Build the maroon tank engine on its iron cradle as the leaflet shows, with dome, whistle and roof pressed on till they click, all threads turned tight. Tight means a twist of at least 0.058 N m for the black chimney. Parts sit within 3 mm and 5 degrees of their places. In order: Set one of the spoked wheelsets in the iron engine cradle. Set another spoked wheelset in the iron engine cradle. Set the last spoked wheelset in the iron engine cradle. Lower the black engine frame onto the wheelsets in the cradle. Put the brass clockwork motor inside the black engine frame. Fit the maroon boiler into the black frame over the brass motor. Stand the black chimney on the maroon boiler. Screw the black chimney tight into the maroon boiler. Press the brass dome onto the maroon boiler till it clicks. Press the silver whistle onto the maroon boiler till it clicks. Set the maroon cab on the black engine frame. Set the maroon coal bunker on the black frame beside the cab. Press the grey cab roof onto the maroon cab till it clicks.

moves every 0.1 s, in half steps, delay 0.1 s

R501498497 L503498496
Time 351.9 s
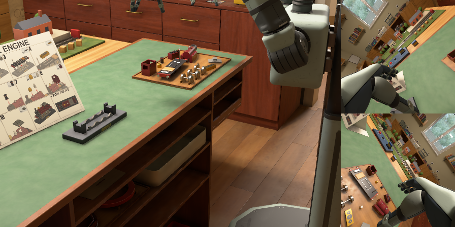C526 R534623761501600499404501528081t513490603i518589604m503590605r489590602e585555699 L480609681500600500596500472080t513510603i518411604m503411605r489410602e550560620

L504500480500498500500
L504500454500494500500
R503498496 L506498426500490500500
L507498405500488500500
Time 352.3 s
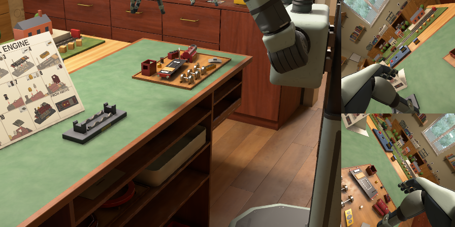C526 R534623761501600499404501528081t513490603i518589604m503590605r489590602e585555699 L481609670500600499597500477080t513510603i518411604m503411605r489410602e551557613

R503498496 L508498394500486500500
L509498389500484500500
L509500389500484500500
L509500389500486500500e513502421
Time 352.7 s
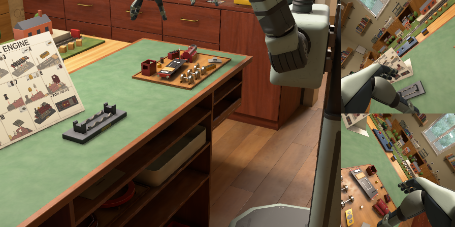C526 R534623761501600499404501528081t513490603i518589604m503590605r489590602e585555699 L483609649500600500599500487080t513510603i518411604m503411605r489410602e555555595

L509498389500486500500e501516415
L509498389500484500500e494526414
L508500394499484498500e504524425
L508500401499486498500
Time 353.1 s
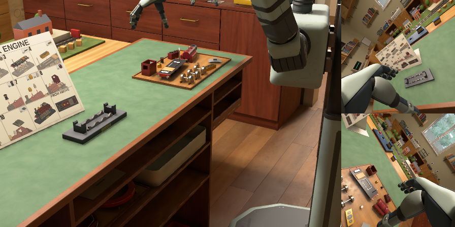C526 R533623761501600499404501528081t513490603i518589604m503590605r489590602e585555699 L484609624500600500600500499080t513510603i518411604m503411605r489410602e556559576

L508498416500488500500
L508498429498490501500e509518458
L507500454498494501500e498518472
L502500481
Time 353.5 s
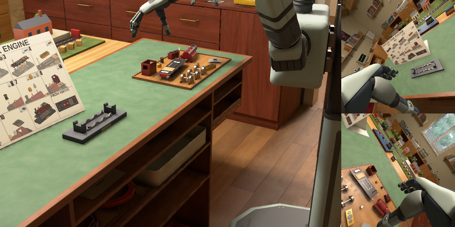C526 R534623761501600499404501528081t513490603i518589604m503590605r489590602e585555699 L485610609500600500600500506080t513510603i518411604m503411605r489410602e559563566

hold
hold
hold
hold
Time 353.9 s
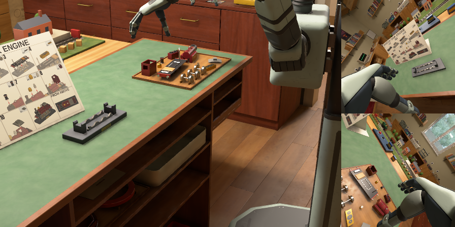C526 R534623761501600499404501528081t513490603i518589604m503590605r489590602e585555699 L485609609500600500600500506080t513510603i518411604m503411605r489410602e559563566

hold
L504496500
hold
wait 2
L503498501 B501503502
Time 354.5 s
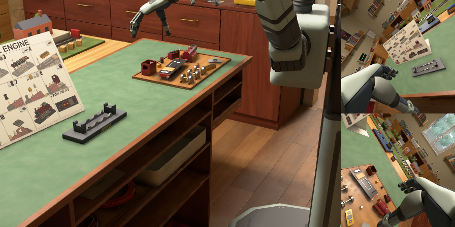C526 R534623761501600499404501528081t513490603i518589604m503590605r489590602e585555699 L485609609500600500600500506080t513510603i518411604m503411605r489410602e559563566

B502511507
B504523514
B506534521
B508543527
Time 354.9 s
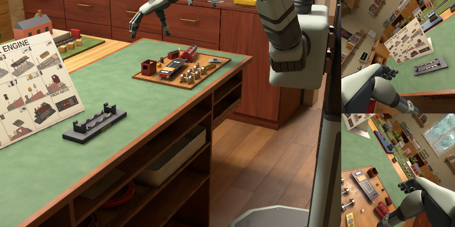C526 R528623754501600498403501525081t513490603i518589604m503590605r489590602e579555690 L484608600500600499600500509080t513510603i518411604m503411605r489410602e558563555

B509551532
B509556535
B509559537
L507498501500500500500 B509560537
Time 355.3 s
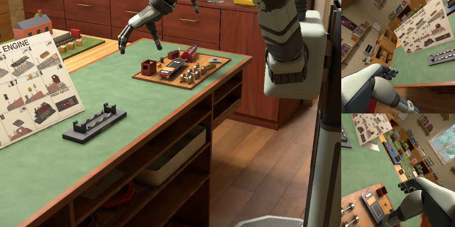C526 R505623717501600499401501514081t513490603i518589604m503590605r489590602e564555663 L479609560500600500598500520080t513510603i518411604m503411605r489410602e558563528

L504498500 B509558537
B509554534
B508548531
B507541526
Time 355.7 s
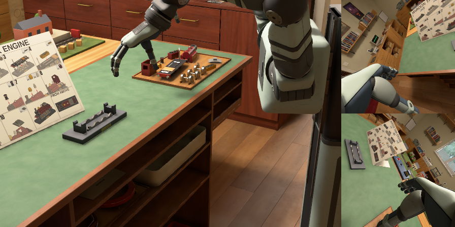C526 R488623682501600500400501504081t513490603i518589604m503590605r489590602e553555635 L479609522500600500595500531080t513510603i518411604m503411605r489410602e561563500

B506531520
B504521513
B502510506
hold
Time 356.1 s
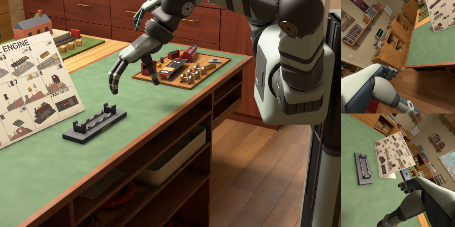C526 R482623667501600500400501499081t513490603i518589604m503590605r489590602e549555624 L480609507500600500594500535080t513510603i518411604m503411605r489410602e563563489

hold
hold
hold
hold
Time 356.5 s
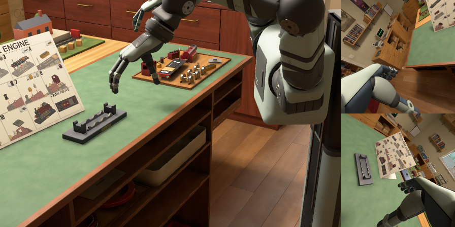C526 R483623669501600499400501499081t513490603i518589604m503590605r489590602e549555624 L480609509500600500594500535080t513510603i518411604m503411605r489410602e563563489

hold
hold
hold
hold
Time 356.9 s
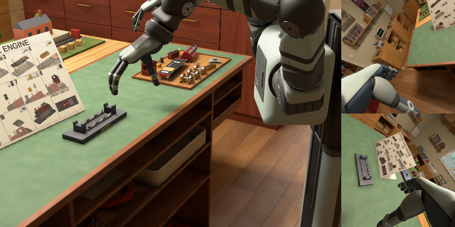C526 R482623668501600499400501499081t513490603i518589604m503590605r489590602e549555624 L480609509500600500594500535080t513510603i518411604m503411605r489410602e563563489

Rr500496501
Ri501500500m501500500r500476499
Ri502500500r501449481
Rm502500500r502450459
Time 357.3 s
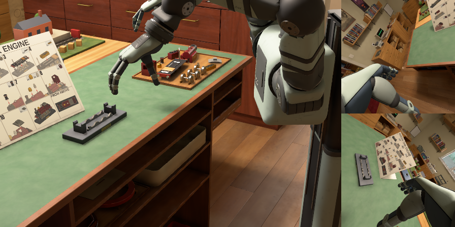C526 R482623668501600499400501499081t513490603i519589604m504590605r488564601e549555624 L480609508500600500594500535080t513510603i518411604m503411605r489410602e563563489

Rr503470459
Rr502492471
hold
Rr500500495
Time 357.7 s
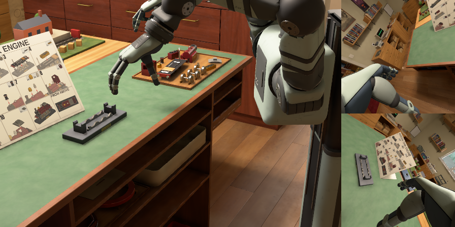C526 R482623668501600499400501499081t513489603i520589604m505590605r492534559e549555624 L480609509500600500594500535080t513510603i518411604m503411605r489410602e563563489

R505504506500502500500t500503501i500495501m500497500
R514514520500504500500t500506501i500491501m500494500
R524524535500508500500t500509501i500489501m500491500r500500499
R532534549500512500500t500510501i500490500m500489500
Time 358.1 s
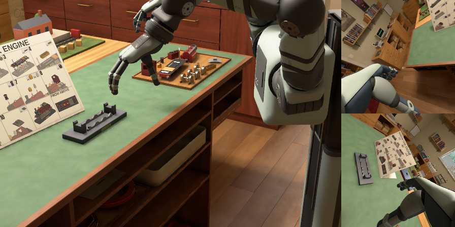C526 R485626672501600499400501503075t513495604i520580605m505584605r492534556e548555625 L480609508500600500594500535080t513510603i518411604m503411605r489410602e563563489

R540544560500516500500t500510500i500496500m500490500
R547550570501518502500t500504500i500496500m500495500
R549554574501518502500t500503500m500496500
R550556576500520500500t500505500i500497500m500497500
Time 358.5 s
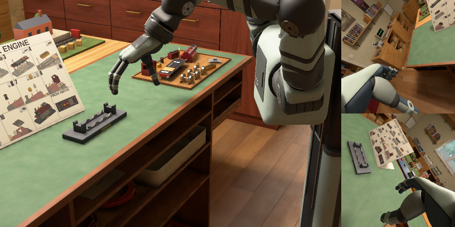C526 R494637686500600500401500515059t513503605i520574605m505575605r492534555e546555635 L480609509500600500594500535080t513510603i518411604m503411605r489410602e563563489

R551558578500520500500t499500500i501500500m500499500
R551558578500520500500t500502500i500499500m500499500
R550558576500520500500t500499500i500501500
R549562574500518500500e484524577
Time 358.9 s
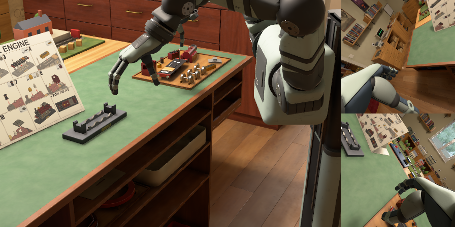C526 R505650703500600499405501530056t513505605i520573605m505573605r492534555e543558651 L480609509500600500594500535080t513510603i518411604m503411605r489410602e563563489

R546566567503518501500e481532576
R538570555503518501500
R530568543500516500500
R520564528500514500500
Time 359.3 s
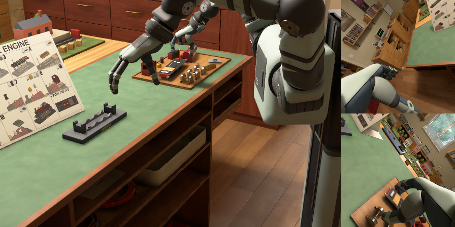C526 R513665716500600499409500542056t513505605i520574605m505573605r492534555e540565667 L480609509500600500594500535080t513510603i518411604m503411605r489410602e563563489

R513558518500512500500
R508546507501510502500
R504530503503506501500
R502512499
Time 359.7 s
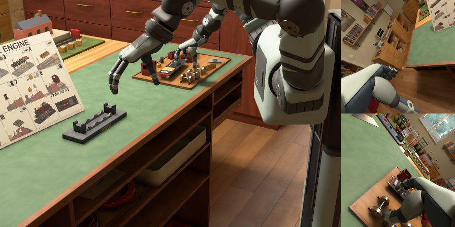C526 R515675719500600500413500549056t513505605i520574605m505573605r492534555e538571674 L480609509500600500594500535080t513510603i518411604m503411605r489410602e563563489

R501502497500502500500
hold
hold
hold
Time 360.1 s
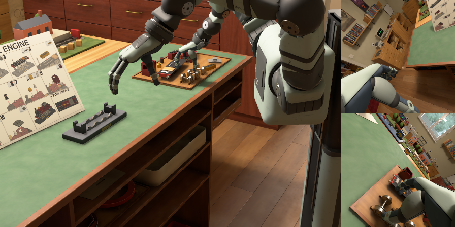C526 R515676718500600500413500550056t513505605i520574605m505573605r492534555e537571674 L480609509500600500594500535080t513510603i518411604m503411605r489410602e563563489

hold
R504496498
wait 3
R503520501500498500500
R503542501
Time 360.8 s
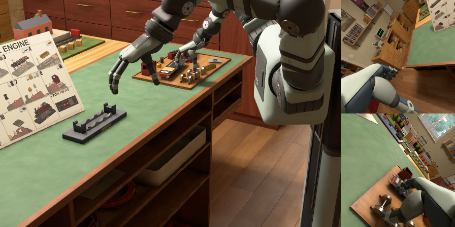C526 R515677718500600500413500549056t513505605i520574605m505573605r492534555e537572675 L480609509500600500594500535080t513510603i518411604m503411605r489410602e563563489

R503548501500498500500
R503538501
R503520501
R502506499
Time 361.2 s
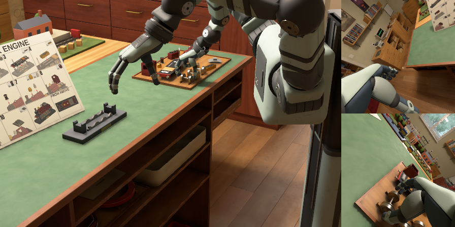C526 R515686719500600500413500548056t513505605i520574605m505573605r492534555e536578680 L480609509500600500594500535080t513510603i518411604m503411605r489410602e563563489

hold
hold
R504496498t500501500i500499500m500498500
Rt500504500i500495500m500495500
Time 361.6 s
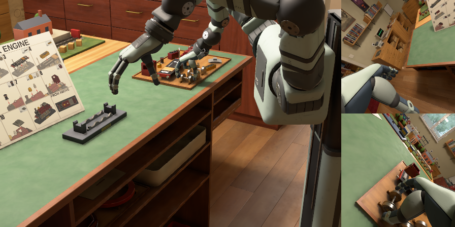C526 R516686719500600500413500548055t513505605i520574605m505572605r492534555e536578680 L480609509500600500594500535080t513510603i518411604m503411605r489410602e563563489

Rt500508500i500492500m500492500
Rt500510500i500490500m500495500
Rt500503500i500495500m500495500
Rt500503500i500496500m500496500
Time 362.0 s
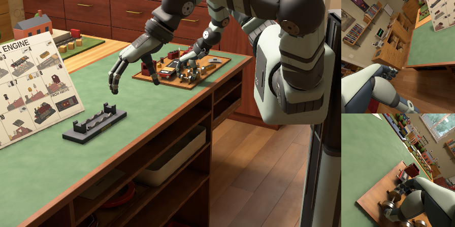C526 R516686719500600500412500548041t513512605i520565606m505566605r492534555e536578680 L480609509500600500594500535080t513510603i518411604m503411605r489410602e563563489

Ri500498500m500498500
Rt501509499i500496499m500497499r500500498
Rt501515498i499494499m500495499
Rm500494498r500500497
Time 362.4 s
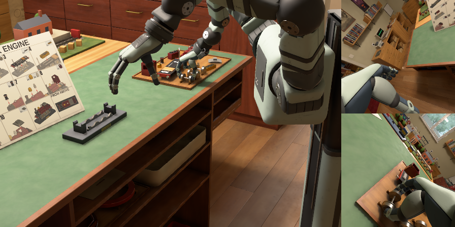C526 R516686719500600500412500548039t513513605i520564605m505565605r492534554e536578680 L480609509500600500594500535080t513510603i518411604m503411605r489410602e563563489

Rt501515497i499492499m500492498
Rt501515497i500491499r500500498
Rr500500498
Rr500500498
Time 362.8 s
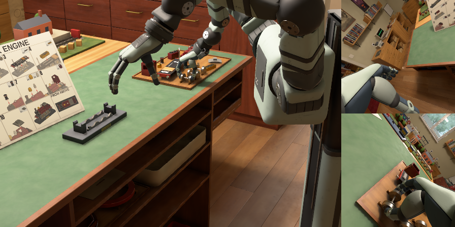C526 R516686719500600500413500548038t513513605i520564605m506564605r492534551e536578680 L480609509500600500594500535080t513510603i518411604m503411605r489410602e563563489

hold
R501494497r500500498
R501482497
R501468497
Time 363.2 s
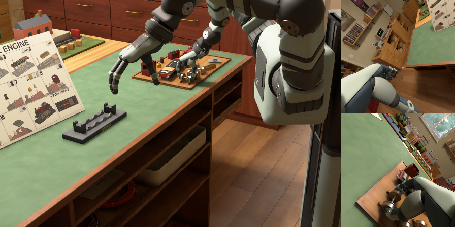C526 R515683718500600500413500548038t513513604i520564605m506564605r492534549e536576679 L480609509500600500594500535080t513510603i518411604m503411605r489410602e563563489

R497452493r500501498
R489442481
R472444460
R455452440
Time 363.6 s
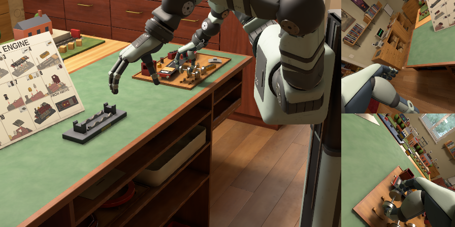C526 R512673714500600500412500548038t513513604i520564605m506564605r492535547e536569669 L480609509500600500594500535080t513510603i518411604m503411605r489410602e563563489

R445468427r500501499
R438482419
R436492418e463504400
R436498418
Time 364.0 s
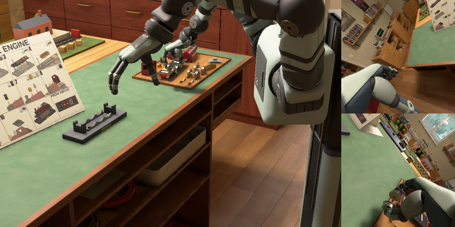C526 R497669695500600500413500548038t513513604i520564605m506564605r492536547e530566648 L480609509500600500594500535080t513510603i518411604m503411605r489410602e563563489

R438500417
R438498417
R436498418e495514416
R436498418e509502440
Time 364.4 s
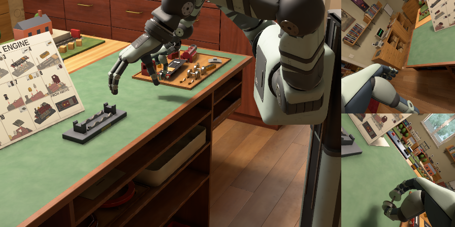C526 R482669677501600500412501548038t513513604i520564605m506564605r492536546e526569627 L480609508500600500594500535080t513510603i518411604m503411605r489410602e563563489

R438498419499500503500e517492465
R437498420e515490481
R437498420e510494493
R437496420e503498501
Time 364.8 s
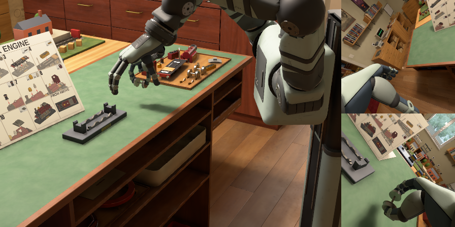C526 R470669661500600500412500548038t513513604i520564605m506564605r492536546e530568622 L480609508500600500594500535080t513510603i518411604m503411605r489410602e563563489

R437498420e492504506
R436498418501502502500e484510512
R437498420e478520504
R437498420e474528497
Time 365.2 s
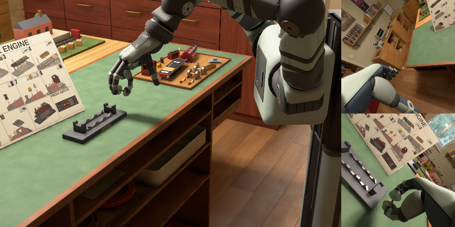C526 R453669640499600501413499549038t513513604i520564605m506564605r492536546e527569623 L480609508500600500594500535080t513510603i518411604m503411605r489410602e563563489

R438500419e471536485
R439500421e467540483
R441502424e464546486
R447508432e464552486
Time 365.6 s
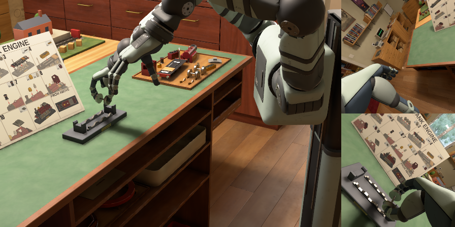C526 R441669625499600501413499549038t513513604i520564605m506564605r492536546e520578620 L480609508500600500594500535080t513510603i518411604m503411605r489410602e563563489

R458516445499500503500e469552482
R466522457e472552487
R477526471e476546492
R489526486
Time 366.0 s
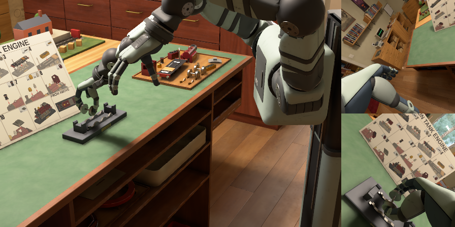C526 R433675614499600500413499549038t513513604i520564605m506564605r492536546e515588618 L480609508500600500594500535080t513510603i518411604m503411605r489410602e563563489

R497516495
hold
hold
hold
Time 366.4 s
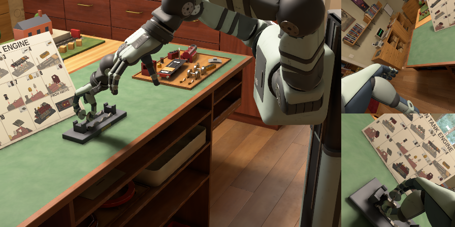C526 R433676614498600500413498549038t513513604i520564605m506564605r492536546e514590617 L480609508500600500594500535080t513510603i518411604m503411605r489410602e563563489

hold
hold
R502498504
R503498505
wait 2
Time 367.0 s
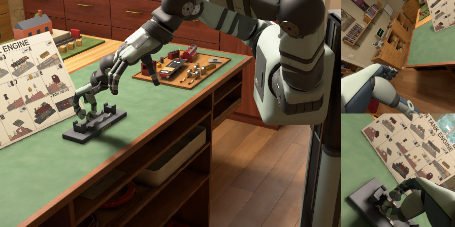C526 R433676614498600500413498549038t513513604i520564605m506564605r492536546e514590617 L480609508500600500594500535080t513510603i518411604m503411605r489410602e563563489

hold
R502500504499500498500
R503504505
R503508507499502498500t502515497
R504508509
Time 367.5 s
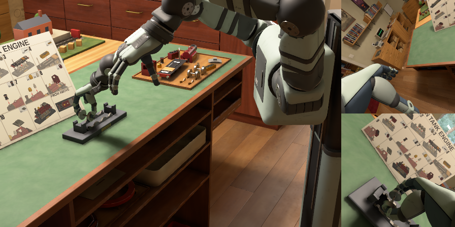C526 R433678615500600500413500550038t513513604i520564605m506564605r492536546e513591618 L480609508500600500594500535080t513510603i518411604m503411605r489410602e563563489

R504508509499502498500
R503508507
R503508505
R502508504
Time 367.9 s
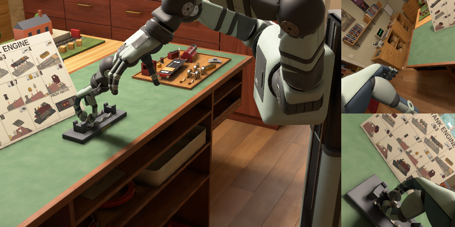C526 R433680616500600500414501551038t514513604i520564605m506564605r492536546e513592618 L480609508500600500594500535080t513510603i518411604m503411605r489410602e563563489

R503508501
R503508501
R503506501
R501506502
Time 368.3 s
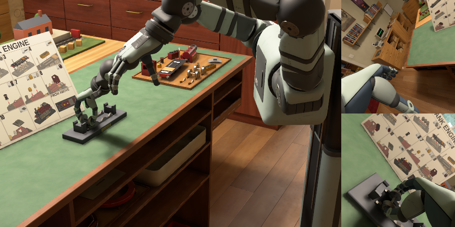C526 R433682616501600500414501551038t514513604i520564605m506564605r492536546e512593618 L480609508500600500594500535080t513510603i518411604m503411605r489410602e563563489

hold
R504500503
hold
hold
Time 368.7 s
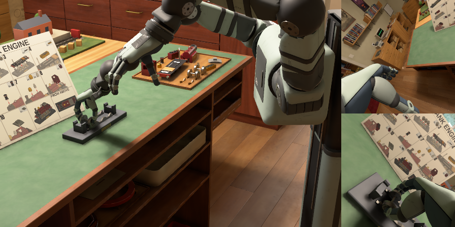C526 R433682616500600500414500551038t514513604i520564605m506564605r492536546e512593618 L480609508500600500594500535080t513510603i518411604m503411605r489410602e563563489

Rt501511499i499494499m500495499
R503498501t500503500i500498500m500499500
R503496501t500499500i500501500m500501500
R503492501
R503478501t500499500i500501500m500501500
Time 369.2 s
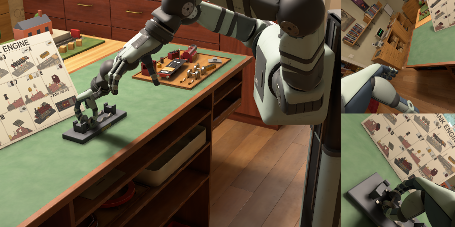C526 R433681616501600500414501550042t513511604i520565606m506565605r492536546e512593618 L480609508500600500594500535080t513510603i518411604m503411605r489410602e563563489

R505464506i500501500m500501500
R520460528t500497500i500503500m500503500
R538464551t500494500i500507500m500507500r500499503
R554478570i500508500m500507500r500499504
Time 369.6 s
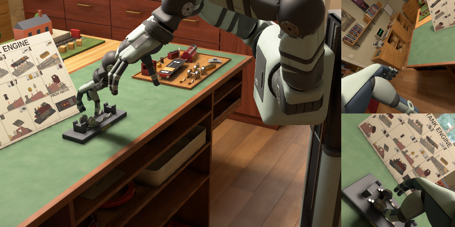C526 R438673623500600500414500550050t513507605i520570606m506570605r492535548e516584622 L480609508500600500594500535080t513510603i518411604m503411605r489410602e563563489

R564488582t499496500i500505500r500499504
R568494585r500499505
R569498587r500499505
R569500587
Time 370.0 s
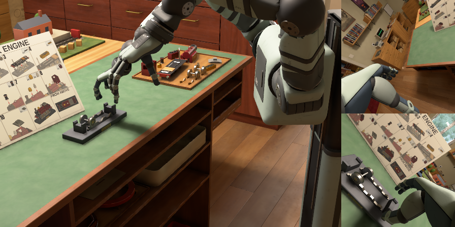C526 R453673642500600499414500550056t513505605i520573606m506573605r492534554e522573634 L480609508500600500594500535080t513510603i518411604m503411605r489410602e563563489

R567500588
R566500586r500500501
R569500587502500499500
R568500585
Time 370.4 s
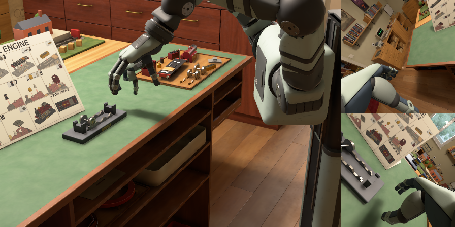C526 R466673658500600500414500550056t513505605i520573606m506573605r492534555e529567648 L480609509500600500594500535080t513510603i518411604m503411605r489410602e563563489

R568500585
R567498588
R567498588499498498500
R569500587
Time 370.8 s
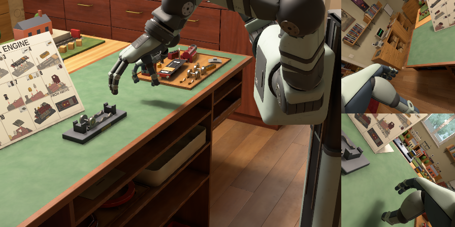C526 R482673679501600500413501549056t513505605i520573606m506573605r492534555e539564664 L480609509500600500594500535080t513510603i518411604m503411605r489410602e563563489

R570500586
R570500584e554498547
R567500583e535496521
R567500583e519496506
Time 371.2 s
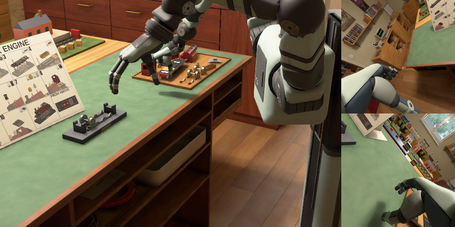C526 R497673698501600499413501549056t513505605i520573606m506573605r492534555e551563674 L480609509500600500594500535080t513510603i518411604m503411605r489410602e563563489

R567498583e508498503
R568498585e498504505
R568500585e488512512
R566502581e479520517
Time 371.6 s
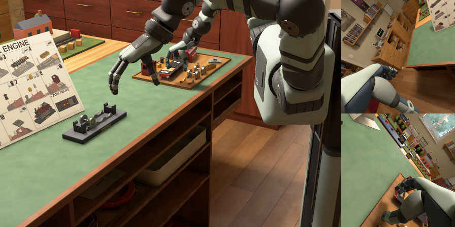C526 R509673714501600499413501549056t513505605i520573606m506573605r492534555e551564676 L480609509500600500594500535080t513510603i518411604m503411605r489410602e563563489

R560504573e475528521
R550508562e480532527
R542514551502498499500e486532531
R530520534e486532527
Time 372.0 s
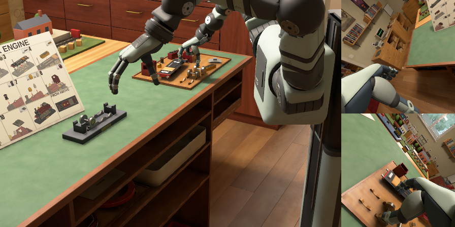C526 R521675730501600500413501549056t513505605i520573606m506573605r492534555e547571682 L480609509500600500594500535080t513510603i518411604m503411605r489410602e563563489

R519522520e491528522
R510514511e496516515
hold
hold
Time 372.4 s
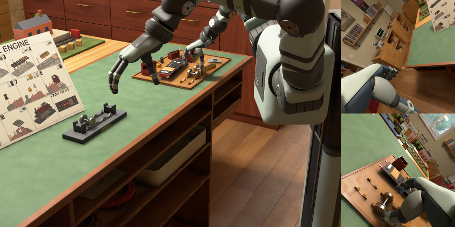C526 R523678732501600500413501549056t513505605i520573606m506573605r492534555e546574685 L480609509500600500594500535080t513510603i518411604m503411605r489410602e563563489

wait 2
R501498497
R500496496
R502496495
hold
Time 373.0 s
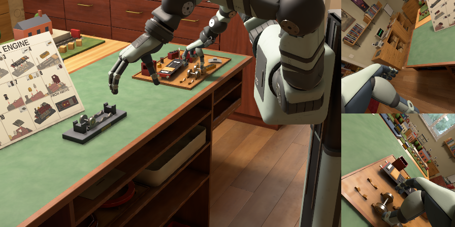C526 R522678731501600500413501549056t513505605i520573606m506573605r492534555e546574684 L480609509500600500594500535080t513510603i518411604m503411605r489410602e563563489

hold
hold
R500516500499500503500
R500532500
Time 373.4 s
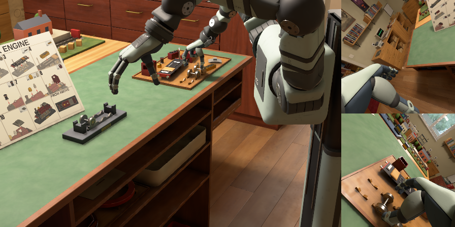C526 R522679731501600500413501549056t513505605i520573606m506573605r492534555e546575686 L480609509500600500594500535080t513510603i518411604m503411605r489410602e563563489

R502534499
R500528500
R500516500
hold
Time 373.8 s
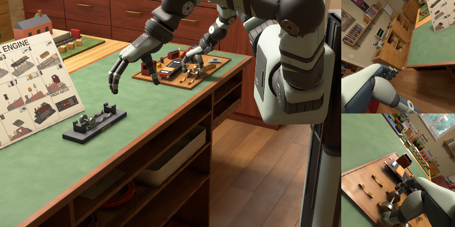C526 R522686732500600500413500549056t513505605i520573606m506573605r492534555e546579689 L480609509500600500594500535080t513510603i518411604m503411605r489410602e563563489

R503498496
hold
Rt500502500m500498500
Rt500505500i499496500m500495500
R503496496t500508500i499493500m500491500
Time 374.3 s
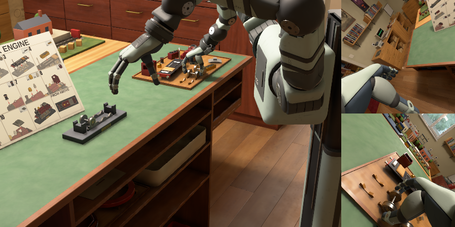C526 R522686731500600500413500549053t513506605i520573606m506571605r492534555e546579689 L480609509500600500594500535080t513510603i518411604m503411605r489410602e563563489

Rt500510500i500490500m500495500
Rt500504500i500496500m500495500
Rt500504500i500496500m500496500
Ri500498499m499497499
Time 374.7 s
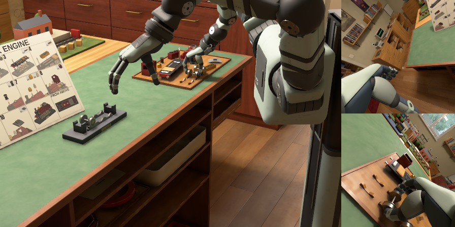C526 R522685731500600500413500549041t513512605i520566606m506566605r492534555e546579689 L480609509500600500594500535080t513510603i518411604m503411605r489410602e563563489

Rt501509499i500495499m499496499r500500498
Rt501514498i499494499m499494498
R502498499r500500497
Rt501515497i499492499m500492498
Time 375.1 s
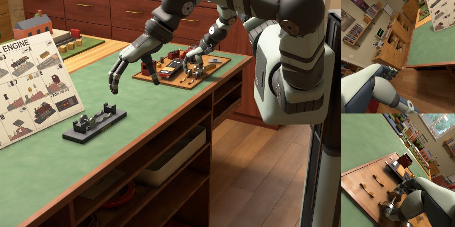C526 R522685731500600500413500549039t513513605i520565605m505565605r492534554e546579689 L480609509500600500594500535080t513510603i518411604m503411605r489410602e563563489

Rr500500498
Rr500500498
Rr500500498
hold
Rt500515498r500500498
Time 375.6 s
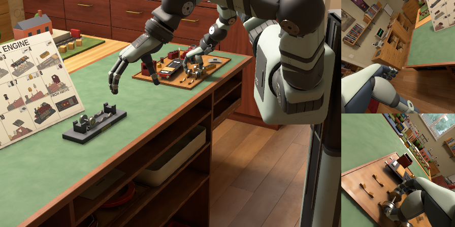C526 R522685731500600500413500549038t513513604i520564605m505564605r492534550e546579689 L480609509500600500594500535080t513510603i518411604m503411605r489410602e563563489

R502496499
R502484499
R501468497r500501498
R496452487
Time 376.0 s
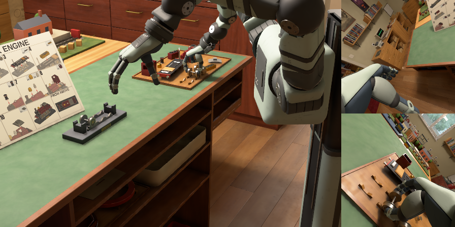C526 R522681731500600500413500549038t512513605i520564605m505564605r492534548e546577687 L480609509500600500594500535080t513510603i518411604m503411605r489410602e563563489

R486442476
R467446456
R451460435r500501499
R440474422
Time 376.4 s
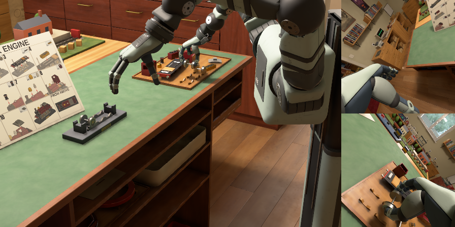C526 R515672722500600500413500549038t512513605i520564605m505564605r492535547e543568675 L480609509500600500594500535080t513510603i518411604m503411605r489410602e563563489

R438486417
R437494415
R438498417
R436498418
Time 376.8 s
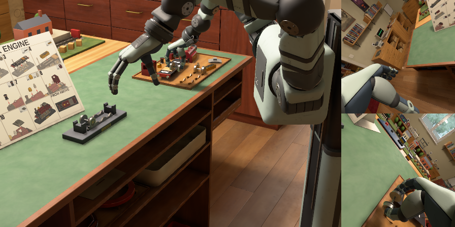C526 R499670702500600500413501549038t512513605i520564605m505564605r492536546e534565657 L480609509500600500594500535080t513510603i518411604m503411605r489410602e563563489

R435498416
R435498416
R437498415
R437498415
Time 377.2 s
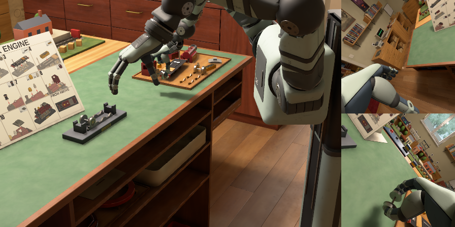C526 R485670683501600500413501549038t512513605i520564605m505564605r492536546e528567638 L480609509500600500594500535080t513510603i518411604m503411605r489410602e563563489

R438498417
R436498418e503504452
R436498418e509494482
R437496420e506496495
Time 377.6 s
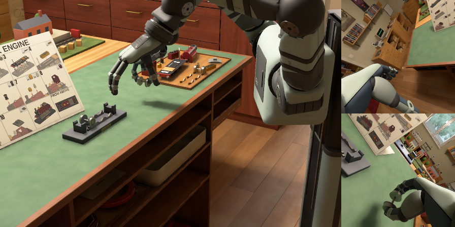C526 R472670667501600500413501549038t512513605i520564605m505564605r492536546e528568626 L480609508500600500594500535080t513510603i518411604m503411605r489410602e563563489

R436498418501500502500e498506492
R434498419e489512492
R436498418e483518493
R436498418e479524488
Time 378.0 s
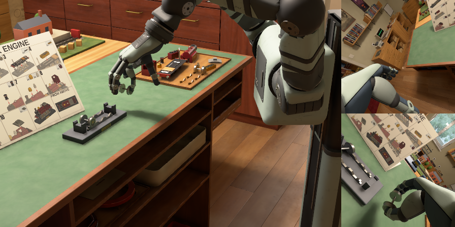C526 R457670649500600501413500549038t512513605i520564605m505564605r492536546e527570625 L480609508500600500594500535080t513510603i518411604m503411605r489410602e563563489

R438500417e475530485
R443504423e471534485
R447508432e470540488
R455514444e469542491
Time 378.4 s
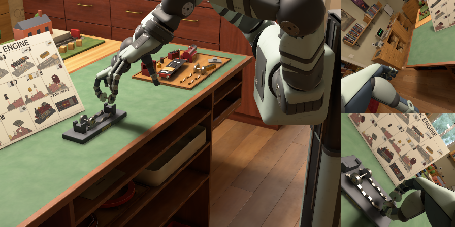C526 R444671631500600501413500549038t512513605i520564605m505564605r492536546e521577621 L480609508500600500594500535080t513510603i518411604m503411605r489410602e563563489

R465522455e472542489
R477526471e475538494
R488526484e478532504
R497516495
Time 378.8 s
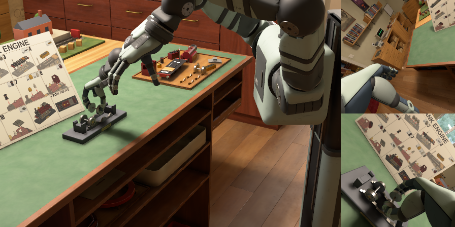C526 R438677624501600501413500549038t512513605i520564605m505564605r492536546e516584620 L480609508500600500594500535080t513510603i518411604m503411605r489410602e563563489

hold
hold
hold
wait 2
R502498504
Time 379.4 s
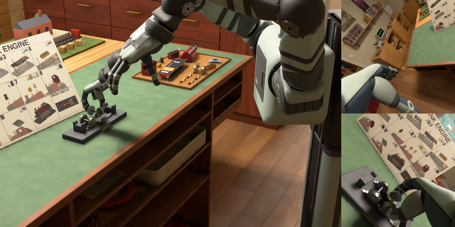C526 R438678624500600501413500549038t512513605i520564605m505564605r492536546e515585621 L480609508500600500594500535080t513510603i518411604m503411605r489410602e563563489

R503500505
hold
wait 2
R501500502
R501504502497502499500
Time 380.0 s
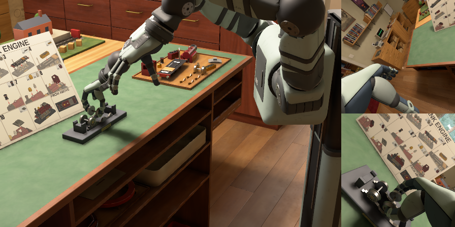C526 R438678624500600501413500549038t512513605i520564605m505564605r492536546e515585621 L480609508500600500594500535080t513510603i518411604m503411605r489410602e563563489

R502508504496502497500
R501510502
R501508502
R501506502
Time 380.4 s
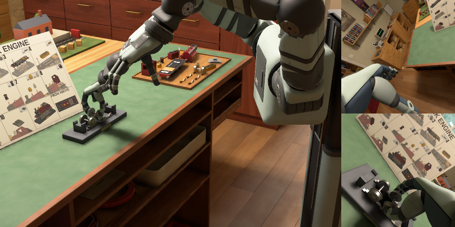C526 R438681624502600499413502549038t512513605i520564605m505564605r492536546e514586621 L480609508500600500594500535080t513510603i518411604m503411605r489410602e563563489

R503506501
R503508501
R503508501
hold
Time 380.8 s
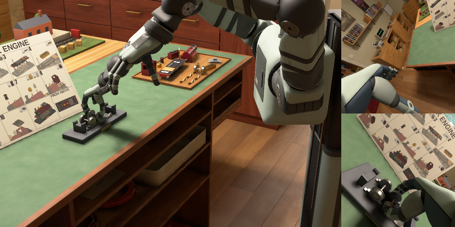C526 R438682624501600499413502549038t512513605i520564605m505564605r492536546e514588621 L480609508500600500594500535080t513510603i518411604m503411605r489410602e563563489

hold
Rt500512498i499494499m500495499
R504498503t500504500i500498500m500498500
R504496503t500499500i500501500m500501500
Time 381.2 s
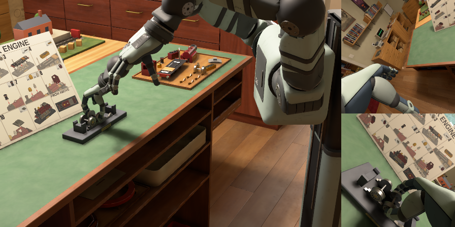C526 R438682624501600499413502549039t512513605i519564605m505564605r492536546e514587621 L480609508500600500594500535080t513510603i518411604m503411605r489410602e563563489

R501492502
R501478502t500499500i500501500m500501500
R505462506i500501500m500501500
R523458529t500497500i500503500m500503500
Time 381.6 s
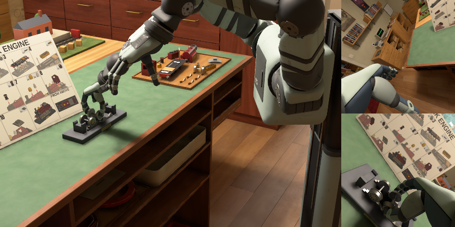C526 R438677625501600499413502549043t512511605i520566605m505566605r492536546e515585622 L480609508500600500594500535080t513510603i518411604m503411605r489410602e563563489

R541466553t500494500i500506500m500506500r500499503
R557478572i500507500m500507500r500498505
R565488584r500498507
R568496589
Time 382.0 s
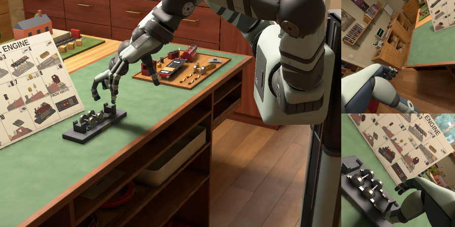C526 R451672641501600499413501549055t512505605i520573605m505573605r492534552e521574631 L480609508500600500594500535080t513510603i518411604m503411605r489410602e563563489

R570500589r500500504
R570500589
R570498590
R570498590r500500501
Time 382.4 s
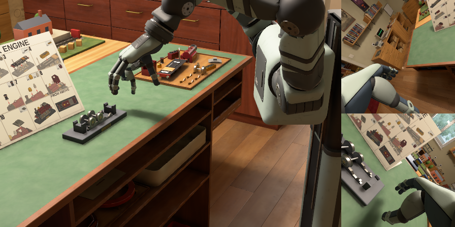C526 R466672661501600499413501549056t512505605i520573605m505573605r492534555e528567644 L480609508500600500594500535080t513510603i518411604m503411605r489410602e563563489

R568500589
R568500589502500499500
R570500589
R570498589
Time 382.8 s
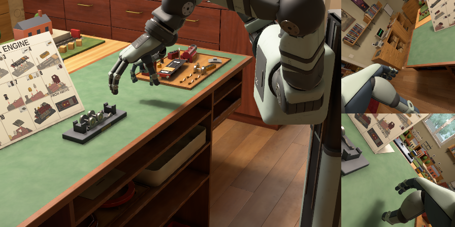C526 R481672680501600500413501549056t512505605i520573605m505573605r492534555e537564659 L480609509500600500594500535080t513510603i518411604m503411605r489410602e563563489

R570498589
R571500588
R571502588e542502540
R569502587e519500515
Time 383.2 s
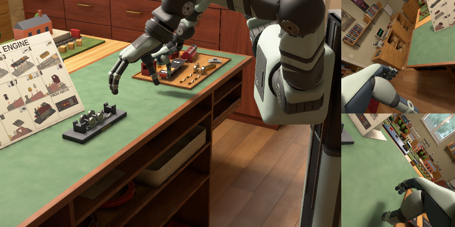C526 R494673697501600499413501549056t512505605i520573605m505573605r492534555e549563672 L480609509500600500594500535080t513510603i518411604m503411605r489410602e563563489

R567498588e503504507
R569498587e494510512
R571498588e489516519
R570498589e484524526
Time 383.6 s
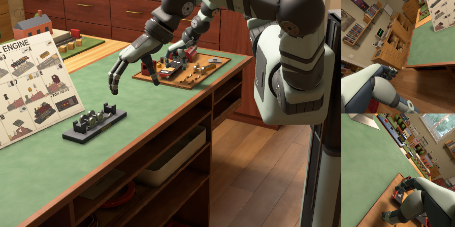C526 R510672719501600500413501549056t512505605i520573605m505573605r492534555e549565675 L480609509500600500594500535080t513510603i518411604m503411605r489410602e563563489

R569500587e485532534
R566502581e500534542
R561504575e504536545
R554508565e510536544
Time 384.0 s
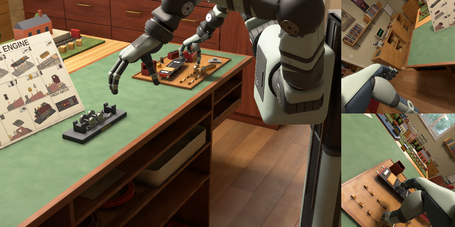C526 R523673735501600499413501549056t512505605i520573605m505573605r492534555e548572684 L480609509500600500594500535080t513510603i518411604m503411605r489410602e563563489

R543512552e520532541
R531518536501500502500
R519522522
R510514511
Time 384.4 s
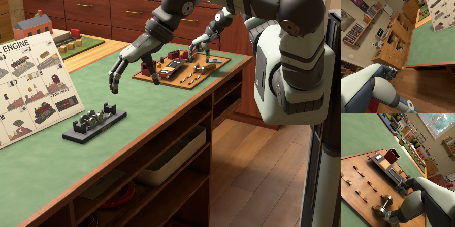C526 R530678744501600499413501549056t512505605i520573605m505573605r492534555e552578692 L480609509500600500594500535080t513510603i518411604m503411605r489410602e563563489

hold
hold
hold
hold
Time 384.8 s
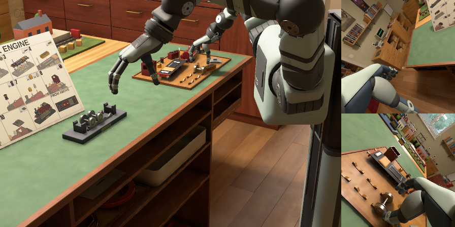C526 R530678744501600500413501549056t512505605i520573605m505573605r492534555e552579692 L480609509500600500594500535080t513510603i518411604m503411605r489410602e563563489

hold
R503498496
hold
hold
R501498497
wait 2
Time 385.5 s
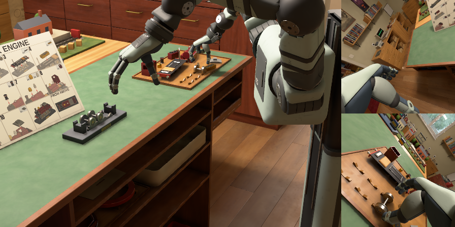C526 R530678744501600500413501549056t512505605i520573605m505573605r492534555e552579692 L480609509500600500594500535080t513510603i518411604m503411605r489410602e563563489

R501514497
R498530496502498499500
R499534498
R499528498
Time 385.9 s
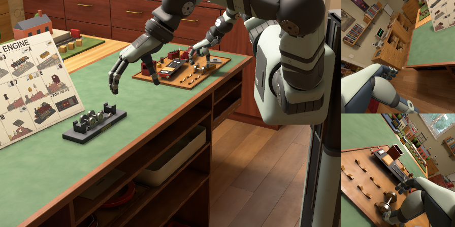C526 R529683744501600500413501548056t512505605i520573605m505573605r492534555e551582694 L480609509500600500594500535080t513510603i518411604m503411605r489410602e563563489

R501516497
hold
hold
hold
hold
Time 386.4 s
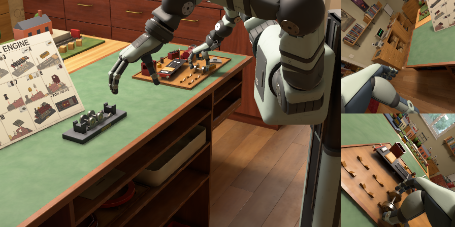C526 R529685744501600500413501548055t512505605i520573605m505573605r492534555e551583695 L480609509500600500594500535080t513510603i518411604m503411605r489410602e563563489

Rt501502500i500497500m500497500
Rt501506500i500493500m500493500
Rt500509500i500490500m500490500
Rt500509500i500495500m500495500
Rt500504500i500495500m500495500
Rt500501500i500499500m500499500
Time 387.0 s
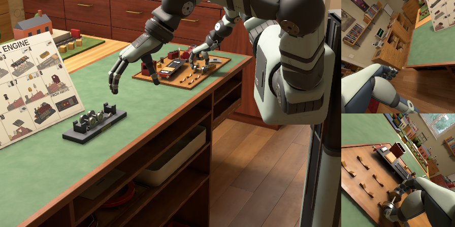C526 R529685744501600500413501548041t513512605i520565605m505566605r492534555e551583695 L480609509500600500594500535080t513510603i518411604m503411605r489410602e563563489

Rt500506499i500496499m500496499r500500499
Rt501512498i500494499m500494498r500500497
Rt501514498i499493499
Rt501515497i499492499m500492498
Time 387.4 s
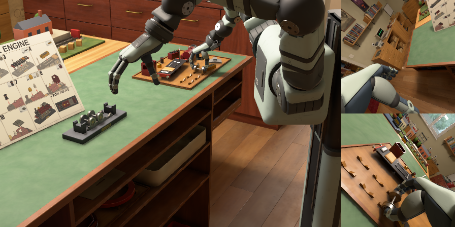C526 R529685744501600500413501548039t513513605i520564605m505564605r492534554e551583695 L480609509500600500594500535080t513510603i518411604m503411605r489410602e563563489

Ri499491499r500500498
Rr500500498
Rr500500498
R504490498
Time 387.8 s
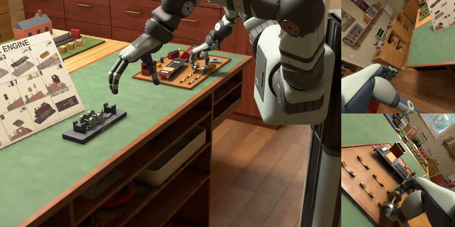C526 R529686744501600500413501548038t513513604i520563605m506564605r492534551e551583695 L480609509500600500594500535080t513510603i518411604m503411605r489410602e563563489

R504476498t501515498r500500498
R500458496
R495444489
R483438475i500493499r500501498
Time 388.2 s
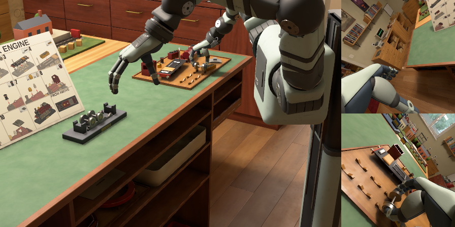C526 R529679743501600500413501549038t513512604i520563605m506563605r492534549e551578691 L480609509500600500594500535080t513510603i518411604m503411605r489410602e563563489

R467440454
R453452436
R443470423
R438486419r500501499
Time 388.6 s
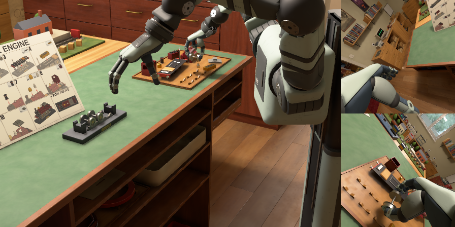C526 R519668730501600501413501549038t513512604i520563605m506563605r492535548e544569677 L480609509500600500594500535080t513510603i518411604m503411605r489410602e563563489

R438494417
R438496417
R438496419
R438498419501502502500
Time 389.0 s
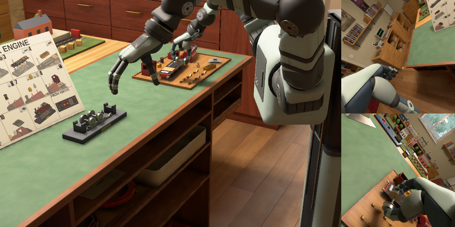C526 R505667712501600501413501549038t513512604i520563605m506563605r492536547e536566661 L480609509500600500594500535080t513510603i518411604m503411605r489410602e563563489

R438498417
R437498415
R438498417
R438498417
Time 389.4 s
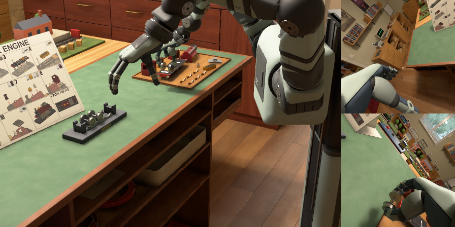C526 R490667694501600501413500549038t513512604i520563605m506563605r492536547e529566642 L480609509500600500594500535080t513510603i518411604m503411605r489410602e563563489

R438498419
R438498419
R438498419e499510438
R438498419e510498466
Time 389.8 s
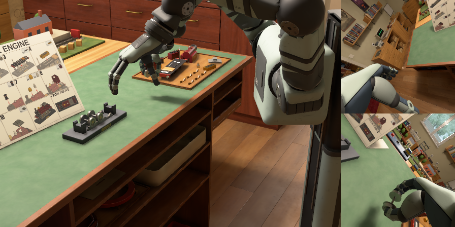C526 R476667676501600501413500549038t513512604i520563605m506563605r492536547e527569626 L480609508500600500594500535080t513510603i518411604m503411605r489410602e563563489

R438498419e511492486
R438498419e505496497
R437498420t502515498i499492499r500501500e497500504
R437498420501502502500e489508505
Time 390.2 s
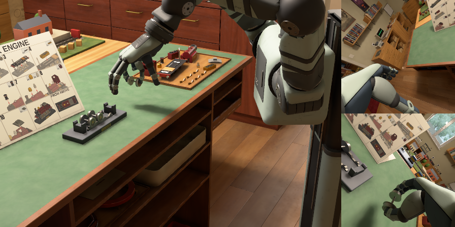C526 R462667658501600501413500549038t513512604i520563605m506563605r492536547e529568624 L480609508500600500594500535080t513510603i518411604m503411605r489410602e563563489

R438500419e482516500
R443504423e476526492
R446512430e471534490
R453520440e467538492
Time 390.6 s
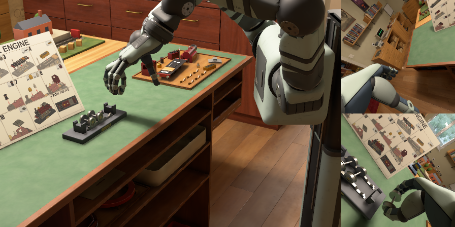C526 R450668642500600502414500550038t513512605i520563606m506563605r492537547e524573623 L480609508500600500594500535080t513510603i518411604m503411605r489410602e563563489

R465530455e468540489
R478536468
R489536483
R496524495e483522506
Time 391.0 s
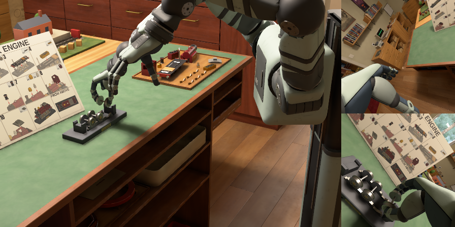C526 R443676633501600502413500550038t513512605i520563606m506563605r492537547e518580620 L480609508500600500594500535080t513510603i518411604m503411605r489410602e563563489

R501510502
hold
hold
hold
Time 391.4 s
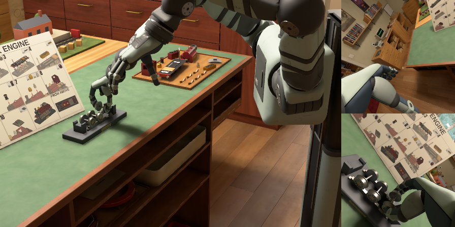C526 R443678633500600502413499550038t513512605i520563606m506563605r492537547e518581622 L480609508500600500594500535080t513510603i518411604m503411605r489410602e563563489

hold
hold
R502498504
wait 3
R501502502
R501506502499500498500
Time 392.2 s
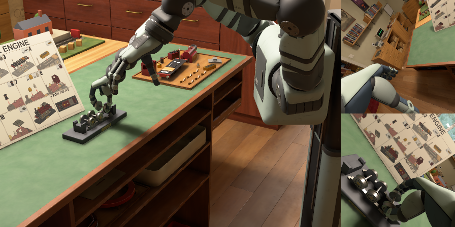C526 R443678633500600502413499550038t513512605i520563606m506563605r492537547e517581622 L480609508500600500594500535080t513510603i518411604m503411605r489410602e563563489

R501508502
R501510502499500498500
R502510504
R504508503
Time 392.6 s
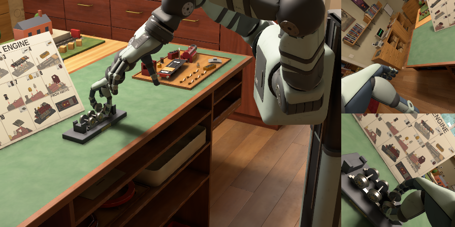C526 R443680633502600501413501550038t513512605i520563606m506563605r492537547e516583622 L480609508500600500594500535080t513510603i518411604m503411605r489410602e563563489

R503506501
R503508501
R503508501
hold
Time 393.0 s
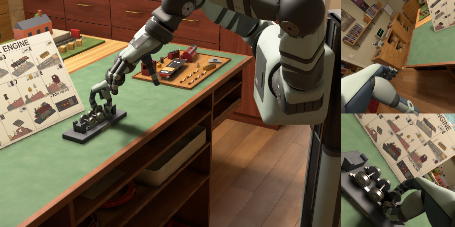C526 R443682633502600501413501550038t513512605i520563606m506563605r492537547e516584622 L480609508500600500594500535080t513510603i518411604m503411605r489410602e563563489

hold
R501500502t500510499i499495499m500496500
Rt500502500i500499500m500499500
R501498502t500499500i500501500m500501500
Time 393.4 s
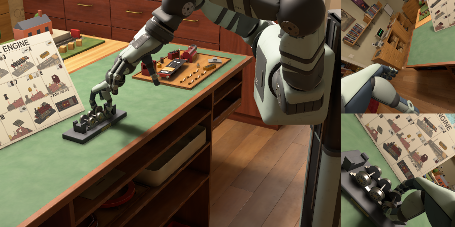C526 R443682633502600501413501550039t513512605i520563605m506563605r492537547e516584622 L480609508500600500594500535080t513510603i518411604m503411605r489410602e563563489

R503492501
R503480501i500501500m500501500
R503466501t500499500i500501500m500501500
R504456503t500496500i500504500m500504500
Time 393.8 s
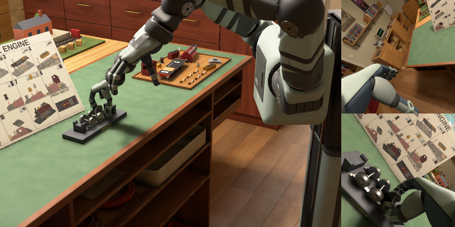C526 R443678633502600501413501550042t513510605i520565606m506565605r492537547e517581622 L480609508500600500594500535080t513510603i518411604m503411605r489410602e563563489

R504454503t500493500i500508500m500507500r500499503
R503470501t500496500r500498505
Rr500498505
Rr500498505
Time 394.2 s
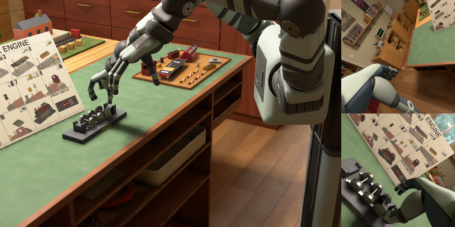C526 R443672633502600501413501550054t513505605i520572606m506572605r492535551e520578622 L480609508500600500594500535080t513510603i518411604m503411605r489410602e563563489

R501500502r500499504
B500499500
B502491500
Rr500500501 B504476500
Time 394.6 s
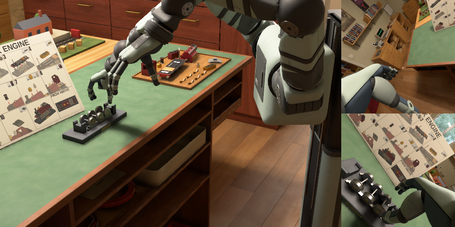C526 R443672634502600502413501550054t513505605i520573606m506572605r492534555e519578624 L480609509500600500594500535080t513510603i518411604m503411605r489410602e563563490

B507462500
B508454499
B508453499
B507460500
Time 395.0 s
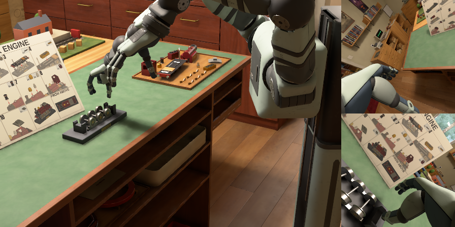C526 R439673652502600501414501550054t513505605i520573606m506572605r492534555e516578643 L477609527500600500594500535080t513510603i518411604m503411605r489410602e559563509

B505475500
hold
hold
hold
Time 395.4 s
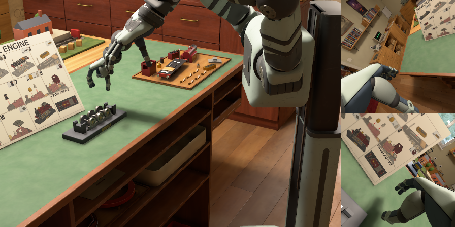C526 R438672660502600501414501550054t513505605i520573606m506572605r492534555e515578649 L475609536500600499594500535080t513510603i518411604m503411605r489410602e558563515

hold
hold
hold
hold
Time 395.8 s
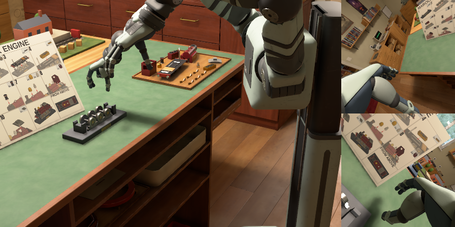C526 R438672660502600501414501550054t513505605i520573606m506572605r492534555e515578649 L475609535500600500594500535080t513510603i518411604m503411605r489410602e558563515

hold
hold
hold
R509488514500484500500t500498500i500503500m500504500
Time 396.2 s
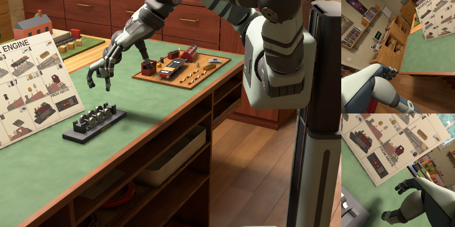C526 R438672659502600501414501550054t513505605i520573606m506572605r492534555e515578649 L475609534500600500594500535080t513510603i518411604m503411605r489410602e558563515

R517480525500470500500t500494500i500506500m500507500
R525480533500464500500t500493500i500507500m499508500
R528486535500464500500
R529492537498462501500
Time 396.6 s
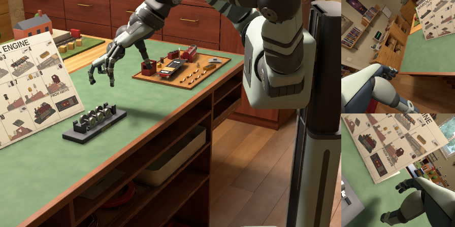C526 R442669664502600502405501530067t513500605i520579606m505579605r492534555e519571657 L475609535500600500594500535080t513510603i518411604m503411605r489410602e558563515

R527496538500462500500
R527496538500464500500
R530496539500464500500
R530496539500462500500
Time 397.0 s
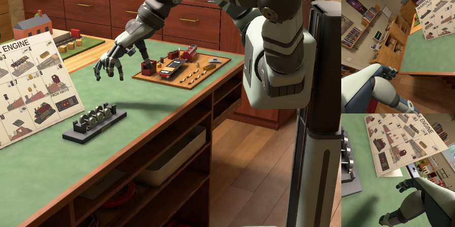C526 R447668672501600502400501502070t513498605i520580606m505580605r492534555e522568669 L475609535500600500594500535080t513510603i518411604m503411605r489410602e558563515

R529500537500462500500
R527500538500462500500
R527500538500462500500
R529498537500462500500
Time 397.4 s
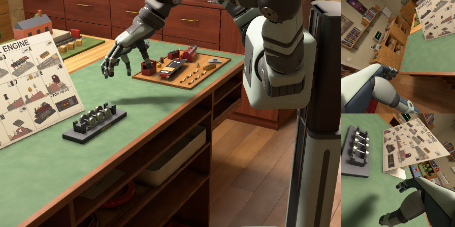C526 R453668680500600502404500474070t513498605i520580606m505580605r492534555e525568681 L475609535500600500594500535080t513510603i518411604m503411605r489410602e558563515

R529498537499464498500
R527500538499464498500
R529500537500462500500
R529500537500462500500
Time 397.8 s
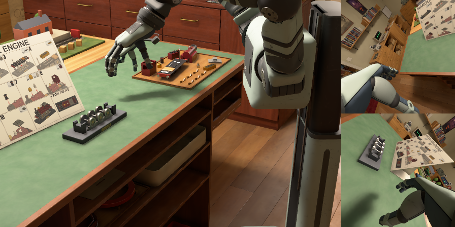C526 R459668688500600501415500447070t513498605i520580606m505580605r492534555e527571692 L475609535500600500594500535080t513510603i518411604m503411605r489410602e558563515

R528500535500462500500
R528500535500462500500
R528498535500464500500
R527498538500464500500
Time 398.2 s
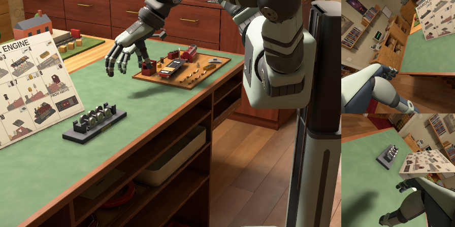C526 R465668696499600501434500425070t513498605i520580606m505580605r492534555e528575699 L475609535500600500594500535080t513510603i518411604m503411605r489410602e558563515

R528500535499462498500
R528500535501462497500
R528498535500464500500
R528498535500464500500
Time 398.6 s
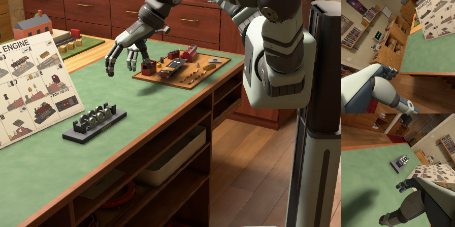C526 R471668706499600500461500408070t513498605i520580606m505580605r492534555e528580706 L475609535500600500594500535080t513510603i518411604m503411605r489410602e558563515

R528500535500462500500
R528500535500462500500
R528498535500464500500
R528498535502464499500
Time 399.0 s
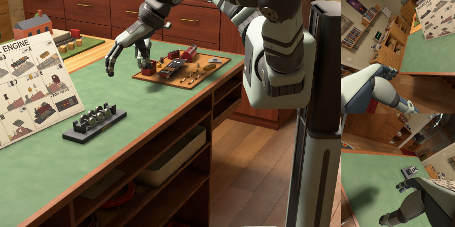C526 R477668714499600500488500401070t513498605i520580606m505580605r492534555e529587712 L475609535500600500594500535080t513510603i518411604m503411605r489410602e558563515

R527498533501462497500
R527500533499462498500
R528500535500464500500
R530498534500464500500
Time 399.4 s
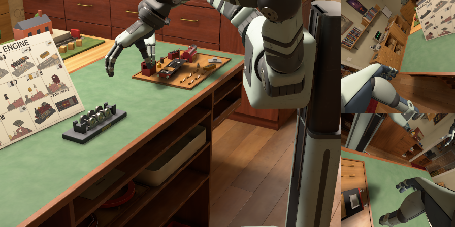C526 R483668722500600500517500401070t513498605i520580606m505580605r492534555e530595718 L475609535500600500594500535080t513510603i518411604m503411605r489410602e558563515

R529498533500462500500
R527498533502462499500
R527500533502464499500
R529500533500464500500
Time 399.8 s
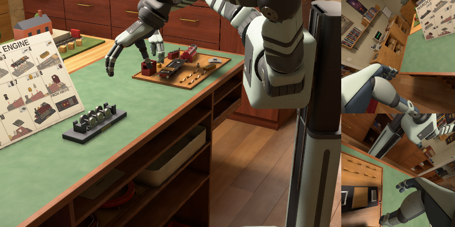C526 R488668729500600500541500409070t513498605i520580606m505580605r492534555e531601722 L475609535500600500594500535080t513510603i518411604m503411605r489410602e558563515

R529500533500462500500
R527500533502462499500e491506495
R527502533502462499500e489498492
R528504531502462499500e486496489
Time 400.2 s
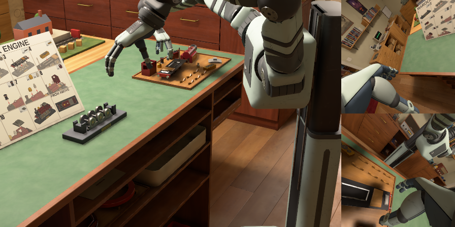C526 R494668738500600499568500427070t513498605i520580606m505580605r492534555e531602722 L475609535500600500594500535080t513510603i518411604m503411605r489410602e558563515

R528508531502464499500e486498489
R526510532502464499500e482500486
R523516529500464500500e480506487
R517522521500464500500e477510485
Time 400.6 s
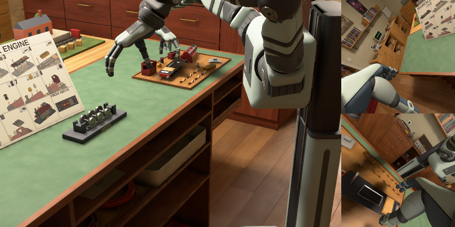C526 R500671745500600499586499448070t513498605i520580606m505580605r492534555e528602719 L475609535500600500594500535080t513510603i518411604m503411605r489410602e558563515

R513526514502468499500e474516484
R509516505502482499500e483510488
hold
hold
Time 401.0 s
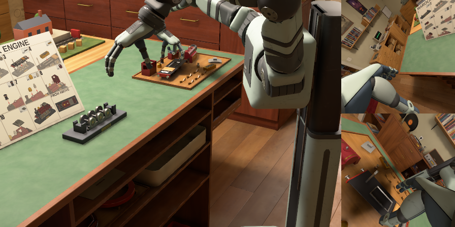C526 R501675747501600500592499462070t513498605i520580606m505580605r492534555e524604717 L475609535500600500594500535080t513510603i518411604m503411605r489410602e558563515

hold
R502498499
R502502499
R504518498
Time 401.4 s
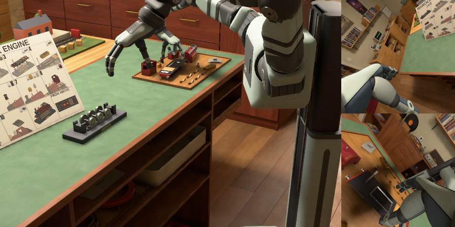C526 R501675747501600500592499461070t513498605i520580606m505580605r492534555e524604717 L475609535500600500594500535080t513510603i518411604m503411605r489410602e558563515

R507536497
R505540497
R504534498
R504520498499500503500
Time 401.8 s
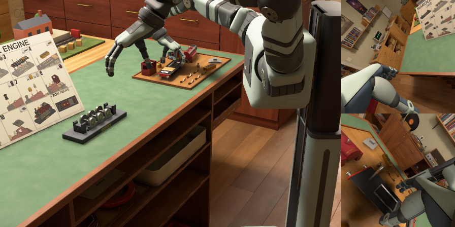C526 R502683747501600500592499461070t513498605i520580606m505580605r492534555e522609717 L475609535500600500594500535080t513510603i518411604m503411605r489410602e558563515

hold
R504498498500500500500
hold
hold
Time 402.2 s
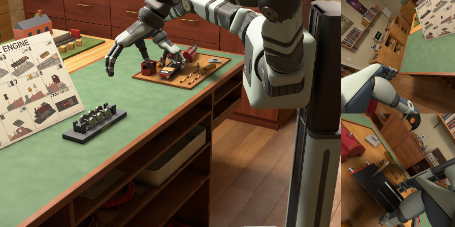C526 R502684747501600500592499461070t513498605i520580606m505580605r492534555e522610717 L475609535500600500594500535080t513510603i518411604m503411605r489410602e558563515

hold
hold
R502498495
R502496495
hold
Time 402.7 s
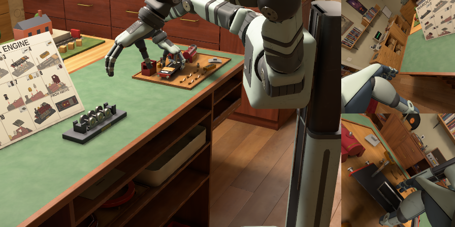C526 R502684747501600500592499461070t513498605i520580606m505580605r492534555e522610717 L475609535500600500594500535080t513510603i518411604m503411605r489410602e558563515

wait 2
Rt500503500i500498500m500496500
R504500498t500507500i500495500m500493500
Rt500510500i500491500m500490500
Rt499504500i500491500m501495500
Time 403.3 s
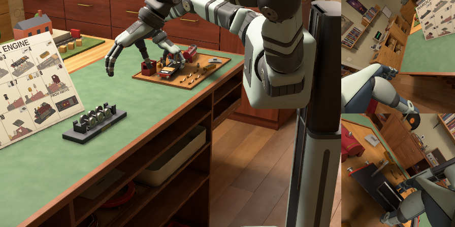C526 R502685747501600499592499461058t513504605i520575606m505574605r492534555e522610717 L475609535500600500594500535080t513510603i518411604m503411605r489410602e558563515

Rt499504500i500497500m501495500
Rt500498500i500497500m501500500
Rt500504500i499500500m500498500
Rt501509500i499497500m499496500r500500498
Rt501513499i499496499m499494499
Rr500500497
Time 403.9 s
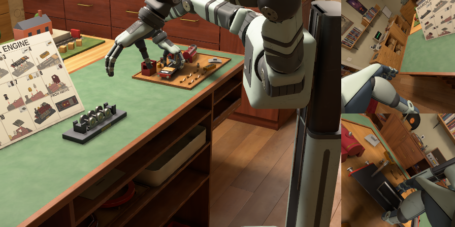C526 R502685747501600500592499461053t513506605i520571606m505571605r492534555e522610717 L475609535500600500594500535080t513510603i518411604m503411605r489410602e558563515

Rt500512500i500494500m500493499
Rt500511499r500500498
Rt500511499i500491500m500494499r500500498
Rt500507499i500494500m500497500r500500498
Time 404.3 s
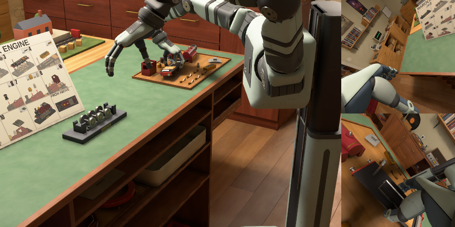C526 R502685747501600499592499461044t513511605i520570605m505565605r492534552e522610717 L475609535500600500594500535080t513510603i518411604m503411605r489410602e558563515

Rt500505500i500495500m500500501r500500498
Rt500503500i500497500m500501501
R502494499t500502500i500499500m500500499r500500501
Rt500501500i500501500
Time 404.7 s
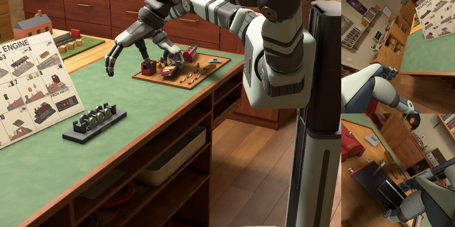C526 R502685747501600499592499461045t512510605i520569605m505566605r492534550e522610717 L475609535500600500594500535080t513510603i518411604m503411605r489410602e558563515

R504494498t501500500m500500499
R503490496i500501500m500501500
R503482496t500499500i500501500m500502500
R504474498t500496500i500504500m500507501r500500502
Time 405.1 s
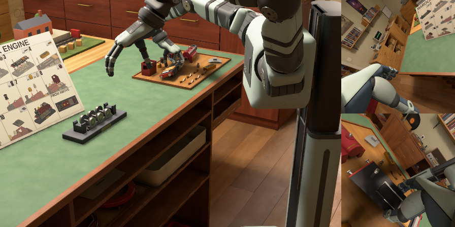C526 R502683747501600500592499461047t513509605i520571605m505566604r492534551e523609717 L475609535500600500594500535080t513510603i518411604m503411605r489410602e558563515

R504472498t500493500i500507500m500510501r500500503
R502474499t500490500i500510500m500512501r500500503
R502482499i500507500m500509500r500500502
Ri500503500
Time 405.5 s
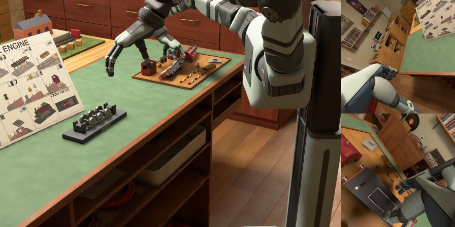C526 R502678747500600500592499461067t513500605i520580606m505578605r492534554e524605717 L475609535500600500594500535080t513510603i518411604m503411605r489410602e558563515

Rr500500501
hold
R505498496
R523500489500498500500e489488486
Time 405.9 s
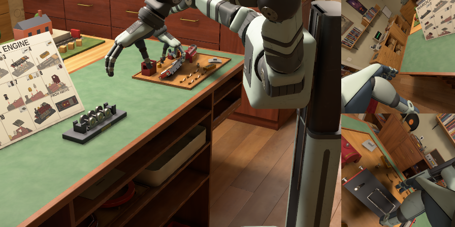C526 R502678747501600499592499461070t513498605i520581606m505580605r492534555e524605717 L475609535500600500594500535080t513510603i518411604m503411605r489410602e558563515

R542502482e473480467
R549502476e456480446
R543500479e453488440
R530502488e470492457
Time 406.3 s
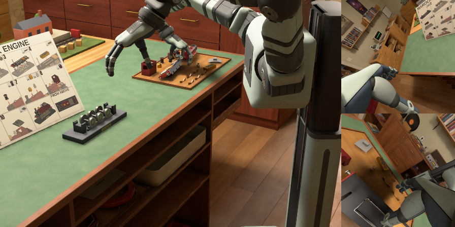C526 R511678743501600500593499462070t513498605i520581606m505580605r492534555e515601706 L475609535500600500594500535080t513510603i518411604m503411605r489410602e558563515

R517506494
R515504495
R515502495
R515502495
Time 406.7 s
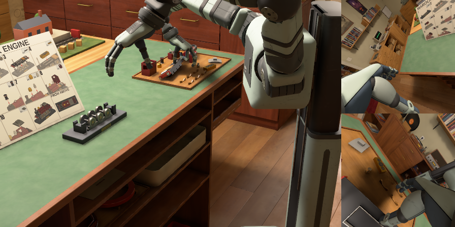C526 R514679742500600499592499462070t513498605i520581606m505580605r492534555e512601702 L475609535500600500594500535080t513510603i518411604m503411605r489410602e558563515

R514502493e492494484
R514504493
R515504495
hold
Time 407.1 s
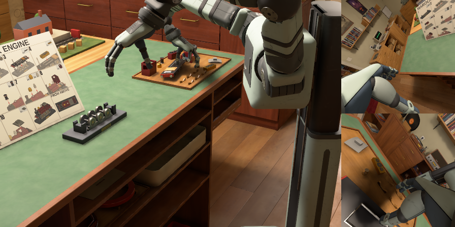C526 R517681741501600499592499462070t513498605i520581606m505580605r492534555e511601699 L475609535500600500594500535080t513510603i518411604m503411605r489410602e558563515

hold
hold
hold
hold
R487496504e512486512
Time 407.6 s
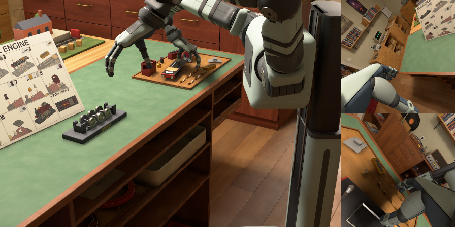C526 R517681741501600499592499462070t513498605i520581606m505580605r492534555e510601699 L475609535500600500594500535080t513510603i518411604m503411605r489410602e558563515

R469494510500498500500e524480526
R459492516500496500500
R456492519501496502500
R465502515501496502500
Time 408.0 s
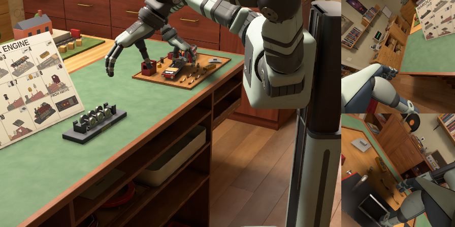C526 R510680744501600499593499464070t513498605i520581606m505580605r492534555e516599706 L475609535500600500594500535080t513510603i518411604m503411605r489410602e558563515

R476514510
R488520503500498500500
R498520501501498502500
R504512498501498502500
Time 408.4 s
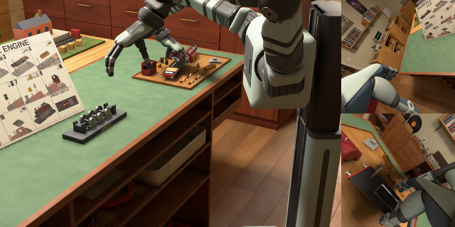C526 R505683746501600499594499466070t513498605i520581606m505580605r492534555e517603710 L475609535500600500594500535080t513510603i518411604m503411605r489410602e558563515

R503502496
hold
hold
Rt500501500i499499500m500498500
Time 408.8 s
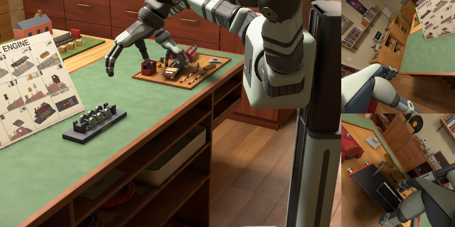C526 R505684746500600500594500466069t513498605i520580606m505580605r492534555e517604709 L475609535500600500594500535080t513510603i518411604m503411605r489410602e558563515

Rt500504500i499496500m500496500
hold
Ri500499500m500498500
Rt500507500i500497500m500496500r500500498
Rt500499500i500501500m500499500r500500501
Rt500504500i500498500m500497500r500501500
Rt500498500i501500500m500502500r500500501
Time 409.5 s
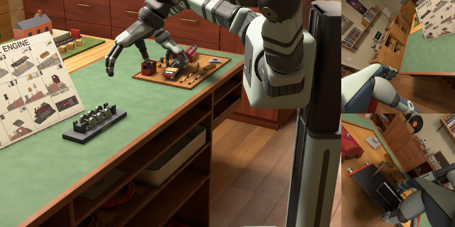C526 R505684746500600500594500466061t513503605i520576606m505576605r492534555e517604709 L475609535500600500594500535080t513510603i518411604m503411605r489410602e558563515

Ri500499500
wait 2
Rt500501500m500498500
Rt500504500i500496500m500495500
hold
Ri500496500m500496500
Rt500501500i500501500m500499500
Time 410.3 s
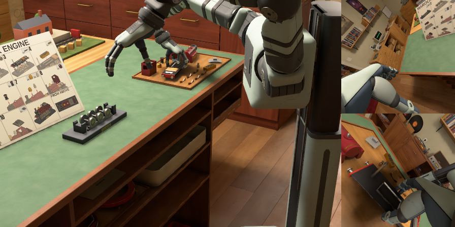C526 R505684746500600500594500466055t513505605i520573606m505572605r492534555e517604709 L475609535500600500594500535080t513510603i518411604m503411605r489410602e558563515

Rt500505500i500499500m500498500r500500499
Rt500508500i500498500m500497500r500500497
hold
Rt500508500i500496500m500495500
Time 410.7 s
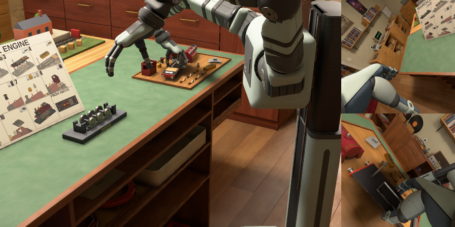C526 R505684746500600500594500466053t513506605i520572606m505572605r492534553e517604709 L475609535500600500594500535080t513510603i518411604m503411605r489410602e558563515

Rr500500498
Rm500494499r500500498
Rt500510500i500496500r500500498
R502486499t501511499i500495500m500494499r500500498
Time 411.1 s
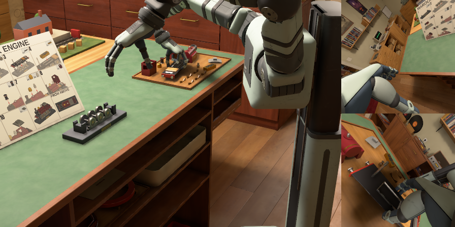C526 R505684746500600500594500466052t513506605i520571606m505571605r492534551e517604709 L475609535500600500594500535080t513510603i518411604m503411605r489410602e558563515

R501470497500502500500t501512499m500494499r500500498
R502454495500514500500t500511499i500495500m500494499r500500498
R500446491500528500500t499493500i500503500m500504501r500499505
R498446487500534500500r500499505
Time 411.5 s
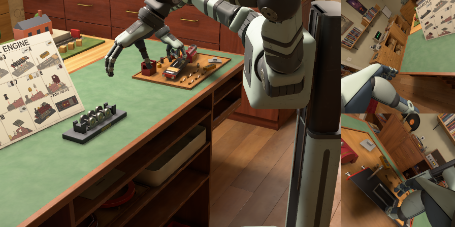C526 R504674745500600500589500454041t513514604i520568606m505567605r492533551e522597712 L475609535500600500594500535080t513510603i518411604m503411605r489410602e558563515

R497466490500522500500
R499488494r500501503
Rt500499500
hold
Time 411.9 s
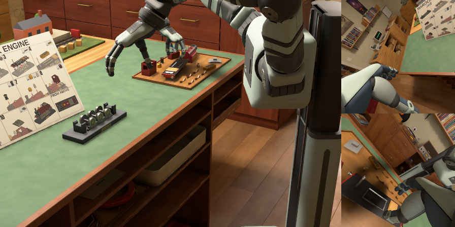C526 R504671744500600500585500448050t512508604i520570606m505570606r492534555e525594713 L475609535500600500594500535080t513510603i518411604m503411605r489410602e558563515

R504504500500496500500t500497500i500504500m500504500
R508514503500492500500t500493500i500507500m500507500
R507524505500486500500t500493500i500507500m500508500
R507530505500482500500
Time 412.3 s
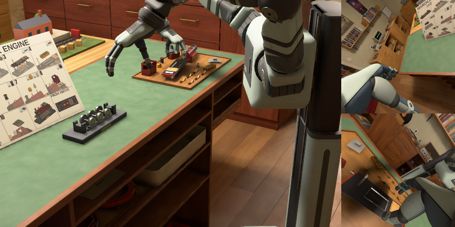C526 R505674745500600499588499453061t512503604i520576606m505576606r492534556e523597713 L475609535500600500594500535080t513510603i518411604m503411605r489410602e558563515

R506530504500482500500
R505530502500484500500
R504528500500486500500
R502524499500490500500
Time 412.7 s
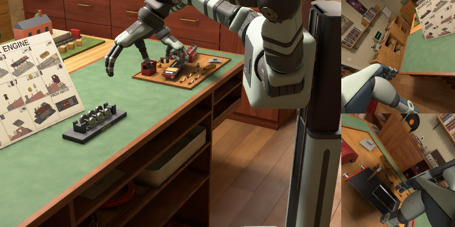C526 R505682746501600499594499465065t512501604i520578606m505579606r492534556e518602710 L475609535500600500594500535080t513510603i518411604m503411605r489410602e558563515

R502518499
R501514497
R504508498
hold
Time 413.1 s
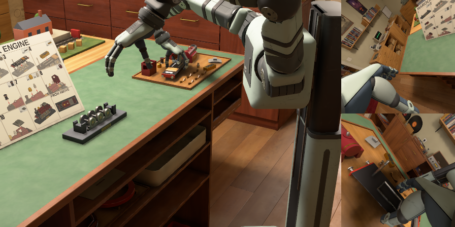C526 R505685746501600499594499466065t512501604i520578606m505579606r492534556e517605710 L475609535500600500594500535080t513510603i518411604m503411605r489410602e558563515

hold
R501494497
R501492497
hold
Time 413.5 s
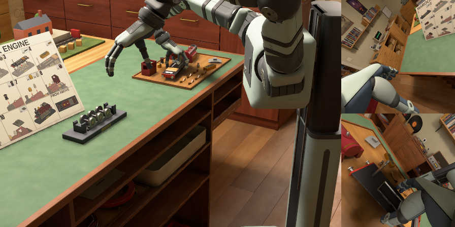C526 R505684746501600499594499466065t512501604i520578606m505579606r492534556e517604710 L475609535500600500594500535080t513510603i518411604m503411605r489410602e558563515

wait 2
Rt500504500i500498500m500497500
Rt500506500i500496500m500495500
hold
Rt500505500i500497500m500495500
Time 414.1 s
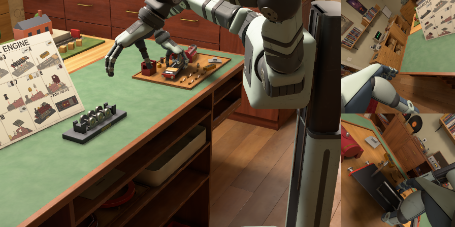C526 R505684746501600499594499466058t512505604i520575606m505575606r492534556e517604710 L475609535500600500594500535080t513510603i518411604m503411605r489410602e558563515

Rt501500500i500497500m500496500
Ri500497500
Rt500504500i500500499m500499499r500500499
Rt500510500i500499500m500497499r500500498
R502498499t500513500i500497500m500496499r500500497
Rm500495500
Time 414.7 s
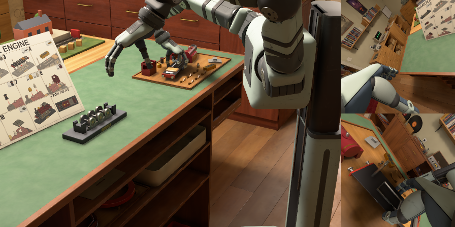C526 R505684746501600499594499466053t513508605i520573605m505573605r492534554e517604710 L475609535500600500594500535080t513510603i518411604m503411605r489410602e558563515

Rt501511499i500494500m500492499r500500498
Rr500500498
Rr500500498
Rm500493499r500500498
hold
Rt500509500i499496500m500494500r500500498
R504494498r500500498
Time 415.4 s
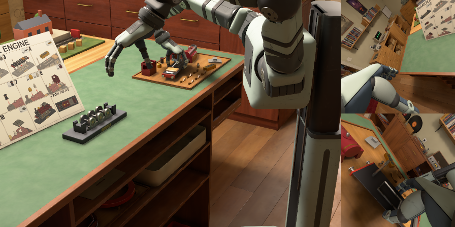C526 R505684746501600499594499466052t513508604i520572605m505572605r492534550e517604710 L475609535500600500594500535080t513510603i518411604m503411605r489410602e558563515

R504490498t500508500m500495500
R502488499t501510499m500495499r500501499
R501490497t501512499m500494499
Ri500495500r500501499
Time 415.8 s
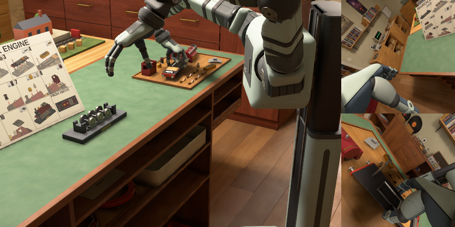C526 R505683746501600499594499466052t513507605i519572605m505572606r492534548e518603710 L475609535500600500594500535080t513510603i518411604m503411605r489410602e558563515

R503494496t500511499
Rt500510499i500496500r499501499
hold
R502492499t500509500m500495499
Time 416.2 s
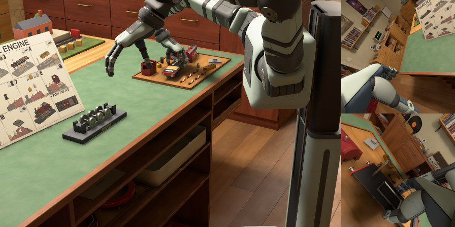C526 R505682746501600499594499466052t513508604i520572605m505572606r491535547e518603710 L475609535500600500594500535080t513510603i518411604m503411605r489410602e558563515

R501480497500504500500t500508500i500497500
R502466495500514500500t500507500
R501452493500526500500t500509499
R497444486500532500500t500512499i500496500m500494499
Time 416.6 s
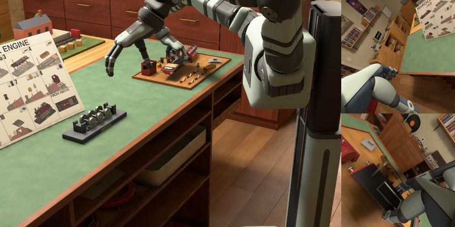C526 R505676745501600499590499456052t513507605i520572605m505572605r491536547e522598712 L475609535500600500594500535080t513510603i518411604m503411605r489410602e558563515

R493444477500536500500i500495500
R487450469500538500500
R483458461500538500500t500510499i500496500
R479468457500538500500t500509500m500495499
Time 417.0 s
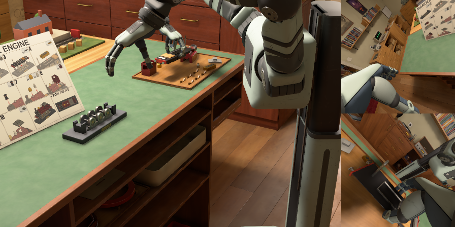C526 R502666739501600499574499433052t513508604i520572605m505572605r491536547e530590715 L475609535500600500594500535080t513510603i518411604m503411605r489410602e558563515

R476476451500536500500t500508500i499497500
R475482448500536500500m500496500
R475488448500538500500
R475492448498538501500t500511499i500496500m500494499
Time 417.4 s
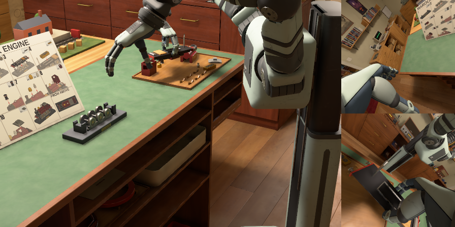C526 R496662728501600499552499415052t513507605i519572605m505572606r491536547e534585715 L475609535500600500594500535080t513510603i518411604m503411605r489410602e558563515

R475496448498538501500t500512499i500495500
R475498448501536502500m500493499
R472496447501536502500
R472496447498538501500
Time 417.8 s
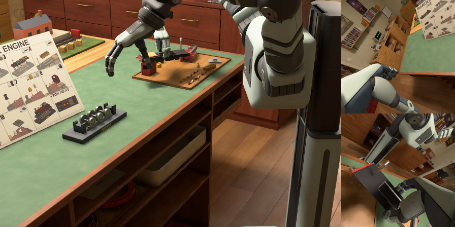C526 R489662717500600499526499404052t513508605i520572605m505572605r491536547e536581713 L475609535500600500594500535080t513510603i518411604m503411605r489410602e558563515

R475496448498538501500t500510499m500494499r500501500
R475496448500536500500i500496500
R475496448500536500500t500509499
R474496446499538503500
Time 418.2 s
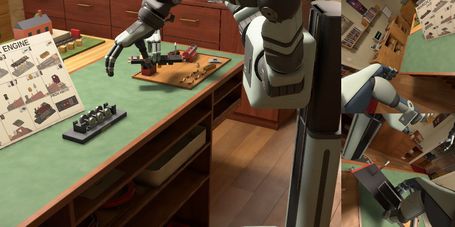C526 R483662706500600499498499400052t513507604i520572605m505572605r491537547e538577712 L475609535500600500594500535080t513510603i518411604m503411605r489410602e558563515

R475498448499538503500t500509500m500495500
R475496448500536500500t500508500i500497500m500496500
R473496449500536500500t500507500r500499501e505490493
R472496447501538502500t500508500m500495499
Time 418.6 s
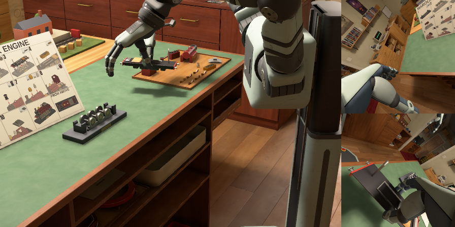C526 R477662694500600499470499405052t513507604i520572605m505572606r491536547e540574710 L475609535500600500594500535080t513510603i518411604m503411605r489410602e558563515

R475498448499538503500t500510500m500494499
R475496448498536501500i499496500
R475496448500536500500t501512499i499495500r500500499
R473498449501538502500m500493499
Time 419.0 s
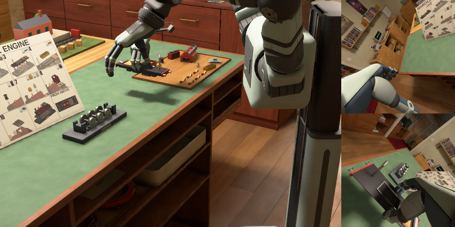C526 R471662684500600499447499415052t513507605i520572605m505572606r491536548e540571706 L475609535500600500594500535080t513510603i518411604m503411605r489410602e558563515

R473498449499538503500t501512499r500501499
R475496448498536501500
R475496448500536500500
R475496448500538500500
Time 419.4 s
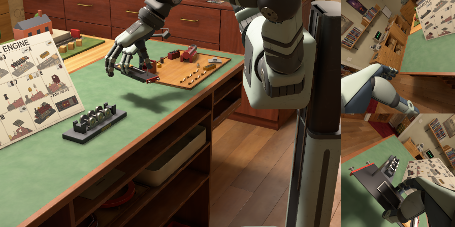C526 R465662673499600499425499434052t513508605i520572605m505572606r491536547e536568699 L475609535500600500594500535080t513510603i518411604m503411605r489410602e558563515

R474496446500538500500t500510499m500494499
R473496449501538502500
R473498449499538503500i500496500
R475498448498536501500
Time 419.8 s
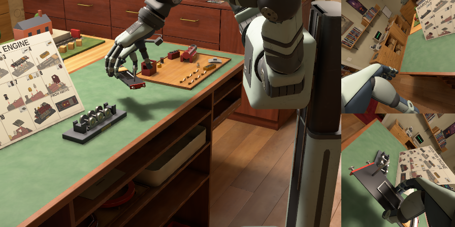C526 R458662660499600500408499461052t513507604i520572605m505572606r491537547e531566688 L475609535500600500594500535080t513510603i518411604m503411605r489410602e558563515

R475496448500536500500t500509500
R473496449501538502500i500497500m499495500
R473496449499538503500
R475498448498538501500m500495499
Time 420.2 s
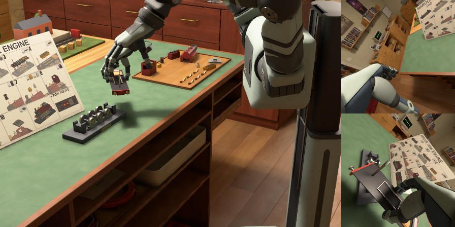C526 R453662650499600500401499485052t513507605i520572605m505572606r491537547e526565672 L475609535500600500594500535080t513510603i518411604m503411605r489410602e558563515

R473498449500538500500t500512499i500495500m500494499
R474498450500538500500
R474498450498538501500
R474500450498536501500
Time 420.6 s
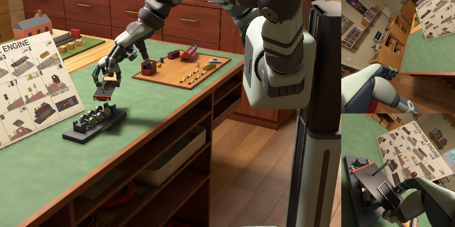C526 R446662639499600501401499514052t513508605i520572605m505572606r491537547e521569655 L475609535500600500594500535080t513510603i518411604m503411605r489410602e558563515

R474506450501536502500
R475516452501538502500
R478528455500538500500t499510499i500496500e466566443
R484526468500528500500e468560467
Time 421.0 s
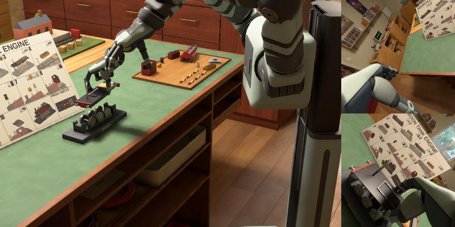C526 R439666626499600501411498545052t513508605i520572605m505572606r491537547e516580641 L475609534500600500594500535080t513510603i518411604m503411605r489410602e558563515

R495512489e484530485
R503500501m500495499
Rt500509500
Ri499497500
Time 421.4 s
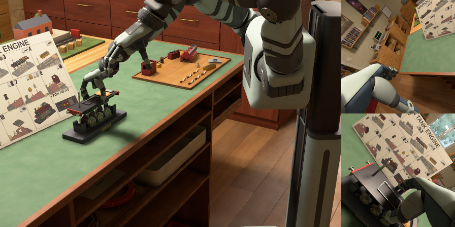C526 R439668625499600501413498549052t512507604i520572605m505572606r491537547e514583639 L475609535500600500594500535080t513510603i518411604m503411605r489410602e558563515

Rt501508500
R501498502t501510499i499496500
R500498504t501512499i500495500m500494499
R501498506
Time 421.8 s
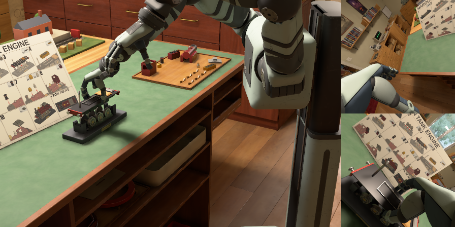C526 R438668625499600502413498549052t513508605i520572605m505572606r491537547e514584639 L475609535500600500594500535080t513510603i518411604m503411605r489410602e558563515

hold
Rt500511499
hold
R503498501t500509500i500496500
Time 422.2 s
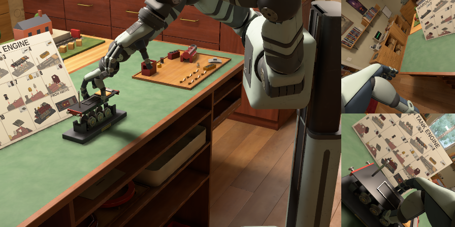C526 R438668625499600501413498549052t513508604i520572605m505572606r491537547e514584639 L475609535500600500594500535080t513510603i518411604m503411605r489410602e558563515

R503502501498502501500
R503506501m500495500
R503508501t501510500e489514505
R503510501t501512499i499495500m500494499e488516508
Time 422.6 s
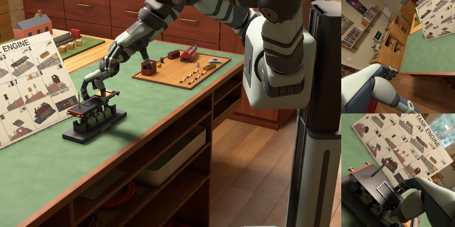C526 R438670625499600501413498550052t513507605i520572606m505572606r491537547e513585640 L475609535500600500594500535080t513510603i518411604m503411605r489410602e558563515

R504510503m500493499e489514505
R504506503
R504506503t500512499
R503508501
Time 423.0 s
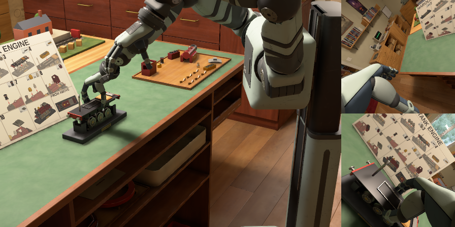C526 R439672625499600501413498550052t513508605i520572606m505572606r491537547e512586641 L475609535500600500594500535080t513510603i518411604m503411605r489410602e558563515

R503508501t500511499i500495500m500494499
R501506502
R502508504
R502508504
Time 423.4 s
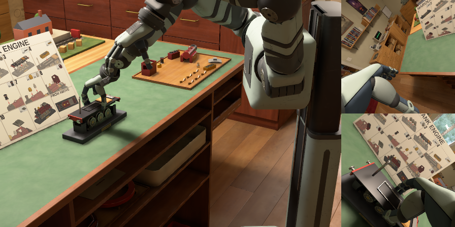C526 R438675625499600501413498550052t513508605i520572606m505572606r491537547e511588641 L475609535500600500594500535080t513510603i518411604m503411605r489410602e558563515

R504508503t500510499i500496500
R503506501
R503506501m500495499
R501506502t500509500
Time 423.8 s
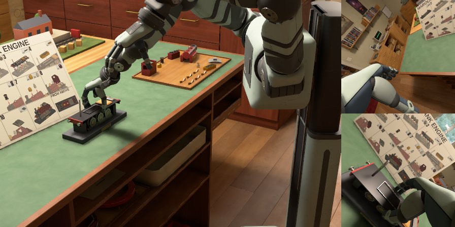C526 R439677625499600501413498550052t513507604i520572606m505572606r491537547e510589640 L475609535500600500594500535080t513510603i518411604m503411605r489410602e558563515

R501506502i500497500
Rt500508500
Rt500510500
Rt500512499i500495500m500494499
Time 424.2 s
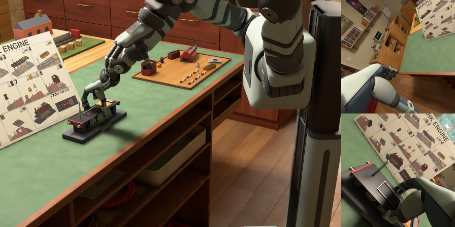C526 R438678625499600501413498550052t513507605i520572606m505572606r491537547e510590640 L475609535500600500594500535080t513510603i518411604m503411605r489410602e558563515

hold
Rt500512499
hold
R504498503
hold
R504498503
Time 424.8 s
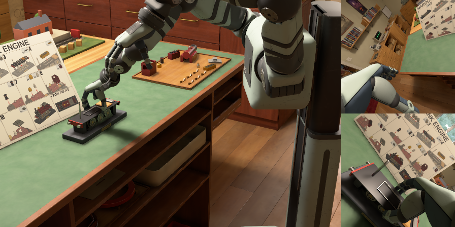C526 R439678625499600501413498550052t513508605i520572606m505572606r491537547e510590640 L475609535500600500594500535080t513510603i518411604m503411605r489410602e558563515

Rt500510499
hold
R503500501t500509500i499496500m500495500
Rt500504500i500498500m500498500
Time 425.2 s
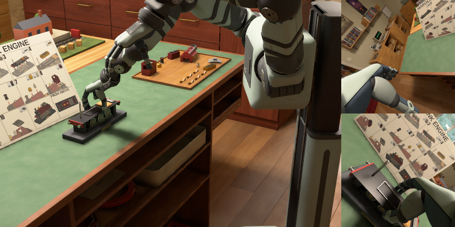C526 R439678625499600501413498550052t513507604i520572606m505572606r491537547e510590640 L475609535500600500594500535080t513510603i518411604m503411605r489410602e558563515

R504498503t500500501i500501500m500501500
R504496503t500499500
R503494501i500501500m500501500
R502482504t500499500i500501500m500501500
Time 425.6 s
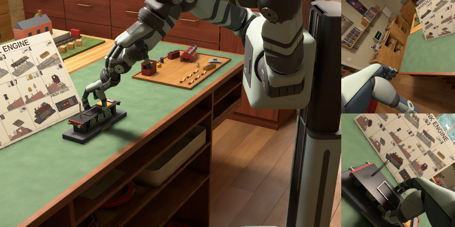C526 R439678625499600501413498550055t513506605i520573606m505573606r491537547e510589640 L475609535500600500594500535080t513510603i518411604m503411605r489410602e558563515

R503468505t500498500i500502500m500502500
R509464527500502500500t500494500i500506500m500505500r500499502
R516470557i500505500m500505500r500499504
R522478583500502500500r500499504
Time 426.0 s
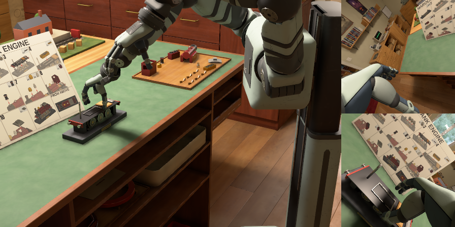C526 R440671631499600501414498551064t513502605i520578606m505578606r491536549e512583645 L475609534500600500594500535080t513510603i518411604m503411605r489410602e558563515

R526488599500504500500r500499505
R527494602
R530498603499504498500r501499504
R534498601499504498500
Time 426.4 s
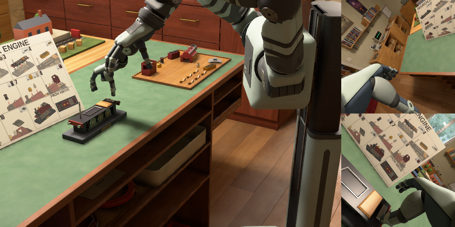C526 R446669652499600501415499553066t513500605i520579606m505579606r491535554e515576661 L475609535500600500594500535080t513510603i518411604m503411605r489410602e558563515

R536500602500504500500
R539500603500504500500
R542498600500504500500
R545498598500504500500
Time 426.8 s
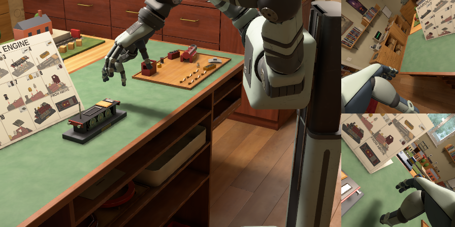C526 R453669672499600500416499555066t513500605i520579606m505579606r492534555e521571677 L475609535500600500594500535080t513510603i518411604m503411605r489410602e558563515

R549500596500504500500
R552500595500504500500
R556498593499504498500
R561498588499504498500
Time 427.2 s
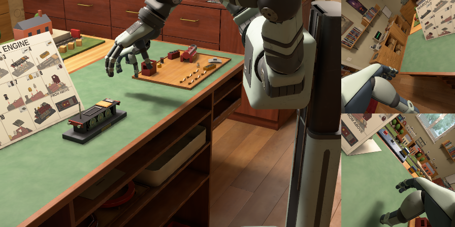C526 R463669693499600500418499557066t513500605i520579606m505579606r492534555e530569693 L475609535500600500594500535080t513510603i518411604m503411605r489410602e558563515

R564498587500504500500
R567498583e567504570
R572500581502504499500e573508564
R575500577e577508554
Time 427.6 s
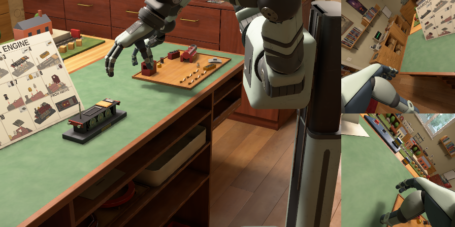C526 R477669711499600500419499559066t513500605i520579606m505579606r492534555e546569708 L475609535500600500594500535080t513510603i518411604m503411605r489410602e558563515

R578500573499504498500e569492522
R580502568499504498500e537462471
R581500567500504500500e511454444
R585496565500504500500e503464452
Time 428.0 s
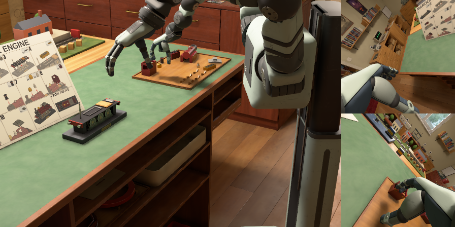C526 R494670728500600500421500561066t513500605i520579606m505579606r492534555e556563706 L475609535500600500594500535080t513510603i518411604m503411605r489410602e558563515

R589496564500504500500e506478471
R591498558500504500500e507488488
R593500555500504500500e505496496
R594502552500504500500e497504504
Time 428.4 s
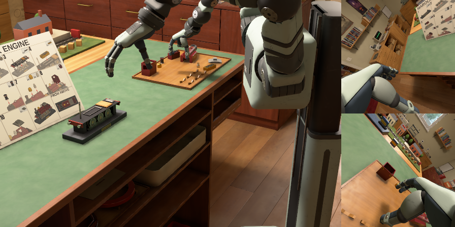C526 R516669742500600500423500564066t513500605i520579606m505579606r492534555e558560702 L475609535500600500594500535080t513510603i518411604m503411605r489410602e558563515

R596506551500504500500e490512512
R590514548500504500500e482522527
R580522541500504500500e476532538
R564534531e471542545
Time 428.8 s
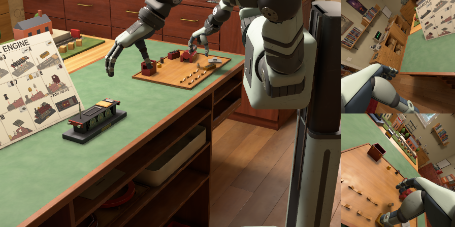C526 R533671752500600500425500566066t513500605i520579606m505579606r492534555e554565707 L475609535500600500594500535080t513510603i518411604m503411605r489410602e558563515

R546544522500502500500e469552546
R528544513e473550540
R514538506500502500500e475542530
R505524502e482526518
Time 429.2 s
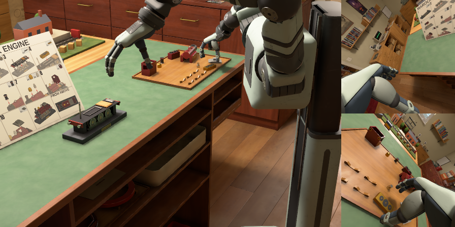C526 R541681756500600499426501567066t513500605i520579606m505579606r492534555e548575716 L475609535500600500594500535080t513510603i518411604m503411605r489410602e558563515

R504508498
hold
hold
hold
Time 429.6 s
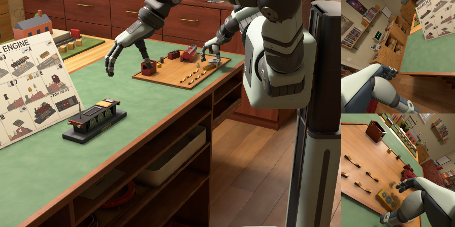C526 R542683757500600499426500567066t513500605i520579606m505579606r492534555e548576716 L475609535500600500594500535080t513510603i518411604m503411605r489410602e558563515

hold
hold
R500498496
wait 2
R500500500
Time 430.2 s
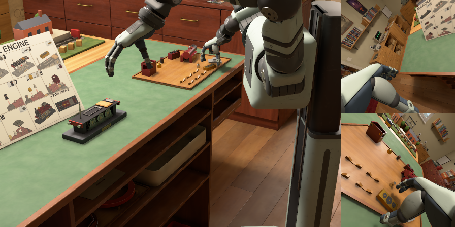C526 R542683756500600499426501567066t513500605i520579606m505579606r492534555e548576716 L475609535500600500594500535080t513510603i518411604m503411605r489410602e558563515

R500502500t500503500i500497500m500496500
R499504498t500506500i500493500m500493500
R499504498502500499500t500510500i500490500m500490500
R500504500t500511500i500489500m500489500
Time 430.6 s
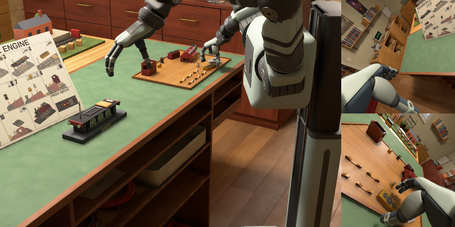C526 R541684756500600500426500567055t513505605i520573606m505573606r492534555e547577717 L475609535500600500594500535080t513510603i518411604m503411605r489410602e558563515

R500504500t500510500i500490500m500495500
R499506498500502500500t500503500i500496500m500495500
R499506498t500503500i500497500m500496500
R499504498t500500499i499498499m500498499
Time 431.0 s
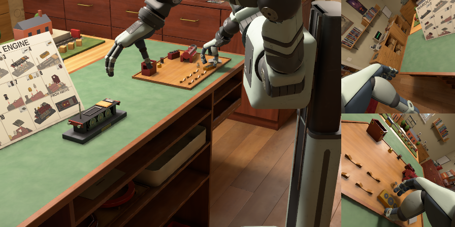C526 R540685756501600500427501568039t513513605i520564606m505565606r492534555e547578717 L475609535500600500594500535080t513510603i518411604m503411605r489410602e558563515

R502504499t500505499i499496499m500497499r500500499
R502504499t500501500i500499500m500499500r500499500
R502504499t500502500i500499500m500498500
R502504499t500500501i500501500m500500501r500500501
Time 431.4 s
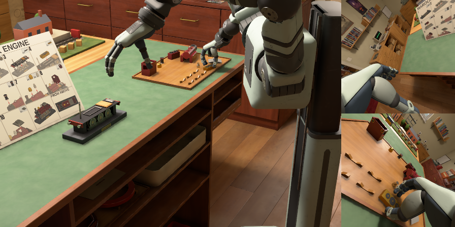C526 R540686756501600500427501568034t513516604i520562605m505563605r492534555e547579718 L475609535500600500594500535080t513510603i518411604m503411605r489410602e558563515

R502504499i500501500m500501500
R502502499m500501500
R502502499
R502502499
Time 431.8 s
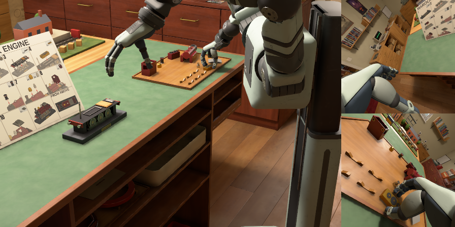C526 R540687757501600500427501568035t513516605i520563605m505563605r492534556e547579718 L475609535500600500594500535080t513510603i518411604m503411605r489410602e558563515

R501502497t500500499
hold
R502500499
hold
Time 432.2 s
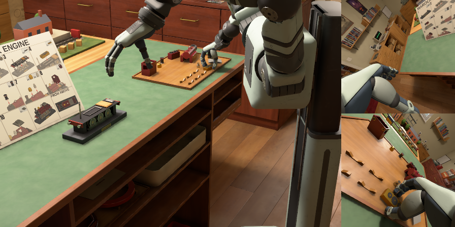C526 R540688757501600500427501568035t513516604i520563605m505563605r492534556e547580719 L475609535500600500594500535080t513510603i518411604m503411605r489410602e558563515

hold
Rt500501500i500499500m500498500
Rt500504500i500495500m500494500
Rt500508500i500492500m500491500
Rt500510500i500491500m500495500
Rt500503500i500496500m500494500
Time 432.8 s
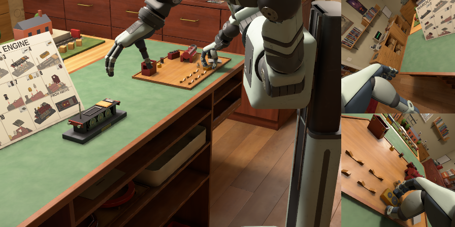C526 R540688757501600500427501568024t513521604i520557605m505557606r492534556e547580719 L475609535500600500594500535080t513510603i518411604m503411605r489410602e558563515

Rt500499500i500501500m500499500
Rt500503499i500498499m500497499r500500499
Rt501510498i499496499m500495498r500500497
Rt501513496i499494498m500493497
Rt501512497
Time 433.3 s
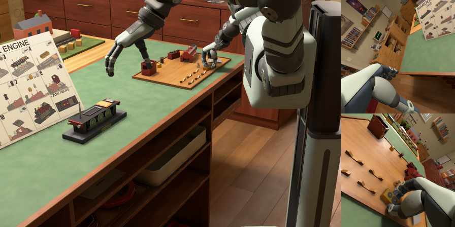C526 R540688757501600500426501568018t513524604i520554605m506554605r492534553e547580719 L475609535500600500594500535080t513510603i518411604m503411605r489410602e558563515

Rt501512496i499493498m499492497r500500498
Rt500512497r500500498
Rr500500498
R501494497r500500498
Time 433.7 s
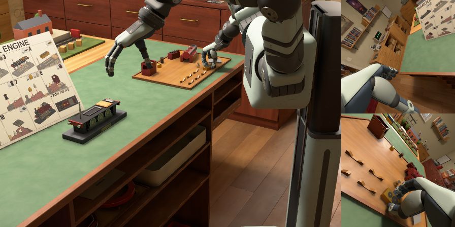C526 R540688757501600500426501568018t513524604i519554605m505553605r492534551e547580719 L475609535500600500594500535080t513510603i518411604m503411605r489410602e558563515

R501482497
R499466498i500494499m500494498r500500498
R495446494500498500500
R488432488
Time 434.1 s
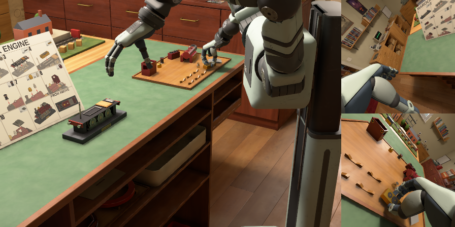C526 R540681756501600500426501567018t513523604i520554605m505554605r492534549e546575714 L475609535500600500594500535080t513510603i518411604m503411605r489410602e558563515

R465428477500498500500r499501498
R441432464500496500500
R420452454500496500500
R410472448500496500500
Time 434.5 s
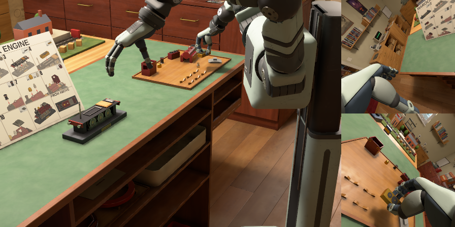C526 R530669751501600500425501566018t513523604i520553605m505554605r491535547e538566698 L475609535500600500594500535080t513510603i518411604m503411605r489410602e558563515

R408488447500496500500r500501499
R406496443500496500500
R409498440500496500500
R411496436501496502500
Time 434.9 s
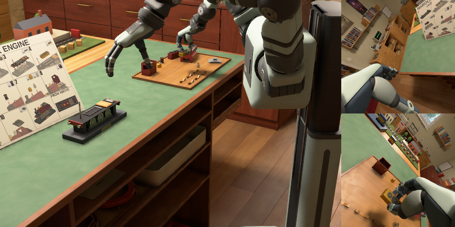C526 R509667739501600500423501564018t513523604i520553605m505554605r491536546e527566680 L475609535500600500594500535080t513510603i518411604m503411605r489410602e558563515

R414496433501496502500
R416496432501496502500e464522408
R419498428500496500500
R420498423500496500500
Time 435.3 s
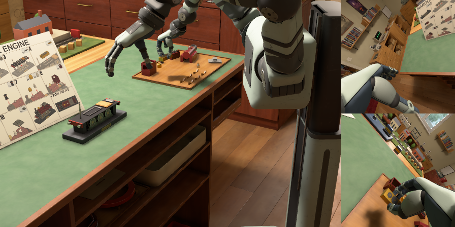C526 R487667722501600500421501561018t513523604i520553605m505554605r491536546e519571661 L475609535500600500594500535080t513510603i518411604m503411605r489410602e558563515

R424498421501496502500e496514428
R428498419500496500500e511498450
R431496418500496500500e519488471
R434496414501496502500e520486481
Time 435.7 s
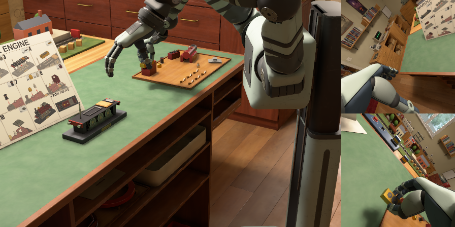C526 R473667706502600501419501559018t513523604i520553605m505554605r491536546e521571649 L475609535500600500594500535080t513510603i518411604m503411605r489410602e558563515

R437498411501496502500e514490489
R442498408500496500500e510494493
R446496406498496501500e505496497
R449498405498496501500e499500503
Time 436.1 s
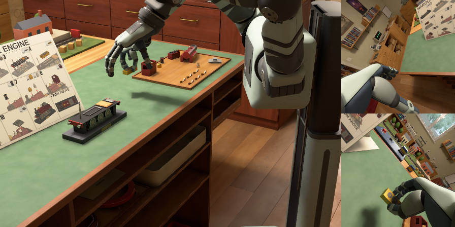C526 R457667683501600501417500556018t513523604i520553605m505554605r491536546e524569646 L475609535500600500594500535080t513510603i518411604m503411605r489410602e558563515

R455498402500496500500e493504503
R458498400500496500500e487510502
R462498398501496502500e482516500
R464500398501496502500e479524497
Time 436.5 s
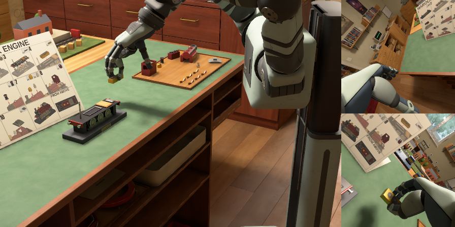C526 R448667664501600501416500554018t513523604i520553605m505554605r491536546e522570647 L475609535500600500594500535080t513510603i518411604m503411605r489410602e558563515

R468498398500496500500e476530492
R472500396500494500500e473536486
R476500400e472540483
R480502408498496501500e470546479
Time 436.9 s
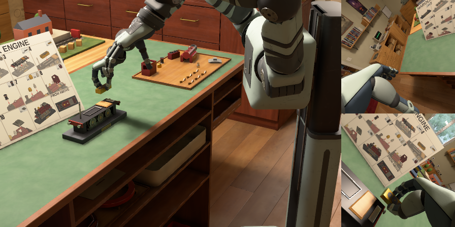C526 R441667638501600502414500551018t513523604i520553605m505554605r491536546e517578644 L475609535500600500594500535080t513510603i518411604m503411605r489410602e558563515

R481506420e473548477
R486510435500498500500e476550474
R491516453e482544476
R495518471500498500500e485536483
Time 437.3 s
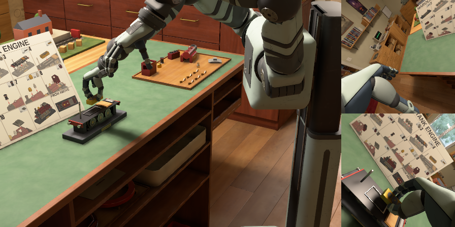C526 R437670623501600501413500550018t513523604i520553605m505554605r491536546e512587639 L475609535500600500594500535080t513510603i518411604m503411605r489410602e558563515

R498512487
hold
hold
hold
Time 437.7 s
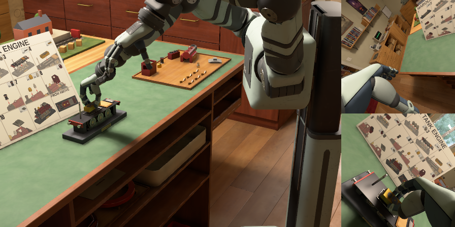C526 R436672621501600501413500549018t513523604i520553605m505554605r491536546e511589638 L475609535500600500594500535080t513510603i518411604m503411605r489410602e558563515

hold
hold
R502498504
R503498505
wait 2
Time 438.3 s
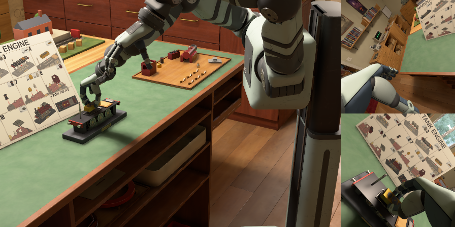C526 R436671622501600501413500549018t513523604i520553605m505554605r491536546e511589638 L475609535500600500594500535080t513510603i518411604m503411605r489410602e558563515

Rt502513497i499493498
hold
R504500503499500503500
R504504503497502504500
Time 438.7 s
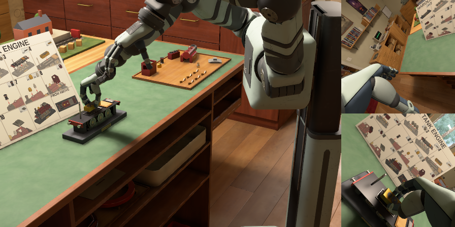C526 R436672622500600501413500549018t513523604i520553605m505553605r491536546e511589639 L475609535500600500594500535080t513510603i518411604m503411605r489410602e558563515

R501508502497504504500
R501508502
R501508502
R504508503501500502500
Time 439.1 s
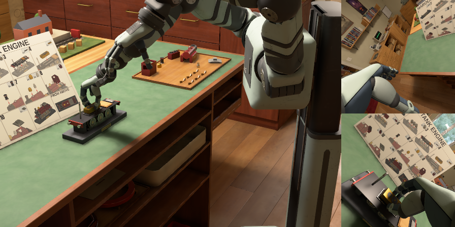C526 R436674622499600500414499551017t513523605i520553605m505553605r491536546e511590638 L475609535500600500594500535080t513510603i518411604m503411605r489410602e558563515

R504508503
Re493510503
hold
hold
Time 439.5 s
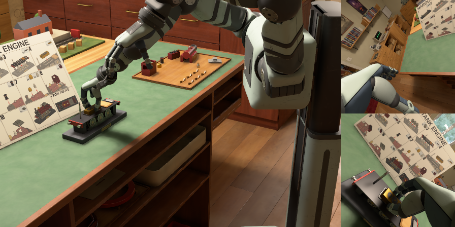C526 R436675622498600501414498551017t513523605i520553605m505553605r491536546e510591639 L475609535500600500594500535080t513510603i518411604m503411605r489410602e558563515

hold
Rt500511497i499494498m500496499
R503498501t500504499i500498499m500498499
R503496501t500499500i500501500m500500499
R504492503m500501500
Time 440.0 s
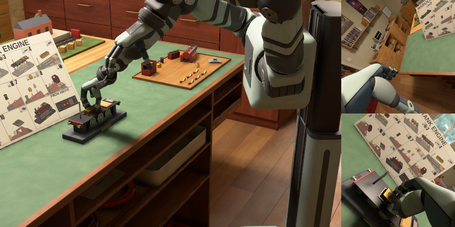C526 R436675622498600501414498551019t513523605i520554605m505554606r491536546e510591639 L475609535500600500594500535080t513510603i518411604m503411605r489410602e558563515

R505480506t500499500i500501500
R508468516i500501500m500501500
R520470541t500498500i500503500m500503500
R533476568t500494500i500507500m500507500r500499504
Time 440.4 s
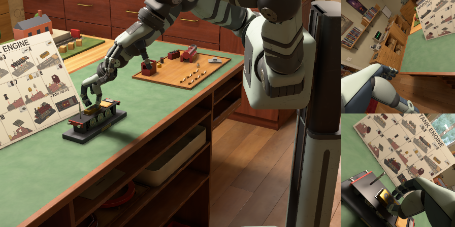C526 R437670624498600501414498550021t513522605i520555605m505555605r491536546e511585643 L475609535500600500594500535080t513510603i518411604m503411605r489410602e558563515

R545486587499498498500t500491500i500509500m500510500r501498505
R551492595499496498500t500489500i500511500m500511500r501498506
R552496597500496500500t500489500i500511500m500511500r500499505
R551498600500496500500t500488500i500512500m500511500r500500504
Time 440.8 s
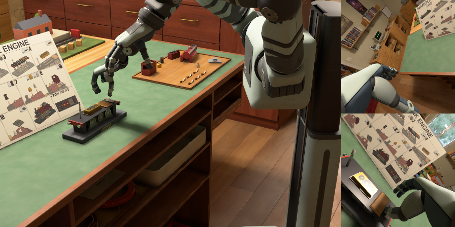C526 R448668646498600500413498549045t513510605i520567605m505568605r492534553e516575661 L475609535500600500594500535080t513510603i518411604m503411605r489410602e558563515

R551500600t500489500i500512500m500511500
R551500600499498498500
R551500600499496498500r500500501
R551498602
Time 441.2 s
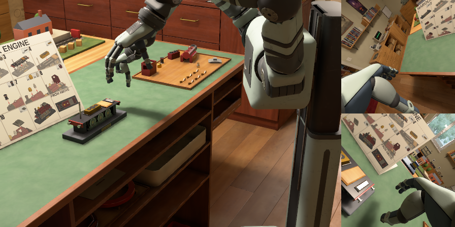C526 R459668667499600500411499546066t513500605i520579605m505578605r492534555e523569679 L475609535500600500594500535080t513510603i518411604m503411605r489410602e558563515

R551498600502498499500e547496593
R551500600502496499500e554502594
R551500600
R552498599500498500500
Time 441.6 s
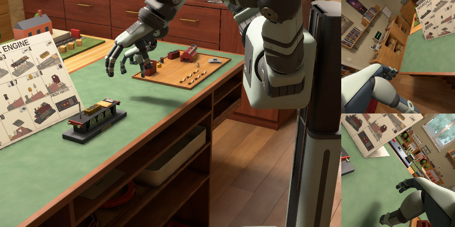C526 R470668689499600500410499544067t513499605i520579605m505579605r492534555e536569700 L475609535500600500594500535080t513510603i518411604m503411605r489410602e558563515

R552498599499496498500
R551500595
R543500579
R534502561502498499500e544500518
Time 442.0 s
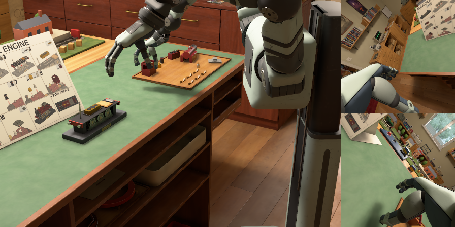C526 R480668709499600499409500542067t513499605i520579605m505579605r492534556e553573716 L475609535500600500594500535080t513510603i518411604m503411605r489410602e558563515

R529500555e515462466
R533498564502498499500e500448445
R542496582500496500500e501462455
R550496594e505480478
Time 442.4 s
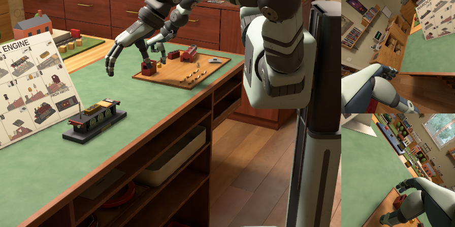C526 R486668721500600500409500541067t513499605i520579605m505579605r492534556e556565708 L475609535500600500594500535080t513510603i518411604m503411605r489410602e558563515

R553498601500498500500e501494493
R553500601500496500500e489504501
R552500597e481512507
R549498596500498500500e476518514
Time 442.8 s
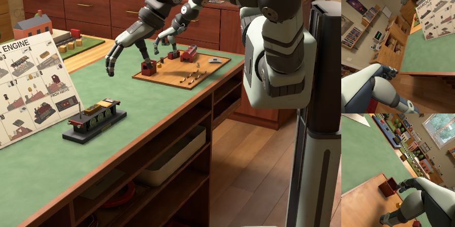C526 R498668746500600499408500538067t513499605i520579605m505579605r492534556e554566708 L475609535500600500594500535080t513510603i518411604m503411605r489410602e558563515

R551498595500496500500e474528524
R552500597e475538532
R552500597500498500500e482546540
R550500594500496500500e486554545
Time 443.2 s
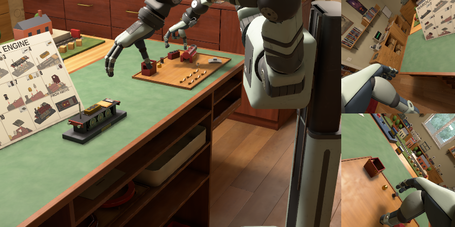C526 R508668765501600499407501536067t513499605i520579605m505579605r492534556e550573714 L475609535500600500594500535080t513510603i518411604m503411605r489410602e558563515

R547502588e504556549
R542506577500498500500e519556549
R536508565e520554541
R528514549502498499500e519548535
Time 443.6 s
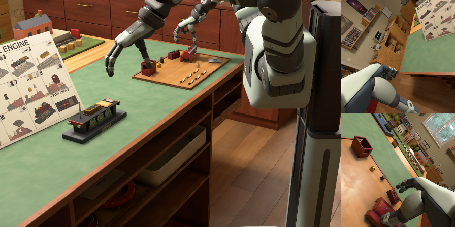C526 R517669784501600499406501534067t513499605i520579605m505579605r492534556e552586725 L475609535500600500594500535080t513510603i518411604m503411605r489410602e558563515

R517518532e518538527
R511516517e511526519
R505506506501500502500
hold
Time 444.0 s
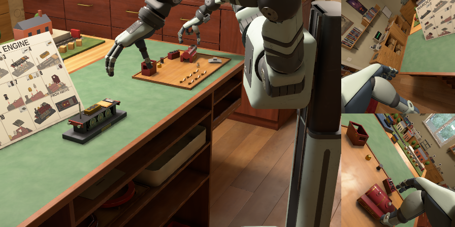C526 R521673791501600499406501533067t513499605i520579605m505579605r492534556e555591729 L475609535500600500594500535080t513510603i518411604m503411605r489410602e558563515

hold
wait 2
R501498497
R502498495
hold
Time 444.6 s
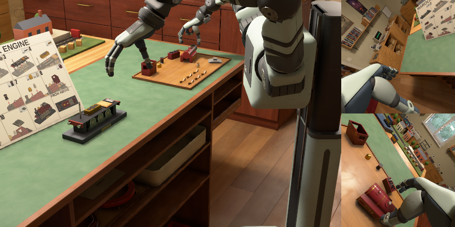C526 R521673791501600500406501533067t513499605i520579605m505579605r492534556e555591729 L475609535500600500594500535080t513510603i518411604m503411605r489410602e558563515

hold
hold
R501514497
R501532497t500504501i500497501m500498500r500500499
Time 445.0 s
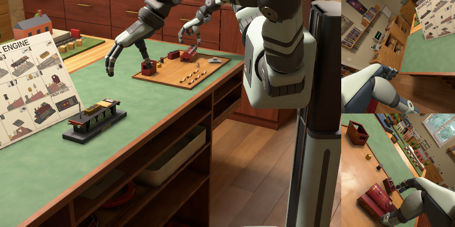C526 R521675790501600500406501533067t513499605i520579605m505579605r492534555e555592729 L475609535500600500594500535080t513510603i518411604m503411605r489410602e558563515

R503542496t500501500i500498500m500499500r499500500
R503544496t500501500r499500500
R501536497t500506500i499497500m500497500r500500499
R501528497t500513500i499494500m500494499r501500497
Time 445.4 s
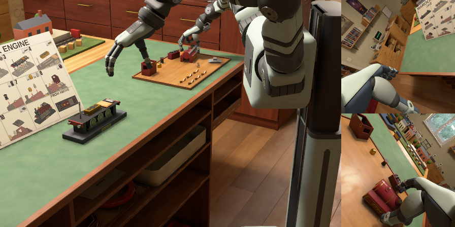C526 R521683790501600499406501533063t513502605i520577605m505577605r491534555e555597731 L475609535500600500594500535080t513510603i518411604m503411605r489410602e558563515

R503514496t500498500i500501500m500500499r501500500
Rt500495499m500502500
R501498497t500492499r500500502
Rt500497500i500501500
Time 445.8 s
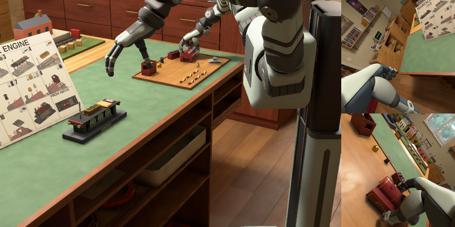C526 R521685790501600500406501533062t513502605i520577606m505577605r492534555e554598731 L475609535500600500594500535080t513510603i518411604m503411605r489410602e558563515

Rt500501500i500499500m500498500
R500498500t500506500i500495500m500494500
R498498501t500509500i500492500
Rt500509500i500491500m500495500
Rt500504500i500496500m500495500
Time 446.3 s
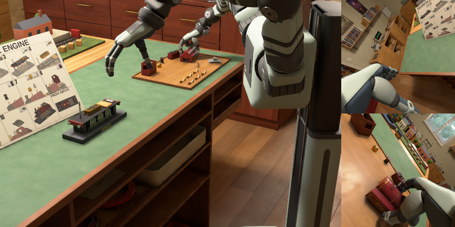C526 R520686790501600500406501533053t513507605i520572606m505572605r492534555e554598732 L475609535500600500594500535080t513510603i518411604m503411605r489410602e558563515

Ri500499500m500498500
Rt500513499i499495500m500494499r500500498
Rt501523497i499490499m500490498
Rt502526495i499488498m500488497r500500497
Rt502527495i499486498m500486497
Ri499486498r500500498
Rr500500498
Rr500500498
hold
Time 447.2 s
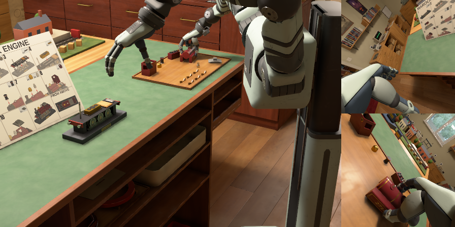C526 R520686790501600500406501533048t513509605i520570605m506570605r492534550e554598732 L475609535500600500594500535080t513510603i518411604m503411605r489410602e558563515

Rr500500498
hold
R501494497
R501482497r500501498
R502466499
R502446499
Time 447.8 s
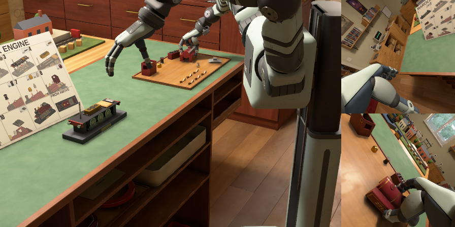C526 R520683790501600500406501533048t513509605i520570605m506570605r492534548e554596731 L475609535500600500594500535080t513510603i518411604m503411605r489410602e558563515

R503432496
R503424496r499501499
R504428498
R502454499
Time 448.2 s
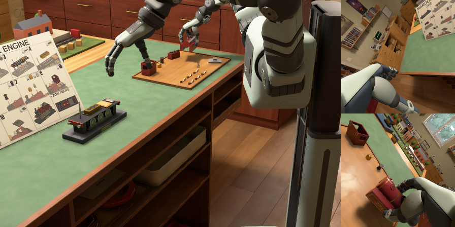C526 R520667790501600500406501533048t513509605i520570605m506570605r491536547e555588727 L475609535500600500594500535080t513510603i518411604m503411605r489410602e558563515

R502484499
hold
R501498497
hold
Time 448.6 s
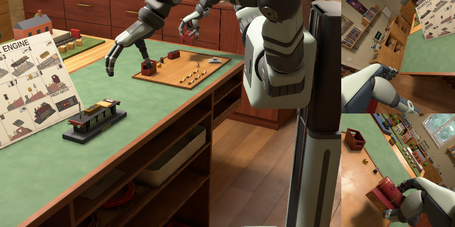C526 R520666790501600499406501533048t513509605i520570605m506570605r491536546e555587727 L475609535500600500594500535080t513510603i518411604m503411605r489410602e558563515

B500500501
B504502509
B510506525
B516510542
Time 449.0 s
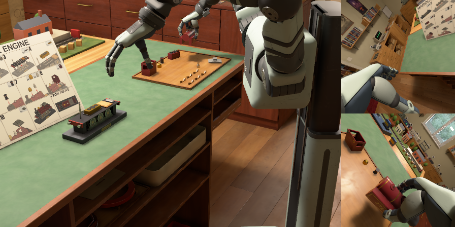C526 R516666788500600499405501531048t513509605i520570605m506570605r491536546e549587724 L476608533500600500593500536080t513510603i518411604m503411605r489410602e559563513

B520513555
B523515562
B524516564
B523515562
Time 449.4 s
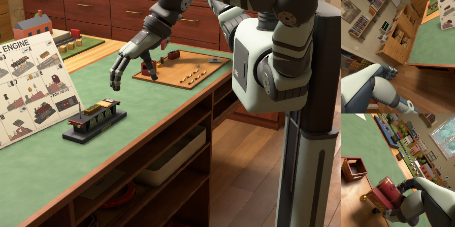C526 R472665762501600500401501512048t513509605i520570605m506570605r491536546e520587708 L482609504501600500584500554080t513510603i518411604m503411605r489410602e568563502

B520512554
B515509540
B509506524
hold
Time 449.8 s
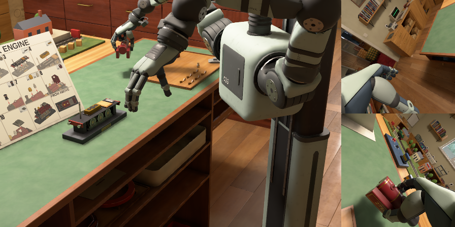C526 R447665742501600500400501499048t513509605i520570605m506570605r491536546e501587694 L490609486500600500577500564080t513510603i518411604m503411605r489410602e575563496

hold
hold
hold
hold
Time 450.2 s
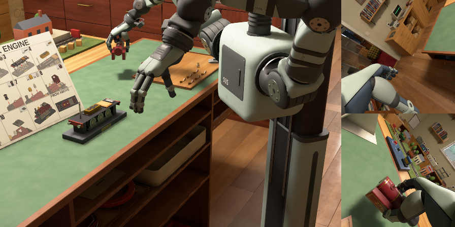C526 R447666742501600500400501499048t513509605i520570605m506570605r491536546e501587694 L491609487500600500577500564080t513510603i518411604m503411605r489410602e575563496

hold
hold
hold
hold
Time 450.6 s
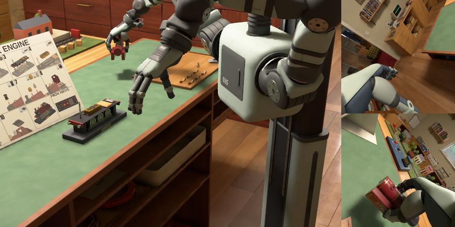C526 R447665742501600500400501499048t513509605i520570605m506570605r491536546e501587694 L491609487500600500577500564080t513510603i518411604m503411605r489410602e575563496

hold
R501480497
R502464495500498500500e494494492
R502448490500484500500
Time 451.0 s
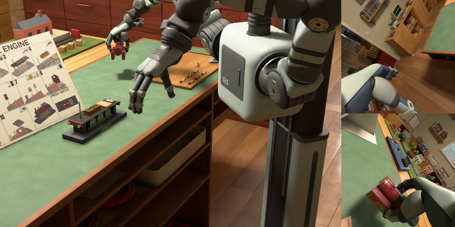C526 R447662742501600500400501499048t513509605i520570605m506570605r491536546e501586693 L491609487500600500577500564080t513510603i518411604m503411605r489410602e575563496

R501440484500470500500
R502440472500464500500
R501448460500462500500
R496458446500462500500
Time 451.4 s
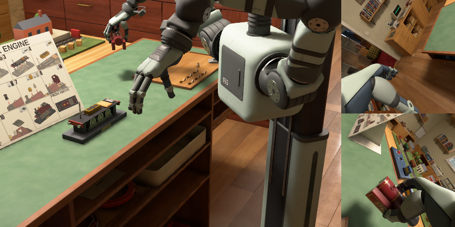C526 R447651737501600500403501477048t513509605i520570605m506570605r491536546e504585695 L491609487500600500577500564080t513510603i518411604m503411605r489410602e575563496

R495468438500462500500
R495480434500462500500
R496488433500462500500e495484485
R496492433500462500500e499480485
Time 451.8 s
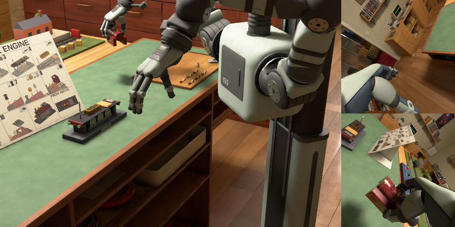C526 R445646724501600501413501450048t513509605i520570605m506570605r491536546e503582692 L491609487500600500577500564080t513510603i518411604m503411605r489410602e575563496

R496494433500462500500e497484484
R496498433500464500500e495488485
R495498431500464500500e492488484
R495496431500462500500e492490484
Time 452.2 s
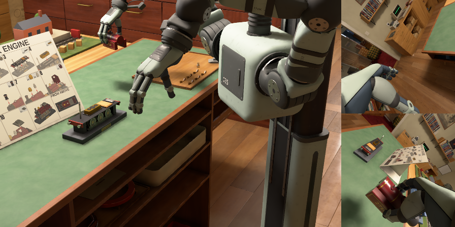C526 R443646707501600501434501425048t513509605i520570605m506570605r491536546e502579688 L491609487500600500577500564080t513510603i518411604m503411605r489410602e575563496

R495496431500462500500e489492486
R495498431500462500500e486494485
R495498431500462500500e488494484
R496498433500462500500e485496483
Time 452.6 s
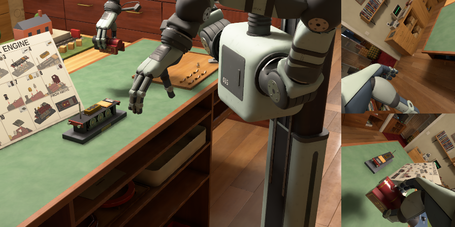C526 R442646693501600501458502409048t513509605i520570605m506570605r491536546e500577684 L491609487500600500577500564080t513510603i518411604m503411605r489410602e575563496

R496496433500464500500e485496483
R496496433500464500500t501526495i500487499m499487497e485498483
R497498430499462498500e481502480
R495496431500462500500e479502479
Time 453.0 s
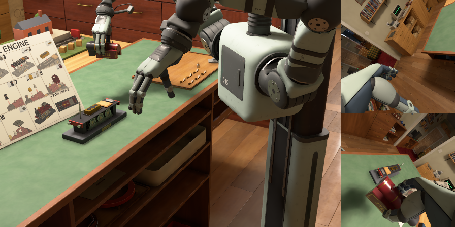C526 R441646680501600501482502402048t513509605i520570605m505570605r491536546e496576679 L491609487500600500577500564080t513510603i518411604m503411605r489410602e575563496

R495496434500462500500e483502479
R496498433500462500500e481504480
R496498433500464500500
R495496431500464500500
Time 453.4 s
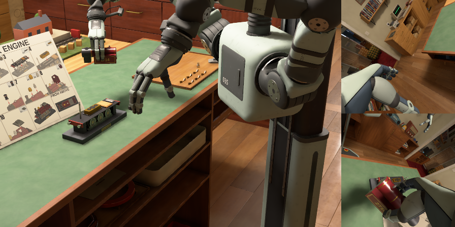C526 R439646665501600502511502401048t513509605i521570605m505570605r491536546e491576674 L491609487500600500577500564080t513510603i518411604m503411605r489410602e575563496

R495496431500462500500
R496498433500462500500e479510479
R496498433500464500500e479512479
R498498432500464500500
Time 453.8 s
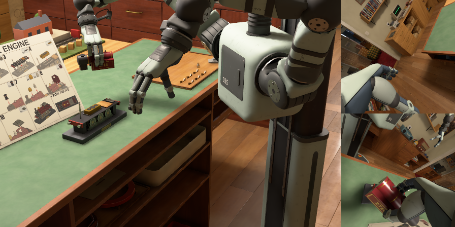C526 R437645648500600502542502409048t513509605i521570605m505570605r491536546e486578669 L491609487500600500577500564080t513510603i518411604m503411605r489410602e575563496

R496498433498462501500
R496498433498462501500
R495500434501464502500
R495502434501464502500t503525495e474518464
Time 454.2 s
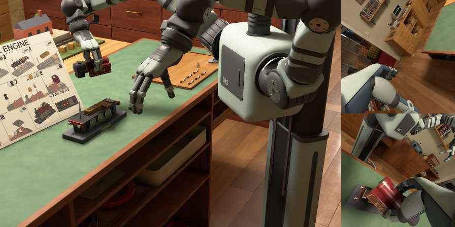C526 R436646635500600502564502423048t513509605i521570605m505570605r491536546e480583663 L491609487500600500577500564080t513510603i518411604m503411605r489410602e575563496

R496506433500462500500e476516460
R499514438500462500500
R499522447500466500500
R499530470500480500500
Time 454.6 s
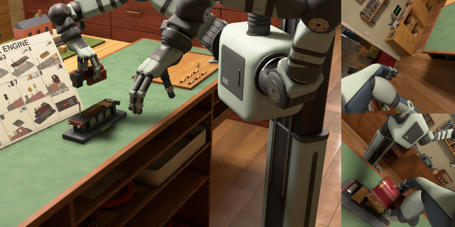C526 R435649620499600502584502446048t514509605i521570605m505570605r491536546e475588655 L491609487500600500577500564080t513510603i518411604m503411605r489410602e575563496

R502532490501492502500t501524496i499488499m499488498
R503518501t501523496
R503504501
Rt500522496
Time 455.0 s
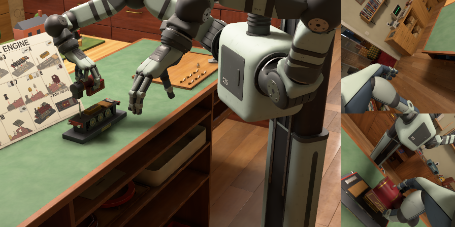C526 R434654619498600502586502450049t514509605i520570605m505570605r491536546e473589652 L491609487500600500577500564080t513510603i518411604m503411605r489410602e576563496

hold
Ri499489499m500489498
R504502500497500499500
R507508501496498497500t501522497
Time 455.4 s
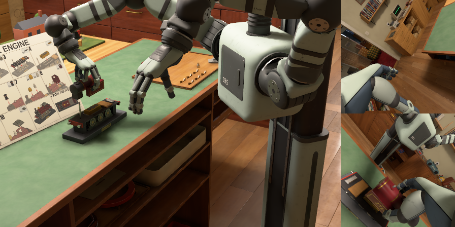C526 R434654619499600501586502450049t513509605i520570605m505570605r491536546e473590652 L491609487500600500577500564080t513510603i518411604m503411605r489410602e576563496

R507510501
R504510500497498499500
R504508500497496499500
R504508500t501524496i499488499m500488498
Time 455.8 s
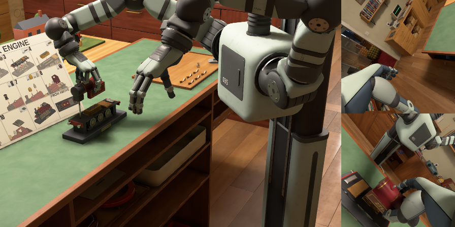C526 R435656618500600499587499451049t513508605i520570605m505570605r491536546e472592652 L491609487500600500577500564080t513510603i518411604m503411605r489410602e576563496

R504508500499500498500t501525495m500488497
R504508500t501527495i499487499m500487497
R503508501
R503508501
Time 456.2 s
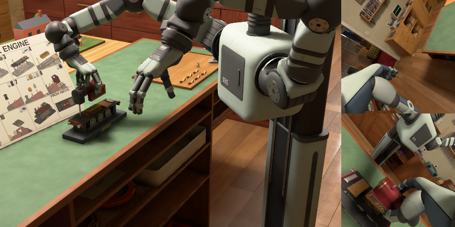C526 R435659618501600499587498451048t513509605i520569606m505570605r491536546e472593652 L491609487500600500577500564080t513510603i518411604m503411605r489410602e576563496

R503508501
R503508501
R502508499
hold
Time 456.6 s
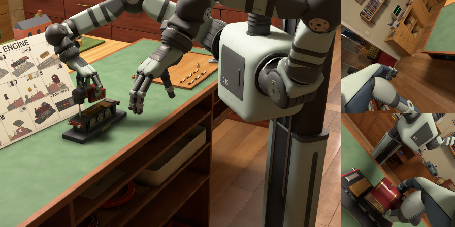C526 R435660619501600499587499451048t513508605i520569606m505569605r491536546e471594651 L491609487500600500577500564080t513510603i518411604m503411605r489410602e575563496

R502498499
hold
hold
hold
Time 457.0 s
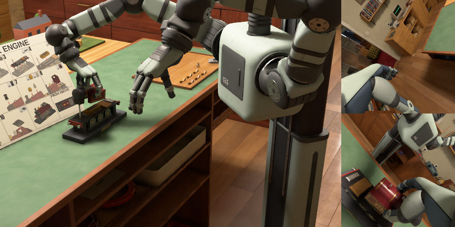C526 R435660619501600499587499451048t513508605i520569606m505569605r491536546e471594652 L491609487500600500577500564080t513510603i518411604m503411605r489410602e575563496

hold
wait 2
R504500498
Re505488496
hold
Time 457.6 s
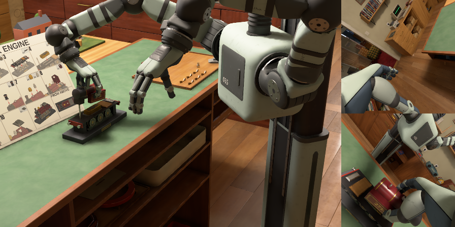C526 R435660619501600499587498451048t513508605i520569606m505569605r491536546e472592651 L491609487500600500577500564080t513510603i518411604m503411605r489410602e575563496

Re506484495
R502496499504500500500
R501490497510500497500
R501486497513502494500
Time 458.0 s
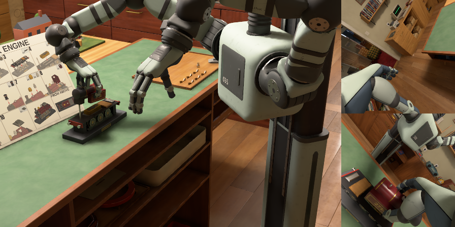C526 R435659618502600502587499451048t513508605i520569606m505569605r491536546e473589650 L491609487500600500577500564080t513510603i518411604m503411605r489410602e575563495

R501484497513502494500
R504486498513502494500
R503486496513502494500
R503490496509502496500
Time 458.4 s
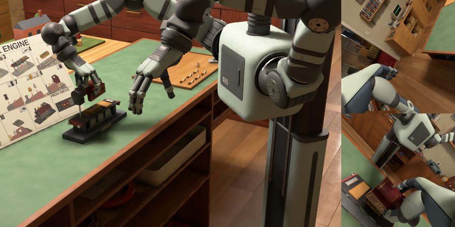C526 R435657618507599512586500450048t513508605i520569606m505569605r491536546e472590648 L491609487500600500577500564080t513510603i518411604m503411605r489410602e576563495

hold
hold
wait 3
R504498503
hold
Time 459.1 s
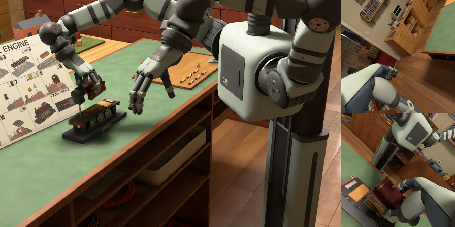C526 R435656618508599513586500449048t513508605i520569606m505569605r491536546e472590648 L491609487500600500577500564080t513510603i518411604m503411605r489410602e576563495

hold
hold
R503498501497498504500
R504498503494498505500
R504496505493500508500
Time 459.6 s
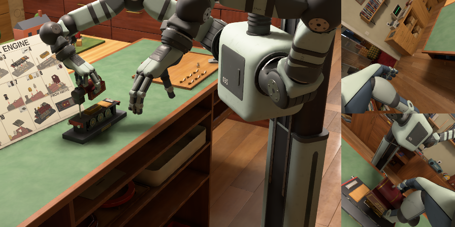C526 R435656618506599512587501450048t513508605i520569606m505569605r491536546e473589648 L491609487500600500577500564080t513510603i518411604m503411605r489410602e576563495

R503496505491500509500
R502496504490498507500
R504498503492500506500
R504498503495500504500
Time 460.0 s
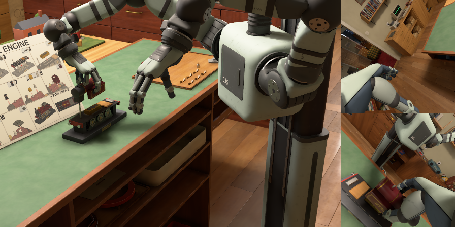C526 R435656619501600505587502450048t513508605i520569606m505569605r491536546e474587650 L491609487500600500577500564080t513510603i518411604m503411605r489410602e576563495

hold
hold
hold
R502500499
R504504498
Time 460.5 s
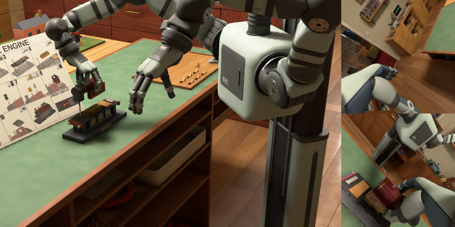C526 R435656619499600504587502450048t513508605i520569606m505569605r491536546e474586650 L491609487500600500577500564080t513510603i518411604m503411605r489410602e575563495

R504506500
R504508500
R503508501
R503506501
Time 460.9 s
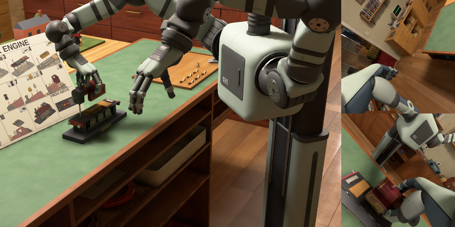C526 R435658619500600504587502450048t513508605i520569606m505569605r491536546e474587649 L491609487500600500577500564080t513510603i518411604m503411605r489410602e576563496

R502506499
R502508499
R503508501
R503506501
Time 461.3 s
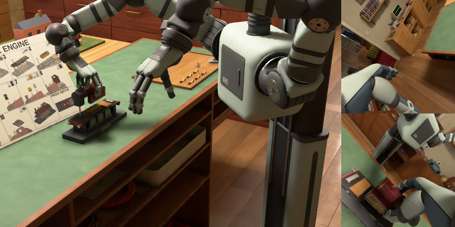C526 R435660618499600504587502450048t513508605i520569606m505569605r491536546e474588648 L491609487500600500577500564080t513510603i518411604m503411605r489410602e576563496

R503504501
hold
hold
hold
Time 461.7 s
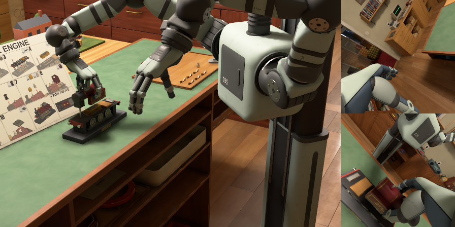C526 R435661618500600504587502450048t513508605i520569606m505569605r491536546e473588648 L491609487500600500577500564080t513510603i518411604m503411605r489410602e576563496

hold
Rt502526495
hold
R504496498
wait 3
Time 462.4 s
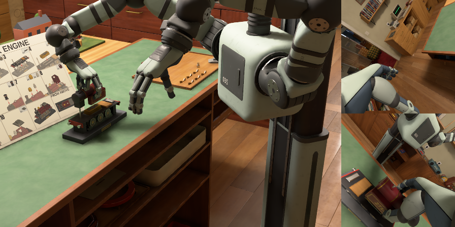C526 R435661618500600504587502450048t513508605i520569606m505569605r491536546e473588648 L491609487500600500577500564080t513510603i518411604m503411605r489410602e576563496

R503508501
R504518503498500501500
R504522503
R503522501498500501500
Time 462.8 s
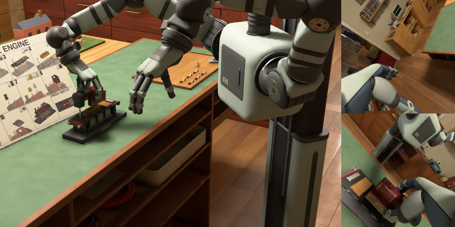C526 R435664619499600503587502450048t513508605i520569606m505569605r491536546e473589648 L491609487500600500577500564080t513510603i518411604m503411605r489410602e575563495

R503520501
R503516501
R503508501
hold
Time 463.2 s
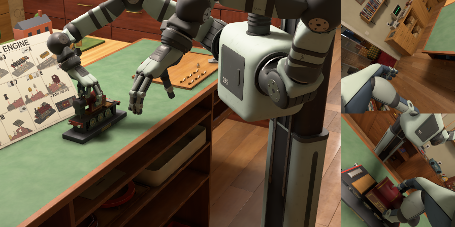C526 R435668618499600502587502450048t513508605i520569606m505569605r491536546e472591647 L491609487500600500577500564080t513510603i518411604m503411605r489410602e576563496

hold
R503498501
R503500501498498496500
R503502501497498495500
R501506502498500496500
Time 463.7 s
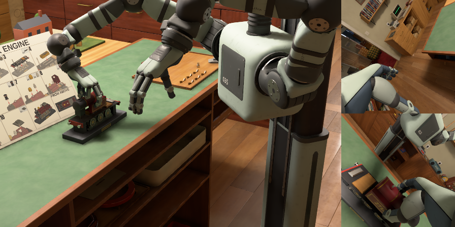C526 R435668619501600502587500451048t513508605i520569606m505569605r491536546e471592648 L491609487500600500577500564080t513510603i518411604m503411605r489410602e576563495

R503508501
R503508501
R503506501
R503506501
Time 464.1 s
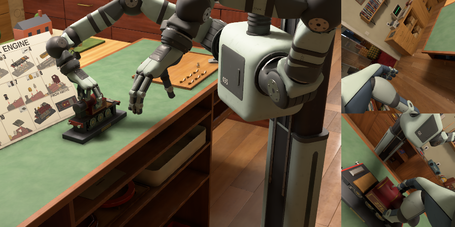C526 R435670619502600501587499451048t513508605i520569606m505569605r491536546e471594648 L491609487500600500577500564080t513510603i518411604m503411605r489410602e576563495

R503508501
R503508501
R502506499
hold
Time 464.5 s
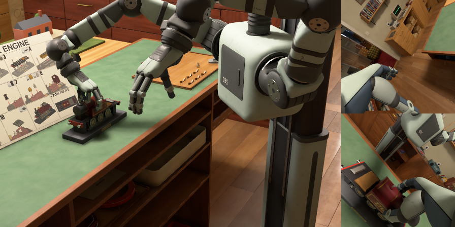C526 R435672619502600501587499451048t513509605i520569606m505569605r491536546e470595647 L491609487500600500577500564080t513510603i518411604m503411605r489410602e576563495

Rt500525496m499488498
hold
hold
Rt500513499i500494500m500494499
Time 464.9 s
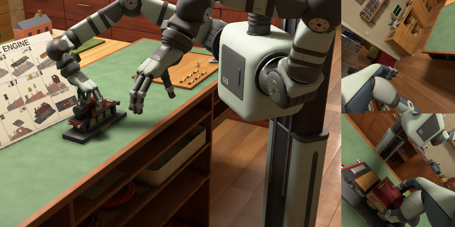C526 R435672619502600501587499451049t513508605i520569606m505569605r491536546e470595647 L491609487500600500577500564080t513510603i518411604m503411605r489410602e575563495

Rt501500500i501500500m501500500
R503500501i500501500
R503494501t500499500m500501500
R503480501i499501500
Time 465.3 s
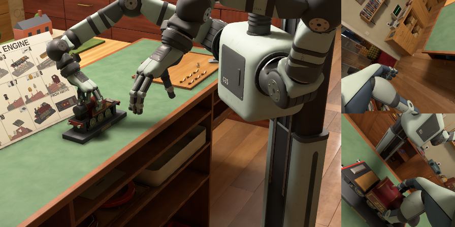C526 R435672619502600501587499451052t514506605i520571606m506571605r491536546e470595647 L491609487500600500577500564080t513510603i518411604m503411605r489410602e575563495

R505462502t500499500i500501500m500501500
R507444510500502500500t500496500i500505500m500505500
R510436520500508500500t499493500i500508500m500508500r500499504
R517454539500520500500t499495500i500506500m500506500r501498505
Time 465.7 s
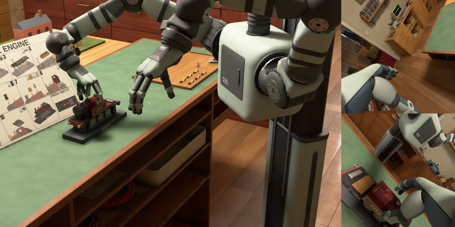C526 R436663620502600501586499449057t514504605i520574606m505574605r491536546e473589651 L491609487500600500577500564080t513510603i518411604m503411605r489410602e576563496

R523476558500532500500r501498506
R525488566500536500500r500499505
R525492566500536500500r500500504
R524496564500538500500
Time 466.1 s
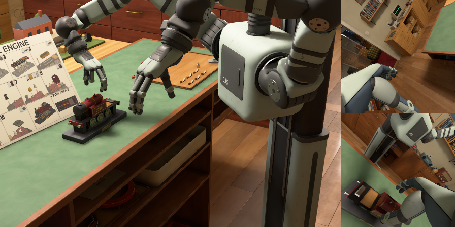C526 R441657634502600501570499428066t513500605i520578606m505578605r491534554e481580660 L491609487500600500577500564080t513510603i518411604m503411605r489410602e575563495

R525498566500538500500
R525500566500538500500r500500501e537478540
R524500564500536500500
R525498566500536500500
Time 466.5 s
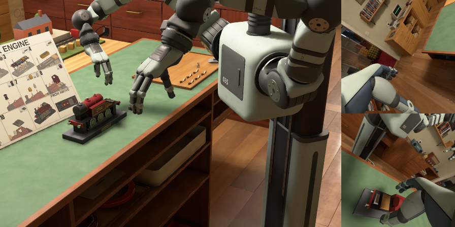C526 R446657648502600500546499411066t513500605i520578606m505578605r492534555e489574668 L491609487500600500577500564080t513510603i518411604m503411605r489410602e575563496

R525498566501538502500
R524498564500538500500
R524498564500536500500
R524500564500536500500
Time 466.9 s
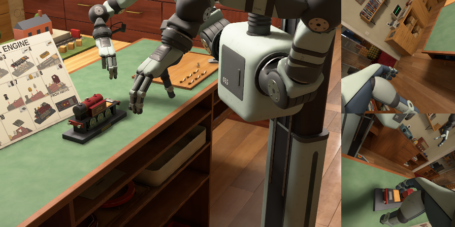C526 R450657662502600499519499402066t513500605i520578606m505578605r492534556e498571675 L491609487500600500577500564080t513510603i518411604m503411605r489410602e575563496

R524500564500538500500
R524498564500538500500e523494515
R525498566500536500500e512496507
R524498564501536502500e510500506
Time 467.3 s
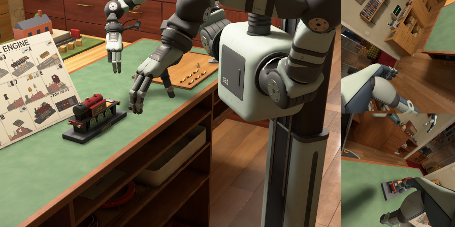C526 R455657677501600499490499400066t513500605i520578606m505578605r492534556e503570679 L491609487500600500577500564080t513510603i518411604m503411605r489410602e575563496

R524500564500538500500e508502507
R526498563500538500500e504504509
R524498559500534500500e503504510
R516500537502520499500e501504506
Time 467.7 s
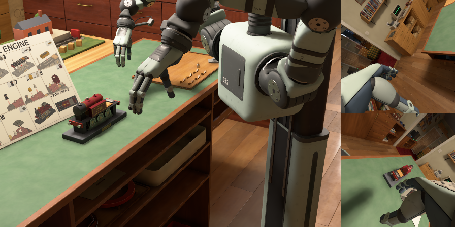C526 R460657691501600499463499407066t513500605i520578606m505578605r492534556e505570682 L491609487500600500577500564080t513510603i518411604m503411605r489410602e575563496

R505500511502506499500e500502500
R502498499e499500498
hold
hold
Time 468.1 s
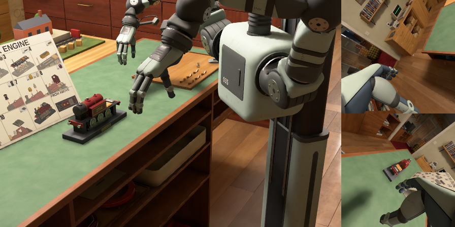C526 R460657692501600499460500408066t513500605i520578606m505578605r492534556e505570682 L491609487500600500577500564080t513510603i518411604m503411605r489410602e575563496

hold
R513500527500516500500e498506505
R522500554500532500500e499510512
R524498564499538503500e506512517
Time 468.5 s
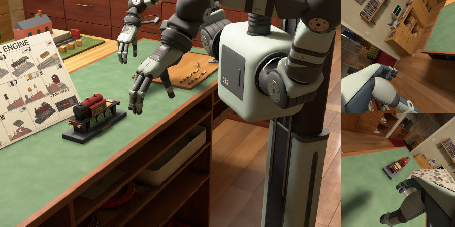C526 R463657700501600499447500416066t513500605i520578606m505578605r492534556e505572683 L491609487500600500577500564080t513510603i518411604m503411605r489410602e575563496

R525498566501538502500
R525498566500538500500
R524498564500538500500e512510521
R526500563500538500500e509512518
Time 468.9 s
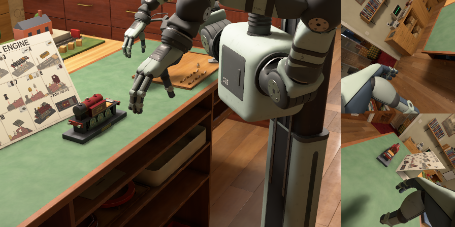C526 R468657715500600499424500435066t513500605i520578606m505578605r492534556e509574688 L491609487500600500577500564080t513510603i518411604m503411605r489410602e575563496

R524498564500538500500e516510519
R523498562500536500500e511512519
R526498563503536501500e508512516
R526500563503538501500e512512516
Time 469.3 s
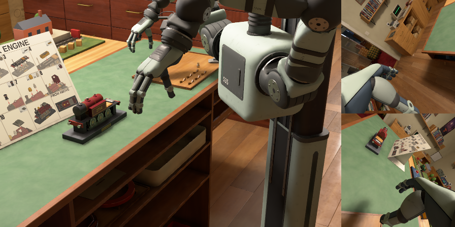C526 R473657729500600500409500458066t513500605i520578606m505578605r492534556e511576692 L491609487500600500577500564080t513510603i518411604m503411605r489410602e575563496

R524498564500538500500e511514517
R524498564500538500500e504518518
R524498564500538500500e501518515
R525498561500538500500e501520515
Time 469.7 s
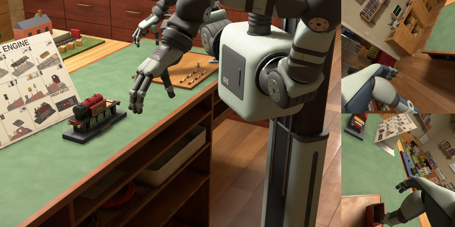C526 R477657741500600499401500483066t513500605i520578606m505578605r492534556e513580696 L491609487500600500577500564080t513510603i518411604m503411605r489410602e575563496

R526498563503536501500e501520515
R524498564503536501500e501522515
R524500564500538500500e501524515
R526504563500538500500e503524514
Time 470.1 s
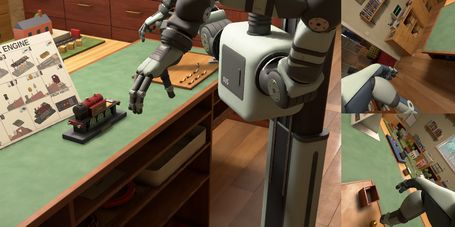C526 R482657755500600499401500511066t513500605i520578606m505578605r492534556e514585700 L491609487500600500577500564080t513510603i518411604m503411605r489410602e575563496

R523506562502538499500e501524515
R523514560502538499500e500528518
R523524558500538500500e499532516
R519538549500536500500e490534512
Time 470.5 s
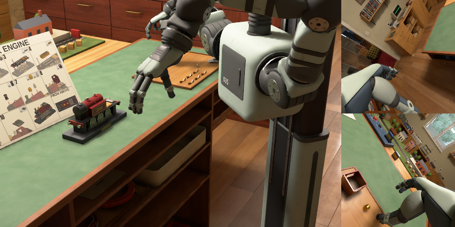C526 R487661769500600499408501539066t513500605i520578606m505578605r492534556e514591703 L491609487500600500577500564080t513510603i518411604m503411605r489410602e575563496

R515548540502536499500e477536507
R511554528503536501500e466532499
R509556518501536502500e462532496
R507548510500530500500e466526494
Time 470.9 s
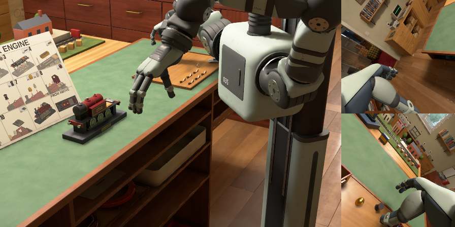C526 R489673776500600500422500563066t513500605i520578606m505578605r492534556e508599704 L491609487500600500577500564080t513510603i518411604m503411605r489410602e575563496

R506538504500522500500e474518493
R503520501500512500500e487510495
R502504499
hold
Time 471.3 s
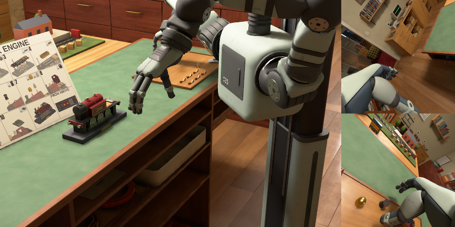C526 R490678777500600499430501571066t513500605i520578606m505578605r492534556e505601703 L491609487500600500577500564080t513510603i518411604m503411605r489410602e575563496

hold
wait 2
R501498497
hold
hold
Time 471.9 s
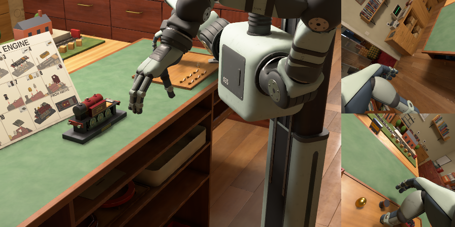C526 R489678777500600500429501571066t513500605i520578606m505578605r492534556e504601703 L491609487500600500577500564080t513510603i518411604m503411605r489410602e575563496

hold
R502520499t500503500i500499500m500497500
R504540498t500506500i500495500m500493500
R504544500t500509500i500492500m500490500
R503538501501500502500t500511500i500490500m500489500
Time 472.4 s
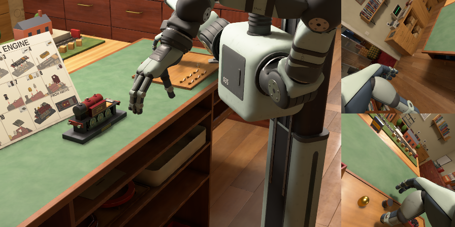C526 R490685777501600499429501571055t513505605i520574606m505572605r492534556e505604704 L491609487500600500577500564080t513510603i518411604m503411605r489410602e575563496

R503520501t500511500i500490500m500489500
R504506498t500510500i500490500m500490500
Rt500505500i500496500m500499500
Rt500502499i500500499m500497498r500500499
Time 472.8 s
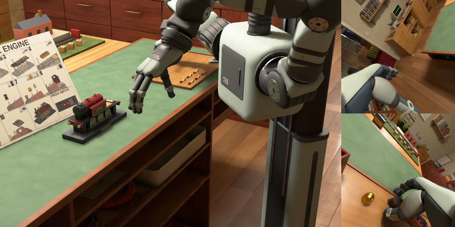C526 R490688777500600500429500571035t513516605i520563606m505565606r492534556e506606705 L491609487500600500577500564080t513510603i518411604m503411605r489410602e575563496

Rt501509498i499497499m500493497r500500497
R504498498t501518495i499492498m500488496
Rt501518495i499491498m499487496
Rm499490497r500500498
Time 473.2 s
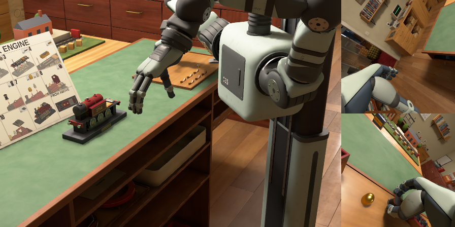C526 R490688777500600500429500571019t514528602i519558604m505560604r492534553e506606705 L491609487500600500577500564080t513510603i518411604m503411605r489410602e575563496

Rt501511496i500491498m500489498r500500498
Rt500503500i500495500m500493500r500500498
Rt499498502i500498501m500496501r500500498
R504498498t499501501i500499501m500495500r500500498
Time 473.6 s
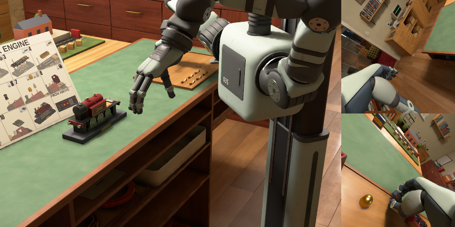C526 R490688777500600500429500571008t514532601i519552604m505552603r492534551e506606705 L491609487500600500577500564080t513510603i518411604m503411605r489410602e575563496

Rt499505499i500498500r500501498
Rt500508498i500496499m500495499r500501498
Rr500501498
Rm500494499
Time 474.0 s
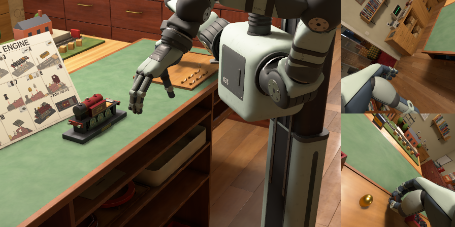C526 R490688777500600500429500571008t514531603i519551604m505552604r492535548e506606705 L491609487500600500577500564080t513510603i518411604m503411605r489410602e575563496

Rt500508497m500494498r500501499
hold
R502498499t500509497i500496500m500493498
R502486499
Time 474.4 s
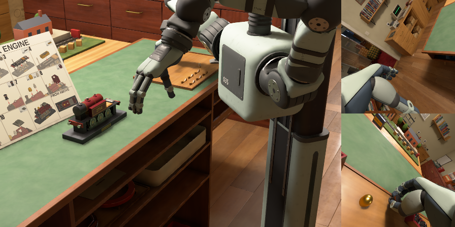C526 R490688777500600500429500571008t514531603i520551605m505551605r492536547e505606705 L491609487500600500577500564080t513510603i518411604m503411605r489410602e575563496

R501470497500498500500
R502450495500494500500t500510497i499496499m499492497
R501432493500488500500
R497416486500484500500
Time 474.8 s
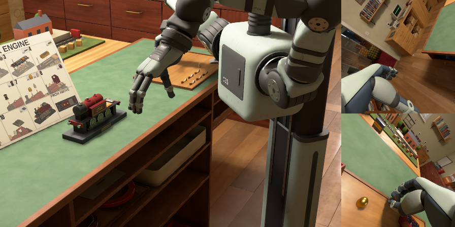C526 R490676776500600500425500566007t514531603i520550605m505550605r492536547e505602703 L491609487500600500577500564080t513510603i518411604m503411605r489410602e575563496

R495406476500480500500
R489406459500478500500
R481416438500478500500
R474438419500478500500e477432447
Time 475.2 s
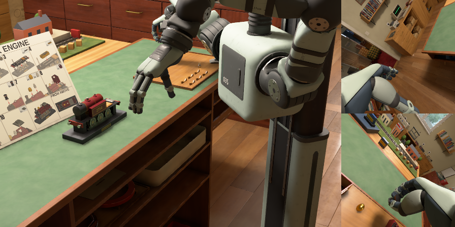C526 R486657765500600500415500553007t514531603i520550605m504550605r492536547e502592697 L491609487500600500577500564080t513510603i518411604m503411605r489410602e575563496

R468464407500478500500e484426439
R466482399500478500500e482436435
R467494396500478500500t500511496m500492496e478452435
R466498397499478498500e480458436
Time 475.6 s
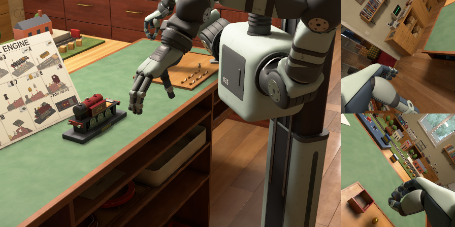C526 R478654743500600501408500538007t514531603i520550605m504550605r492536547e497578683 L491609487500600500577500564080t513510603i518411604m503411605r489410602e575563496

R464498398499478498500e478466437
R465498395500476500500e486464435
R465498395498476501500e491468435
R465496395498478501500
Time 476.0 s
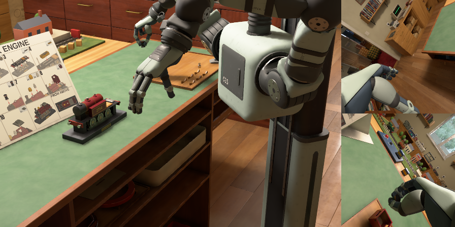C526 R470654720500600501402500521007t514531603i520550605m504550605r492536547e494570668 L491609487500600500577500564080t513510603i518411604m503411605r489410602e575563496

R466498397500478500500
R466498397500478500500
R466498397500478500500
R465498395499478498500
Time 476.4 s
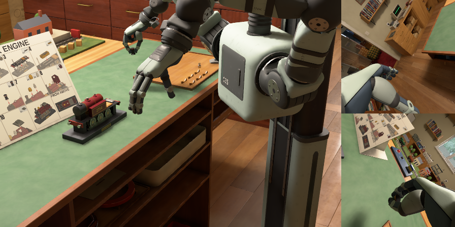C526 R462654700500600501400500507007t514531603i520550605m504550605r492536547e490567652 L491609487500600500577500564080t513510603i518411604m503411605r489410602e575563496

R466498397499478498500t499511496i499497499m500491496e508484429
R466498397498478501500
R466496397499476503500
R464498398500476500500
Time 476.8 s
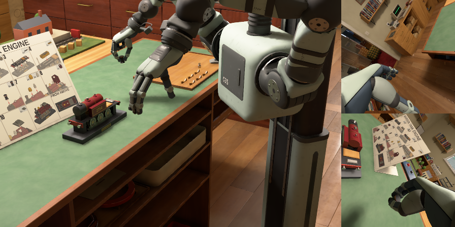C526 R454654677500600501401500489007t514531603i519550605m504550605r492536547e492565636 L491609487500600500577500564080t513510603i518411604m503411605r489410602e575563496

R464498398500478500500
R464498398500478500500
R464498398500478500500
R464498398498478501500
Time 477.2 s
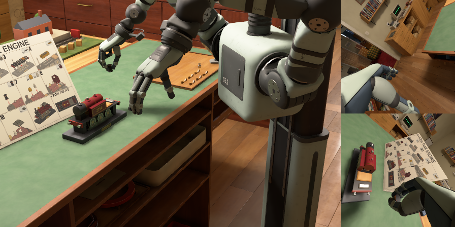C526 R445654651500600502404501471007t514531603i519550605m504550605r492536547e494567619 L491609487500600500577500564080t513510603i518411604m503411605r489410602e575563496

R466500399498478501500e519510447
R466500399500478500500e530496465
R465498399500478500500e532484484
R466498403499478503500e524482499
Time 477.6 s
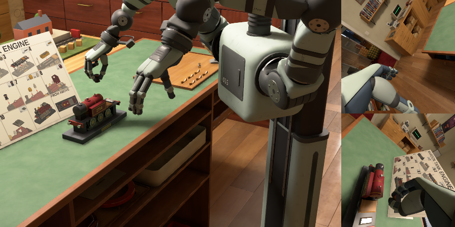C526 R437654628501600502411501455007t514531603i519551605m504550605r492536547e499567611 L491609486500600500577500564080t513510603i518411604m503411605r489410602e575563496

R467500409499480503500e514486506
R471504421500484500500e504490513
R477508434500486500500e495494518
R484514452498488501500e488500517
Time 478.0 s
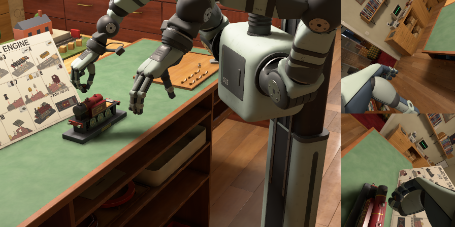C526 R431656611500600502417501444007t514531603i519551605m504550605r492536547e501564613 L491609486500600500577500564080t513510603i518411604m503411605r489410602e575563496

R490518469499490503500e483508511
R495514485
R500506496500498500500
R503500501
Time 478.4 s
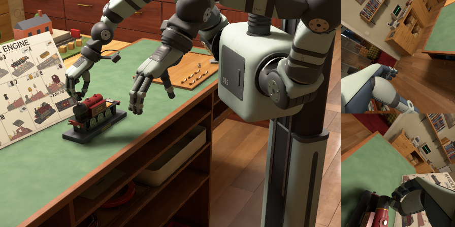C526 R430658608500600502419501441007t514531603i519551605m504550605r492536547e499565614 L491609486500600500577500564080t513510603i518411604m503411605r489410602e575563496

hold
Rt498511495i500497499
hold
R502500504
R501500506
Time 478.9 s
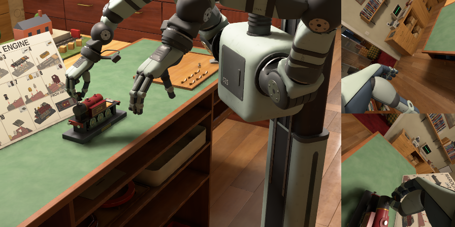C526 R430658608500600501419501441006t514532603i520550605m504550605r492536547e499565614 L491609486500600500577500564080t513510603i518411604m503411605r489410602e575563496

hold
hold
hold
R503498501496500506500
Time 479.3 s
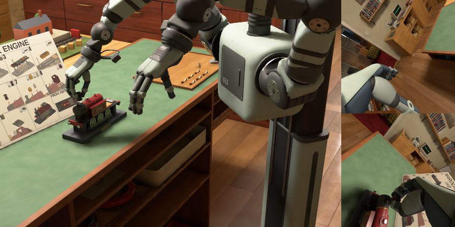C526 R430658609499600501419500441006t514532602i520550605m504550605r492536547e499565615 L491609486500600500577500564080t513510603i518411604m503411605r489410602e575563496

R504498503494500510500
R504500505492500511500
R504500505493500512500
R504500503491502513500
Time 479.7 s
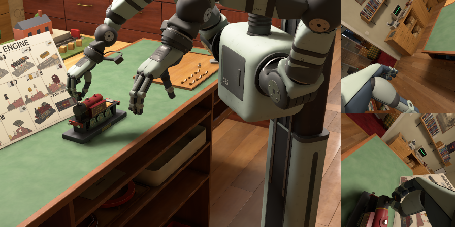C526 R430658609490599496419489442006t514532602i520550605m504550605r492536547e499565616 L491609487500600500577500564080t513510603i518411604m503411605r489410602e575563496

R503500501492502511500
R503500501495500507500
hold
hold
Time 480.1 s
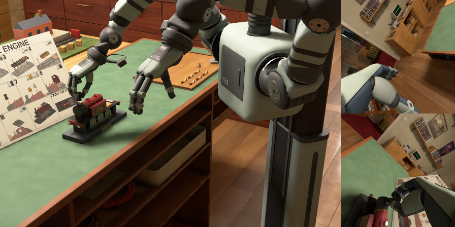C526 R430659609486599492420484443006t514532602i520550605m504550605r492536547e498565618 L491609486500600500577500564080t513510603i518411604m503411605r489410602e575563496

hold
hold
hold
R503500501
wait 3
R501500502
R501504502499498498500
R501506502
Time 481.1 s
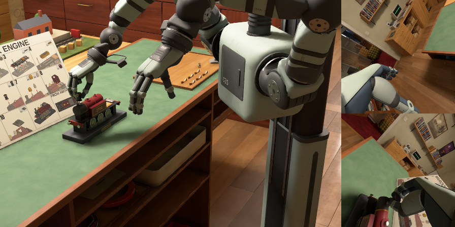C526 R430660609487599492420485442006t514532602i520550605m504550605r492536547e497565618 L491609486500600500577500564080t513510603i518411604m503411605r489410602e575563496

R502508504
R501508502
R503508501
R503504501
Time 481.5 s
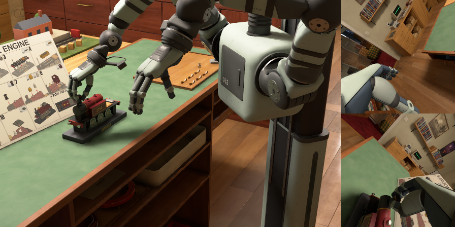C526 R430661609487599492420485442006t514532602i520550605m504550605r492536547e496566619 L491609486500600500577500564080t513510603i518411604m503411605r489410602e575563496

hold
hold
R501500502e496496515
Re497488544
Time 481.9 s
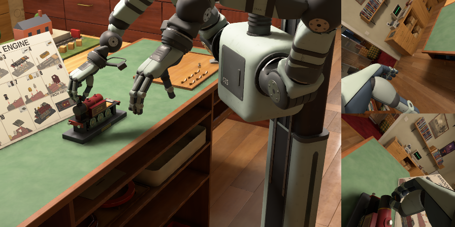C526 R430661609487599492420485442006t513532602i520550605m504550605r492536547e496565620 L491609486500600500577500564080t513510603i518411604m503411605r489410602e575563496

R502500504e496484566
Re496486575
Re495492578
Re495500578
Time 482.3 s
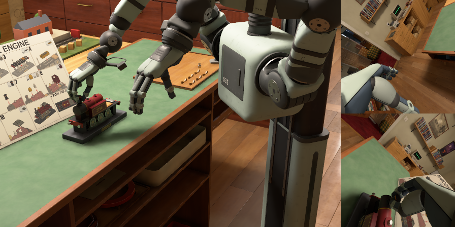C526 R430661609487599492420484442006t513532602i520550605m504550605r492536547e495562636 L491609487500600500577500564080t513510603i518411604m503411605r489410602e575563496

Re493506577
Rt499510497i499496499m501490495e490512576
Re489518574
R501500502500504500500e492520562
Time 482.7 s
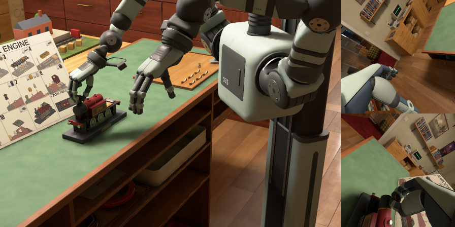C526 R430661609487599492420484442007t513531603i520550605m506550605r492536547e494564653 L491609487500600500577500564080t513510603i518411604m503411605r489410602e575563496

R503502501500516500500e495510522
R504504500498528501500e497500490
R504504498500534500500
R502504499500536500500
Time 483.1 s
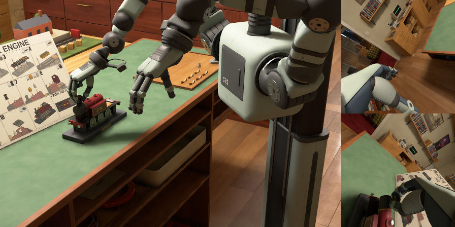C526 R430661609485599494411484457007t513531603i520550605m506551605r492536547e494564653 L491609487500600500577500564080t513510603i518411604m503411605r489410602e575563496

R502504499500534500500
R504504498500534500500
R502504499500536500500t501510496i499497499
R502504499500536500500
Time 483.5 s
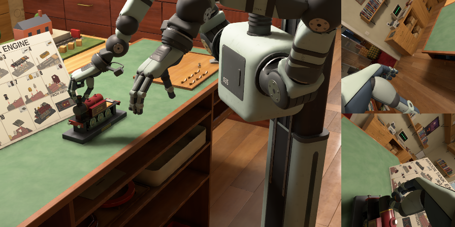C526 R430662609484599499402484485007t513531603i519550605m506551605r492536547e496562641 L491609487500600500577500564080t513510603i518411604m503411605r489410602e575563496

R504504498500534500500
R504504498500534500500t502511496
R502504499498534501500
R502504499498534501500
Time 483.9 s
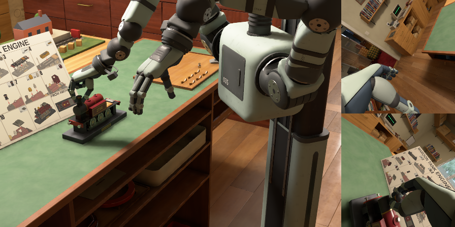C526 R430662608484599502402484507007t513531603i519550605m506551605r492536547e497562629 L491609486500600500577500564080t513510603i518411604m503411605r489410602e575563496

R501504497500534500500
R503504496499536498500
R503504496499536498500
R501504497500530500500
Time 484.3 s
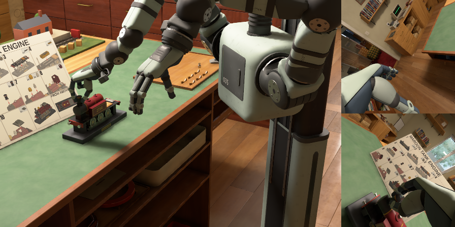C526 R430662608485599507407484532007t513531603i519550605m506551605r492536547e498564619 L491609486500600500577500564080t513510603i518411604m503411605r489410602e575563496

R501504497498518501500
R502504499
hold
hold
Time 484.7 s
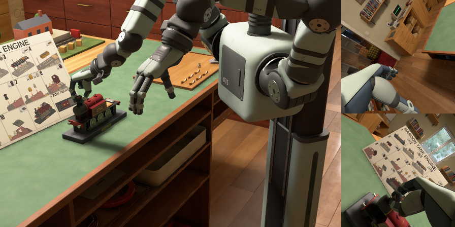C526 R430662608485599507410484540007t514531603i519550605m506551605r492536547e498565616 L491609486500600500577500564080t513510603i518411604m503411605r489410602e575563496

R501500502500500500500
Rt502511496i500497499
hold
hold
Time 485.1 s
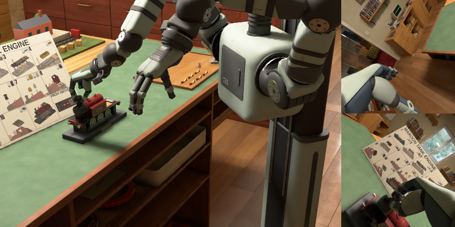C526 R430662608486599507410484540007t514531603i520550605m506551605r492536547e498565616 L491609486500600500577500564080t513510603i518411604m503411605r489410602e575563496

Rt502509497i499498499m499492496
Rt500504499i500499500m499497499
R502502499t499500500i499500500m500501500
Rt499499500i500501500
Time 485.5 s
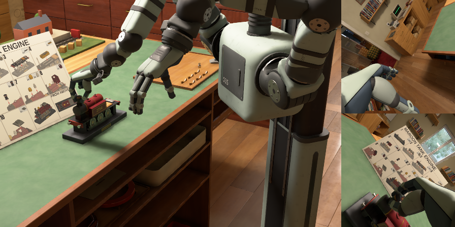C526 R430662608485599507410484540010t514530603i520552605m506553605r492536547e498565616 L491609486500600500577500564080t513510603i518411604m503411605r489410602e575563496

Rt500499500m501501500
Rt500498500i500501500
Rt500497500i500503500m500502500
Rt500496500i500504500m500503500
Rt500497500i500503500m500503499
Rt500499500i500501500
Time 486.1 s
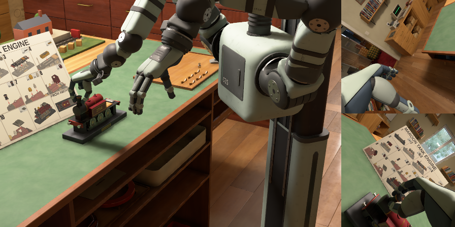C526 R430662608486599507410484540016t514527603i520555605m507556606r492536547e498565616 L491609486500600500577500564080t513510603i518411604m503411605r489410602e575563496

hold
Rt500501500m500499500
R501500502499498498500m500500501r500500501
R499500503499488494500t500498501i500501500r500499504
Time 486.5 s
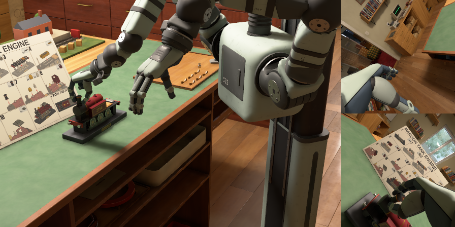C526 R430662608487599507409485538017t514526603i520555605m507557605r492536548e498565616 L491609486500600500577500564080t513510603i518411604m503411605r489410602e575563496

R498498505497476490500
R496498506496470487500t499498501m499500500r500499503
R496498506496470487500t499498501r500499503
R496498506496470487500r500499504
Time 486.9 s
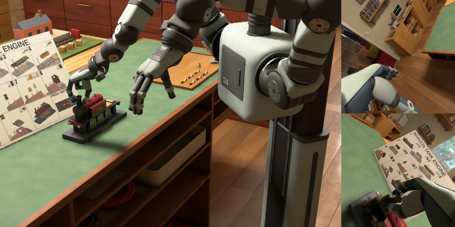C526 R429662608494600503402494520020t513524604i520556605m506557606r492535551e496563626 L491609486500600500577500564080t513510603i518411604m503411605r489410602e575563496

R497498504496470487500t499498500
R499498503497480493500
Rt500499500r500500501
Rr500500501
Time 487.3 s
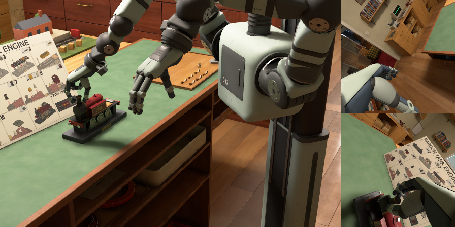C526 R429662608500600500400500506022t513522604i520556605m506557606r492534555e495562633 L491609487500600500577500564080t513510603i518411604m503411605r489410602e575563496

hold
R501500502500496500500
R501498502500466500500
R502498504502432499500
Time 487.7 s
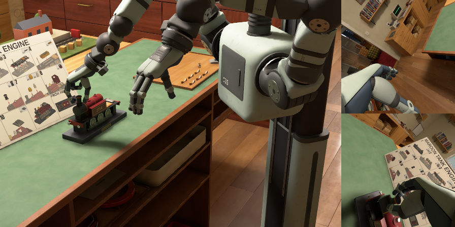C526 R429662608500600500400500495022t513522605i520556605m506557606r492534555e495562637 L491609486500600500577500564080t513510603i518411604m503411605r489410602e575563496

R503496505502416499500
R500496504500414500500
R501498502499412498500
R502500499500412500500
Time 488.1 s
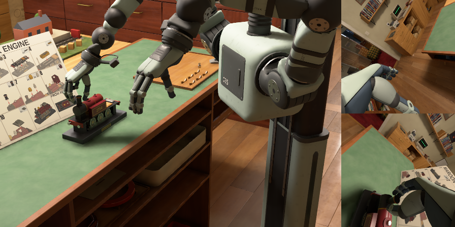C526 R429661609501600501423501436022t513522605i520556605m506557606r492534555e492566654 L491609487500600500577500564080t513510603i518411604m503411605r489410602e575563496

R502500499500412500500
R501498502500416500500
R502498504500446500500
R503500501500480500500
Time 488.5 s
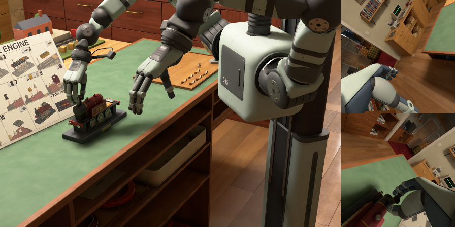C526 R429661609500600500471500404022t513522605i520556605m506557606r492534555e487572658 L490609487500600500577500564080t513510603i518411604m503411605r489410602e575563496

hold
hold
hold
hold
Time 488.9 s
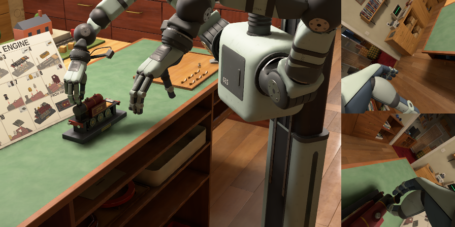C526 R429662608500600500471500404022t513522605i520556605m506557606r492534555e487572658 L491609487500600500577500564080t513510603i518411604m503411605r489410602e575563496

hold
R500498500
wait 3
R504498500500462500500
R506496499500424500500
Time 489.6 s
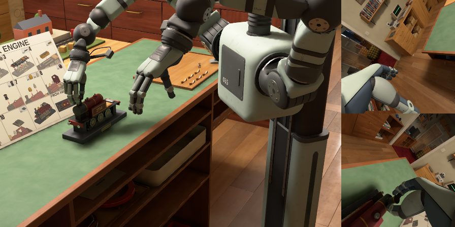C526 R429661608500600500490500400022t513522605i520556605m506557606r492534555e485574658 L491609487500600500577500564080t513510603i518411604m503411605r489410602e575563496

R503498501500412500500
R502500499500412500500
R504500498500412500500
R504498500500412500500
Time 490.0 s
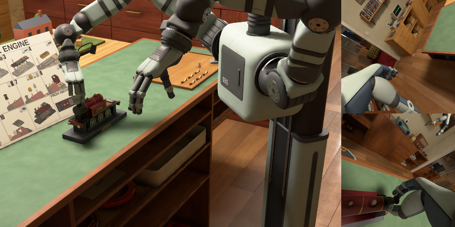C526 R429661608500600500555500416022t513522605i520556605m506557606r492534555e476585652 L491609487500600500577500564080t513510603i518411604m503411605r489410602e575563496

R505498502500412500500
R505500502502418499500
R503500501502450499500
R503498501500484500500
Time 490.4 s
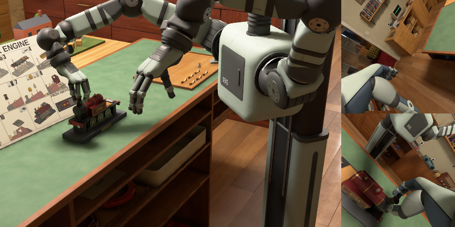C526 R429661608500600500587500450022t513522605i520556605m506557606r492534555e469596645 L491609486500600500577500564080t513510603i518411604m503411605r489410602e576563496

hold
R505498502
Rt500502500i500498500m500498500
Rt500505500i500495500m500494500
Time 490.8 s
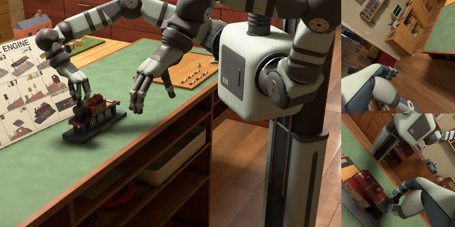C526 R429661608500600499587500451020t513523605i520556605m506556606r492534555e470596645 L491609487500600500577500564080t513510603i518411604m503411605r489410602e576563496

Rt500505500
Rt500505500i500495500m500494500
Rt500501499i500499499m500499499
Rt500506498i500498499m499498498r500500499
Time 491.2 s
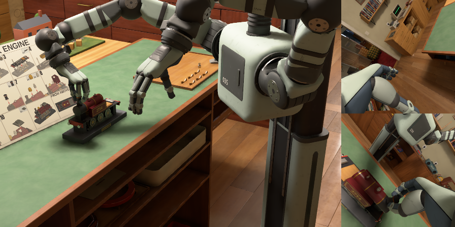C526 R429661608500600499587500450011t513526605i520551605m506550605r492534555e470596645 L491609487500600500577500564080t513510603i518411604m503411605r489410602e576563496

Rt501512496i499496498m499496497r500500497
Rt501516495i499494498m499494497
R503498501500506500500t501513495
R503498501500542500500t501513496i499493498m500494498r500500498
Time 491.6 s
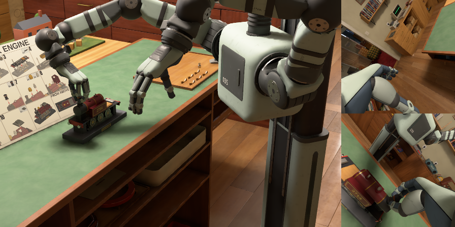C526 R429661608500600499586500449007t513530603i520550604m505549604r492534553e470596646 L491609487500600500577500564080t513510603i518411604m503411605r489410602e576563496

R504500503500580500500i499492498r500500498
R504498505500596500500r500500498
R504500503500600500500r500500498e546432540
R503500501500600500500
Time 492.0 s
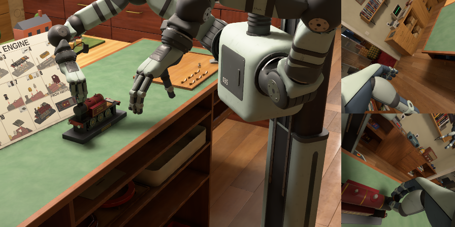C526 R429661608500600500527500404007t512530604i520549605m505549604r492534550e478582654 L491609487500600500577500564080t513510603i518411604m503411605r489410602e576563496

R503500501500600500500t503513495r500501498
R503500501500600500500
R502500499500600500500
R502500499500600500500r500501498
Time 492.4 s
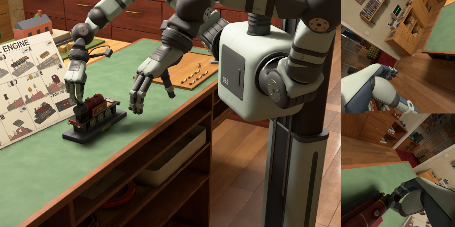C526 R429661608501600500452500412007t512529604i520549605m505548604r492535548e488571658 L491609487500600500577500564080t513510603i518411604m503411605r489410602e575563496

R502500499500600500500
R502500499500600500500
R502500499500598500500
R501500497500600500500
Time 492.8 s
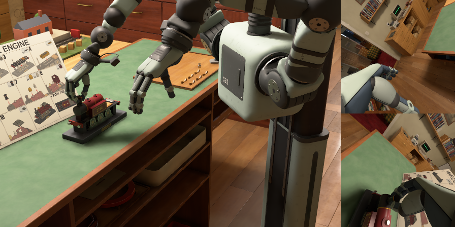C526 R429661609501600500409501460007t512529604i520549605m505549604r492536547e494563648 L491609487500600500577500564080t513510603i518411604m503411605r489410602e575563496

R503500496500600500500
R503500496500600500500
R501500497498594501500
R501500497498558501500
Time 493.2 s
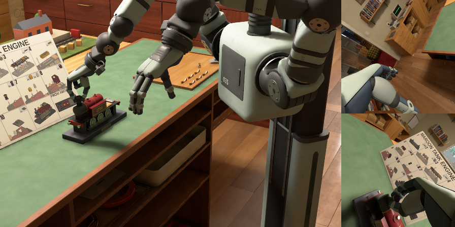C526 R429661609500600500407500537007t512530604i520549605m505549604r492536547e496563626 L491609486500600500577500564080t513510603i518411604m503411605r489410602e575563496

R503500496500520500500
hold
R502498499
Rt503510497i498495498m500495498
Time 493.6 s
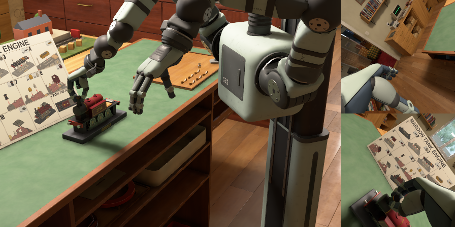C526 R429661609500600500408500540007t512530604i520549605m505549604r492536547e496564624 L491609487500600500577500564080t513510603i518411604m503411605r489410602e575563496

R502500499500504500500t501503499i499498499m500498499
Rt500499500i500501500m500501500
hold
R500500500499490498500t500499500m500501500
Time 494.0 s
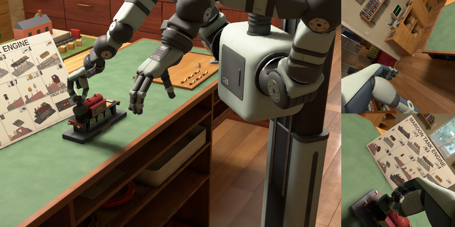C526 R429661608500600500409500541010t512528604i520551605m505550605r492536547e496564623 L491609486500600500577500564080t513510603i518411604m503411605r489410602e575563496

R498500501499454498500i500501500m500501500
R499498503500420500500t500497500i500503500m500503500
R502498504500406500500t501496500i500504500m500504500
R502500504500404500500
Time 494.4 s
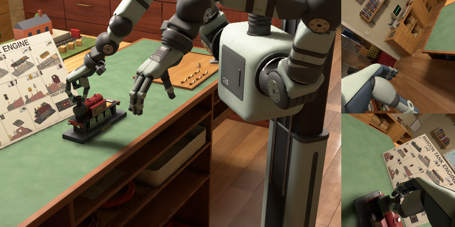C526 R429661608501600500400501493015t512525604i520553605m505553605r492536547e495562637 L491609486500600500577500564080t513510603i518411604m503411605r489410602e575563495

R501500502500402500500r500500501
R501500502500402500500i500502500m500502500r500499504
R503498501500402500500r500498505
R503498501502402499500r500498506
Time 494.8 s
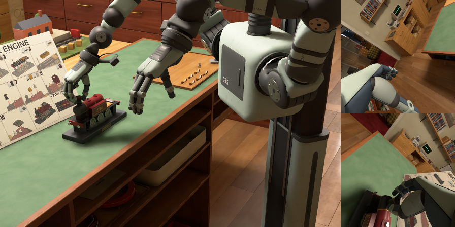C526 R429661608501600500431501427019t512523604i520555605m505555605r492534550e491567655 L491609487500600500577500564080t513510603i518411604m503411605r489410602e575563496

R503498501501402502500m500501501r500499505
R503500501501402502500t500499501
R504500503500402500500
R504500503502402499500
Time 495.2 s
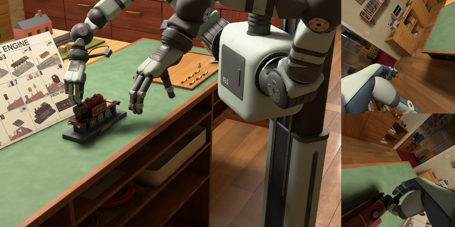C526 R429661608500600500508500400021t512522605i520556605m505556606r492533555e483576656 L491609487500600500577500564080t513510603i518411604m503411605r489410602e575563496

R504500503502402499500
R504500500502402499500
R503500501502404499500
R504498503500410500500
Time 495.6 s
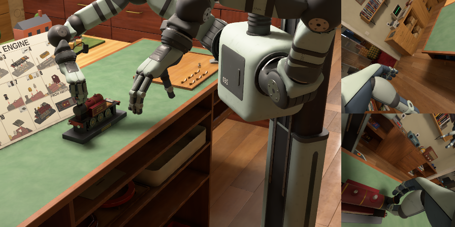C526 R429661608499600500573501432021t512522605i520556605m505556606r492533555e473590649 L491609487500600500577500564080t513510603i518411604m503411605r489410602e575563496

R504498503500446500500
R505498502502482499500
R505498502
hold
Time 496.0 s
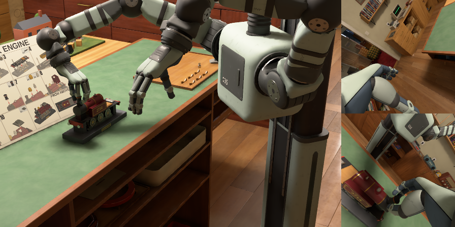C526 R429661609499600501584501445021t512522605i520556605m505556606r492533555e470595646 L491609487500600500577500564080t513510603i518411604m503411605r489410602e576563496

hold
hold
Rt500505500i500498501m500496500
Rt500506500i500496501m500494500
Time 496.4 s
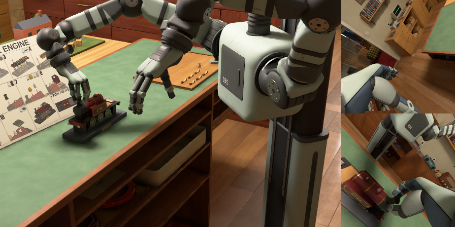C526 R429661609500600501583501445020t512523605i520556605m505556606r492533555e470595646 L491609487500600500577500564080t513510603i518411604m503411605r489410602e576563496

Rt500506499
Rt500502499i500498499m500499499
Rt501506498i499497498m500498498
Rt501511497i499495498m500496498r500501498
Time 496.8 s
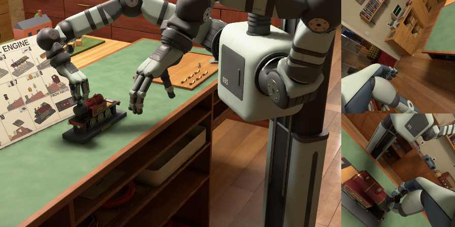C526 R429661609500600501583501445010t513528604i520551605m505551604r492533555e470595646 L491609487500600500577500564080t513510603i518411604m503411605r489410602e576563496

Rt502517494i499493498m500493497r500500497
hold
R503498501498522501500i499493498m500493497r500500498
R503500501498562501500r500500498
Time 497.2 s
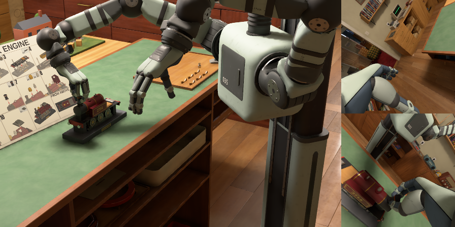C526 R429661609500600500575500434007t513531604i520550605m505551604r492534552e471593647 L491609486500600500577500564080t513510603i518411604m503411605r489410602e576563496

R503498501500588500500r500500498
R504498500500596500500r500500498e542436537
R502498499498598501500
R502498499498598501500r500501498
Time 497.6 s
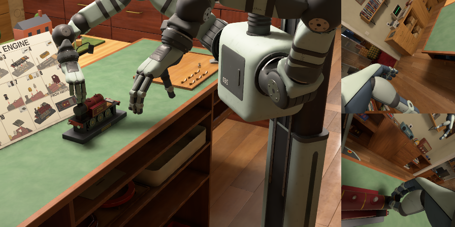C526 R429661608500600500512500401007t513530604i520550605m505551604r492534550e480580655 L491609487500600500577500564080t513510603i518411604m503411605r489410602e576563496

R501498497498596501500
R499498498501596502500
R499498498501596502500r500501499
R501498497498596501500
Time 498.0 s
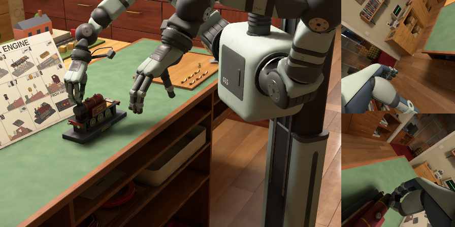C526 R429661609501600501449501414007t513530604i520549605m505550604r492535548e489569657 L491609487500600500577500564080t513510603i518411604m503411605r489410602e575563496

R501498497498598501500
R501498497501598502500
R501498497501596502500
R499498498500596500500
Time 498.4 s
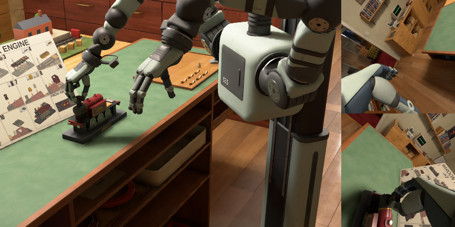C526 R429661609501600500402501479007t513530604i520550605m505550605r492536548e495563644 L491609487500600500577500564080t513510603i518411604m503411605r489410602e575563496

R499498498498598501500
R501500497498598501500
R501500497500576500500
R501498497500538500500
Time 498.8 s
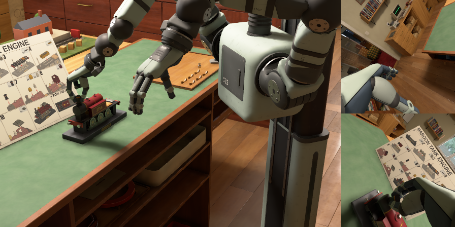C526 R429661608500600501408500539007t513530604i520550605m505550605r492536548e496564624 L491609486500600500577500564080t513510603i518411604m503411605r489410602e575563496

hold
hold
hold
R502500499500502500500t501507498i499497499m500496499
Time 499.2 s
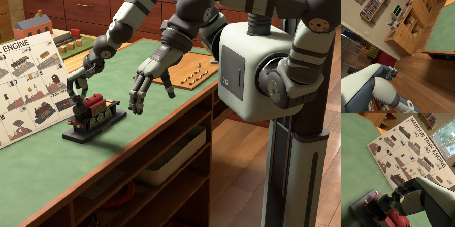C526 R429661608500600500409500541007t512530604i520550605m505551605r492536548e496564623 L491609487500600500577500564080t513510603i518411604m503411605r489410602e575563496

R502500499500504500500t500499500i500499500m500499500
R502498499500500500500i500501500m500501500
R501498502500490500500
R501500502500456500500t501500500i500502500m500502500
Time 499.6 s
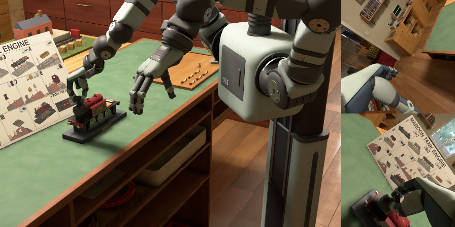C526 R429661608500600500408500539011t512528604i520551605m505552605r492536548e496564623 L491609486500600500577500564080t513510603i518411604m503411605r489410602e575563496

R501500502500420500500i500502500
R502498504500404500500t500497500i500503500m500504500
R503498505500402500500
R502500504500402500500t500497499i500502500m500502500
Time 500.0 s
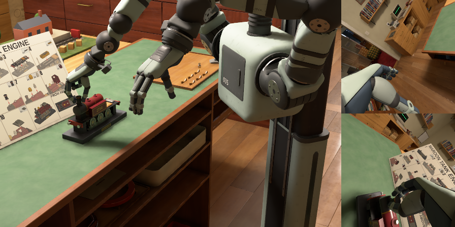C526 R429661608500600500406500466016t512526604i520553605m505555605r492536548e495562642 L491609487500600500577500564080t513510603i518411604m503411605r489410602e575563496

R501500502500402500500t500498500r500500501
R503500501500402500500t500498500i500502500r500499504
R503500501502402499500
R503498501502402499500m500501500r500499505
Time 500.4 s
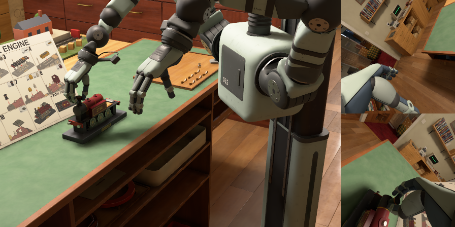C526 R429661608500600500446500416019t512524604i520555605m505555605r492535551e490569656 L491609487500600500577500564080t513510603i518411604m503411605r489410602e575563496

R503498501500402500500r500499504
R503500501500402500500
R503500501500402500500r500500502
R504500503502402499500
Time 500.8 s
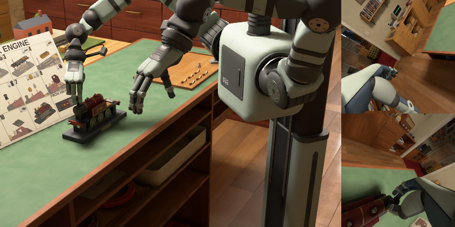C526 R429661608500600500518500402020t512523604i520556605m505556605r492534555e480579655 L491609487500600500577500564080t513510603i518411604m503411605r489410602e575563496

R504500503502402499500t500499500
R504500503502404499500
R504500503502410499500
R504498503502444499500
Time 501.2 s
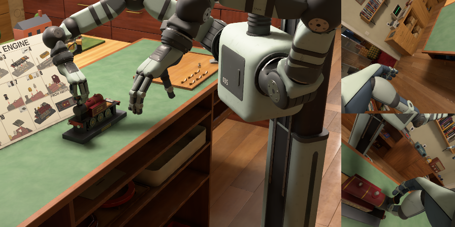C526 R429662609500600500582500443021t512523604i520556605m505556605r492534555e471594647 L491609487500600500577500564080t513510603i518411604m503411605r489410602e576563496

hold
R505498502500498500500
hold
Rm500499500
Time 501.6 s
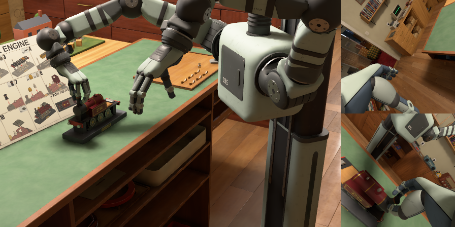C526 R429661609500600500584500445021t512523604i520556605m505556605r492534555e470595646 L491609487500600500577500564080t513510603i518411604m503411605r489410602e576563496

Rt500504500i500497500m500496500
hold
Ri500497500m500495500
Rt500503500i500497500m500495500
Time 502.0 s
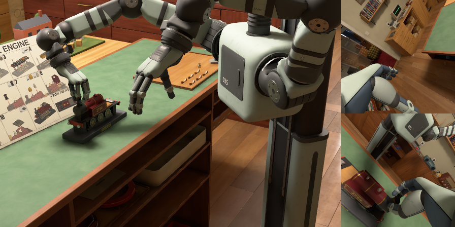C526 R429661609500600500584500445014t512526604i520553605m505552605r492534555e470595646 L491609487500600500577500564080t513510603i518411604m503411605r489410602e576563496

Ri500497500
Rt500499500i500498500m501500500
Rt501505499m500498499
Rt502511497i499497499m500495498r500500497
Rt502513496i499496498m499494497
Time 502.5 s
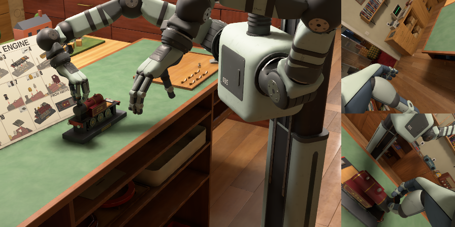C526 R429661609500600500584500445010t513528604i520550605m505550605r492534555e470595646 L491609487500600500577500564080t513510603i518411604m503411605r489410602e576563496

R504498500500508500500t501513496i499495498m499492497
R504498500500542500500r500500498
R504498500498578501500t500509497i500497499m500493497r500500498
R504498500498594501500r500500498
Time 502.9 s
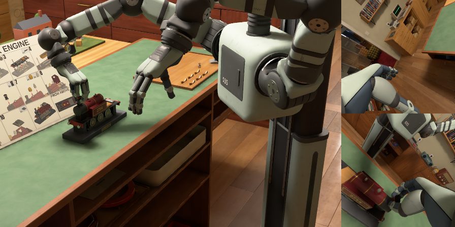C526 R429661609500600500570500428008t513529604i520549604m505549605r492534552e473589650 L491609487500600500577500564080t513510603i518411604m503411605r489410602e576563496

R504498500498596501500t500510497r500500498e544436536
R502498499500596500500t501512496i499497499m500493497r500500498
R502498499500598500500t501514495i499496499m499492496r500501498
R502498499498598501500m499491496r500501498
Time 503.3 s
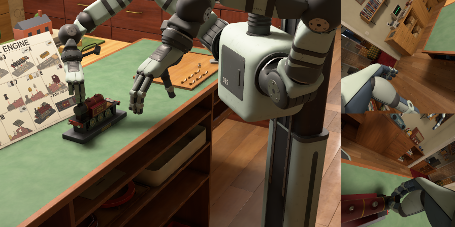C526 R430661608501600500494500400008t512529604i520549604m505549605r492534549e484575657 L491609487500600500577500564080t513510603i518411604m503411605r489410602e575563496

R500498500498598501500t501515495i499495499
R500498500500598500500r500501499
R502498499501598502500
R502498499501596502500
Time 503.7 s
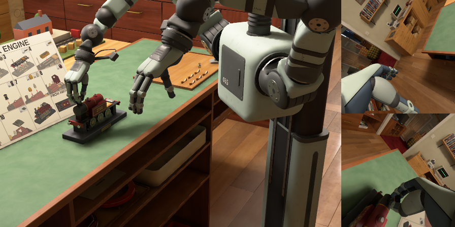C526 R430661608500600500427500431007t512529604i520548605m505550605r492536548e492566654 L491609487500600500577500564080t513510603i518411604m503411605r489410602e575563496

R501498497500596500500
R499500498500596500500
R499500498500598500500
R502498499498598501500
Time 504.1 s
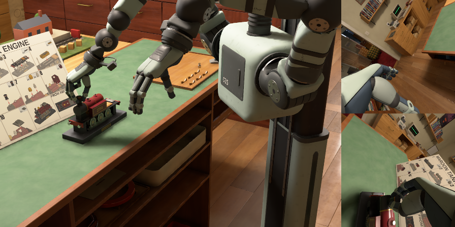C526 R429662608500600500401500488007t512530604i520548605m505550605r492536547e496562635 L491609487500600500577500564080t513510603i518411604m503411605r489410602e575563496

R502498499499592503500
R502498499501558502500
R502498499500520500500
Rt501513495m500490495
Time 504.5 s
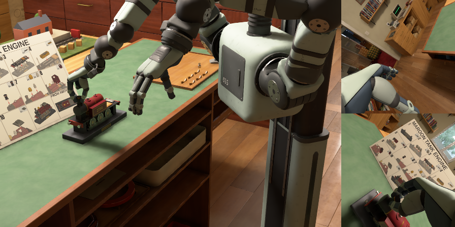C526 R429662608500600501408499540007t512530604i520548605m504550606r492536547e497564622 L491609486500600500577500564080t513510603i518411604m503411605r489410602e575563496

hold
hold
R503498501500504500500t501506498i499498499m500495498
Rt500501500i500499500m499500500
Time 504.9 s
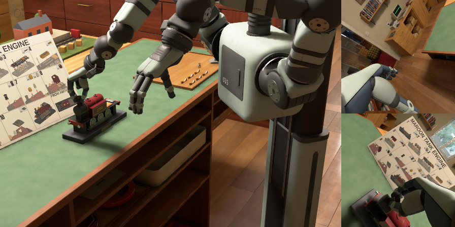C526 R429662608500600501409499541007t512530604i520548605m505550605r492536547e497564622 L491609487500600500577500564080t513510603i518411604m503411605r489410602e575563496

Rt500499500i500501500m500501500
R501500502498490501500i500501500m500501500
R499500503499454498500t500499500i500501500m500501500
R500500504501420497500i500501500m500501500
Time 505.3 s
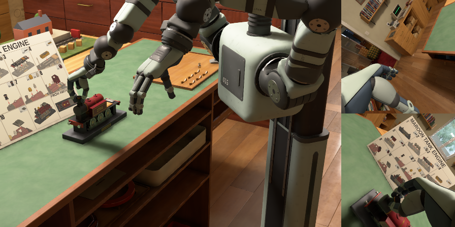C526 R429662608500600500404500528011t512528604i520550605m504552606r492536547e497563625 L491609486500600500577500564080t513510603i518411604m503411605r489410602e575563496

R501500506500406500500t500496500i500504500m500504500
R501498506498404501500t500495500
R502498504500402500500t500497500
R501500502500402500500i500503500r500499504
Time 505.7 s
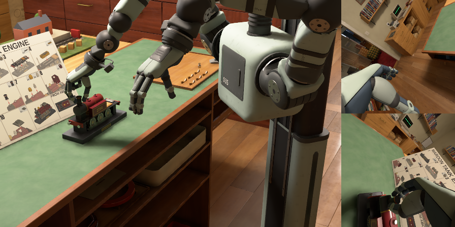C526 R429661608500600500410500457018t512524604i520553605m504555606r492536547e495563647 L491609487500600500577500564080t513510603i518411604m503411605r489410602e575563496

R500500500500402500500t501499500m501501499
R503498501500402500500r500499505
R503498501500402500500r500499504
R503500501500402500500r500499504
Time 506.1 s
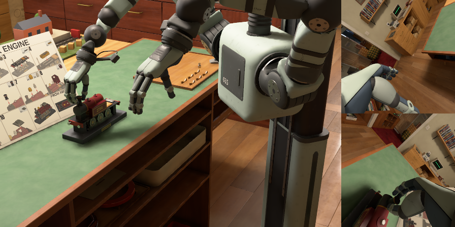C526 R429661608500600500454500411020t513523604i520555605m505556605r492535552e488571657 L491609487500600500577500564080t513510603i518411604m503411605r489410602e575563496

R504500503502402499500
R504500503502404499500
R503500501500404500500
R503500501502402499500i500501500
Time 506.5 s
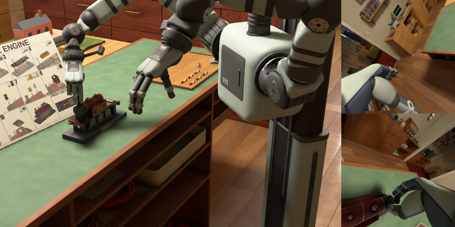C526 R429661608500600500535500406021t513523604i520555605m505556605r492534555e478582653 L491609487500600500577500564080t513510603i518411604m503411605r489410602e575563496

R505498502502402499500
R505498502502410499500
R504500503502446499500
R504500503502482499500
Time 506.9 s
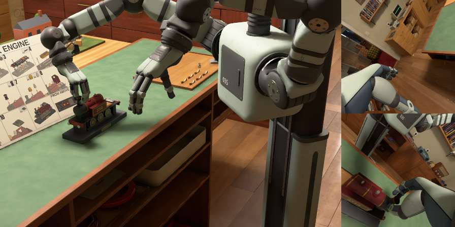C526 R429661609500600500581500442021t513523604i520556605m505556605r492534555e470595647 L491609487500600500577500564080t513510603i518411604m503411605r489410602e576563496

hold
hold
hold
R502498499
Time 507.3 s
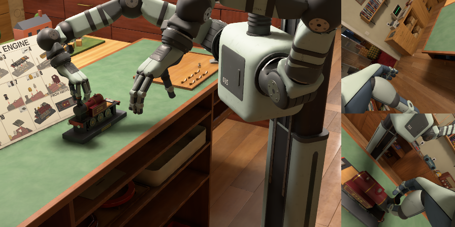C526 R429661609500600501583500445021t513523604i520556605m505556605r492534555e470595646 L491609487500600500577500564080t513510603i518411604m503411605r489410602e576563496

Rt500502500i500498500m500497500
Rt500504500i500497500m500496500
Rm500496500
Rt500503500i500497500m500496500
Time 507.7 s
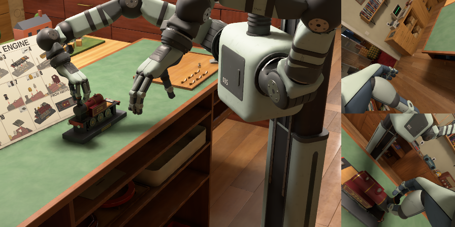C526 R429661609500600501583500444016t513525604i520554605m505554605r492534555e470595646 L491609487500600500577500564080t513510603i518411604m503411605r489410602e576563496

Rt500503500i500497500m500496500
Rt500501500i500497500
Rt500499500m500500501
Rt500505499m500498499
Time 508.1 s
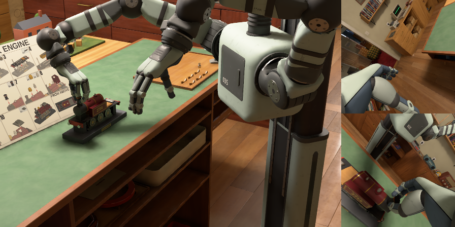C526 R429661609500600501583500444012t513526604i520551605m505550605r492534555e470595646 L491609487500600500577500564080t513510603i518411604m503411605r489410602e576563496

Rt501509497i499498499m500496498r500500497
Rt500507498i500499499m500497498
R503500501498522501500t500506499i500499500m500496499
R504500498498560501500t500506499i500498500r500500498
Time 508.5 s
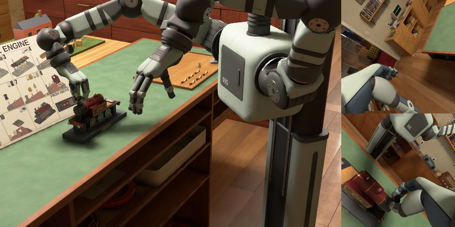C526 R429661609500600501579500439009t513528604i520550604m505550605r492534553e471594647 L491609487500600500577500564080t513510603i518411604m503411605r489410602e576563496

R504498498500588500500i500499500r500500498
R504498498500598500500m499495498r500500498e543432535
R502498499498598501500t500508497i500498499r500500498
R502500499498596501500t501510497i499497499m499494497r500500498
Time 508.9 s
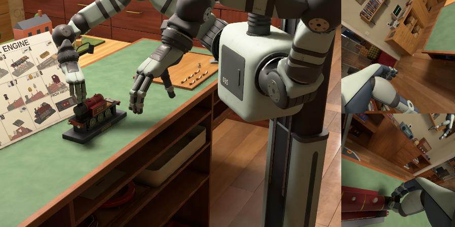C526 R430661608501600500511500401008t513528604i520549604m505550605r492534550e480580655 L491609487500600500577500564080t513510603i518411604m503411605r489410602e575563496

R499500498498596501500t501512496i499496499m500493497r500500498
R499498498499596503500t501513496i499496499r500501498
R501498497501596502500t501515495i499496499m500492497
R502498499500596500500i499495498m500492496
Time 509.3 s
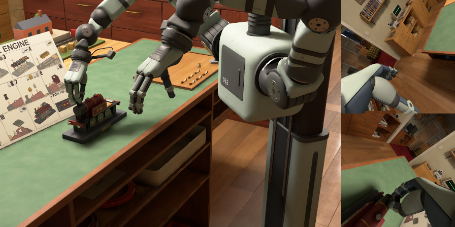C526 R429662608501600500442500419008t513529604i519549604m505550605r492535548e489569656 L491609487500600500577500564080t513510603i518411604m503411605r489410602e575563496

R502498499500596500500r500501499
R501498497501598502500
R501500497501598502500
R499498498498596501500
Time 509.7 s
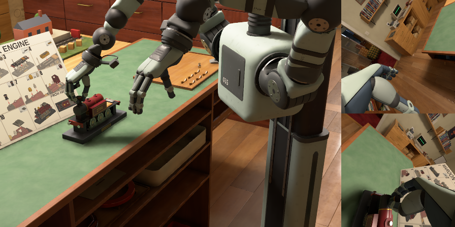C526 R429662608500600500404501471008t513529604i519548604m506550605r492536547e495562643 L491609487500600500577500564080t513510603i518411604m503411605r489410602e575563496

R499498498498596501500
R501500497500598500500
R501498497500576500500
R502498499498536501500
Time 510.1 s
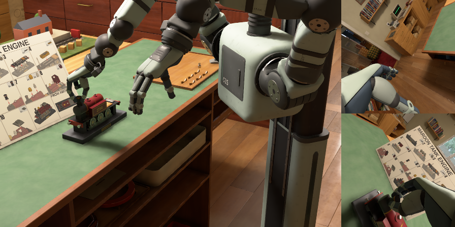C526 R429662608500600500408500539008t512529604i519548604m506550605r492536547e497564623 L491609486500600500577500564080t513510603i518411604m503411605r489410602e575563496

R503498501498510501500t502512496i500497499r500501500
Rt502510497i500498500m499492497
hold
Rt501507498i499498499m499495498
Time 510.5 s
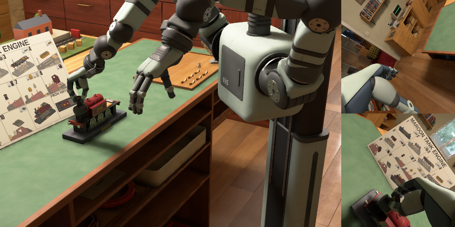C526 R429662608500600500409500541008t513529604i520549605m505550606r492536547e497564622 L491609487500600500577500564080t513510603i518411604m503411605r489410602e575563496

R500500500500502500500t500502499i500499499m500499499
R501500502500504500500t499500500i500500499m501501500
R501498502500500500500t500499500
R501498502500488500500i500501500m501501500
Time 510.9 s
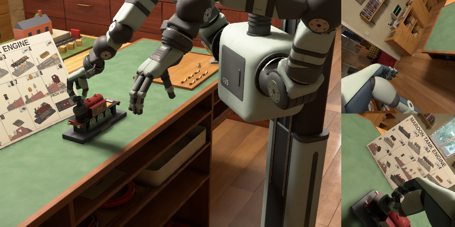C526 R429662608500600500408500540011t512527604i520549604m506551606r492536547e497564622 L491609486500600500577500564080t513510603i518411604m503411605r489410602e575563496

R502500504502452499500t500499500i500501500m500501500
R502500504502418499500t500497500i500504501m500504500
R503500505500404500500t500496499i500503500m500505499
R503500505500402500500t500497500m500504500r500499500
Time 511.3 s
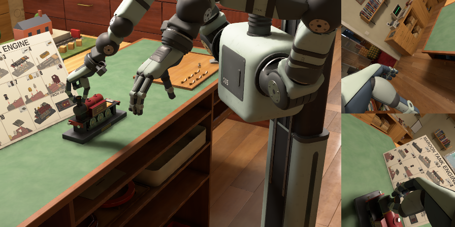C526 R429662608500600501402500481017t512524604i520553605m506555605r492536547e496562636 L491609486500600500577500564080t513510603i518411604m503411605r489410602e575563496

R501498502500404500500i500502500r500498503
R500498500500402500500i500503501r500498505
R501500502500402500500r500498506
R503500501500402500500t500499500r500499505
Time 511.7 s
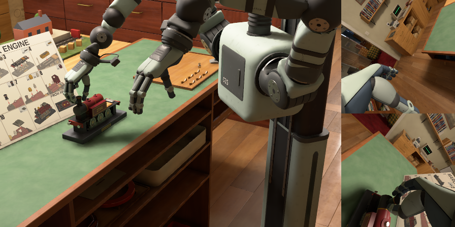C526 R429662608500600500433500426020t512523604i520555605m506557606r492534551e492567654 L491609487500600500577500564080t513510603i518411604m503411605r489410602e575563496

R503498501500402500500i500501500r500500504
R504498503502402499500
R504500503502402499500
R503500501500402500500
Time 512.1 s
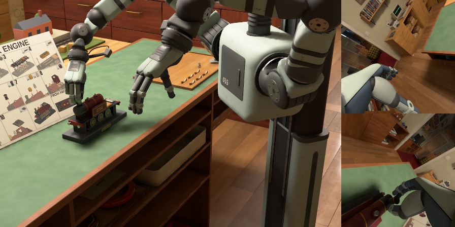C526 R429661608500600500501500400021t512522604i520556605m506557606r492534555e483576655 L491609487500600500577500564080t513510603i518411604m503411605r489410602e575563496

R503500501500402500500
R504500503502404499500
R505500502502404499500
R505498502502414499500
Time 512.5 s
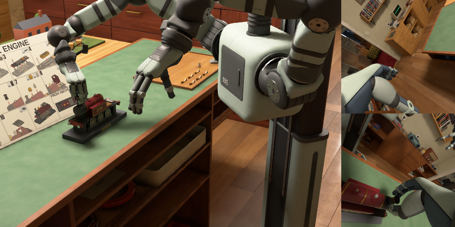C526 R429662609499600500574500433021t512522604i520556605m506557606r492534555e472590649 L491609487500600500577500564080t513510603i518411604m503411605r489410602e575563496

R504498503502448499500
hold
hold
hold
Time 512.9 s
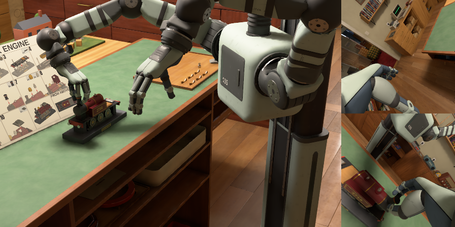C526 R429661609500600500583500445021t512522604i520556605m506557606r492534555e470595647 L491609487500600500577500564080t513510603i518411604m503411605r489410602e576563496

hold
R502500499m499499499
Rt500503500i500497500m499495499
Rt500504500i500496500m500494500
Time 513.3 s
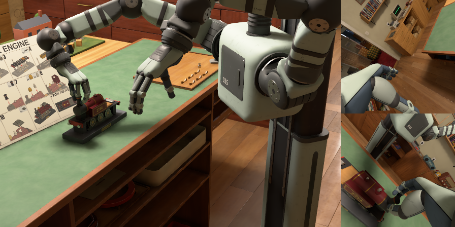C526 R429661609500600500583500445018t512524604i520555605m505554605r492534555e470596646 L491609487500600500577500564080t513510603i518411604m503411605r489410602e575563496

Rt500504500i500495500
Rt500504500i500495500m500496500
Rt500504500
Rt501500500i500500499
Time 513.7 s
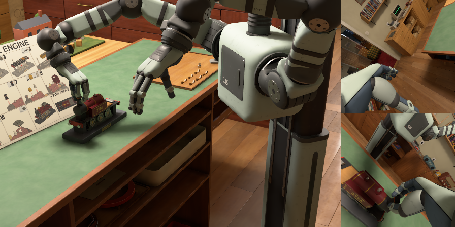C526 R429661609500600500583500445011t513526605i520550605m505550605r492534555e470596646 L491609487500600500577500564080t513510603i518411604m503411605r489410602e576563496

Rt501506498i499498499m500496498r500500499
Rt501512496i499496498m500494497r500500497
Rt501514495i499495498m500493497
Ri499494498m499493497
R504498500498526501500r500500498
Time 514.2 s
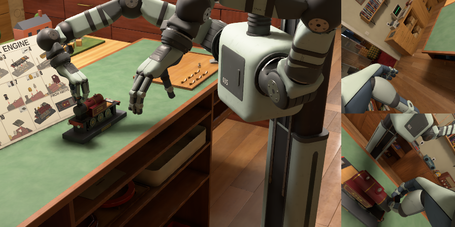C526 R429661609500600500583500445008t513529604i519548604m505550605r492534553e470596646 L491609487500600500577500564080t513510603i518411604m503411605r489410602e576563496

R504500498498566501500t500510497i500496499r500500498
R504500498500590500500t500509497i500497499m500494497r500500498
R502498499500596500500m500495498r500500498e543434533
R502498499498596501500t500511497i499496499m500494498r500500498
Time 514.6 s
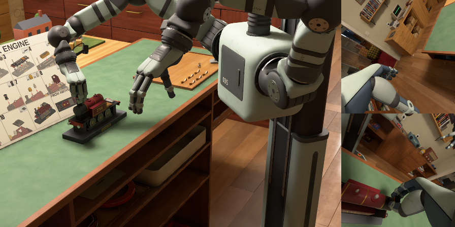C526 R429662608500600500528500404008t513528604i520548604m505549605r492534550e477583653 L491609487500600500577500564080t513510603i518411604m503411605r489410602e576563496

R502500499498598501500t501513496m500493497r500500498
R502500499500598500500t501514495i499495499m500492497r500501498
R502500499500596500500t501515495
R500500500500596500500
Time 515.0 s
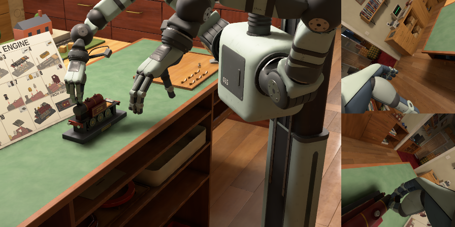C526 R429662608501600500456500410007t512529604i520547605m505549605r492535548e488571657 L491609487500600500577500564080t513510603i518411604m503411605r489410602e575563496

R500500500500596500500t501514495i499496498m500492496r500501499
R500500500501596502500
R500500500499598503500
R500500500498598501500
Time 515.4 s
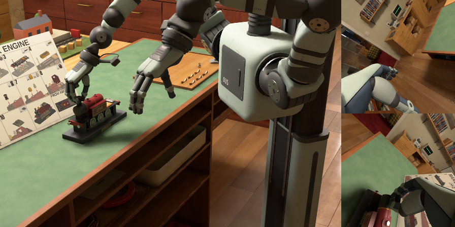C526 R429662608500600500411500455007t512529604i520547604m506550605r492536547e494563647 L491609487500600500577500564080t513510603i518411604m503411605r489410602e575563496

R500500500498598501500
R500500500500598500500
R502500499500598500500
R502500499498572501500
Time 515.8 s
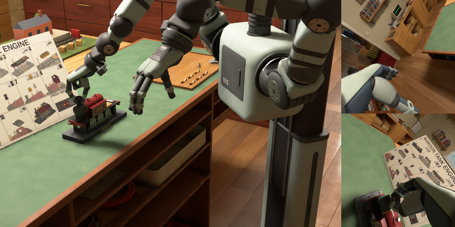C526 R429662608500600501404500526007t512529604i520547604m506550605r492536547e497563625 L491609486500600500577500564080t513510603i518411604m503411605r489410602e575563496

R503500501498534501500
R502500504t501511497i499497499
Rt502512496i499496499
Rt501511496
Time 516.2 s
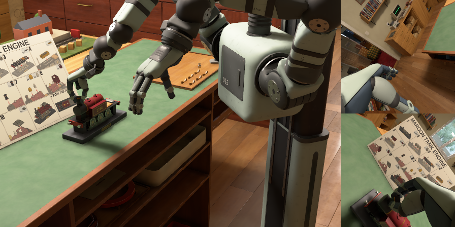C526 R429662608500600500409500541007t512529604i519548605m506550605r492536547e497564621 L491609487500600500577500564080t513510603i518411604m503411605r489410602e575563496

Rt501508497i500497499m499493497
Rt501506498i500498499m499495498
R501500502500502500500t500502500i500499500m500498500
R501500502500504500500t500500501i500501500m501500500
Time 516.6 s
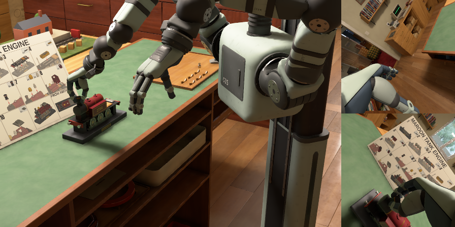C526 R429662608500600500409500541009t512528604i520548605m505550606r492536547e497564621 L491609486500600500577500564080t513510603i518411604m503411605r489410602e575563496

R503500501500500500500t500499500m501501500
R503500501500488500500i500502500m500501500
R502500504500452500500t500499499m500501500
R500498504500418500500t500497500i499504500m500504500
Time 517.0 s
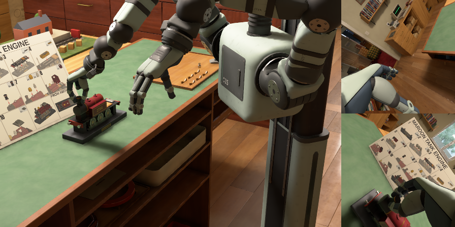C526 R429662608500600501404500527011t512527604i520550605m506552606r492536547e497563625 L491609486500600500577500564080t513510603i518411604m503411605r489410602e575563496

R501498506500404500500t500496500m500505499
R502498504500402500500i500503500
R501498502500402500500i500503500m500502500r500499503
R501500502500402500500r500498505
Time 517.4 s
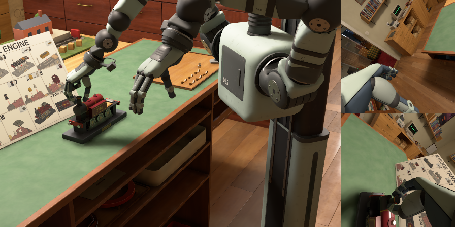C526 R429662608500600500415500447019t512523604i519554605m506557605r492535548e494563646 L491609487500600500577500564080t513510603i518411604m503411605r489410602e575563496

R503500501500402500500i500502500r500498506
R503498501500402500500i501502501r500499505
R501498502500402500500
R501500502500402500500r500500502
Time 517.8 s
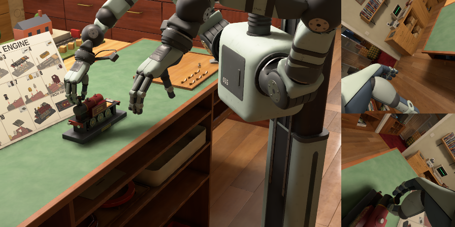C526 R429662608500600500473500404021t512523604i520556606m506557605r492534554e488571656 L491609487500600500577500564080t513510603i518411604m503411605r489410602e575563496

R503500501502402499500m499500500
R503500501502402499500r500500501
R504498500500402500500
R505498502500404500500
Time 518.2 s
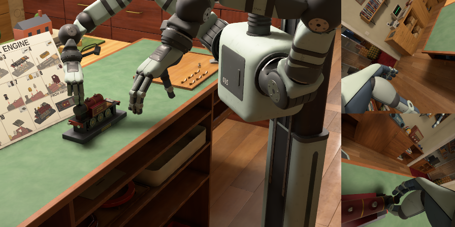C526 R429661608500600499546500411021t512523604i520556606m505557605r492534555e477583653 L491609487500600500577500564080t513510603i518411604m503411605r489410602e575563496

R504500503502404499500
R504500503502414499500
R504500503502448499500
hold
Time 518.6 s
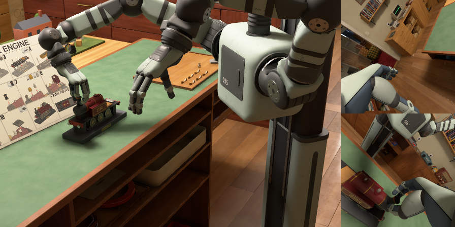C526 R429662609500600500583500445021t512523604i520556606m505557605r492534555e470596647 L490609486500600500577500564080t513510603i518411604m503411605r489410602e576563496

hold
hold
hold
Rt501499501i500498500
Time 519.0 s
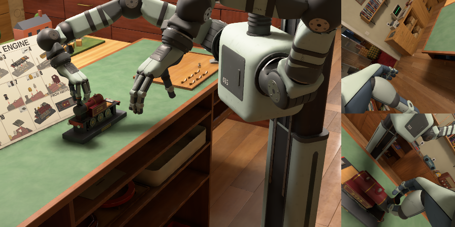C526 R429662609500600500583500445021t512523604i520556606m505557605r492534555e470596646 L491609487500600500577500564080t513510603i518411604m503411605r489410602e576563496

Rt501502501i500495500m500496500
Rt500504501i500494500m500495500
Rt500506500i500494500m500495500
Ri500498500
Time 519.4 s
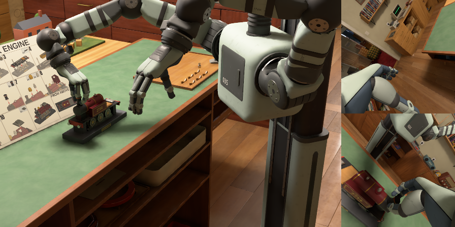C526 R429662609500600500583500445013t513526605i520551606m505552605r492534555e470596646 L491609487500600500577500564080t513510603i518411604m503411605r489410602e576563496

Rt501507498i499496499m500497499
Rt501512496i499494498m500495498r500500498
R504498498500526500500t501514495i499493497m500494497
R504498498500566500500i499493497m500494497r500500497
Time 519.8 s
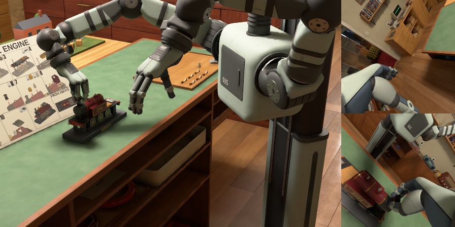C526 R429662609500600500579500438007t513530604i520548605m505551605r492534554e470594647 L491609487500600500577500564080t513510603i518411604m503411605r489410602e576563496

R504498498498590501500t501513495m500494497
R504498498498596501500t501514495m500493497r500500498e543430533
R502498499498598501500i498494498r500500498
R500498500500598500500t501515495r500500498
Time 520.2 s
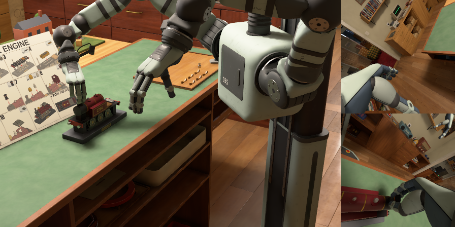C526 R430662608501600500519500402007t513530604i520547605m505550605r492534551e480579654 L491609487500600500577500564080t513510603i518411604m503411605r489410602e575563496

R499498498500596500500r500500498
R501498497501596502500t502515495r500500498
R502498499499596503500
R500498500499596503500t503513495i499495498r500501498
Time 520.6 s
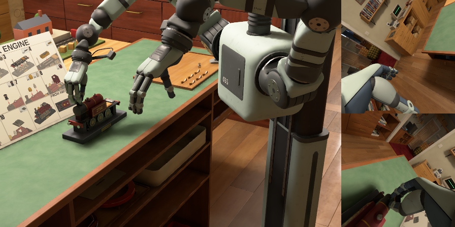C526 R430662608500600500440500420007t512530604i520547605m505551605r492534549e489569655 L491609487500600500577500564080t513510603i518411604m503411605r489410602e575563496

R500498500500598500500t503512496i499496499
R499498498500598500500t503511496m499494497
R499498498498596501500r500501499
R500498500498596501500t501510496
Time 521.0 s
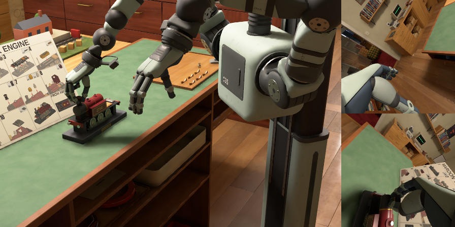C526 R429662608500600500404500472007t513530604i520548605m505551605r492535548e495562641 L491609487500600500577500564080t513510603i518411604m503411605r489410602e575563496

R500498500500598500500t501510497m500495498
R500498500500598500500
R502498499498572501500t501512496i499494498m500494498r500501500
R503498501499534503500m500494497
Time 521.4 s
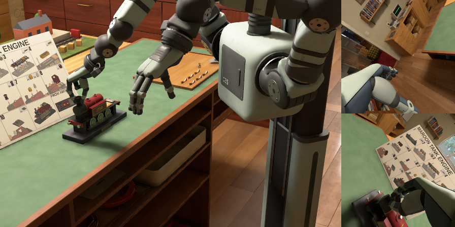C526 R429662608500600500408500539007t512530604i520547605m505551605r492536547e497564622 L491609486500600500577500564080t513510603i518411604m503411605r489410602e575563496

Rt502513496m500493497
Rt502512496
Rt502511496i499495498
Rt501510497m500494498
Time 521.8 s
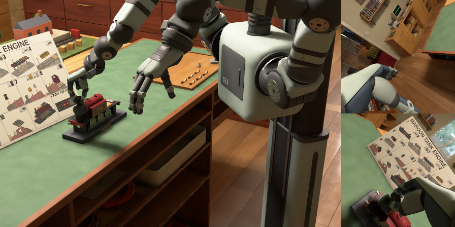C526 R429662608499600500408499540007t513530604i520547605m505551605r492536547e497564621 L491609487500600500577500564080t513510603i518411604m503411605r489410602e575563496

Rt501507498i499497499m500496498
R501498502499504498500t500502500i500499500m500499500
Rt500500499i500501500m500501500
R503498501500500500500t500499500
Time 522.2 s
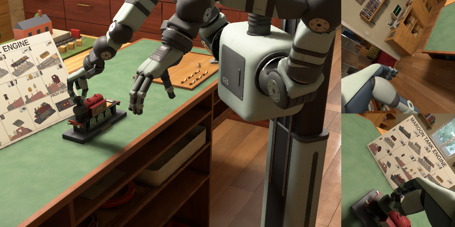C526 R429662608500600500409500542009t512528604i521548605m505551605r492536547e497564621 L491609486500600500577500564080t513510603i518411604m503411605r489410602e575563495

R503498501500488500500i500501500m500501500
R501498502500452500500t500499500i500501500m500501500
R500498504500418500500t500497500i500504500m500504500
R501498506500404500500t501495500i500507500m500506500r500499503
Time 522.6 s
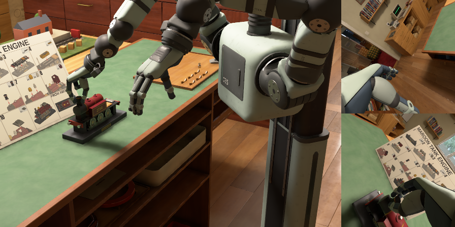C526 R429662608500600500400500509012t512527604i521550605m505553605r492536547e497562630 L491609486500600500577500564080t513510603i518411604m503411605r489410602e575563495

R502500504500402500500m500504500r500498505
R501500502500404500500t500497500m501501500r500498506
R501498502502404499500t500499500r500499505
R503498501502402499500
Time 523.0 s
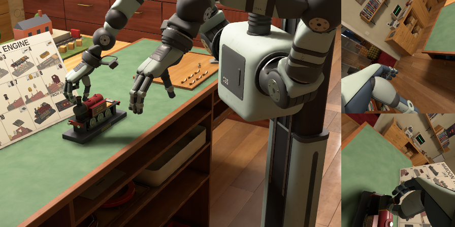C526 R429661608501600501426501433021t513523604i521556605m505556605r492534554e493564650 L491609487500600500577500564080t513510603i518411604m503411605r489410602e575563495

R503500501500402500500i499500500r500500502
R503500501500400500500
R503500501500402500500
R503498501500404500500
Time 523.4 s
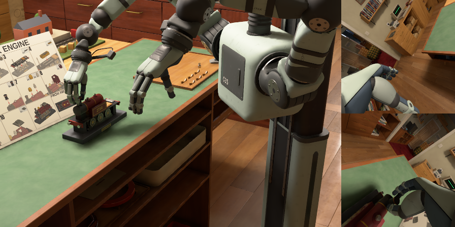C526 R429662608500600500491500400021t513522604i520556605m506556605r492534555e485573655 L491609487500600500577500564080t513510603i518411604m503411605r489410602e575563495

R503498501500402500500
R504500503502402499500
R505500502502404499500
R505500502500404500500
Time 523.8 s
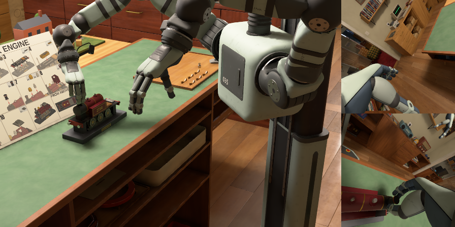C526 R429661608500600500554500416021t513522604i520556605m506556605r492534555e475586651 L491609487500600500577500564080t513510603i518411604m503411605r489410602e575563495

R504500503500414500500
R504500503502448499500
hold
hold
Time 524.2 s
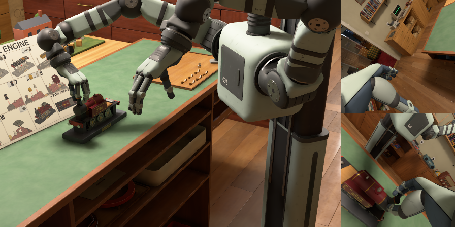C526 R429662609500600500583500445021t513522604i520556605m506556605r492534555e470595646 L491609486500600500577500564080t513510603i518411604m503411605r489410602e576563495

hold
R503498501
hold
Rt500504500i500496500m500496500
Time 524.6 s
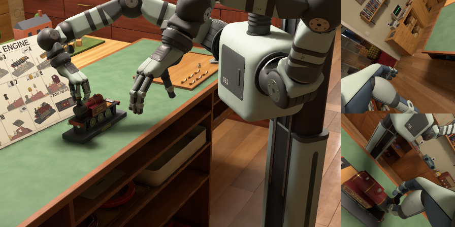C526 R429662609500600500583500444021t513522604i520556605m506556605r492534555e470595646 L491609487500600500577500564080t513510603i518411604m503411605r489410602e576563495

Rt500505500i500495500m500495500
Ri500495500m500495500
Rt500504500i500496500m500495500
Rt500502499i500499499m500499499
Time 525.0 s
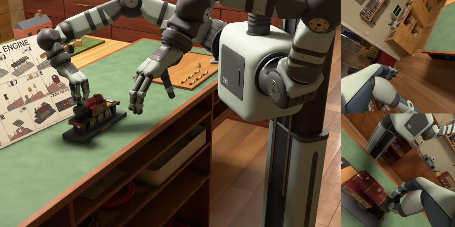C526 R429661609500600500583500444011t513527605i520550605m506550605r492534555e470595646 L491609487500600500577500564080t513510603i518411604m503411605r489410602e576563495

Rt501507498i500497499m499498499r500500499
Rt501513495i499495498m499495497r500500497
Rt501515495i499494498m499494497
R503498501501524502500t501514495i499493498m500493497
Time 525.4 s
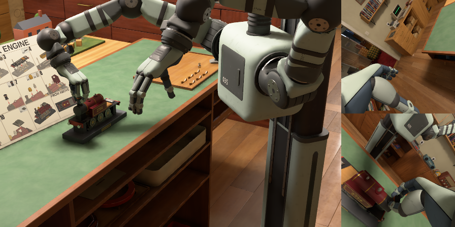C526 R429662609500600500581500442007t513530603i519549605m505550604r492534552e470595646 L491609487500600500577500564080t513510603i518411604m503411605r489410602e576563495

R504500498501564502500r500500498
R504498498498590501500m500493497r500500498
R503498501498598501500r500500498e543434535
R500498500498598501500r500500498
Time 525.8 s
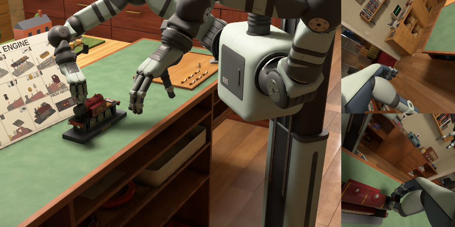C526 R429662608500600501528501404007t513529604i520548605m505550605r492534550e477582652 L491609487500600500577500564080t513510603i518411604m503411605r489410602e576563496

R502498499498596501500
R502498499498596501500r500500498
R500498500500596500500
R500498500500598500500
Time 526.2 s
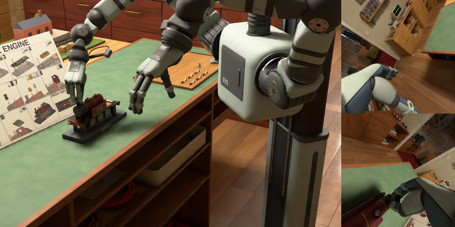C526 R429662608501600500464501407007t512529604i520548605m505550605r492534548e488571656 L491609487500600500577500564080t513510603i518411604m503411605r489410602e575563496

R501498497501598502500r500501499
R499498498501596502500
R500498500498596501500
R500500500498598501500
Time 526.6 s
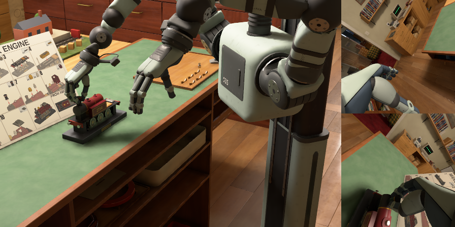C526 R429662608501600500407501463007t512529604i520548605m505550605r492535547e494563646 L491609487500600500577500564080t513510603i518411604m503411605r489410602e575563496

R500500500500598500500i499494497r499501499
R502498499500596500500
R500498500498596501500
R500498500499572503500
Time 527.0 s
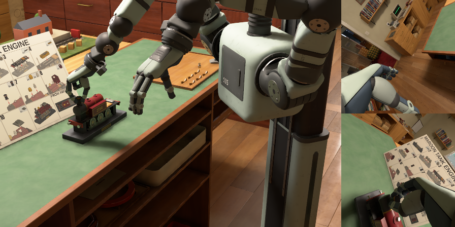C526 R429662608501600500403501526007t512529604i520548604m505550605r491536547e497563625 L491609486500600500577500564080t513510603i518411604m503411605r489410602e575563496

R503498501499534503500
hold
hold
R501498502
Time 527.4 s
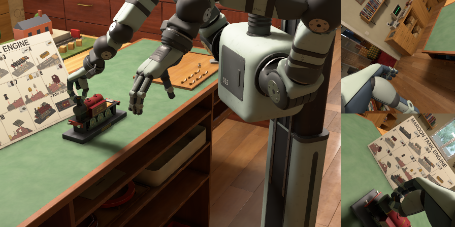C526 R429662608500600500408500540007t512529604i520548604m505550605r491536547e497564621 L491609487500600500577500564080t513510603i518411604m503411605r489410602e575563496

hold
hold
R501498502500504500500t501507498i499497499m500496499
Rt501500500i500499500m500499500
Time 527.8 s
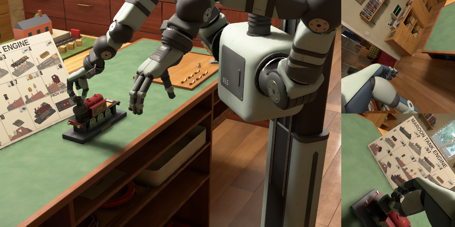C526 R429662608500600500409500541007t512529604i520548604m505550605r491536547e497564621 L491609486500600500577500564080t513510603i518411604m503411605r489410602e575563496

R501496502t500499500i500501500m500501500
R501494502499490498500
R501494502499456498500t500499500i500501500m500501500
R502494504500422500500i500502500m500501500
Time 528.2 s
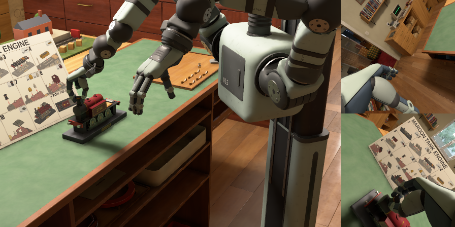C526 R429661608501600500402501520011t512527604i520549604m505552605r491536547e498563624 L491609486500600500577500564080t513510603i518411604m503411605r489410602e575563496

R503494505501406502500t500497500i500504500m500504500
R503496505500402500500t500497499m500504499
R502496504502402499500t500497499
R500496500500402500500t500498500i500502500m500501500r500499503
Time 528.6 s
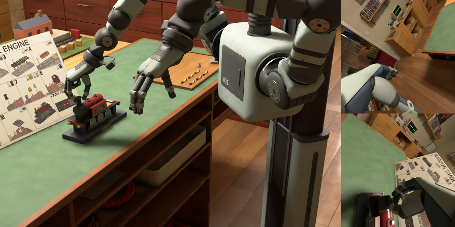C526 R429660608501600501414501449018t512524603i520553604m505556604r491536547e496562645 L491609487500600500577500564080t513510603i518411604m503411605r489410602e575563496

R500496500500402500500i500503501m500501501r501498505
R503496501500402500500t500499501r501498506
R503496501500402500500i500502501r500499505
R503496501500402500500i500501500r500500504
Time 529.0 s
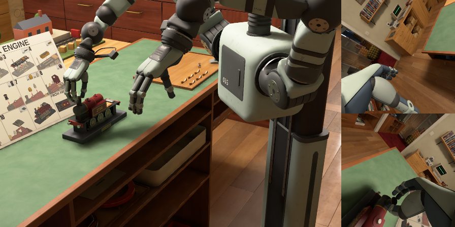C526 R429659608500600500462500407021t512522604i520556605m505556605r492534553e489569655 L491609487500600500577500564080t513510603i518411604m503411605r489410602e575563496

R504498503500404500500
R504500503500404500500i500501500
R503500501502402499500
R504500500502402499500
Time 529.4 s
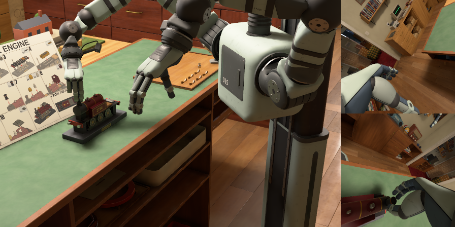C526 R429659608499600500544500410022t512522604i520556605m505557605r492534555e478581653 L491609487500600500577500564080t513510603i518411604m503411605r489410602e575563496

R505498502500404500500
R504498503500410500500
R504500503502446499500
R504500503502482499500
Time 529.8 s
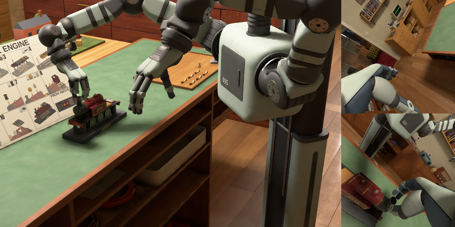C526 R429659609500600500583500444022t512522604i520557605m505557605r492534555e470595647 L491609486500600500577500564080t513510603i518411604m503411605r489410602e576563496

hold
hold
hold
hold
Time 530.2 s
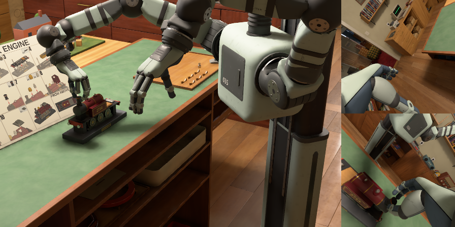C526 R429659609500600500583500444022t512522604i520557605m505557605r492534555e470595647 L491609487500600500577500564080t513510603i518411604m503411605r489410602e576563496

Rt501503500i500497500m500496500
Rt501505500i500495500m500495500
Rm500495500
Rt500504500i500496500m500496500
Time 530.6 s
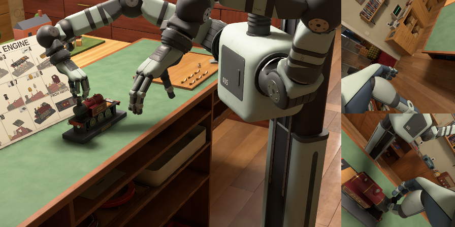C526 R429659609500600500583500444014t513526604i520553605m505552605r492534555e470595647 L491609487500600500577500564080t513510603i518411604m503411605r489410602e576563496

Rt500502499i499499499m500499499
Rt500505498i499498499m500498498r500500498
R504498500500522500500t500504499i499500500
R505498497500562500500t500505499i500498500m500497499r500500498
R505498497498588501500r500500498
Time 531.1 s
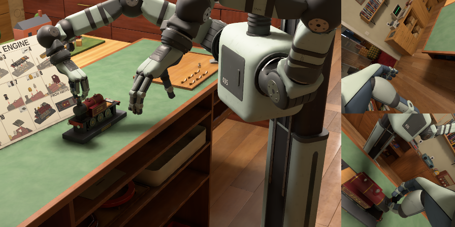C526 R429659609500600500575500433013t512526604i519551605m505552605r492534553e473590649 L491609487500600500577500564080t513510603i518411604m503411605r489410602e576563496

R504498500498596501500r500500498e545428529
R502498499500598500500t501505499r500500498
R502498499500596500500t501506498i500498499m500497499r500500498
R500498500498596501500t501507498i499497499r500500498
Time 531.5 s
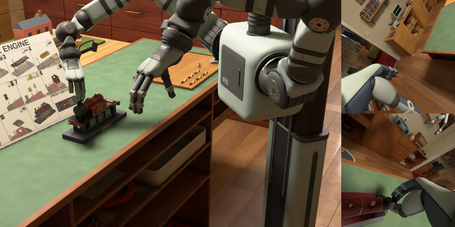C526 R430659608501600501502501400012t512527604i520551605m505551605r492534551e483575654 L491609487500600500577500564080t513510603i518411604m503411605r489410602e575563496

R500498500499596503500
R502498499501596502500m500496499r500501498
R502498499500598500500
R499498498498598501500e529468459
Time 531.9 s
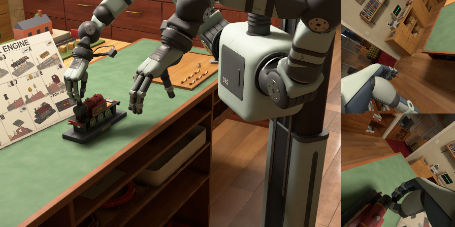C526 R430659608501600501434501425011t512527604i519551605m505551605r492535549e493565652 L491609487500600500577500564080t513510603i518411604m503411605r489410602e575563496

R499498498499596503500
R502498499500596500500
R502498499500596500500
R501500497498598501500t501506499m500497499
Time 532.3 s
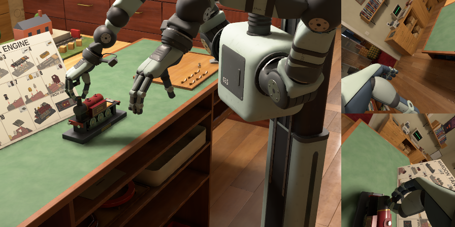C526 R429659608501600500401501489011t512527604i519551605m505551605r492535548e498560636 L491609487500600500577500564080t513510603i518411604m503411605r489410602e575563496

R501498497498598501500i500497499
R502498499498576501500
R502500499498536501500
Ri500498499
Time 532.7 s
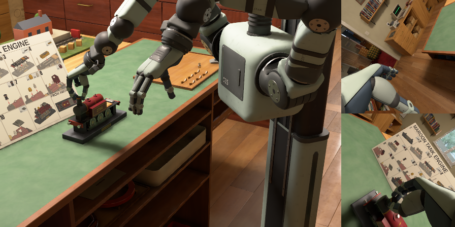C526 R429659608500600500408500540012t512527604i520550605m505551605r492535548e499563621 L491609486500600500577500564080t513510603i518411604m503411605r489410602e575563496

R501498502500500500500t501504499
Rm500497499r500500501
Rt501503499i500499500m500498499
R503498501500502500500t500501500m500499500r500500501
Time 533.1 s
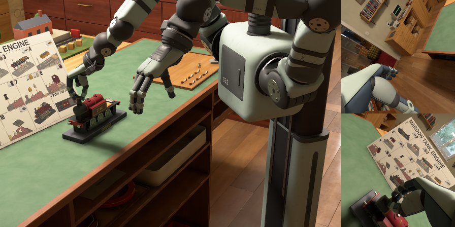C526 R429659608500600500409500541012t513527604i520551605m505551605r492535549e499563621 L491609487500600500577500564080t513510603i518411604m503411605r489410602e575563496

R503500501500504500500t499500500i500501500m500501500r500500499
Rt500499500r500500499
R501500502500490500500i500501500m500501500
R501498502500454500500t500499500i500501500m500501500
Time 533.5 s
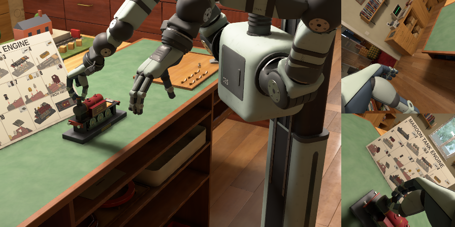C526 R429659608500600500409500541014t512526605i520552605m505553606r492535548e499563621 L491609486500600500577500564080t513510603i518411604m503411605r489410602e575563496

R500498504500420500500t500497500i500503500m500503500
R501500506500406500500t500497500m500504499
R503500505500404500500r500500501
R504498503502404499500i500502500m500502500r500499504
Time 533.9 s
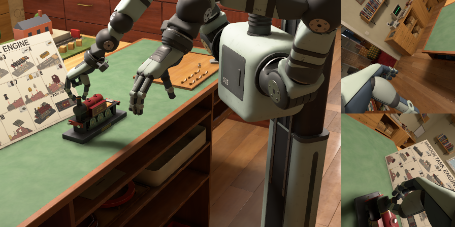C526 R429660608501600500403501474020t512523604i520554605m505556605r492535548e497561640 L491609487500600500577500564080t513510603i518411604m503411605r489410602e575563496

R501498502500402500500r500499505
R501500502500402500500r500499505
R503500501501402502500
R503498501501402502500i500501501r500500502
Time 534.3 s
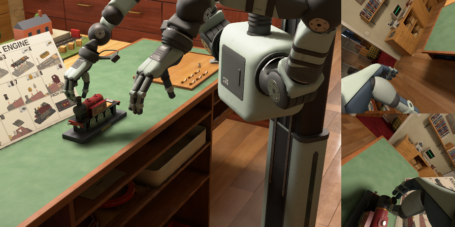C526 R429659608500600500438500421021t512523604i520556605m505557605r492534553e491567654 L491609487500600500577500564080t513510603i518411604m503411605r489410602e575563496

R503498501500402500500
R503500501502404499500r500500501
R503500501502404499500
R503500501500402500500
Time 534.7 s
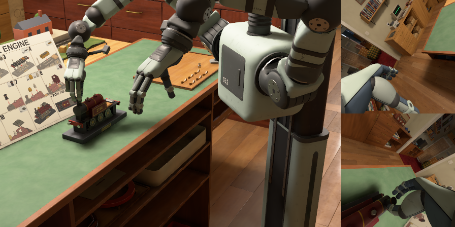C526 R429659608500600500517500401022t512523604i520557606m505557605r492534555e481577654 L491609487500600500577500564080t513510603i518411604m503411605r489410602e575563496

R504500503500402500500
R504500503502402499500
R504500503502412499500
R504500503502446499500
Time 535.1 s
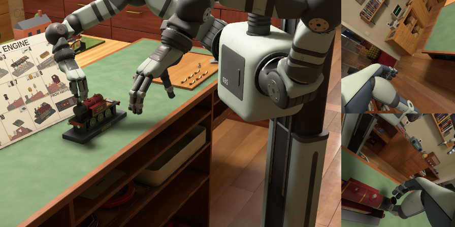C526 R429659609499600500578500437022t512523604i520557606m505557605r492534555e471593648 L491609487500600500577500564080t513510603i518411604m503411605r489410602e576563496

R505498502500482500500
hold
hold
hold
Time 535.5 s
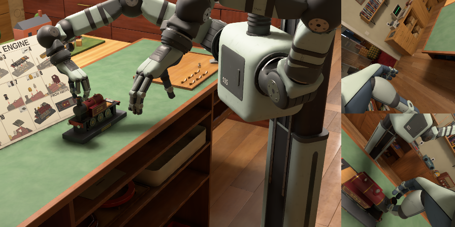C526 R429659609499600499583500444022t512523604i520557606m505557605r492534555e470595647 L491609487500600500577500564080t513510603i518411604m503411605r489410602e576563496

hold
Rt500503500i500495500m500496500
Rt500505500i500493500m500494500
R503498501
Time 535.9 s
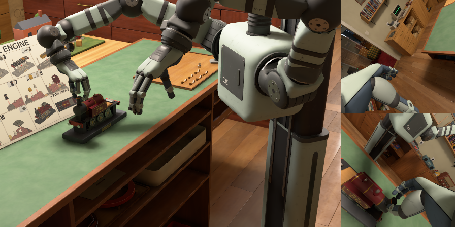C526 R429659609500600499583500444019t512524604i520555606m505556606r492534555e470595647 L491609487500600500577500564080t513510603i518411604m503411605r489410602e575563496

Rt500501500i499497500m500499500
Rt501504499i499498499m500499499
Rt501506498i499497498m500498498r500500497
R502500499500522500500t501503499i500499499m500499499
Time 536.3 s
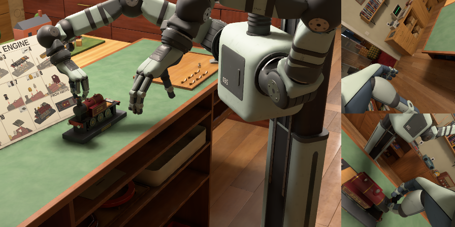C526 R429659609500600499583500444013t513526604i520550605m505552605r492534555e470595647 L491609487500600500577500564080t513510603i518411604m503411605r489410602e576563496

R504500498500560500500t500504499i500497499m500497499
R504498498500588500500r500501498
R502496499498596501500t500505499e545430529
R502498499498596501500t500507499r500501498
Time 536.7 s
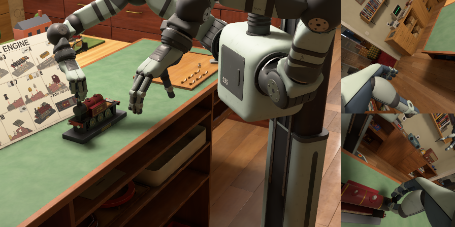C526 R429659608500600500538500408012t512526604i520549605m506551605r492535551e477582652 L491609487500600500577500564080t513510603i518411604m503411605r489410602e576563496

R502498499500598500500t501508498i499497499r500500498
R500498500500598500500m500497499r500500498
R500498500498596501500
R500498500498596501500r500501498
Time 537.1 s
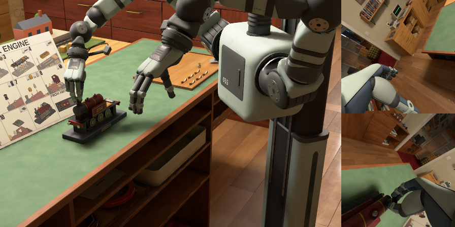C526 R429660608501600500466500406011t512527604i520549605m506552605r492535549e488570655 L491609487500600500577500564080t513510603i518411604m503411605r489410602e575563496

R500498500498598501500
R500498500501596502500
R500498500501596502500t503505499i500498500r500500501
R500498500498598501500
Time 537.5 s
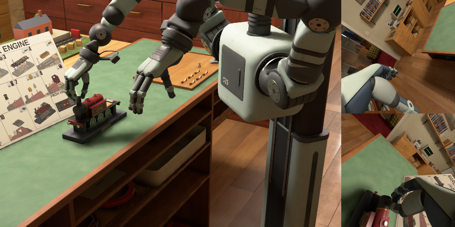C526 R429660608500600500408501462011t510527604i520549605m506552605r492536548e496562645 L491609487500600500577500564080t513510603i518411604m503411605r489410602e575563496

R500498500498598501500r500499501
R500498500498598501500t504506499i499497499
R500498500498598501500t503505499i499499500
R503500501498576501500t502505499
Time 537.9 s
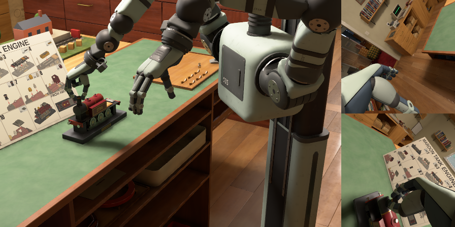C526 R429660608500600500403500525010t513527604i520547605m506553605r492535549e499562625 L491609486500600500577500564080t513510603i518411604m503411605r489410602e575563496

R504500503501536502500t501504499r500500501
R503500505500510500500t499502499
R503498505
Rr500500501
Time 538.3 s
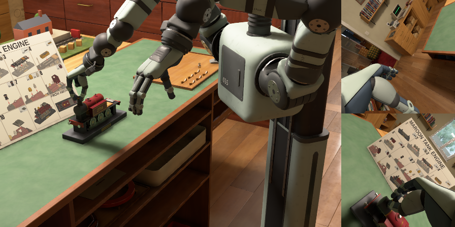C526 R429660608500600499409500541010t514528604i519547605m506553605r492535550e499563620 L491609486500600500577500564080t513510603i518411604m503411605r489410602e575563496

Rt500501500m500498500
R502500504500504500500m500500501r500500499
Rt500499500i500501500m500501500r500500499
R502498504500498500500
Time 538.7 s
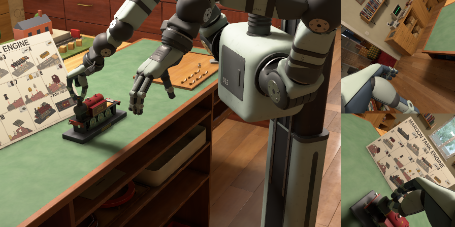C526 R429660608500600500409500542011t514527604i519548605m506554606r492535549e499563620 L491609486500600500577500564080t513510603i518411604m503411605r489410602e575563496

R502498504500476500500i500502500m500501499
R501498506500442500500t500498500i500502500m500501499
R502498508502418499500t500495500i500505500m500504500
R502498508502412499500t500495500
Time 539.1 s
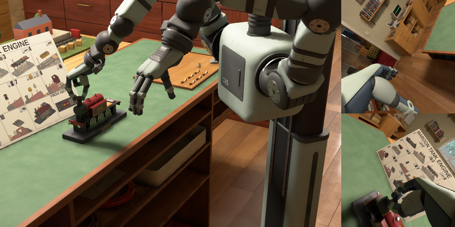C526 R429659608500600500400500506016t514525604i519551605m506555605r492535549e499561630 L491609486500600500577500564080t513510603i518411604m503411605r489410602e575563496

R502498504500432500500t500497500m500502500
R501498502498468501500t500499500
Rt500501500i500501500r500500501
Ri500502500r500500502
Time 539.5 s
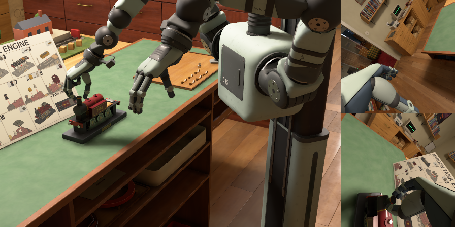C526 R429659609500600500403500475021t514522604i519554605m506557605r492535550e498560639 L491609487500600500577500564080t513510603i518411604m503411605r489410602e575563496

Rt499500500i500503500r500499504
Rm499499500r500499504
hold
Rr500500502
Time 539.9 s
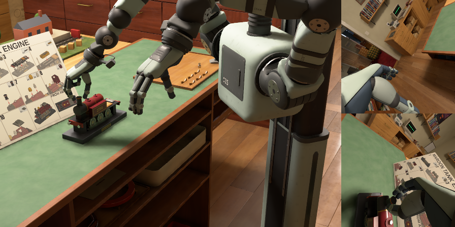C526 R429659609500600500403500475022t513522604i519557605m505556605r492534555e498560639 L491609487500600500577500564080t513510603i518411604m503411605r489410602e575563496

R501500502
Rr500500501
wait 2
Rt499503500i501497500m500497500
Rt499504500i501495500m500495500
Rm500495500
Rt500504500i500495500m500495500
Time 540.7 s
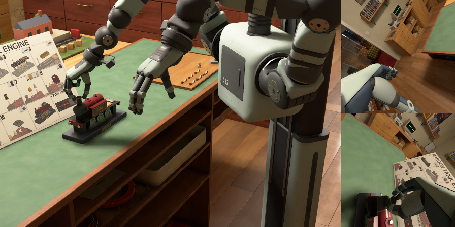C526 R429659609500600500403500475015t512525604i520553605m505552605r492534555e498561639 L491609487500600500577500564080t513510603i518411604m503411605r489410602e575563496

Rt500504500i500495500m500496500
Rt501509497i499495498m500496498
Rt502520492i498490496m500492495r500500498
Rt504528487i497486494m499488493
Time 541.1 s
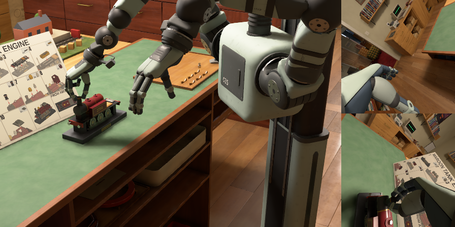C526 R429660609500600500403500475010t513527604i520551605m505549605r492534555e498561639 L491609487500600500577500564080t513510603i518411604m503411605r489410602e575563496

R503498501500514500500i497486494r500500497
R502498499500542500500t503527487i497485494m499488494
R503498496500556500500r500500498
R503496496498548501500i497484494r500500498
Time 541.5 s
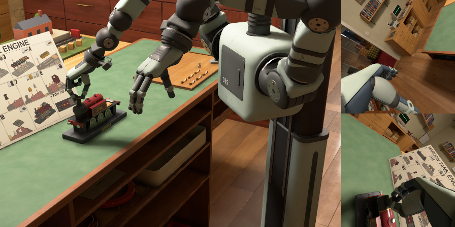C526 R429660608500600500400500505007t509529603i521550605m504549604r492534552e499560631 L491609486500600500577500564080t513510603i518411604m503411605r489410602e575563496

R502496499499538503500t506526488r500500498
R501498502500534500500
R503498501500534500500t509525488i497487494r500500498
R503498501500536500500t510523490i497489495m501489495
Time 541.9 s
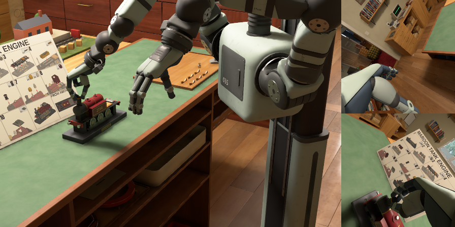C526 R429660608500600500405500531006t507529603i521548605m504549604r492534549e499562624 L491609487500600500577500564080t513510603i518411604m503411605r489410602e575563496

R503498501500528500500t510522491r500501498
Rt511521492i496491496m500490496
Rt511520492
Rt511519493r500501499
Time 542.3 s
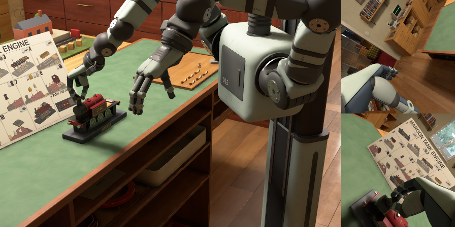C526 R429660608500600500408500540008t509529603i520549605m504550605r492535548e499563620 L491609486500600500577500564080t513510603i518411604m503411605r489410602e575563496

Rt511518493m500490495
Rt506511497i499494498m500494498
R501496502t501502500i500499500m500499500r500499500
Rt499500500i500501500m500501500r500499501
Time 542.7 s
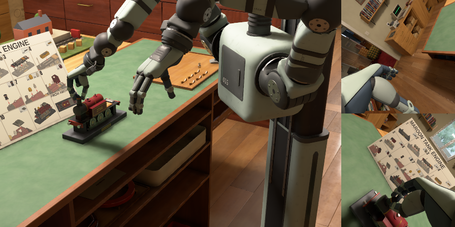C526 R429659608500600500408500539009t509528604i520550605m504550605r492536547e499563620 L491609486500600500577500564080t513510603i518411604m503411605r489410602e575563496

R501494502m500501500
R503490501t500500499i500501499m500501499
R503484501t500499499m500501499
R503484501t500496500i500504500m500504500
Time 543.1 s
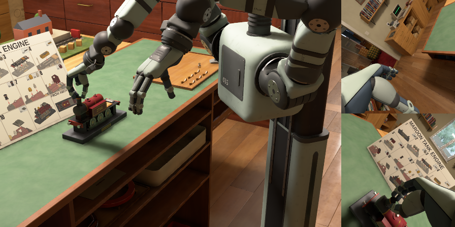C526 R429658608500600500408500539011t508527603i520551605m504551605r492535548e501562621 L491609486500600500577500564080t513510603i518411604m503411605r489410602e575563496

R502490504t502494501i500506501m500506501r500499503
Rt503495501m501505501r500499505
Rt504497501
Rr500500504
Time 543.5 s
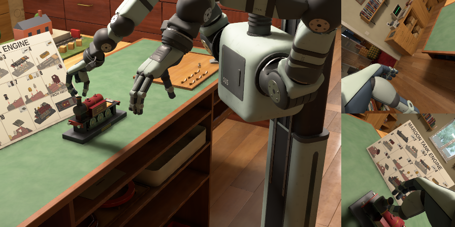C526 R429656608500600500408500539023t511522604i520557606m505557605r492534553e501561621 L491609486500600500577500564080t513510603i518411604m503411605r489410602e575563496

Rr500500503 B499499497
B495497487
B488493470
B482490454
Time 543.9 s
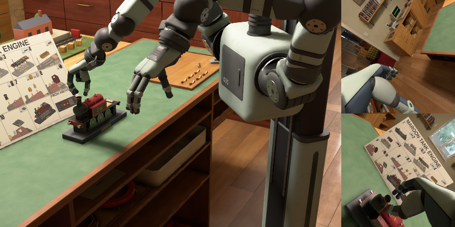C526 R433657620500600500411500545023t512521605i520557606m505557605r492534555e504561627 L486610494500600501580499559080t513510603i518411604m503411605r489410602e573563498

B477488443
B475486437
B475486436
B477487440
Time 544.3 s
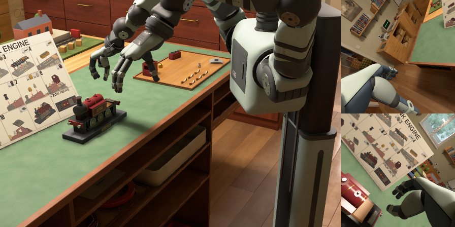C526 R446656652500600500419500559023t512521605i520557606m505557605r492534555e519561648 L479609519500600500589500545080t513510603i518411604m503411605r489410602e563563508

B480490450
B486492464
B493496482
hold
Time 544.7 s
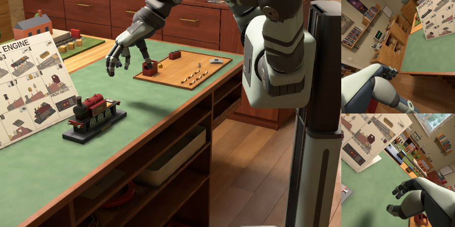C526 R458656672500600500427500568023t512521605i520557606m505557605r492534555e530561659 L476609536500600500594500535080t513510603i518411604m503411605r489410602e557563516

hold
hold
hold
hold
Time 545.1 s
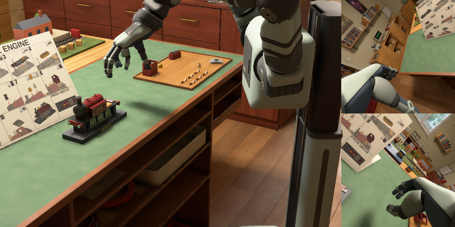C526 R458657670500600500427500568023t512521605i520557606m505557605r492534555e530561659 L475609535500600500594500535080t513510603i518411604m503411605r489410602e558563515

hold
hold
R500500500
hold
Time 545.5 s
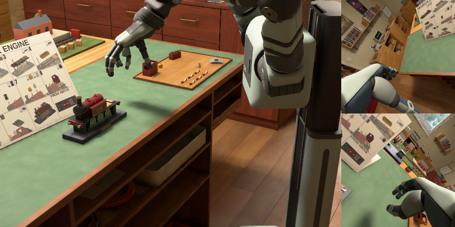C526 R458656671500600500427500568023t512521605i520557606m505557605r492534555e530561659 L475609535500600500594500535080t513510603i518411604m503411605r489410602e558563515

hold
R507492510t501497500i500503500m500503500
R510480524500498500500t501496500i500504500m500504500
R517478545500496500500
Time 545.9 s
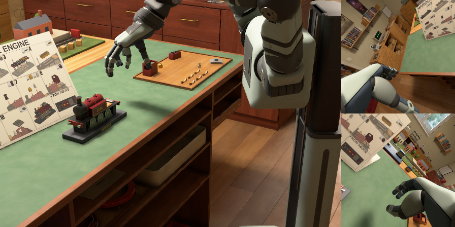C526 R458655673500600500426500568027t513519605i520559606m505559605r492534555e531560660 L475609535500600500594500535080t513510603i518411604m503411605r489410602e558563515

R524484564500496500500t500498500
R528490580500496500500
R532494593500494500500
R535496599500494500500
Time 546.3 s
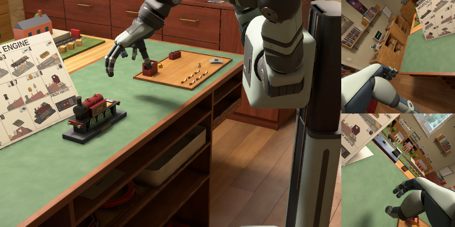C526 R464652689500600500424500565031t513517605i520561606m505561605r492534555e537557672 L475609535500600500594500535080t513510603i518411604m503411605r489410602e558563515

R537498600500494500500
R537498600500494500500
R535498601500494500500
R535500601500494500500
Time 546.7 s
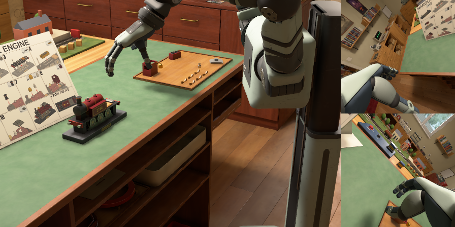C526 R471652711500600500421500561031t513517605i520561606m505561605r492534555e545557687 L475609535500600500594500535080t513510603i518411604m503411605r489410602e558563515

R537500600500496500500
R536500598500496500500e522508536
R536500598500494500500e503504512
R535500599501494502500e490508507
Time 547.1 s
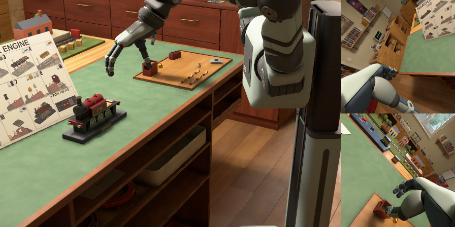C526 R480652736500600499418500557031t513517605i520561606m505561605r492534555e550559696 L475609535500600500594500535080t513510603i518411604m503411605r489410602e558563515

R534504597501494502500e480514514
R534520593500494500500e469524524
R531540587500494500500e463538538
R525558570500494500500e473546549
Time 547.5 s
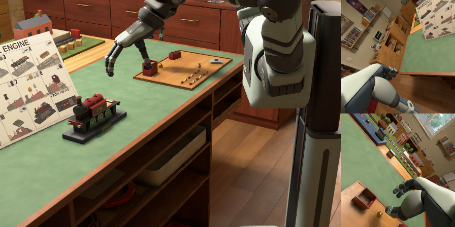C526 R486659756500600499415500553031t513517605i520561606m505561605r492534555e544564701 L475609535500600500594500535080t513510603i518411604m503411605r489410602e558563515

R519570549500494500500
R512570530
R507564514501496502500
R503552505
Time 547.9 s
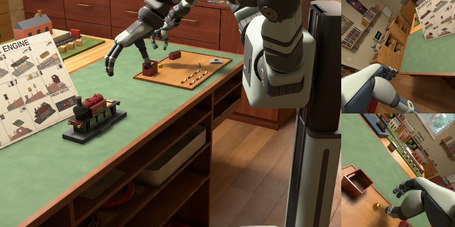C526 R488672762500600499414500550031t513517605i520561606m505561605r492534555e541574712 L475609536500600500594500535080t513510603i518411604m503411605r489410602e558563515

R503542501
R502526499500498500500
R501508497
hold
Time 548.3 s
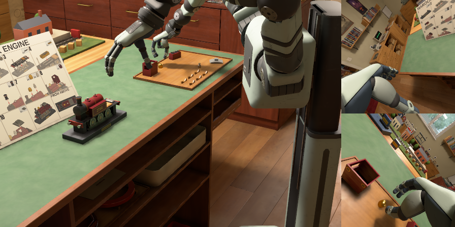C526 R488679762500600499413500549031t513517605i520561606m505561605r492534555e540578715 L475609536500600500594500535080t513510603i518411604m503411605r489410602e558563515

hold
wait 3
R501496497
hold
hold
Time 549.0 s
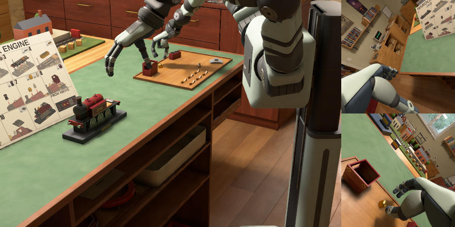C526 R488678762500600499413500549031t513517605i520561606m505561605r492534555e540578714 L475609535500600500594500535080t513510603i518411604m503411605r489410602e558563515

R503502496
R502522495502502499500
R502542495
R501548497
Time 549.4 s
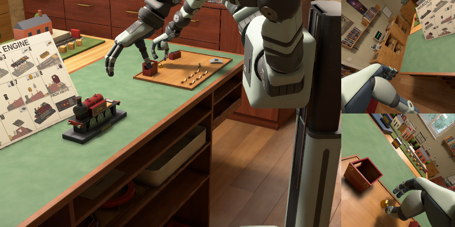C526 R488683761500600500414500550031t513517605i520561606m505561605r492534555e538581716 L475609535500600500594500535080t513510603i518411604m503411605r489410602e558563515

R502542499
R502522499
R504504498
R503498496
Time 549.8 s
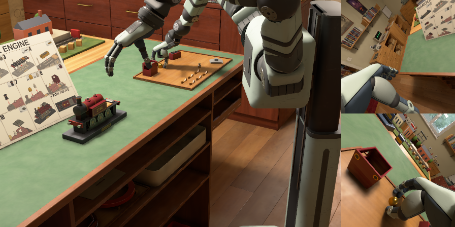C526 R489689761500600500414500550031t513517605i520561606m505561605r492534555e537585718 L475609536500600500594500535080t513510603i518411604m503411605r489410602e558563516

hold
Rt500503500i499497500m500498500
Rt500506500i499494500m500495500
Ri500494500m500495500
Rt500505500i500494500m500495500
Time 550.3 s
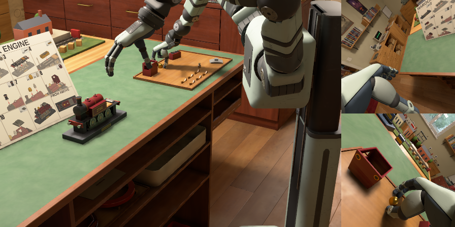C526 R489689761500600500414500550025t513520605i520557606m505558605r492534555e536585718 L475609535500600500594500535080t513510603i518411604m503411605r489410602e558563515

Rt500505500i500496500m500495500
Rt500504500
Rt500505499i500496499m500497499
Rt501510497i499493498m500495498r500500498
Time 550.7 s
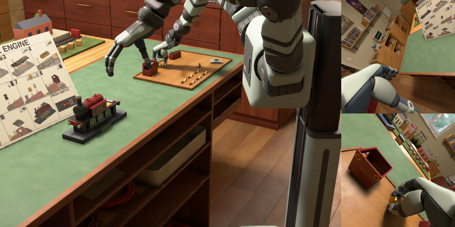C526 R489689761500600500414500550015t513525605i520552606m505553606r492534555e536585718 L475609535500600500594500535080t513510603i518411604m503411605r489410602e558563515

Rt501513496i499492498m500493497
Rt500509497i499495498m500495498r500500497
Rt500506498i500496499
Rt500505499i500497499m500497499r500500498
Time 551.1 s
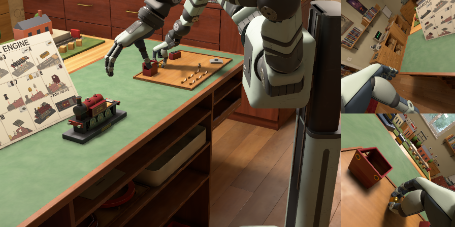C526 R488689761500600500414500550012t513527604i520550605m506552605r492534553e536585718 L475609536500600500594500535080t513510603i518411604m503411605r489410602e558563516

R502498499r500500498
R502496499r500500498
R502484499i499498500r500501498
R501468497t500504499m499498499
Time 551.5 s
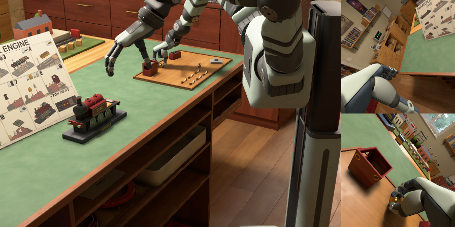C526 R489689761500600500414500550013t513526604i520550605m506552605r492534550e537584717 L475609536500600500594500535080t513510603i518411604m503411605r489410602e558563516

R502448495500498500500i499499499
R501432493i500498499r500500501
R498418487500496500500t500503499
R495408480500494500500
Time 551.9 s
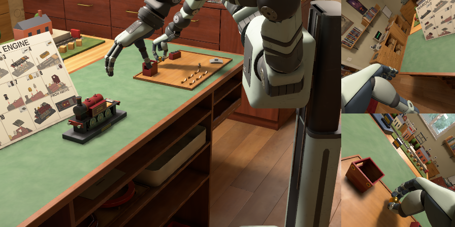C526 R488677760500600500413500549013t513526604i520550605m505552605r492535550e540575712 L475609536500600500594500535080t513510603i518411604m503411605r489410602e558563515

R491406467500494500500t500504499r500500501
R485410452500494500500e507448437
R478428431500494500500t500505499e490456425
R471450416500494500500i499498499m500497499r500500499
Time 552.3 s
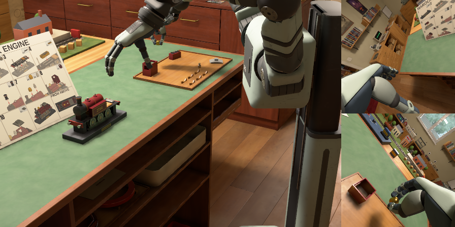C526 R485658752500600500411500545013t513526604i520550605m505552605r492535551e541564698 L475609536500600500594500535080t513510603i518411604m503411605r489410602e558563516

R465474406500494500500
R465490404500494500500
R465498401500494500500
R465498401500494500500t500505499
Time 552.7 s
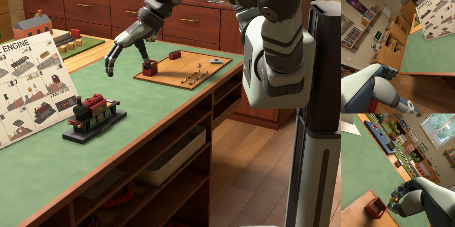C526 R476653729500600500409500540013t513526604i520550605m505552605r492534550e539559683 L475609535500600500594500535080t513510603i518411604m503411605r489410602e558563516

R465498401500492500500t500506499r500501499
R464498402500492500500
R464498402498494501500
R465498401498494501500t500504499
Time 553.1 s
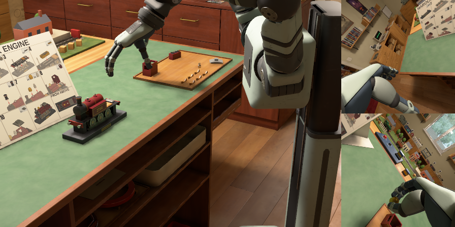C526 R469653710500600500407500536012t513526605i520550605m505552605r492535549e536558670 L475609535500600500594500535080t513510603i518411604m503411605r489410602e558563516

R465498401500494500500i500498500m501498500r500500501
R465500401500494500500
R464500402500494500500t500503499r500499501
R465498404500494500500t500502499m500498499r500499501e492510451
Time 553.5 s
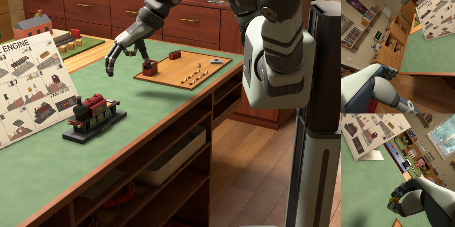C526 R461653688500600500405500532013t513526605i520550605m506553606r492535550e534559656 L475609535500600500594500535080t513510603i518411604m503411605r489410602e558563516

R465498404498494501500i499499499r500499502e495510458
R466498403498494501500t500502499m500499499e494510474
R466500403500494500500r500500502e491508495
R465498404501494502500t501505499m500498499e484510499
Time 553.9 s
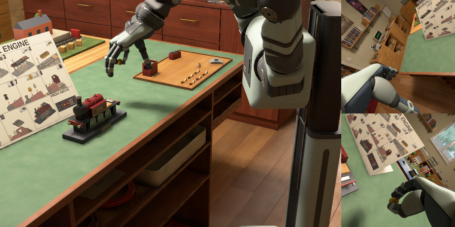C526 R452653663501600500404501527014t513525604i520550605m506553605r492534552e533561650 L475609535500600500594500535080t513510603i518411604m503411605r489410602e558563516

R465498404499494503500t501508498i500497499m499496498r500500499e478514495
R465498404498492501500t501510497i500495499m499495498r500500498e472520493
R466500403500492500500e469526491
R467500405500494500500r500500498e467532483
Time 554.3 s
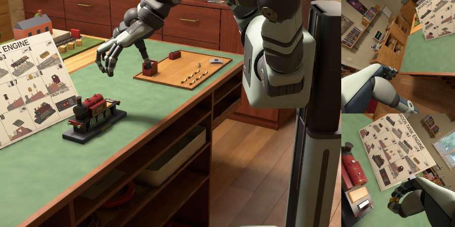C526 R444653642500600500402500522011t513527604i520549605m505552605r492534551e528565648 L475609535500600500594500535080t513510603i518411604m503411605r489410602e558563515

R468500411500494500500t500508498m500495498r500500498e466536481
R470502419t500507498i499497499e464538482
R475506430499496503500r500501498e468538480
R481510443499496503500t500506499e471538481
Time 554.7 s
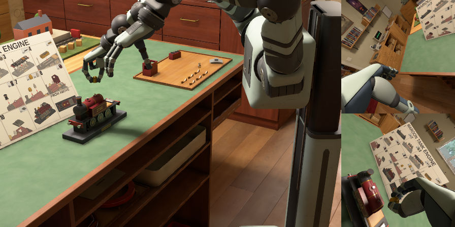C526 R437654625500600500402500519011t513527604i520549605m505552605r492534549e521572644 L475609535500600500594500535080t513510603i518411604m503411605r489410602e558563515

R487516460500496500500m500496499e474534488
R492518475i499498500e480528490
R497512488t500505498
Rt500504499i500499500m500498499r500500501
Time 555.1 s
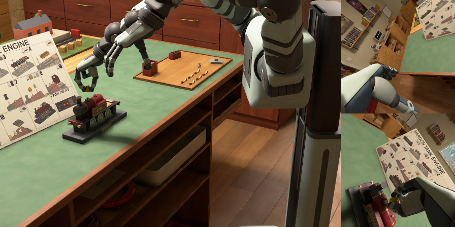C526 R434658616500600500401500517012t513527604i520549605m505552605r492535548e517578641 L475609535500600500594500535080t513510603i518411604m503411605r489410602e558563515

Rt500503499r500500502
hold
Rt499502499r500499502
Rr500499502
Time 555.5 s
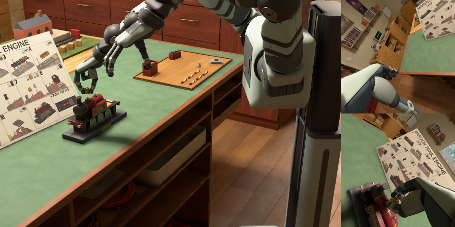C526 R434657616500600500401500517012t513526604i520549605m505552605r492535550e517578641 L475609535500600500594500535080t513510603i518411604m503411605r489410602e558563515

R503498505
Rt500504499
R503498505t501506499m500497499
Rt501507499i499498499r500501499
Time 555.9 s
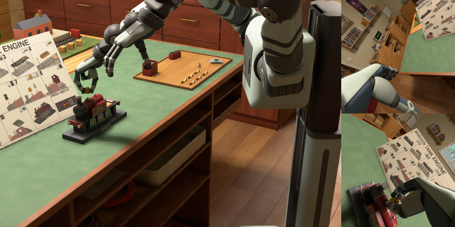C526 R434657617500600500401500517012t512526604i520549605m505552605r492534551e517578642 L475609535500600500594500535080t513510603i518411604m503411605r489410602e558563515

Rm500496499r500501498
Rt500505499
R503502501t500503499m501498499
R502506499i500499499
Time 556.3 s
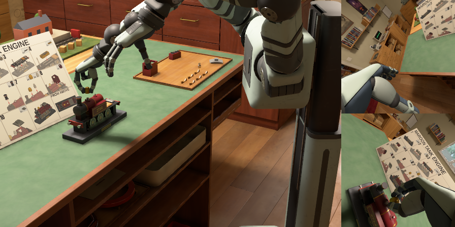C526 R434657617500600500401500517012t513527604i520549605m505552605r492535549e517578642 L475609535500600500594500535080t513510603i518411604m503411605r489410602e558563515

R502508499t500503499r500500501
R501510502i500499500
R501510502t500504499m499497499
R502510499t500507499i499497500m499496499
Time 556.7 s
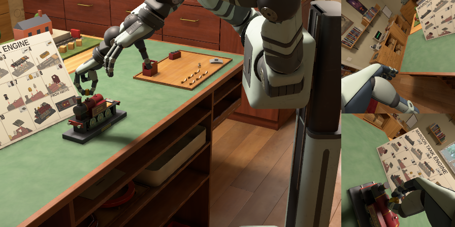C526 R434660617500600500401500517012t513526604i520549605m506553605r492535550e516579641 L475609535500600500594500535080t513510603i518411604m503411605r489410602e558563515

R503508501r500500499
R501508502t500505499
R501508502t500503499i500499499m500498499
R503506501
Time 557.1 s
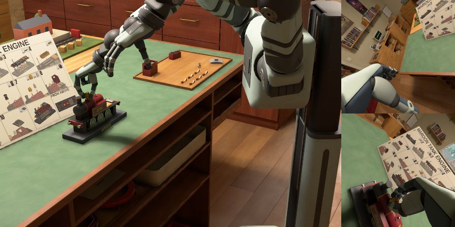C526 R434662616500600500401500517012t513526605i520549605m505552605r492535549e515580641 L475609535500600500594500535080t513510603i518411604m503411605r489410602e558563515

R504506503r500500501
R504508503t500502499
Rr500499502
Rt500504499m500497499
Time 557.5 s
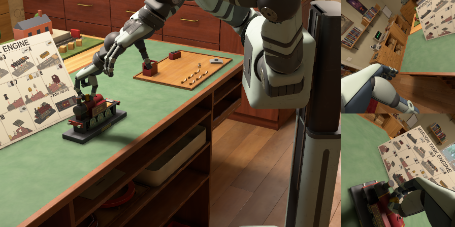C526 R434663616500600500401500517012t513526604i520549605m505552605r492535550e515581641 L475609535500600500594500535080t513510603i518411604m503411605r489410602e558563515

Rt500507499i499498500m500496499
Rt501511497i499496499m500495498r500501498
Rt501509497r500500498
Rt500503499i500499499m500498499r500500499
R501500502t500499500i500501500m500501500r500499501
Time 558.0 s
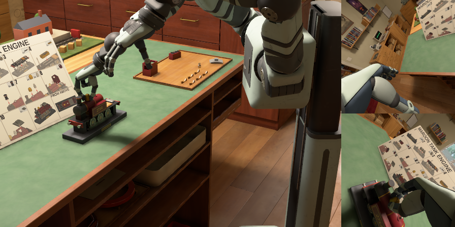C526 R434663616500600500401500517011t513527604i519548605m505552605r492535550e515581641 L475609535500600500594500535080t513510603i518411604m503411605r489410602e558563515

R501496502t500498500r500500502
R504492503i500502500m500501500
R504484505t500499500m500501500
R503476505t500498500i500503500m500502500
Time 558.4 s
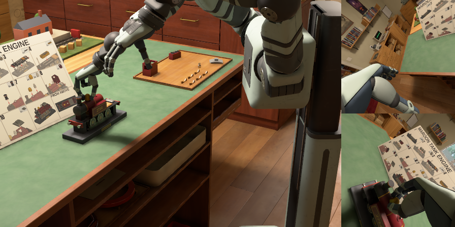C526 R434662617500600500401500517015t513524604i520550605m505554605r492535551e516580641 L475609535500600500594500535080t513510603i518411604m503411605r489410602e558563515

R498476505
R492480506i500504500r500499501
R487486506m500501500r500499502
R487494504i500503500r500499503
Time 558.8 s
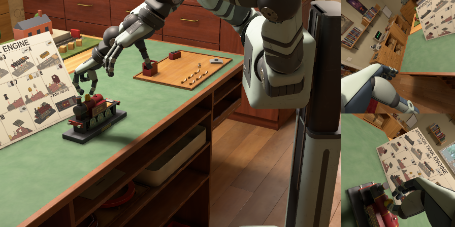C526 R433658617500600500401500517019t513523604i520554605m505555605r492534552e516579642 L475609535500600500594500535080t513510603i518411604m503411605r489410602e558563515

R490498503
R495502503r500500502
R499504503
R502508504
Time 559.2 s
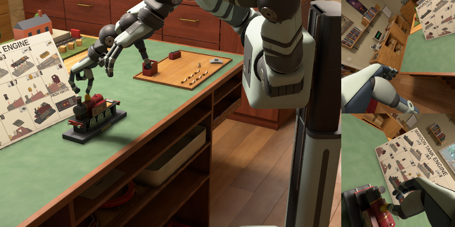C526 R430659618500600500401500517020t513523604i520556605m505556605r492534555e515581641 L475609535500600500594500535080t513510603i518411604m503411605r489410602e558563515

R502510504
R502516504
R502520504499500498500
R502522504t500500501
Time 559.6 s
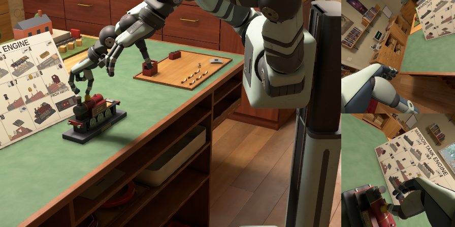C526 R430659618500600500401499517021t513522604i520556605m505556605r492534555e514581642 L476609535500600500594500535080t513510603i518411604m503411605r489410602e558563515

R501522502t500500501
hold
R504522503
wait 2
R504510503
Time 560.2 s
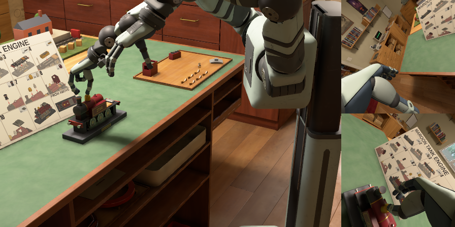C526 R430659617500600500401500517021t512523604i520556605m505556605r492534555e514582642 L475609535500600500594500535080t513510603i518411604m503411605r489410602e557563516

R504498505
R505482511
R512466521
R526464541499502503500e515464535
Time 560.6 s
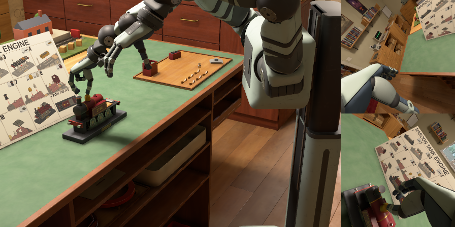C526 R431656620501600500401501517021t513522605i520556605m505556605r492534555e516578643 L474609535501600500594499535080t513510603i518411604m503411605r489410602e558563516

R537476562499504503500
R542488582500504500500
R544494592499506498500
R548496595500506500500
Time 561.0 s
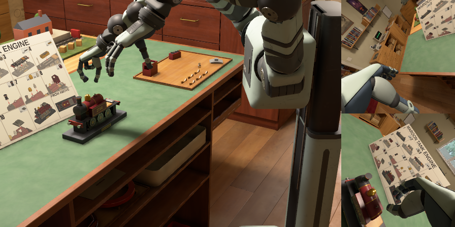C526 R439652636500600499402500520021t513522605i520556605m505556605r492534555e521569656 L475609535500600500594500535080t513510603i518411604m503411605r489410602e558563516

R551498595500506500500
R552500595502506499500
R554500594502506499500
R554498594500506500500
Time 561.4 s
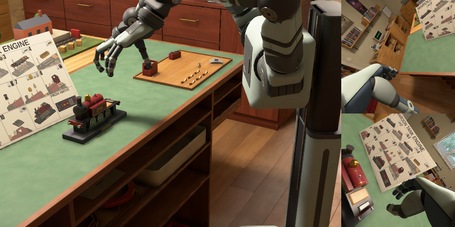C526 R450652656500600500403500525021t513522605i520556605m505556605r492534555e529562670 L475609535500600500594500535080t513510603i518411604m503411605r489410602e558563515

R554500594499506498500
R556500593499506498500
R557500590500506500500
R559500589502504499500
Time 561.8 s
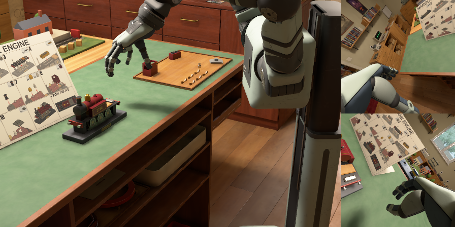C526 R462652676500600499404500529021t513522605i520556605m505556605r492534555e539559684 L475609535500600500594500535080t513510603i518411604m503411605r489410602e558563515

R559498589502504499500
R553498577500506500500
R544500563
R540502556501504497500e526482481
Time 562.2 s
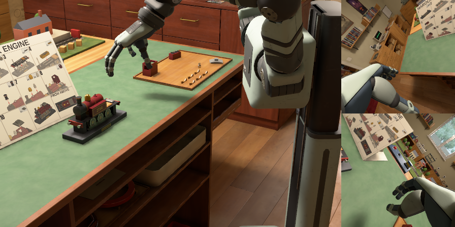C526 R473652693500600499405500532021t513522605i520556605m505556605r492534555e551559696 L475609535500600500594500535080t513510603i518411604m503411605r489410602e558563515

R549502565501504497500e511464417
R559496576502506499500e506468415
R564494582501506502500e506484453
R569498587499506503500e506494484
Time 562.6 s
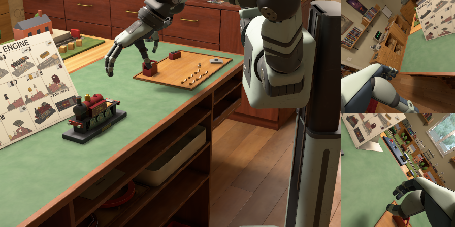C526 R485652709501600500407501535021t513522605i520556605m505556605r492534555e554553682 L475609535500600500594500535080t513510603i518411604m503411605r489410602e558563516

R570500589500506500500e503500501
R570502584499506498500e495502507
R569502582500506500500e486506511
R571500581500506500500e482510518
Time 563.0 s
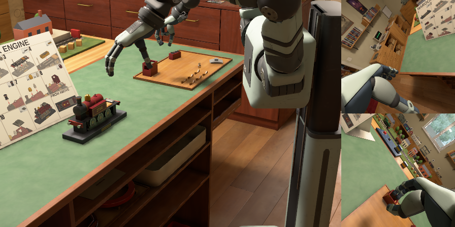C526 R498652726501600500408501539021t513522605i520556605m505556605r492534555e553553683 L475609535500600500594500535080t513510603i518411604m503411605r489410602e558563516

R571498579500506500500e479514526
R573500578500506500500e475518532
R573506578500506500500e473526544
R572514576500506500500e471532554
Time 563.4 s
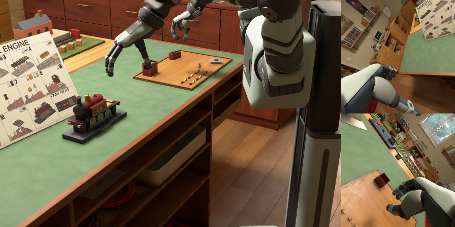C526 R515653745500600500410500544021t513522605i520556605m505556605r492534555e548557690 L475609535500600500594500535080t513510603i518411604m503411605r489410602e558563515

R567534570e468546567
R557556559502504499500e468558576
R544572545502506499500e479558572
R530578530500506500500
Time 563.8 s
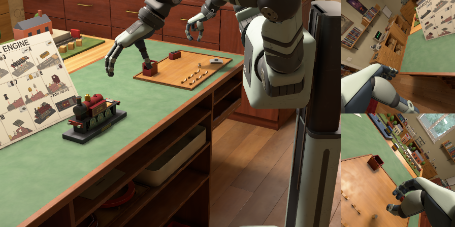C526 R527662758501600500411501546021t513522605i520556605m505556605r492534555e543568706 L475609535500600500594500535080t513510603i518411604m503411605r489410602e558563515

R519574515500504500500
R510564506500504500500
R504550500
R502538499500502500500
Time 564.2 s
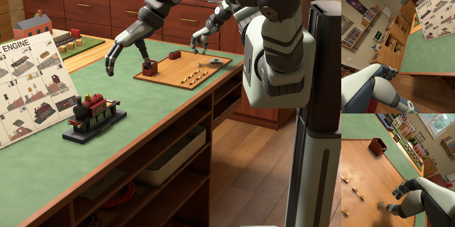C526 R530677761501600499413501549021t513522605i520556605m505556605r492534555e543577716 L475609536500600500594500535080t513510603i518411604m503411605r489410602e558563515

R502520499
hold
hold
hold
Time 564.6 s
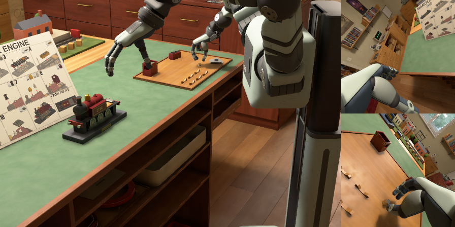C526 R530681761501600499413501550021t513522605i520556605m505556605r492534555e544579717 L475609535500600500594500535080t513510603i518411604m503411605r489410602e558563516

hold
R501498497
R500498496
hold
hold
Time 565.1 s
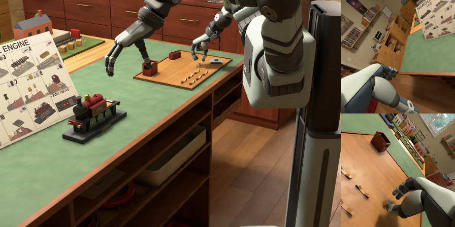C526 R530681761501600499413501550021t513522605i520556605m505556605r492534555e543578717 L475609535500600500594500535080t513510603i518411604m503411605r489410602e558563516

hold
R502512499503502501500
R502524499
R502526499
R502522499
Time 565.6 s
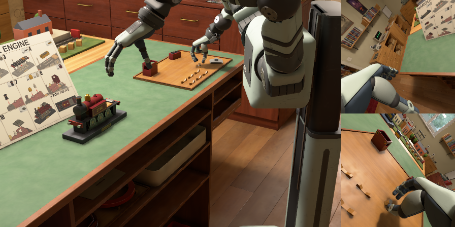C526 R530685761501600501414500550021t513522605i520556605m505556605r492534555e543581719 L475609535500600500594500535080t513510603i518411604m503411605r489410602e558563516

R501512497
hold
hold
Rt500503499m500499500
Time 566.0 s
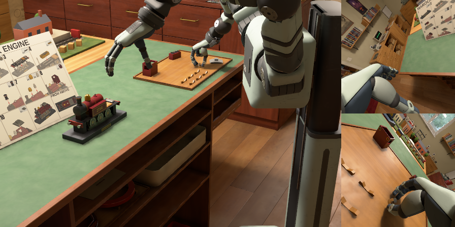C526 R530687761501600501414500551021t513523605i520556605m505556605r492534555e544582720 L475609535500600500594500535080t513510603i518411604m503411605r489410602e558563516

R502498499t500507499i500497500m500496500
hold
Rt500504500i500497500m500496500
Rt500503500i500497500m500495500
Rt500503500i500497500
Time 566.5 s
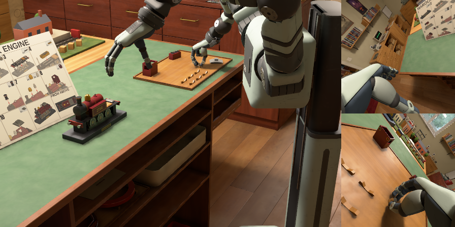C526 R530687761501600501414500551011t513528604i520553605m505552605r492534555e544582720 L475609536500600500594500535080t513510603i518411604m503411605r489410602e558563516

Rt500503500i500497500m500496500
Rt500499500i500496500m501500500
hold
Rt500503499i500501500m500498499
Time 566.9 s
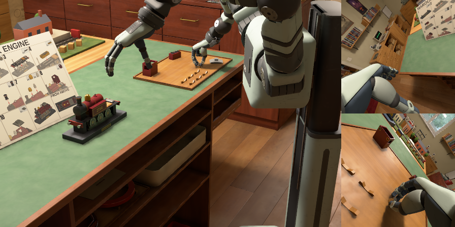C526 R530687761501600501414500551008t513528604i520549605m506549605r492534555e544582720 L475609535500600500594500535080t513510603i518411604m503411605r489410602e558563516

Rt501510497i500499499m499495498r500500499
Rr500500497
Rt500506499m500497499
Rt499505498i499498499m500496498
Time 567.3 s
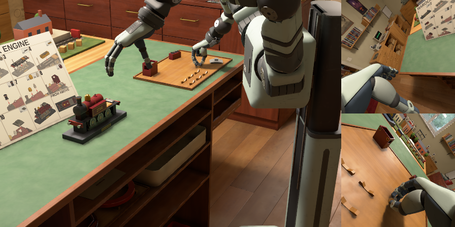C526 R530687761501600501414500551005t514532604i520550605m505549605r492534553e544582720 L475609535500600500594500535080t513510603i518411604m503411605r489410602e558563516

Rt499507498i499497499m500495498r500500498
Rr500500498
Rr500500498
Rr500500498
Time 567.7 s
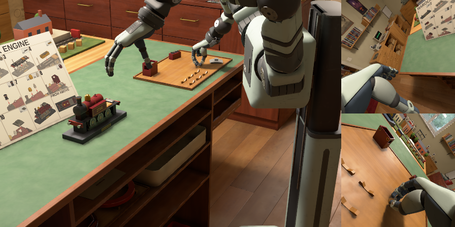C526 R530687761501600501414500551005t513531604i520549605m505548605r492534550e544582720 L475609535500600500594500535080t513510603i518411604m503411605r489410602e558563516

Rr500500498e514494502
Re533486504
Re541484507
Rr500501499e541486507
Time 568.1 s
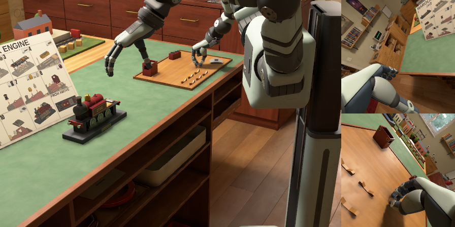C526 R530687761500600501414500550005t513531604i520549605m505548605r492534549e549580721 L475609535500600500594500535080t513510603i518411604m503411605r489410602e558563516

R502498499e538488506
R502486499e515488495
R502470499e484484481
R501452497r500501499e462478467
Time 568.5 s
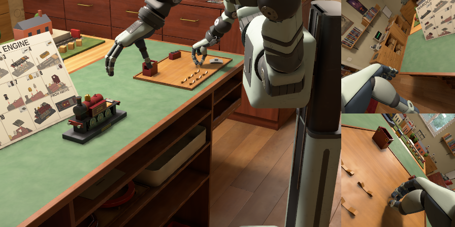C526 R530684761501600501414500550005t513532604i520549605m505548605r492535548e553577720 L475609536500600500594500535080t513510603i518411604m503411605r489410602e557563516

R497436495e453474458
R491420491e453468445
R482408486e469458435
R468408475
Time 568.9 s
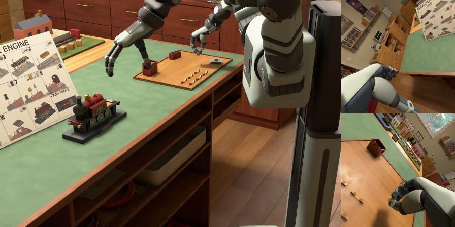C526 R526665759501600501414500551005t513532604i520549605m505548605r492536547e544569708 L475609536500600500594500535080t513510603i518411604m503411605r489410602e558563516

R453416467
R435436458
R422458449
R416478445498500501500t498507497r500501500
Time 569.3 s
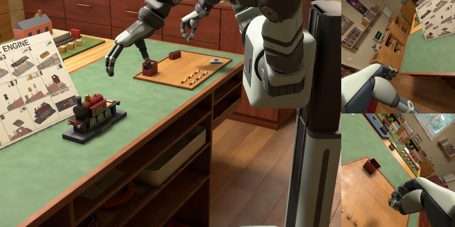C526 R511653749501600501414500550005t513532604i520549605m505548605r492536547e538562690 L475609535500600500594500535080t513510603i518411604m503411605r489410602e558563516

R412492443
R415498439
R418498435
R419498433e460516426
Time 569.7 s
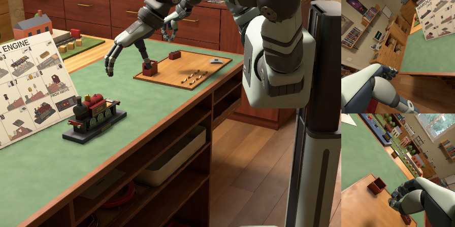C526 R494653737501600500414501551005t513531604i519549604m505549605r492536547e529563676 L475609535500600500594500535080t513510603i518411604m503411605r489410602e558563516

R421498429e470514428
R424498426e480510432
R428498424
R431498422
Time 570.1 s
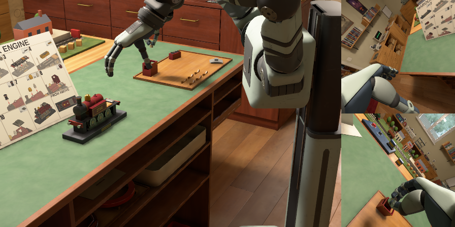C526 R477653721501600500414501551005t512531604i519549604m505549605r492537547e524566660 L475609535500600500594500535080t513510603i518411604m503411605r489410602e558563515

R434498419e502510444
R438498414e515496462
R442496413m500494497e519488475
R447498413e518490482
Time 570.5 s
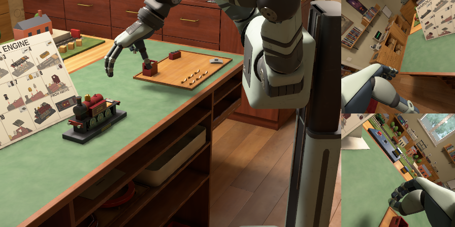C526 R463653702501600500414501551005t512531604i519549604m505549605r492537547e526565650 L475609535500600500594500535080t513510603i518411604m503411605r489410602e558563515

R449498409e514494489
R454498405e512494492
R458498405e505496496
R464498402e500500496
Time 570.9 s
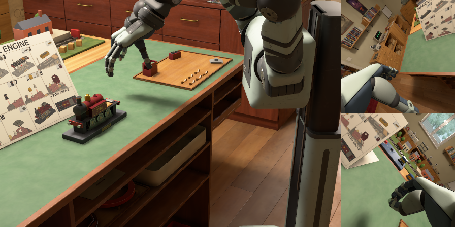C526 R452653681501600500414501551005t512531604i519549604m505548605r492537547e529564648 L475609535500600500594500535080t513510603i518411604m503411605r489410602e558563515

R467500400498498501500e495504498
R471500399e490508498
R474500399e485514496
R477500398e479518493
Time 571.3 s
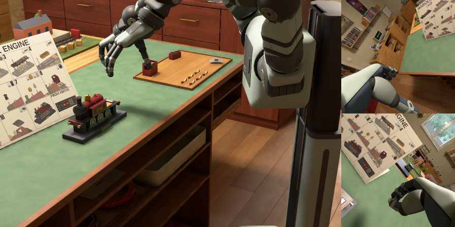C526 R445653659501600500413501550005t512531604i519549604m505548605r492537547e528565647 L475609535500600500594500535080t513510603i518411604m503411605r489410602e558563515

R480500399e475524490
R484500403e473528486
R487502409e472534483
R489506423e473534477
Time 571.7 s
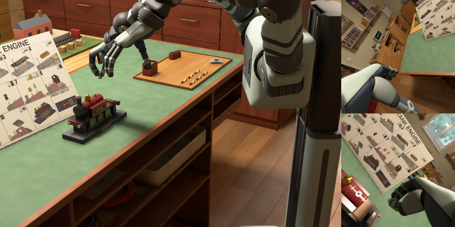C526 R440653635501600500413501550005t512531604i519549604m505548605r492537547e523571644 L475609535500600500594500535080t513510603i518411604m503411605r489410602e558563515

R491512435e475536476
R494516452e476534483
R497520470e478530491
R500514487e485520496
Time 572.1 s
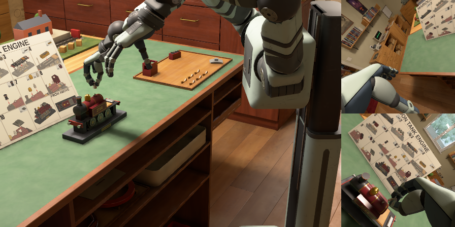C526 R439657625501600500413501550005t512531604i519549604m505548605r492537547e518577641 L475609535500600500594500535080t513510603i518411604m503411605r489410602e558563515

hold
R503498501
hold
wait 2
R502500504
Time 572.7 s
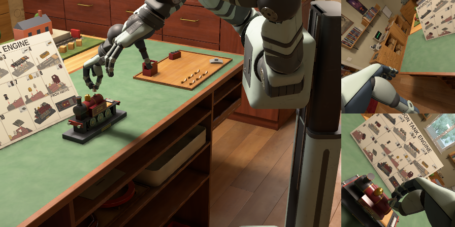C526 R439657625500600500413501550005t512531604i519549604m505548605r492537547e517578640 L475609535500600500594500535080t513510603i518411604m503411605r489410602e558563516

R501500506
hold
hold
hold
R505500502501502502500t500507498
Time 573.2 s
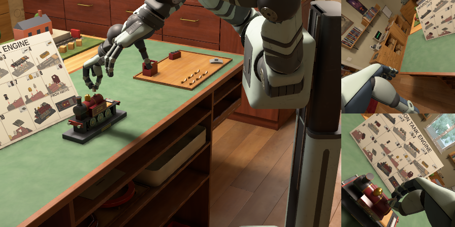C526 R439658625501600500413501550005t512531604i519549604m505548605r492537547e517578641 L475609535500600500594500535080t513510603i518411604m503411605r489410602e558563516

R507504501505502506500
R506506499509500509500e498508487
R506508499
R505508502e490510503
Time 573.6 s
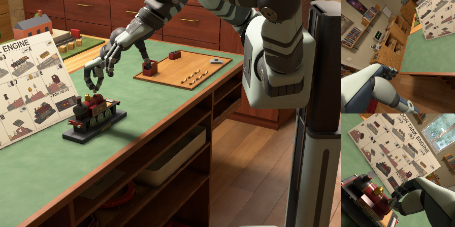C526 R439659625496600504414495550005t513531604i519549604m505548605r492537547e517579639 L475609535500600500594500535080t513510603i518411604m503411605r489410602e558563515

R502508504e487512506
R502508504e487512506
R501508502501500502500e489512505
R503506501e489512505
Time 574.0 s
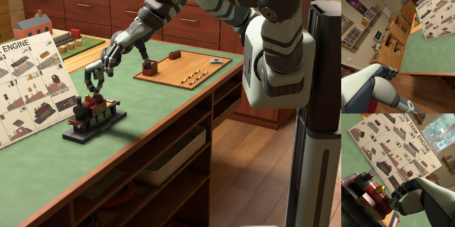C526 R439661625496600504414494550005t513531604i519549604m505548605r492537547e515580641 L475609535500600500594500535080t513510603i518411604m503411605r489410602e558563515

R504504503
Rt500508498i499497499m499493497
Rt500510497i499496499
Rt500511496m500492496
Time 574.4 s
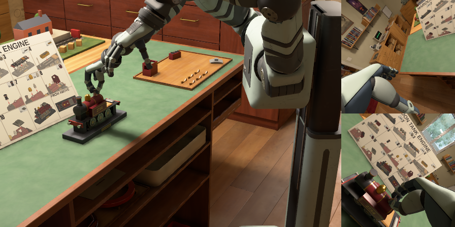C526 R439661625495600505414494550004t513532604i519549605m505548605r492537547e515581641 L475609535500600500594500535080t513510603i518411604m503411605r489410602e558563515

Rm500492496
R503506501i499495498
R503508501
R503512501
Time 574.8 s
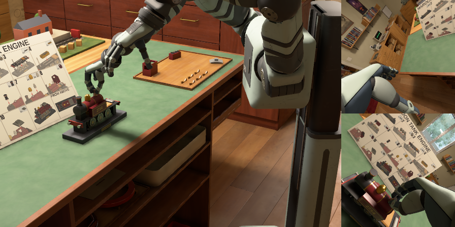C526 R439661625495600505414493550004t513531604i519548604m505548605r492537547e515581641 L475609535500600500594500535080t513510603i518411604m503411605r489410602e558563515

R503516501
R503520501
R503522501
hold
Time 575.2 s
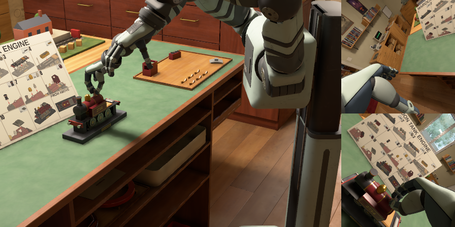C526 R439662625494600505414493550004t513531604i519548604m505547604r492537547e514582641 L475609535500600500594500535080t513510603i518411604m503411605r489410602e558563516

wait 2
R504512500
R505506502
R505502502
R504498500
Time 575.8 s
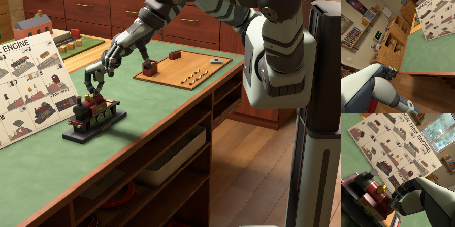C526 R439662625495600505414493550004t513531604i519548604m505548605r492537547e515581641 L475609535500600500594500535080t513510603i518411604m503411605r489410602e558563516

hold
hold
R504498503t499507498i500498499m500495498
Rt500502500i500499500m500498500
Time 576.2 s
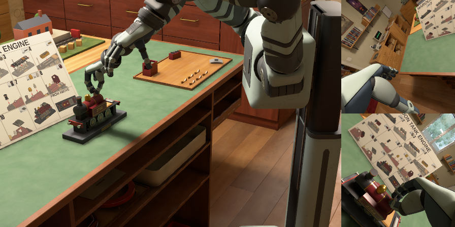C526 R439662625496600505414494550005t513531604i519549604m505548605r492537547e515581641 L475609535500600500594500535080t513510603i518411604m503411605r489410602e558563515

R504496503t500499500i500501500m500501500
R504492503
R503480505t500499500
R506466513500502500500t500499500i500501500m500501500
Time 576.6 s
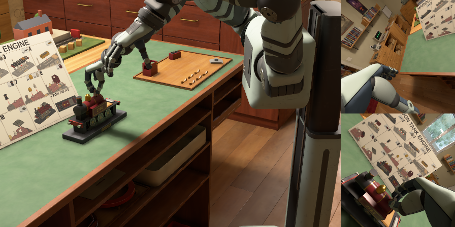C526 R439661625496600505414494550007t513530604i519550605m505549605r492537547e515580642 L475609535500600500594500535080t513510603i518411604m503411605r489410602e558563515

R516468537500512500500t500497500i500503500m500504500
R522476565498522501500t500492500i500508500m500508500r500499504
R528486586497528499500t500489500i500511500m500511500r500497505
R532492598499534498500t500487501i500513501m500512501r500498506
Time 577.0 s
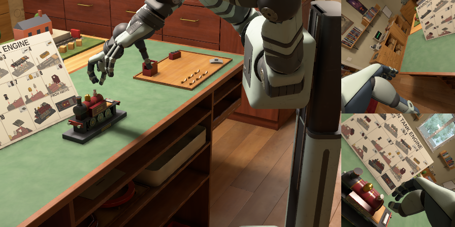C526 R443654635496600504420494559017t513525604i519555604m505554605r492536549e518574648 L475609535500600500594500535080t513510603i518411604m503411605r489410602e558563515

R534496603499536498500t500487500i501513501m500512500r500499504
R535498601497536499500t500487500i501513500m500512500r500500503
R535498601497536499500t500487500i500512500m500512500r500500502
R534498603500536500500t500487500i500512500m500512500
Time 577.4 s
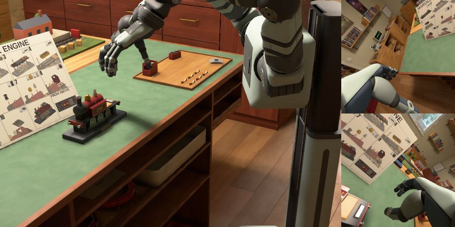C526 R451654660498600504441496581051t513508604i520573605m505571605r492534555e519571659 L475609535500600500594500535080t513510603i518411604m503411605r489410602e558563515

R534500603500536500500i500507500
R536500602499534498500t500495500i500503500
R536498602499534498500
R534498603497536499500
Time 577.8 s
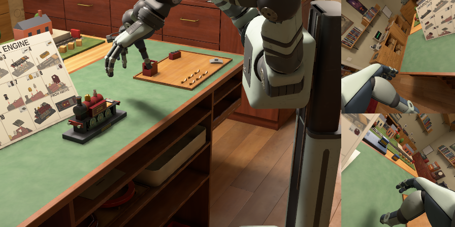C526 R457654679500600504462497592067t513499604i520580605m505579605r492534555e520569670 L475609535500600500594500535080t513510603i518411604m503411605r489410602e558563515

R535500601498536501500
R535500601500536500500
R535500601500536500500
R534498601498536501500e504506531
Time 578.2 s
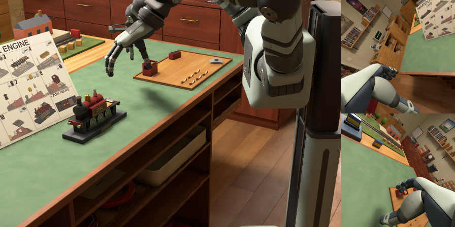C526 R465654704501600502492498600068t513499605i520580605m505579605r492534555e522570681 L475609535500600500594500535080t513510603i518411604m503411605r489410602e558563515

R534498601498536501500
R535500601500536500500
R537510600500534500500
R534520597498534501500
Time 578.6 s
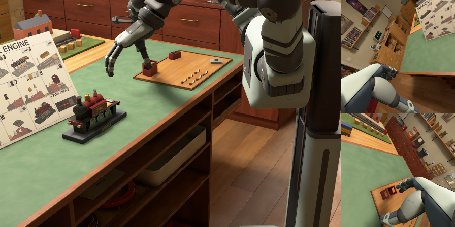C526 R472654724501600501516499599068t513499605i520580605m505579605r492534555e523573689 L475609535500600500594500535080t513510603i518411604m503411605r489410602e558563515

R528536582498534501500
R522552565500530500500
R516558543500526500500
R510556524500522500500
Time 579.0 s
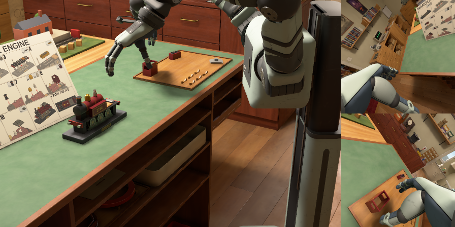C526 R477664740501600500539500592068t513499605i520580605m505579605r492534555e518582696 L475609535500600500594500535080t513510603i518411604m503411605r489410602e558563515

R505548511501518502500
R504536503501512502500
R504518498500506500500
hold
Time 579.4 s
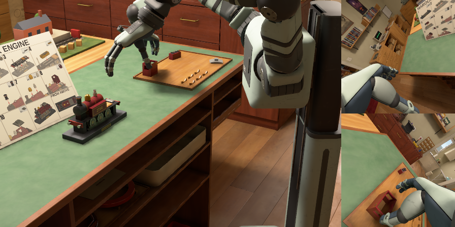C526 R478673743501600500550500587068t513499605i520580605m505579605r492534555e515589697 L475609535500600500594500535080t513510603i518411604m503411605r489410602e558563515

R502498499
hold
R502500499
R502512499
R504522498
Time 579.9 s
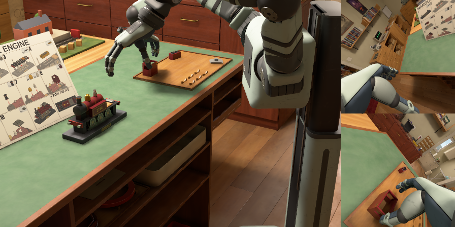C526 R478674743501600500550500587068t513499605i520580605m505579605r492534555e514589697 L475609535500600500594500535080t513510603i518411604m503411605r489410602e558563515

R504524498
R502520499
R503512501
hold
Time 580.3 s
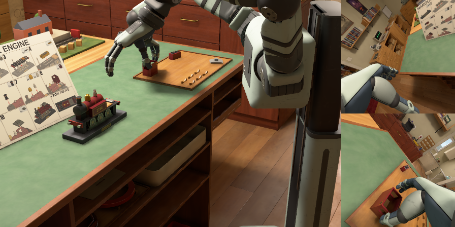C526 R478679743501600500550500587068t513499605i520580605m505579605r492534555e513592698 L475609535500600500594500535080t513510603i518411604m503411605r489410602e558563515

hold
R504498498
Rt500502500i500498500m500498500
Rt500505500i500495500m500495500
Rt500508500i500492500m500492500
Rt500506500i500495500m500495500
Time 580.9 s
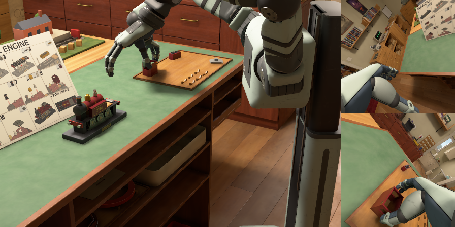C526 R478679743501600500550500587059t513503605i520575605m505575605r492534555e513592698 L475609535500600500594500535080t513510603i518411604m503411605r489410602e558563515

Rt500504500i500495500m500495500
Rt500504500i500495500m500496500
Rt500504500m500496500
Rt500505500i500499500m500499500
Rt500510500i500497500m500497499r500500498
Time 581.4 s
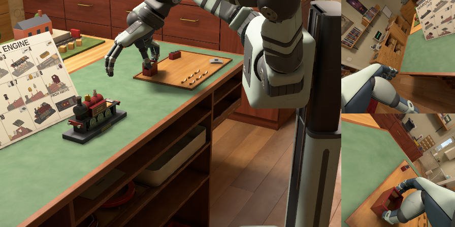C526 R478679743501600500550500587050t513508605i520571605m505571605r492534554e513592698 L475609535500600500594500535080t513510603i518411604m503411605r489410602e558563515

Rt501515499i499495500m500494499
Ri499494500r500500498
Rt501515499i499492500m500492499r500500498
Rr500500498
Ri500492499r500500498
Rr500500498
hold
Rr500500498
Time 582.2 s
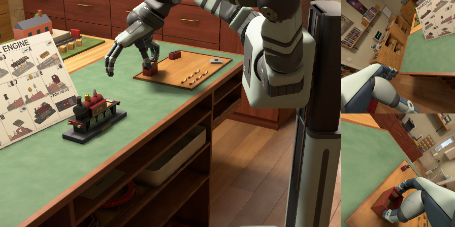C526 R478679743501600500550500587049t513508605i520570605m505570605r492534550e513592698 L475609535500600500594500535080t513510603i518411604m503411605r489410602e558563515

hold
R503498496t501515498r500501498
hold
hold
hold
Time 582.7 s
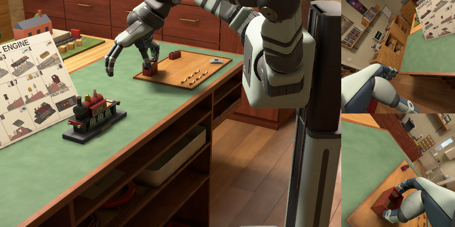C526 R478679742501600500550500587049t513508605i520570605m505570605r492535548e513591698 L475609535500600500594500535080t513510603i518411604m503411605r489410602e558563515

R502484499r500501499
R501466497
R502448495500490500500
R499434489500480500500
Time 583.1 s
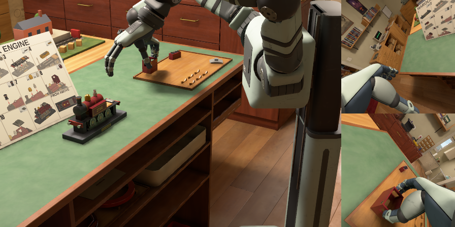C526 R478673742501600500547500588049t513508605i520570605m505570605r492536547e516587697 L475609535500600500594500535080t513510603i518411604m503411605r489410602e558563515

R496424473500472500500
R490420456500466500500
R482434435500464500500
R478452417500464500500
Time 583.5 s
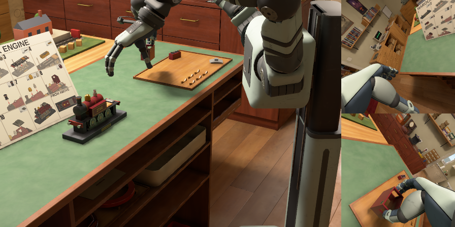C526 R475656730501600500521500598049t513508605i520570605m505570605r492536547e523574693 L475609535500600500594500535080t513510603i518411604m503411605r489410602e558563515

R473474407500464500500
R471488403500464500500
R471496403500464500500
R471498403498464501500
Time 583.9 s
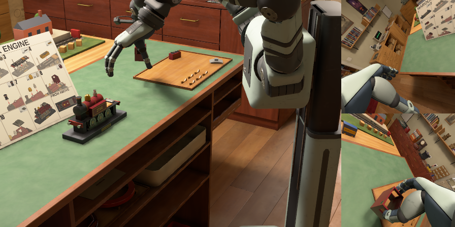C526 R468654709501600500494500600049t513508605i520570605m505570605r492536547e525569684 L475609535500600500594500535080t513510603i518411604m503411605r489410602e558563515

R471500403498464501500
R471498403500464500500
R471498403500464500500
R471500403498464501500e492500464
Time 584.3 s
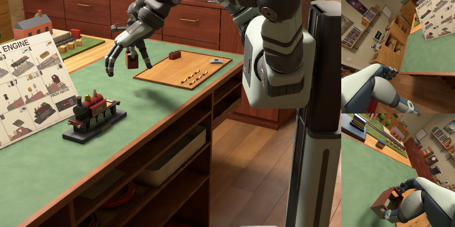C526 R462653690501600500470500595049t513508605i520570605m505570605r492536547e524567675 L475609535500600500594500535080t513510603i518411604m503411605r489410602e558563515

R471500403498462501500e490504465
R472498405500462500500
R472498405500464500500
R471498403498464501500
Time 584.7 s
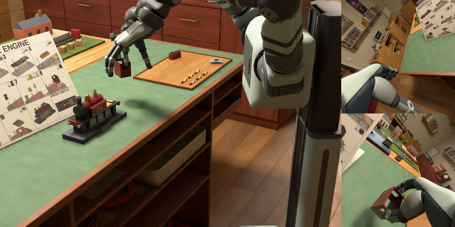C526 R454654666501600500441501581049t513508605i520570605m505570605r492536547e522567666 L475609535500600500594500535080t513510603i518411604m503411605r489410602e558563515

R471500403498464501500
R473500407500464500500
R474502410500464500500
R475506416498468501500
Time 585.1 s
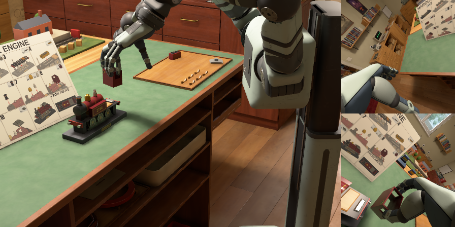C526 R448654645501600500422501562049t513508605i520570605m505570605r492536547e521569656 L475609535500600500594500535080t513510603i518411604m503411605r489410602e558563515

R480516432498472501500
R484524448498476501500
R491530473500486500500
R499532494
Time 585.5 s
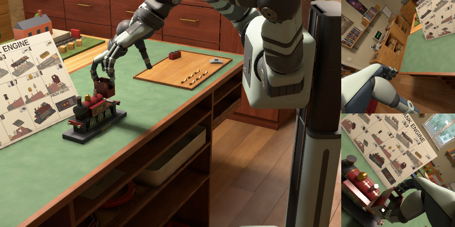C526 R445660635501600500414501551049t513508605i520570605m505570605r492536547e518573651 L475609535500600500594500535080t513510603i518411604m503411605r489410602e558563515

R503520501
R504504503498500501500
hold
hold
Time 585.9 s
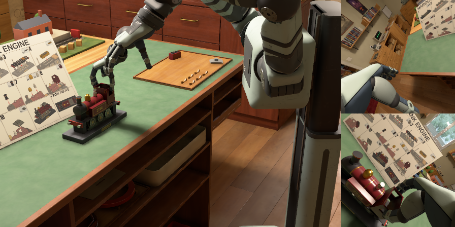C526 R445662635501600499414501551049t513508605i520570605m505570605r492536547e517574651 L475609535500600500594500535080t513510603i518411604m503411605r489410602e558563515

hold
hold
R502500504
R501500506
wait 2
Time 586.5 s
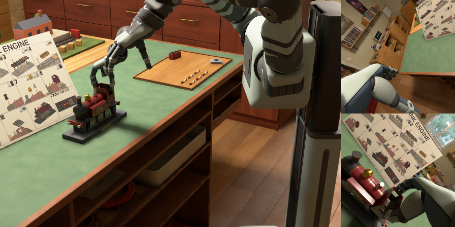C526 R445662636501600499414501551049t513508605i520570605m505570605r492536547e517575651 L475609535500600500594500535080t513510603i518411604m503411605r489410602e558563515

R503498501
hold
R502500499501500502500
R500502496503498501500
R499506494
R498506496
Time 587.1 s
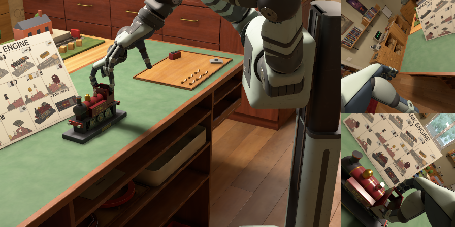C526 R444663635501600501413500550049t513508605i520570605m505570605r492536547e516575650 L475609535500600500594500535080t513510603i518411604m503411605r489410602e558563515

R500506500501500502500
R504506503
R504506503
R501506502
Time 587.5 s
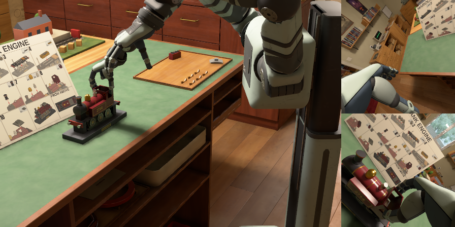C526 R444664635500600501413500550049t513508605i520570605m505570605r492536547e516576649 L475609535500600500594500535080t513510603i518411604m503411605r489410602e558563515

R501506502
R503506501
hold
R504500503
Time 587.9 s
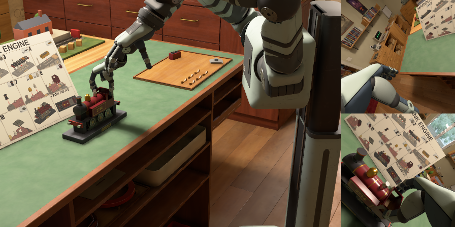C526 R444666635500600501413500550049t513508604i520570605m505570605r492536547e515577649 L475609535500600500594500535080t513510603i518411604m503411605r489410602e558563515

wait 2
Rt500507500i500496500m500496500
R501498502t499500500i500499500m500499500
R501496502t500499500i500501500m500501500
R504492503
R505480506t501500500i500502500m500501500
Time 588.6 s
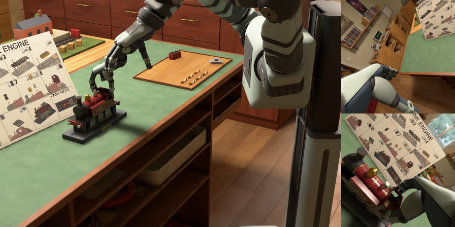C526 R444665635500600501413500550053t513506604i520571605m505571606r492536547e515577649 L475609535500600500594500535080t513510603i518411604m503411605r489410602e558563515

R507468514t500499500m500501500
R516468537498508501500t500495500i500505500m500505500
R526476563498518501500t500492500i500507500m500508500r500499504
R533484586496526502500t500494500m500506500
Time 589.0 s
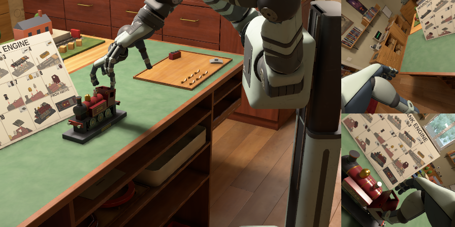C526 R447659642500600501417500555061t513502605i520576605m505576606r492536548e519571655 L475609535500600500594500535080t513510603i518411604m503411605r489410602e558563515

R538492597496530502500r500499504
R540496601496530502500r500499504
R540498601497530504500r500499504
R540498601497530504500
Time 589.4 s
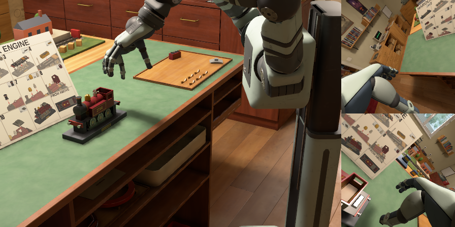C526 R454658661498600498429500571067t513499605i520579605m505579606r492534553e523567667 L475609535500600500594500535080t513510603i518411604m503411605r489410602e558563515

R542500600497530504500e514494560
R542500600497530504500r500500501e515498559
R540500601499530503500e518498556
R540498601499532503500
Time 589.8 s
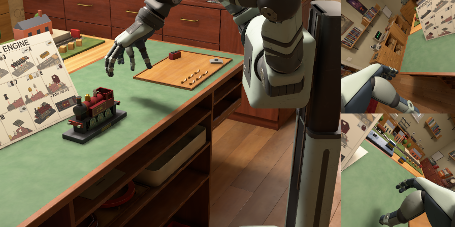C526 R462658683495600497447500585067t513499605i520579605m505579606r492534555e527565681 L475609535500600500594500535080t513510603i518411604m503411605r489410602e558563515

R540498601499532503500
R541500598497530504500
R542500600498530505500
R542498600500530504500
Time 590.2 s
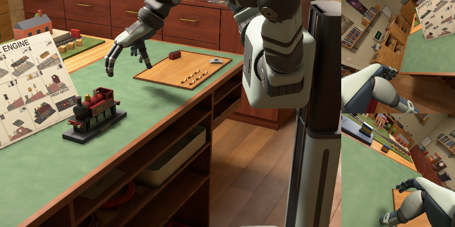C526 R471658704492600497469500595067t513499605i520579605m505579606r492534555e533566692 L475609535500600500594500535080t513510603i518411604m503411605r489410602e558563515

R541498598499530503500
R541498598500530504500
R541500598500532504500
R541498598502532504500
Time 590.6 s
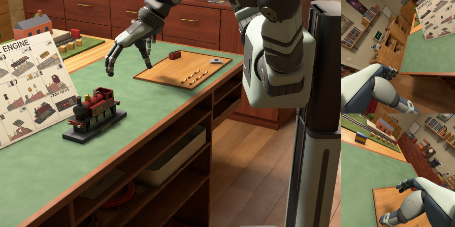C526 R479658726488599499491500600067t513499605i520579605m505579606r492534555e539568702 L475609535500600500594500535080t513510603i518411604m503411605r489410602e558563515

R541498598502530504500e519520540
R540498596500530504500
R541500598500530504500
R541498598502530504500
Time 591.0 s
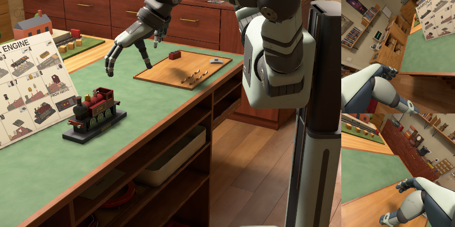C526 R489658751485599502518501598067t513499605i520579605m505579606r492534555e543572710 L475609535500600500594500535080t513510603i518411604m503411605r489410602e558563515

R540498596502530504500
R540500596502530504500
R540502596504530503500
R539510594504530505500
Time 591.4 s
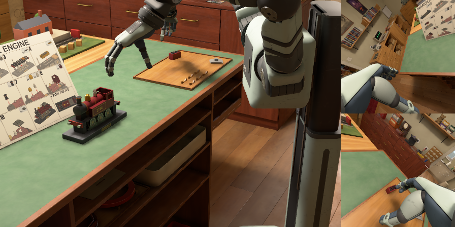C526 R496658770484598506537500593067t513499605i520579605m505579606r492534555e543577716 L475609535500600500594500535080t513510603i518411604m503411605r489410602e558563515

R536524587503530505500
R530542572502528504500
R525556557504526503500
R517562536504522503500
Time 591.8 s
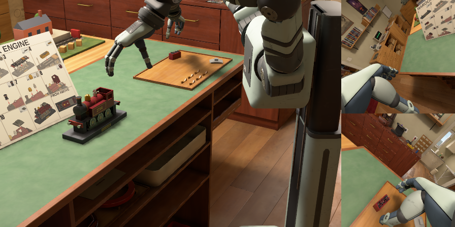C526 R504668790483598512559500581067t513499605i520579605m505579606r492534555e538589721 L475609536500600500594500535080t513510603i518411604m503411605r489410602e558563515

R509558518504518503500
R505548506504516503500
R503536501501512502500
R502518499
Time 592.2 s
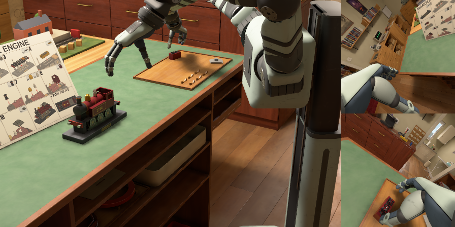C526 R505679793484597516568500573067t513499605i520579605m505579606r492534555e533598723 L475609536500600500594500535080t513510603i518411604m503411605r489410602e558563515

hold
R503498496
hold
R503500496
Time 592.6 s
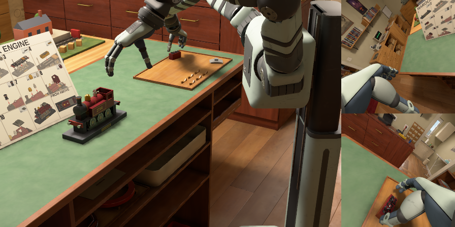C526 R505680793483597516568500573067t513499605i520579605m505579606r492534555e533599723 L475609536500600500594500535080t513510603i518411604m503411605r489410602e558563515

R502510495503502501500
R500524491
R501528493500502500500
R500524496
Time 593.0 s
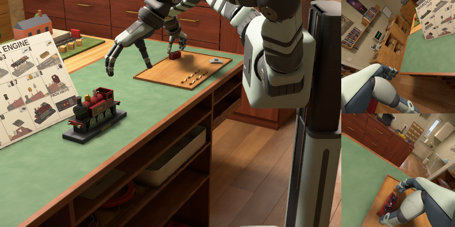C526 R505684792484597517569499572067t513499605i520579605m505579606r492534555e532601723 L475609536500600500594500535080t513510603i518411604m503411605r489410602e558563515

R501514497
hold
hold
hold
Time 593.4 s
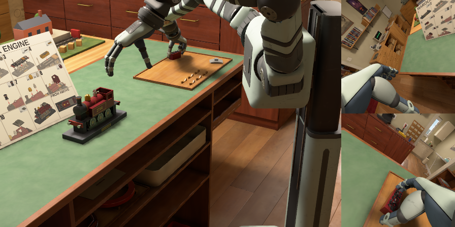C526 R504686792484597516569500572067t513499605i520579605m505579606r492534555e531602723 L475609536500600500594500535080t513510603i518411604m503411605r489410602e558563515

hold
hold
R502496495
hold
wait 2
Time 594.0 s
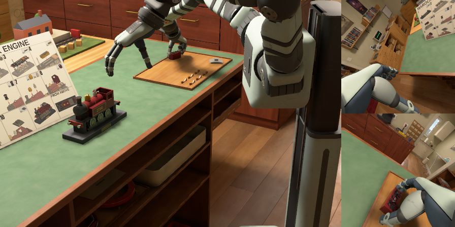C526 R505686791484597516569500572067t513499605i520579605m505579606r492534555e531602723 L475609535500600500594500535080t513510603i518411604m503411605r489410602e558563515

R503498501t500503500i500496500m500497500
R502498504t500507500i500493500m500494500
Rt500510500i500494500m500491500
R502498499t499505500i500495500m500495500
Rt500504500i500495500m500495500
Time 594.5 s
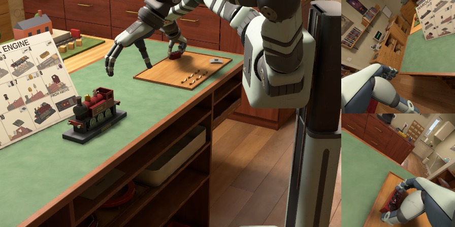C526 R504686792484597516569500572054t513506605i520573605m505572606r492534555e531603723 L475609536500600500594500535080t513510603i518411604m503411605r489410602e558563515

Rt500501500i500499500m500499499
Rt500507500i499497500m500496499r500500499
Rt501513499i499495500m500494499r500500497
Rt501515499i499494500
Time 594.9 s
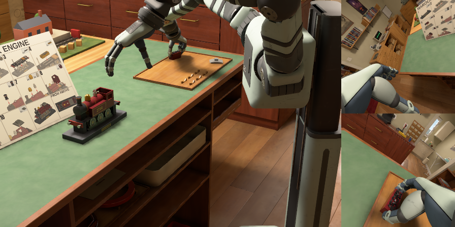C526 R504686792484597516569500572051t513508605i520571605m505570605r492534554e531603723 L475609536500600500594500535080t513510603i518411604m503411605r489410602e558563515

Rt501515499i500492500m500492499
Rm500491499r500500498
Rr500500498
Rt500515498r500500498
hold
Rr500500498
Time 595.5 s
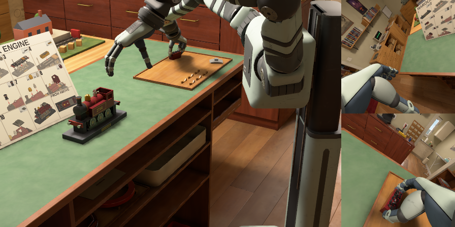C526 R505686792484597516569500572049t513508604i520570606m506570605r492534550e531603723 L475609536500600500594500535080t513510603i518411604m503411605r489410602e558563515

R502496499
R501482497
R503464496500498500500r500501498
R503444492500490500500
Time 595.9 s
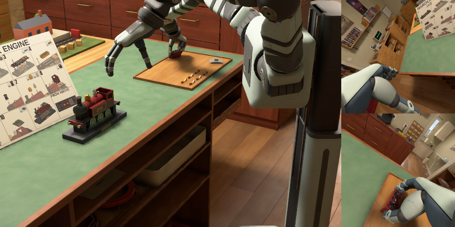C526 R504683792484597516569500572049t513508604i520570606m506570605r492534549e532600723 L475609536500600500594500535080t513510603i518411604m503411605r489410602e558563515

R500430487500482500500
R493418468502474499500
R484418448502470499500t501516498r499501499
R476434427500468500500
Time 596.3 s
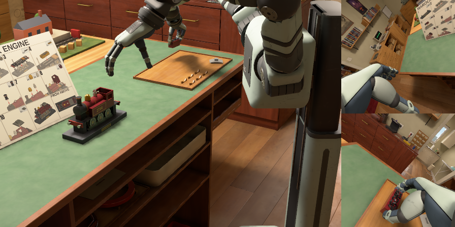C526 R502667785481597514554499584049t513508604i520570606m506570605r492535547e541585721 L475609536500600500594500535080t513510603i518411604m503411605r489410602e558563515

R470458410500468500500
R465478401500468500500
R464492398498466501500
R463498396498466501500e507478483
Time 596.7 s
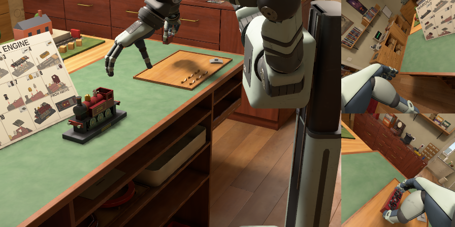C526 R494661765478597508532499595049t513508604i520570606m506570605r491536547e546575716 L475609535500600500594500535080t513510603i518411604m503411605r489410602e558563516

R463498396500466500500e498482481
R463498396500468500500e490482478
R463498396500466500500t502515498
R464498398498466501500
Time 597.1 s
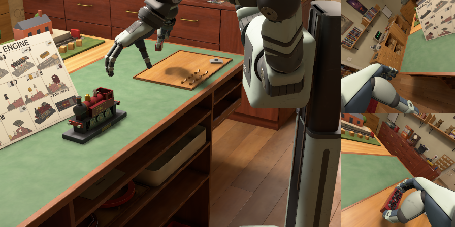C526 R486661742477597503507499600049t513508604i520570606m506570605r491536547e545571711 L475609535500600500594500535080t513510603i518411604m503411605r489410602e558563515

R463498396498466501500
R461498397500468500500
R461500397500468500500
R464498398500466500500
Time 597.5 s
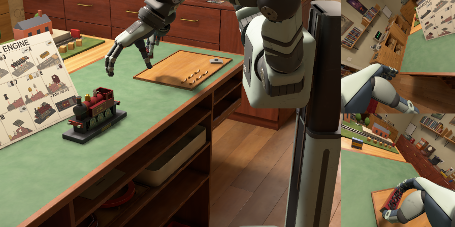C526 R477661718477597496481499598049t514508604i520570606m506570605r491536547e539568703 L475609535500600500594500535080t513510603i518411604m503411605r489410602e558563515

R464498398498466501500
R464498398498466501500
R462498398500466500500
R462498398500466500500e467502460
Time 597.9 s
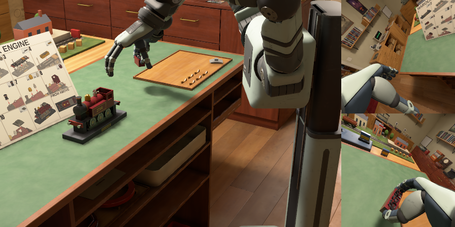C526 R467661693479597490454499589049t514508604i520570606m506570605r491536547e533566693 L475609535500600500594500535080t513510603i518411604m503411605r489410602e558563515

R461498397498468501500
R461498397498468501500
R464498398500466500500
R464498398500466500500
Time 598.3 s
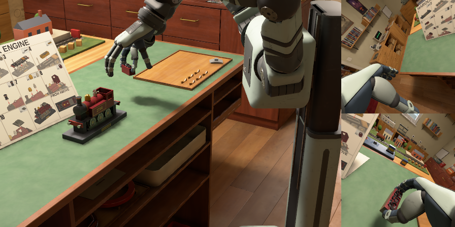C526 R460661673482597485435500576049t514508604i520570606m506570605r491536547e527566683 L475609535500600500594500535080t513510603i518411604m503411605r489410602e558563515

R463500400500466500500
R465502404500468500500
R468506411498470501500t500515499
R473514426498474501500
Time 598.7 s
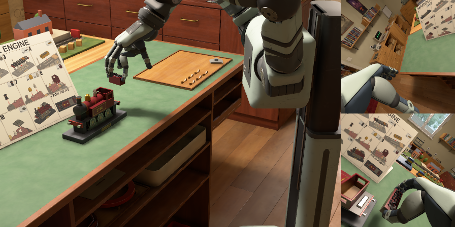C526 R452662651486597481419500558049t514508604i520570606m506570605r491536547e521569674 L475609535500600500594500535080t513510603i518411604m503411605r489410602e558563515

R480524445498480501500
R490530469498488501500
R498532492
R501520502
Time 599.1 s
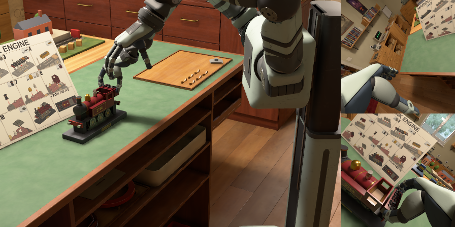C526 R449669643488597479413500550049t513508604i520570606m506570606r491536547e516573670 L475609535500600500594500535080t513510603i518411604m503411605r489410602e558563515

hold
hold
hold
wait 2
R503500505
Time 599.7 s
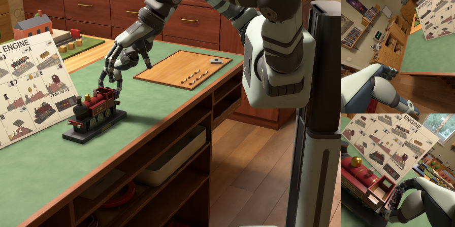C526 R449669643488597479413500550049t513508604i520570606m506570606r491536547e516574670 L475609535500600500594500535080t513510603i518411604m503411605r489410602e558563515

hold
hold
hold
R502500499
R500502496500498500500
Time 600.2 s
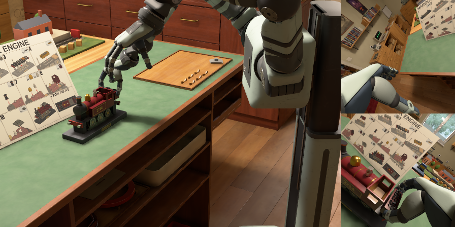C526 R449669643488597479413500550049t513508604i520570606m506570606r491536547e516574670 L475609535500600500594500535080t513510603i518411604m503411605r489410602e558563515

R499506494
R498506496
R500506500
R503506501501500502500
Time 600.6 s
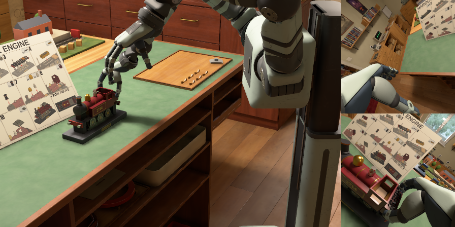C526 R448671642488597479413500549049t513508604i520570606m506570606r491536547e515575669 L475609535500600500594500535080t513510603i518411604m503411605r489410602e558563515

R503506501
R503506501
R503506501
R503504501
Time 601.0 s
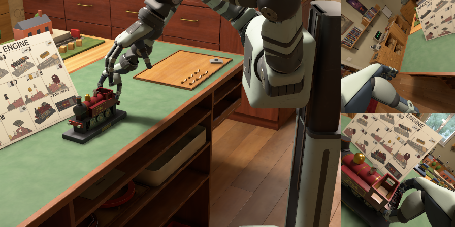C526 R448673642488597479413500549049t513508604i520570606m506570605r491536547e514576668 L475609535500600500594500535080t513510603i518411604m503411605r489410602e558563515

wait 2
Rt500510499i500496499m499495499
Rt500502500i500499500m500499500
R501496502t500499500i500501500m500501500
R502492504
R504478503t500499500i500501500m500501500
R505466506t500499500i500501500m500501500
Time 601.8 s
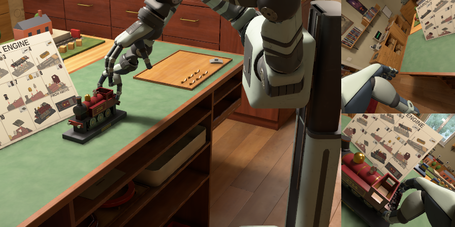C526 R448672642488597479413500549053t513506604i520571605m506571606r491536547e515575669 L475609535500600500594500535080t513510603i518411604m503411605r489410602e558563515

R516462528502498499500t500496500i500504500m500504500
R531468554502496499500t500494500i500507500m500507500r500499504
R542478577501494497500t500495500i500506500r501498505e538480575
R547488588503492496500r501498507e542488586
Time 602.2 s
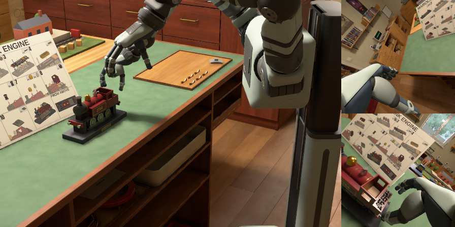C526 R453665650489597480412500548062t513502604i520576606m506576606r491535548e522569679 L475609535500600500594500535080t513510603i518411604m503411605r489410602e558563515

R552496593504492498500t499500500
R552498593504492498500r500500504
R553498592504492498500
R556498593504492498500
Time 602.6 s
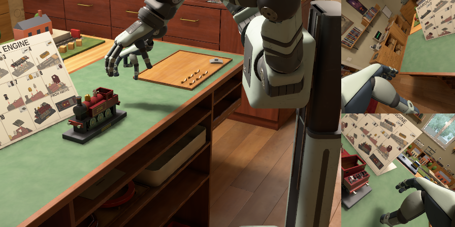C526 R465664673491598482409500541065t512501604i520578606m506578606r492534555e535568699 L475609535500600500594500535080t513510603i518411604m503411605r489410602e558563515

R557500590505492497500
R555500587505492497500
R542500564503494496500
R529500542501496497500
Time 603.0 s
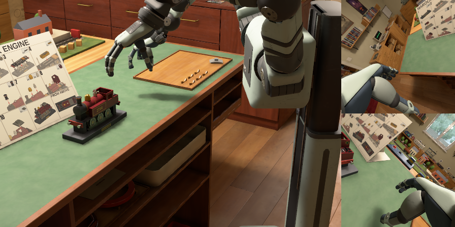C526 R475664690494598484407500536065t512501604i520578606m506578606r492534555e551572715 L475609535500600500594500535080t513510603i518411604m503411605r489410602e558563515

R523502529502496499500e527494505
R522500527e504444440
R522496532502498499500e493432417
R533496544504496498500e495450431
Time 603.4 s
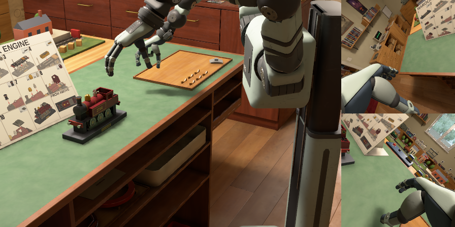C526 R481664698495599485406501534065t512501604i520578606m506578606r492534555e554564707 L475609535500600500594500535080t513510603i518411604m503411605r489410602e558563516

R547498566504494498500e502466448
R560498582504492500500e505478464
R564498587503492501500e506490486
R566498586502492499500e508498503
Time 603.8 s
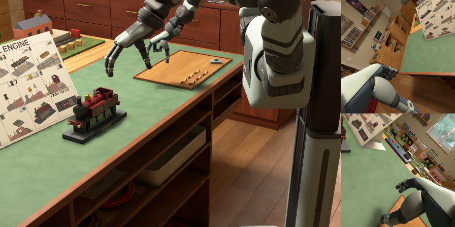C526 R491664712496599487404500529065t512501604i520578606m506578606r492534555e555559699 L475609535500600500594500535080t513510603i518411604m503411605r489410602e558563515

R567500583504492498500e503504510
R568502580504492498500e490510512
R568500580504492498500e480514514
R571500581504492498500e475520521
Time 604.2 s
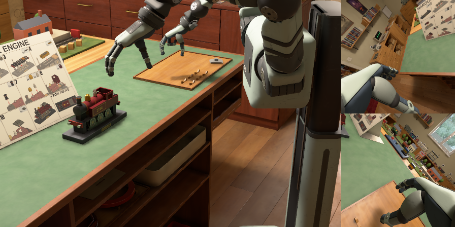C526 R507664732498599490403501522065t512501604i520578606m506578606r492534555e554560701 L475609535500600500594500535080t513510603i518411604m503411605r489410602e558563516

R571500579504492498500e475528530
R571500577504492498500e478534537
R572500576504492500500e482540544
R574500575504492500500e490548552
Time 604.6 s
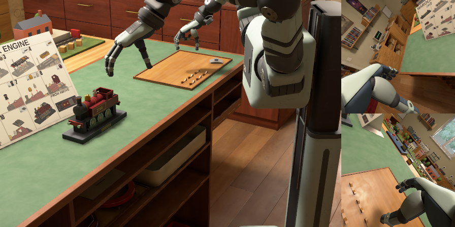C526 R520664748500600492401501517065t512501604i520578606m506578606r492534555e550568709 L475609535500600500594500535080t513510603i518411604m503411605r489410602e558563515

R573500573504492500500e502550555
R575502573504492498500e527548556
R575508573504492498500
R570522566504492500500
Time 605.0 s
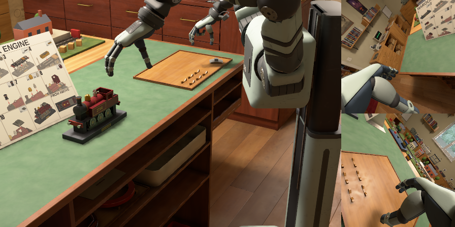C526 R536664765501600495401502511065t512501604i520578606m506578606r492534555e555578722 L475609536500600500594500535080t513510603i518411604m503411605r489410602e558563516

R560538555504494500500
R547548542504494500500
R528552526504494500500
R515550513
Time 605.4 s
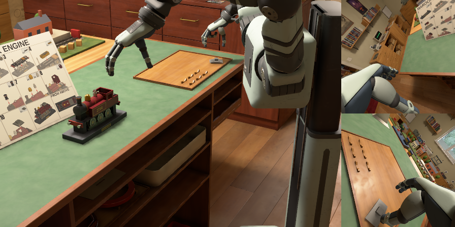C526 R548675777501600498400501505065t512501604i520578606m506578606r492534555e565590731 L475609536500600500594500535080t513510603i518411604m503411605r489410602e557563516

R509542505502498499500
R504526500502498499500
R502510499
hold
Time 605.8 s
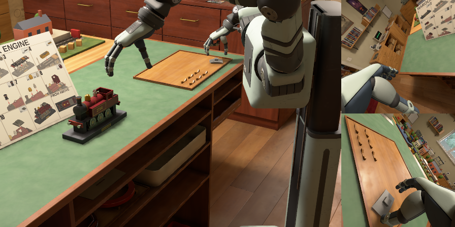C526 R549681778502600499400502503065t512501604i520578606m506578606r492534555e566595733 L475609536500600500594500535080t513510603i518411604m503411605r489410602e557563516

hold
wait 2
R503498496
R502498495
hold
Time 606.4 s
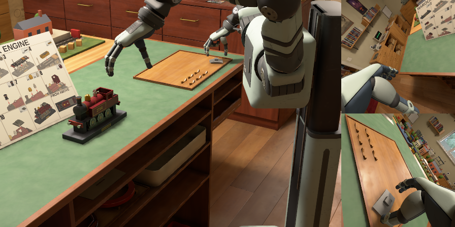C526 R549681777502600499400502504065t512501604i520578606m506578606r492534555e565594733 L475609536500600500594500535080t513510603i518411604m503411605r489410602e557563516

hold
hold
R501508497503500501500t500504500i499497500m500497500
R500520496t500507500i499494500m500493500
R500524496t500510500i500491500m500490500
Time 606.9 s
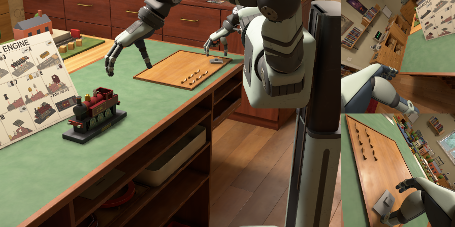C526 R549683777501600500400501503062t512502604i520577606m506577606r492534555e565595733 L475609536500600500594500535080t513510603i518411604m503411605r489410602e557563516

R499518498t500511500i500489500m500489500
R500510500t500511500i500489500m500489500
R502502499t500501500i500499500m500499500
Rt500505499i500498499m500497499r500500499
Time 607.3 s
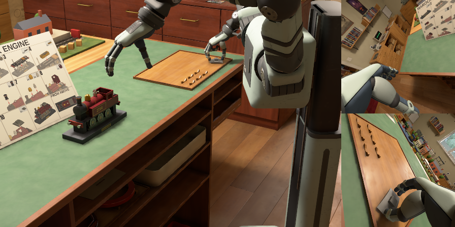C526 R549687777501600500400501503037t513515605i520564606m506564606r492534555e565597734 L475609536500600500594500535080t513510603i518411604m503411605r489410602e557563516

Rt500499500i500497500m500497500r500500501
Rt500504500i500495500m500495500r500500501
Rt500500501i500498500m500499500r500500501
Rt500506499i500498499m500498499r500500499
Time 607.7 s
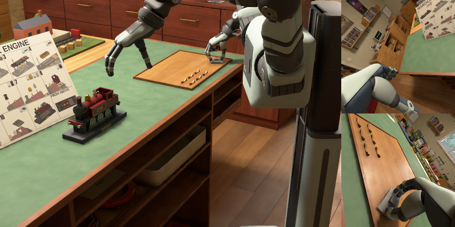C526 R549686777501600500400501504032t513517605i520561605m506561605r492534556e565597734 L475609536500600500594500535080t513510603i518411604m503411605r489410602e557563516

Rt500501500i500499500m500498500r500500499
Rt500503500i500495500m500495500e492506502
R501500497t500505500i500492500m500492500
Rt500509500i500490500m500490500
Rt500510500i500496500m500495500
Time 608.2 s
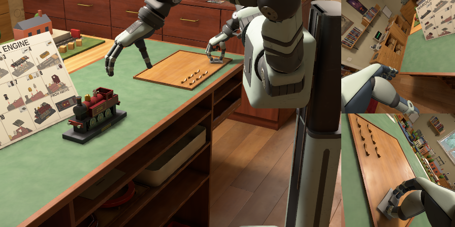C526 R549687777501600500400501503020t513522604i520554605m506555605r492534555e564598734 L475609536500600500594500535080t513510603i518411604m503411605r489410602e557563516

Rt500504500i500496500m500495500
Rt500503499i500499500m500498499
Rt501507497i499497499m499495498r500500499
Rt501513496i499495498m499494497r500500497
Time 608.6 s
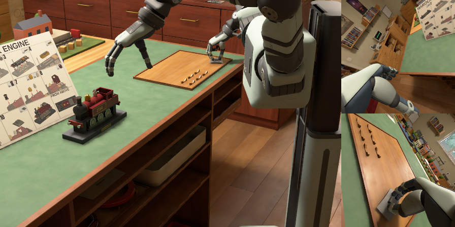C526 R549686777501600500400501503015t513524604i520551605m506552605r492534555e564598734 L475609535500600500594500535080t513510603i518411604m503411605r489410602e557563516

R502500499t501513496
Rt501513496i499494498m500494498
Rr500500498
Rr500500498
Rr500500498
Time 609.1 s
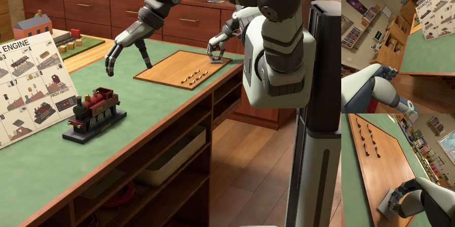C526 R549687777501600500400501504012t512526604i519550604m505550605r492534551e564598734 L475609535500600500594500535080t513510603i518411604m503411605r489410602e557563516

hold
Rr500500498
R502488499
R501472497
R496452495r500501498
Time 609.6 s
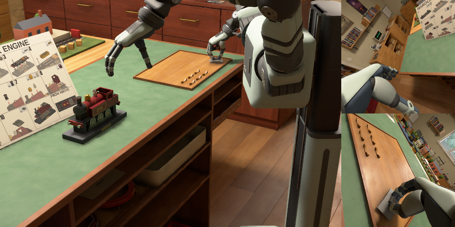C526 R549684777501600500400501504012t512526604i519550605m505550605r492534549e564596733 L475609536500600500594500535080t513510603i518411604m503411605r489410602e557563516

R488436493
R468430484500502500500
R445432478500506500500
R424446472500508500500r500501500
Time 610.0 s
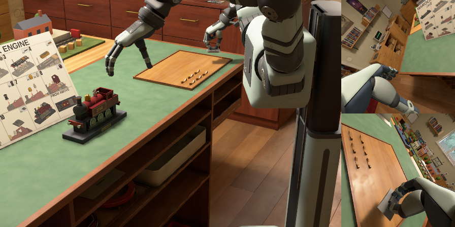C526 R541670774501600500400501506012t512526604i519550605m505550605r492535547e558585727 L475609535500600500594500535080t513510603i518411604m503411605r489410602e557563515

R411464468500508500500
R404478462500506500500
R403486460501506502500
R406490457499508503500
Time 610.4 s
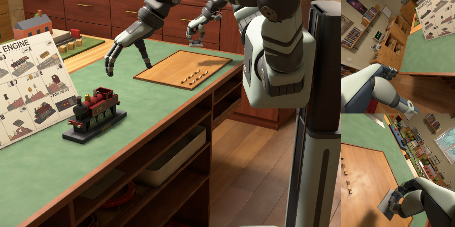C526 R520665767501600500401501511012t512526604i519550605m505550605r492536547e545578717 L475609536500600500594500535080t513510603i518411604m503411605r489410602e557563516

R407490454498508501500
R407488450500508500500
R407488445500508500500
R411488441500506500500
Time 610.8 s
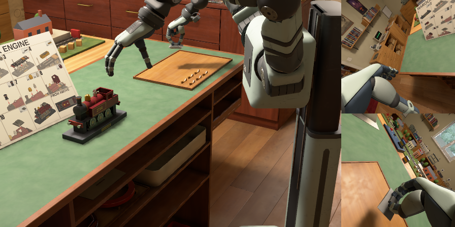C526 R497663754502600499402502518012t512526604i519550605m505550605r492536547e533574705 L475609535500600500594500535080t513510603i518411604m503411605r489410602e558563516

R417490438501506502500e450492433
R421490434501508502500
R421488429500508500500
R426488425500508500500
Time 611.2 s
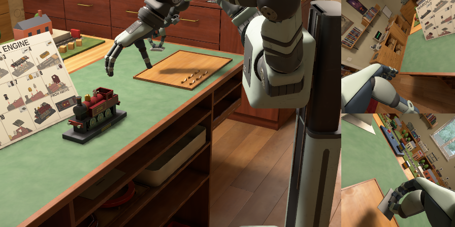C526 R479661740502600499403502524012t512526604i519550605m505550605r492536547e524572690 L475609535500600500594500535080t513510603i518411604m503411605r489410602e558563515

R429490421501508502500
R434490419501508502500
R438488414500506500500
R444488412498506501500
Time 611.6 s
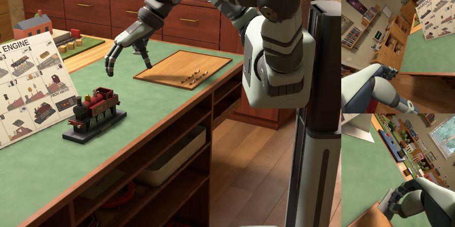C526 R466660724501600500404501528012t512526604i519550605m505550605r492536547e519571673 L475609535500600500594500535080t513510603i518411604m503411605r489410602e558563515

R449490409498508501500
R454490405500508500500
R457490403500508500500i500495499m499493497
R461490401500508500500e514496438
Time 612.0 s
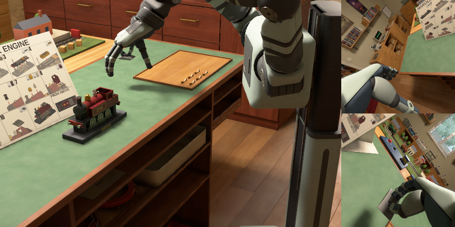C526 R455658703501600499406502534012t512526604i519550605m505550605r492536547e519571655 L475609535500600500594500535080t513510603i518411604m503411605r489410602e558563515

R465492401500506500500e524486457
R474490399501506502500e527482469
R478490400501508502500e525484474
R482490398500508500500e522488481
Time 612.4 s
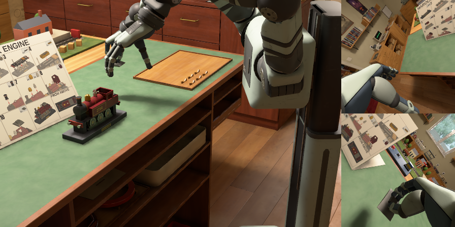C526 R448656678501600500408501540012t512526604i520550605m505550605r492536547e525568647 L475609535500600500594500535080t513510603i518411604m503411605r489410602e558563515

R484492394498508501500e515492486
R487492395498508501500e511496486
R490492396500506500500e503500488
R494492401500506500500e497504490
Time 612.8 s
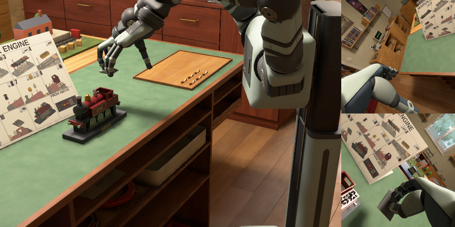C526 R445654654501600499411501545012t512526604i520550605m505550605r492536547e528566644 L475609535500600500594500535080t513510603i518411604m503411605r489410602e558563515

R498496408500508500500e492510493
R499502420500508500500e486516494
R499506434498508501500e480520492
R499514452e478522495
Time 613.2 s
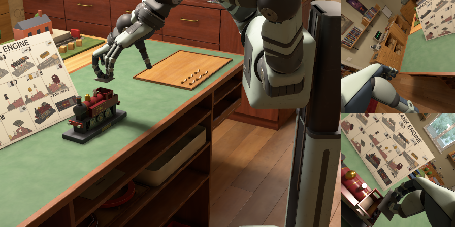C526 R444655637501600499414501550012t512526604i520550605m505550605r492536547e526569642 L475609535500600500594500535080t513510603i518411604m503411605r489410602e558563515

R500518469500504500500e477522498
R502514486
hold
hold
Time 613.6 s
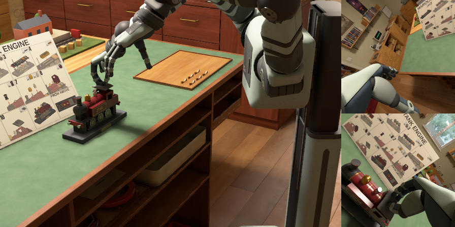C526 R444658634501600499414501551012t512526604i520550605m505550605r492536547e523571641 L475609535500600500594500535080t513510603i518411604m503411605r489410602e558563515

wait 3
R503500505
hold
R502498504
hold
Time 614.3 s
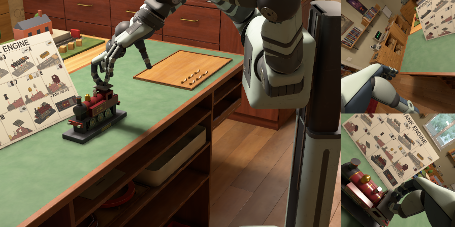C526 R444658635501600499414501551012t512526604i520550605m505550605r492536547e523571642 L475609535500600500594500535080t513510603i518411604m503411605r489410602e558563515

hold
R502500504498500501500
R502504504496498502500
R504508503495496504500e490502520
R504508503e487504520
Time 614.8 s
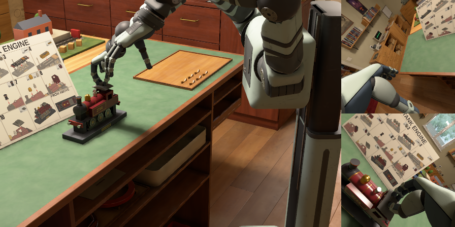C526 R444659635500600497414501550012t512526604i520550605m505550605r492536547e522571644 L475609535500600500594500535080t513510603i518411604m503411605r489410602e558563515

R501506502e489506510
R503506501i499494498e490508503
R503508501
R503506501
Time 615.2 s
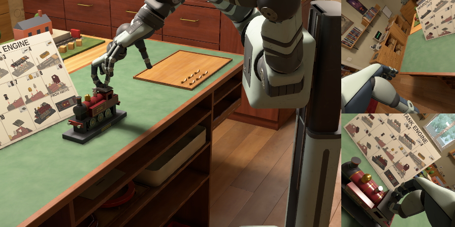C526 R444660635499600497413501550012t512526604i520550605m505550605r492536547e521572646 L475609535500600500594500535080t513510603i518411604m503411605r489410602e558563515

R502504504
hold
hold
R503502501
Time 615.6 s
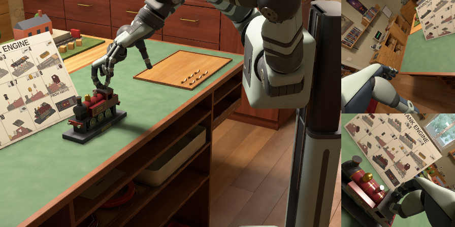C526 R444661635499600497413501550012t513526604i520550605m505550604r492536547e520572646 L475609535500600500594500535080t513510603i518411604m503411605r489410602e558563515

hold
R503504501
R503506501
R503508501
R503512501
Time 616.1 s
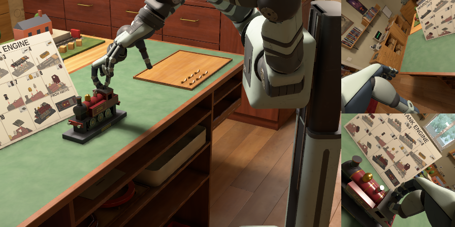C526 R444661635498600497413500550012t513526604i520550605m505549604r492536547e520572645 L475609535500600500594500535080t513510603i518411604m503411605r489410602e558563515

R503516501
R503520501
R504522503
Rm500495498
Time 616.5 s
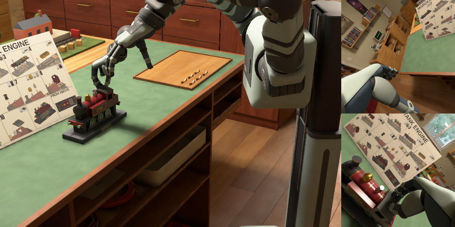C526 R444661635498600497413500550012t513525604i520549605m504549604r492536547e520573645 L476609535500600500594500535080t513510603i518411604m503411605r489410602e558563516

hold
hold
R503514501
R503508501
R503504501
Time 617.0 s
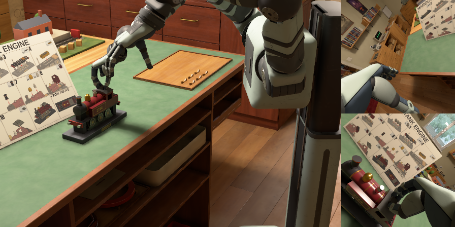C526 R443661635499600496413501550012t513525604i520549605m505549604r492536547e520573646 L475609535500600500594500535080t513510603i518411604m503411605r489410602e557563516

R503500501
hold
hold
Rt501507498i499497499m500498499
R504498503t500499500i500499500m500499500
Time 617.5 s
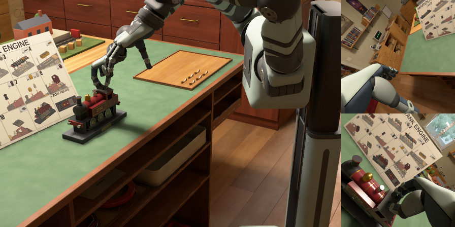C526 R444661635499600497413501550012t513525604i520550605m505549604r492536547e520572645 L475609535500600500594500535080t513510603i518411604m503411605r489410602e558563515

R504496503i500501500m500501500
R503492501
R503474501t500500499i500502500m500501500
R506456504t500499500m500501500
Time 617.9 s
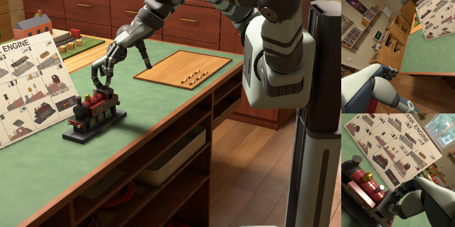C526 R444659635499600497413501550015t513523604i520551605m505551604r492536547e521571646 L475609535500600500594500535080t513510603i518411604m503411605r489410602e558563515

R512442506t500495500i500506500m500506500r500500501
R516432506t500491500i500510500m500511500r500499504
R521432507t500489501i500513501m500513501
R524438508t500490501i500512501m500512501r500499505
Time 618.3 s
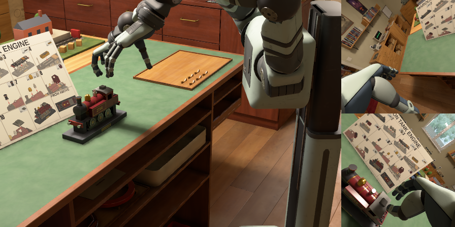C526 R447645636499600497413501550032t512516604i520560605m505560605r492535550e529564648 L475609535500600500594500535080t513510603i518411604m503411605r489410602e558563515

R524446508t500494501i500508500r500499504
R521458507r500499504
R513478505m501502500
R506494504
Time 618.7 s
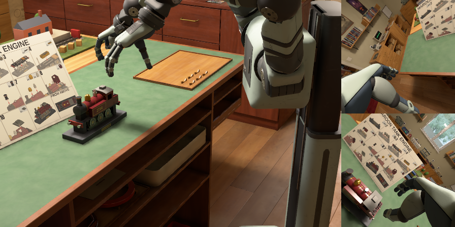C526 R451637637499600497413501550045t512510605i520568605m505568605r492534555e535560649 L475609535500600500594500535080t513510603i518411604m503411605r489410602e558563515

hold
hold
R503498501
hold
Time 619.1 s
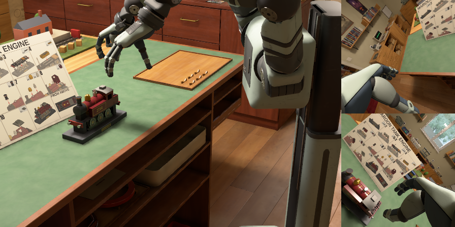C526 R451637637499600497413501550046t512510605i520568605m506568605r492534555e535560649 L475609535500600500594500535080t513510603i518411604m503411605r489410602e558563515

hold
hold
hold
hold
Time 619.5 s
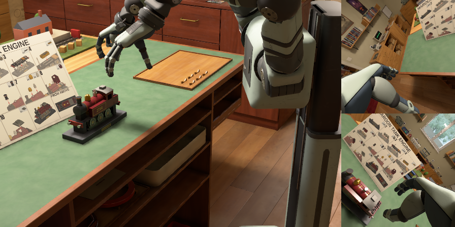C526 R451636637499600497413501550046t512510605i520568605m506568605r492534555e535560649 L475609535500600500594500535080t513510603i518411604m503411605r489410602e558563515

hold
hold
hold
hold
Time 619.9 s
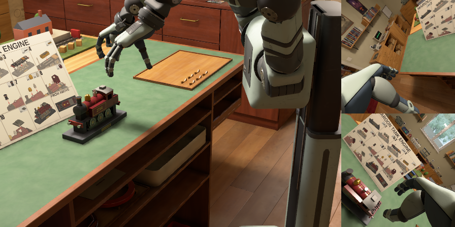C526 R451636637499600497413501550046t512510605i520568605m506568605r492534555e535560649 L475609535500600500594500535080t513510603i518411604m503411605r489410602e558563515

done
